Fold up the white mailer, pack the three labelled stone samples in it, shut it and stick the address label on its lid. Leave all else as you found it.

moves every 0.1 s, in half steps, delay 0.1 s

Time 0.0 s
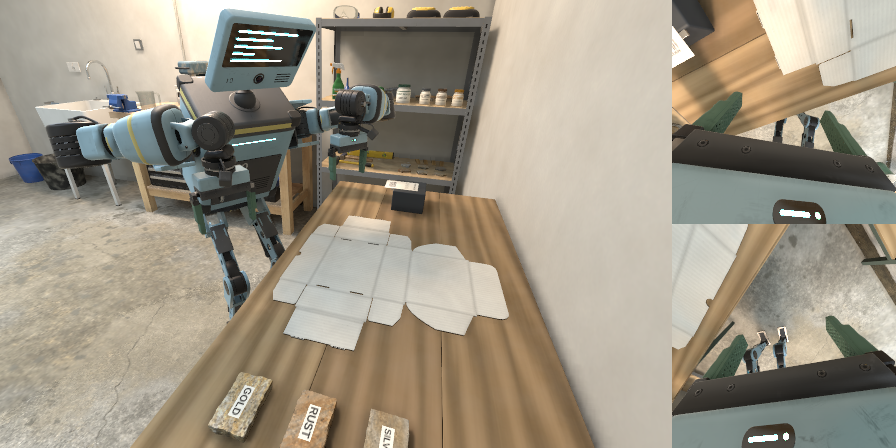C528 R439590416499600500422500437110e363545422 L512583492500600500422500437110e544542562

hold
R500496500 L500496500
R500484500e503508497 L500484500e502510494
R500470500e505506497 L500470500e503510490
R500460500e504494499 L500460500e501498490
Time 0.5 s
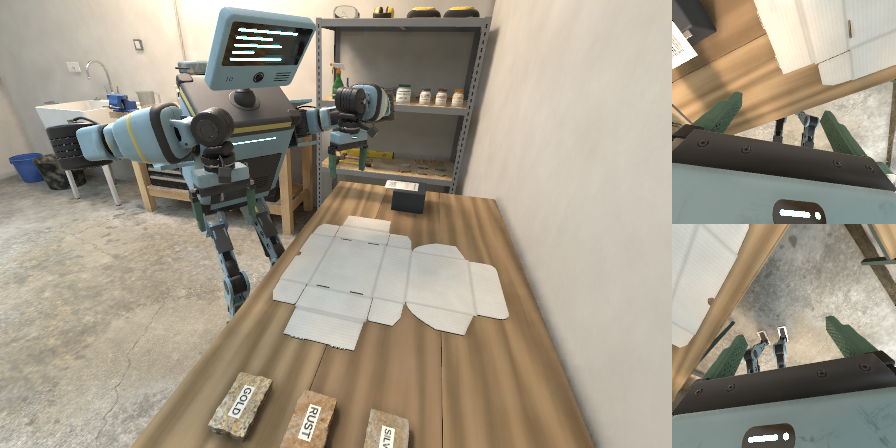C528 R439586416500600500422500437110e364546422 L511579492500600500422500438110e544543561

R500450500498500499500e506482502 L500450500498500499500e498488491
R500444500e508476502 L500444500e496480493
R500456500e505476504 L500458500e496478493
R499462502e503472505 L500462500501500498500e495476495
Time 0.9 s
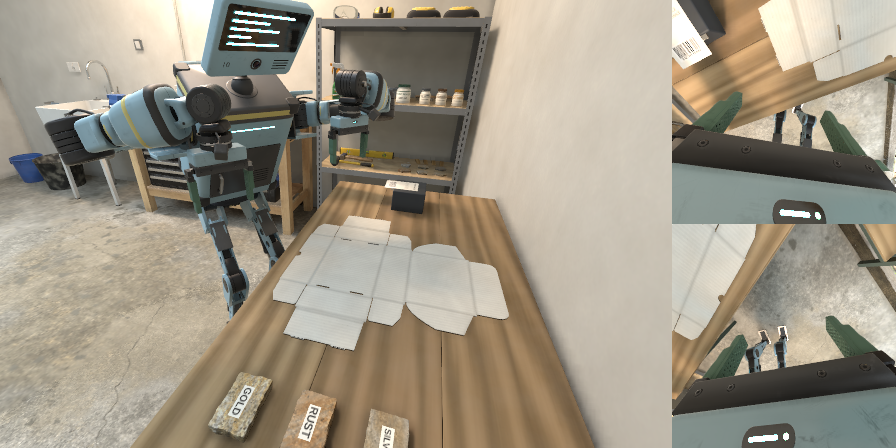C528 R439575416500600499422499437110e365541422 L511568492500600499422499438110e544539559

R500458500e503468505 L500458500e495472496
R500460500e503470505 L500460500e494472498
R500460500500500500500e503468505 L500460500e494472500
R500454500e502464507 L500456500e492468500
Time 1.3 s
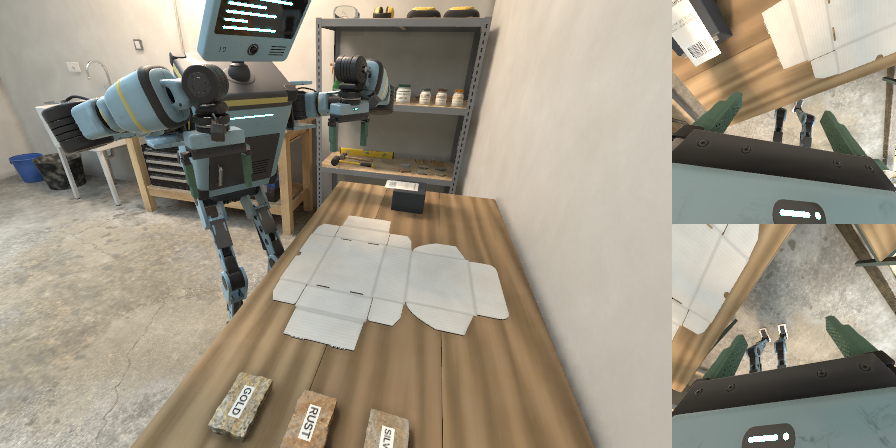C528 R439565416500600499422500437110e366533423 L512559492501600499422500438110e542532559

R500458500e502464509 L499458502e492468500
R500456500e502460509 L500456500e489468501
R500460500e501462511 L500458500e490470499
R500470500e503470511 L500468500e488478499
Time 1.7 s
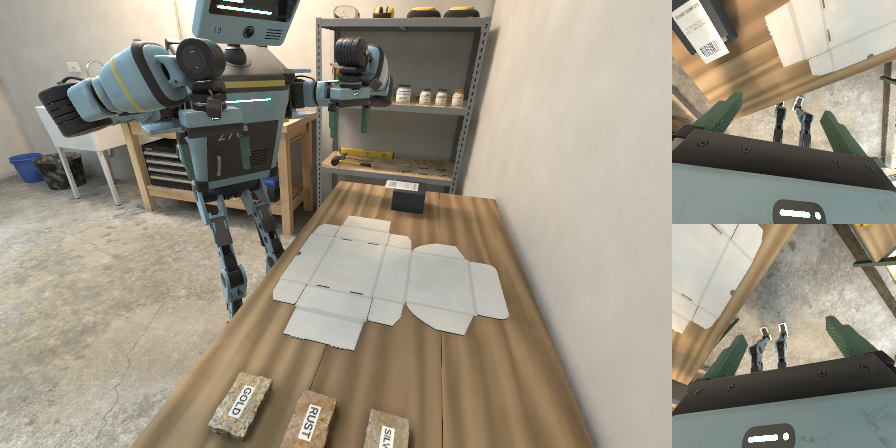C528 R439555416500600499422500437110e367525425 L511549493501600499422500438110e540525558

R500484500502500501500e501476513 L501484498502500501500e487486502
R502498499502500501500e502488509 L501498498e492500500
R501508498e504504501 Le499512498
hold
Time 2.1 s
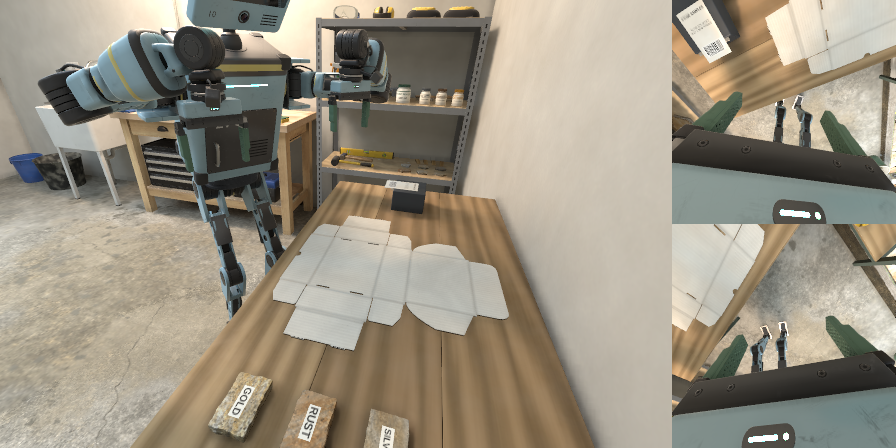C528 R439555416499600501422500437110e367523427 L511549492500600500422500438110e538525558

R500490500
L499494502500500500500
hold
B501499501
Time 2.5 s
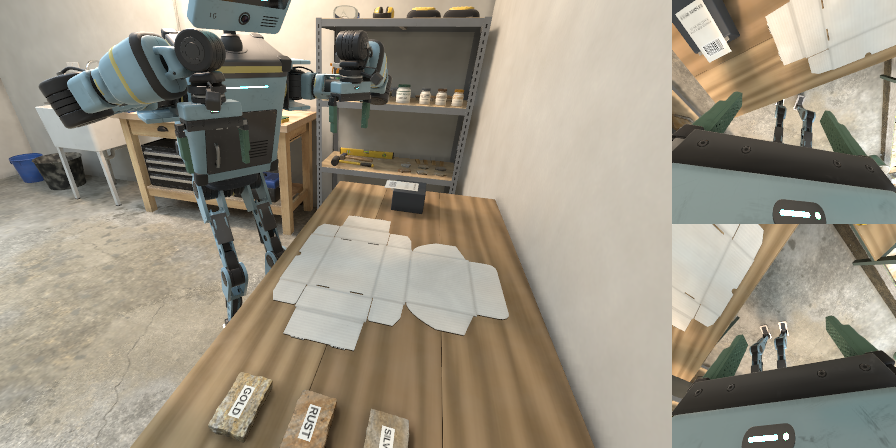C528 R439554416500600500422500437110e367523427 L511547492500600500422500438110e538525558

B503496504
B506492508
B508488512
L499500496 B510485515
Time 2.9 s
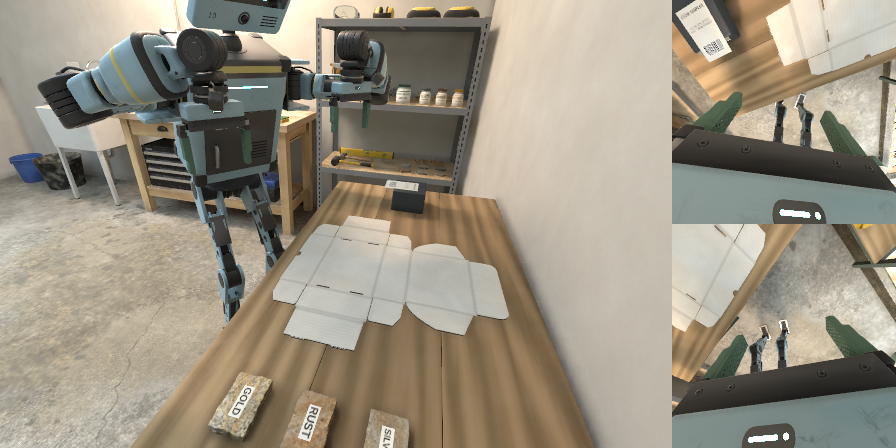C528 R442554413500600500424500435110e369523422 L512547491500600500423500436110e537525557

B513482519
B515479522
B517476525
B519473527
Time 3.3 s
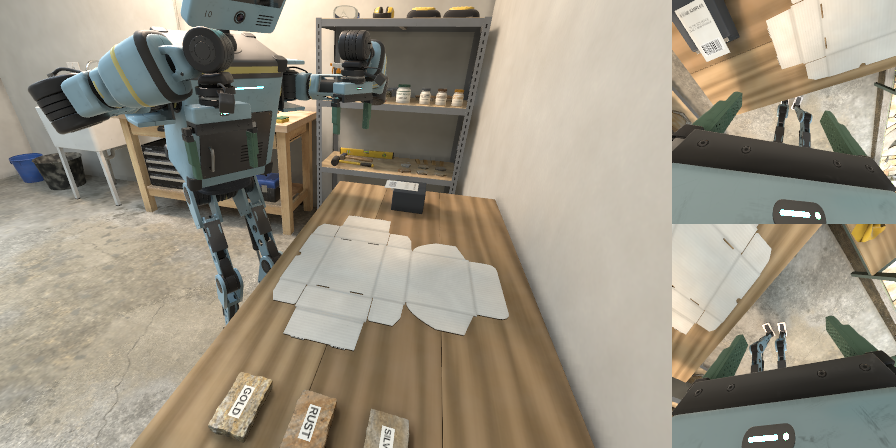C528 R448554405500600500428500430110e375523409 L513548488500600500428500431110e534525555

B521471529
B523469532
B524467534
B526466536
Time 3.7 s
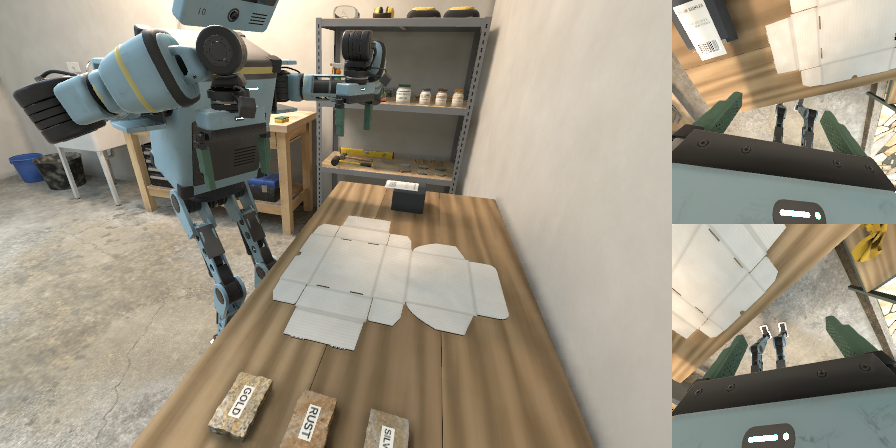C528 R459554394500600500435500424110e386523391 L515547482500600500435500424110e529525552

B526465536
B527464537
B527463538
B527463539
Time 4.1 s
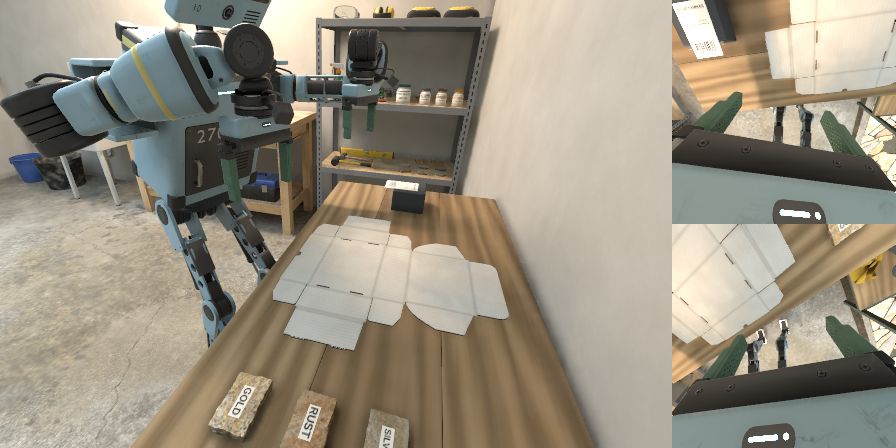C528 R473554382500600500444500417110e400523370 L519547476500600500444500417110e525525547

B527463538
B527464538
B527465537
B526465536
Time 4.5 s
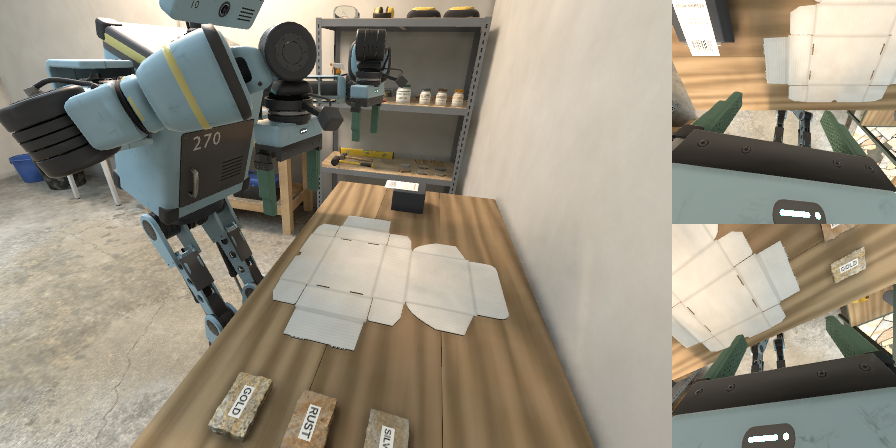C528 R488554371500600500455500411110e418523352 L523547470500600500454500411110e521525541

B525466535
B523469533
B522470531
B520472528
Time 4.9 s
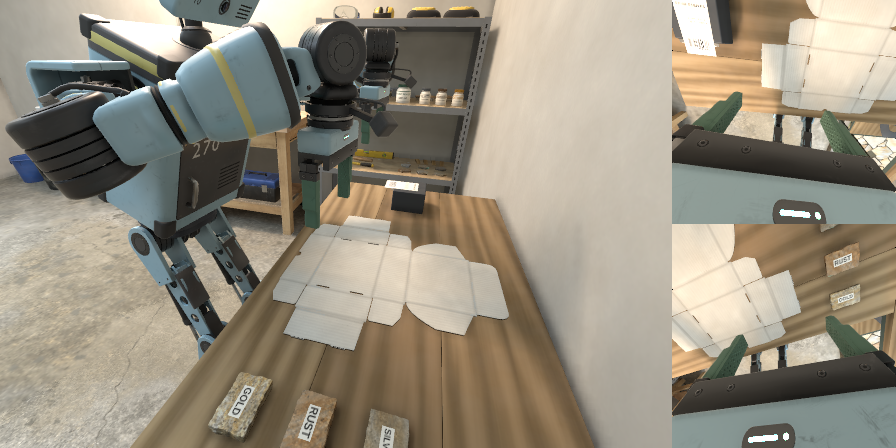C528 R503554364500600500464500407110e435523337 L527547466500600500463500407110e517525536

B518475526
B516478523
B514481519
B511484516
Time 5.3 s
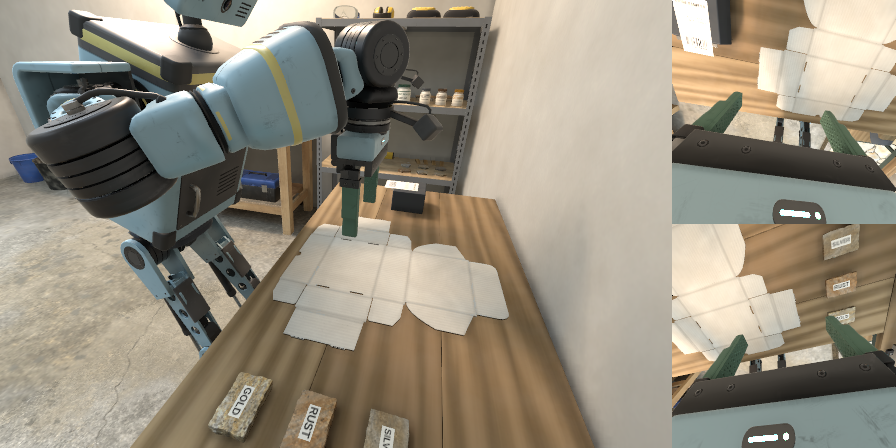C528 R513554359500600500471500404110e448523328 L531547463500600500470500405110e516525532

B509487514
B507491510
B504494506
hold
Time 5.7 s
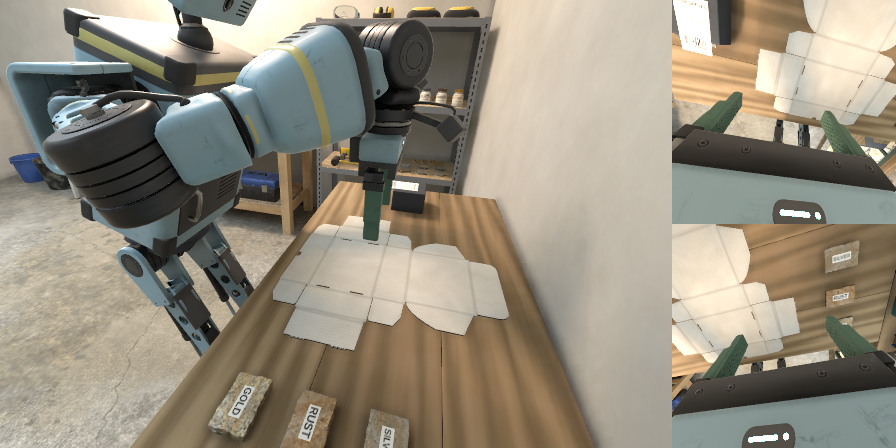C528 R518554357500600500474500403110e453523324 L532547462500600500473500404110e515525531

hold
hold
hold
hold
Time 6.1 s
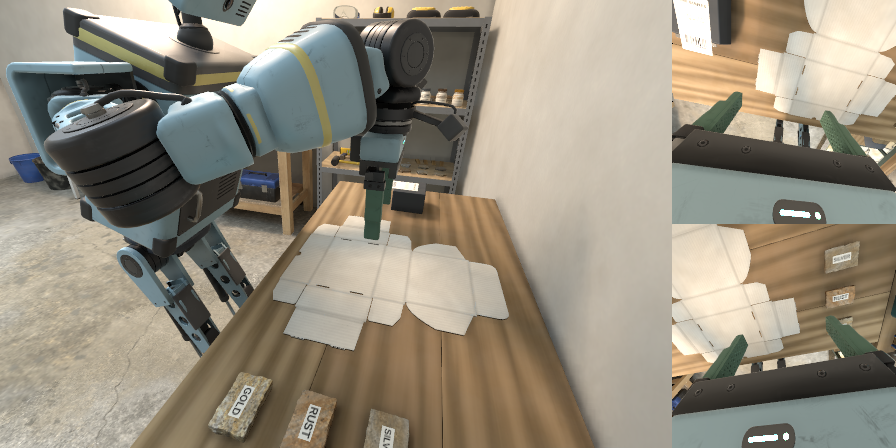C528 R518554358500600500474500403110e453523324 L532547462500600500473500404110e515525531

R487504486520526497497e464496473 L497514503506500502497e499492504
R474508476538552492494e429508449 L493526509511498505494e498486506
R469508468545566494500e417524447 L489528509511498505500e498484506
R469508470550568500500e416530453 L489528509511498505497e498484506
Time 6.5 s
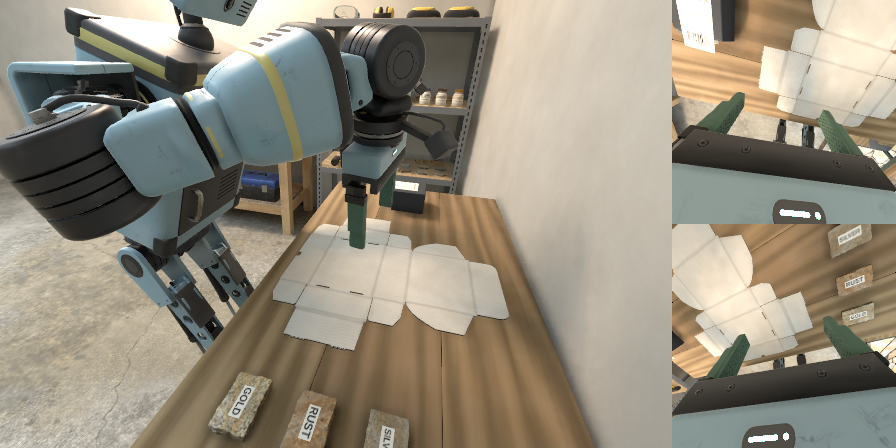C528 R514555354507597521445521419104e441525316 L531552463498600506474506404104e515522532

R472506473551570502500 L492530512511498505500e499484502
R474508474550570506495 L492530512513498506497e498482499
R474506474553572511500 L491528510513498506500e499480498
R475504472556572514497 L491528508511498505496e499482496
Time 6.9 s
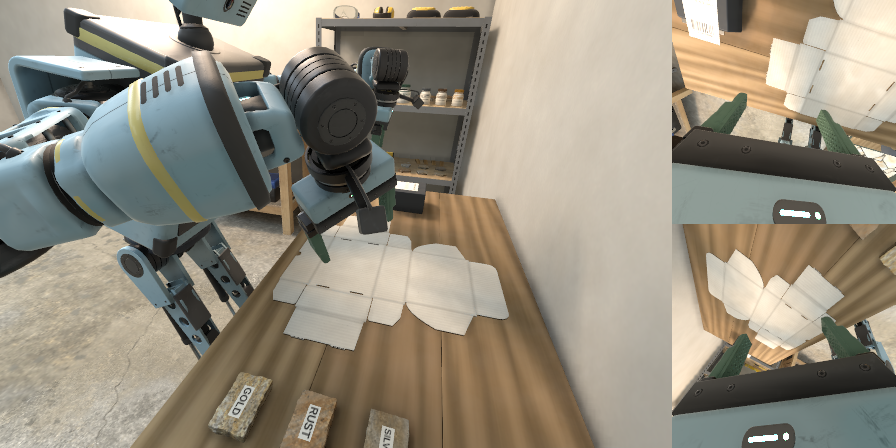C528 R508556348523584550413540473099e422530308 L529558466493599516475513404098e514518532

R476508474557570518500 L493534510513498506500e502488494
R478502475557570518497 L493526510512500503496e500480492
R477508477560568523500 L492528512513500504500e501484490
R477504477561566526497 L495522511513502504494e499480487
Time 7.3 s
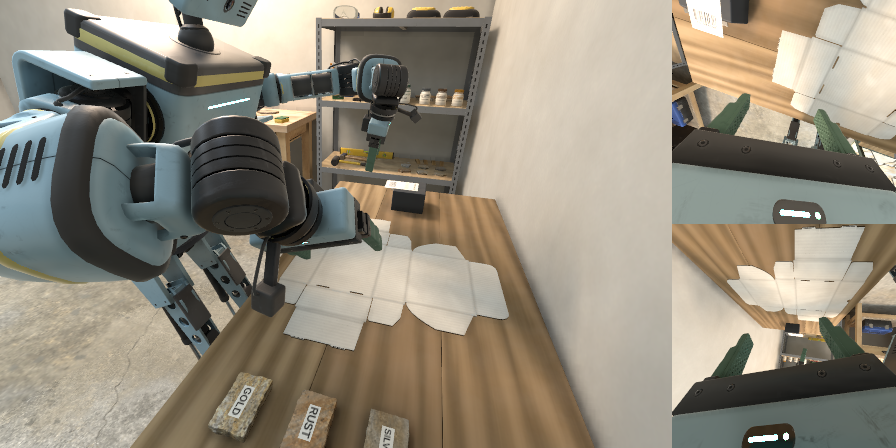C528 R503558342544562565410523538093e402531305 L527565468490596525476522406090e514515530

R481510480563564528500 L496522507511504505500e501484484
R482510482563564528497 L500516506510504503494e502488486
R482512484564562531500 L503510505510506501500e502490484
R481510486566560531497 L501504502506508500494e502490486
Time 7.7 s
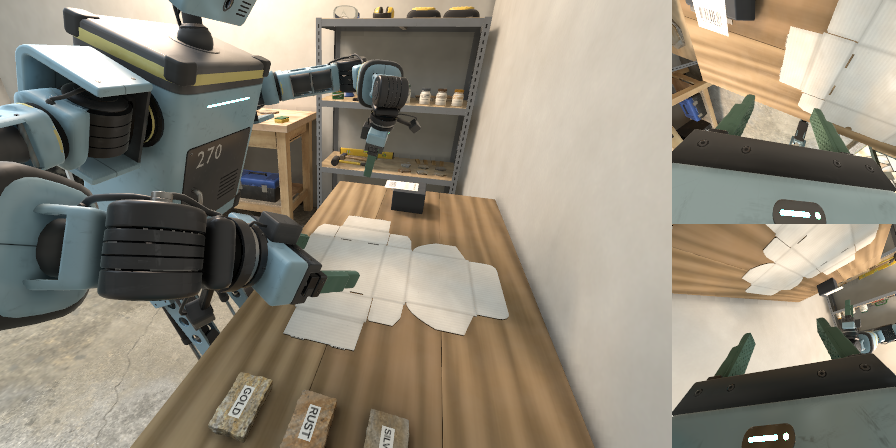C528 R498561338564543564440475576087e387527306 L527569470489593534472530409078e515512526

R480508488566558531500 L496502499501508498500
R481516493568556532497 L490516499497508497496
R485516496570554532500 L485520500492506498500
R484518498570552532500 L481522501492502498500
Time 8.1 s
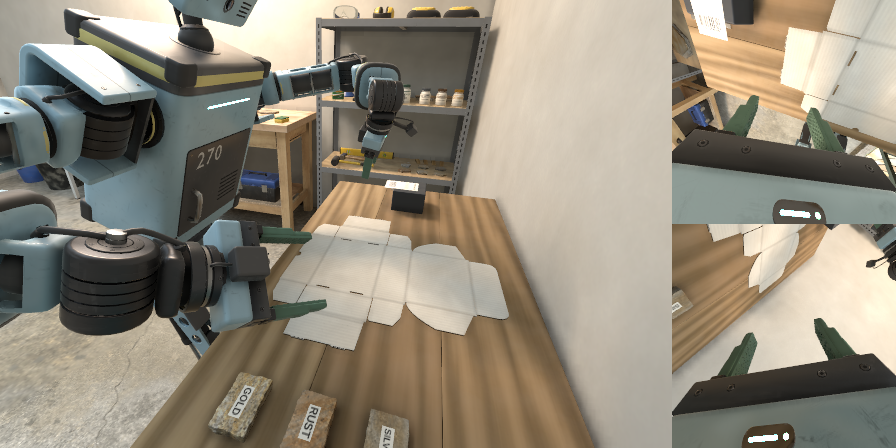C528 R494563336580531551487427567081e377522308 L525572470492594532467528410068e515512528

R483520501569552534500 L479524500490500497500
R484520506569550534495 L479524500490500499496
R485522510570548532500 L479524500490500499500
R486524513570548532497 L479524500490498499500
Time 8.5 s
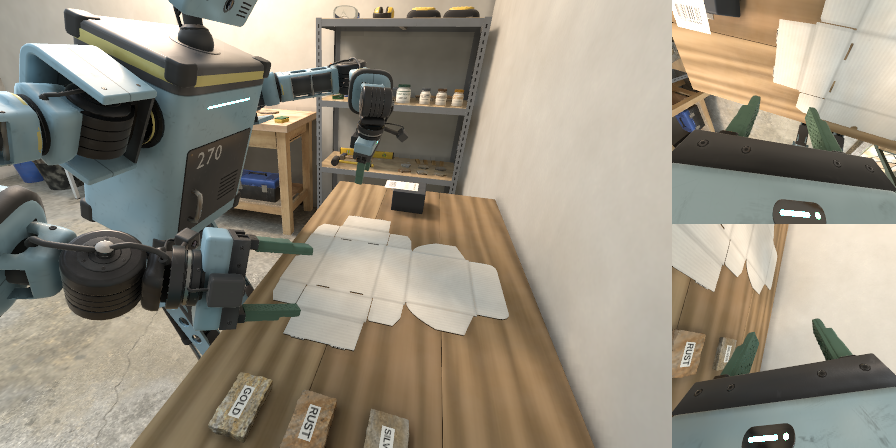C528 R491568337589531533527405516076e371521310 L521577470494596526467522408064e514515532

R486526519567546534500 L479524500490498499500e495508519
R485528523567544534497 L479526500490500499496e495508519
R486528527565544533500 L479524500490500499500
R488532528563544535497e507518498 L479524500490498499500
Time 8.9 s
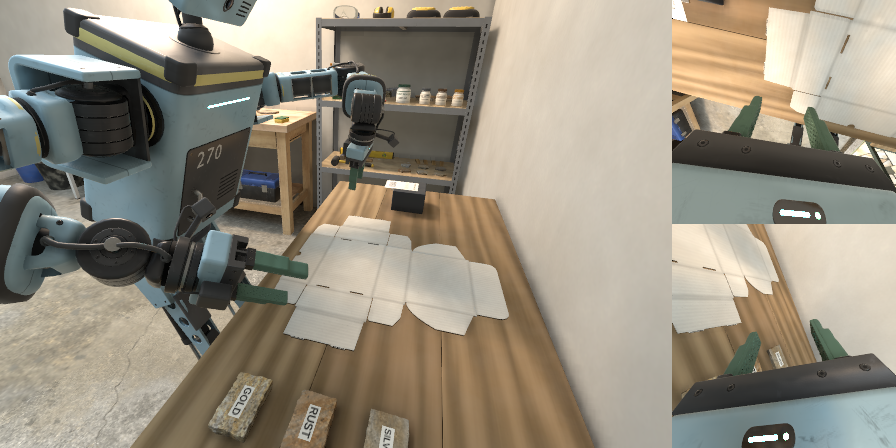C528 R487574342589541520546422457070e368528312 L516583470494598518468515406060e513518536

R490534520559546535500 L479522500490498499500
R493540509554546536497 L479524500490498499497
R496542505552546538500 L479524500490498499500
R498544508547548538497 L477524500490498499500
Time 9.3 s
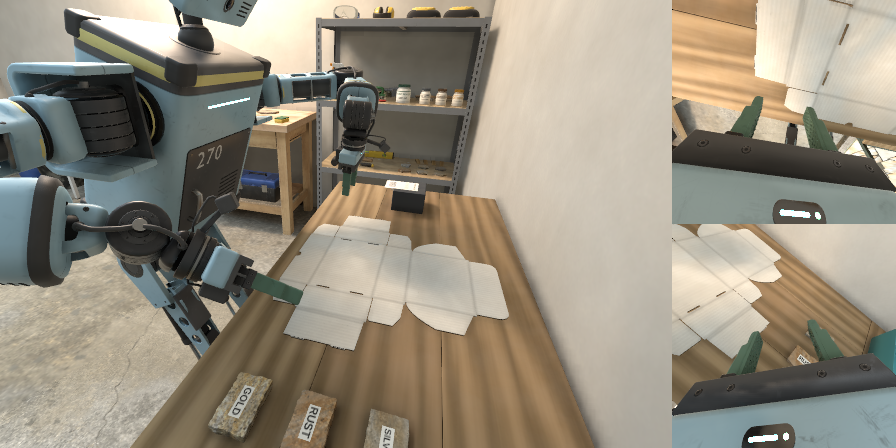C528 R486582345580559511539463416064e374529309 L511588470495599510470508405057e511521541

R498540520543544537500 L479524500490498499500
R498538537541540539500 L481524501490498499497
R497536553536536541500 L479524500490498499500
R493534569532532542495e599488487 L479524500490498499500
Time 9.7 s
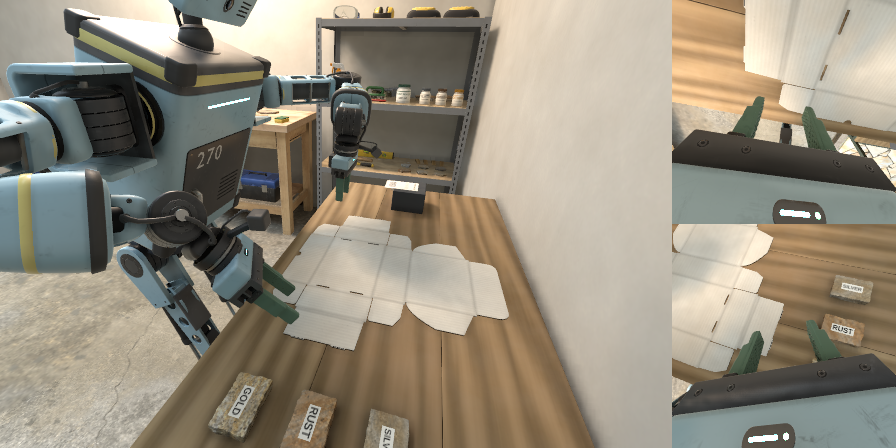C528 R485591353562578509515500401061e389528306 L507593470495600502471501404054e510525545

R486530585527526543500 L479524500490498499500
R479526594522522546497 L479524500490500499497
R470528599517518551500 L479524500488500499500
R466526596509518550497 L479522500490498499500
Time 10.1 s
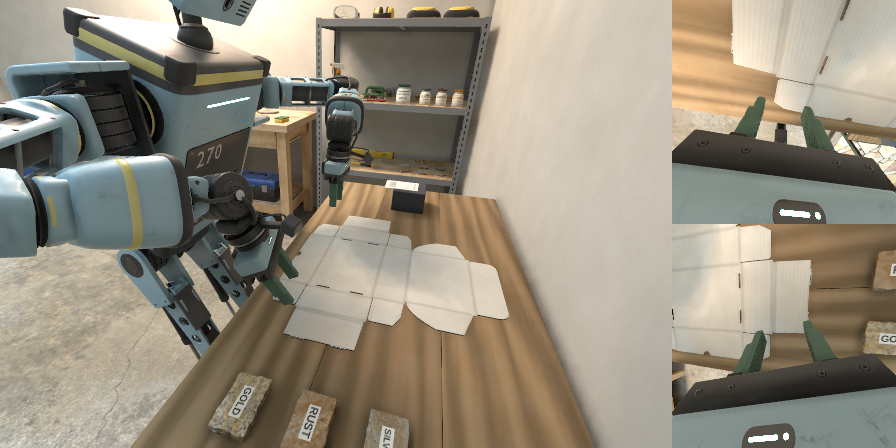C528 R480597373534593515493518402053e415526306 L502599470496600494472493404051e508529549

R470528583500522552500 L483518501492498500500
R479528565494524550500e629496551 L489512501
R492518537496516530500 L496504501498500499500
hold
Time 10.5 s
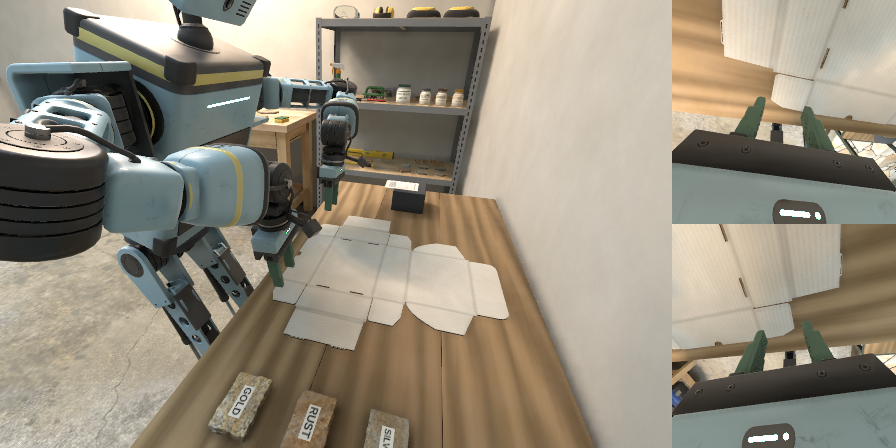C528 R476603387503599510473510404050e440526315 L500601470497599490473490404051e506531551

hold
hold
R499528502 L502530501
R498558506 L502560501
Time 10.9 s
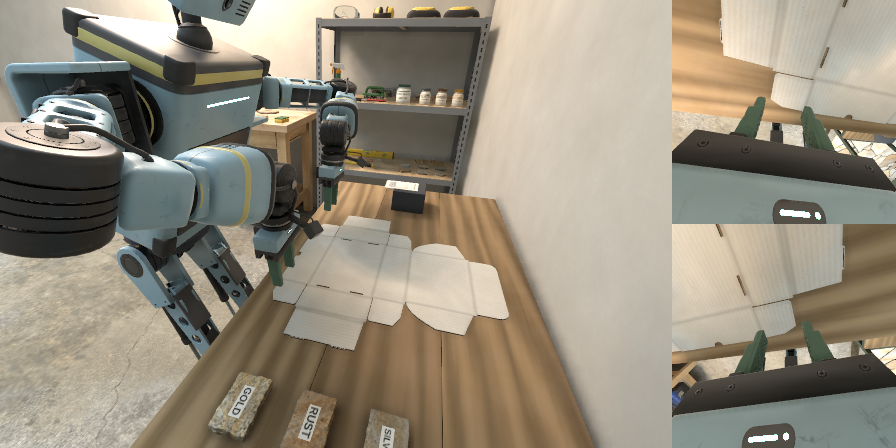C528 R475605387503599510473511404050e441527315 L499604470497599490473490404051e506532551

R499570504 L500568500e503530490
R499562502500500500500 L500562500e503526490
R498548501 L498548499e500524494
R499532502 L498532499e499516496
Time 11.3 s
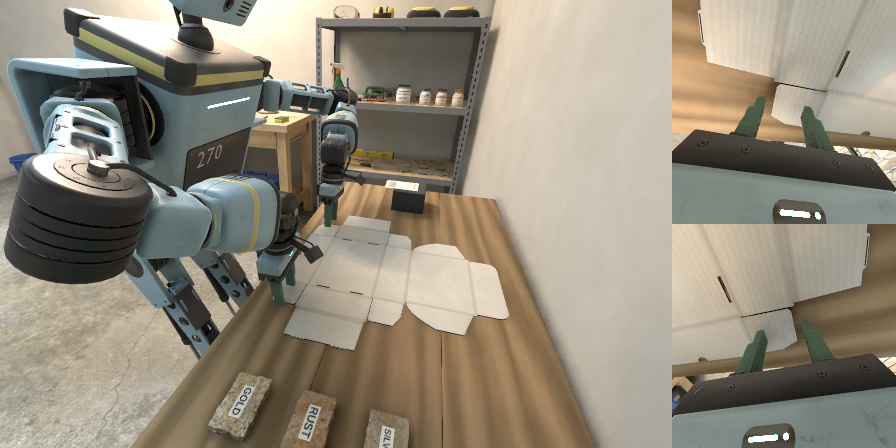C528 R475619388503599510473510404050e443535317 L499617470497599490473490404051e507539549

R500516500 L500514500
L499510502
hold
hold
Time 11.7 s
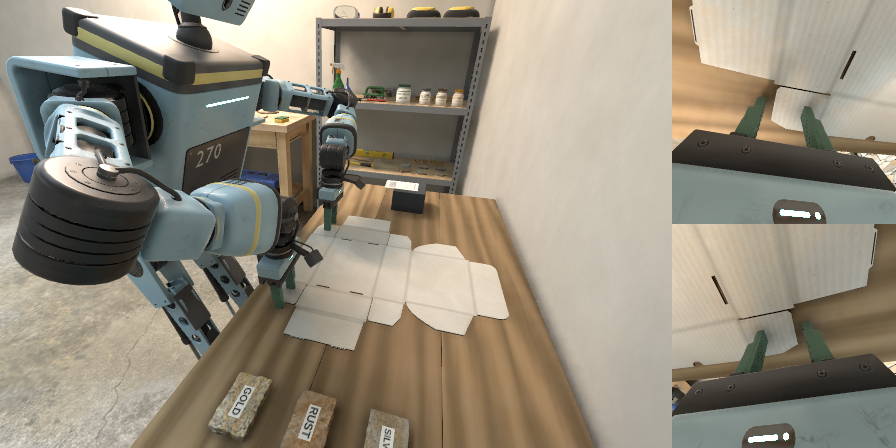C528 R475619388502600509473509404050e444535318 L499618470498600491473490404051e507539548

R504508507 L498506491
R506502516 L497504480498498501500
R509500521 L494502476
R507500519 L494502477
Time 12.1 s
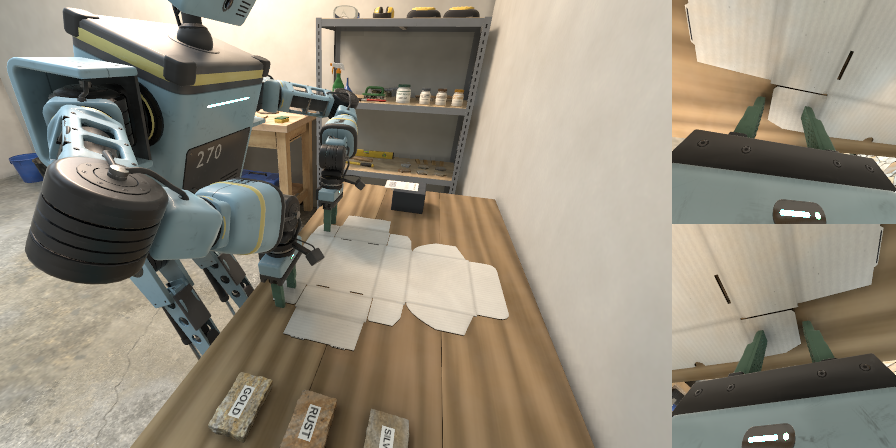C528 R475619390502600509473509404051e446535319 L499618468498600491474491404051e508540546

R505500512 L496500484
R504496507 L497498489
R504492507 L498492491496502501497
R504486507e502486499 L496486491
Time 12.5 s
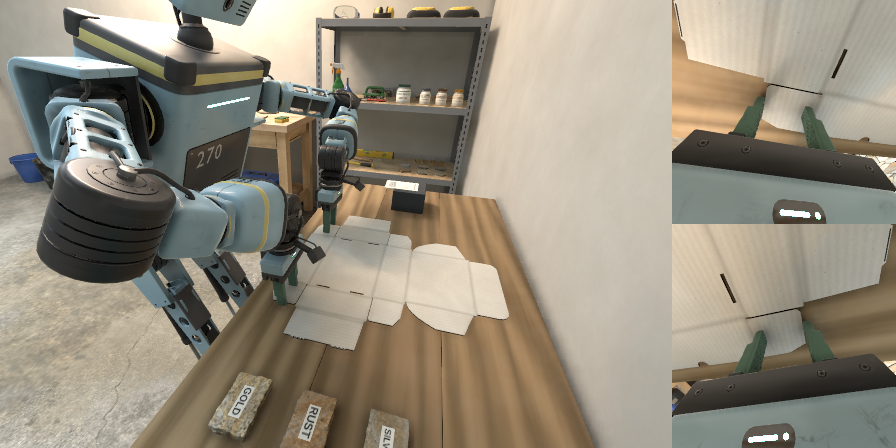C528 R476619391502600508473509404052e447535320 L499618467498600492473492404052e508540545

R504476509 L497476489
R502468513 L496470486
R503464518 L495464482
R506464523 L494462477
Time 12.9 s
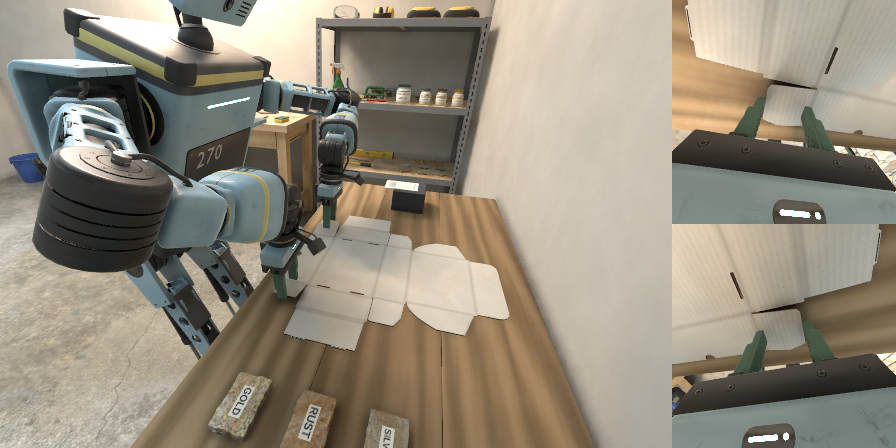C528 R476612391502600508473509404052e447531320 L499612466498600492473492404052e509537545

R508462529 L492462471e512480480
R509464536 L491466464e514482473
R510472538 L491472460e513488468
R511480543504498499495 L489480457496500501495
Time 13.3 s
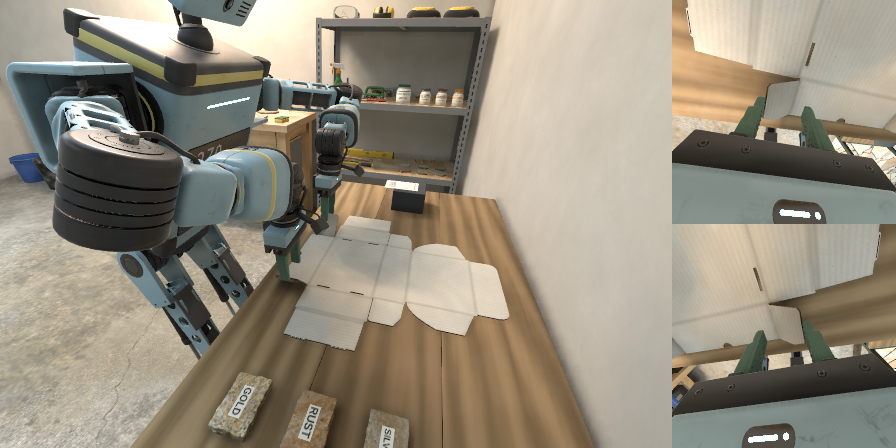C528 R478604397503600508473509404051e452528323 L497604460498600492473492404051e512533539

R514492552509498498500 L486492446491500502500
R516504561513500498483 L485504437486500504486
R517524557518500497500 L485524442481500507500
R512542545522500496493 L488544453477500508493
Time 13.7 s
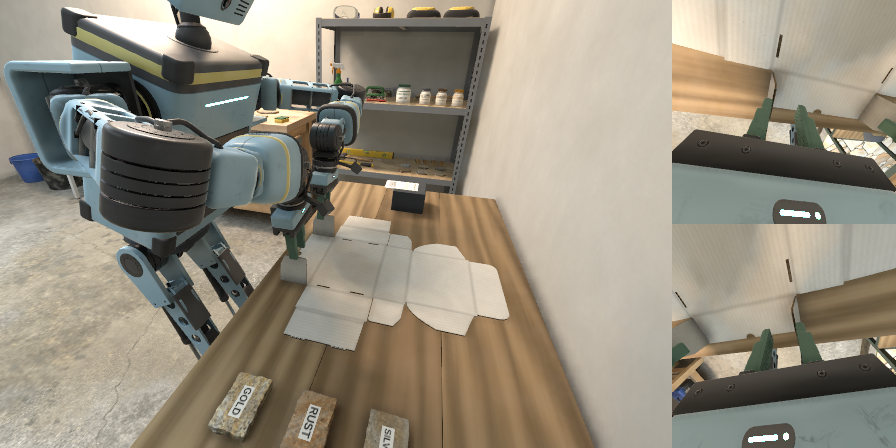C528 R481601409505599515474516405032e458529329 L493600448496599484474484405032e514534531

R508556531524500494500e486548490 L492558469475500507500
R509554526527500491500e479546486 L495552474473500507500
R509540521523500492500 L494536477478500504500
R502540515516500494500 L492538483484500504500e489526509
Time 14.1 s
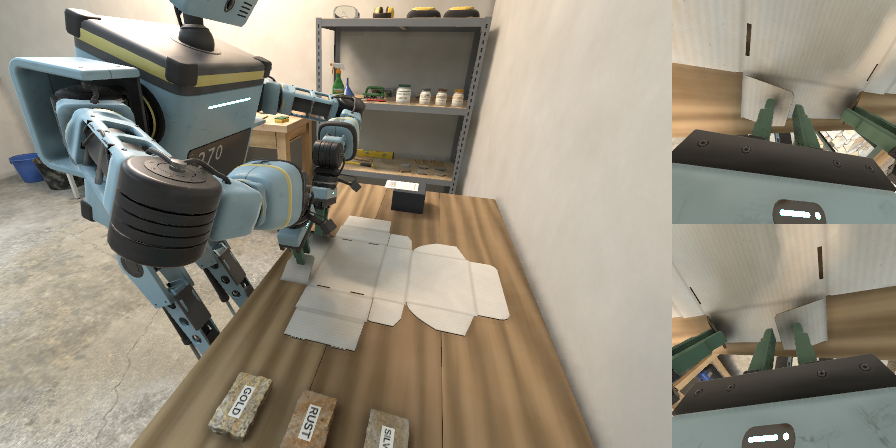C528 R483612415508594533475534409026e456539327 L492612442491594468475467409026e512545534

R502524509 L498524491491500502500
L501510498
hold
hold
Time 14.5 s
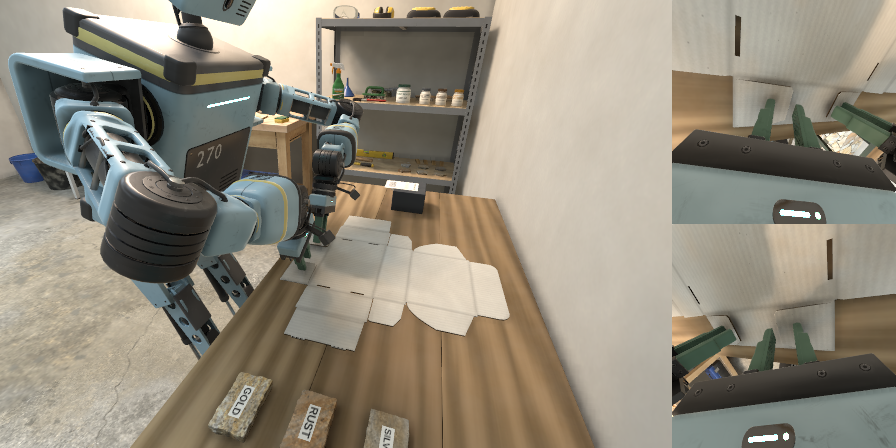C528 R483615416510593536475537411026e454541327 L492615441490593464475463411026e511546535

R499484496487500494503 L501482504508500488503
R497464489472502488504 L503464511517500476504
R494456477467504484500 L507456521521498471500
R490460468465504484500 L508462531521496469500
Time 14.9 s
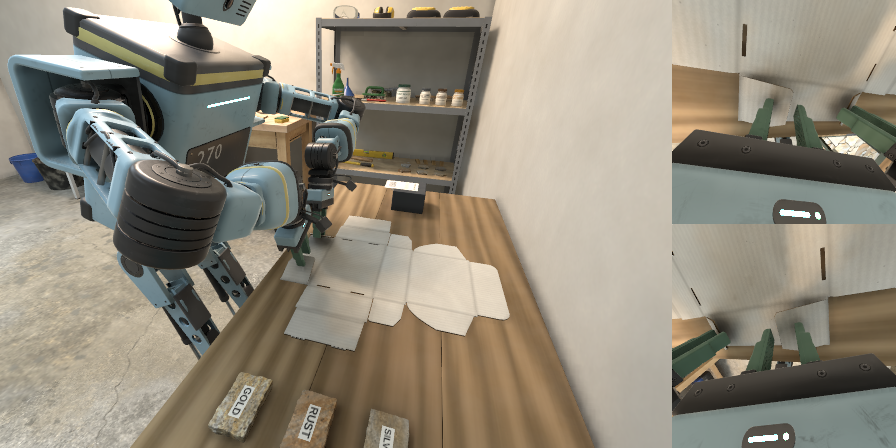C528 R482609414518596520476524406030e458536330 L492608444505596474471476407030e513541531

R487474457465504484500 L511474543519494468500
R487486452469506483500 L513486548515494469500e507478490
R490500462478506481497e507494506 L512500537510496474500
R495510474484504483496 L510510524507496477496
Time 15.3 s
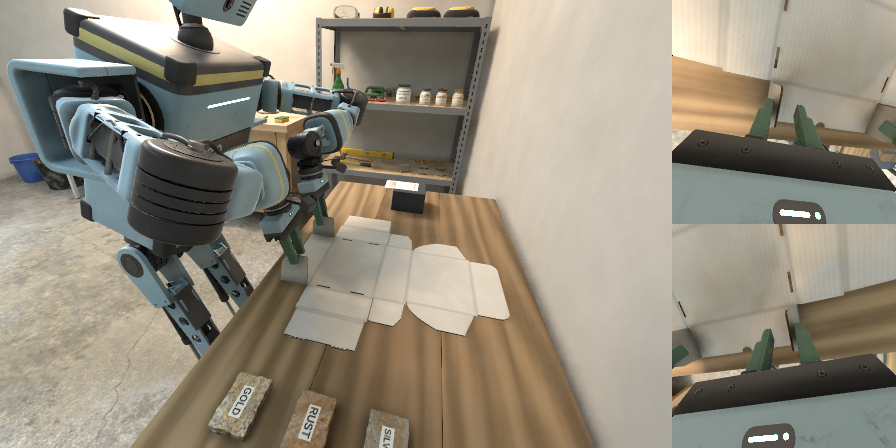C528 R480606405531595498475506403027e461532331 L495605453528595486471494404030e515537528

R500514479486502484500 L507514519504496478500
R497516482487502486474 L506516516503496482472
R496508491492502491500 L504508509501498488500
R499502498 L501502504501500496500
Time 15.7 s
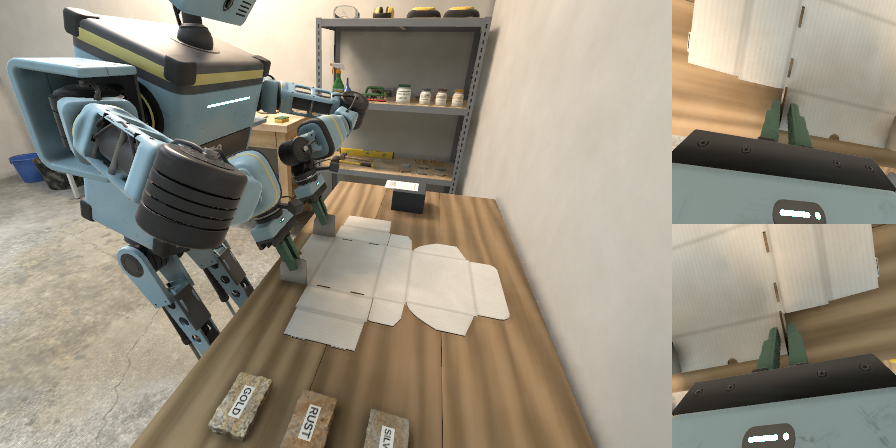C528 R479608401541591489473500404003e462535333 L496607456541591488473500404003e515540526

hold
R501502498
hold
hold
R505500495501500517500 L506500500506500516500
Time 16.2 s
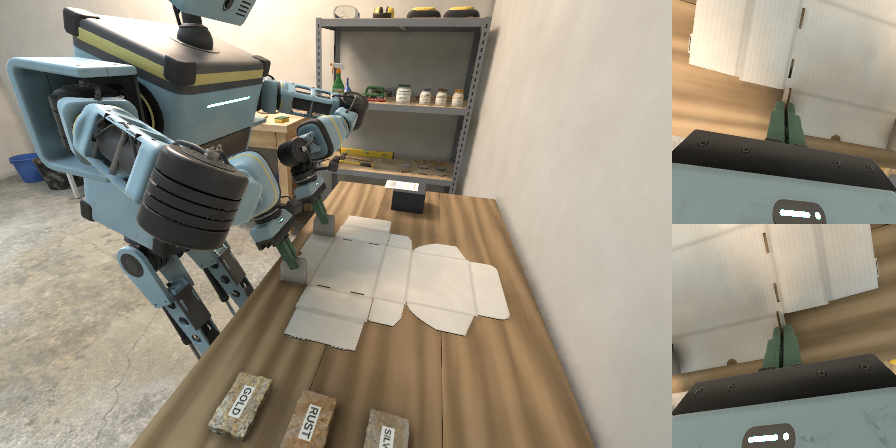C528 R479608401541591489473501404002e462535333 L496607456541591488473499404002e515540526

R512496493507500533500 L515496498512500532500
R517494492510502538500 L519494499512500537500
R517496492510502538500 L519496499512500537500
R517498492509500540500e499480496 L519498499514500539500
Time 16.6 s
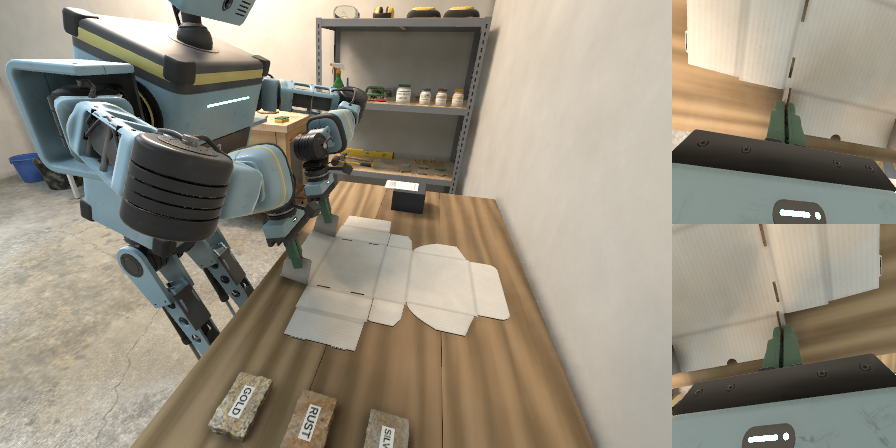C528 R483606400517598496473501404002e459530330 L499606455517598495473499404002e514535530

R517498492509500540500 L519500499514500539500
R517500492509500540500 L520500497512500539500
R517500492510500538500 L520502497512500537500
R516502494510500538500 L519504499514500537500
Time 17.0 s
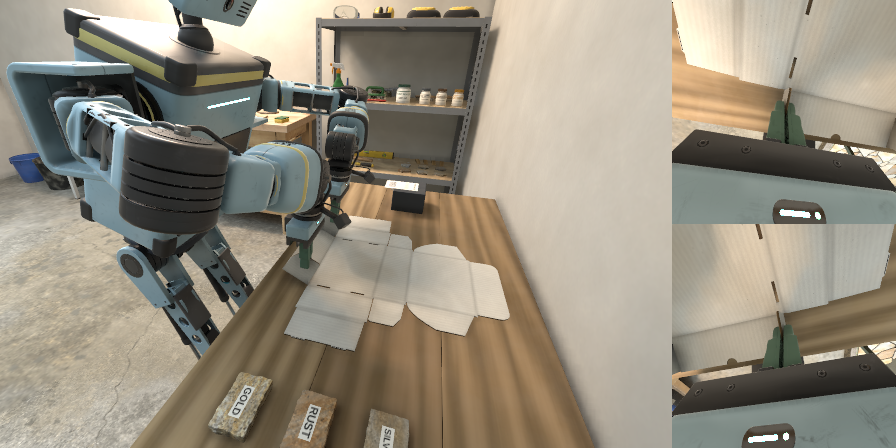C528 R486606399488599505473501404002e460529330 L503605454487599503473499404002e515535528

R516504494507500540500 L519506499512500537500
R517504492508500538500 L519508499512500537500
R517506492510500538500 L519510499512500537500e503516459
R517508492508500538500 L517512499512502537500
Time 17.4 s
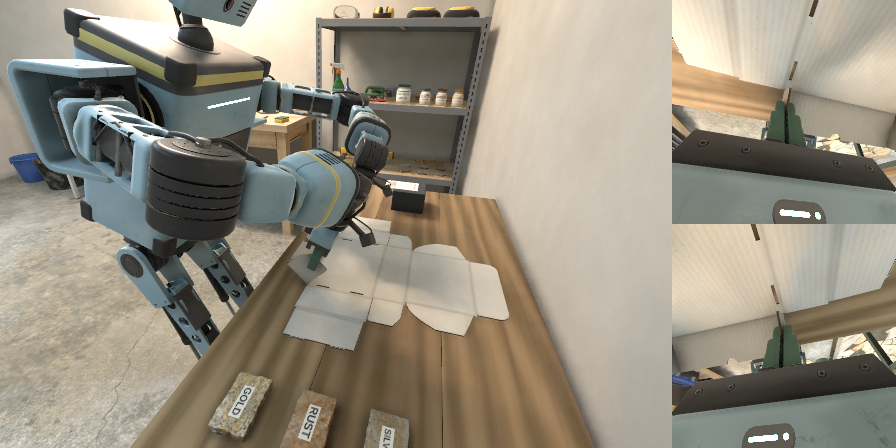C528 R490606398460591512473501404002e464534335 L507605453459591510474499404002e516538522

R515508492508498538500 L517512499513502535500
R514510494509498536500 L515514500513502535500
R512510493509498534524 L515514500511502534524
R507508496504498522500 L508512502507502521500
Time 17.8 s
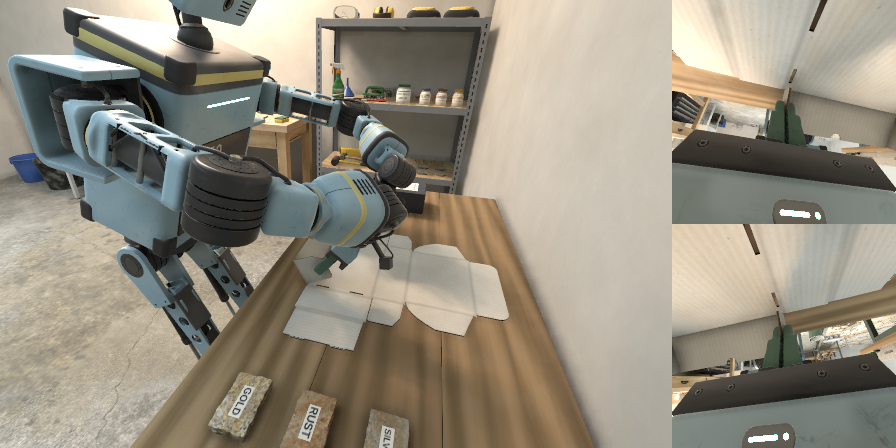C528 R493608397436575518473501404006e469541344 L510607452436575517473499404006e515545511

R502504499500500506500
R499498502 L500498500500500500500
R503496497499500496507 L504496499501500498507
R520484481498500485500e496472484 L528484504496498486500
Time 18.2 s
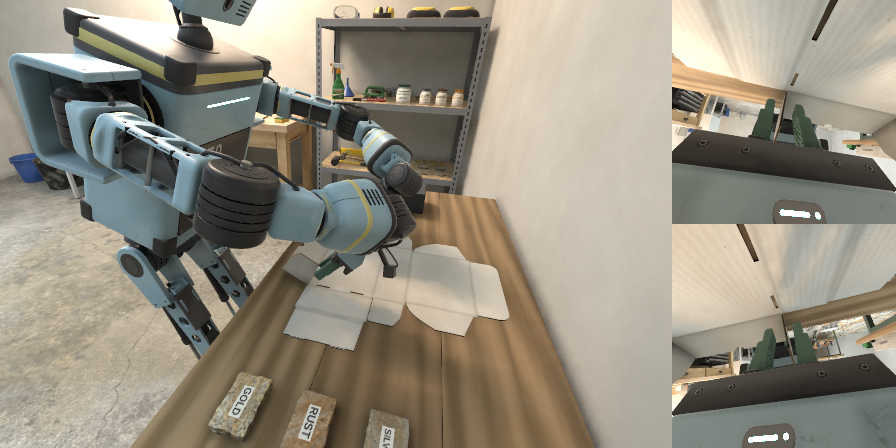C528 R494608397435574518473500404033e470542345 L511607452434573518473500404033e515545510

R535470464497502474505 L551470510489498474505
R532468453495504465500 L552470523486496469500
R517482447495504465504 L542482537486496469504
R503492438495502465500 L535492552486498469500e492468585
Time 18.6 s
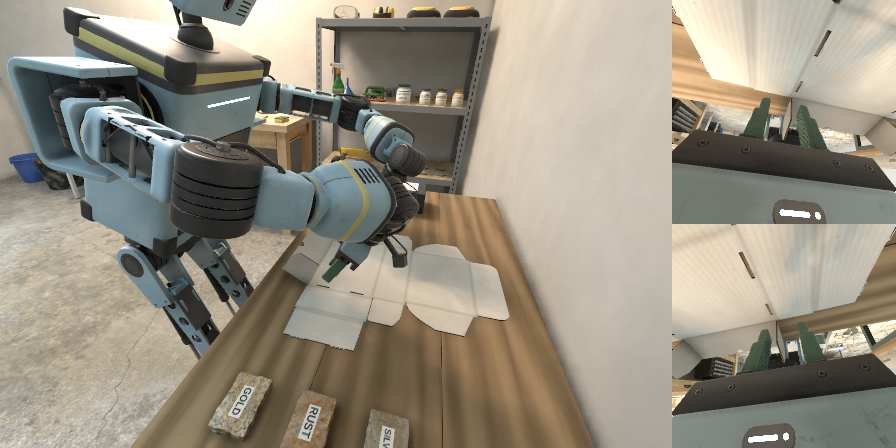C528 R500602387454587517471504404042e464533335 L521602457452587509475496403042e516538521

R494500432495502465504 L531500561487498467504
R489504430495502465500 L525504565487498467500
R487506430495502467503e426484439 L523504567486498469503
R486512432495502467500e422488445 L525510565486500469500
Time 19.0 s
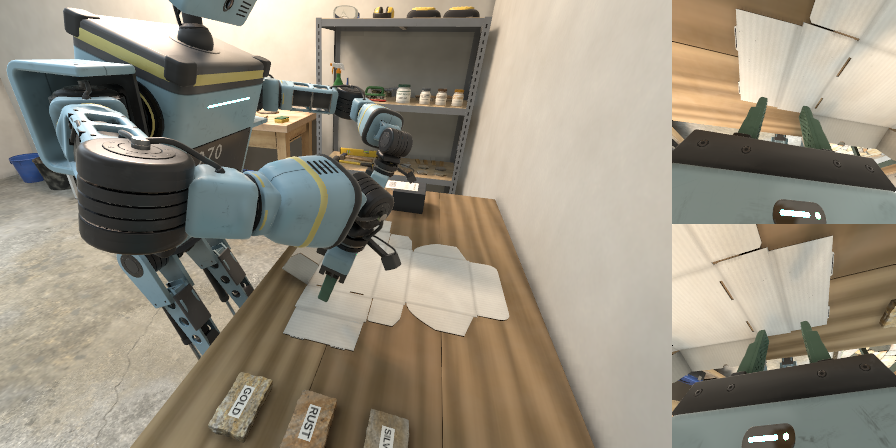C528 R498603371479597514471508404049e449529320 L527602472475597499475492403049e511534542

R487522436495500467500e424498453 L524522561486500469500
R490550447494500471500 L515550548489500472500
R493574467496500478500 L509572534493500479500
R496570484498500487500 L505570518497500489500
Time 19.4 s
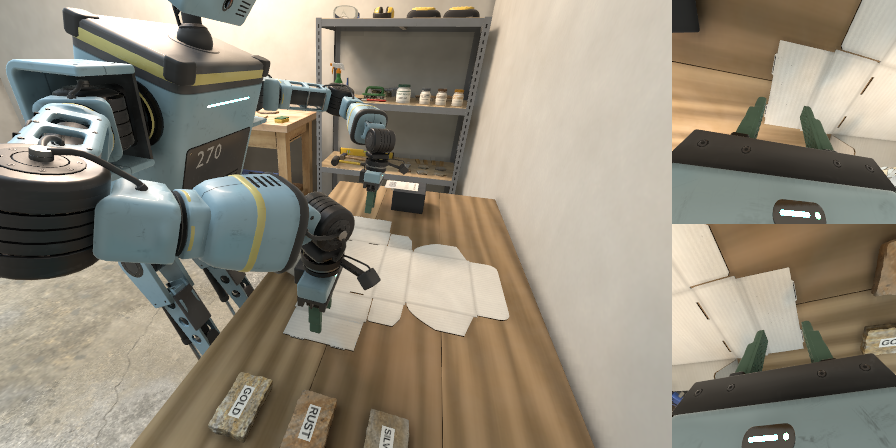C528 R495613360501599511473511404049e436532313 L531613482495599491473490404049e503536555

R500546494 L503546505
R501524498 L500524500
hold
hold
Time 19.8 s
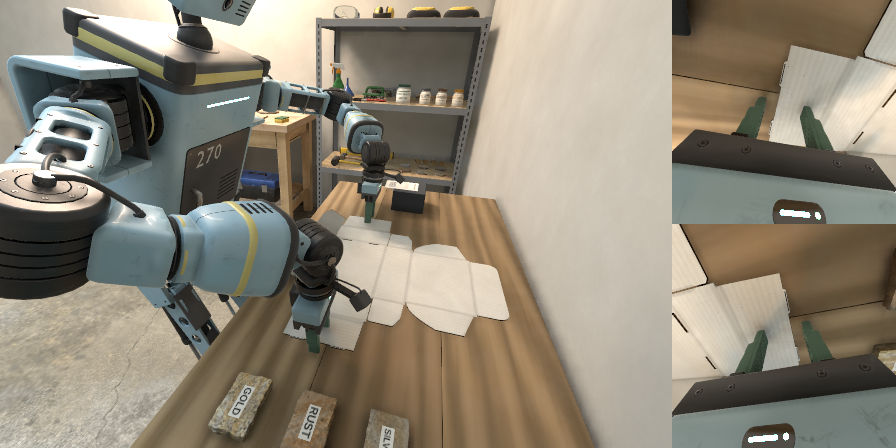C528 R495619360503599510474510404049e435535313 L531618483498599490473490404049e503539555

R503506511 L500506485
R506504523501502502500 L499504473e514500481
R509504527502502501500 L497504468496502501500e512500480
R508502523 L497502474
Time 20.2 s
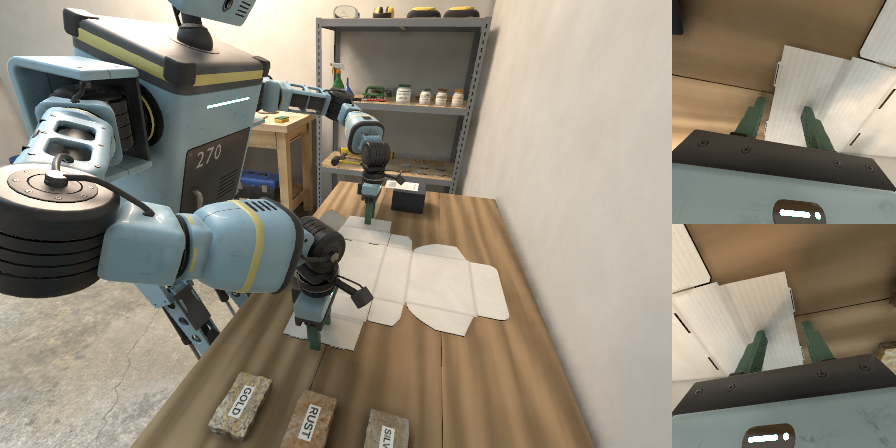C528 R496619362502600508473509404050e438535315 L531618480498600491473491404050e504539553

L499502483
R502498509 L499500489
R502494507 L499494489
R504486507 L499486489
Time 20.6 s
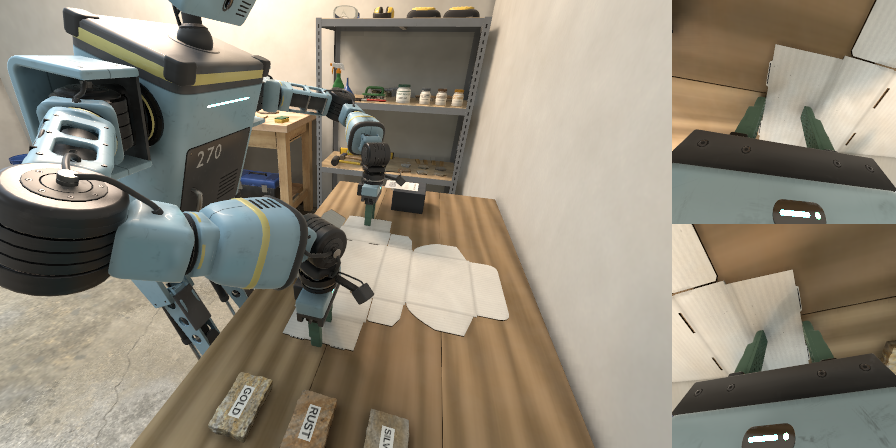C528 R496619363502600508472509404051e438535315 L531618479497600491473491404050e505539552

R503474511 L497476489
R502466513 L496468486
R503464520e504480499 L495462482
R506462524 L493462475
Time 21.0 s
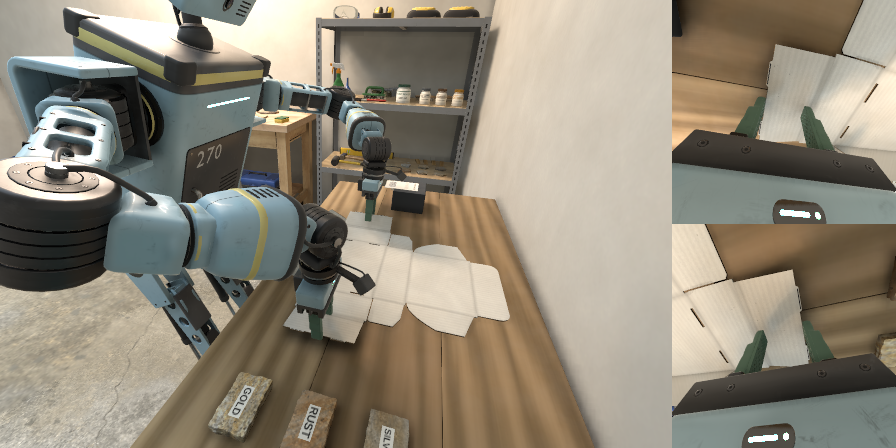C528 R497613364503600508472509404051e438532314 L531611478497600491473491404050e505536552

R508464529 L492464471
R509466534 L491466466
R510472536 L490472462
R512478539 L489478459e513488477
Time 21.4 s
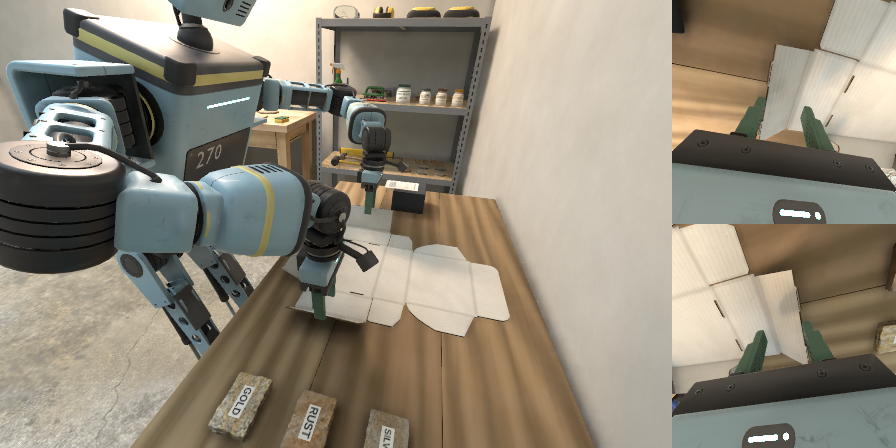C528 R498605369503600508472509404051e441529316 L529604473497600491473491404050e507534550

R513484543 L487484457
R513490543 L487490457
R510496538 L490496462
R507500527 L494500471
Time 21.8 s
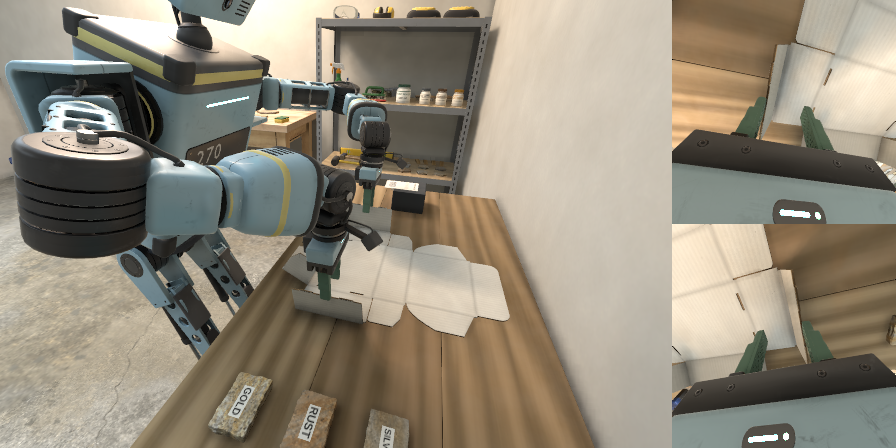C528 R500601377503600509472509404050e447528319 L527600465497600491473491404049e510532544

R499504498 L502504501
R493506467502500499500 L514506531498500499500
R505502445500500492500 L535502543496500493500
R527494441498500485500e468490481 L554496536494500486500
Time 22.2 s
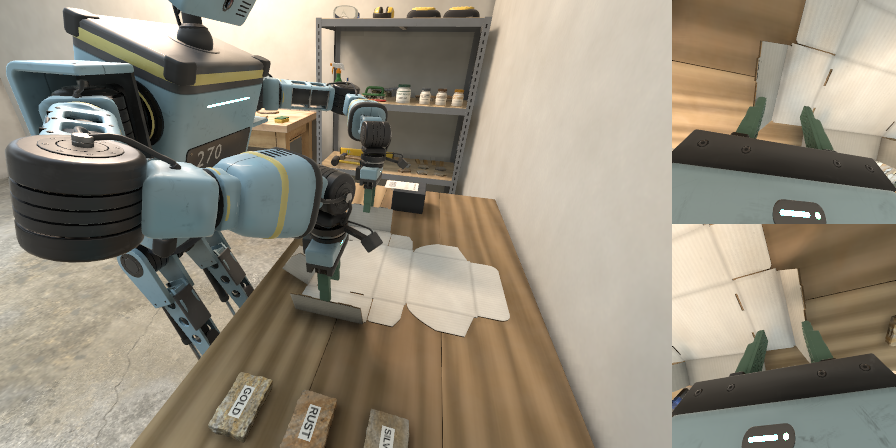C528 R501602372505599509473510404049e442529316 L530601469499599490472490404049e508532548

R558482465495500480500 L568484501493500479500e499488504
R585476493493500475500 L574476459493500475500e517488469
R598486513493500479500 L577486435494500477500e526496445
R593508522497500489500 L570510430497500489500
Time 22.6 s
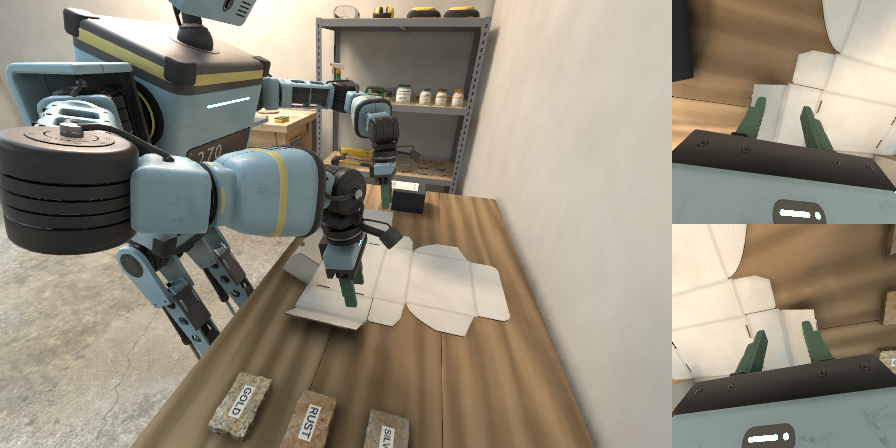C528 R517598368521598505474510404049e447527319 L546597463516598485471490405049e510531543

R573532523501500502500 L549534443501500504500
R543558516505500518500 L527560464505500518500
R520574510507500527500 L509574482509500526500
R504580507509500527500 L498578493509500527500
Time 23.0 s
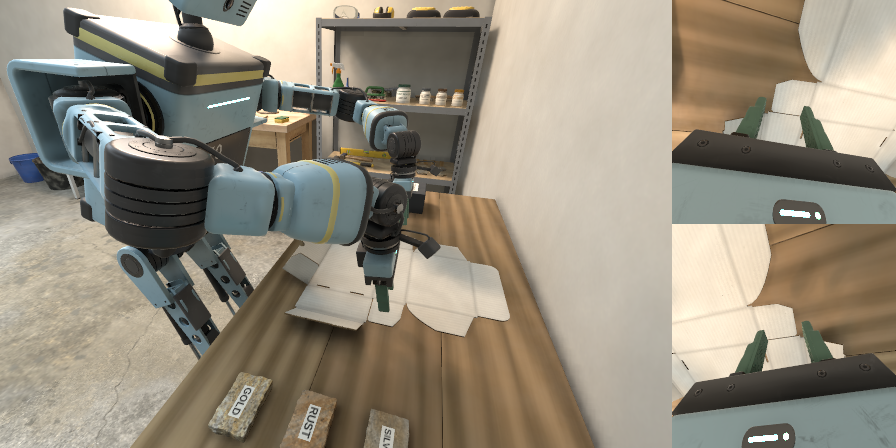C528 R529609372510599508473510404049e459533330 L554608454505599488472490405049e515538528

R497566503506500516500 L496566499503500518500
R498544501 L498546501
R498522499500500500500e504504507 L498522501500500500500e500504492
Re503498503 Le502498494
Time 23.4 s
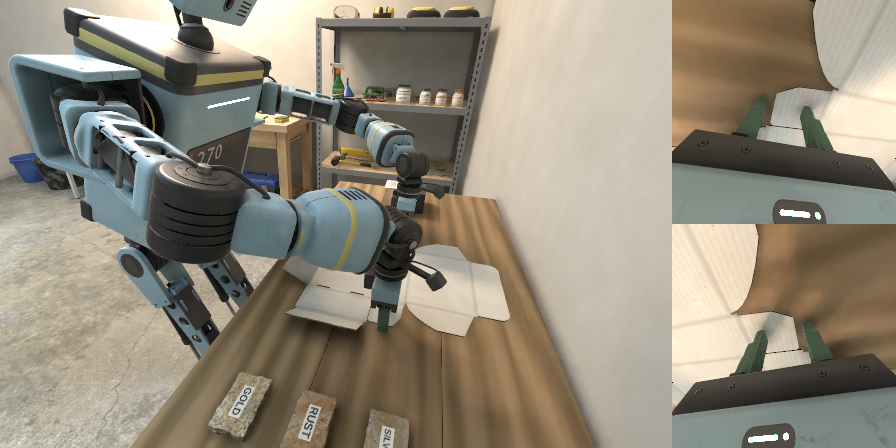C528 R528619373503599510473511404049e462539334 L553617454498599490472489404049e515542523

hold
hold
R502506509 L496508491
R506504516 L495504480
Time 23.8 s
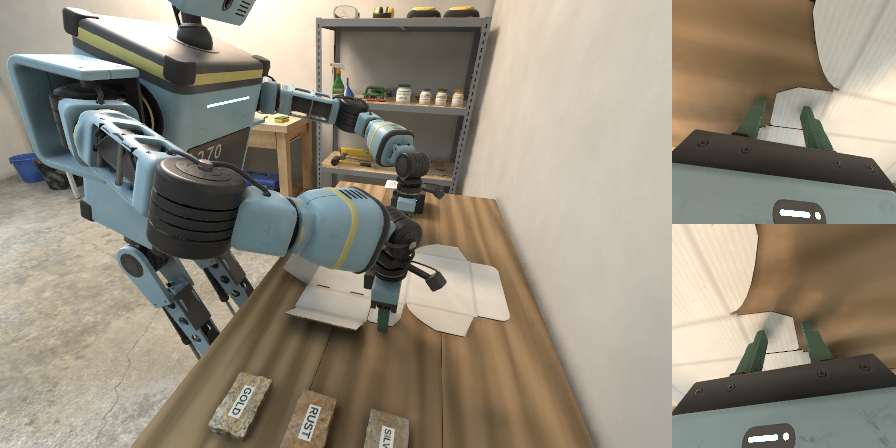C528 R528619373503600509473510404050e462539334 L553618454498600491473491404050e515542522

R509504521 L495504474
R507502521 L494502476
R504502514
R503498511 L497498489
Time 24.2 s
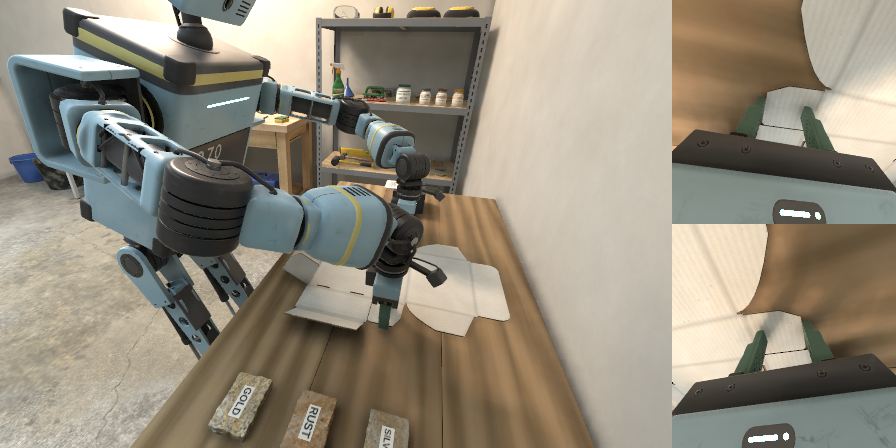C528 R529619375502600509472509404051e464539336 L553618451498600492473491404050e515542519

R503494511 L497494489
R503486511 L498486487
R502476513 L496476486
R502470515 L494468484
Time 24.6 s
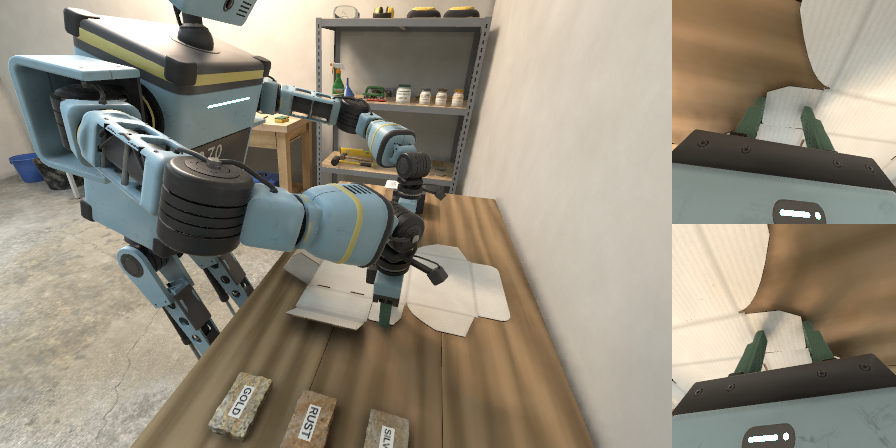C528 R529617375502600509472509404051e464538335 L553615451497600492473491404051e515541520

R505466520 L493466479
R507462527 L491464474
R507462533 L488462468
R510466538 L488466461
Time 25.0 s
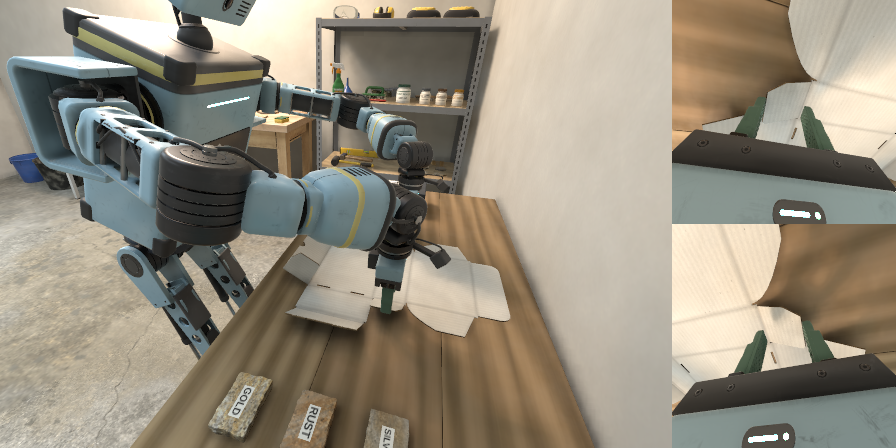C528 R530608378503600509472509404051e465534336 L552607448498600492473491404050e516538519

R509474542e516484517 L487474459
R510482544504500499496 L487482457496500501495
R514494554506500500500 L484492446493500502500e502496470
R515506563511500499487 L481506436489500503488e501506467
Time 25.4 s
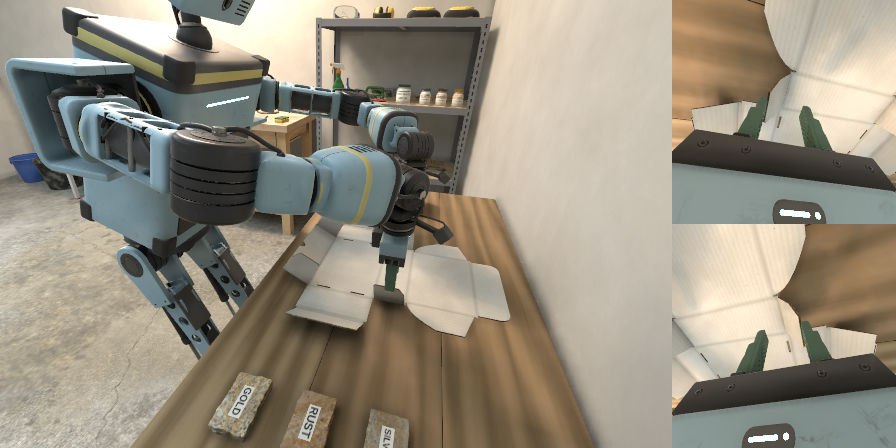C528 R533602387503600509472510404047e468531341 L549600439497599490473490404046e517535513

R514526560518498497500 L483526441482502505500e500524479
R512544547524498496492 L488544455477502508492
R506560531526500495500 L492560471477500508500
R509554526527502493500 L495556474475498507500
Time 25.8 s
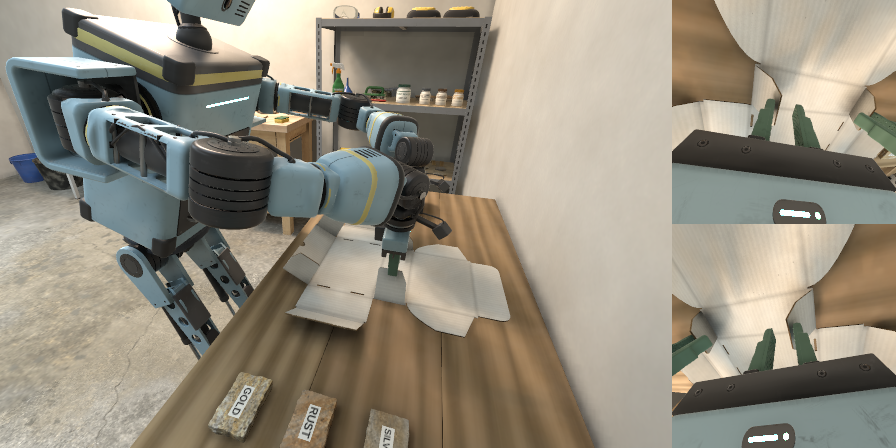C528 R535609397506597524473525407026e469538343 L546607429492597476473475407026e516542510

R508534523521500491500 L494536476476500504500
R501538517514500494500 L492538485482500503500
R502528509509500498500 L496526493
hold
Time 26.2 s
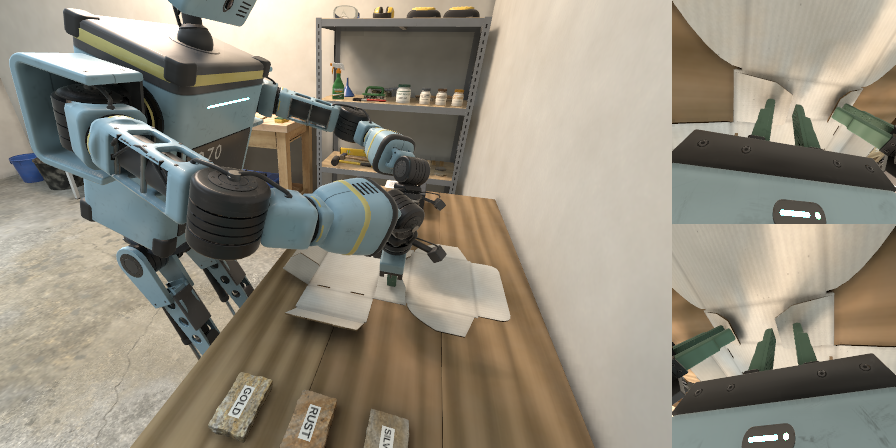C528 R537616401510593536474537411026e467545343 L545614425490593464475463411026e514548512

hold
hold
R499486498492500512503 L503486503514502508503
R496466491483498524504 L505468510527502514504
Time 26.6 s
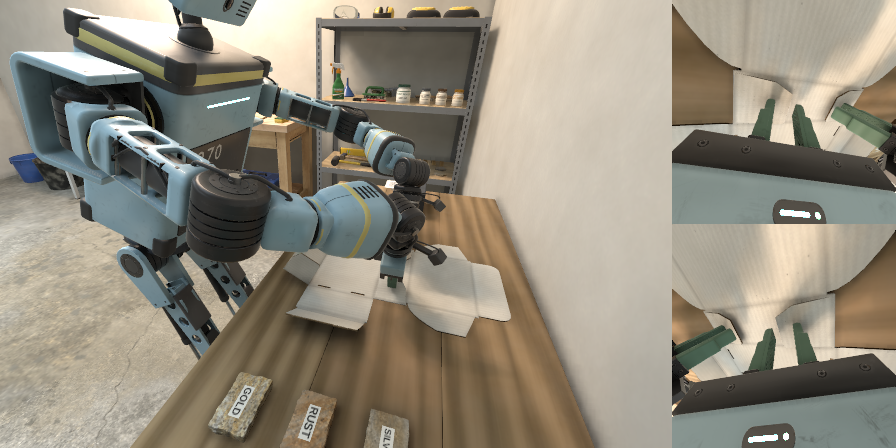C528 R536615401506594534473534410029e469544344 L545613425487594468475466409029e515547509

R496456478479498531500e535456543 L509456521533502516500
R491460466478496533500e532460547 L509460534537504517500
R487472457480494534500 L513472543534506518500
R485486452484494533500 L512486547530506519500
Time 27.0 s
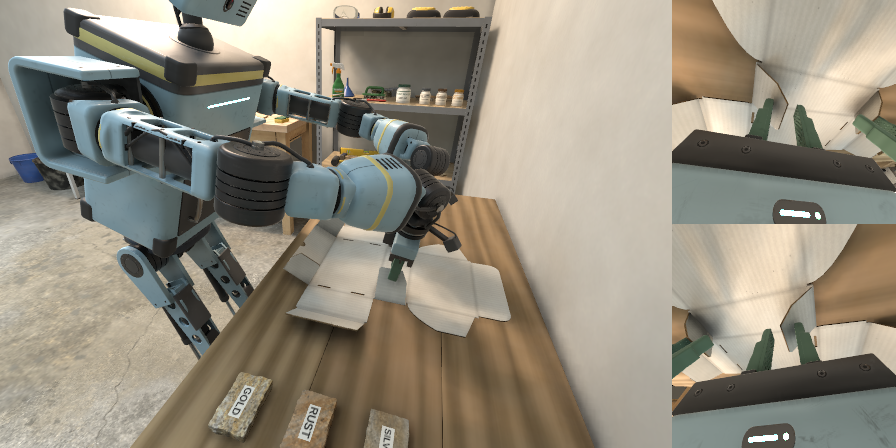C528 R535606394482597518470512405030e476536354 L548604432475597493475487404030e515540497

R484504462492496529497 L507504540524504519497
R488510478495498524496 L503510526518504518496
R491514487497498518500 L499512516513504514500
R495510490499498512500 L501510513508502509500
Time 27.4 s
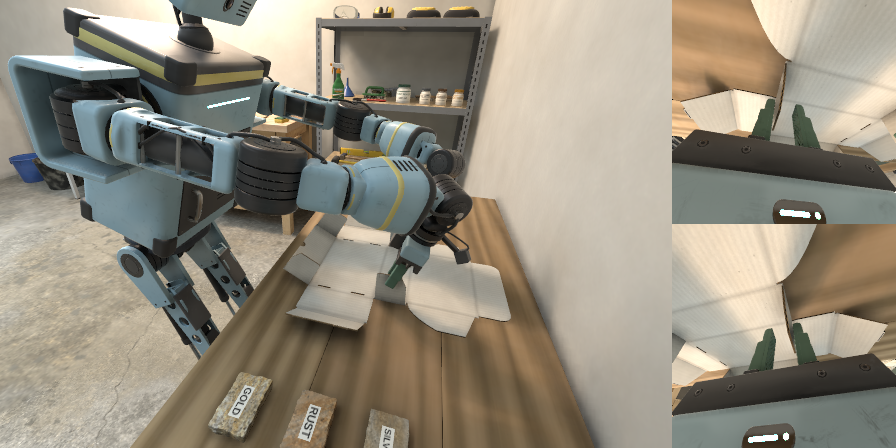C528 R532607388464592513471503404026e479539363 L549606438462592508473497404026e512541484

R495508490499498510500 L501512511508502509500
R494508492499498510474 L499510510508502509474e461512418
R495506495498498506500 L495504505e474506451
Le490500485
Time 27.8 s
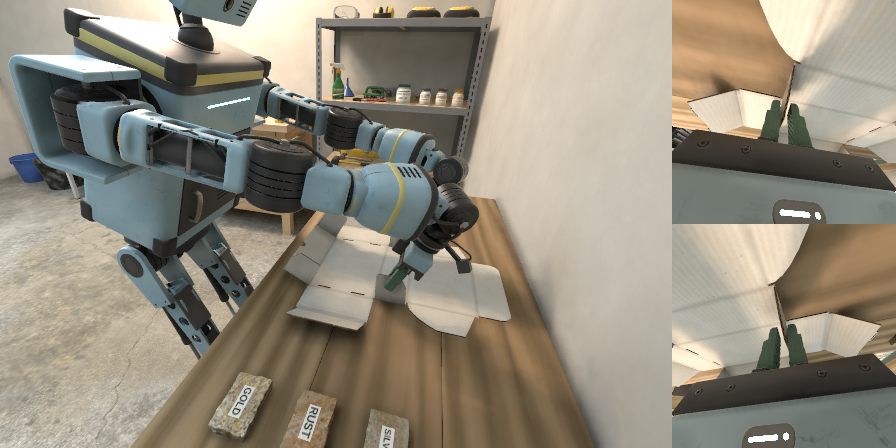C528 R531609386458590513472501404003e480541369 L548607440457590512472500404003e506543471

hold
hold
hold
R501500498
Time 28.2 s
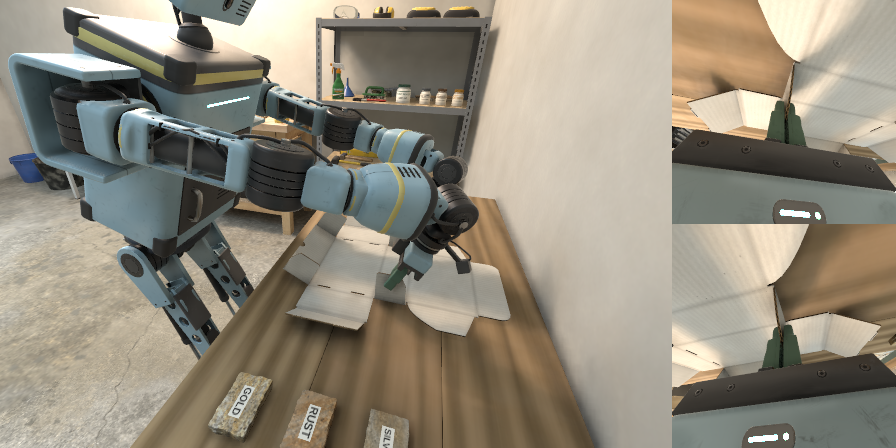C528 R531609386458590513473501404002e480541369 L548607440458590512472499404002e505543471

hold
hold
R499500498497500497500 L506502502501500496500e522496540
R497498497496500493500 L504500501500500492500e540492580
R496498499496500491500 L496498505499498489500e539488590
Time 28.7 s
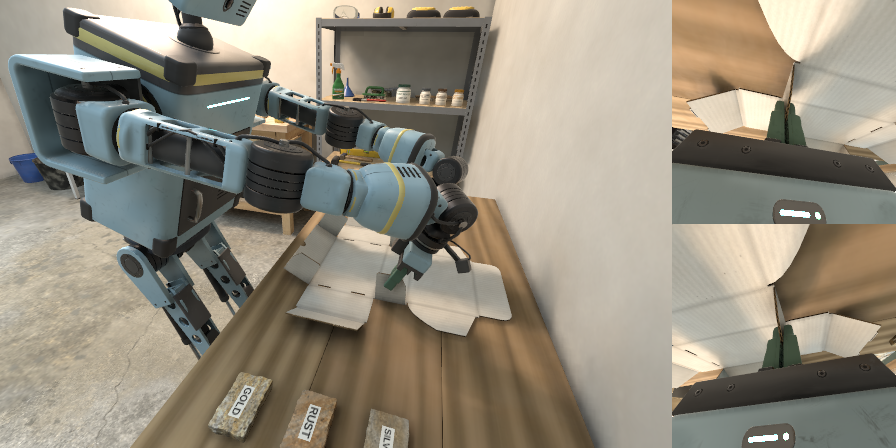C528 R531609386460591512472501404002e479540365 L548607440460591512472500404002e510542479

R496498499495498490500 L496496505497498489500
R494498498496500493500 L495498503496498491500
R494498498496500493500 L495498503499500489500
R496498499496500491500 L498498501499500489500
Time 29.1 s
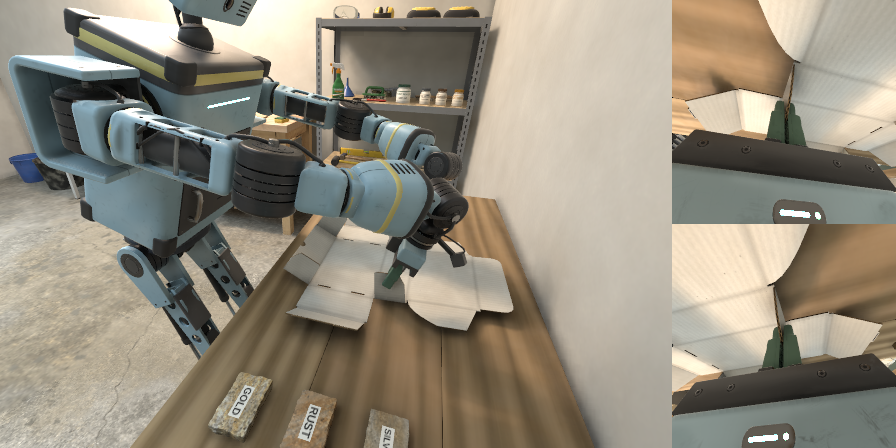C528 R530608387467594510472501404002e477538358 L547607441466594509472500404002e514540491

R496498499495500488500 L499496502498500487500
R492496500491500481500e482476455 L495496505494500477500e512494562
R487494501489500472500e475468443 L488494505492500469500
R483494501489500466500 L486492506490498464500
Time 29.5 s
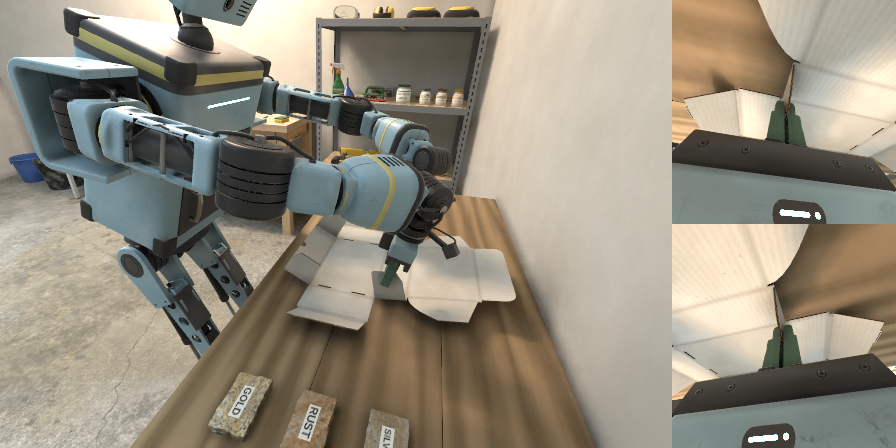C528 R529607387481598506472500404002e473534348 L546606441481598505472500404002e516538503

R483496501488500463500 L484494506490500462500
R483498501488500463500 L484496506490500462500
R483500501488500463500 L484498506490500462500
R483502501488500463500 L484498506490500462500
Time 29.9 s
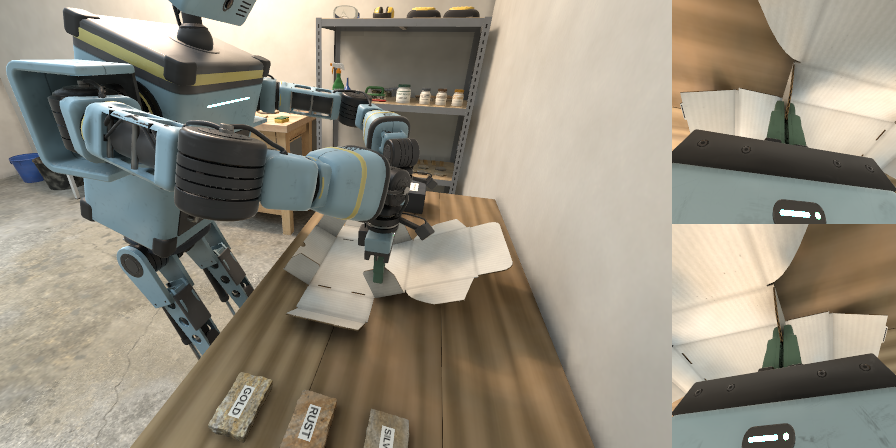C528 R525606388509600498473500404002e467529338 L542605442509600497472500404002e516536517

R480502503488500463500 L482500505490500462500
R480502503488500461500 L482500505488500461500
R482504503488500463514e487500486 L484500506490500462500e497500526
R489504503493500475500e495500495 L488500505493500475500e498498514
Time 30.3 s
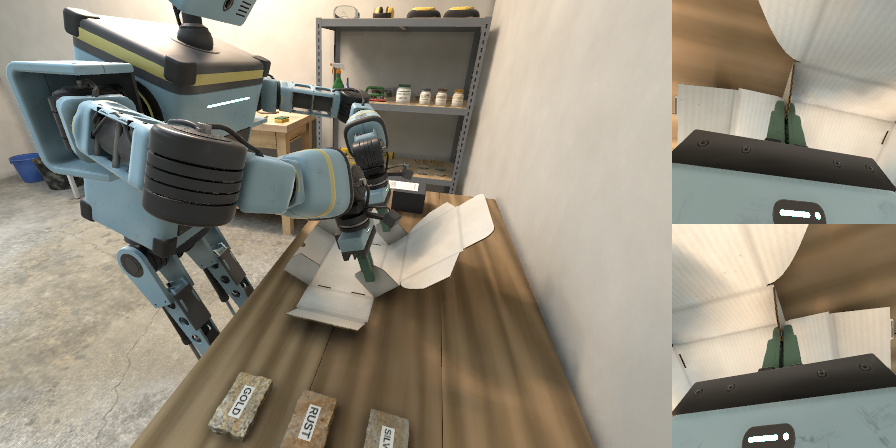C528 R521607389536593490473500404008e463529333 L538605443536593490472500404002e516536524

L496500501497500489500
R500500500
hold
R498502499504500516500
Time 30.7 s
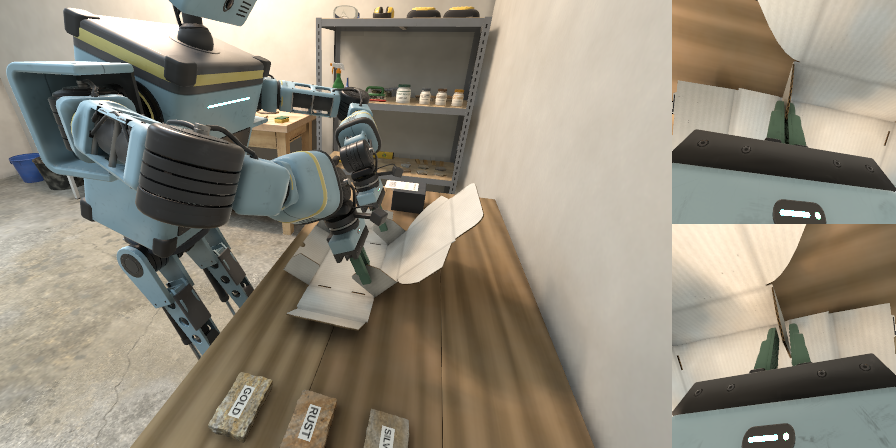C528 R520607389540591489473500404016e463529333 L538605444540591489472500404002e515535525

R496504501509500534500
R497502503511500543500
R495502503513500543500
R495500503515500544500
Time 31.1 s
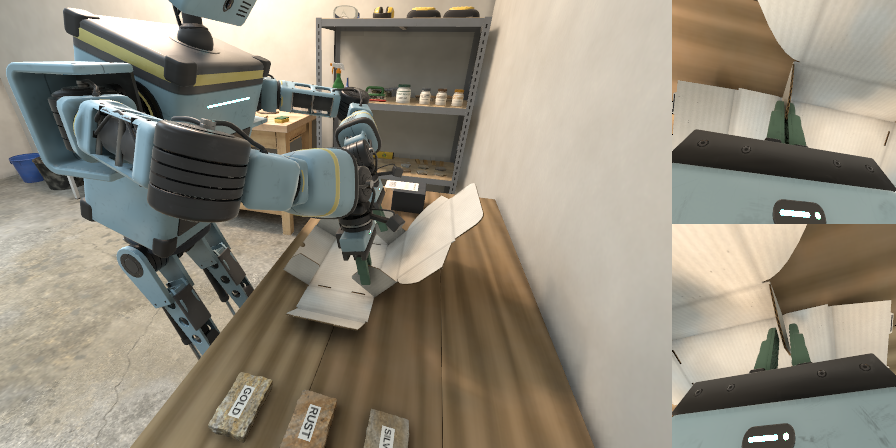C528 R520608389513599496473500404016e465528336 L538605444540591489472500404002e516535525

R495500503513500543500
R495498503513500543500
R493498502513500543484
R496498501508500529500
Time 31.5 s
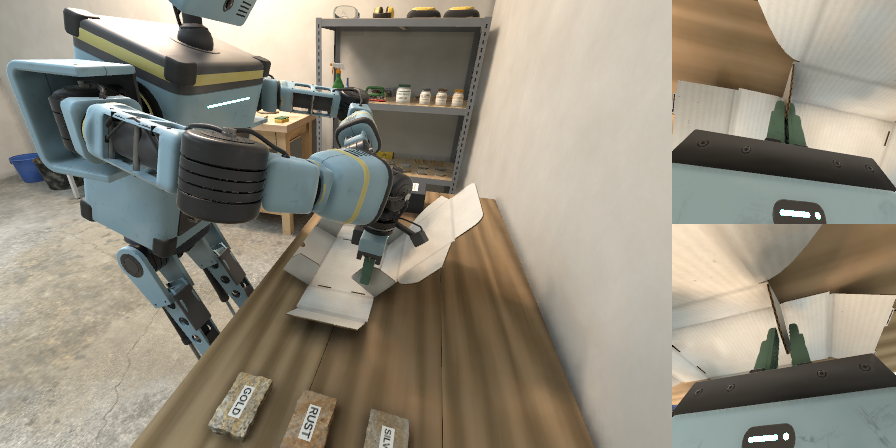C528 R519607390480598506473500404013e470532343 L538605444540591489472500404002e516535525

hold
hold
hold
hold
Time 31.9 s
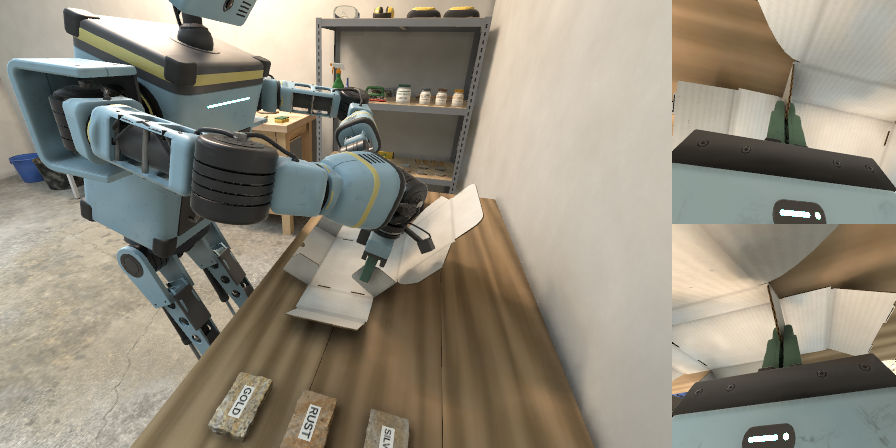C528 R518607390475597507473500404002e471533344 L538605444540591488472500404002e516535525

hold
hold
L500500500501500498522
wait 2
L500500500
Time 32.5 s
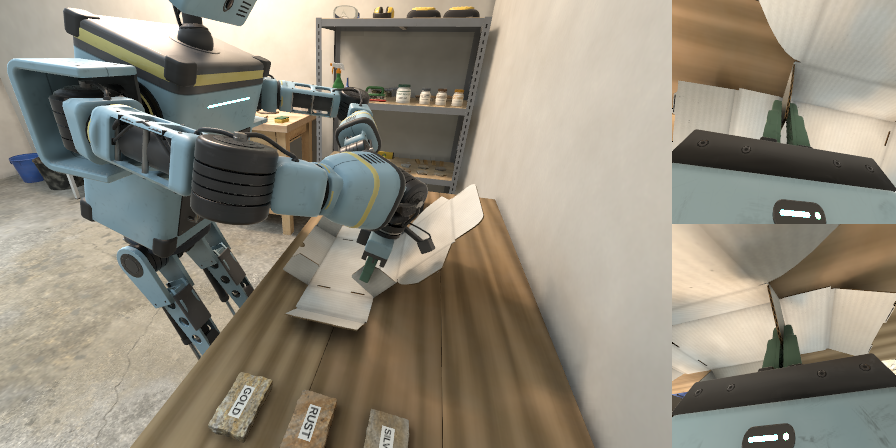C528 R518607390475596507473500404002e471533344 L538605444540591489472500404023e516535525

R498502501498500493500e497490495 L495488503499496504505
R493506502493500481500e487482480 L488458507501490513500
R489508503490500470500 L481442509503482520507
R485510502489500466500 L478460512502470521500
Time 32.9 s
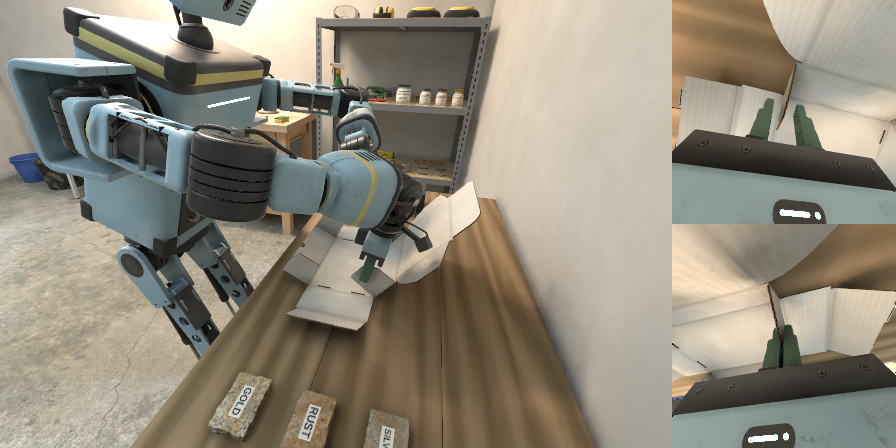C528 R517608390484599504472500404002e468531340 L536599445535593491477499403035e516531526

R487510502490500464500 L482480513498462520506
R489512503489498466500 L482492513499458518500
R491512504489498466500 L483498516499458516506
R491512504489500466500e491494489 L484498514498458516500e499500502
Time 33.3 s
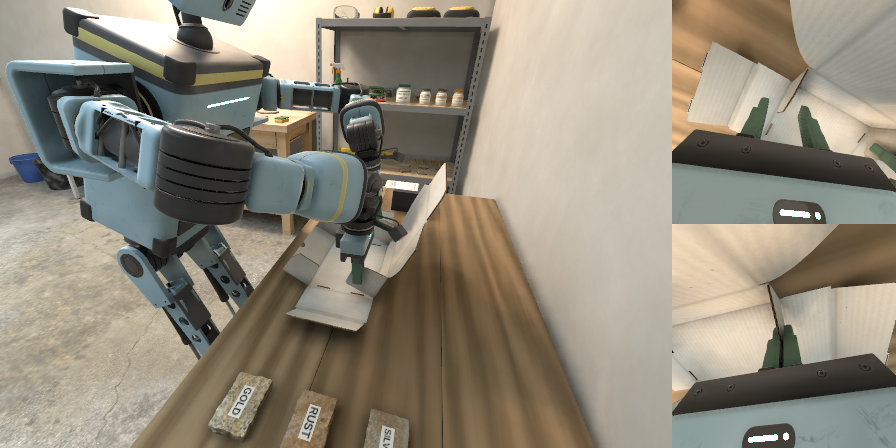C528 R514610391510599497473500404002e464529335 L531595448522597499506497400048e516532525

R491514502489500466500e494500492 L484498512498458516506
R491514502489500466500e495510495 L484498512499458516500
R493514502492500471500e497516497 L482500512499458516505
L484500512498458516500
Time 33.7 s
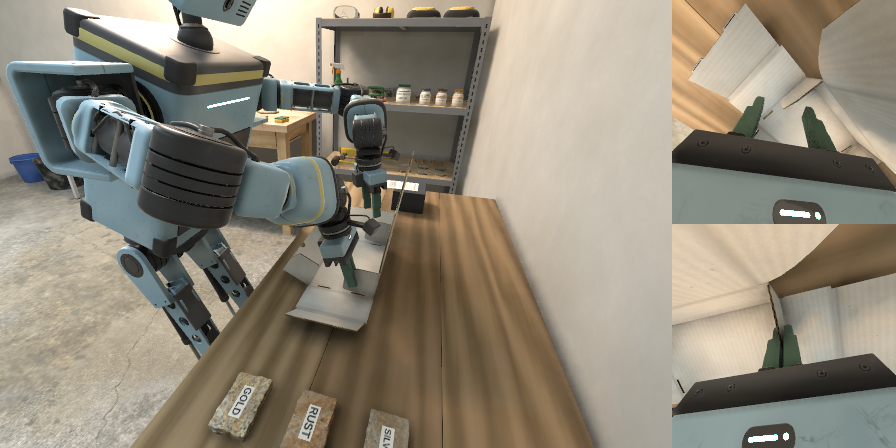C528 R512613391535593490472500404002e463530333 L528595450510599503538499408059e516532526

R500502500497500495500 L485502510498456514505
L487504509498456514500
R500500500 L491508502499458512500
L499516496500458508500
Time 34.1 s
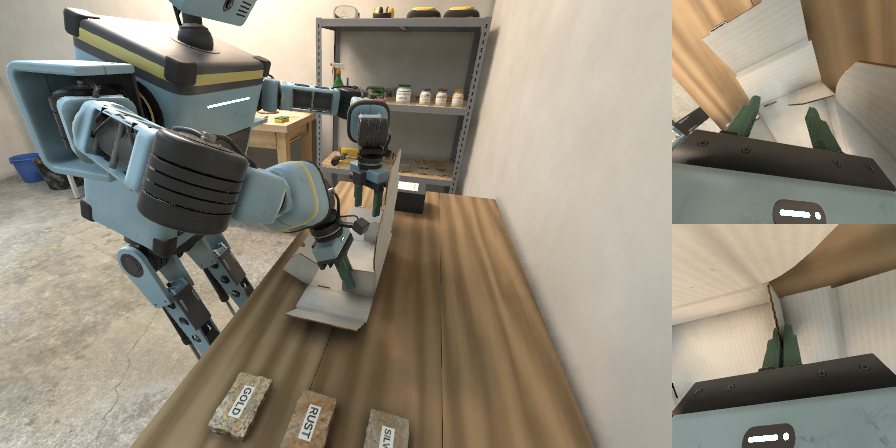C528 R512613392539591489472500404002e463531333 L524595452498600502567503426064e515535528

L504522493501464504500e500508492
L504520495500480500500
L501516498500494500503
L500516500
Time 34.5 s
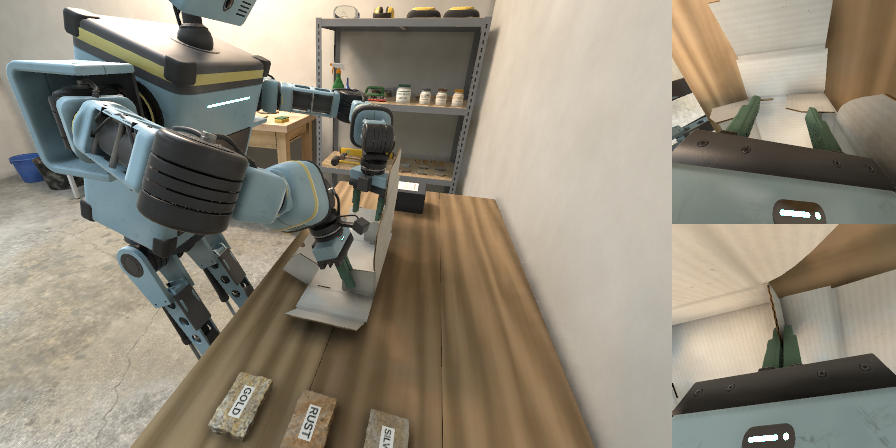C528 R512613392539591489472500404002e463531333 L525599451495600501581505441064e515537527

L500512500
hold
hold
L500506500
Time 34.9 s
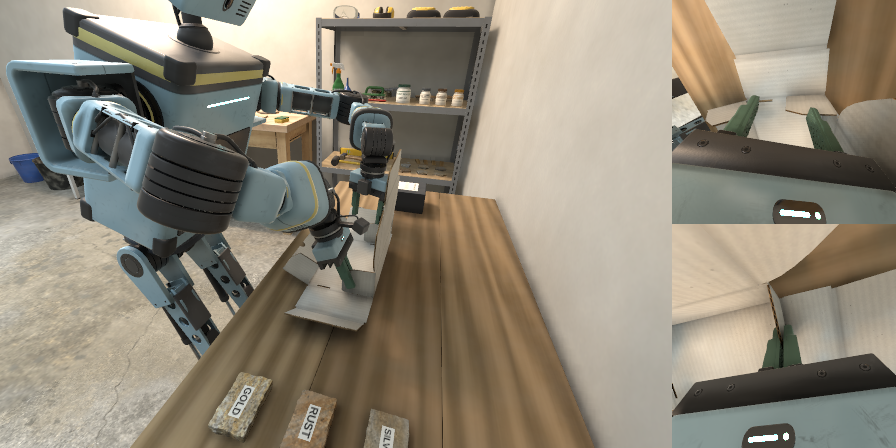C528 R512613392539591488472500404002e463531334 L525601451495600501581505442067e515538527

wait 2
R502500501500500500528
hold
L499506502
hold
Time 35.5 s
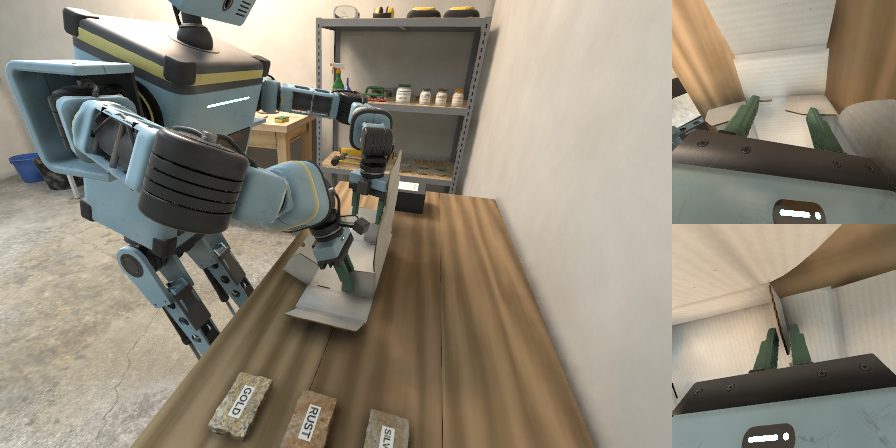C528 R512613392539592488472500404030e463531334 L525601451495600501581504442067e515538527

R489494501501500498500
R462480508498500493500
R438470513496500486500
R429472515495502482500e495504495
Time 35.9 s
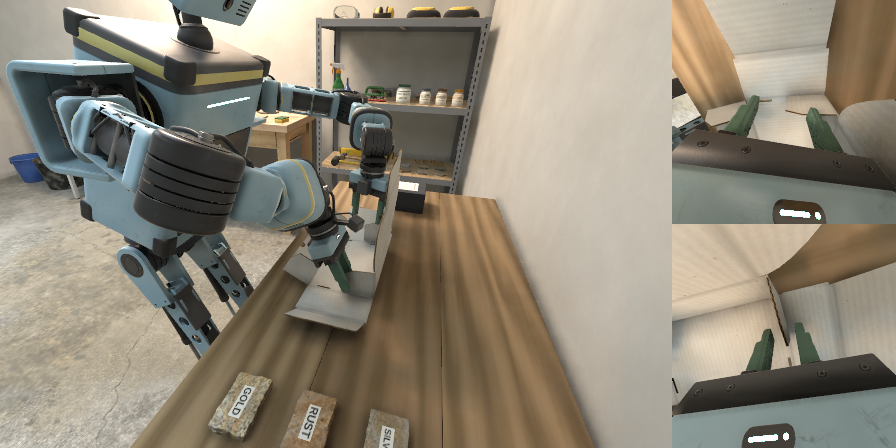C528 R506610393542590488472500404030e461530332 L525601451495600501581504441067e515538527

R429482517494502477500e505514505
R434490521493500475500e513528518
R443494519492500477500e518536526
R459498513495500482500e514530523
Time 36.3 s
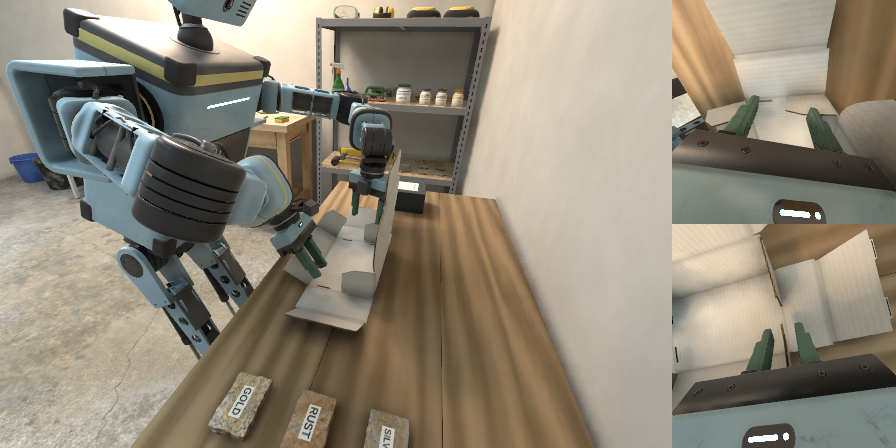C528 R491607397557581483472500404030e464536335 L525601451495600501581504441067e515538527

R475500507497500489500
hold
hold
R500500500500500500470
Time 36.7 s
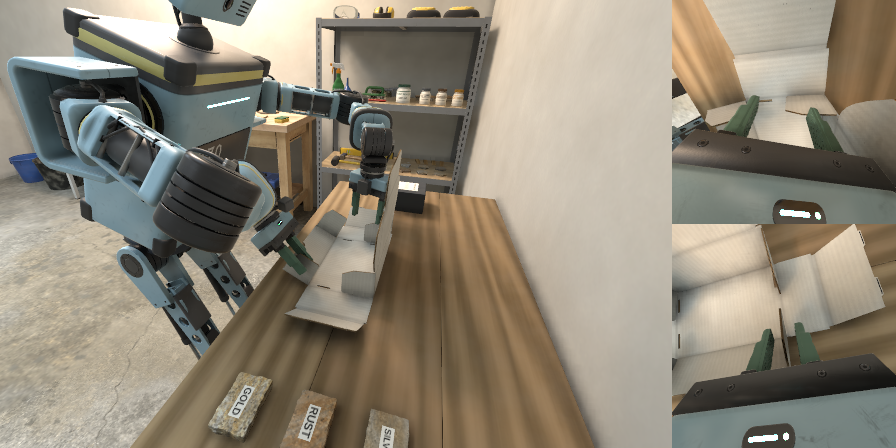C528 R486606398563576482472500404030e465538337 L525601451495600501581504441067e515538527

R500500500
hold
hold
hold
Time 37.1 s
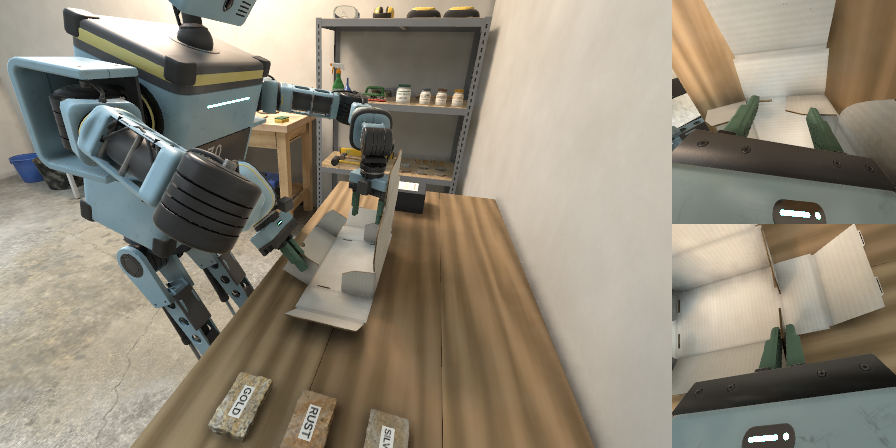C528 R486606399563576482472501404003e465538337 L525601451495600501581504441067e515538527

hold
hold
hold
R507502496502502515500
R516502494506502531500
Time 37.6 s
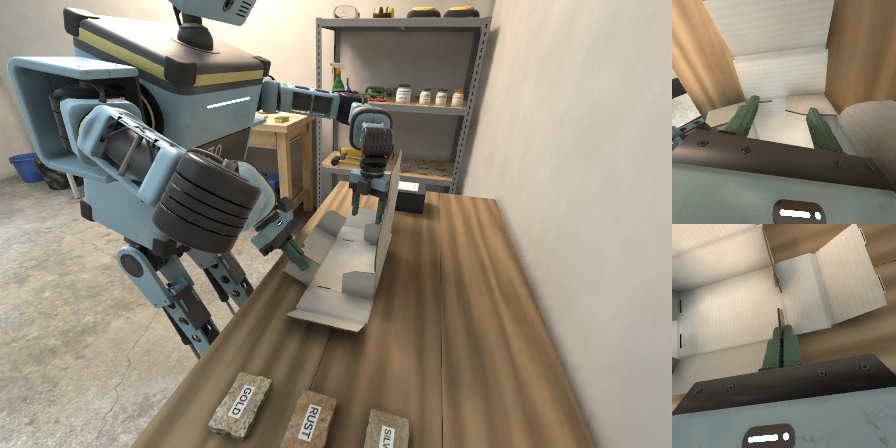C528 R487606398560579483472501404002e464537336 L525601451495600501581504441067e515538527

R519504493509502536500
R519504493509502534500e490466485
R516506494509502534500
R516506494509502534500
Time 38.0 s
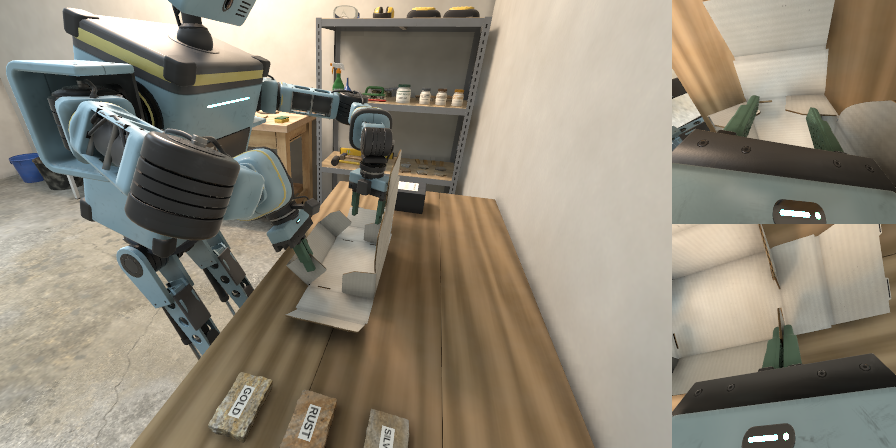C528 R490607397536593490472500404002e461530331 L525601451495600501581504441067e515538527

R516508494509502534500
R516508496507502533500
R516510496507502533500
R516510496509500534500e509498511
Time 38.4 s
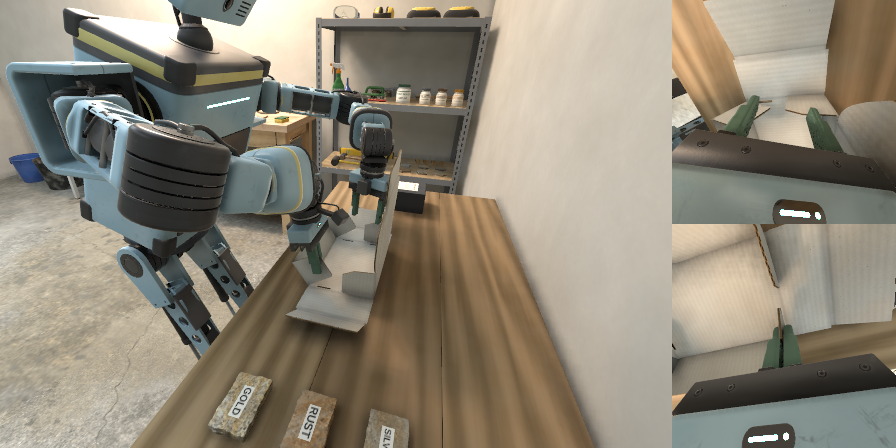C528 R493608396511599497472500404002e460528330 L525601451495600501581504441067e515538527

R516512496509502534500
R513512498509502534500
R513514498509502534500
R513514498509500534500 L500506500502498501500
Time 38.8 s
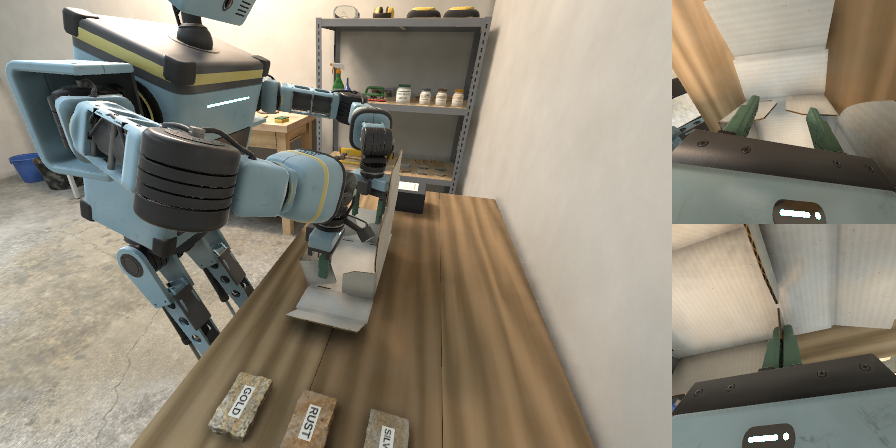C528 R496610396484599505472500404002e463531333 L525601451495600501581504442067e515538527

R511516499509500534500 L499506498502488501500
R508514500508502529500 L495506495501478502500
R506510500505502518500 L493506494503472503500
L495508495504470501500
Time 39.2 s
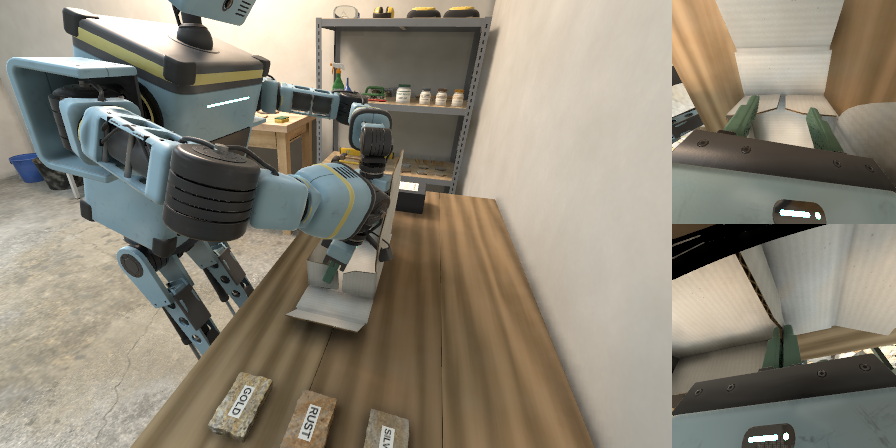C528 R498613395464593511471500404002e466536338 L524600450495600501589504454067e515538526

L495508495502470501500
L497508495502472499500
L499510498501484496500
R501502502498500499524 L498512499500494494500
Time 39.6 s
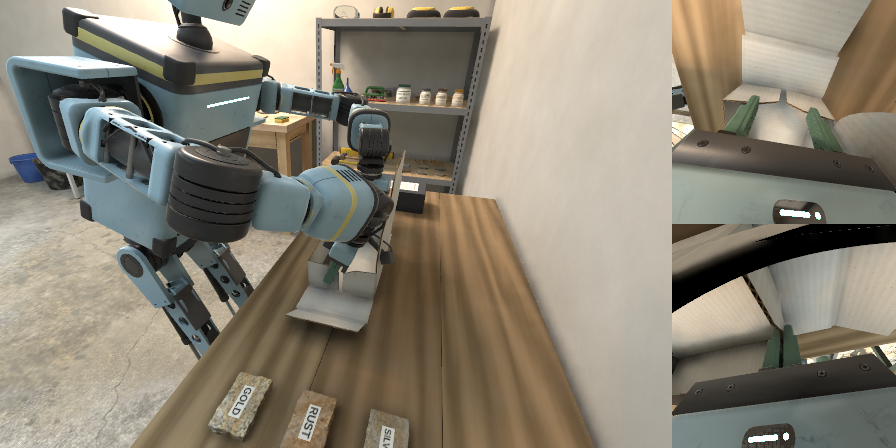C528 R498613395464593511471500404002e466536338 L524601448498600500596502471067e515539525

hold
L499510504500500500500
hold
R501494498499500496500
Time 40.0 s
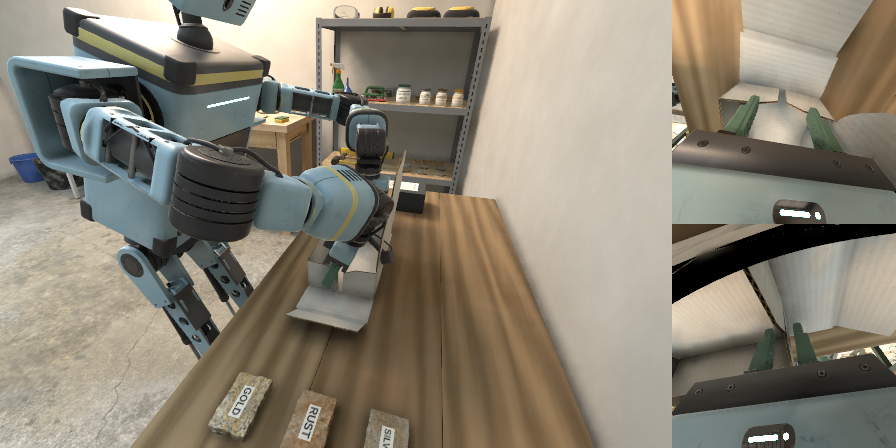C528 R498613396464593511471500404026e467536339 L524601448501600499596499472067e515539525

R502462499495500482500e490462478
R502432492491500466495e477436464 Le501498498
R496436470497502460500
R491456445505504460492
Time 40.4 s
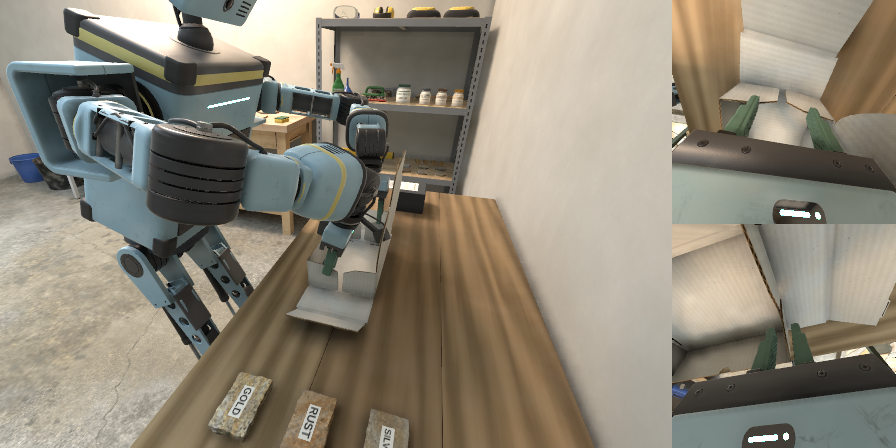C528 R498602393485599507471503404021e460526330 L524601448500600499596499472067e515538525

R485484423512506464500
R483498408518506466495
R480506403522504467500e356512421
R480508403522504467494
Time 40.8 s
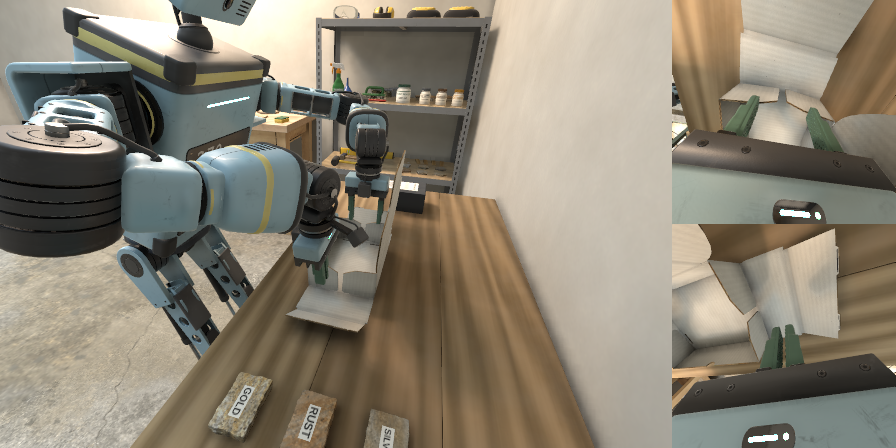C528 R494600374513597520470523407006e433526312 L524601448500600500596500472067e515538525

R482512410524506467500
R484518418526506468500
R490530439529508471500
R499540458534508474500
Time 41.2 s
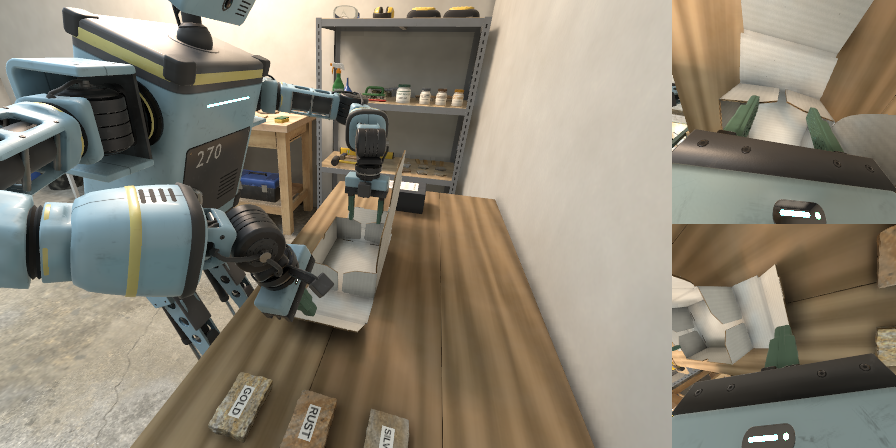C528 R491604357536585538474548416000e406531305 L524601448500600500596500472067e515538525

R526548482535506479500
R549550502532504482500
R552538513522502488500
R539524515512502493500
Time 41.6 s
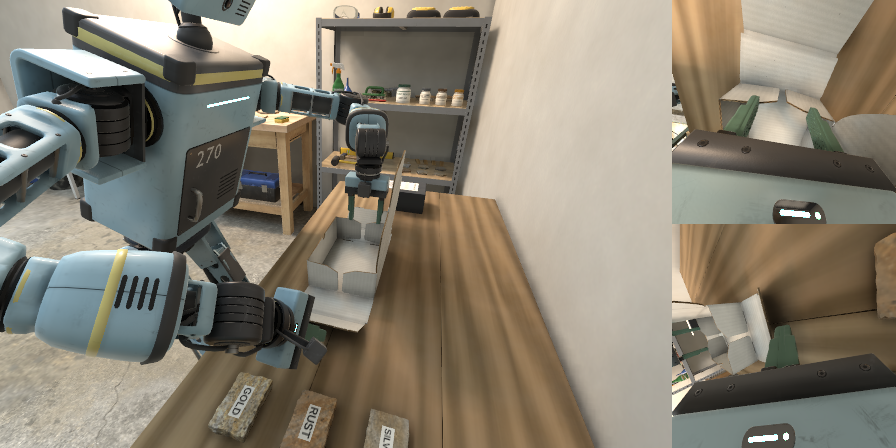C528 R499614355548569554479569430000e408538306 L524601448500600500596500472067e515538525

R521510512
R507504504502500501500
hold
hold
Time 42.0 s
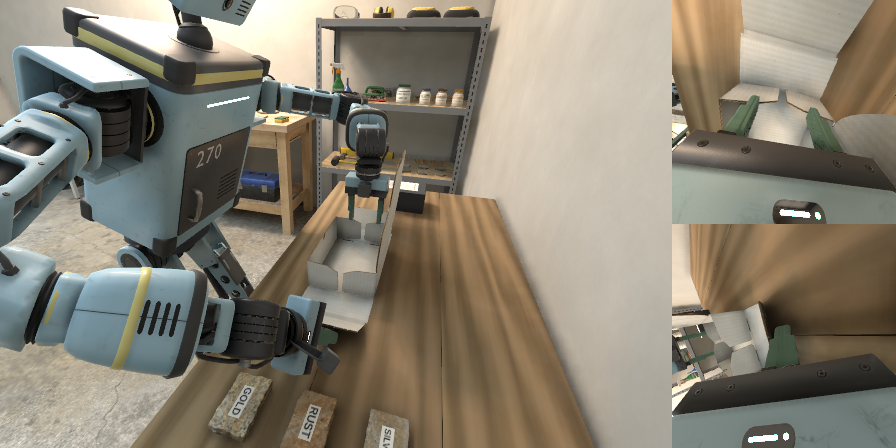C528 R502615357549567555479571433000e411540307 L524601448500600500596500472067e515538525

R507486519500498500500
R515476535498498499500
R515480542492502500500
R511486541484504499516
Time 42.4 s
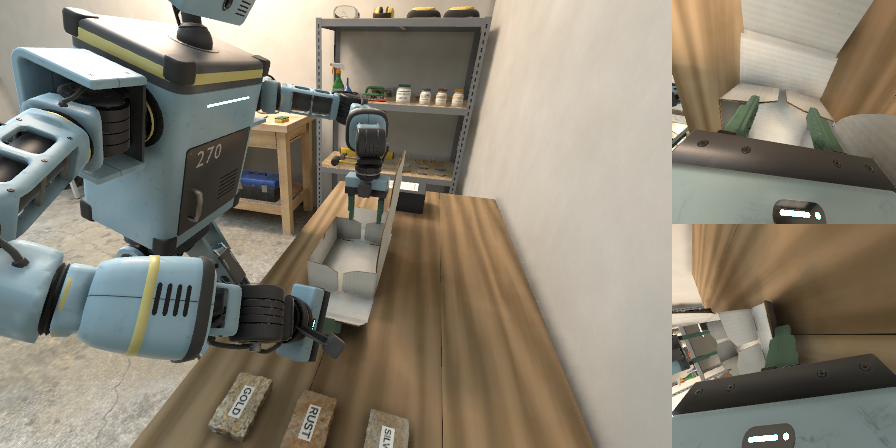C528 R504612362549569553479569430000e414537307 L524601448500600500596500472067e515538525

R509480534479504500500
R509474527479504500532e530464502
R508470523475504501500
R509462527468506501518
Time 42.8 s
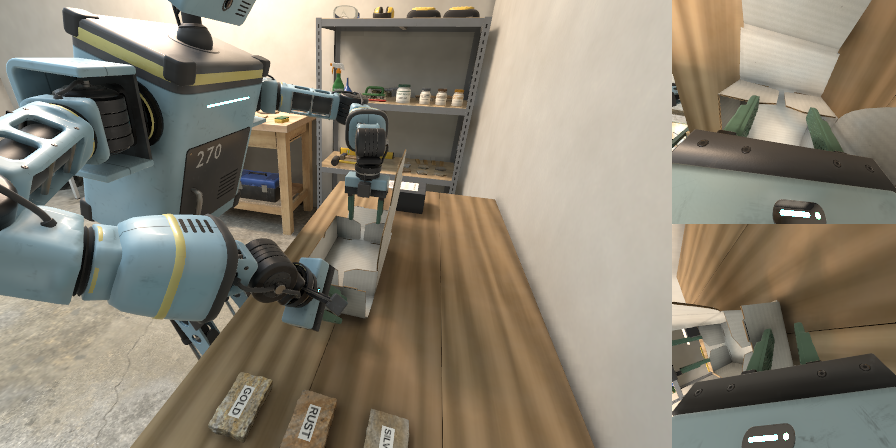C528 R505607368550577539477556420034e421530308 L524601448500600500596500472067e515538525

R511460534466506501500
R515464542471504500511
R517474551476504497500
R518484559478504498510
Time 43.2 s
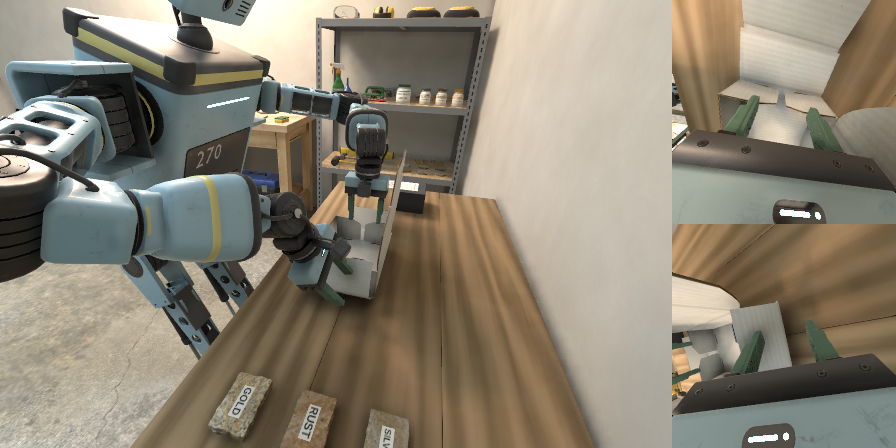C528 R508599377552583520474537411058e431529311 L524601448500600500596499472067e515538525

R519500564480502498500e586504541
R520514562482502497500e582510546
R513516543488502497500e556512537
R505508518
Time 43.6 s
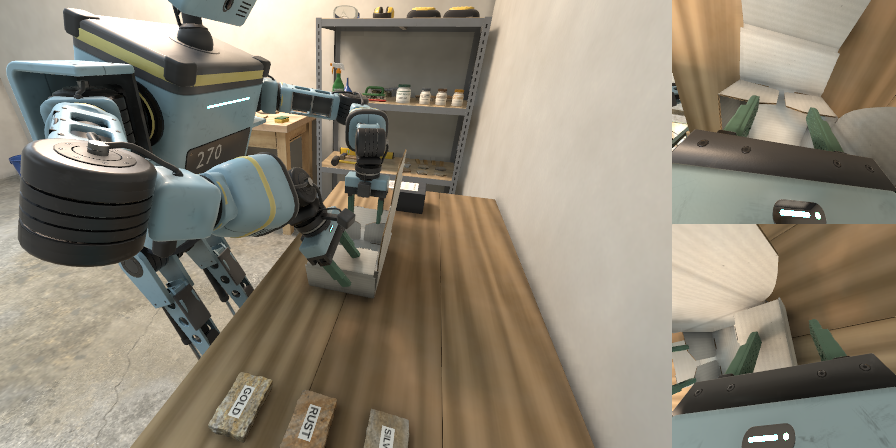C528 R512600389555583508473527408068e448530320 L524601448500600499596500472067e515538525

hold
R498504499
R500504500499500502482
R504506516495498503500
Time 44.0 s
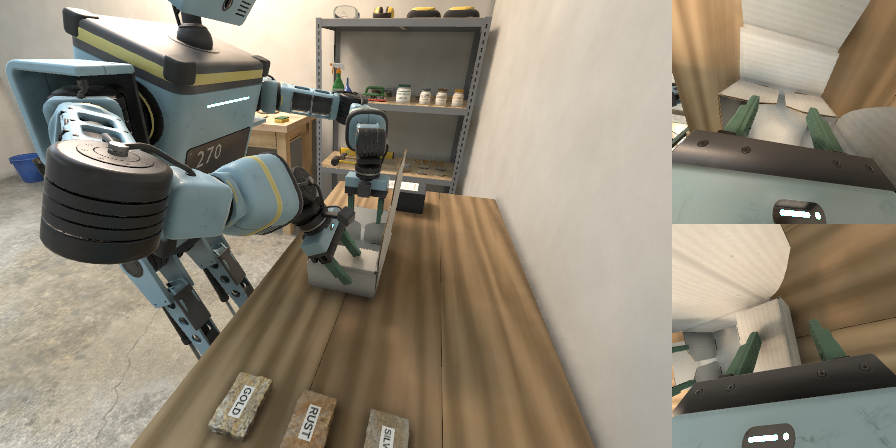C528 R512600390555583508473527408065e448531320 L524601448500600499596499472067e515538525

R510506538490498505482
R511512541484500506500
R508520523479500507493
R503528505477500508500
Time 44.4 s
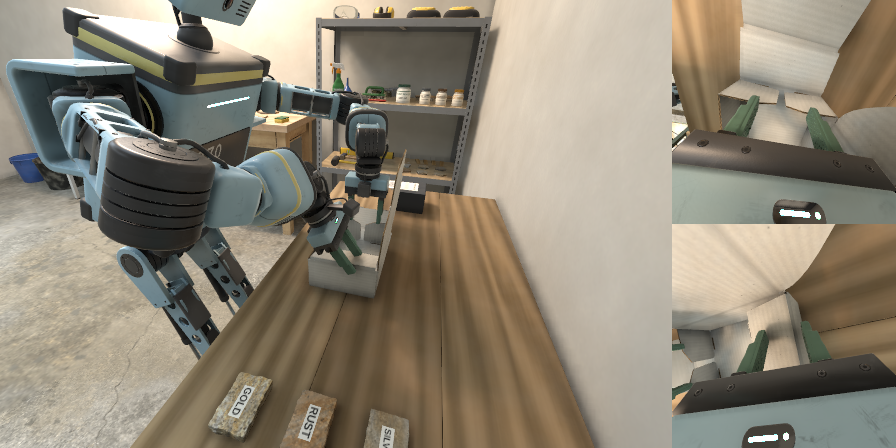C528 R514602396552585498472515405040e459531329 L524601448500600499596499472067e515538525

R501532498479498507489
R500530494484500506500e523502523
R497526495490500505490
R496524491492500500490
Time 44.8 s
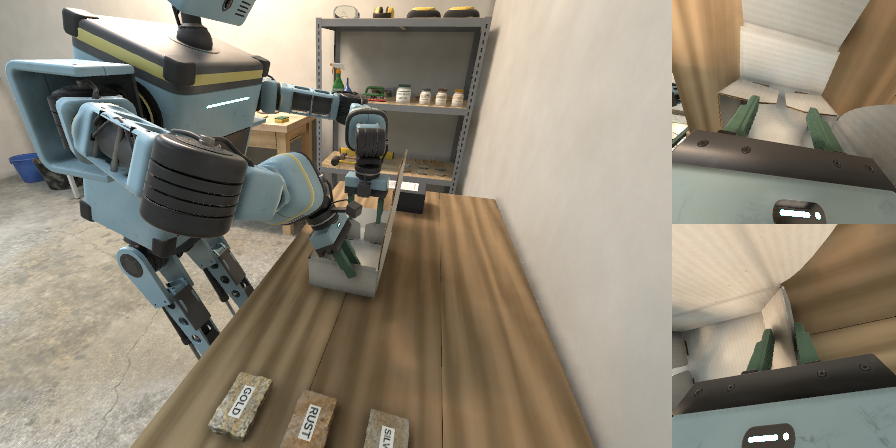C528 R513607395549586486472501404022e464532334 L523601448500600500596499472067e515538525

R490526493496498493490
R486532490495500488500
R485536494495500488491
R487532494498500493500
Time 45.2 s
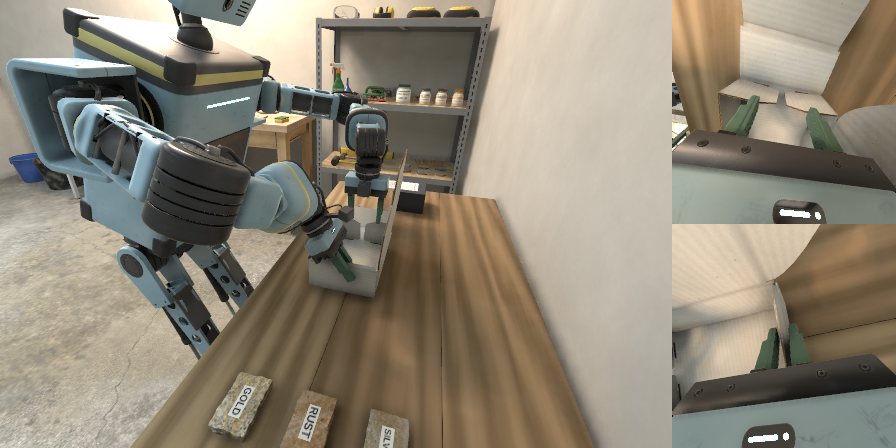C528 R512610394558580483472500404011e463536334 L523601448500600499596499472067e515538525

R490526497500500500500
L500512500
hold
hold
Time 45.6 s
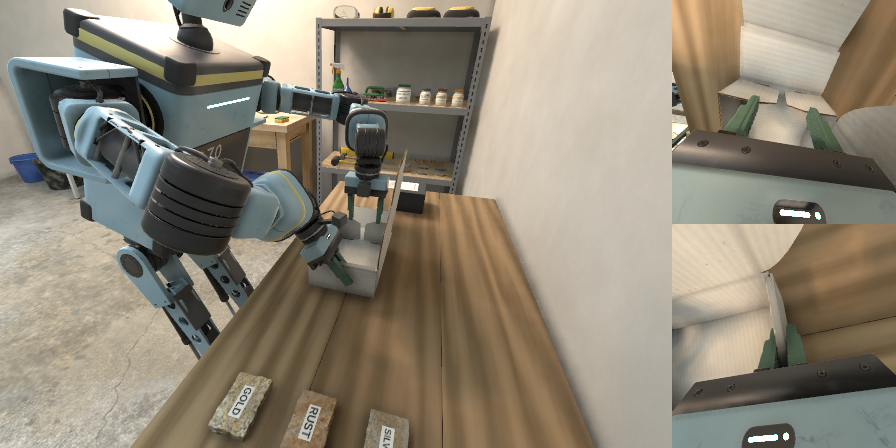C528 R511612394559579483472500404010e463538334 L523601448500600500596499472067e515538525

hold
hold
hold
L501482513499512498495
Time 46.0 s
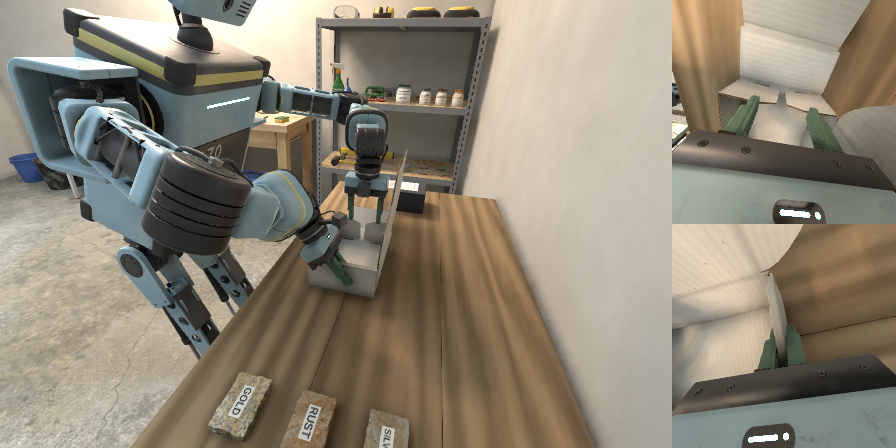C528 R511612394559579483472500404009e463538334 L523601448501600500596499472066e515538525

L502454523495524495487
L505460533493536490500
R499508498 L505488541493546488491
L509504542493550488500e480492563
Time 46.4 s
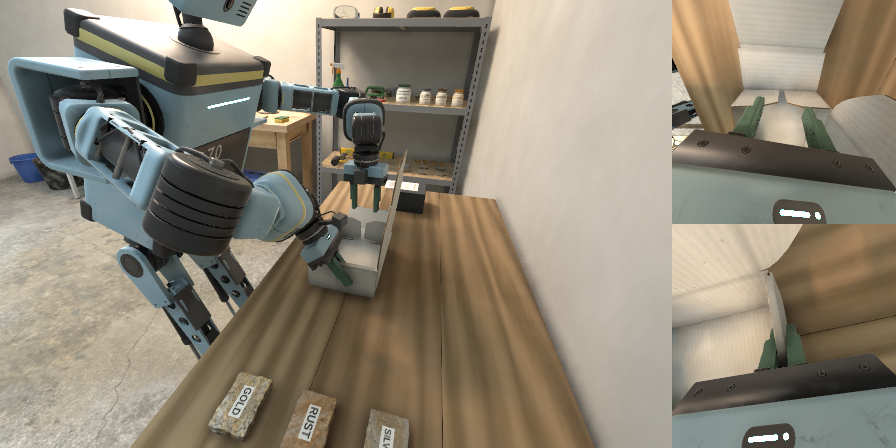C528 R511612394558579483472500404009e463538334 L524594455507600494585491448044e513535536

L511506543491550487492e476492564
L509506542491550487500
L507508541491550487491
L507508541491548487500
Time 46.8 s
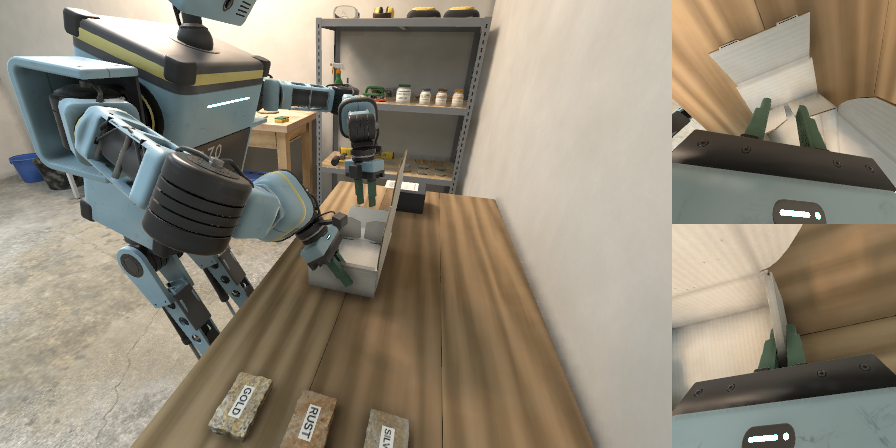C528 R511612394558580483472500404009e463537334 L526596465513598484558479421027e507534550

L507506541491548487492
L507506541491550487500
L507506541491550487491
L506506543491550487500
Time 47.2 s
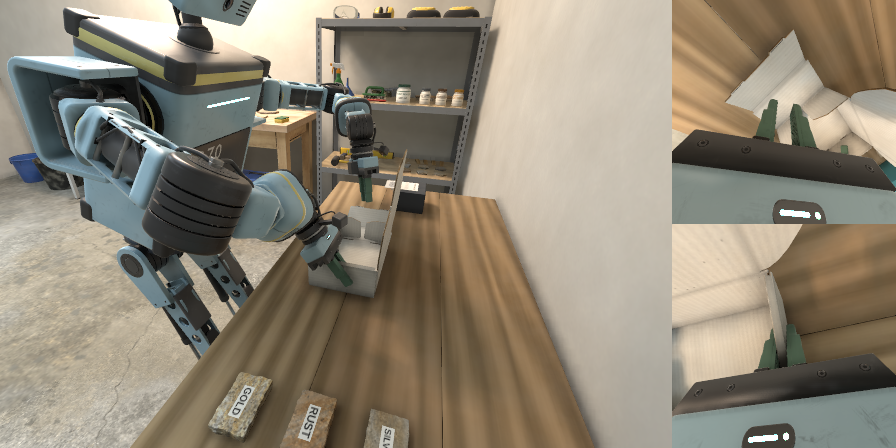C528 R511613394558580483472500404009e463537334 L528597474514595472522469408010e498534563

L506508543491550487496
L508512544489548487500
L508516546484544485495
L510530544470532487500
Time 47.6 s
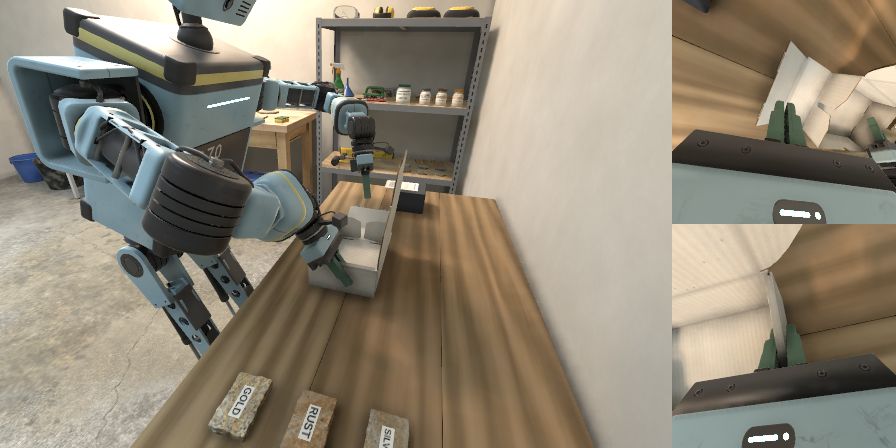C528 R511613394558580483472500404009e463537334 L529599484512590458485460410000e487534574

L516544538459516492500
L531552509457502498500
L542554477460498501500
L536542462472498502500e529534473
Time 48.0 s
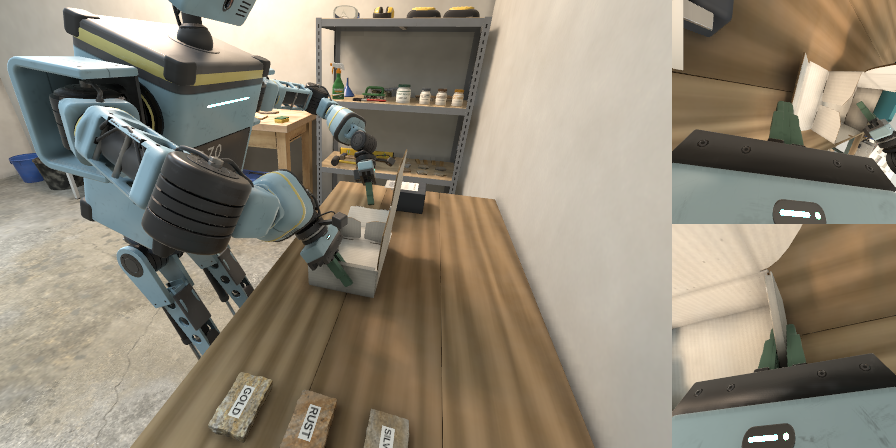C528 R511613394558580483472500404009e463538334 L535610486511572432479434428000e482540577

L524528467485498502500
R499506498 L512510480
L502504492
hold
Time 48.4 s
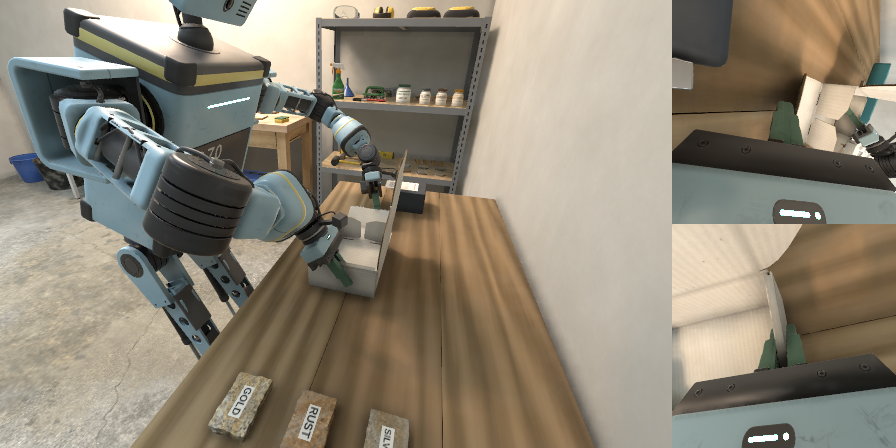C528 R511613394558580483472500404009e463538334 L539613481511567427480429432000e485543573

hold
L498490485
L497482468
L494486461507500496500
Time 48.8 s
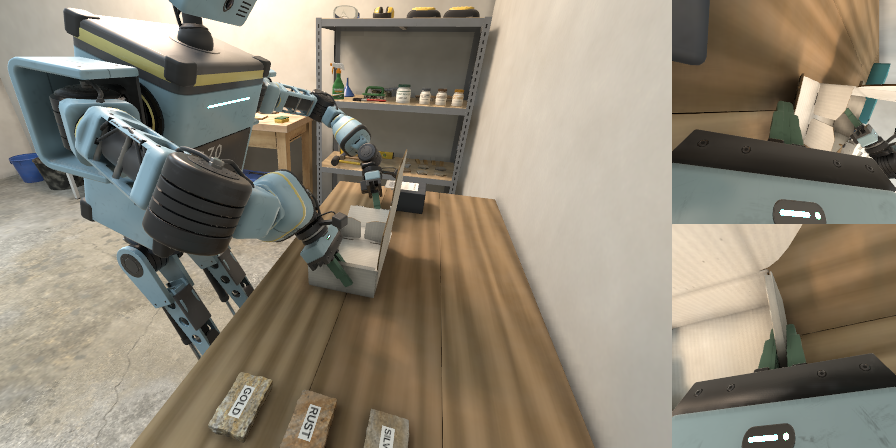C528 R511613394558580483472500404009e463538334 L538611478511567427480430432000e487542573

L490490462513496491516
L488480468518496488500
L488468470521496485534
L493462473525494484500e524474482
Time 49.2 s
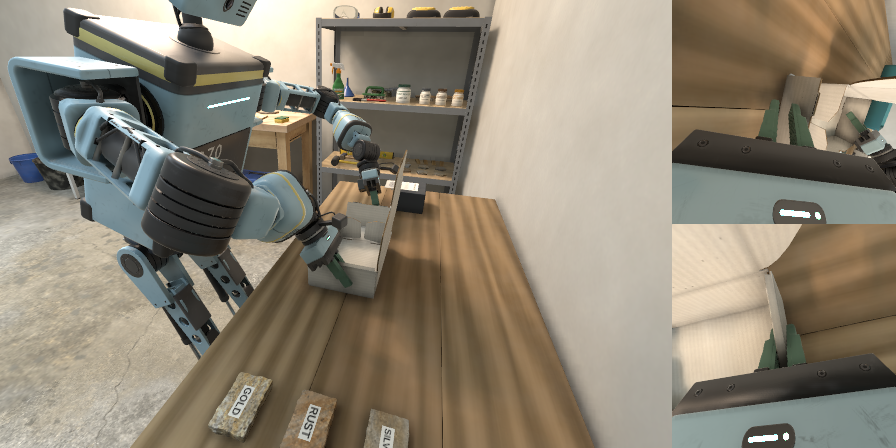C528 R511613393558580483472500404009e462538334 L536607472519576437477441422029e491538570

L492458471528494483519
L490460462526496482500
L488466453523496484510
L485478444519496485500
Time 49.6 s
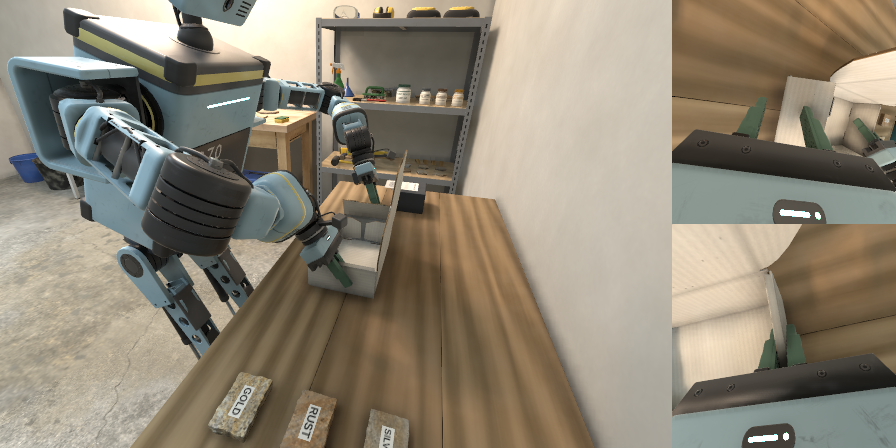C528 R511613393558580483472500404009e463538334 L534598464531583454474461412057e498535562

L483488437516496486510
L482504439514498487500e547508424
L483516441512498489483
L484516448512500493500
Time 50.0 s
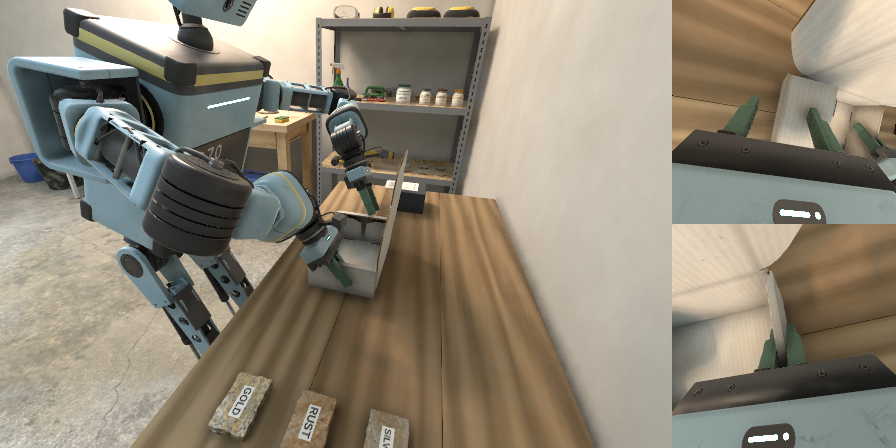C528 R511613393558580483472500404009e463538334 L530598450541584464473473408067e508537546

L487514457514500496480
L491518473518500495500
L497526489523500494492
L500528500522500496500
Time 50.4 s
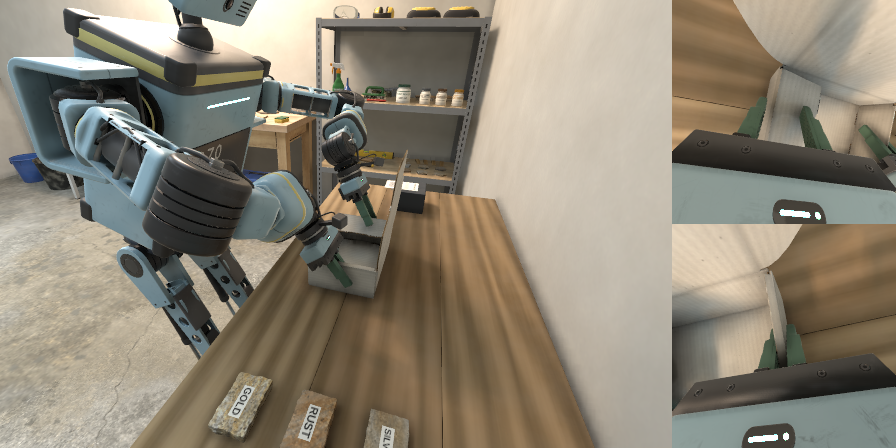C528 R511613393558580483472500404009e463538334 L528601444545586475472487405039e513539533

L501530504520500495490e508500465
L502528509516502496500e505500476
L500526506509502498490
L499526512504500495488
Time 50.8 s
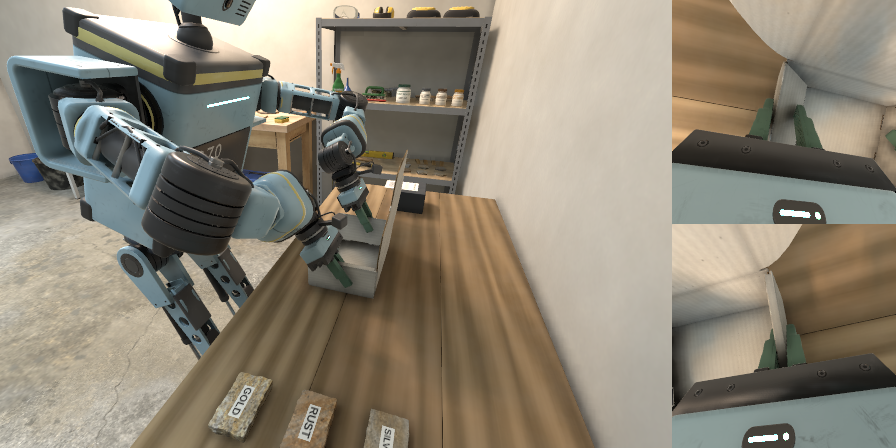C528 R511613393558580483472500404009e463538334 L529606446549586485472500404022e514539528

L494526513497500489490
L492532514497500489500
L488536513498500491491
L491530510499500496500
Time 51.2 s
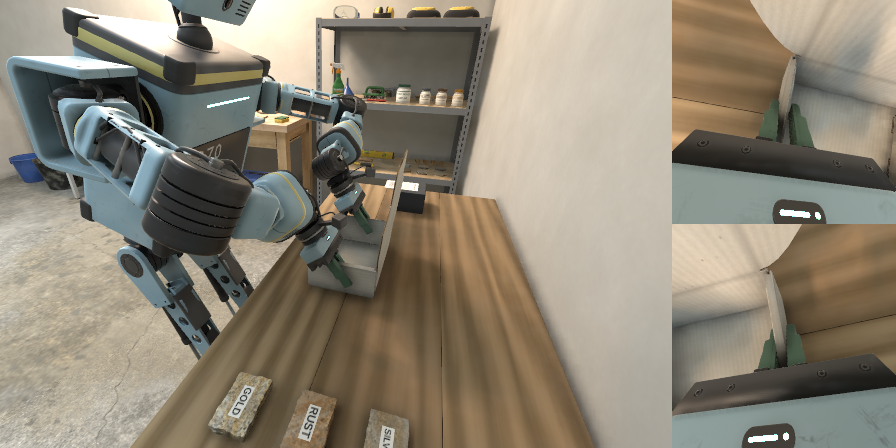C528 R511613393558580483472500404009e463538334 L529609447558579483472500404011e513543529

hold
L495518503
hold
L495514503
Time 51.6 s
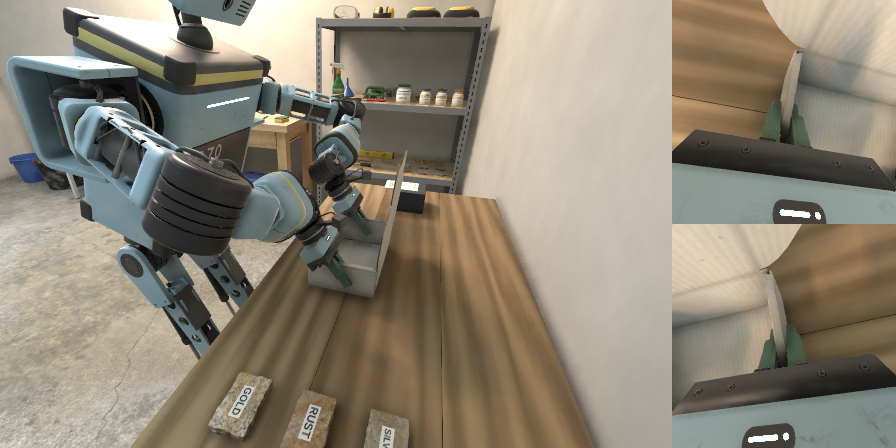C528 R511613394558580483472500404009e463538334 L528610448559579483472500404009e513544529

hold
hold
hold
hold
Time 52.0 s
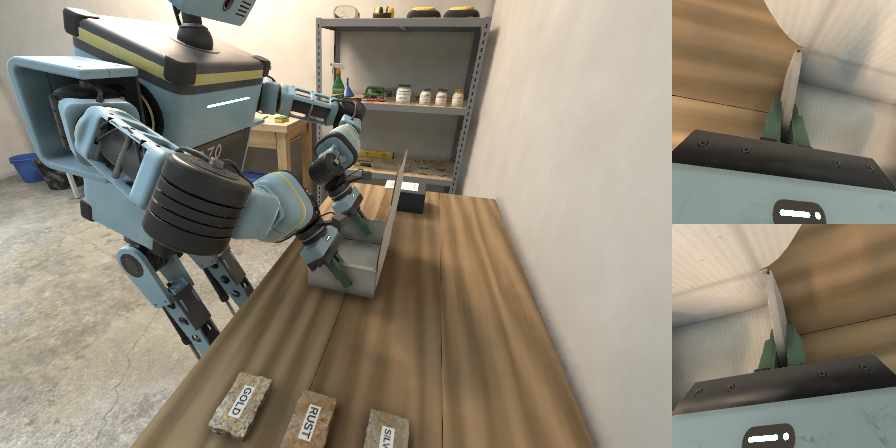C528 R511613394558580483472500404009e463538334 L528611448559579483472500404009e513545529

hold
R500514500 L496522501
R500524500 L496532501
R500530500 L496534499
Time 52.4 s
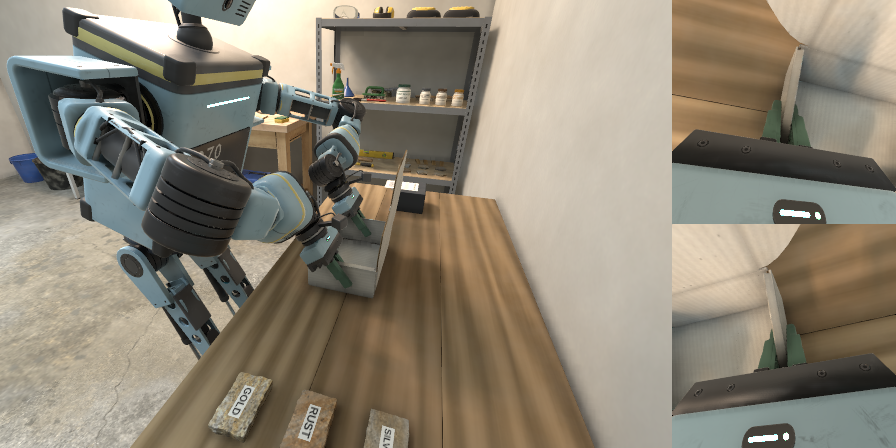C528 R511614394558579483472500404010e462538334 L528612448559579483472500404009e513546529

R500534500 L496534499e499512496
R500534500 L496534499
hold
R502528499499500498500
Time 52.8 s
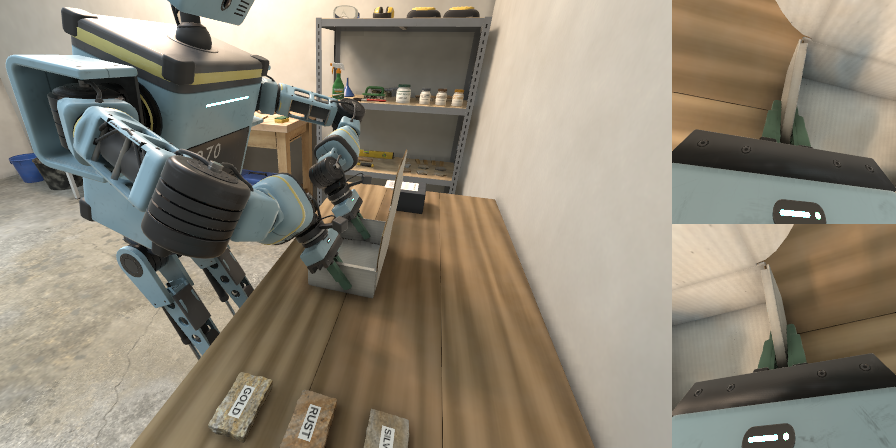C528 R510615394556581483472500404010e462539335 L527614448557581484473500404010e513545528

R502526499 L501526498499502498500
R502526499499500496500
hold
R502530499e502514507 L501530498
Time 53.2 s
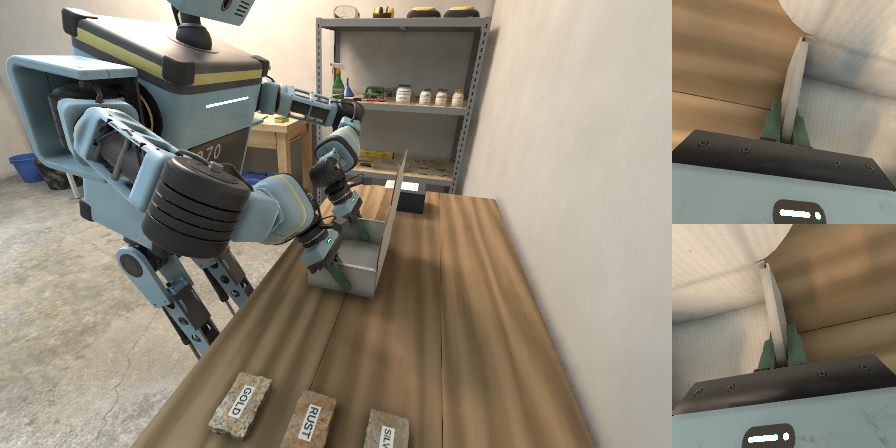C528 R510615394556581483472500404010e462539334 L527614448557581484473500404009e513546528

R502534499499500496505 L501534498499502498505
R502536499 L501536498
R503536497 L501536498
R504536495 L502536499
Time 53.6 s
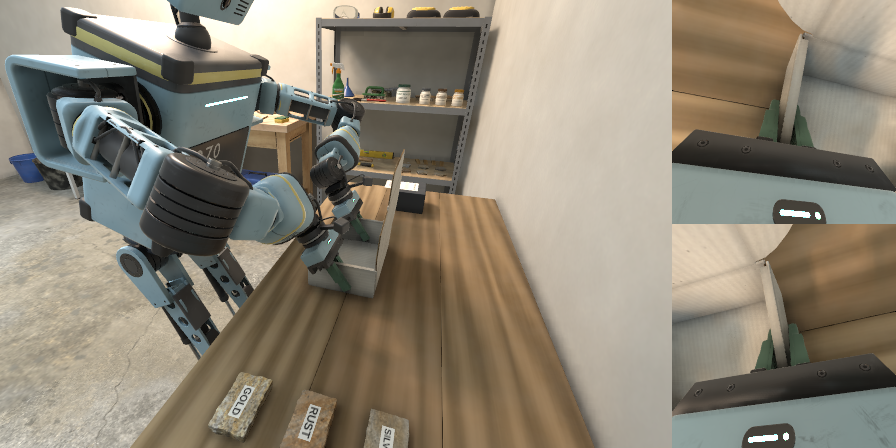C528 R510616394555582485472501404015e462538334 L527615448554582483471499404014e513545529

R505538495 L504538501
L504538501
R506540493492502491505 L506540502501498490505
R505540491488502492500 L505540504506498487500
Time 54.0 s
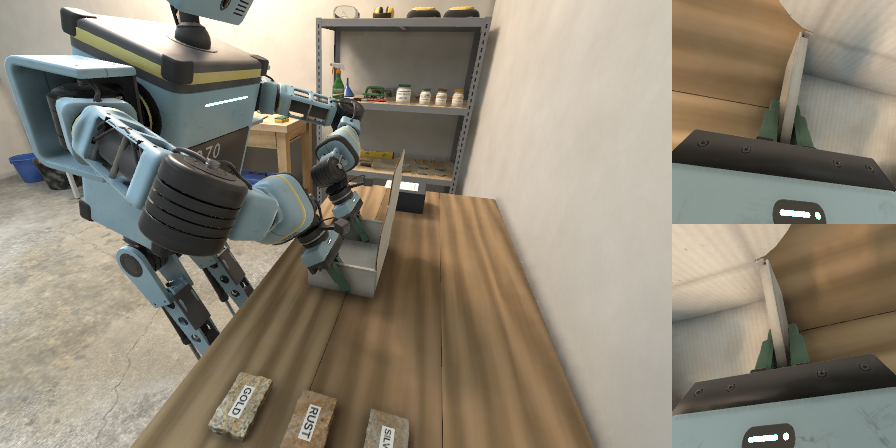C528 R510616394554583485472501404017e462538334 L527615448554583483471499404014e513545529

R507504498500500500500 L507504498500500500509
hold
hold
hold
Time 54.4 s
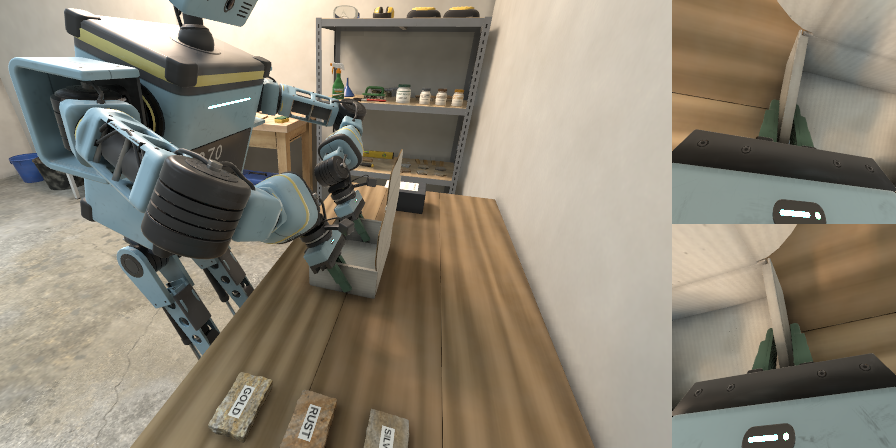C528 R511616394552584486473501404020e462538334 L527615447552584483471498404023e513545529

hold
R498506499499500498504 L499506502
R497496497496502493500 L499496504500498492500
R495488496493502488500 L498484508499498487500
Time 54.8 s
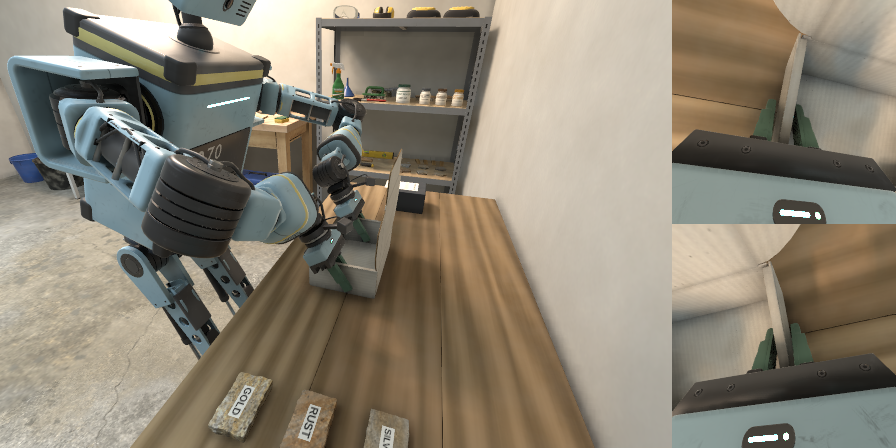C528 R511615394555582484472501404024e462538334 L528614447555582483472499404023e513545529

R494490498495502490500 L496488505499500489500
L499498502
hold
hold
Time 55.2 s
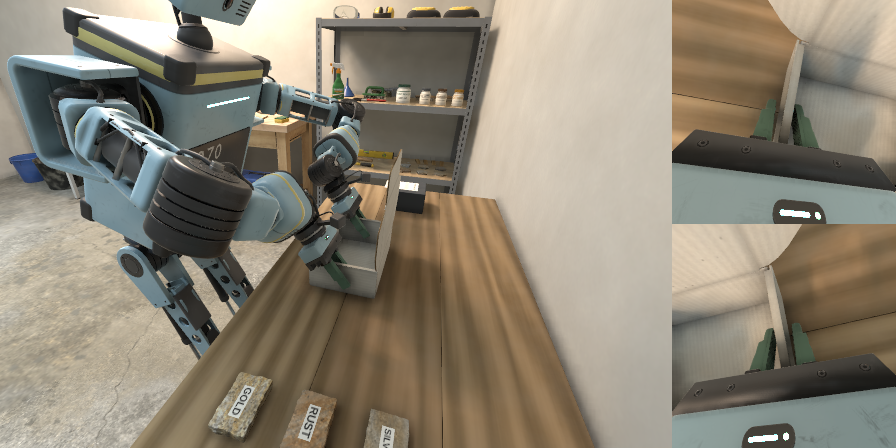C528 R510613394558579482471499404024e462539334 L527612448559579483471500404023e512546529

hold
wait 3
R500506500 L499506502
Le501498498
hold
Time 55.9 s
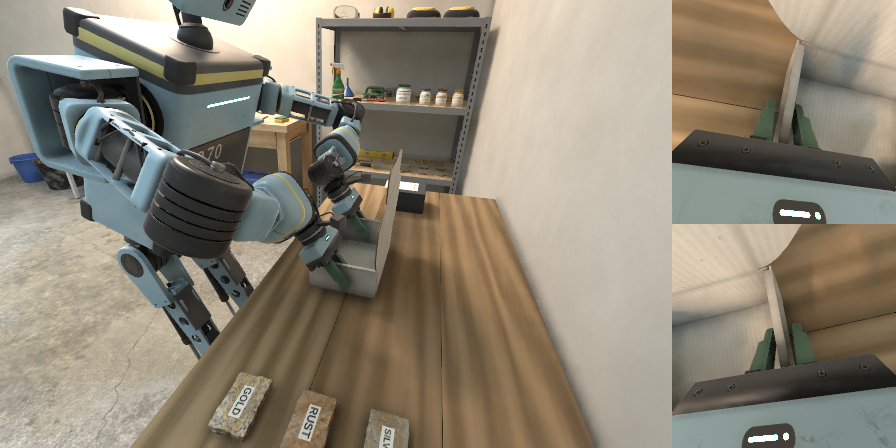C528 R510614394558579482471499404024e462539335 L527612448559579483472500404023e512545529

hold
hold
R496468501506500514500e498462491 L498472499502500513500
R492432500511500528504e494432484 L496440499507500525503
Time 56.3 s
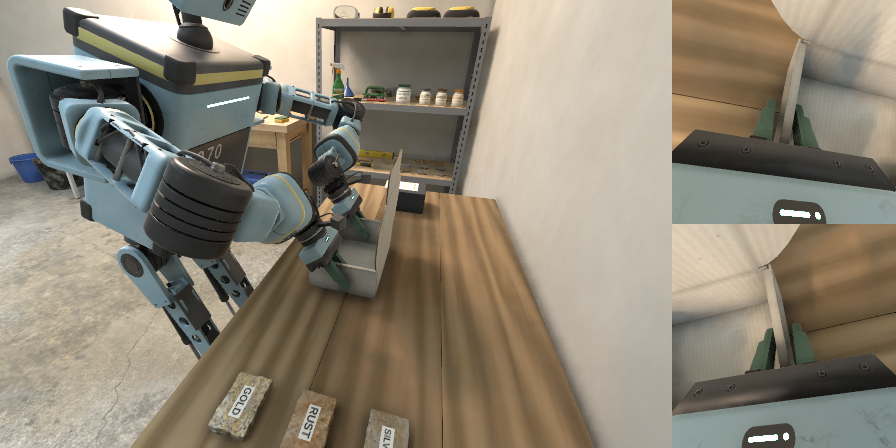C528 R510613394557580482471499404024e462536334 L527612448557580483472500404023e513543530

R488418497512500532500e487428480 L496424501508500529500
R478430490511500534518e480442476 L491432508510500532507
R461450468510500532500e461456462 L496438530508500529500
R443472446510500532515e442472448 L498446551509500527507
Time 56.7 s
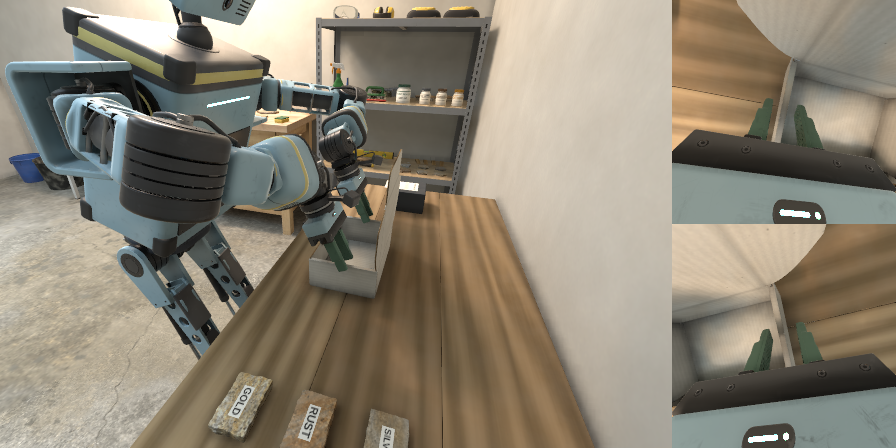C528 R507596392536593490471501404042e457523327 L526596450538592488471500404031e514531533

R430486432508500529500e427484442 L499456568509500527500
R427492427509500527516e418492443 L500464579507500525508
R427494427509500527500 L509468584507500521500
R428496425507500527514 L515474585506500516510
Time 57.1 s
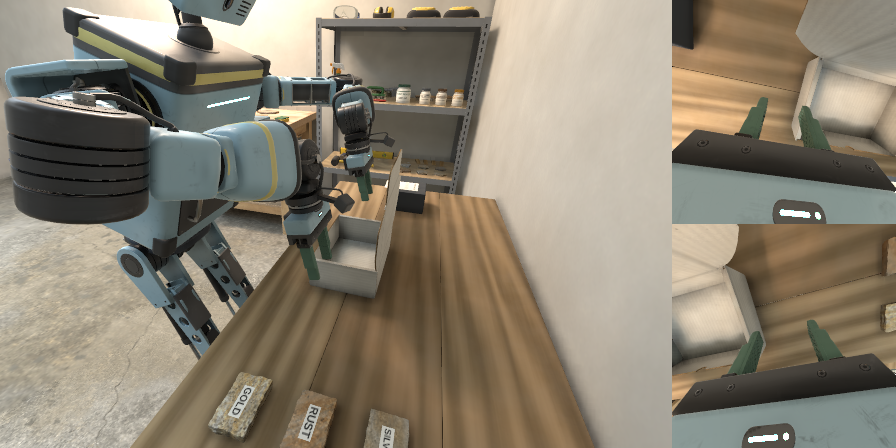C528 R491593377516599496471501404072e439520315 L526586465520598494471500404046e508524548

R433502421506500523500 L522476583505500512500
R443506417504500516507 L527478580504500509510
R454516412501500511500 L529480581504500509500
R466522409501500504508e418506481 L530480584504500509510
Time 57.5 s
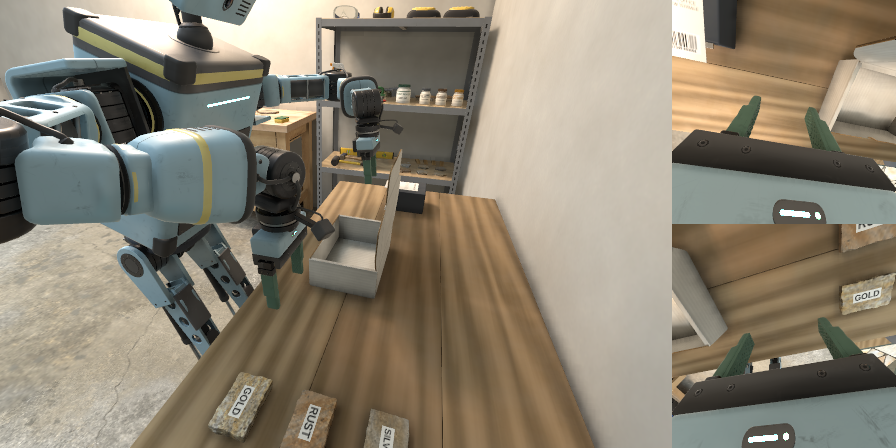C528 R478593359501600501471501404091e419522307 L531581484511599496471499404066e500523561

R471526406 L530480584504498509500e466486540
R473524405498498499508 L529480581504498507510e470488533
R472526407 L529478581504500507500
R471526411499498502503 L528482579504500509503
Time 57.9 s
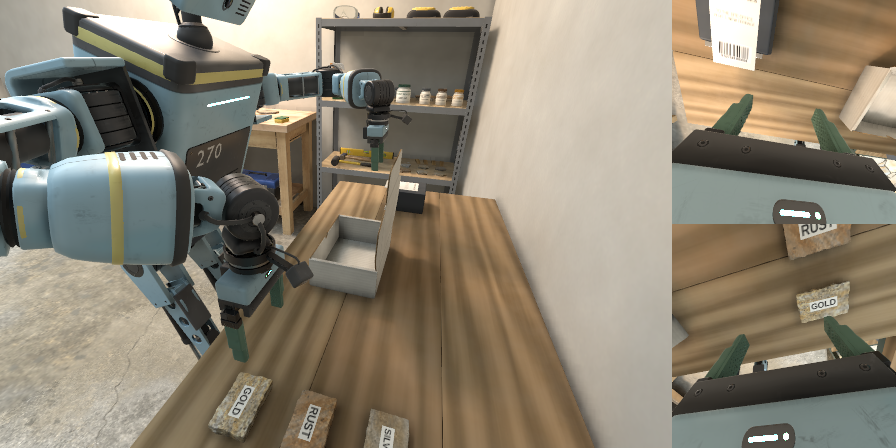C528 R471599338500600501472501404107e402525305 L538576502504600498471500404086e493521569

R480516432 L522482560502500507500
R485512456 L514490539503500505500
R494508477 L507496519
L503500505
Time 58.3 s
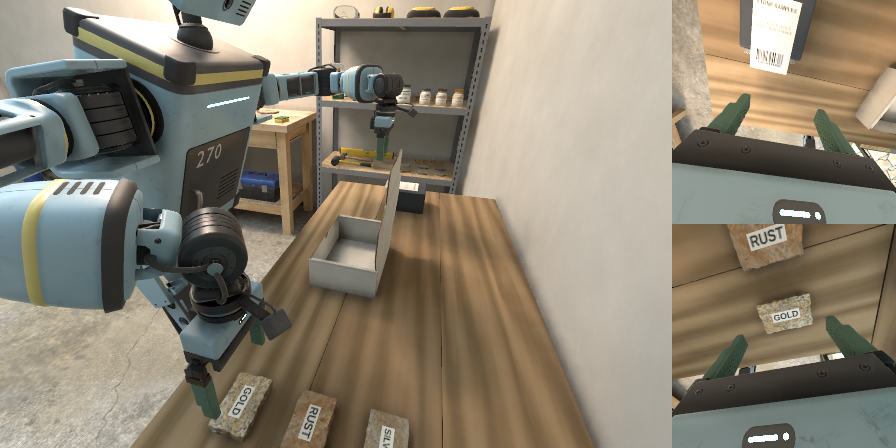C528 R467602325500600501473501404110e395526305 L542572514500600500471500404089e490521571

hold
hold
hold
hold
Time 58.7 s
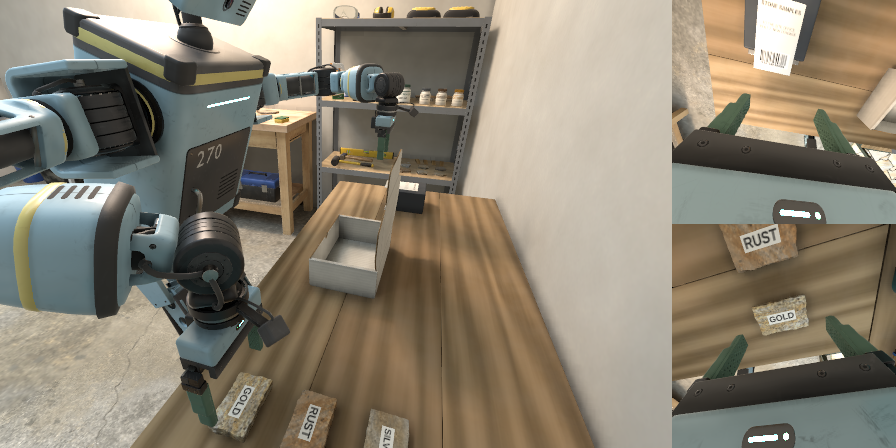C528 R467602325500600501473501404110e396526305 L542572514500600500471500404089e490521571

R500498500 L501500498
R499496502 L501498498
hold
R500500500
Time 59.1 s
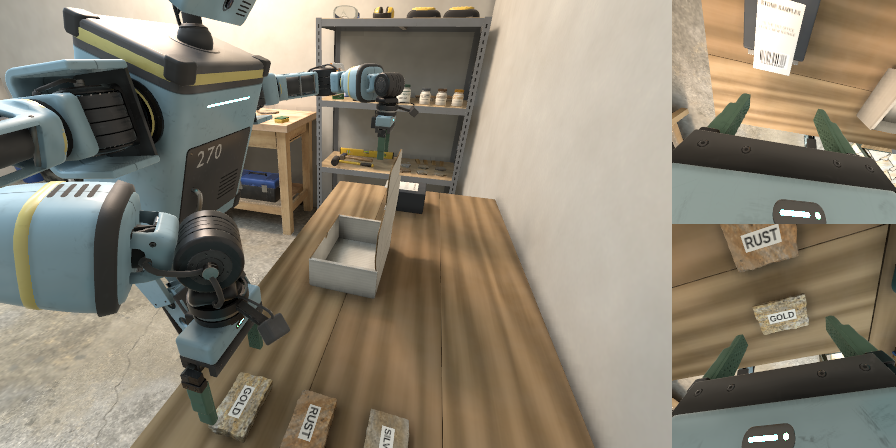C528 R467602325500600501473501404110e396526305 L542572514500600500471500404089e490521571

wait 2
R501526502500498500500
R503554505500496500500
R503564505
R501558502
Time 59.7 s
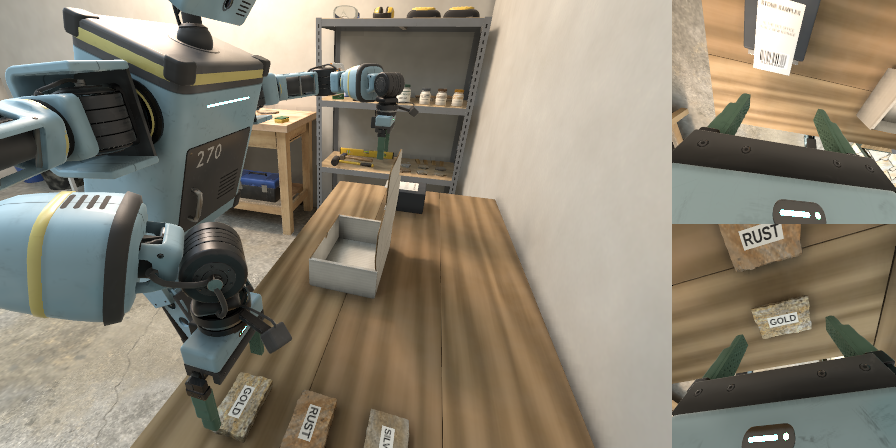C528 R467610326499600501474501403110e399528305 L542572514500600500471500404089e490521571

R500544500498498499500
R500528500
R500514500
hold
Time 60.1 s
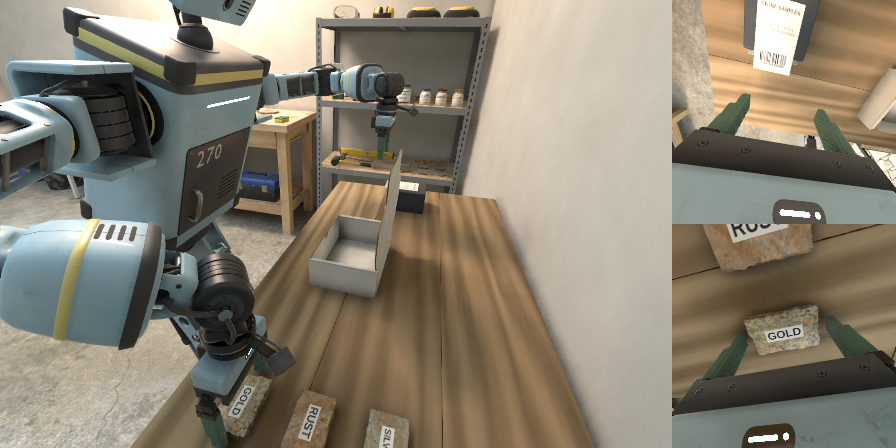C528 R467618326500600500475500403110e402529305 L542572514500600500471500404089e490521571

hold
R500500500501500498460
R500500500500500500460
R500500500502500501460
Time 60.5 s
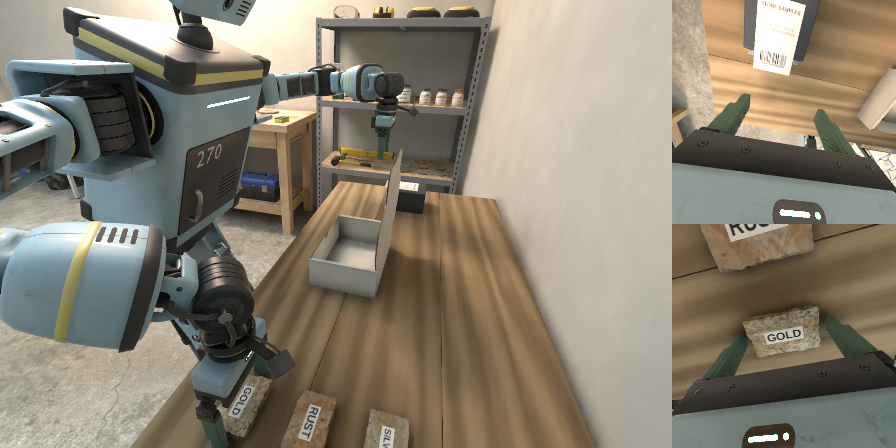C528 R467618326500600500475500403104e402529305 L542572514500600500471500404089e490521571

R500500500502500501464
R500500500500500500500
hold
hold
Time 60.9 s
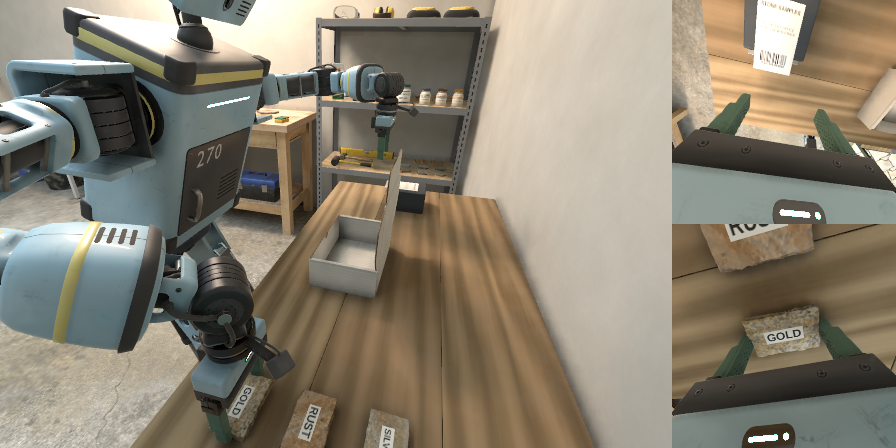C528 R467618326500600500475500403090e402529305 L542572514500600500471500404089e490521571

hold
R504452507500496500500
R507406521500490500500
R516410552500474500500e508478500
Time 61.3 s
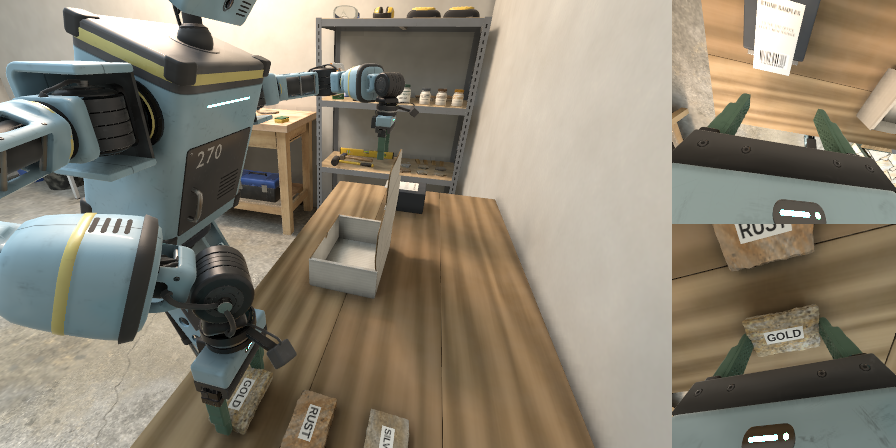C528 R468608328500600500479500402090e399527305 L542572513500600500471500404089e490521571

R524438584500458500500e544476500
R531456596500450500500
R532466599499450502500
R534468601500450500500
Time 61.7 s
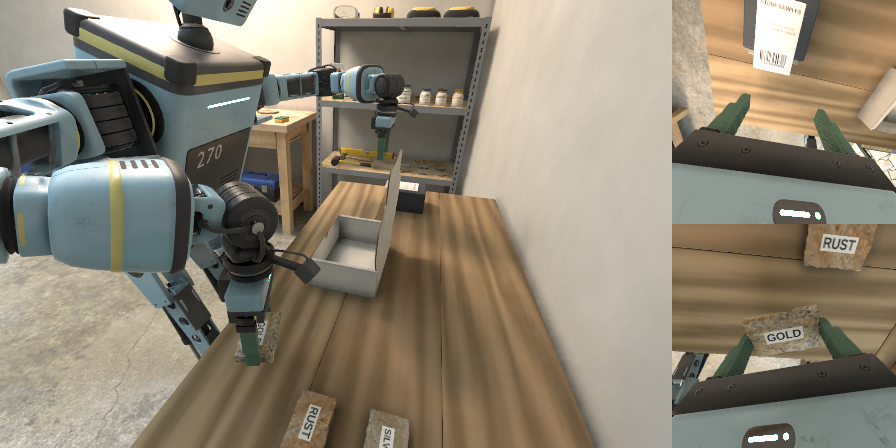C528 R474597348500600500514500401090e412523306 L542572514500600500471500404089e490521571

R533474603500450500500
R541480603502454501500e607480535
R549488605502460501500e612482544
R555494605500462500500e613490555
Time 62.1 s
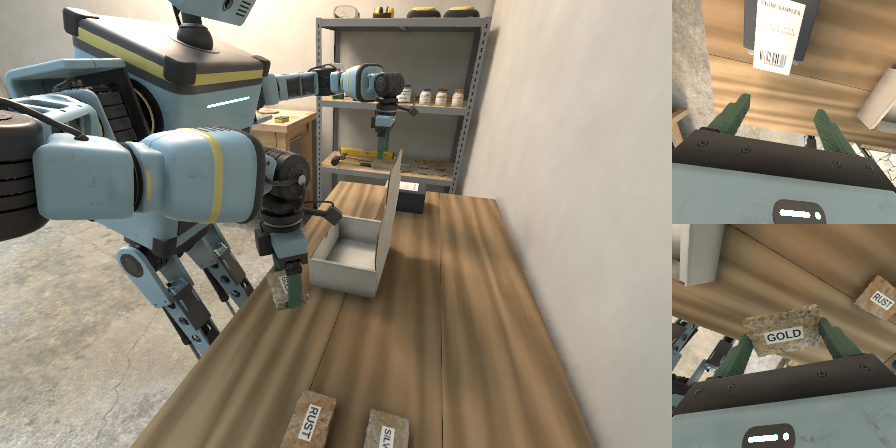C528 R483593371499600500547500412090e436519313 L542572514500600500471500404089e490521571

R555498605500464500500e609496564
R556498603501466498500e600496572
R556498603501466498500e592500578
R556498603502466501500e583502582
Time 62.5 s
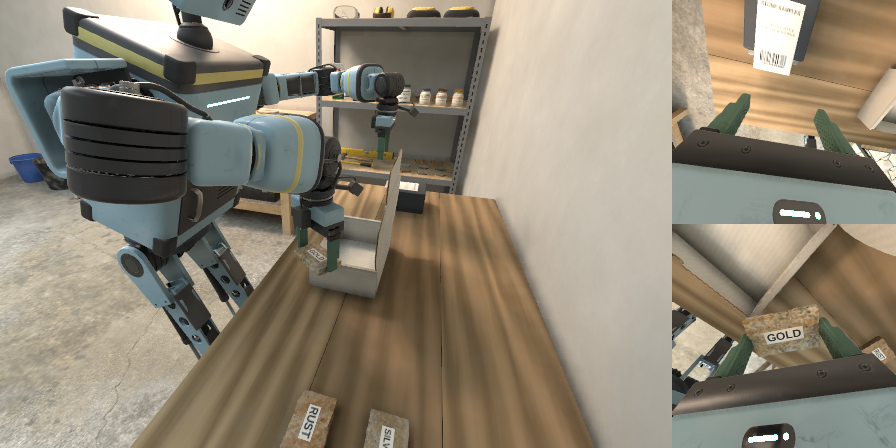C528 R496593394499600500570500428090e459519329 L542572514500600500471500404089e490521571

R556498603502466501500e577504588
R556498603501466498500e569506594
R554498603501466498500e560508596
R554498603501466498500e552510602
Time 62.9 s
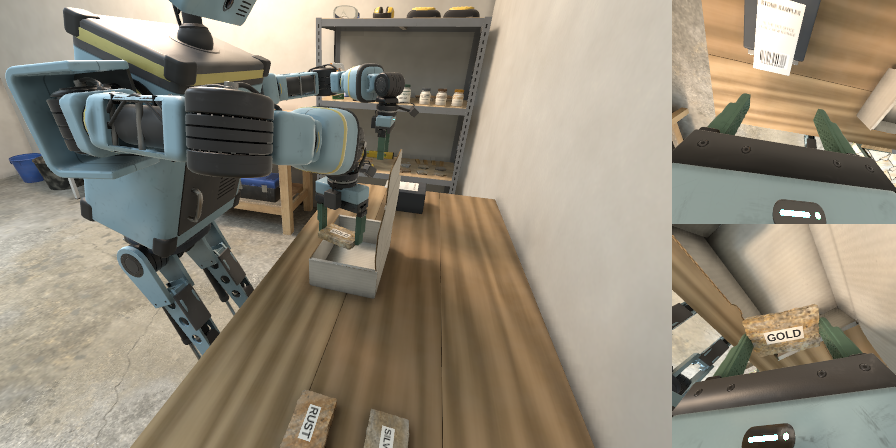C528 R508593417499600500586501449090e474520350 L542572514500600500471500404089e490521571

R553506600500468500500e544516602
R549528589501472498500e533526595
R538562569501476498500e523546581
R524588538501486498500e510556553
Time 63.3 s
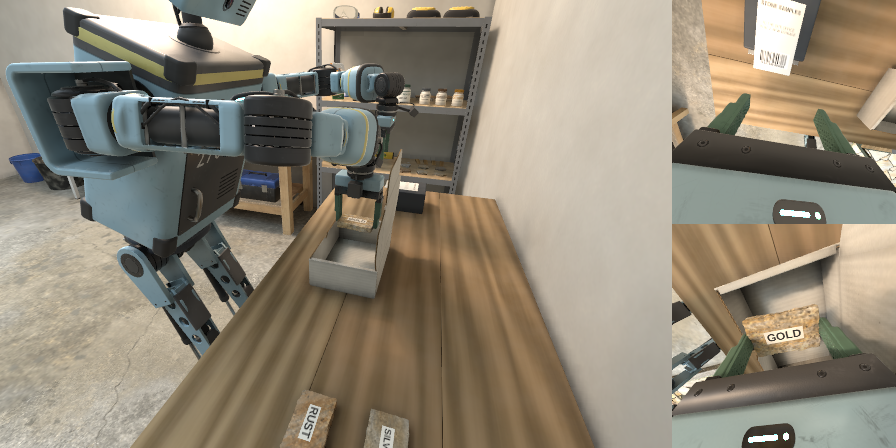C528 R518600437499600500595501469090e482527371 L542572514500600500471500404089e490521571

R510602509e502560528
R501576496e499544510
R502536494e497520503
R501516496e498508501
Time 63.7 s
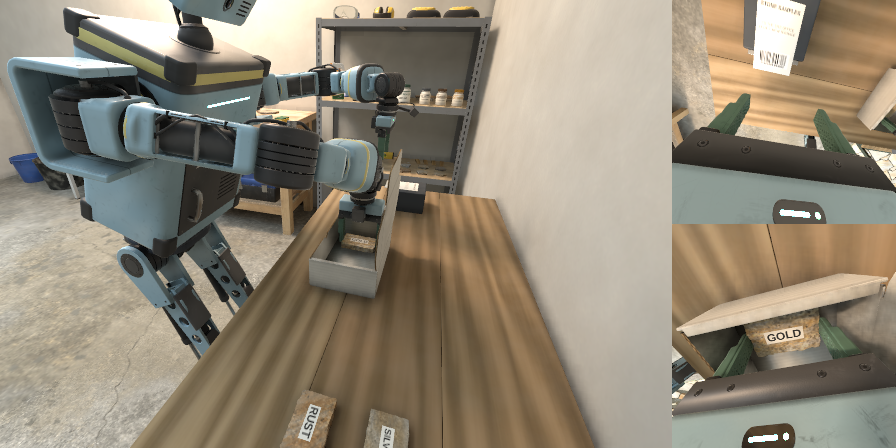C528 R519615438500600500596500471090e482536375 L542572514500600500471500404089e490521571

R498514499
R499510498
R501502498
hold
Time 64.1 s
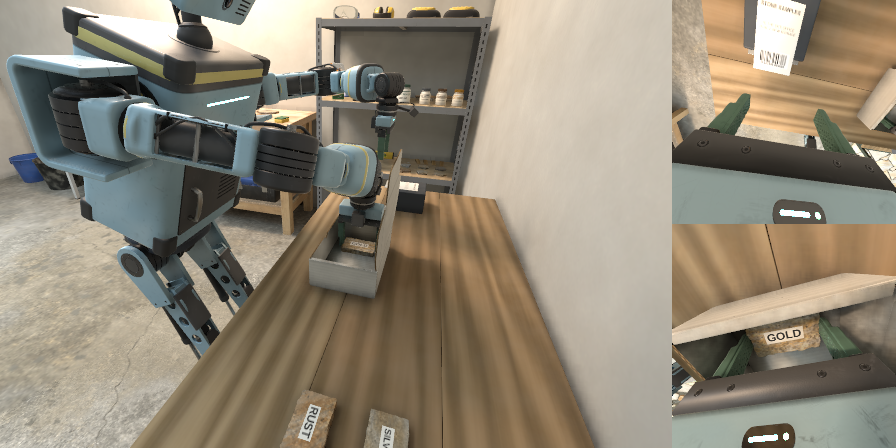C528 R519618438500600500596500471090e482537376 L542572514500600500471500404089e490521571

hold
R500500500500500500511
hold
hold
hold
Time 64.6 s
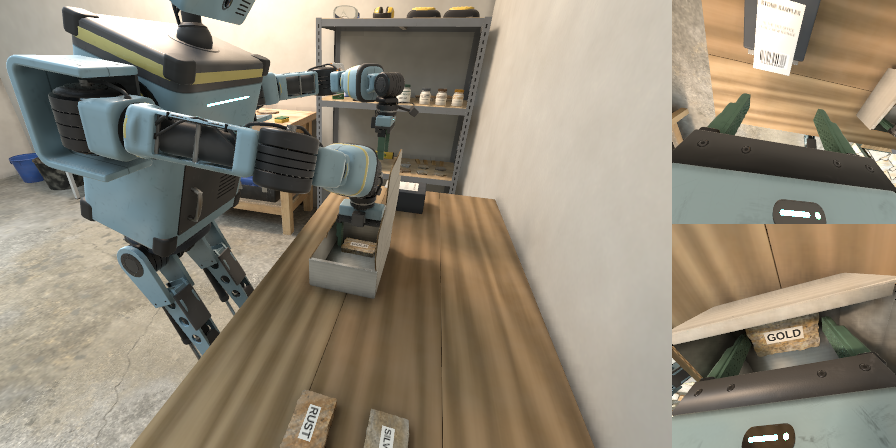C528 R519618438500600500596500471101e482537376 L542572514500600500471500404089e490521571

R500470500
R500418500
R496386486500504500500e501432469
R486390463500514500500e493428450
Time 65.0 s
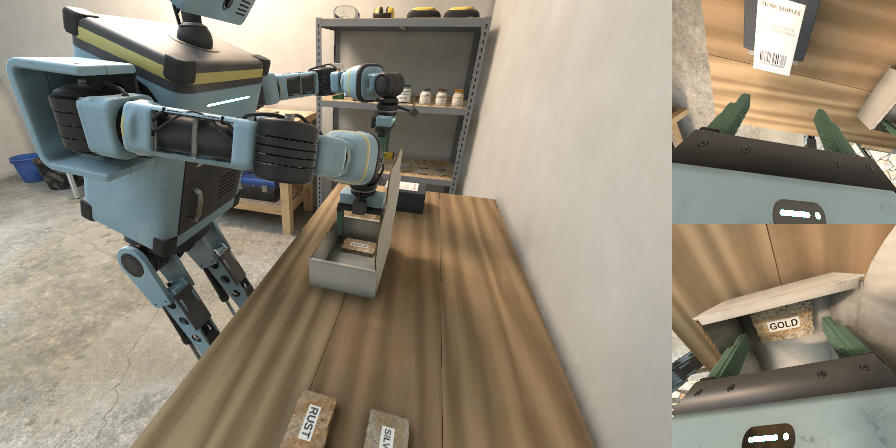C528 R519603437500600500595500470101e482528372 L542572514500600500471500404089e490521571

R476420433499526502503e480446426
R468460401499536502500e466468401
R463490381500542500504e455484389
R460500376500544500500e444490390
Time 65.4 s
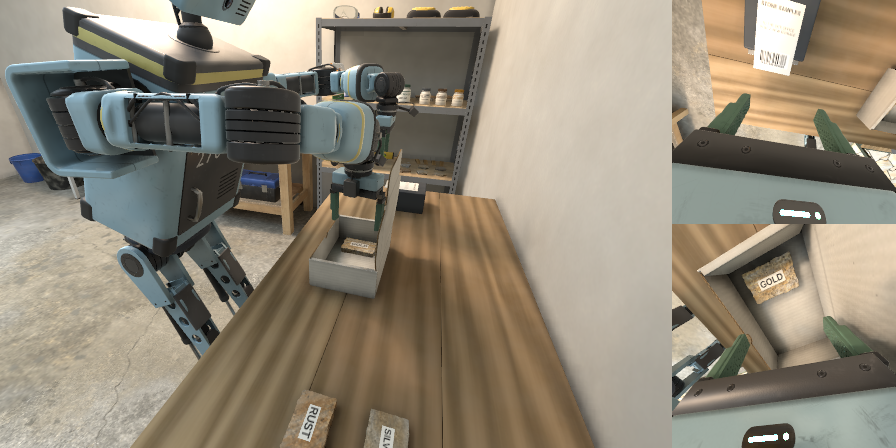C528 R512592417500600500585500447105e475520352 L542572514499600500471500404089e490521571

R460498378500544500500e434490396
R459500380499544502500e428494403
R458502378499544502503e422498409
R460500378499544502500e414498415
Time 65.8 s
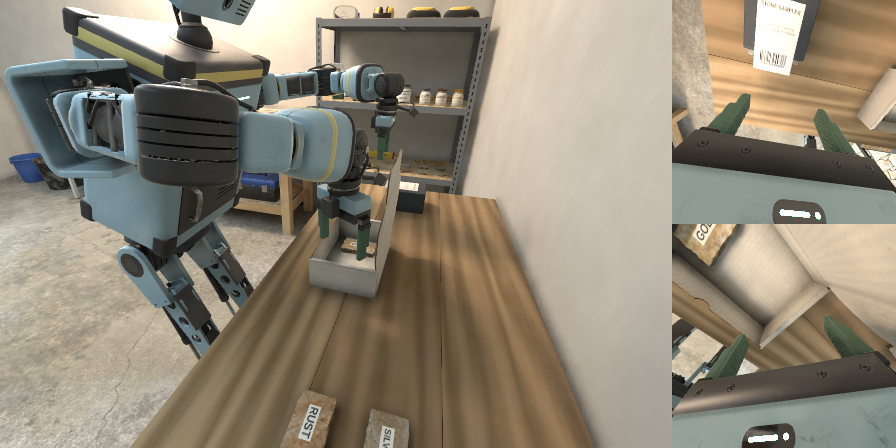C528 R503592390500600500562500421108e459518329 L542572514500600500471500404089e490521571

R462500379500544500500e407500424
R464504377500544500500e405504433
R471508377499544502500e410506445
R479516377499546502500e420510459
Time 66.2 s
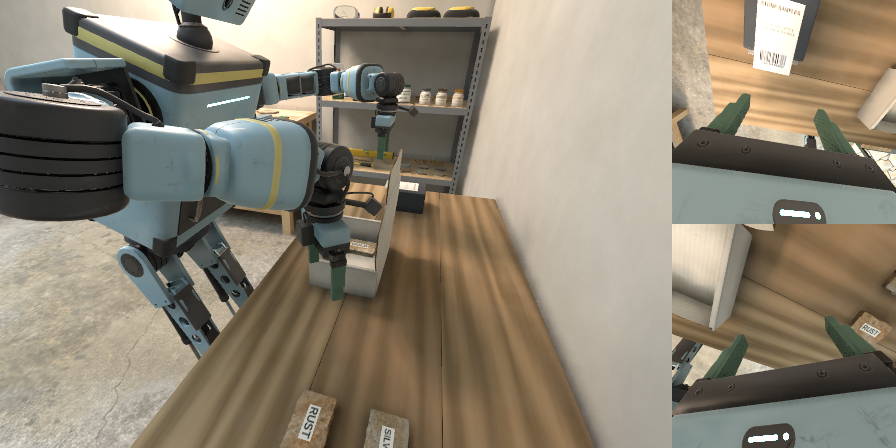C528 R496592363500600501532501405108e438519314 L542572514500600500471500404089e490521571

R488522376500546500500e426514467
R494526376500544500500e440514477
R496530376500546500500e454514485
R498528377498546499500
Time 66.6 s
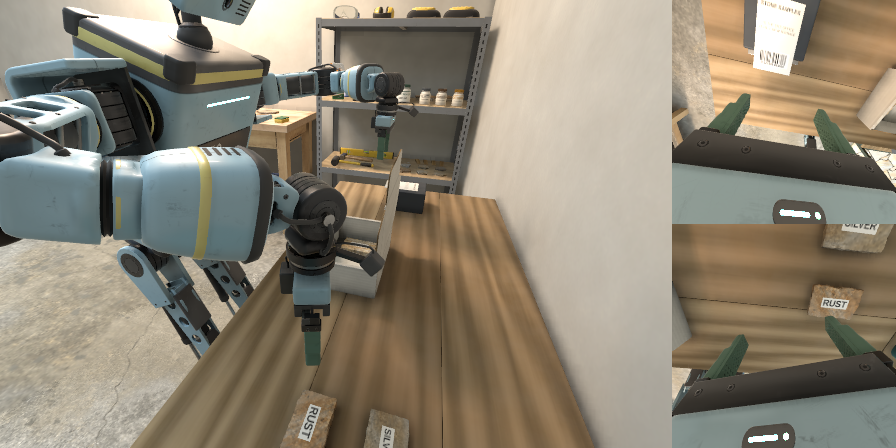C528 R494598336500600501497501400108e424522309 L542572514500600500471500404089e490521571

R497524393498540499500
R499518425500528500500
R500510456500514500500
R501504484498506499500
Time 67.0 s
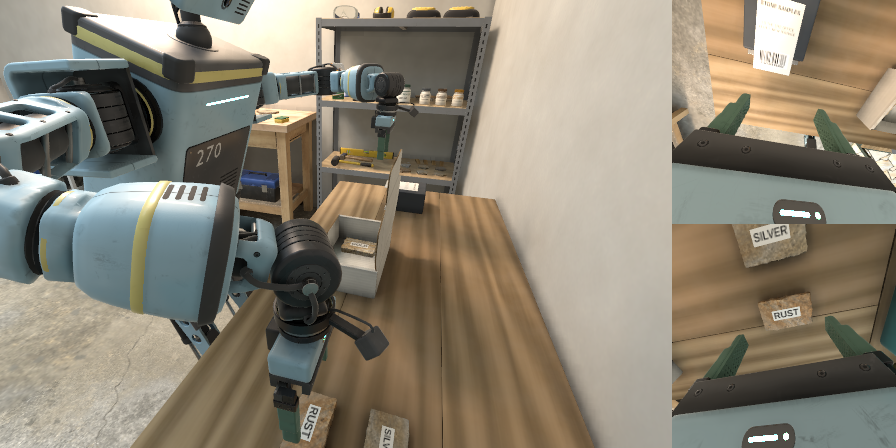C528 R493602318500600501475501403108e420525308 L542572514500600500471500404089e490521571

hold
hold
hold
R501526502
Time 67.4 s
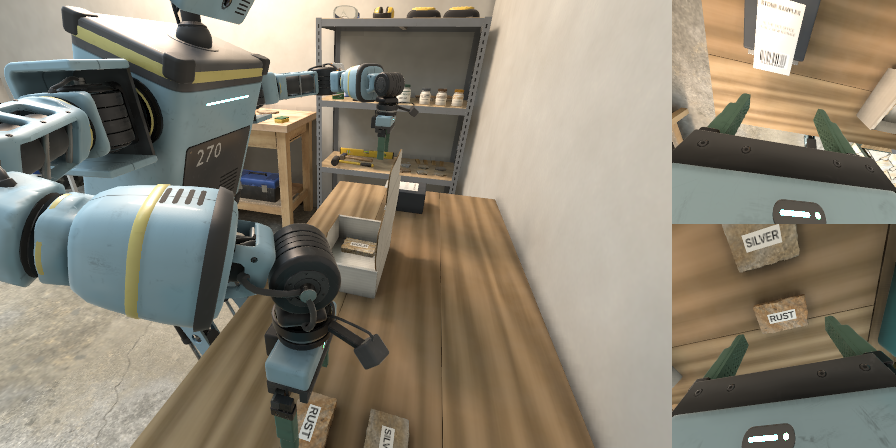C528 R493602317500600500474500404108e420525308 L542572514500600500471500404089e490521571

R503552505
R501562504
R501558502e515514504
R500546500
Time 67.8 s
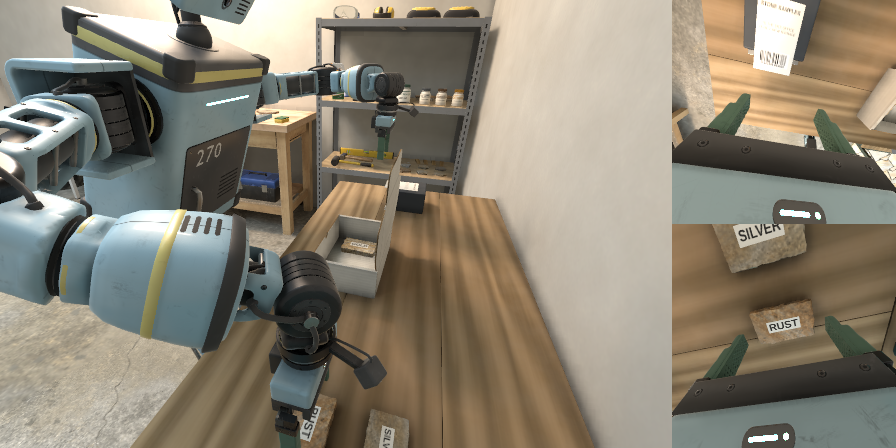C528 R494614318500600500474500404108e424528308 L542572514500600500471500404089e490521571

R500528500
R500512500
hold
hold
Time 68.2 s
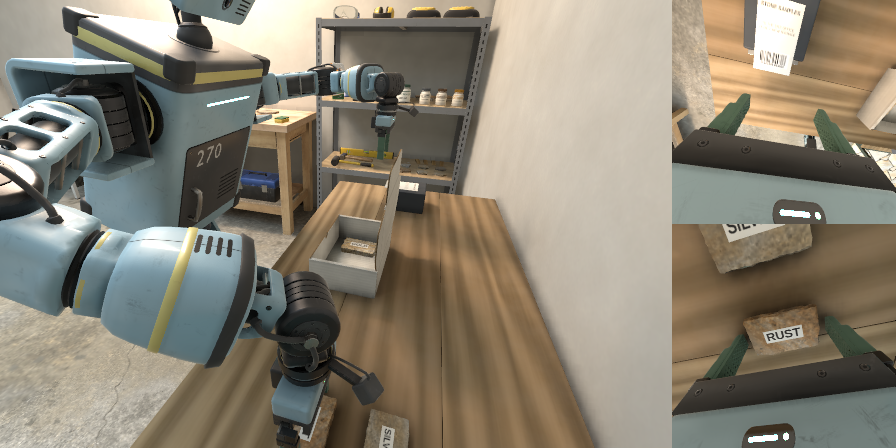C528 R494618318500600500474500403108e425530309 L542572514500600500471500404089e490521571

R500500500500500500460
R500500500500500500460
R500500500500500500460
R500500500500500500468
hold
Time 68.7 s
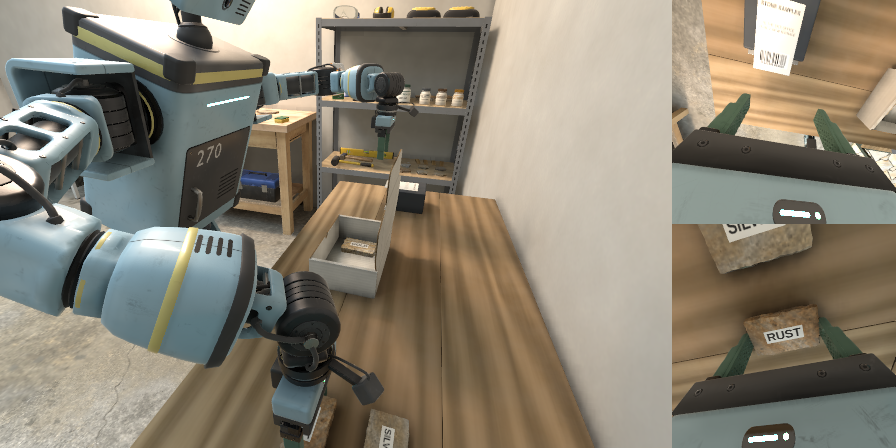C528 R494618318500600500474500403090e425530309 L542572514500600500471500404089e490521571

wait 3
R501450511500494500500
R501404527500486500500
R499406562500470500500
R495438596499454502500e512474503
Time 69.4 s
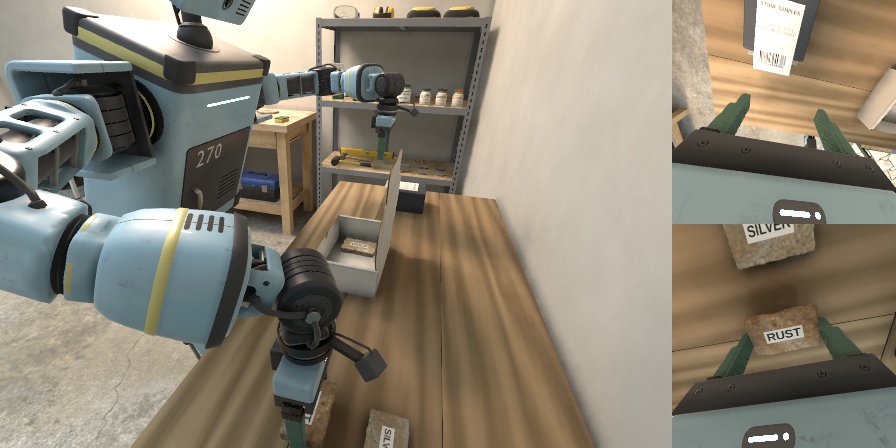C528 R494605322501600500482500402090e422525308 L542572513500600500471500404089e490521571

R500458610499448502500e529476508
R501464613502446501500e540482513
R503470615502446501500e549486518
R506472616500446500500e561484526
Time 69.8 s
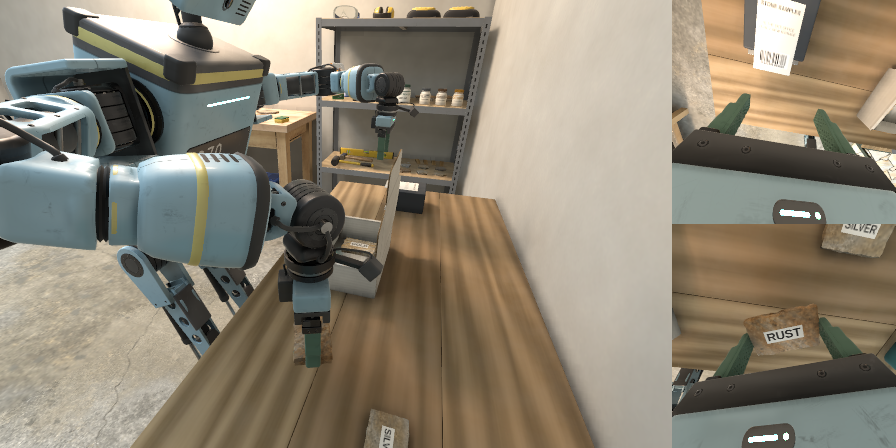C528 R493596347500600500522500402090e430521311 L542572514500600500471500404089e490521571

R518482619500448500500e579488537
R530490621500452500500e590492549
R538496621500452500500e594496558
R541496620500452500500e593498568
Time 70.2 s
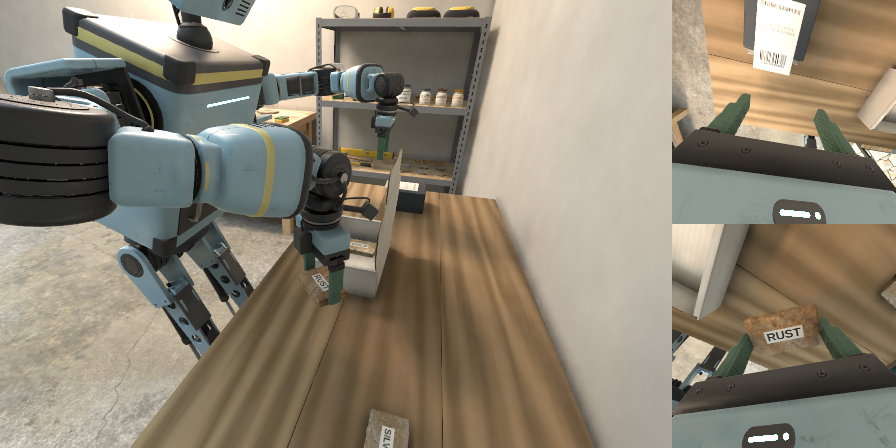C528 R498593373500600500558500418090e449519321 L542572514500600500471500404089e490521571

R539500619502454501500e588502577
R539500619502454501500e582502584
R539498617501454498500e574504590
R540504615501456498500e567510594
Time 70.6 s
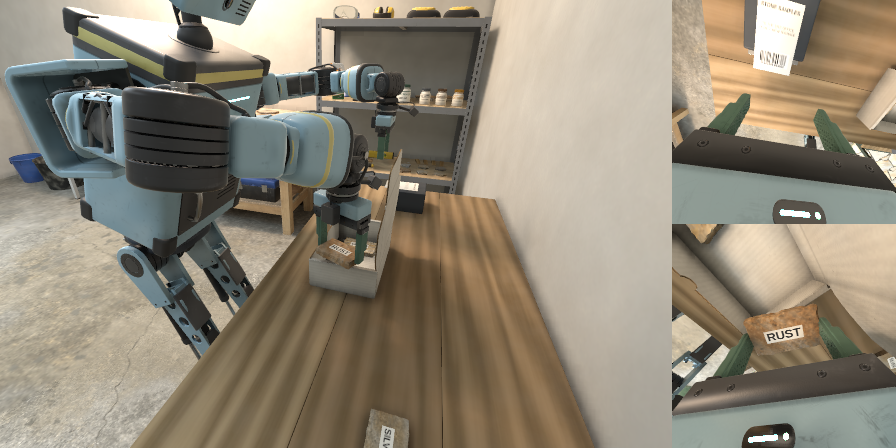C528 R507593400499600500583501444090e468520340 L542572514500600500471500404089e490521571

R536526606500460500500e557522593
R529556587500466500500e545538583
R517588551501480498500e526554555
R506606514e509562527
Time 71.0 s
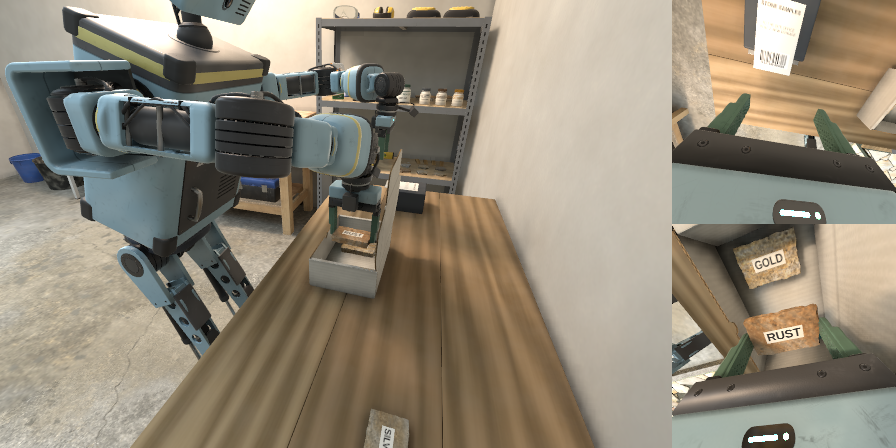C528 R514601422499600500595501470090e478528358 L542572514500600500471500404089e490521571

R501578498e501544511
R501536496500500500500
R499518496
R501514498
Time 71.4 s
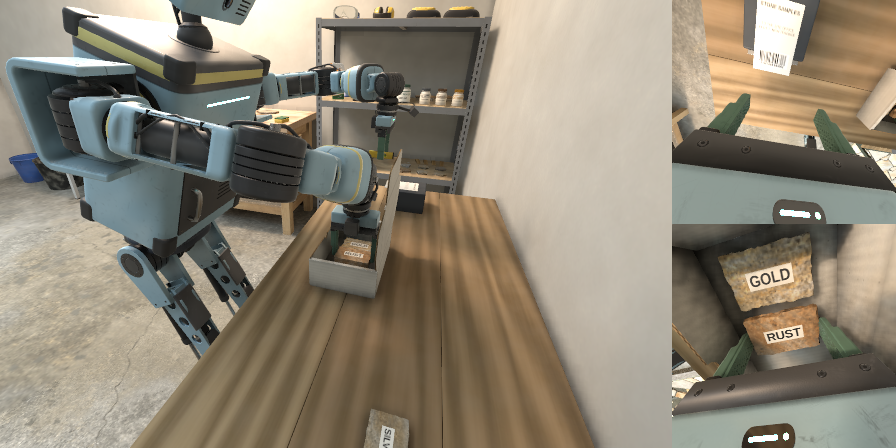C528 R514616422499600500596501471090e478534360 L542572514500600500471500404089e490521571

hold
hold
hold
hold
R500500500500500500511
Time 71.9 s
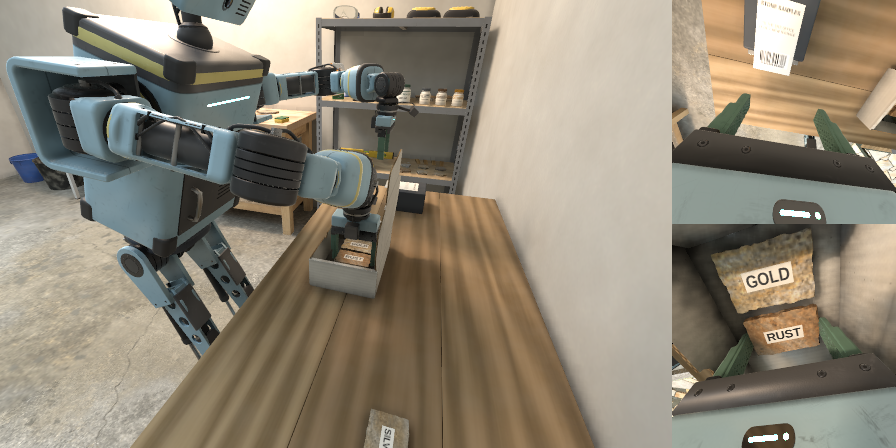C528 R514617422499600500596501471090e478535360 L542572514500600500471500404089e490521571

hold
hold
hold
R498492499
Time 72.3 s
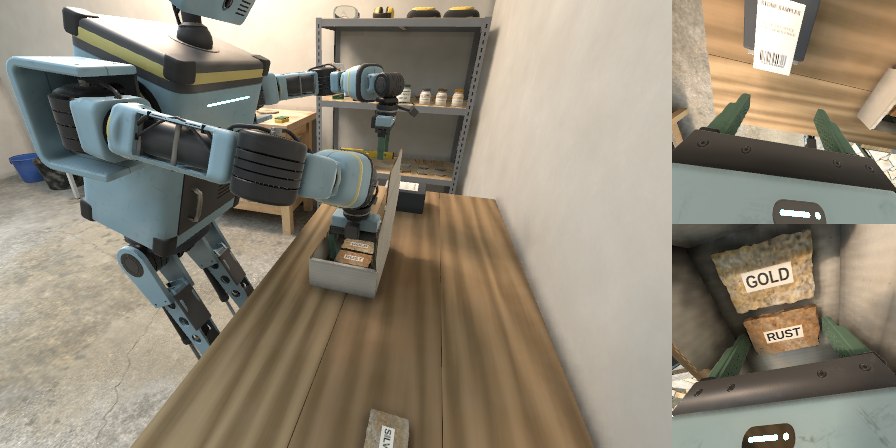C528 R514617422499600500596501471101e478535360 L542572514500600500471500404089e490521571

R498446499
R499398496500502500500e497440480
R493384475500512500500e488428463
R481402451500524500503e474440445
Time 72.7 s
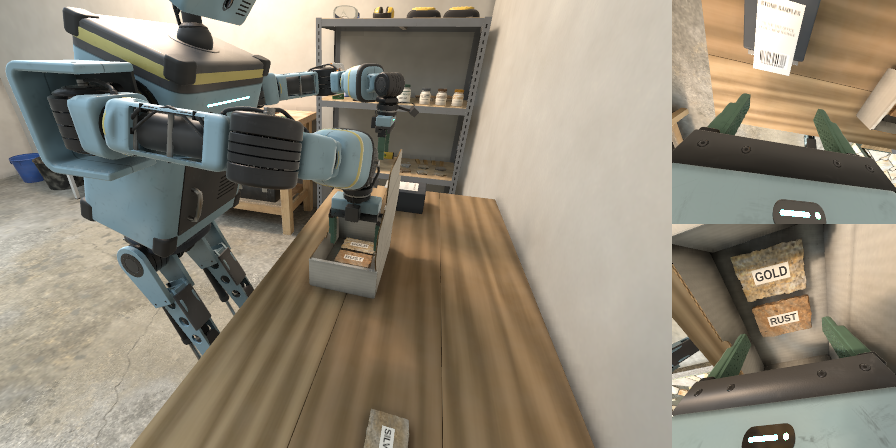C528 R514599420500600500594500467101e477524355 L542572514500600500471500404089e490521571

R472440421500536500500e459462424
R466478399502546501504e446482412
R463498390501550502500e436494409
R463500390499550502500e430494416
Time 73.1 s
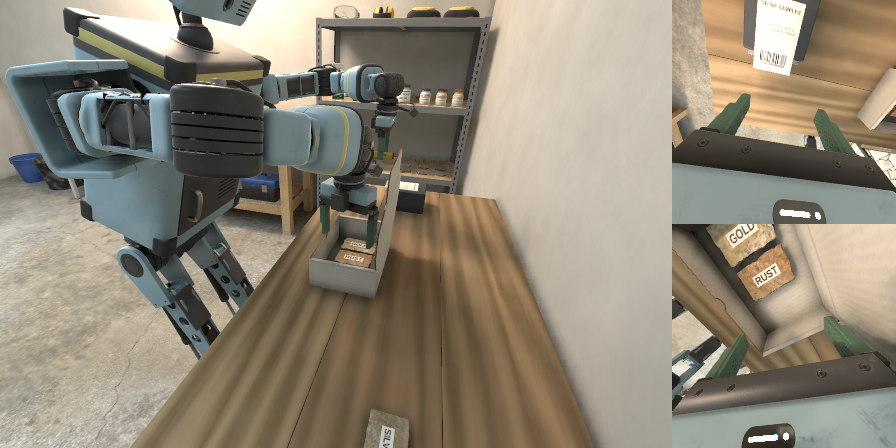C528 R507591399500600501579501439105e465519336 L542572514500600500471500404089e490521571

R463502390500552500500e424496422
R465500390500552500504
R465502388499550502500
R472504386499550502500
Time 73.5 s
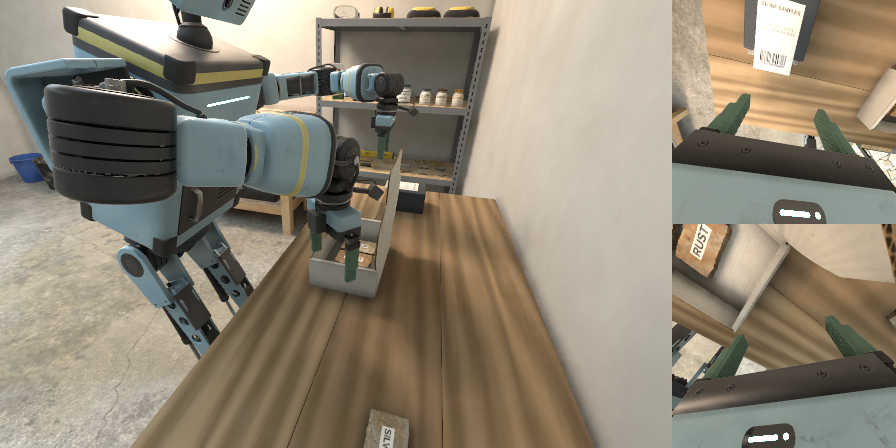C528 R499592375500600501549501413109e447519320 L542572514500600500471500404089e490521571

R494508384500548500500e432504460
R516514380500546500500
R535518383498540499500
R549520385498536499500
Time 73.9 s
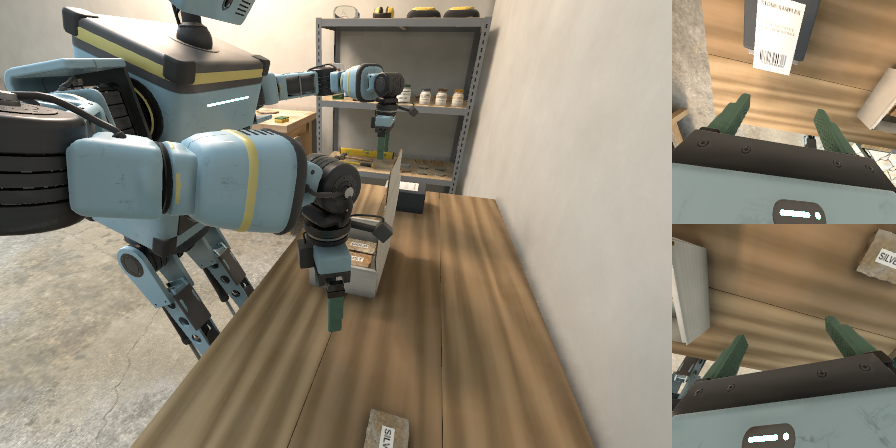C528 R501594348500600501516501401109e435521313 L542572514500600500471500404089e490521571

R555522387500536500500
R557522387500536500500e524510511
R557522389498534499500
R555520395498534499500
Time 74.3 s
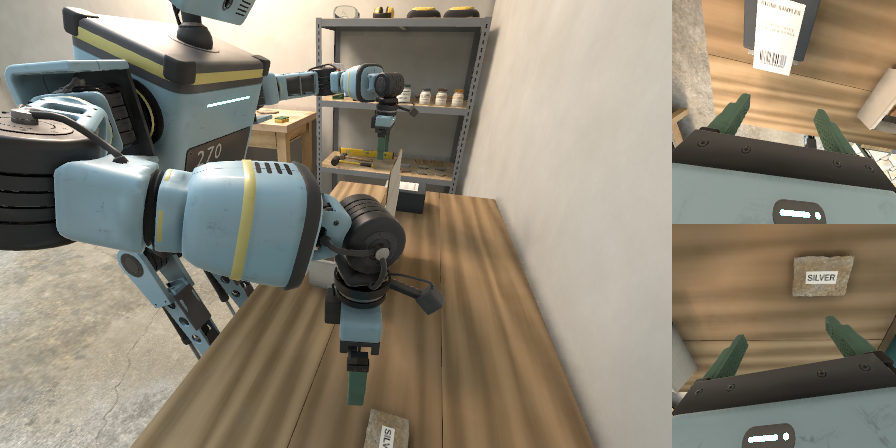C528 R513599323500600501488501401109e439524315 L542572514500600500471500404089e490521571

R541516420500526500500
R527510448498516499500
R515504475498508499500
R506502493
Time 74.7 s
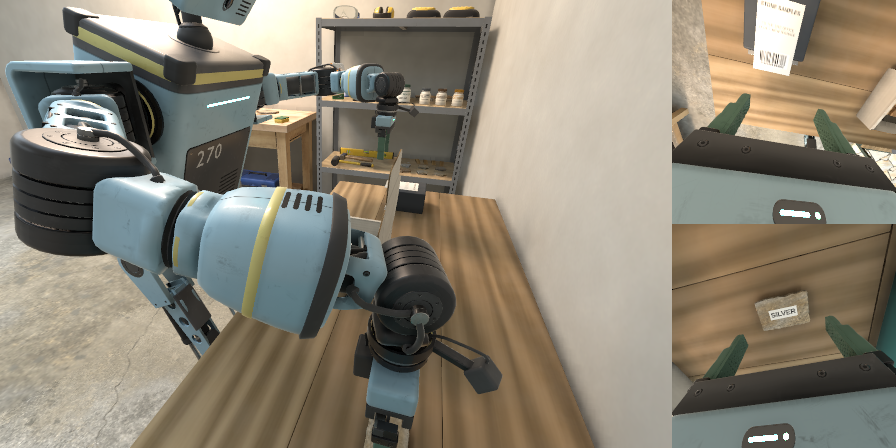C528 R520602310499600501474501404109e446527319 L542572514500600500471500404089e490521571

hold
hold
R501526502
R503552503
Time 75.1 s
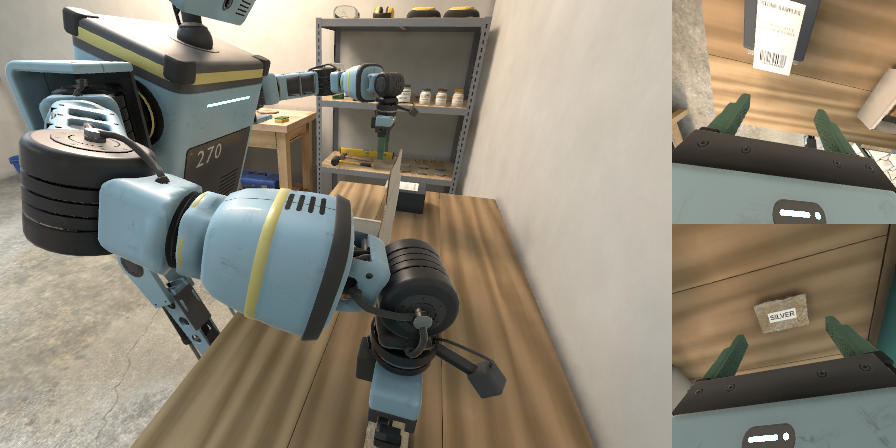C528 R520604310500600501474500403109e446529319 L542572514500600500471500404089e490521571

R503564503
R504558501e511524512
R502544501e510516509
R500530500e504512507
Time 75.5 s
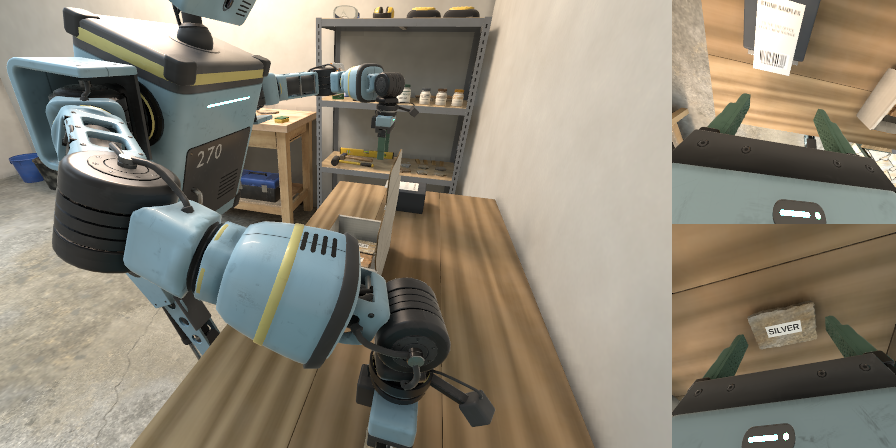C528 R520616311499600500474500403109e449534321 L542572514500600500471500404089e490521571

hold
R500504500
hold
R500500500500500500460
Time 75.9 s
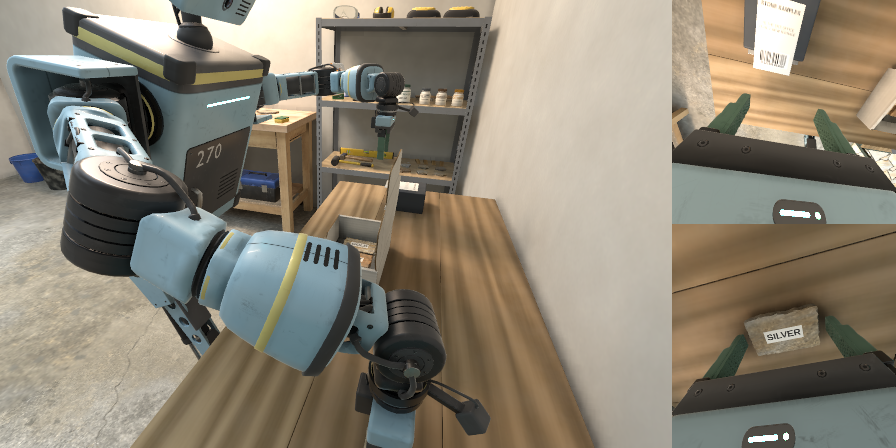C528 R520618311500600501474500403109e450535322 L542572514500600500471500404089e490521571

R500498500500500500460
R500500500500500500460
R500500500500500500466
hold
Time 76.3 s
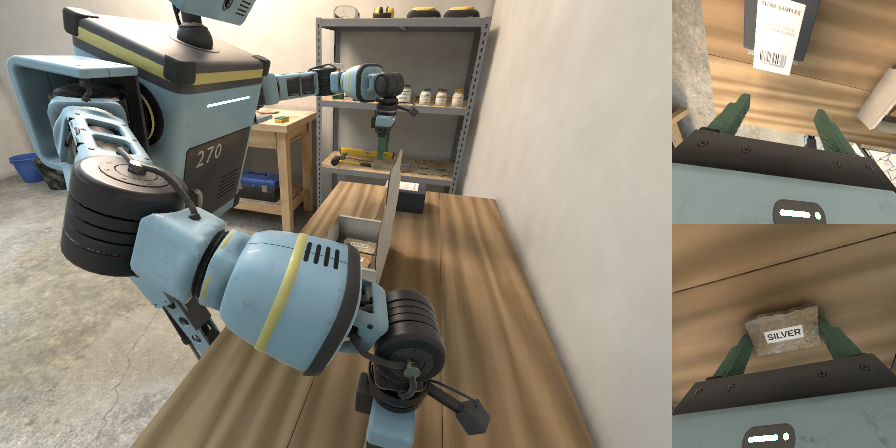C528 R520618311500600501474500403090e450535322 L542572514500600500471500404089e490521571

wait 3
R496454507500498500500
R488410520500492500500
R474410549501480498500
R455444579500468500500
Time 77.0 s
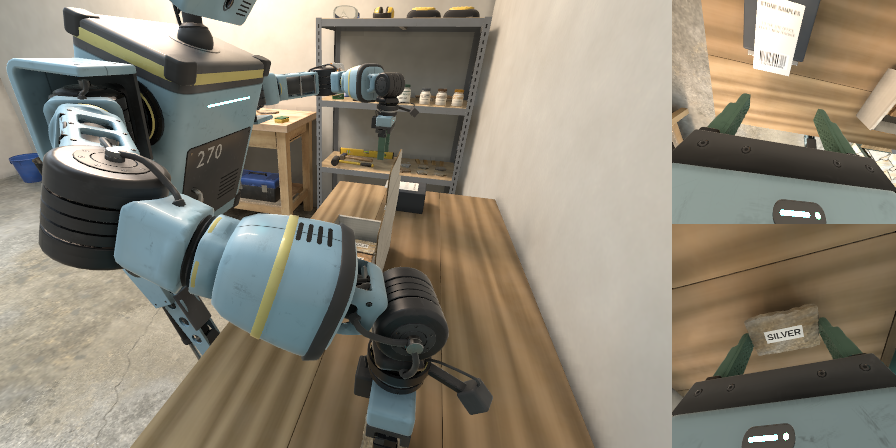C528 R519606314500600500479500402090e443528317 L542572514500600500471500404089e490521571

R446464593500462500500e455468475
R445472597500462500500e464474481
R443476598501460502500e474482488
R442476600501460502500e481486493
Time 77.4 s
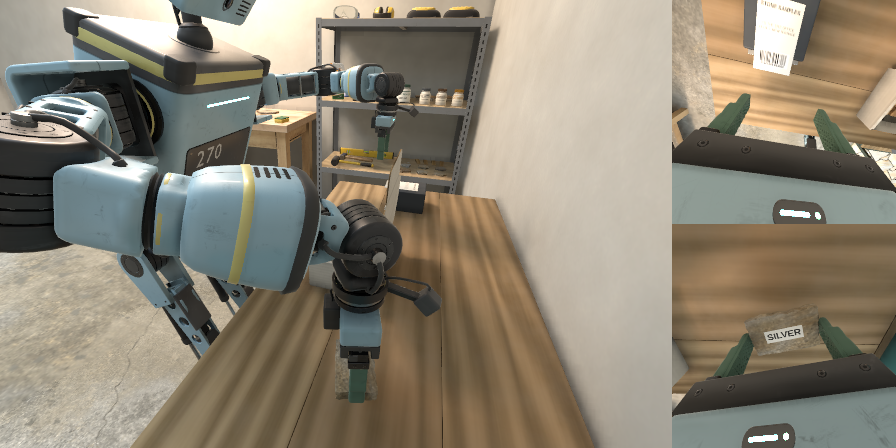C528 R507599334500600500507500400090e435522313 L542572514500600500471500404089e490521571

R446476601502460501500e492486498
R454480601500458500500
R475484603500454500500
R498488603500450500500
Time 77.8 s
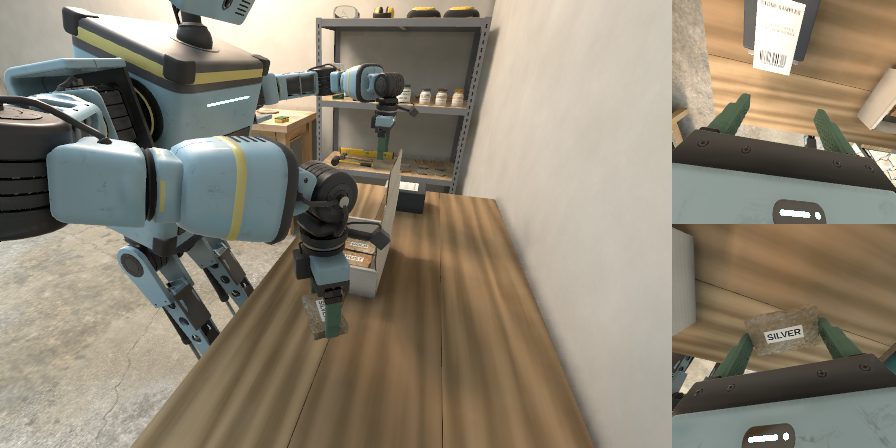C528 R496594356500600500538500407090e436520313 L542572514500600500471500404089e490521571

R517494601501450502500e570492539
R529498596501450502500e577492549
R533500595500450500500e576496555
R533498595501452498500e572500560
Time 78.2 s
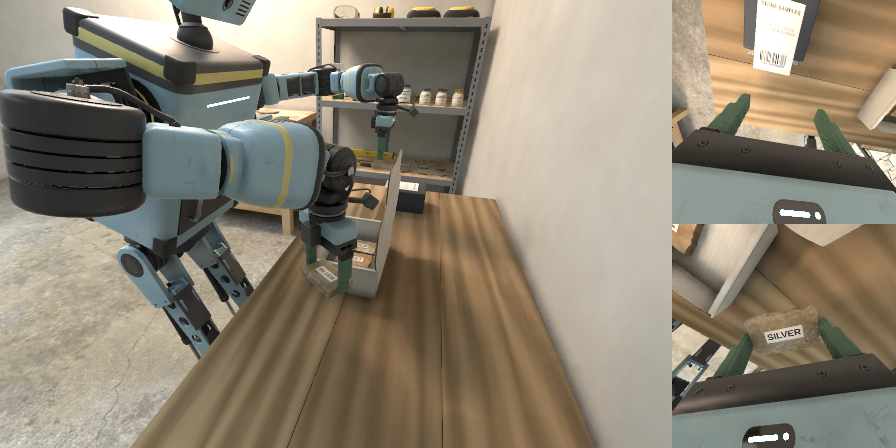C528 R500593378499600500570501429090e453519324 L542572514500600500471500404089e490521571

R533500595500452500500e569502563
R532506592500452500500e566506569
R528530583500456500500e555520563
R524560567501464498500e546536559
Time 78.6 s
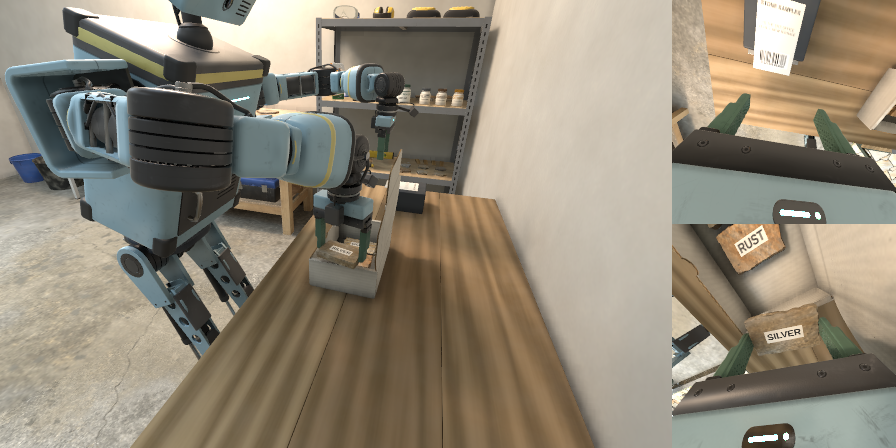C528 R507594399499600500591501459090e467521339 L542572514500600500471500404089e490521571

R512592537501480498500e528552539
R504600509e513556520
R501570498
R499534498
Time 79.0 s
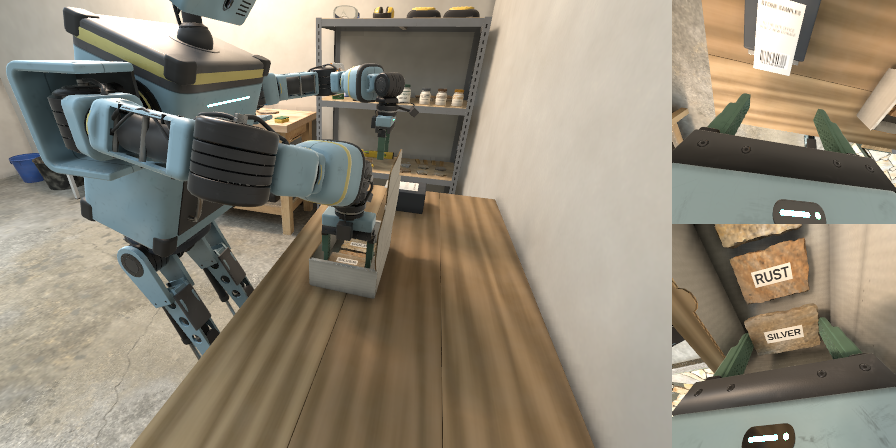C528 R509613406499600500596500471090e471532345 L542572514500600500471500404089e490521571

R501514498500500500500
R501514498
R500508500
R498502499
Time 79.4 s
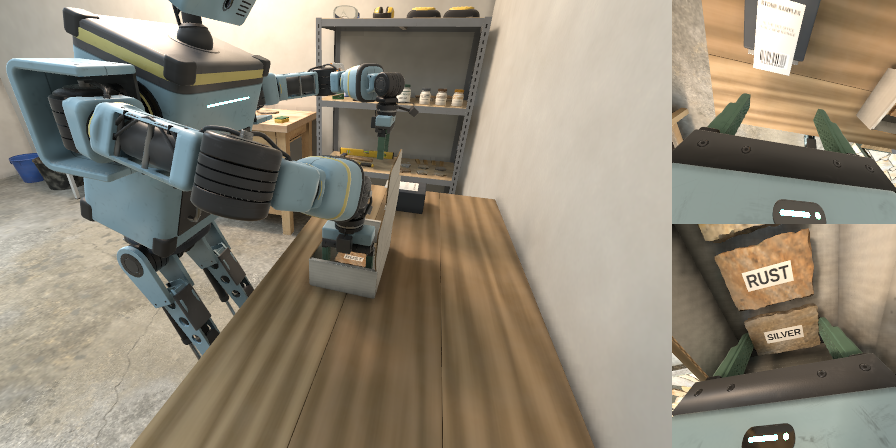C528 R509617406500600500596500471090e471533345 L542572514500600500471500404089e490521571

hold
hold
hold
R500500500500500500511
hold
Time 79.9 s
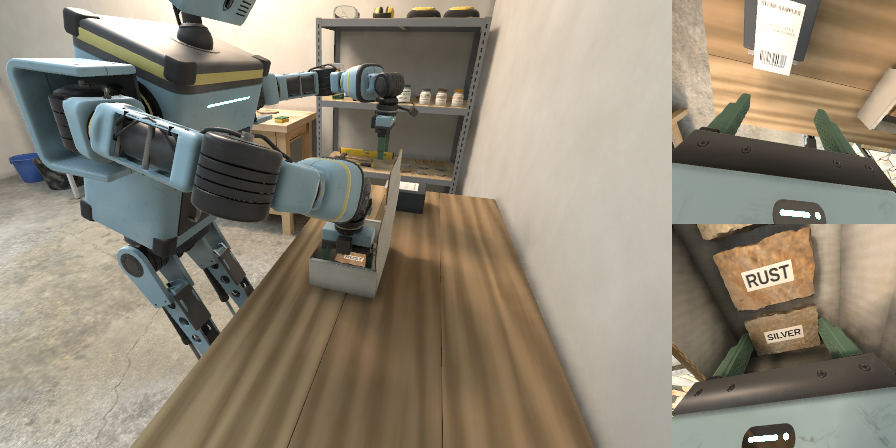C528 R509617406500600500596500471095e471533345 L542572514500600500471500404089e490521571

hold
hold
R500494500 L499498496500504500492
R500464500 L499492473496520499500
R500432500 L500484448492538498488
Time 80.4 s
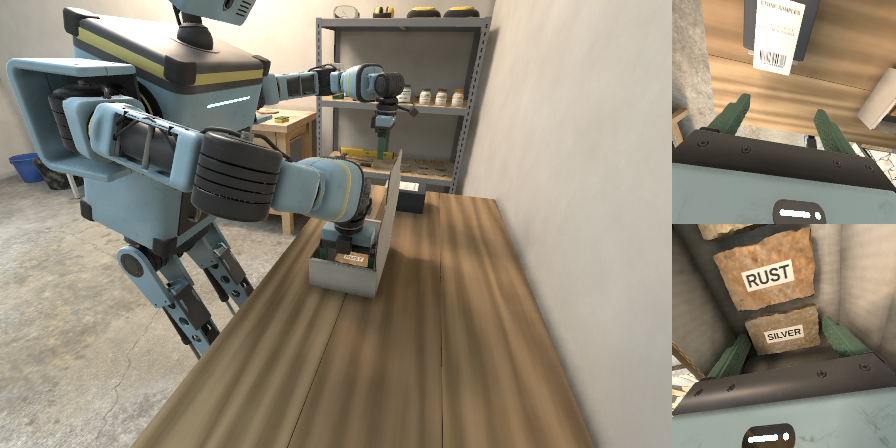C528 R509616406499600500596501471101e471532344 L542572513500600500468500405081e491521570

R500418500e495450490 L501482438490546497500
R498416499500500500494e495448490 L499482437490548497491
R498416493502500501500e487454482 L499482439490548499500
R496422484504500499482e479462473 L499482439490546499492
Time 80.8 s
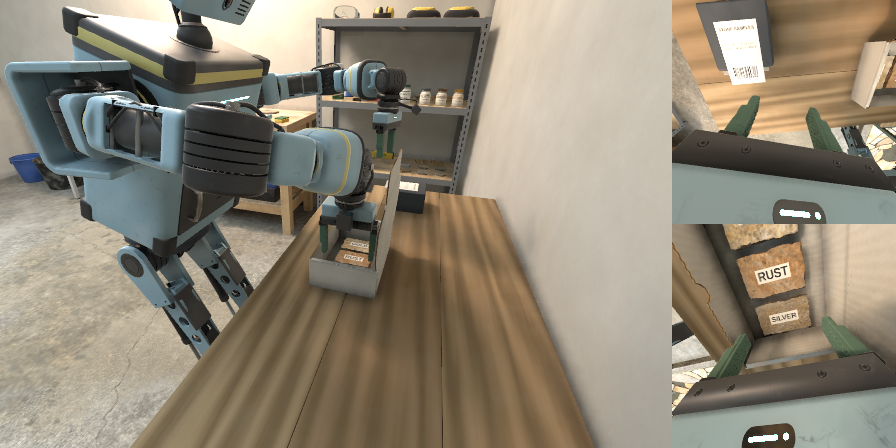C528 R509598405500600500596500471095e469521341 L542568499500600493438494422063e497520565

R496424470509500498500e467464462 L501478438488546497500
R491432458511500499484 L497484437490548497491
R491434452513500498500 L499482437490548497500
R491436450514500496483 L501484440488546499494
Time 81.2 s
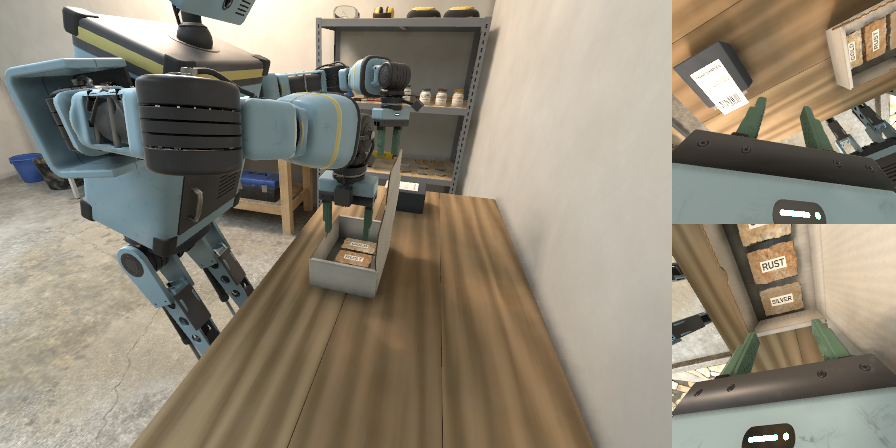C528 R508581398502600507596501471065e460515331 L542564485498599485414491450046e502519558

R498444448518500495500 L502492442482544497500e518502474
R505454447525500493492 L505502445478542496496e511506484
R518474451529500492500 L511510453474538495500
R530492454532500490494 L515516456468536495497
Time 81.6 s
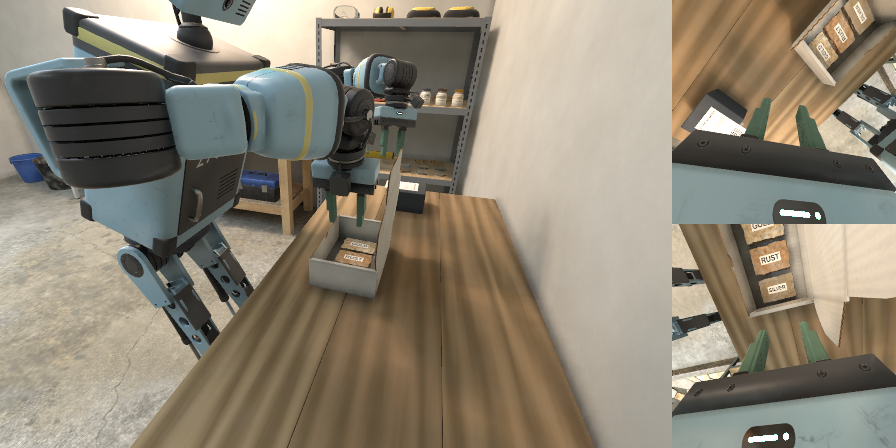C528 R508570386507597523596500471043e447516320 L542563473494596473402489483036e505521553

R534508460534500491500 L515522461466534495500
R536510462536500491495e469534479 L517524463464532494500
R536508462536500491500 L517524463464532496500
R531508463534502491500 L514524466466530496497
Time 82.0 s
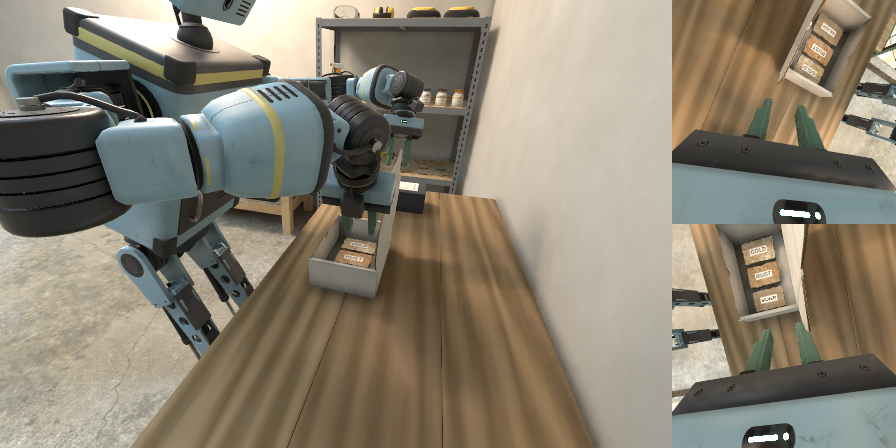C528 R516571377513587548596502471032e440524315 L546567464487586451401492512033e506529552

R525506472525502493500 L510518474474524497500
R518504482516500496500 L507514483482516497500
R508502494507500498500 L504506493490508497500
R502502501502500499497
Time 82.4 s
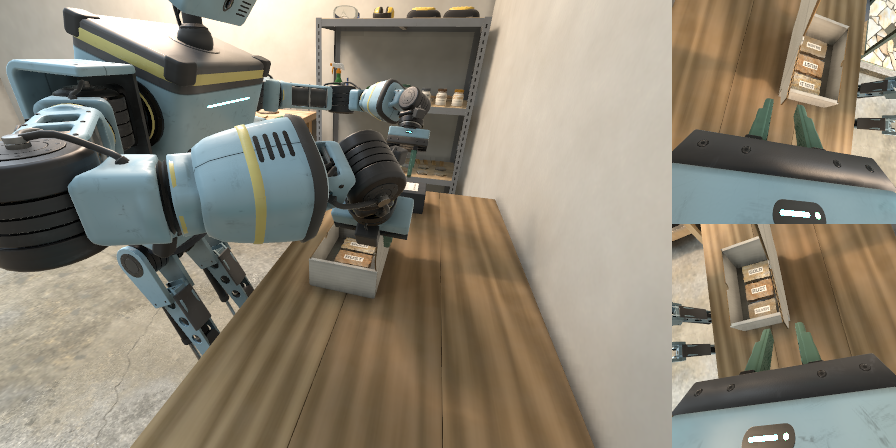C528 R521572372517577562596502471032e438529314 L548571459480577439404497528030e507535550

R499500502500500500497
R500500500500500500497
hold
L500500500
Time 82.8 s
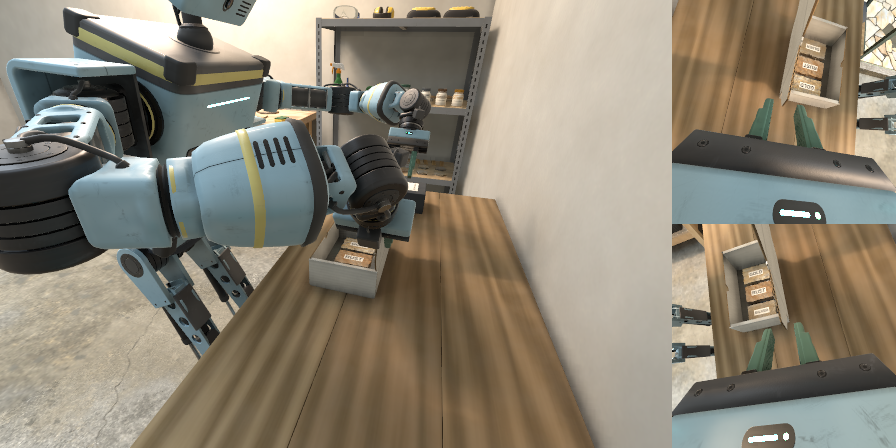C528 R521572372517577562596502471029e438529314 L548571459480577439404498529030e507535550

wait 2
R503514511500500500497 L495514488500500500496
R506528524 L491528474500500500492
R506536529500500500496 L488536470
R507532525500500500474 L491530474500500500478e503508488
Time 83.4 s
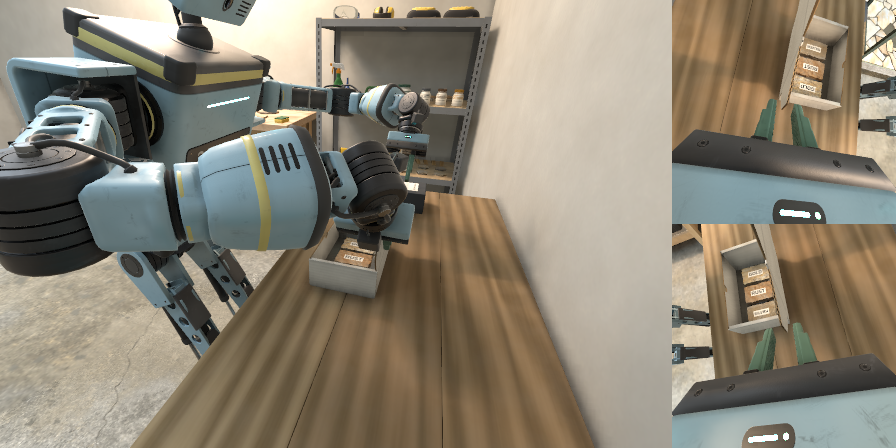C528 R521576376517577562596502471022e440531315 L547575455480577439404498529022e507537548

R504520516 L494518484e502500492
R502504507
L499502498
R499502504500504500500 L496502499500496500500
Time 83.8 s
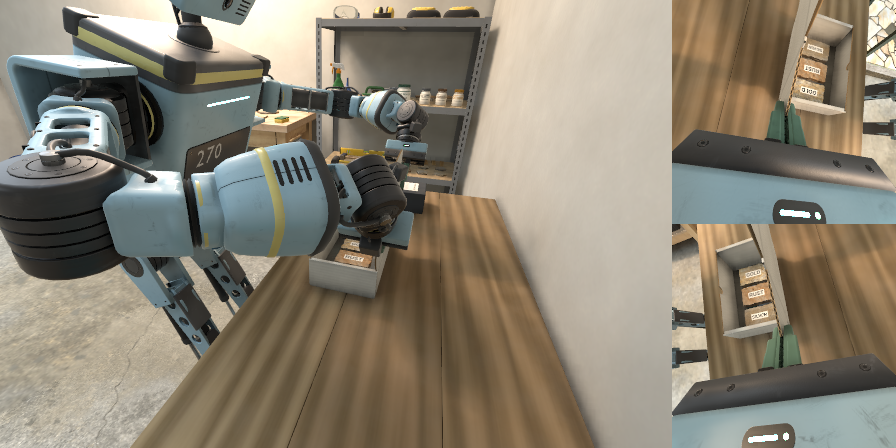C528 R522579378517577562596502471002e441532316 L546578453480577439404498529002e508537547

R490502507499522498500 L487502501499476498500
R480504511497542495500e453480474 L479502502499456496500
R475504514498550493500 L473502501498450493500
R477506514497550495500 L471502498497450495500
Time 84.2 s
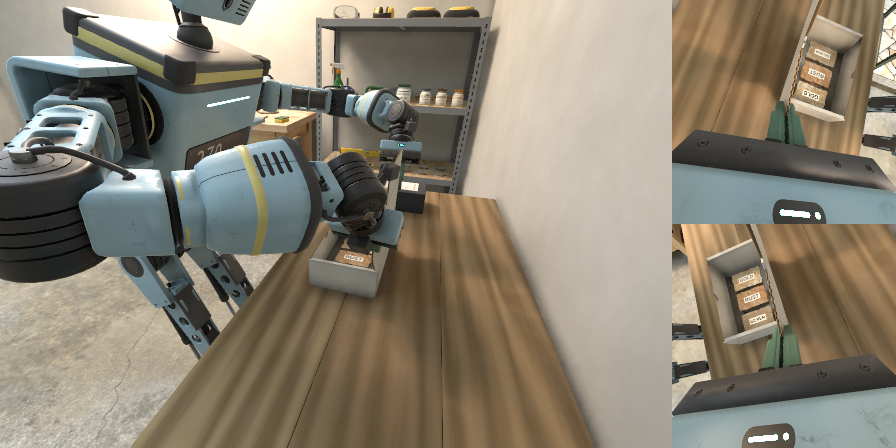C528 R519579379532577556587499451002e433529312 L543578453496577436400501507002e503536556

R481506515499550496500 L474502497497452497500
R485506516499548496500e483502493 L476504495497454497500
R484508518499546496500e494526498 L475504493497454497500e490520507
R486508519501548496500e505542505 L476504491497454497500e495542496
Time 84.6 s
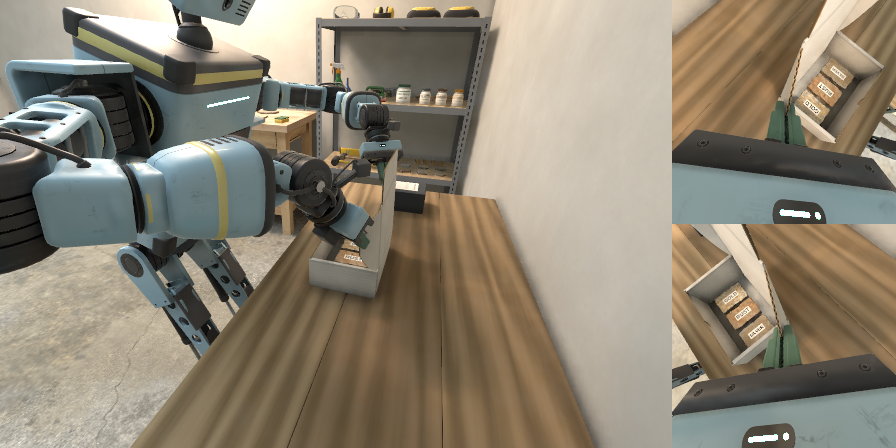C528 R515579383553575540564496423002e428530310 L537579453523575438405504470002e499536561

R488508521501552496500 L476504489495450496500
R491510523502554494500 L477504485495448496500
R493510523504554495500 L478504483493448496500
R495510524504554493500 L480504482492448498500
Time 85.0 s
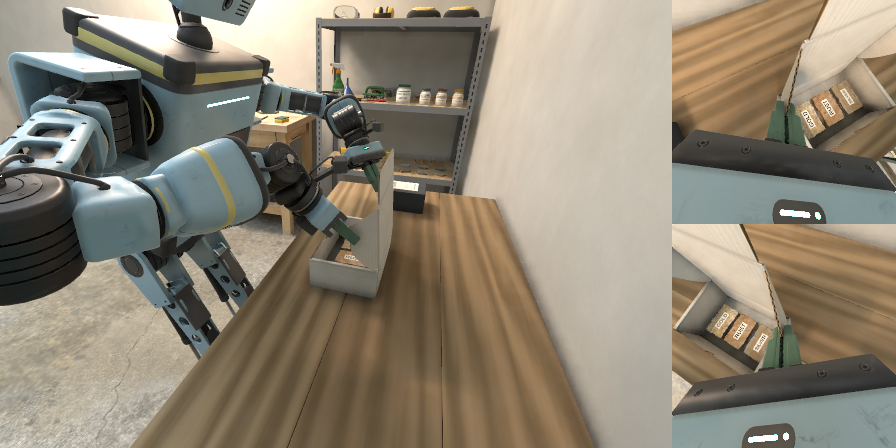C528 R511580388568571517529495405002e435538314 L532580451548571449424506436002e501545555

R498510522504554493500 L483504481492448498500
R500508523506554493500 L485504479490448497500
R502508521506554493500e578540568 L488504478490448497500e524540409
R504508522507554491500e574536575 L490504478490448497500e521536404
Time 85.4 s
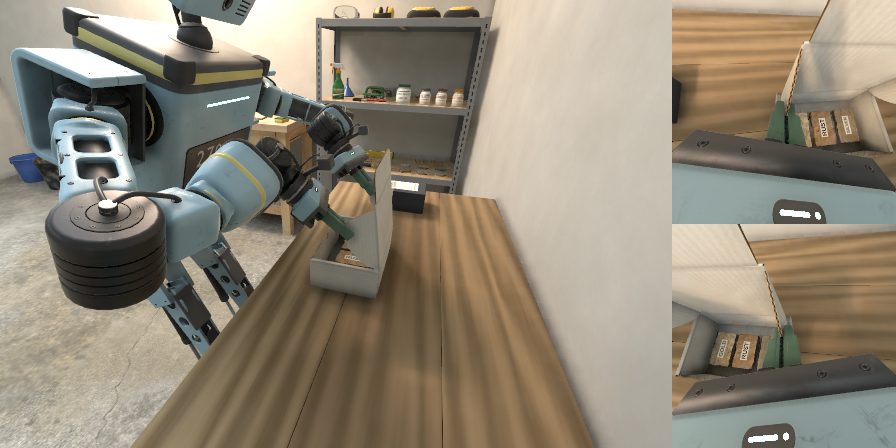C528 R510581393574567490489498401002e451548326 L528580447567567469456502410002e507555538

R508512517504546487500 L493506481488456492500e508534419
R511518505498524479500 L501512488488476482500e496528463
R514522496494508471500 L510518493489494472500e490520497
R515526492490502468500 L514522496490500468500
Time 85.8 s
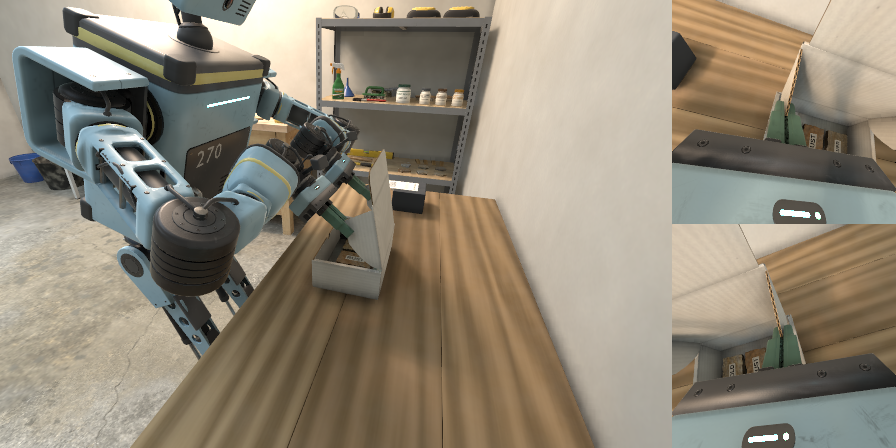C528 R511583396577557472464502407002e458554335 L527582444580557482480498402002e507561528

R517528492490500468500 L516524496490500468500
R519528491490500470500 L518524497490502470500
R522528490488496470500 L520526497492506469500
R521528485484490470500e493508496 L521526500497510468500e491506516
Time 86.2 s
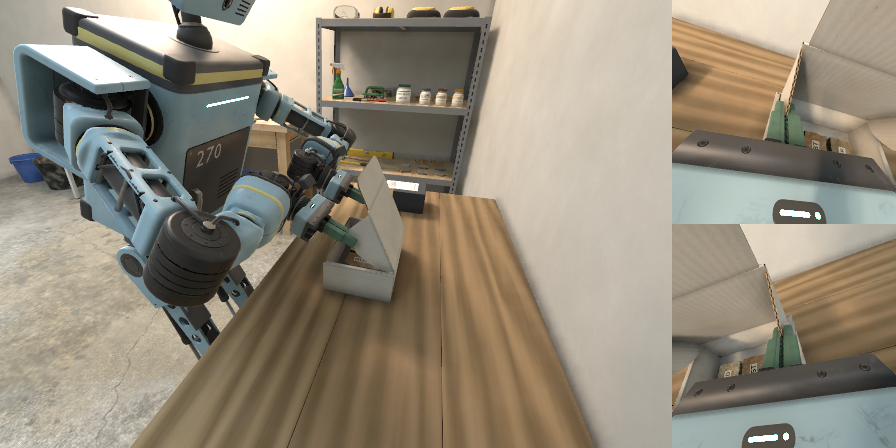C528 R514588395589533469466504406002e455559336 L530587443592533477477496403002e504566530

R516524486484490477520 L518524501499512473500
R511514491491496489500 L513512499500506485500
hold
L502502501499500502500
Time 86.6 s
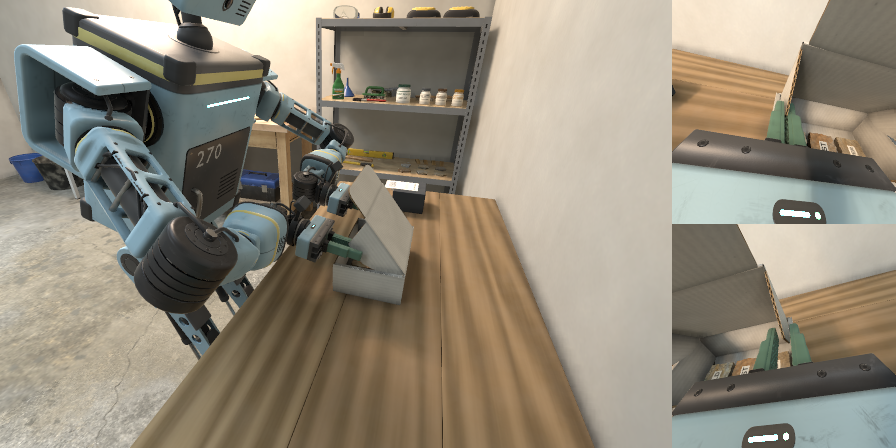C528 R517592393594517472472500404022e455560335 L533591443594517471471500404002e503566532

R488502505501500504500
R456504515503500511500
R437504503506500523500e485500485
R448504464510500536500e466470451
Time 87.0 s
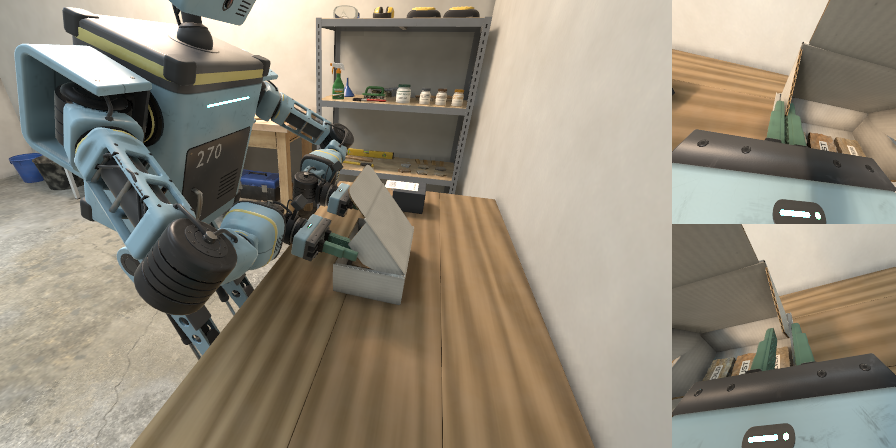C528 R511593395593524473472500404022e453561334 L533591443594517471470500404002e503566532

R465502432513502548500e438452424
R475500420516502554500e417456420
R476496423518500555504e410462429
R485484444513486548500e425454443
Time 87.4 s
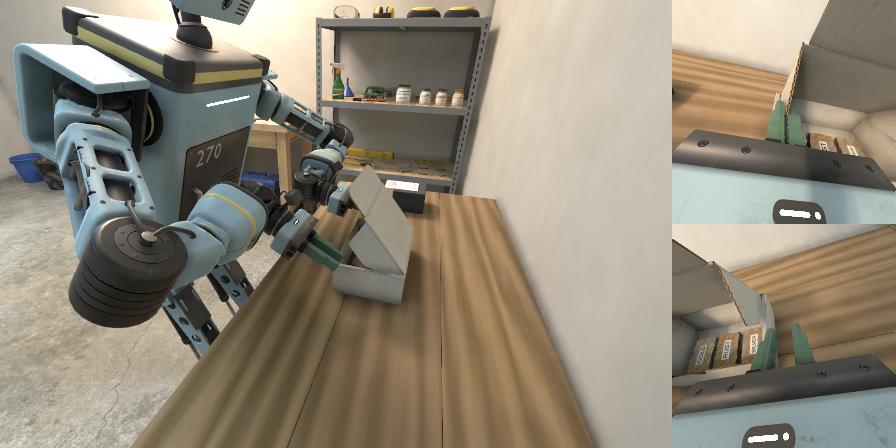C528 R503593380578558476471499404022e436551318 L533591443594517471471500404002e503566532

R499466475507468535505
R505458489504458530500
R507458491502456528504
R505458491503456526500
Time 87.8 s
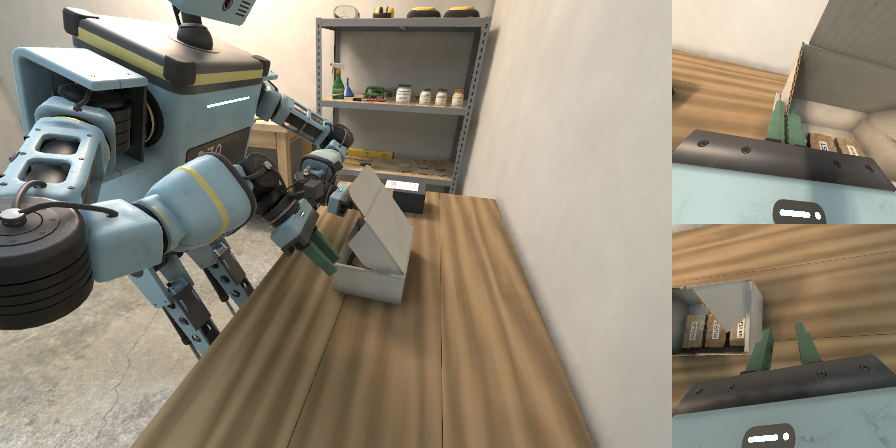C528 R503585374562578496495499400036e427538310 L533591443594517471470500404002e503566532

R505456491505454526506
R505454495504454524500
R508452500505452520506
R512450508506450514500
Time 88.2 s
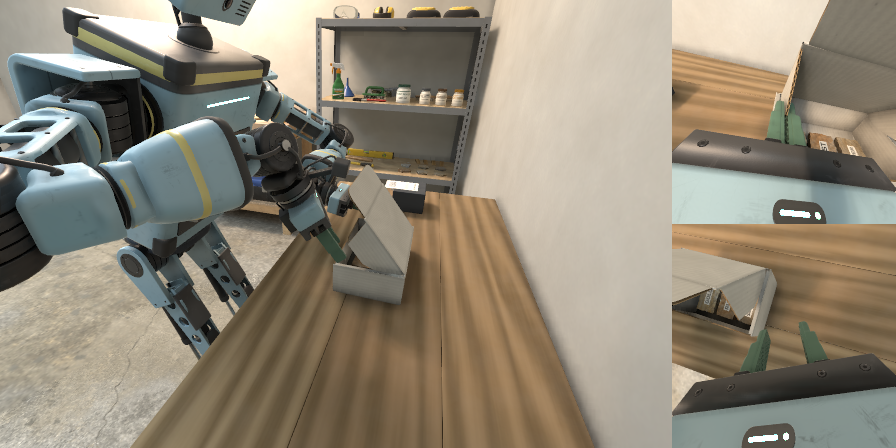C528 R504575373545588517529504404047e425530309 L533591443594517471471500404002e503566532

R519446514507448506507
R523446521509448498500e526482510
R526446526510450495506
R529448535508450494500
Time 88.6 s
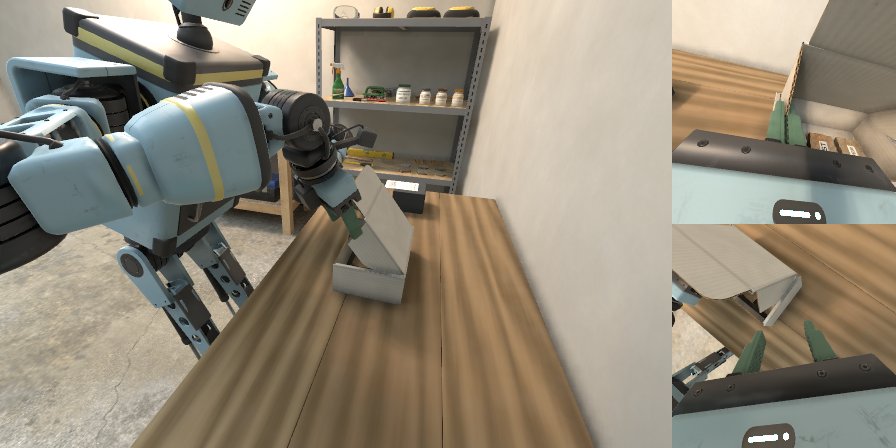C528 R508563376532587538563510423060e430526311 L533591443594517471471500404002e503566532

R532454547508450494505
R539470567507454491500
R543490591504462493505
R545504604502468494500e587502558
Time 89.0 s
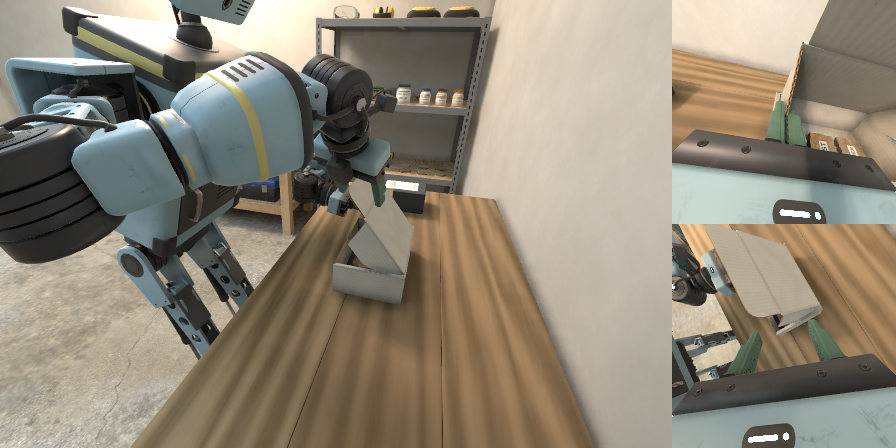C528 R516555389520583552587509451071e446527319 L533591443594517471471500404002e503566532

R546508607500472494500e585500566
R535508587500478494500e565502556
R525506559501486496500e542502541
R515502529501492496500
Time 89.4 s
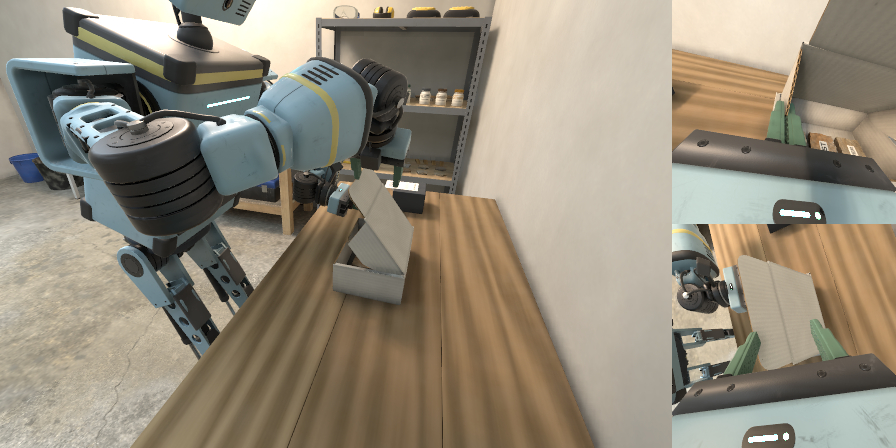C528 R524556409513582555595506469071e461527331 L533591443594517471470500404002e503566532

R505500510
hold
hold
hold
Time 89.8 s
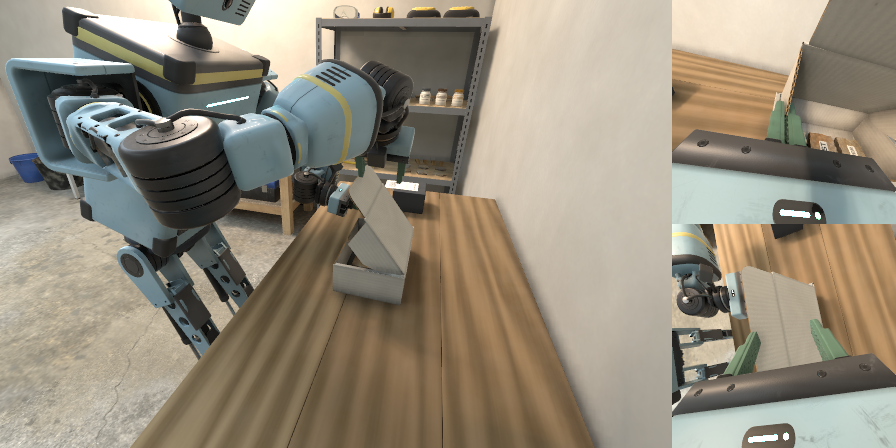C528 R526556412512582556596505471071e462527332 L533591443594517471471500404002e503566532

hold
R501502498
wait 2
R503516497
R501532496
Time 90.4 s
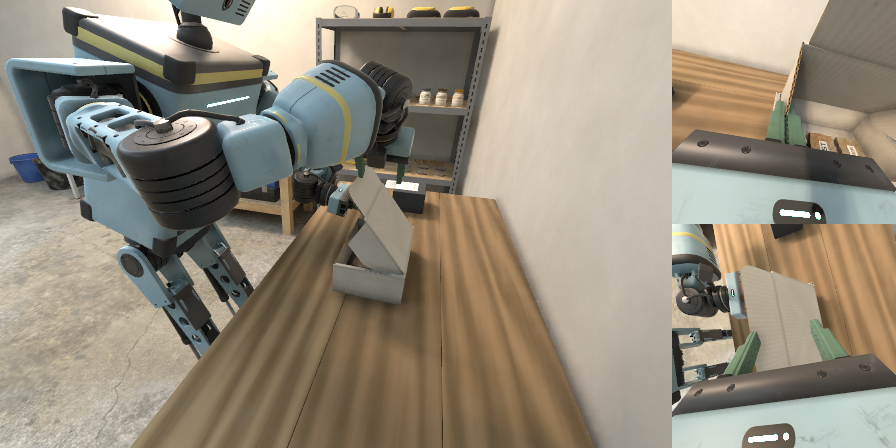C528 R526557412513582556596505471071e461528332 L533591443594517471471500404002e503566532

R494538498
R487532502499500502500
R484532504498500506500
R484534504498500508500
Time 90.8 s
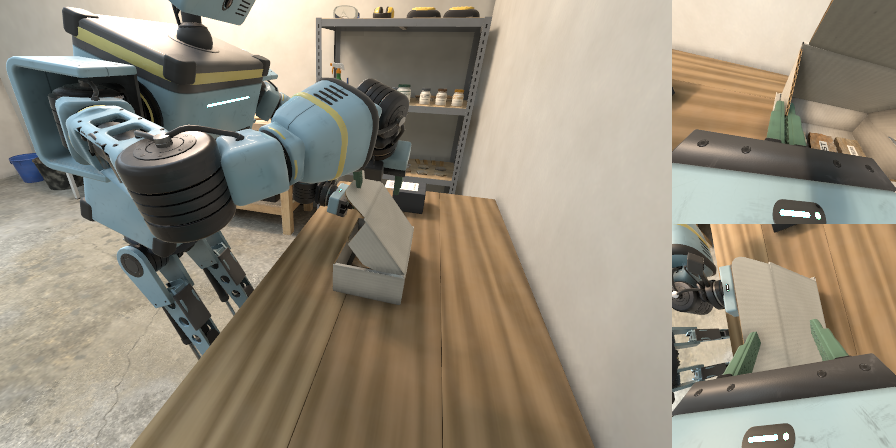C528 R524564412511582556596506471071e460532331 L533591443594517471470500404002e503566532

R482536505497500510500
R480538505497500510500
R486538504497500510503
R494538500497498512505e508506509
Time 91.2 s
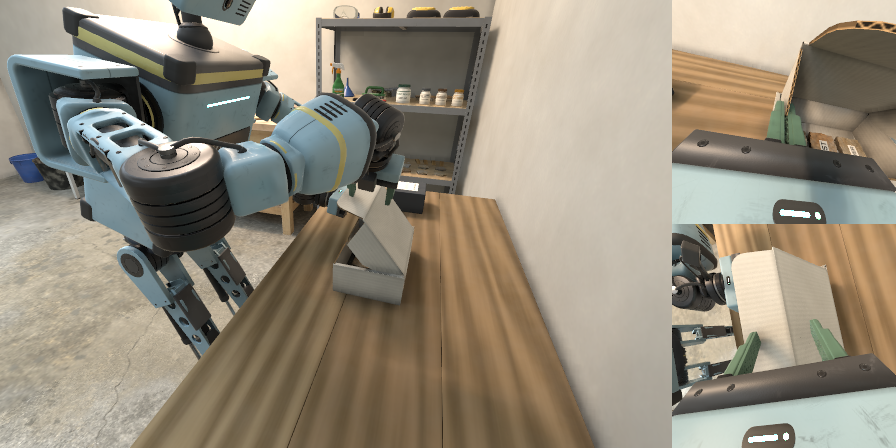C528 R520570413506583556595513471070e460535331 L533592443594517470470500405002e503567532

R501538498496498513500
R507536498494498513491
R509528496486498498500
R510520495480498482485
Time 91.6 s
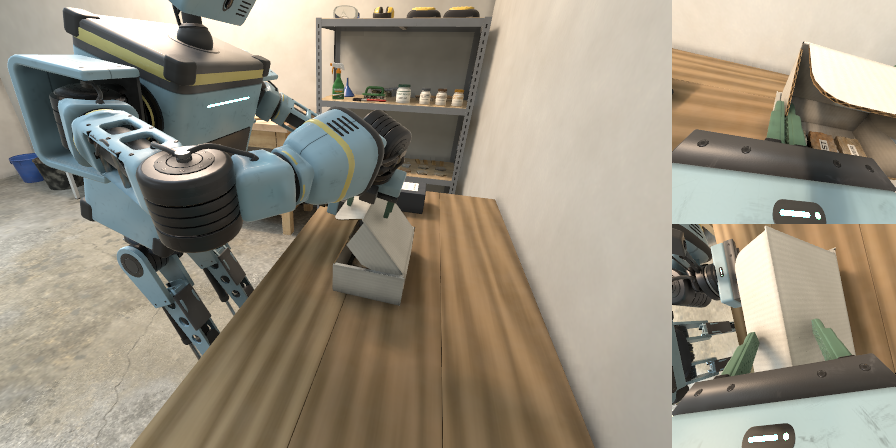C528 R521577413498585553594520472067e463535334 L533591443594518471470500405002e503566532

R509516496477498477500
R507516496476500476490
R511514497478500475491
R509514496481500478494 L502498501500498500520
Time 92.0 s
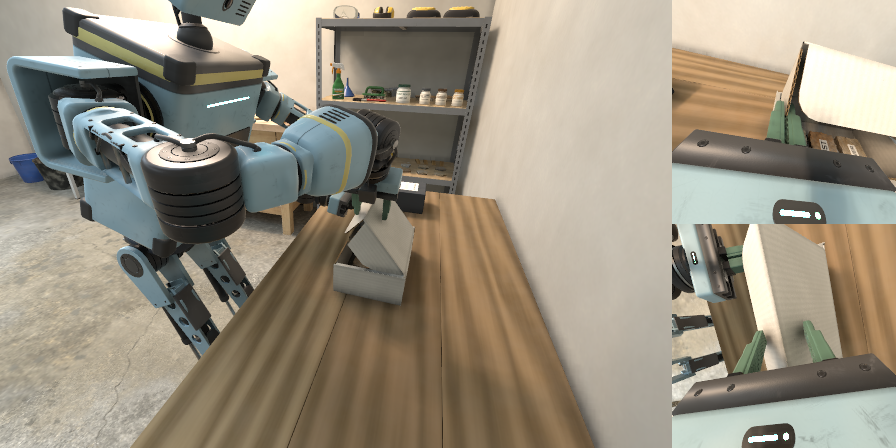C528 R523579412513591538596499471048e463532334 L533591443594518471470500404002e503566532

R509510496486500484500
R509506496491500487500 L496502501499500502500
L466504509502500509500
R505504497497502497500 L443506523505500518500e492504512
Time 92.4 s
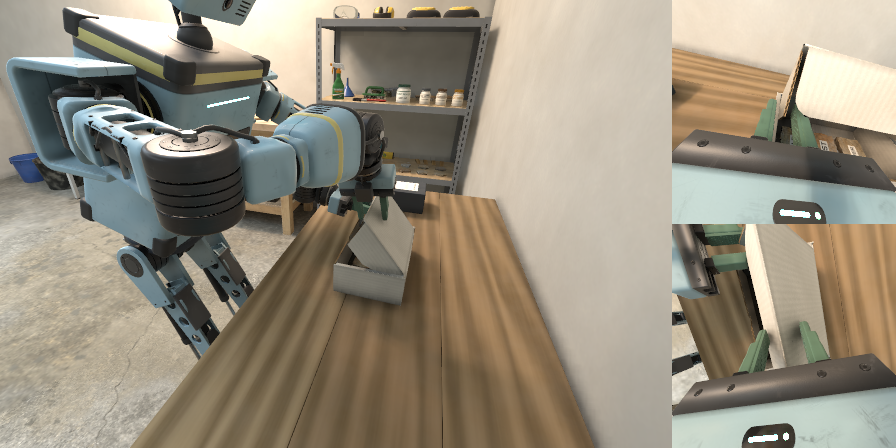C528 R524580412523592531595486472044e463531334 L532591444594519471471499404022e502567533

R498510499496502493500 L463506550510500532500e496478545
R494514500495500488500 L500504573515500544500
R491518502495500488500 L521502579517500551500e482452591
R491520502493500490500 L524496576516500554500e471462585
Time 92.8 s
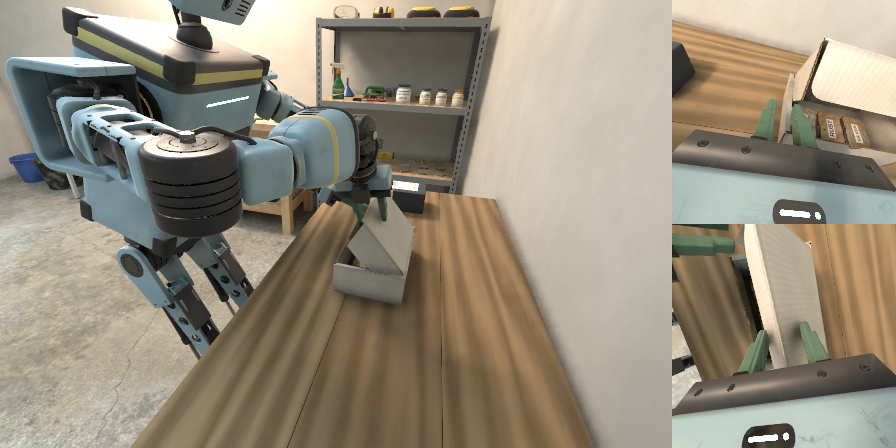C528 R523582412529591529594480472044e462531333 L527592456585546474471500404022e500560547

R489524503492502491503e498500499 L533494574518500538500e469468572
R487528502493502490500 L562488574520502495500
R487532502493500490500 L582484576524504461500
R487536502493502490500 L579482579529506450500
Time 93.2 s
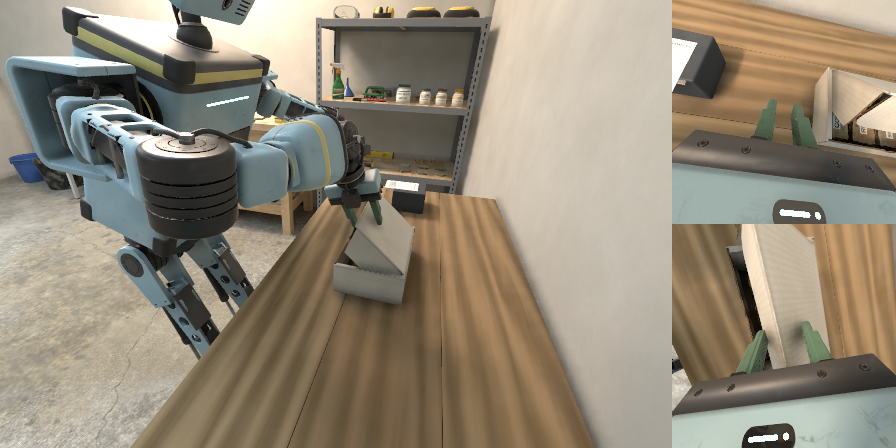C528 R520586413537590524591470472048e462532333 L538590473579559481470510405022e493553562

R489536501493502490500 L569476580531508451503
R491534502493502488500 L557474579535510452500
R491528502495500495520 L543474577538512455500e462468547
R485518502501500511500 L531478575541514458500
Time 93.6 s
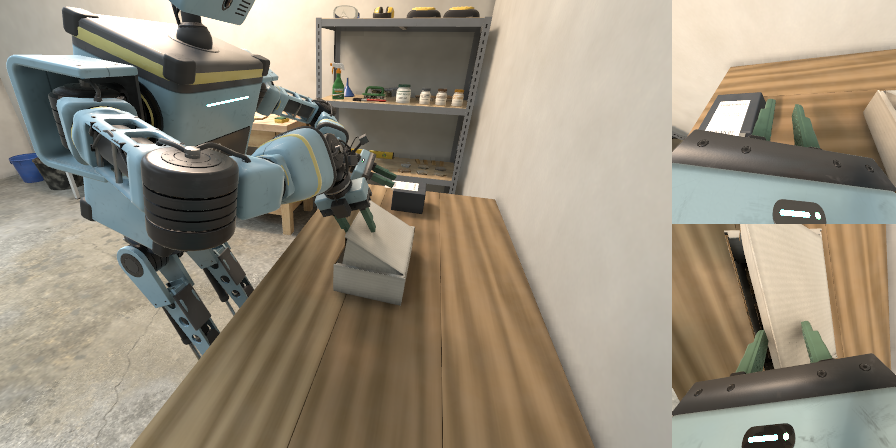C528 R517592414545587519588460473048e462536333 L552585490595530487474544414025e484547573

R478510504504502522535 L519482572543516460500
R480508505501502519500 L506488566545516465500
R482512505496502513508 L496494565547518468500
R484520506494502513500 L485502560548518470500
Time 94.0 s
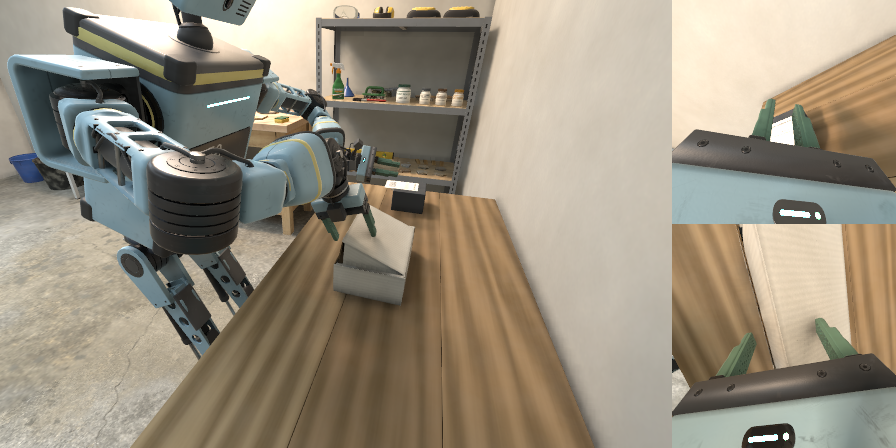C528 R513594414535592519592471472087e463536334 L555581506598507481482576437025e474541582

R486528504494502513500 L473510557549518473503
R491530504496502513500e512502516 L464520552551520475500
R493530502497502512500 L455530549552522477500
R496528501 L445540547553522482500
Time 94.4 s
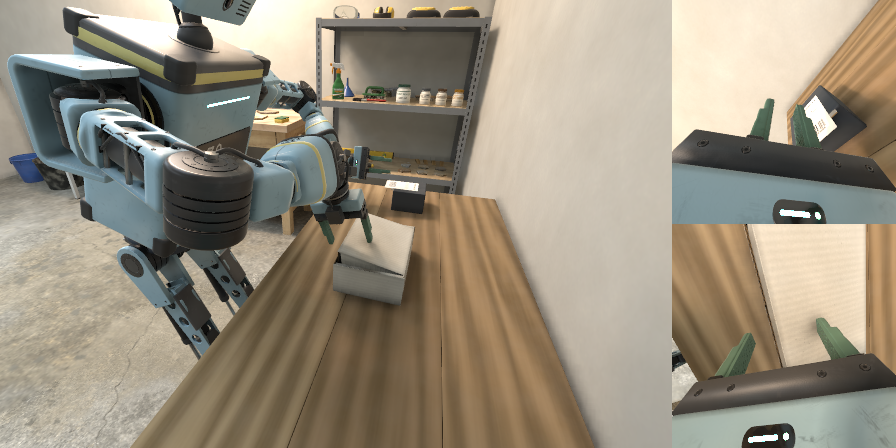C528 R511600415527595515593478472086e465537338 L549584519594497467493596473028e464534587

R498526501 L450544536545518488500
R498516501499500502500 L477542516523510494500
L500540500505504497500
L510540495500500500500
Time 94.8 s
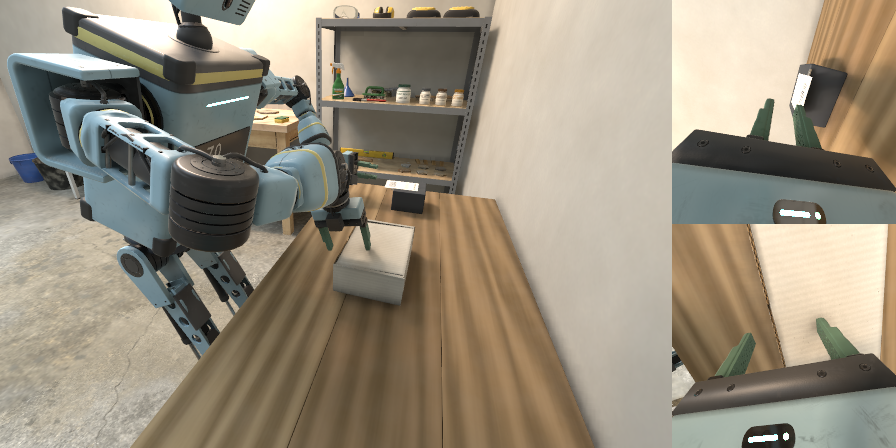C528 R511603415526596514593479472086e466539338 L541594525590500457500600499028e462535588

L507534496
hold
L502504499
hold
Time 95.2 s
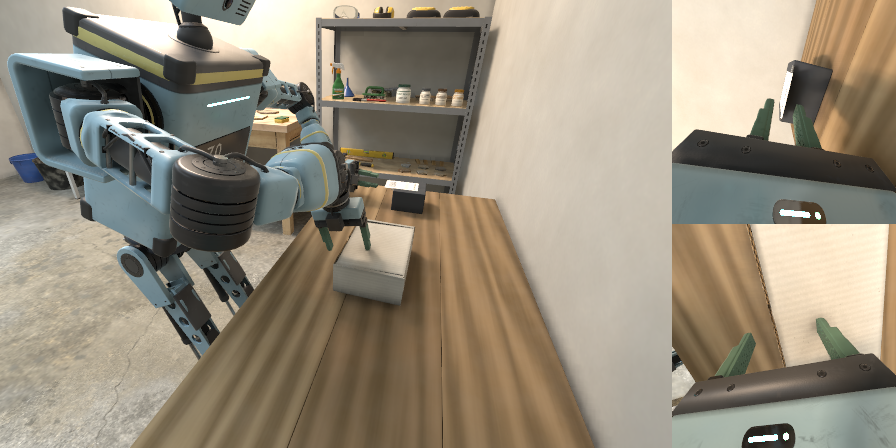C528 R511604415526596513593479471086e466539338 L542599524590500457500600499028e465538586

hold
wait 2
L499498502
hold
hold
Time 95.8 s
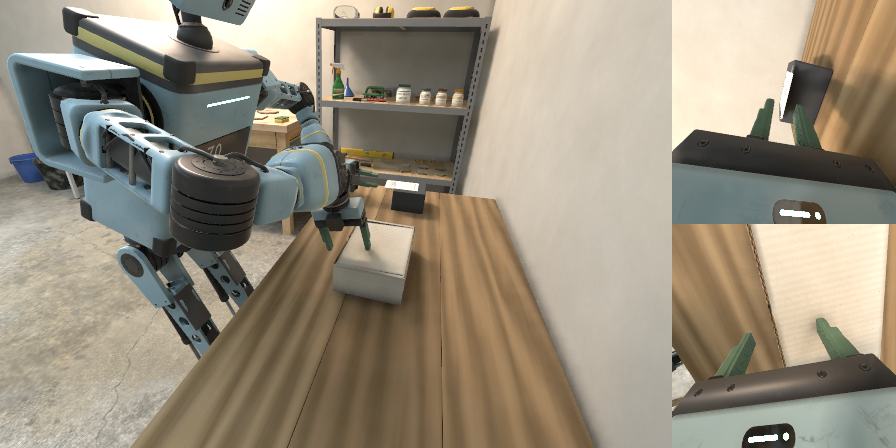C528 R511604415526596513593479471086e466539338 L542599524590500457500600499028e465538587

hold
R502468501501500504496 L517500492500500500497
R507436498502500509480 L531500486500500500495
R524430490499500512500 L536500483
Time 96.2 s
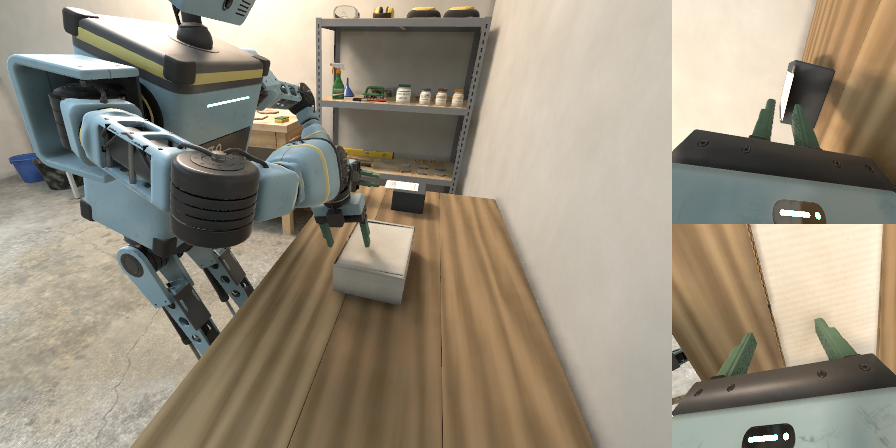C528 R511597415523596514594482471068e466535338 L546599523590500457500600499023e466539586

R538444482495500517477 L534502485
R552460477493502523500 L527502487
R559478477493502525484 L519502493500500500477
R551506496493500519500 L509500496
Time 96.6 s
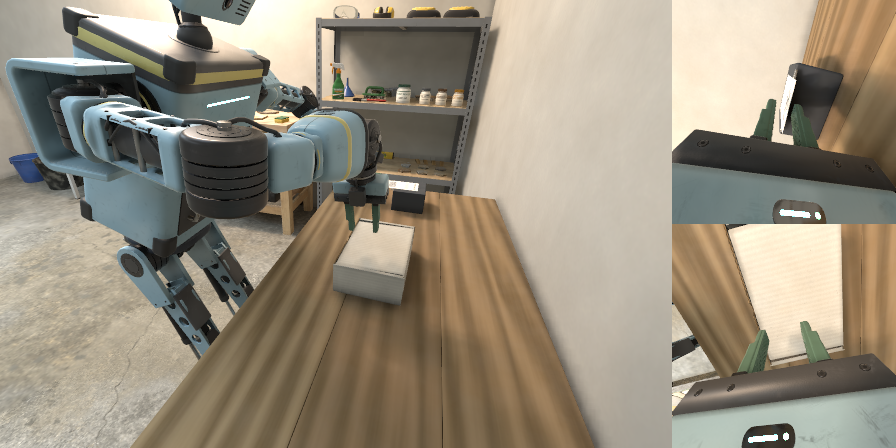C528 R522588411507599509596496471036e471529344 L552599520590500457500600499009e469542584

R540526513495500511500
R521524514496502505500
hold
hold
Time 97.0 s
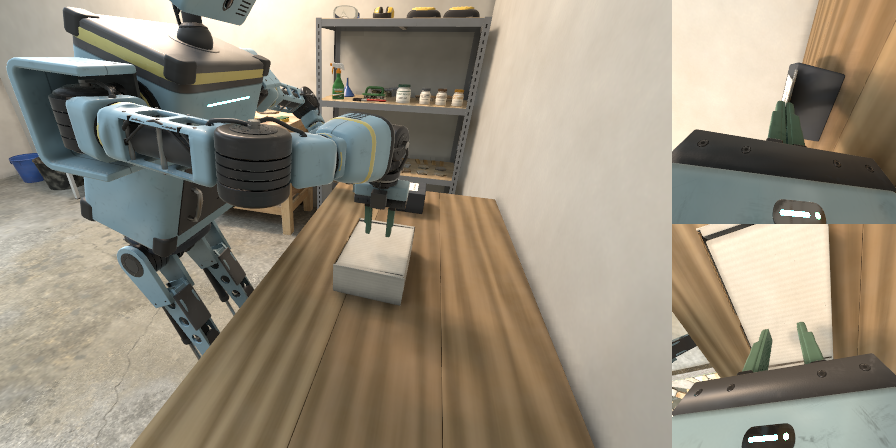C528 R527591413501600507596501471036e475531352 L552599520590500457500600499000e469542584

R501500498
hold
hold
L500494500
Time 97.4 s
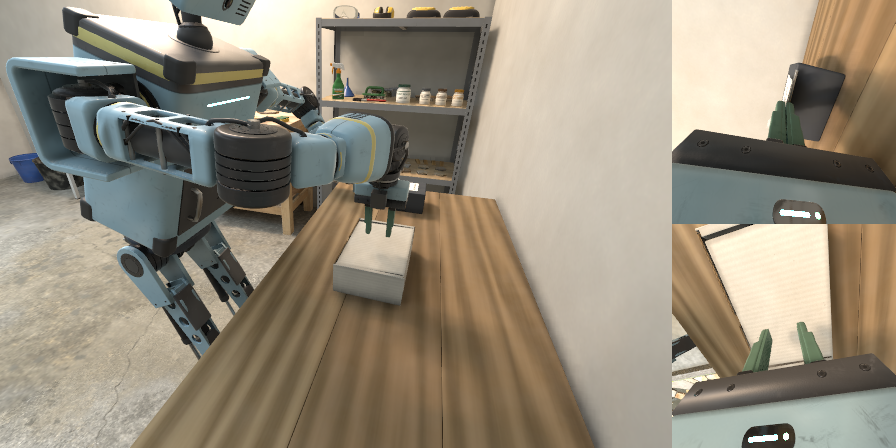C528 R527591413502600507596500471036e475531352 L552599520590500457500600499000e469542584

L500486500
L496476501
L493468502
L491462504
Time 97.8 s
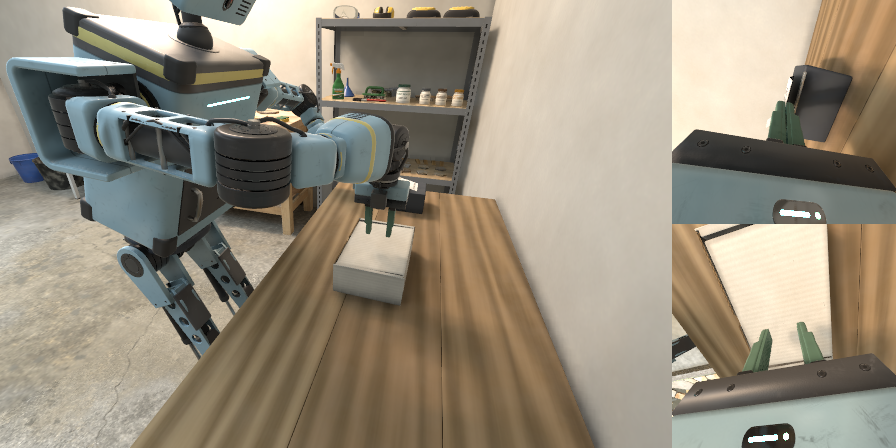C528 R527591413502600507596500471036e475531352 L551594520590500457500600499000e467538585

L490460505
L490464505
L491474504
L493488502
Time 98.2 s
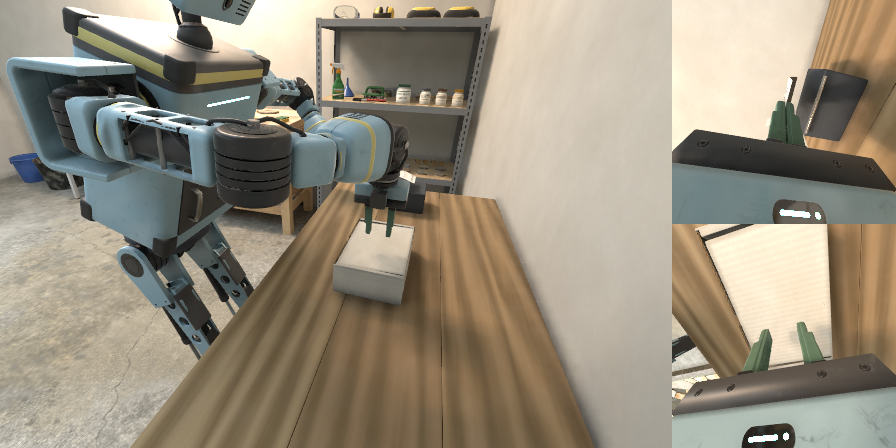C528 R527591413502600507596500471036e475531352 L549587521590500457500600499000e463533588

hold
L500500500
hold
L500500494500504500500
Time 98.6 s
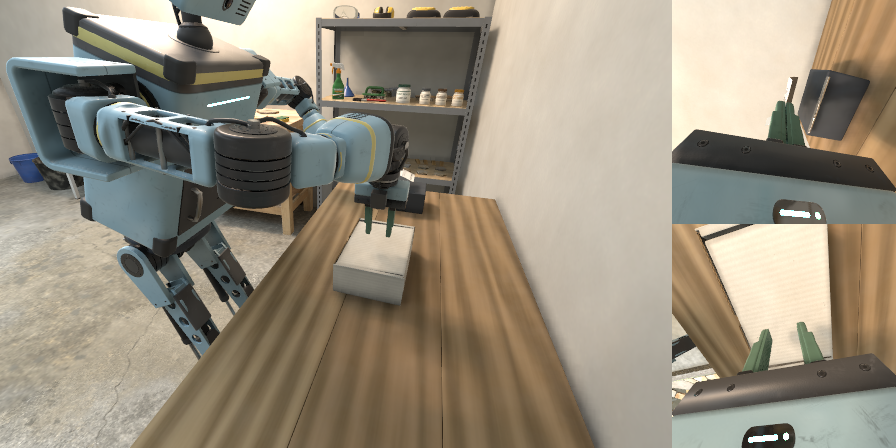C528 R527591413502600507596500470036e475531352 L549586521590500457500600499000e462533588

L497498468500518500500
L493498438500534500500
L491498423500540500500
L491496423500542500500
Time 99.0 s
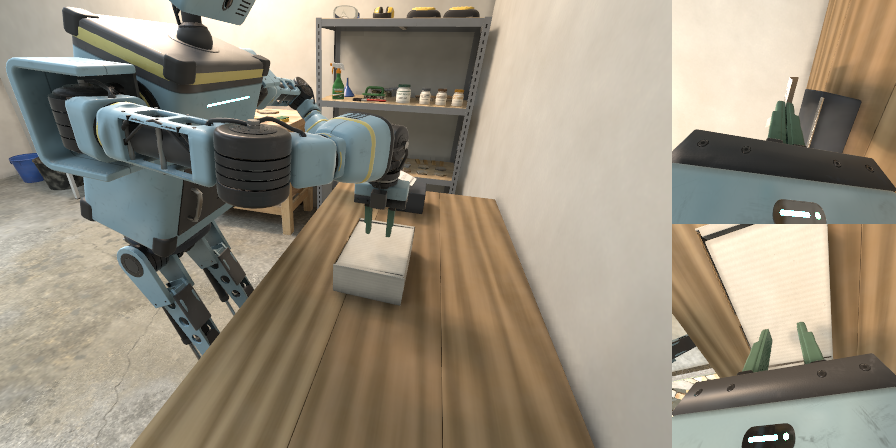C528 R527591413502600507596500470036e475531352 L548586510579500439500600499000e465535587

L488496424500542500500e529512485
L488498424502542501500
L488496424502544501500
L486500425499544502500
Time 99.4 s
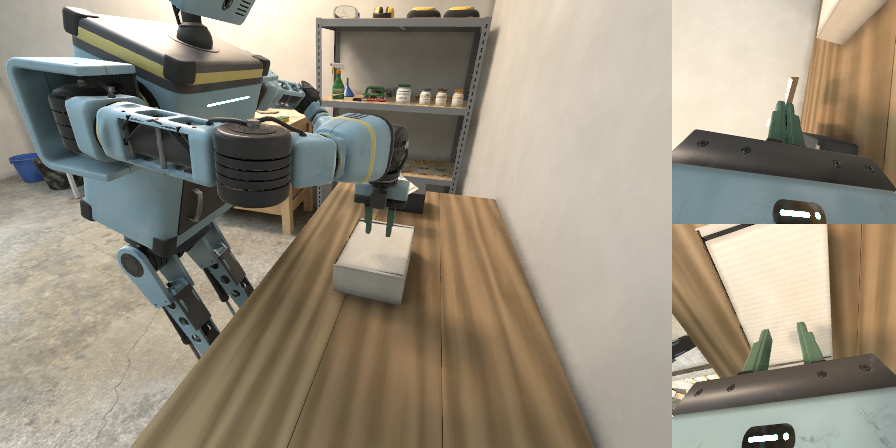C528 R527591413502600507596500471036e475531352 L545585493555500417500600500000e472538583

L486500425500542500500
L485500423502542501500
L486500419502542501500
L486502417502542501500
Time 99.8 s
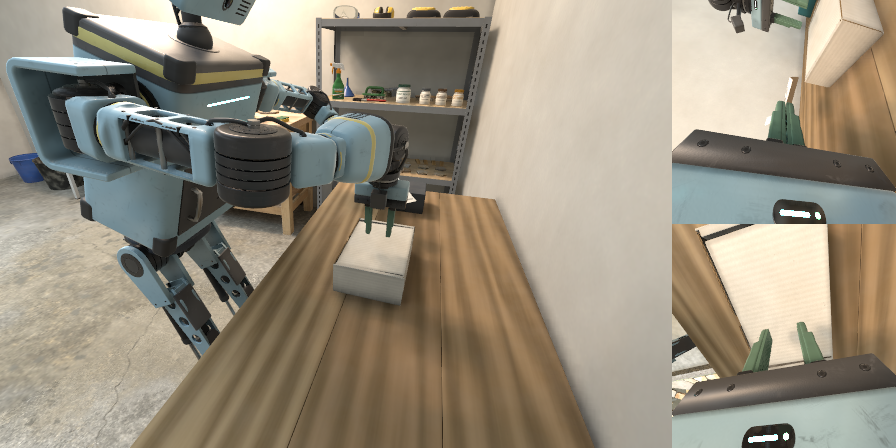C528 R527591413502600506596500471036e475531352 L542584475526501403500600501000e483541575

L486506417504542501500e574494436
Re502492501 L487508415504542501500e583480420
L489506416504542499500e583476407
L488506418506542500500e575476399
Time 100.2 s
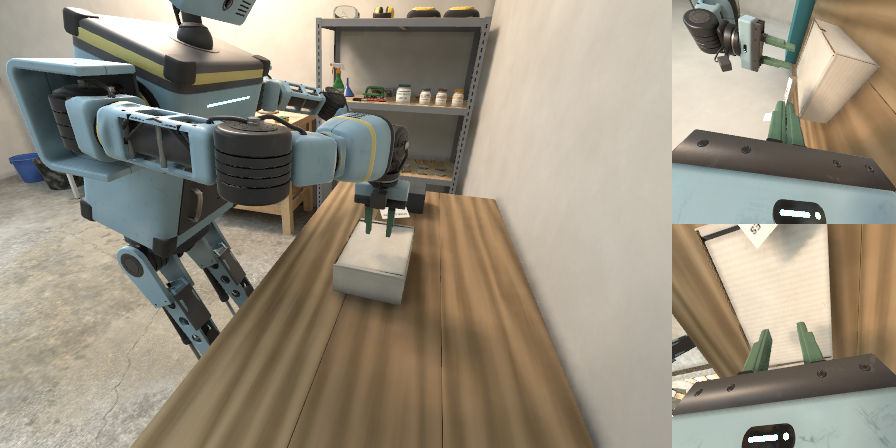C528 R528591413502600506596500471036e475530352 L539586456493504400501600504000e501538558

L488508418506542500500e566486392
L490510418504540499500
L489524422504538501500
L490534433504534501500e529520377
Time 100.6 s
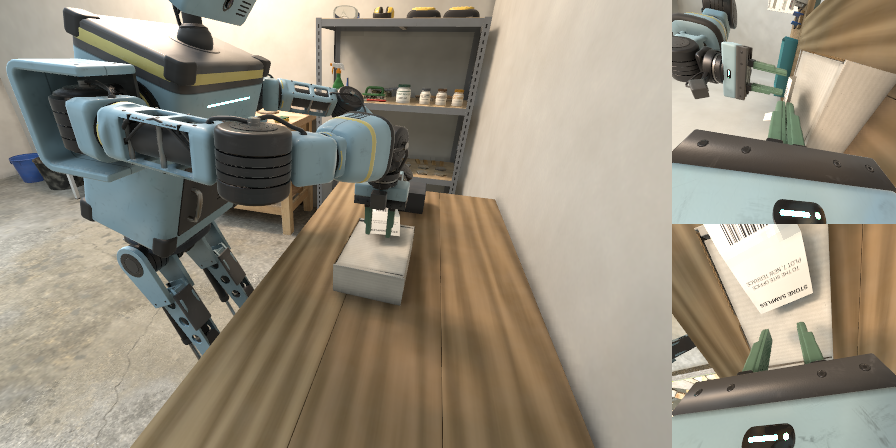C528 R527591413502600507596500470036e475530352 L537588439463507407502600507000e513538533

L491542460502522501500e515524411
L498536485e501524459
L500526500e497518489
Le498504499
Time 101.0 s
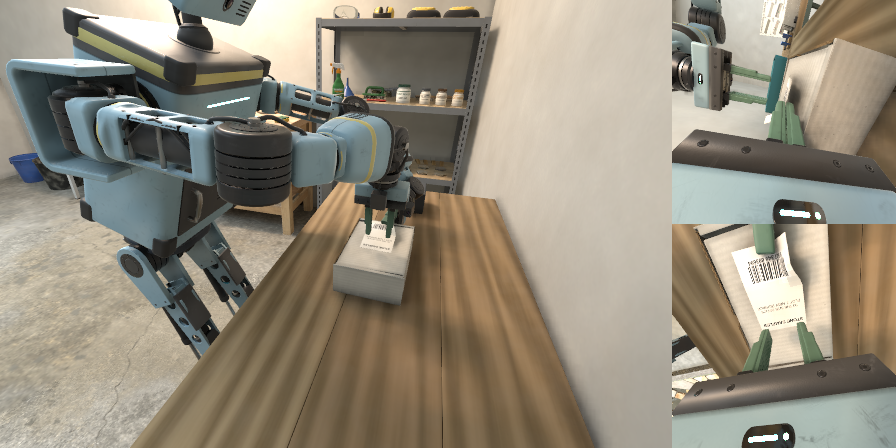C528 R527591413502600507596500471036e475530352 L536596433454508412503600508000e515543520

hold
hold
hold
R502526509
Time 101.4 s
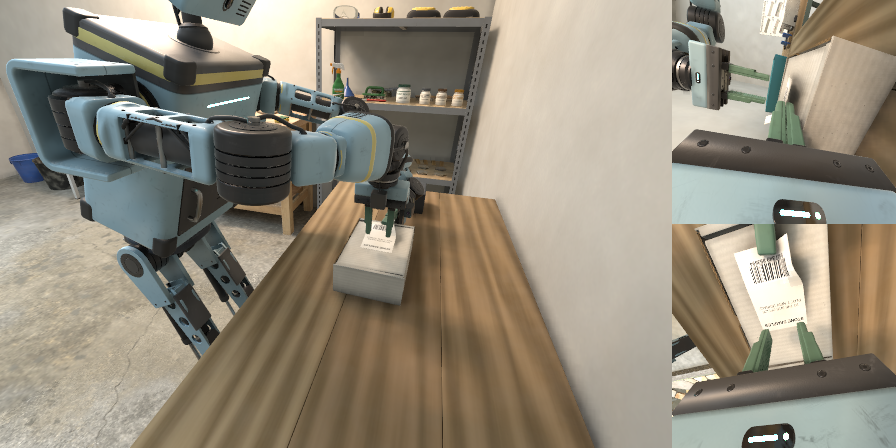C528 R527591413502600507596500470036e475530352 L536596433454508412503600508000e515543521

R504552516
R503550511
R501530502500502500500
R500518500 L500500500
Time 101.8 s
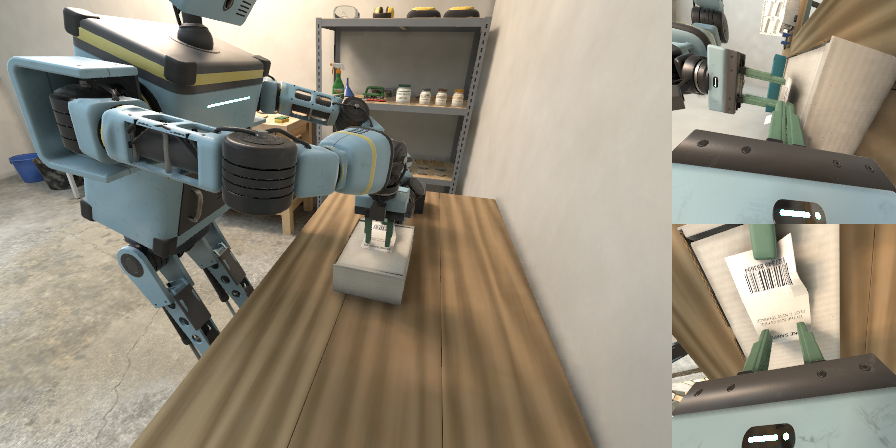C528 R528601415502600507595501470036e476535354 L536596433454508412503600508000e515543521

R500512500 L500500500501500498510
L499502502
hold
hold
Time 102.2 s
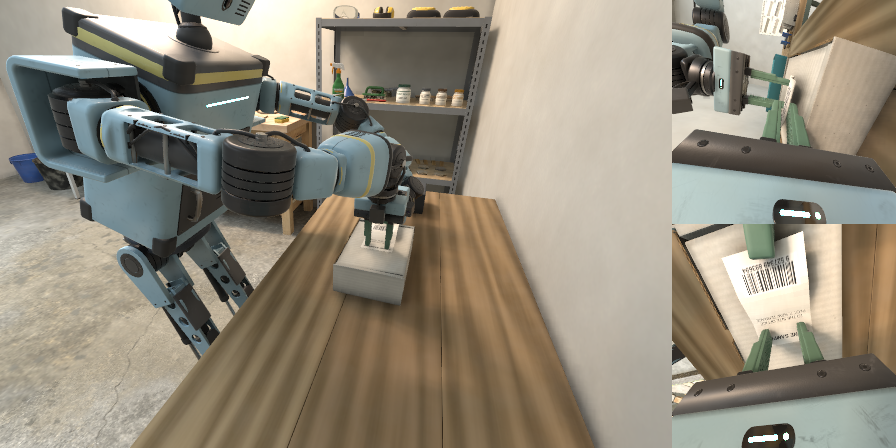C528 R528601415502600506595500470036e476536355 L536595433454508412504600507009e515543521

hold
hold
L501504502
L507500512
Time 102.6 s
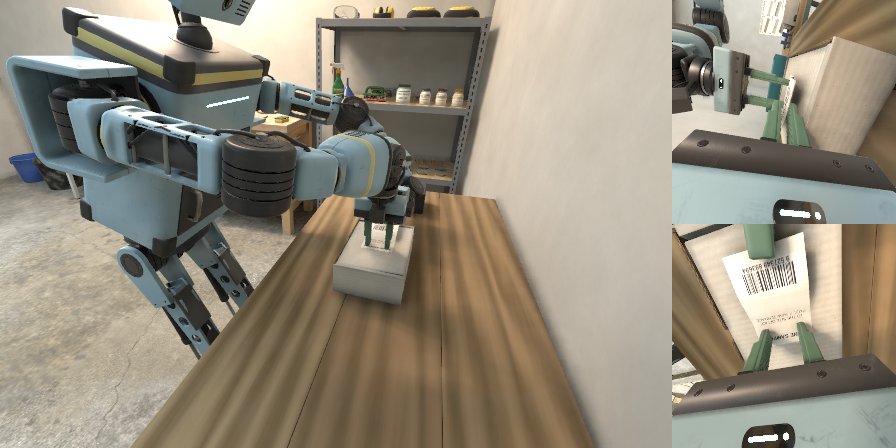C528 R528601415502600506595500470036e476536355 L536595433454509412504600507009e515543521

L515494529501500502506
L527482551502500501500
R501506498 L535472566505500497513
R501494498 L536456564507500496500
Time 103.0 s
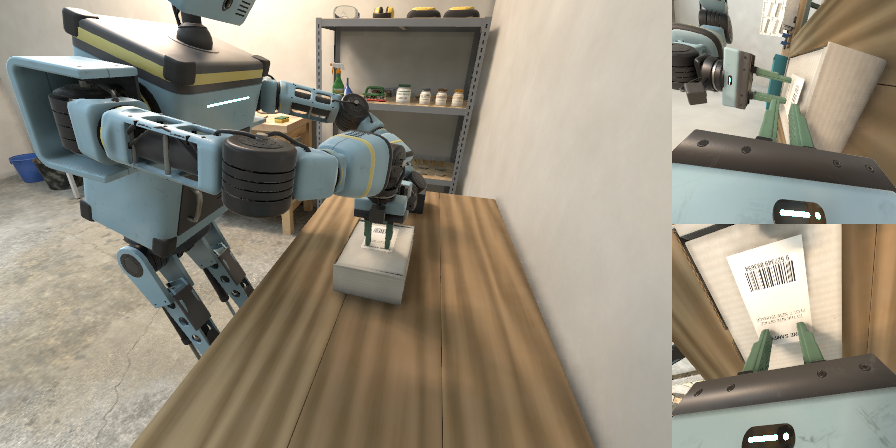C528 R528601415502600506595500470036e476536355 L541591443454510412504599509027e515540526

R501480504 L532448557510500495511
R511480534 L529444552510500495500
R518494561e523494559 L528442554512502493512
R513512548 L528444554512502493500
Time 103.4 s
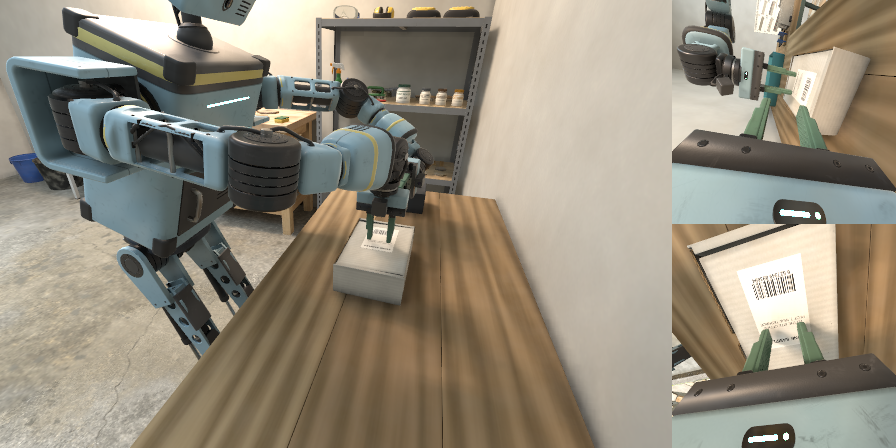C528 R530599422502600507595501470036e478534361 L547579455455520413509598518050e514528533

R506520516 L527446549512500495500
R501520498 L515468527507500498500
R501512498 L504488507
hold
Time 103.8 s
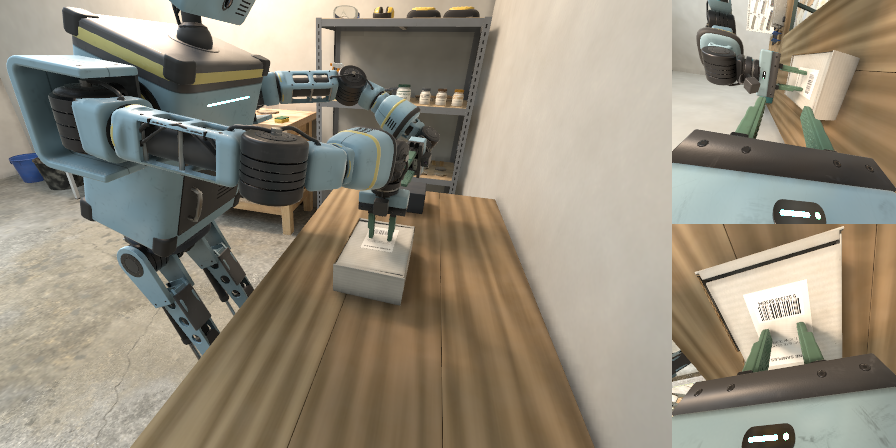C528 R531601424502600507595500470036e479536363 L551572462455526414511597523050e513521536

R501506498 L502502501500500500500
R499494498
R501480504
R511480534
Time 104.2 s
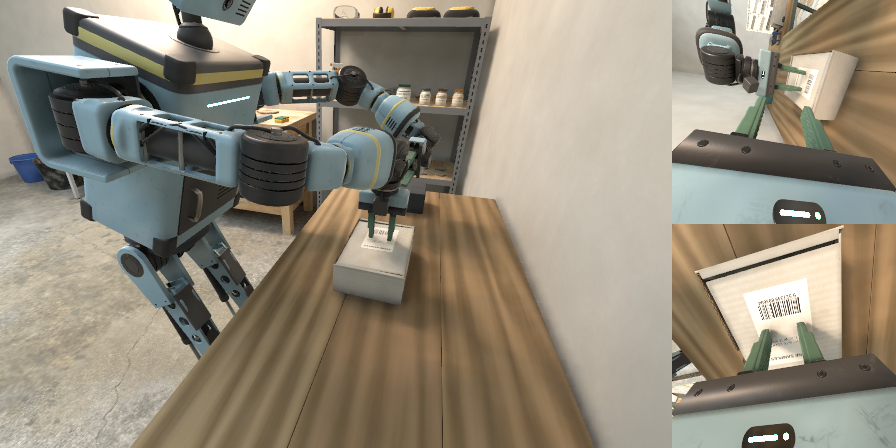C528 R531599424502600507595500470036e479535363 L551572462455526414511597523050e513522536

R520494562
R513512548
R506522516
R501520498
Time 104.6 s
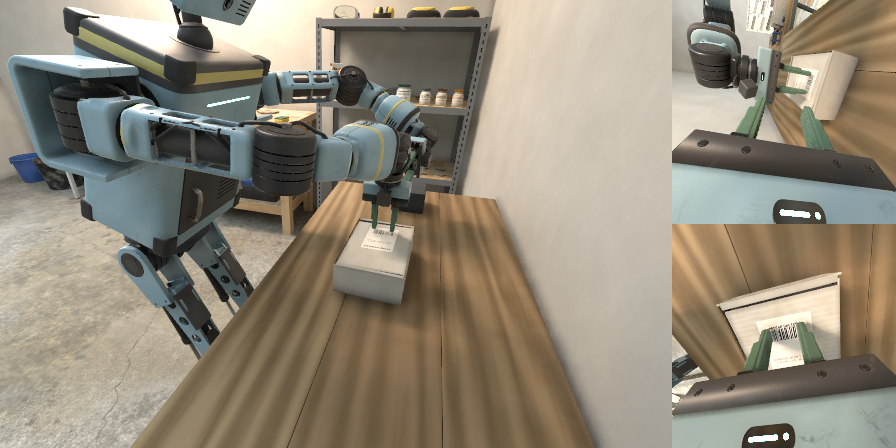C528 R534601433501600506595501470036e481536373 L551572463455526414511597523050e513522536

R499512498
hold
hold
hold
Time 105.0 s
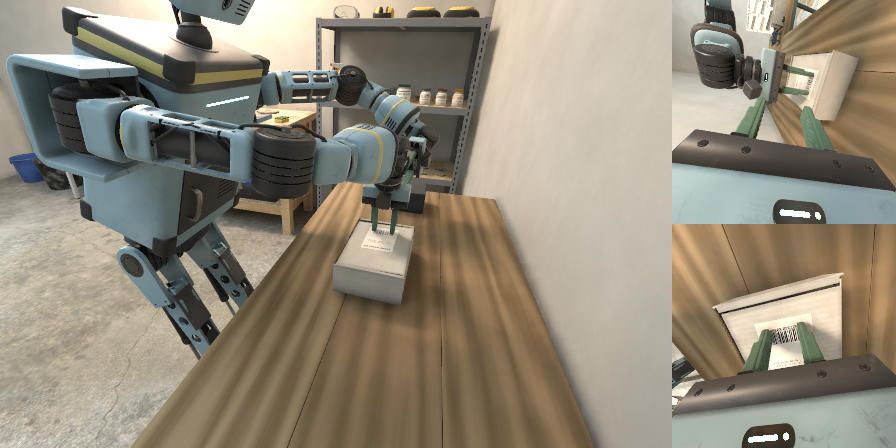C528 R534601433502600506595500470036e481537373 L551572462455526414511597523050e513522536

hold
R497464495e501474490 L501494502500500500505
R494424486501502502506e501454475 L503488505500500500510
R480418461504508501500e489456443 L502484509
R462444435504512501510e476472416 L502486509500500500505
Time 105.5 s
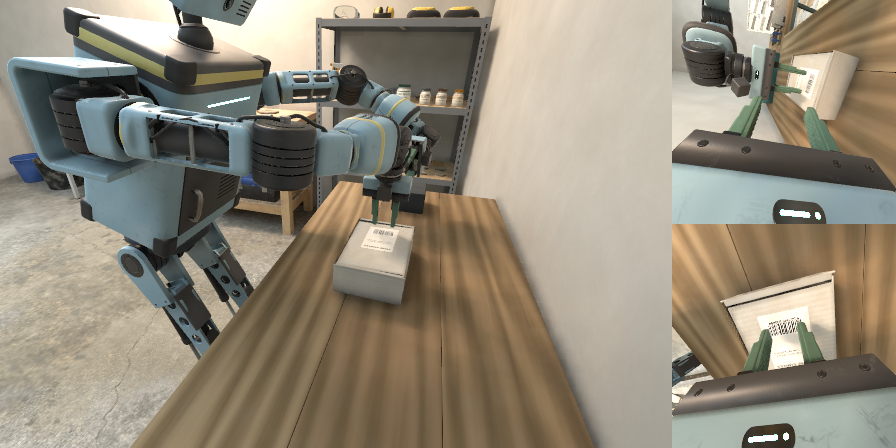C528 R533591431502600507595500468042e481530366 L551570463456526414511597523060e513520537

R457458419506516502500e463480402 L502484507
R454470414506518502507 L502488507500500500505
R452474412506518502500 L504488507
R452474412506518502506 L504488507
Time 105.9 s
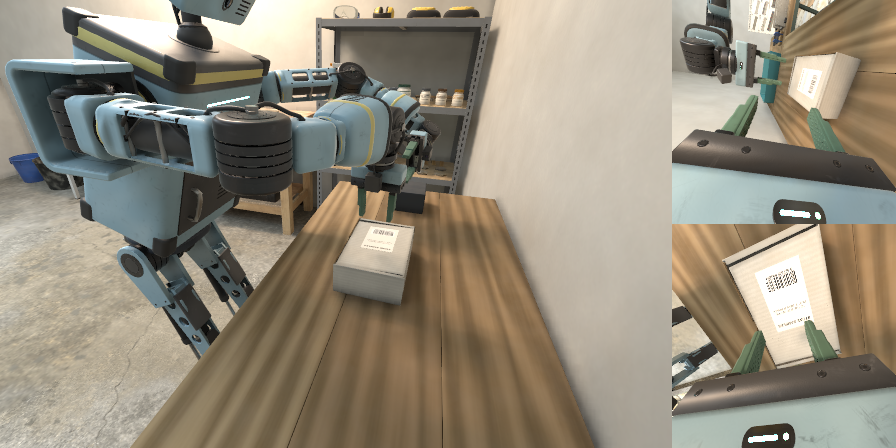C528 R523582413503599511590502457057e471527345 L552567465456526414512597523070e512519538

R452472412506518502500 L501492504
R452474412506518502507e430488418 L499498502
R452474412506518502500e426486425
R457476419506516502500e427490435
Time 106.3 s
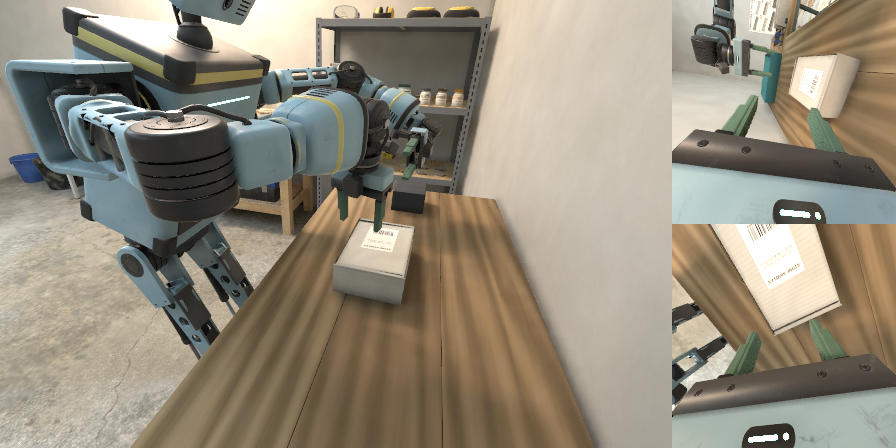C528 R513576393504599515583505445070e456524326 L552566466456526414511597523070e512518539

R473486451504510501500
hold
R502500501
hold
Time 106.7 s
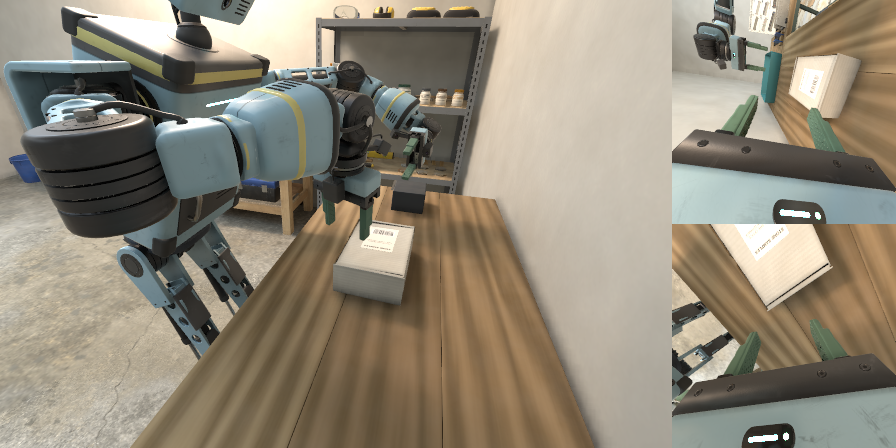C528 R508573384505598517580506440070e450524321 L552566466456526414512597523070e512518539

R500500500
hold
hold
hold
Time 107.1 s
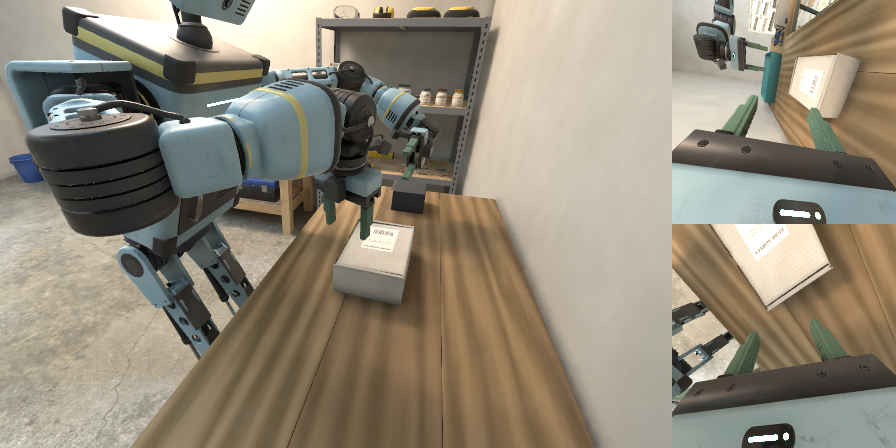C528 R508573384505598517580506440070e450524321 L552566466456526414512597523070e512518539

hold
hold
hold
hold
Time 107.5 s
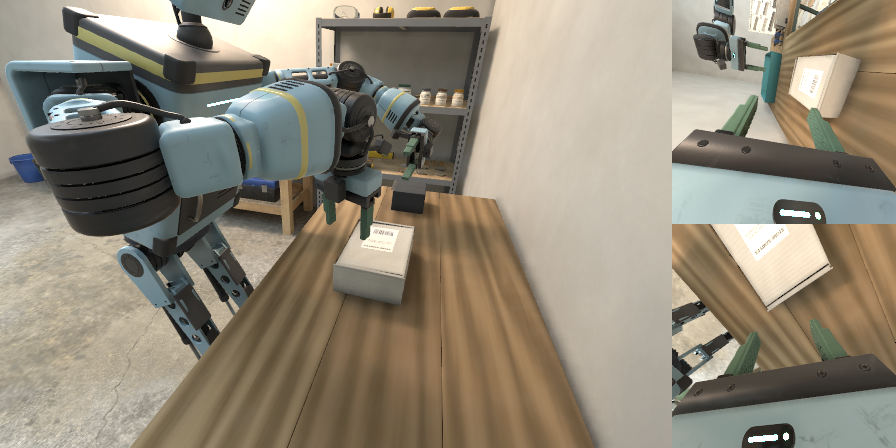C528 R508573384505598517580506440070e450524321 L552566466456526414512597523070e512518539

hold
hold
hold
hold
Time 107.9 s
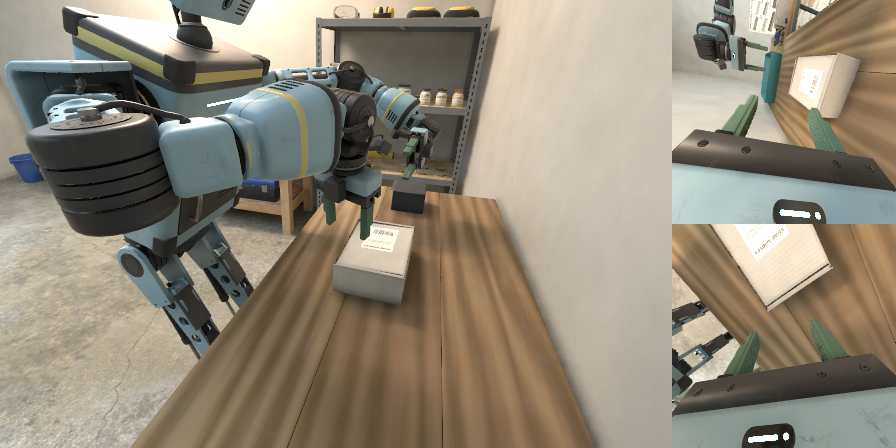C528 R508573384505598517580506440070e450524321 L552566466456526414512597523070e512518539

done
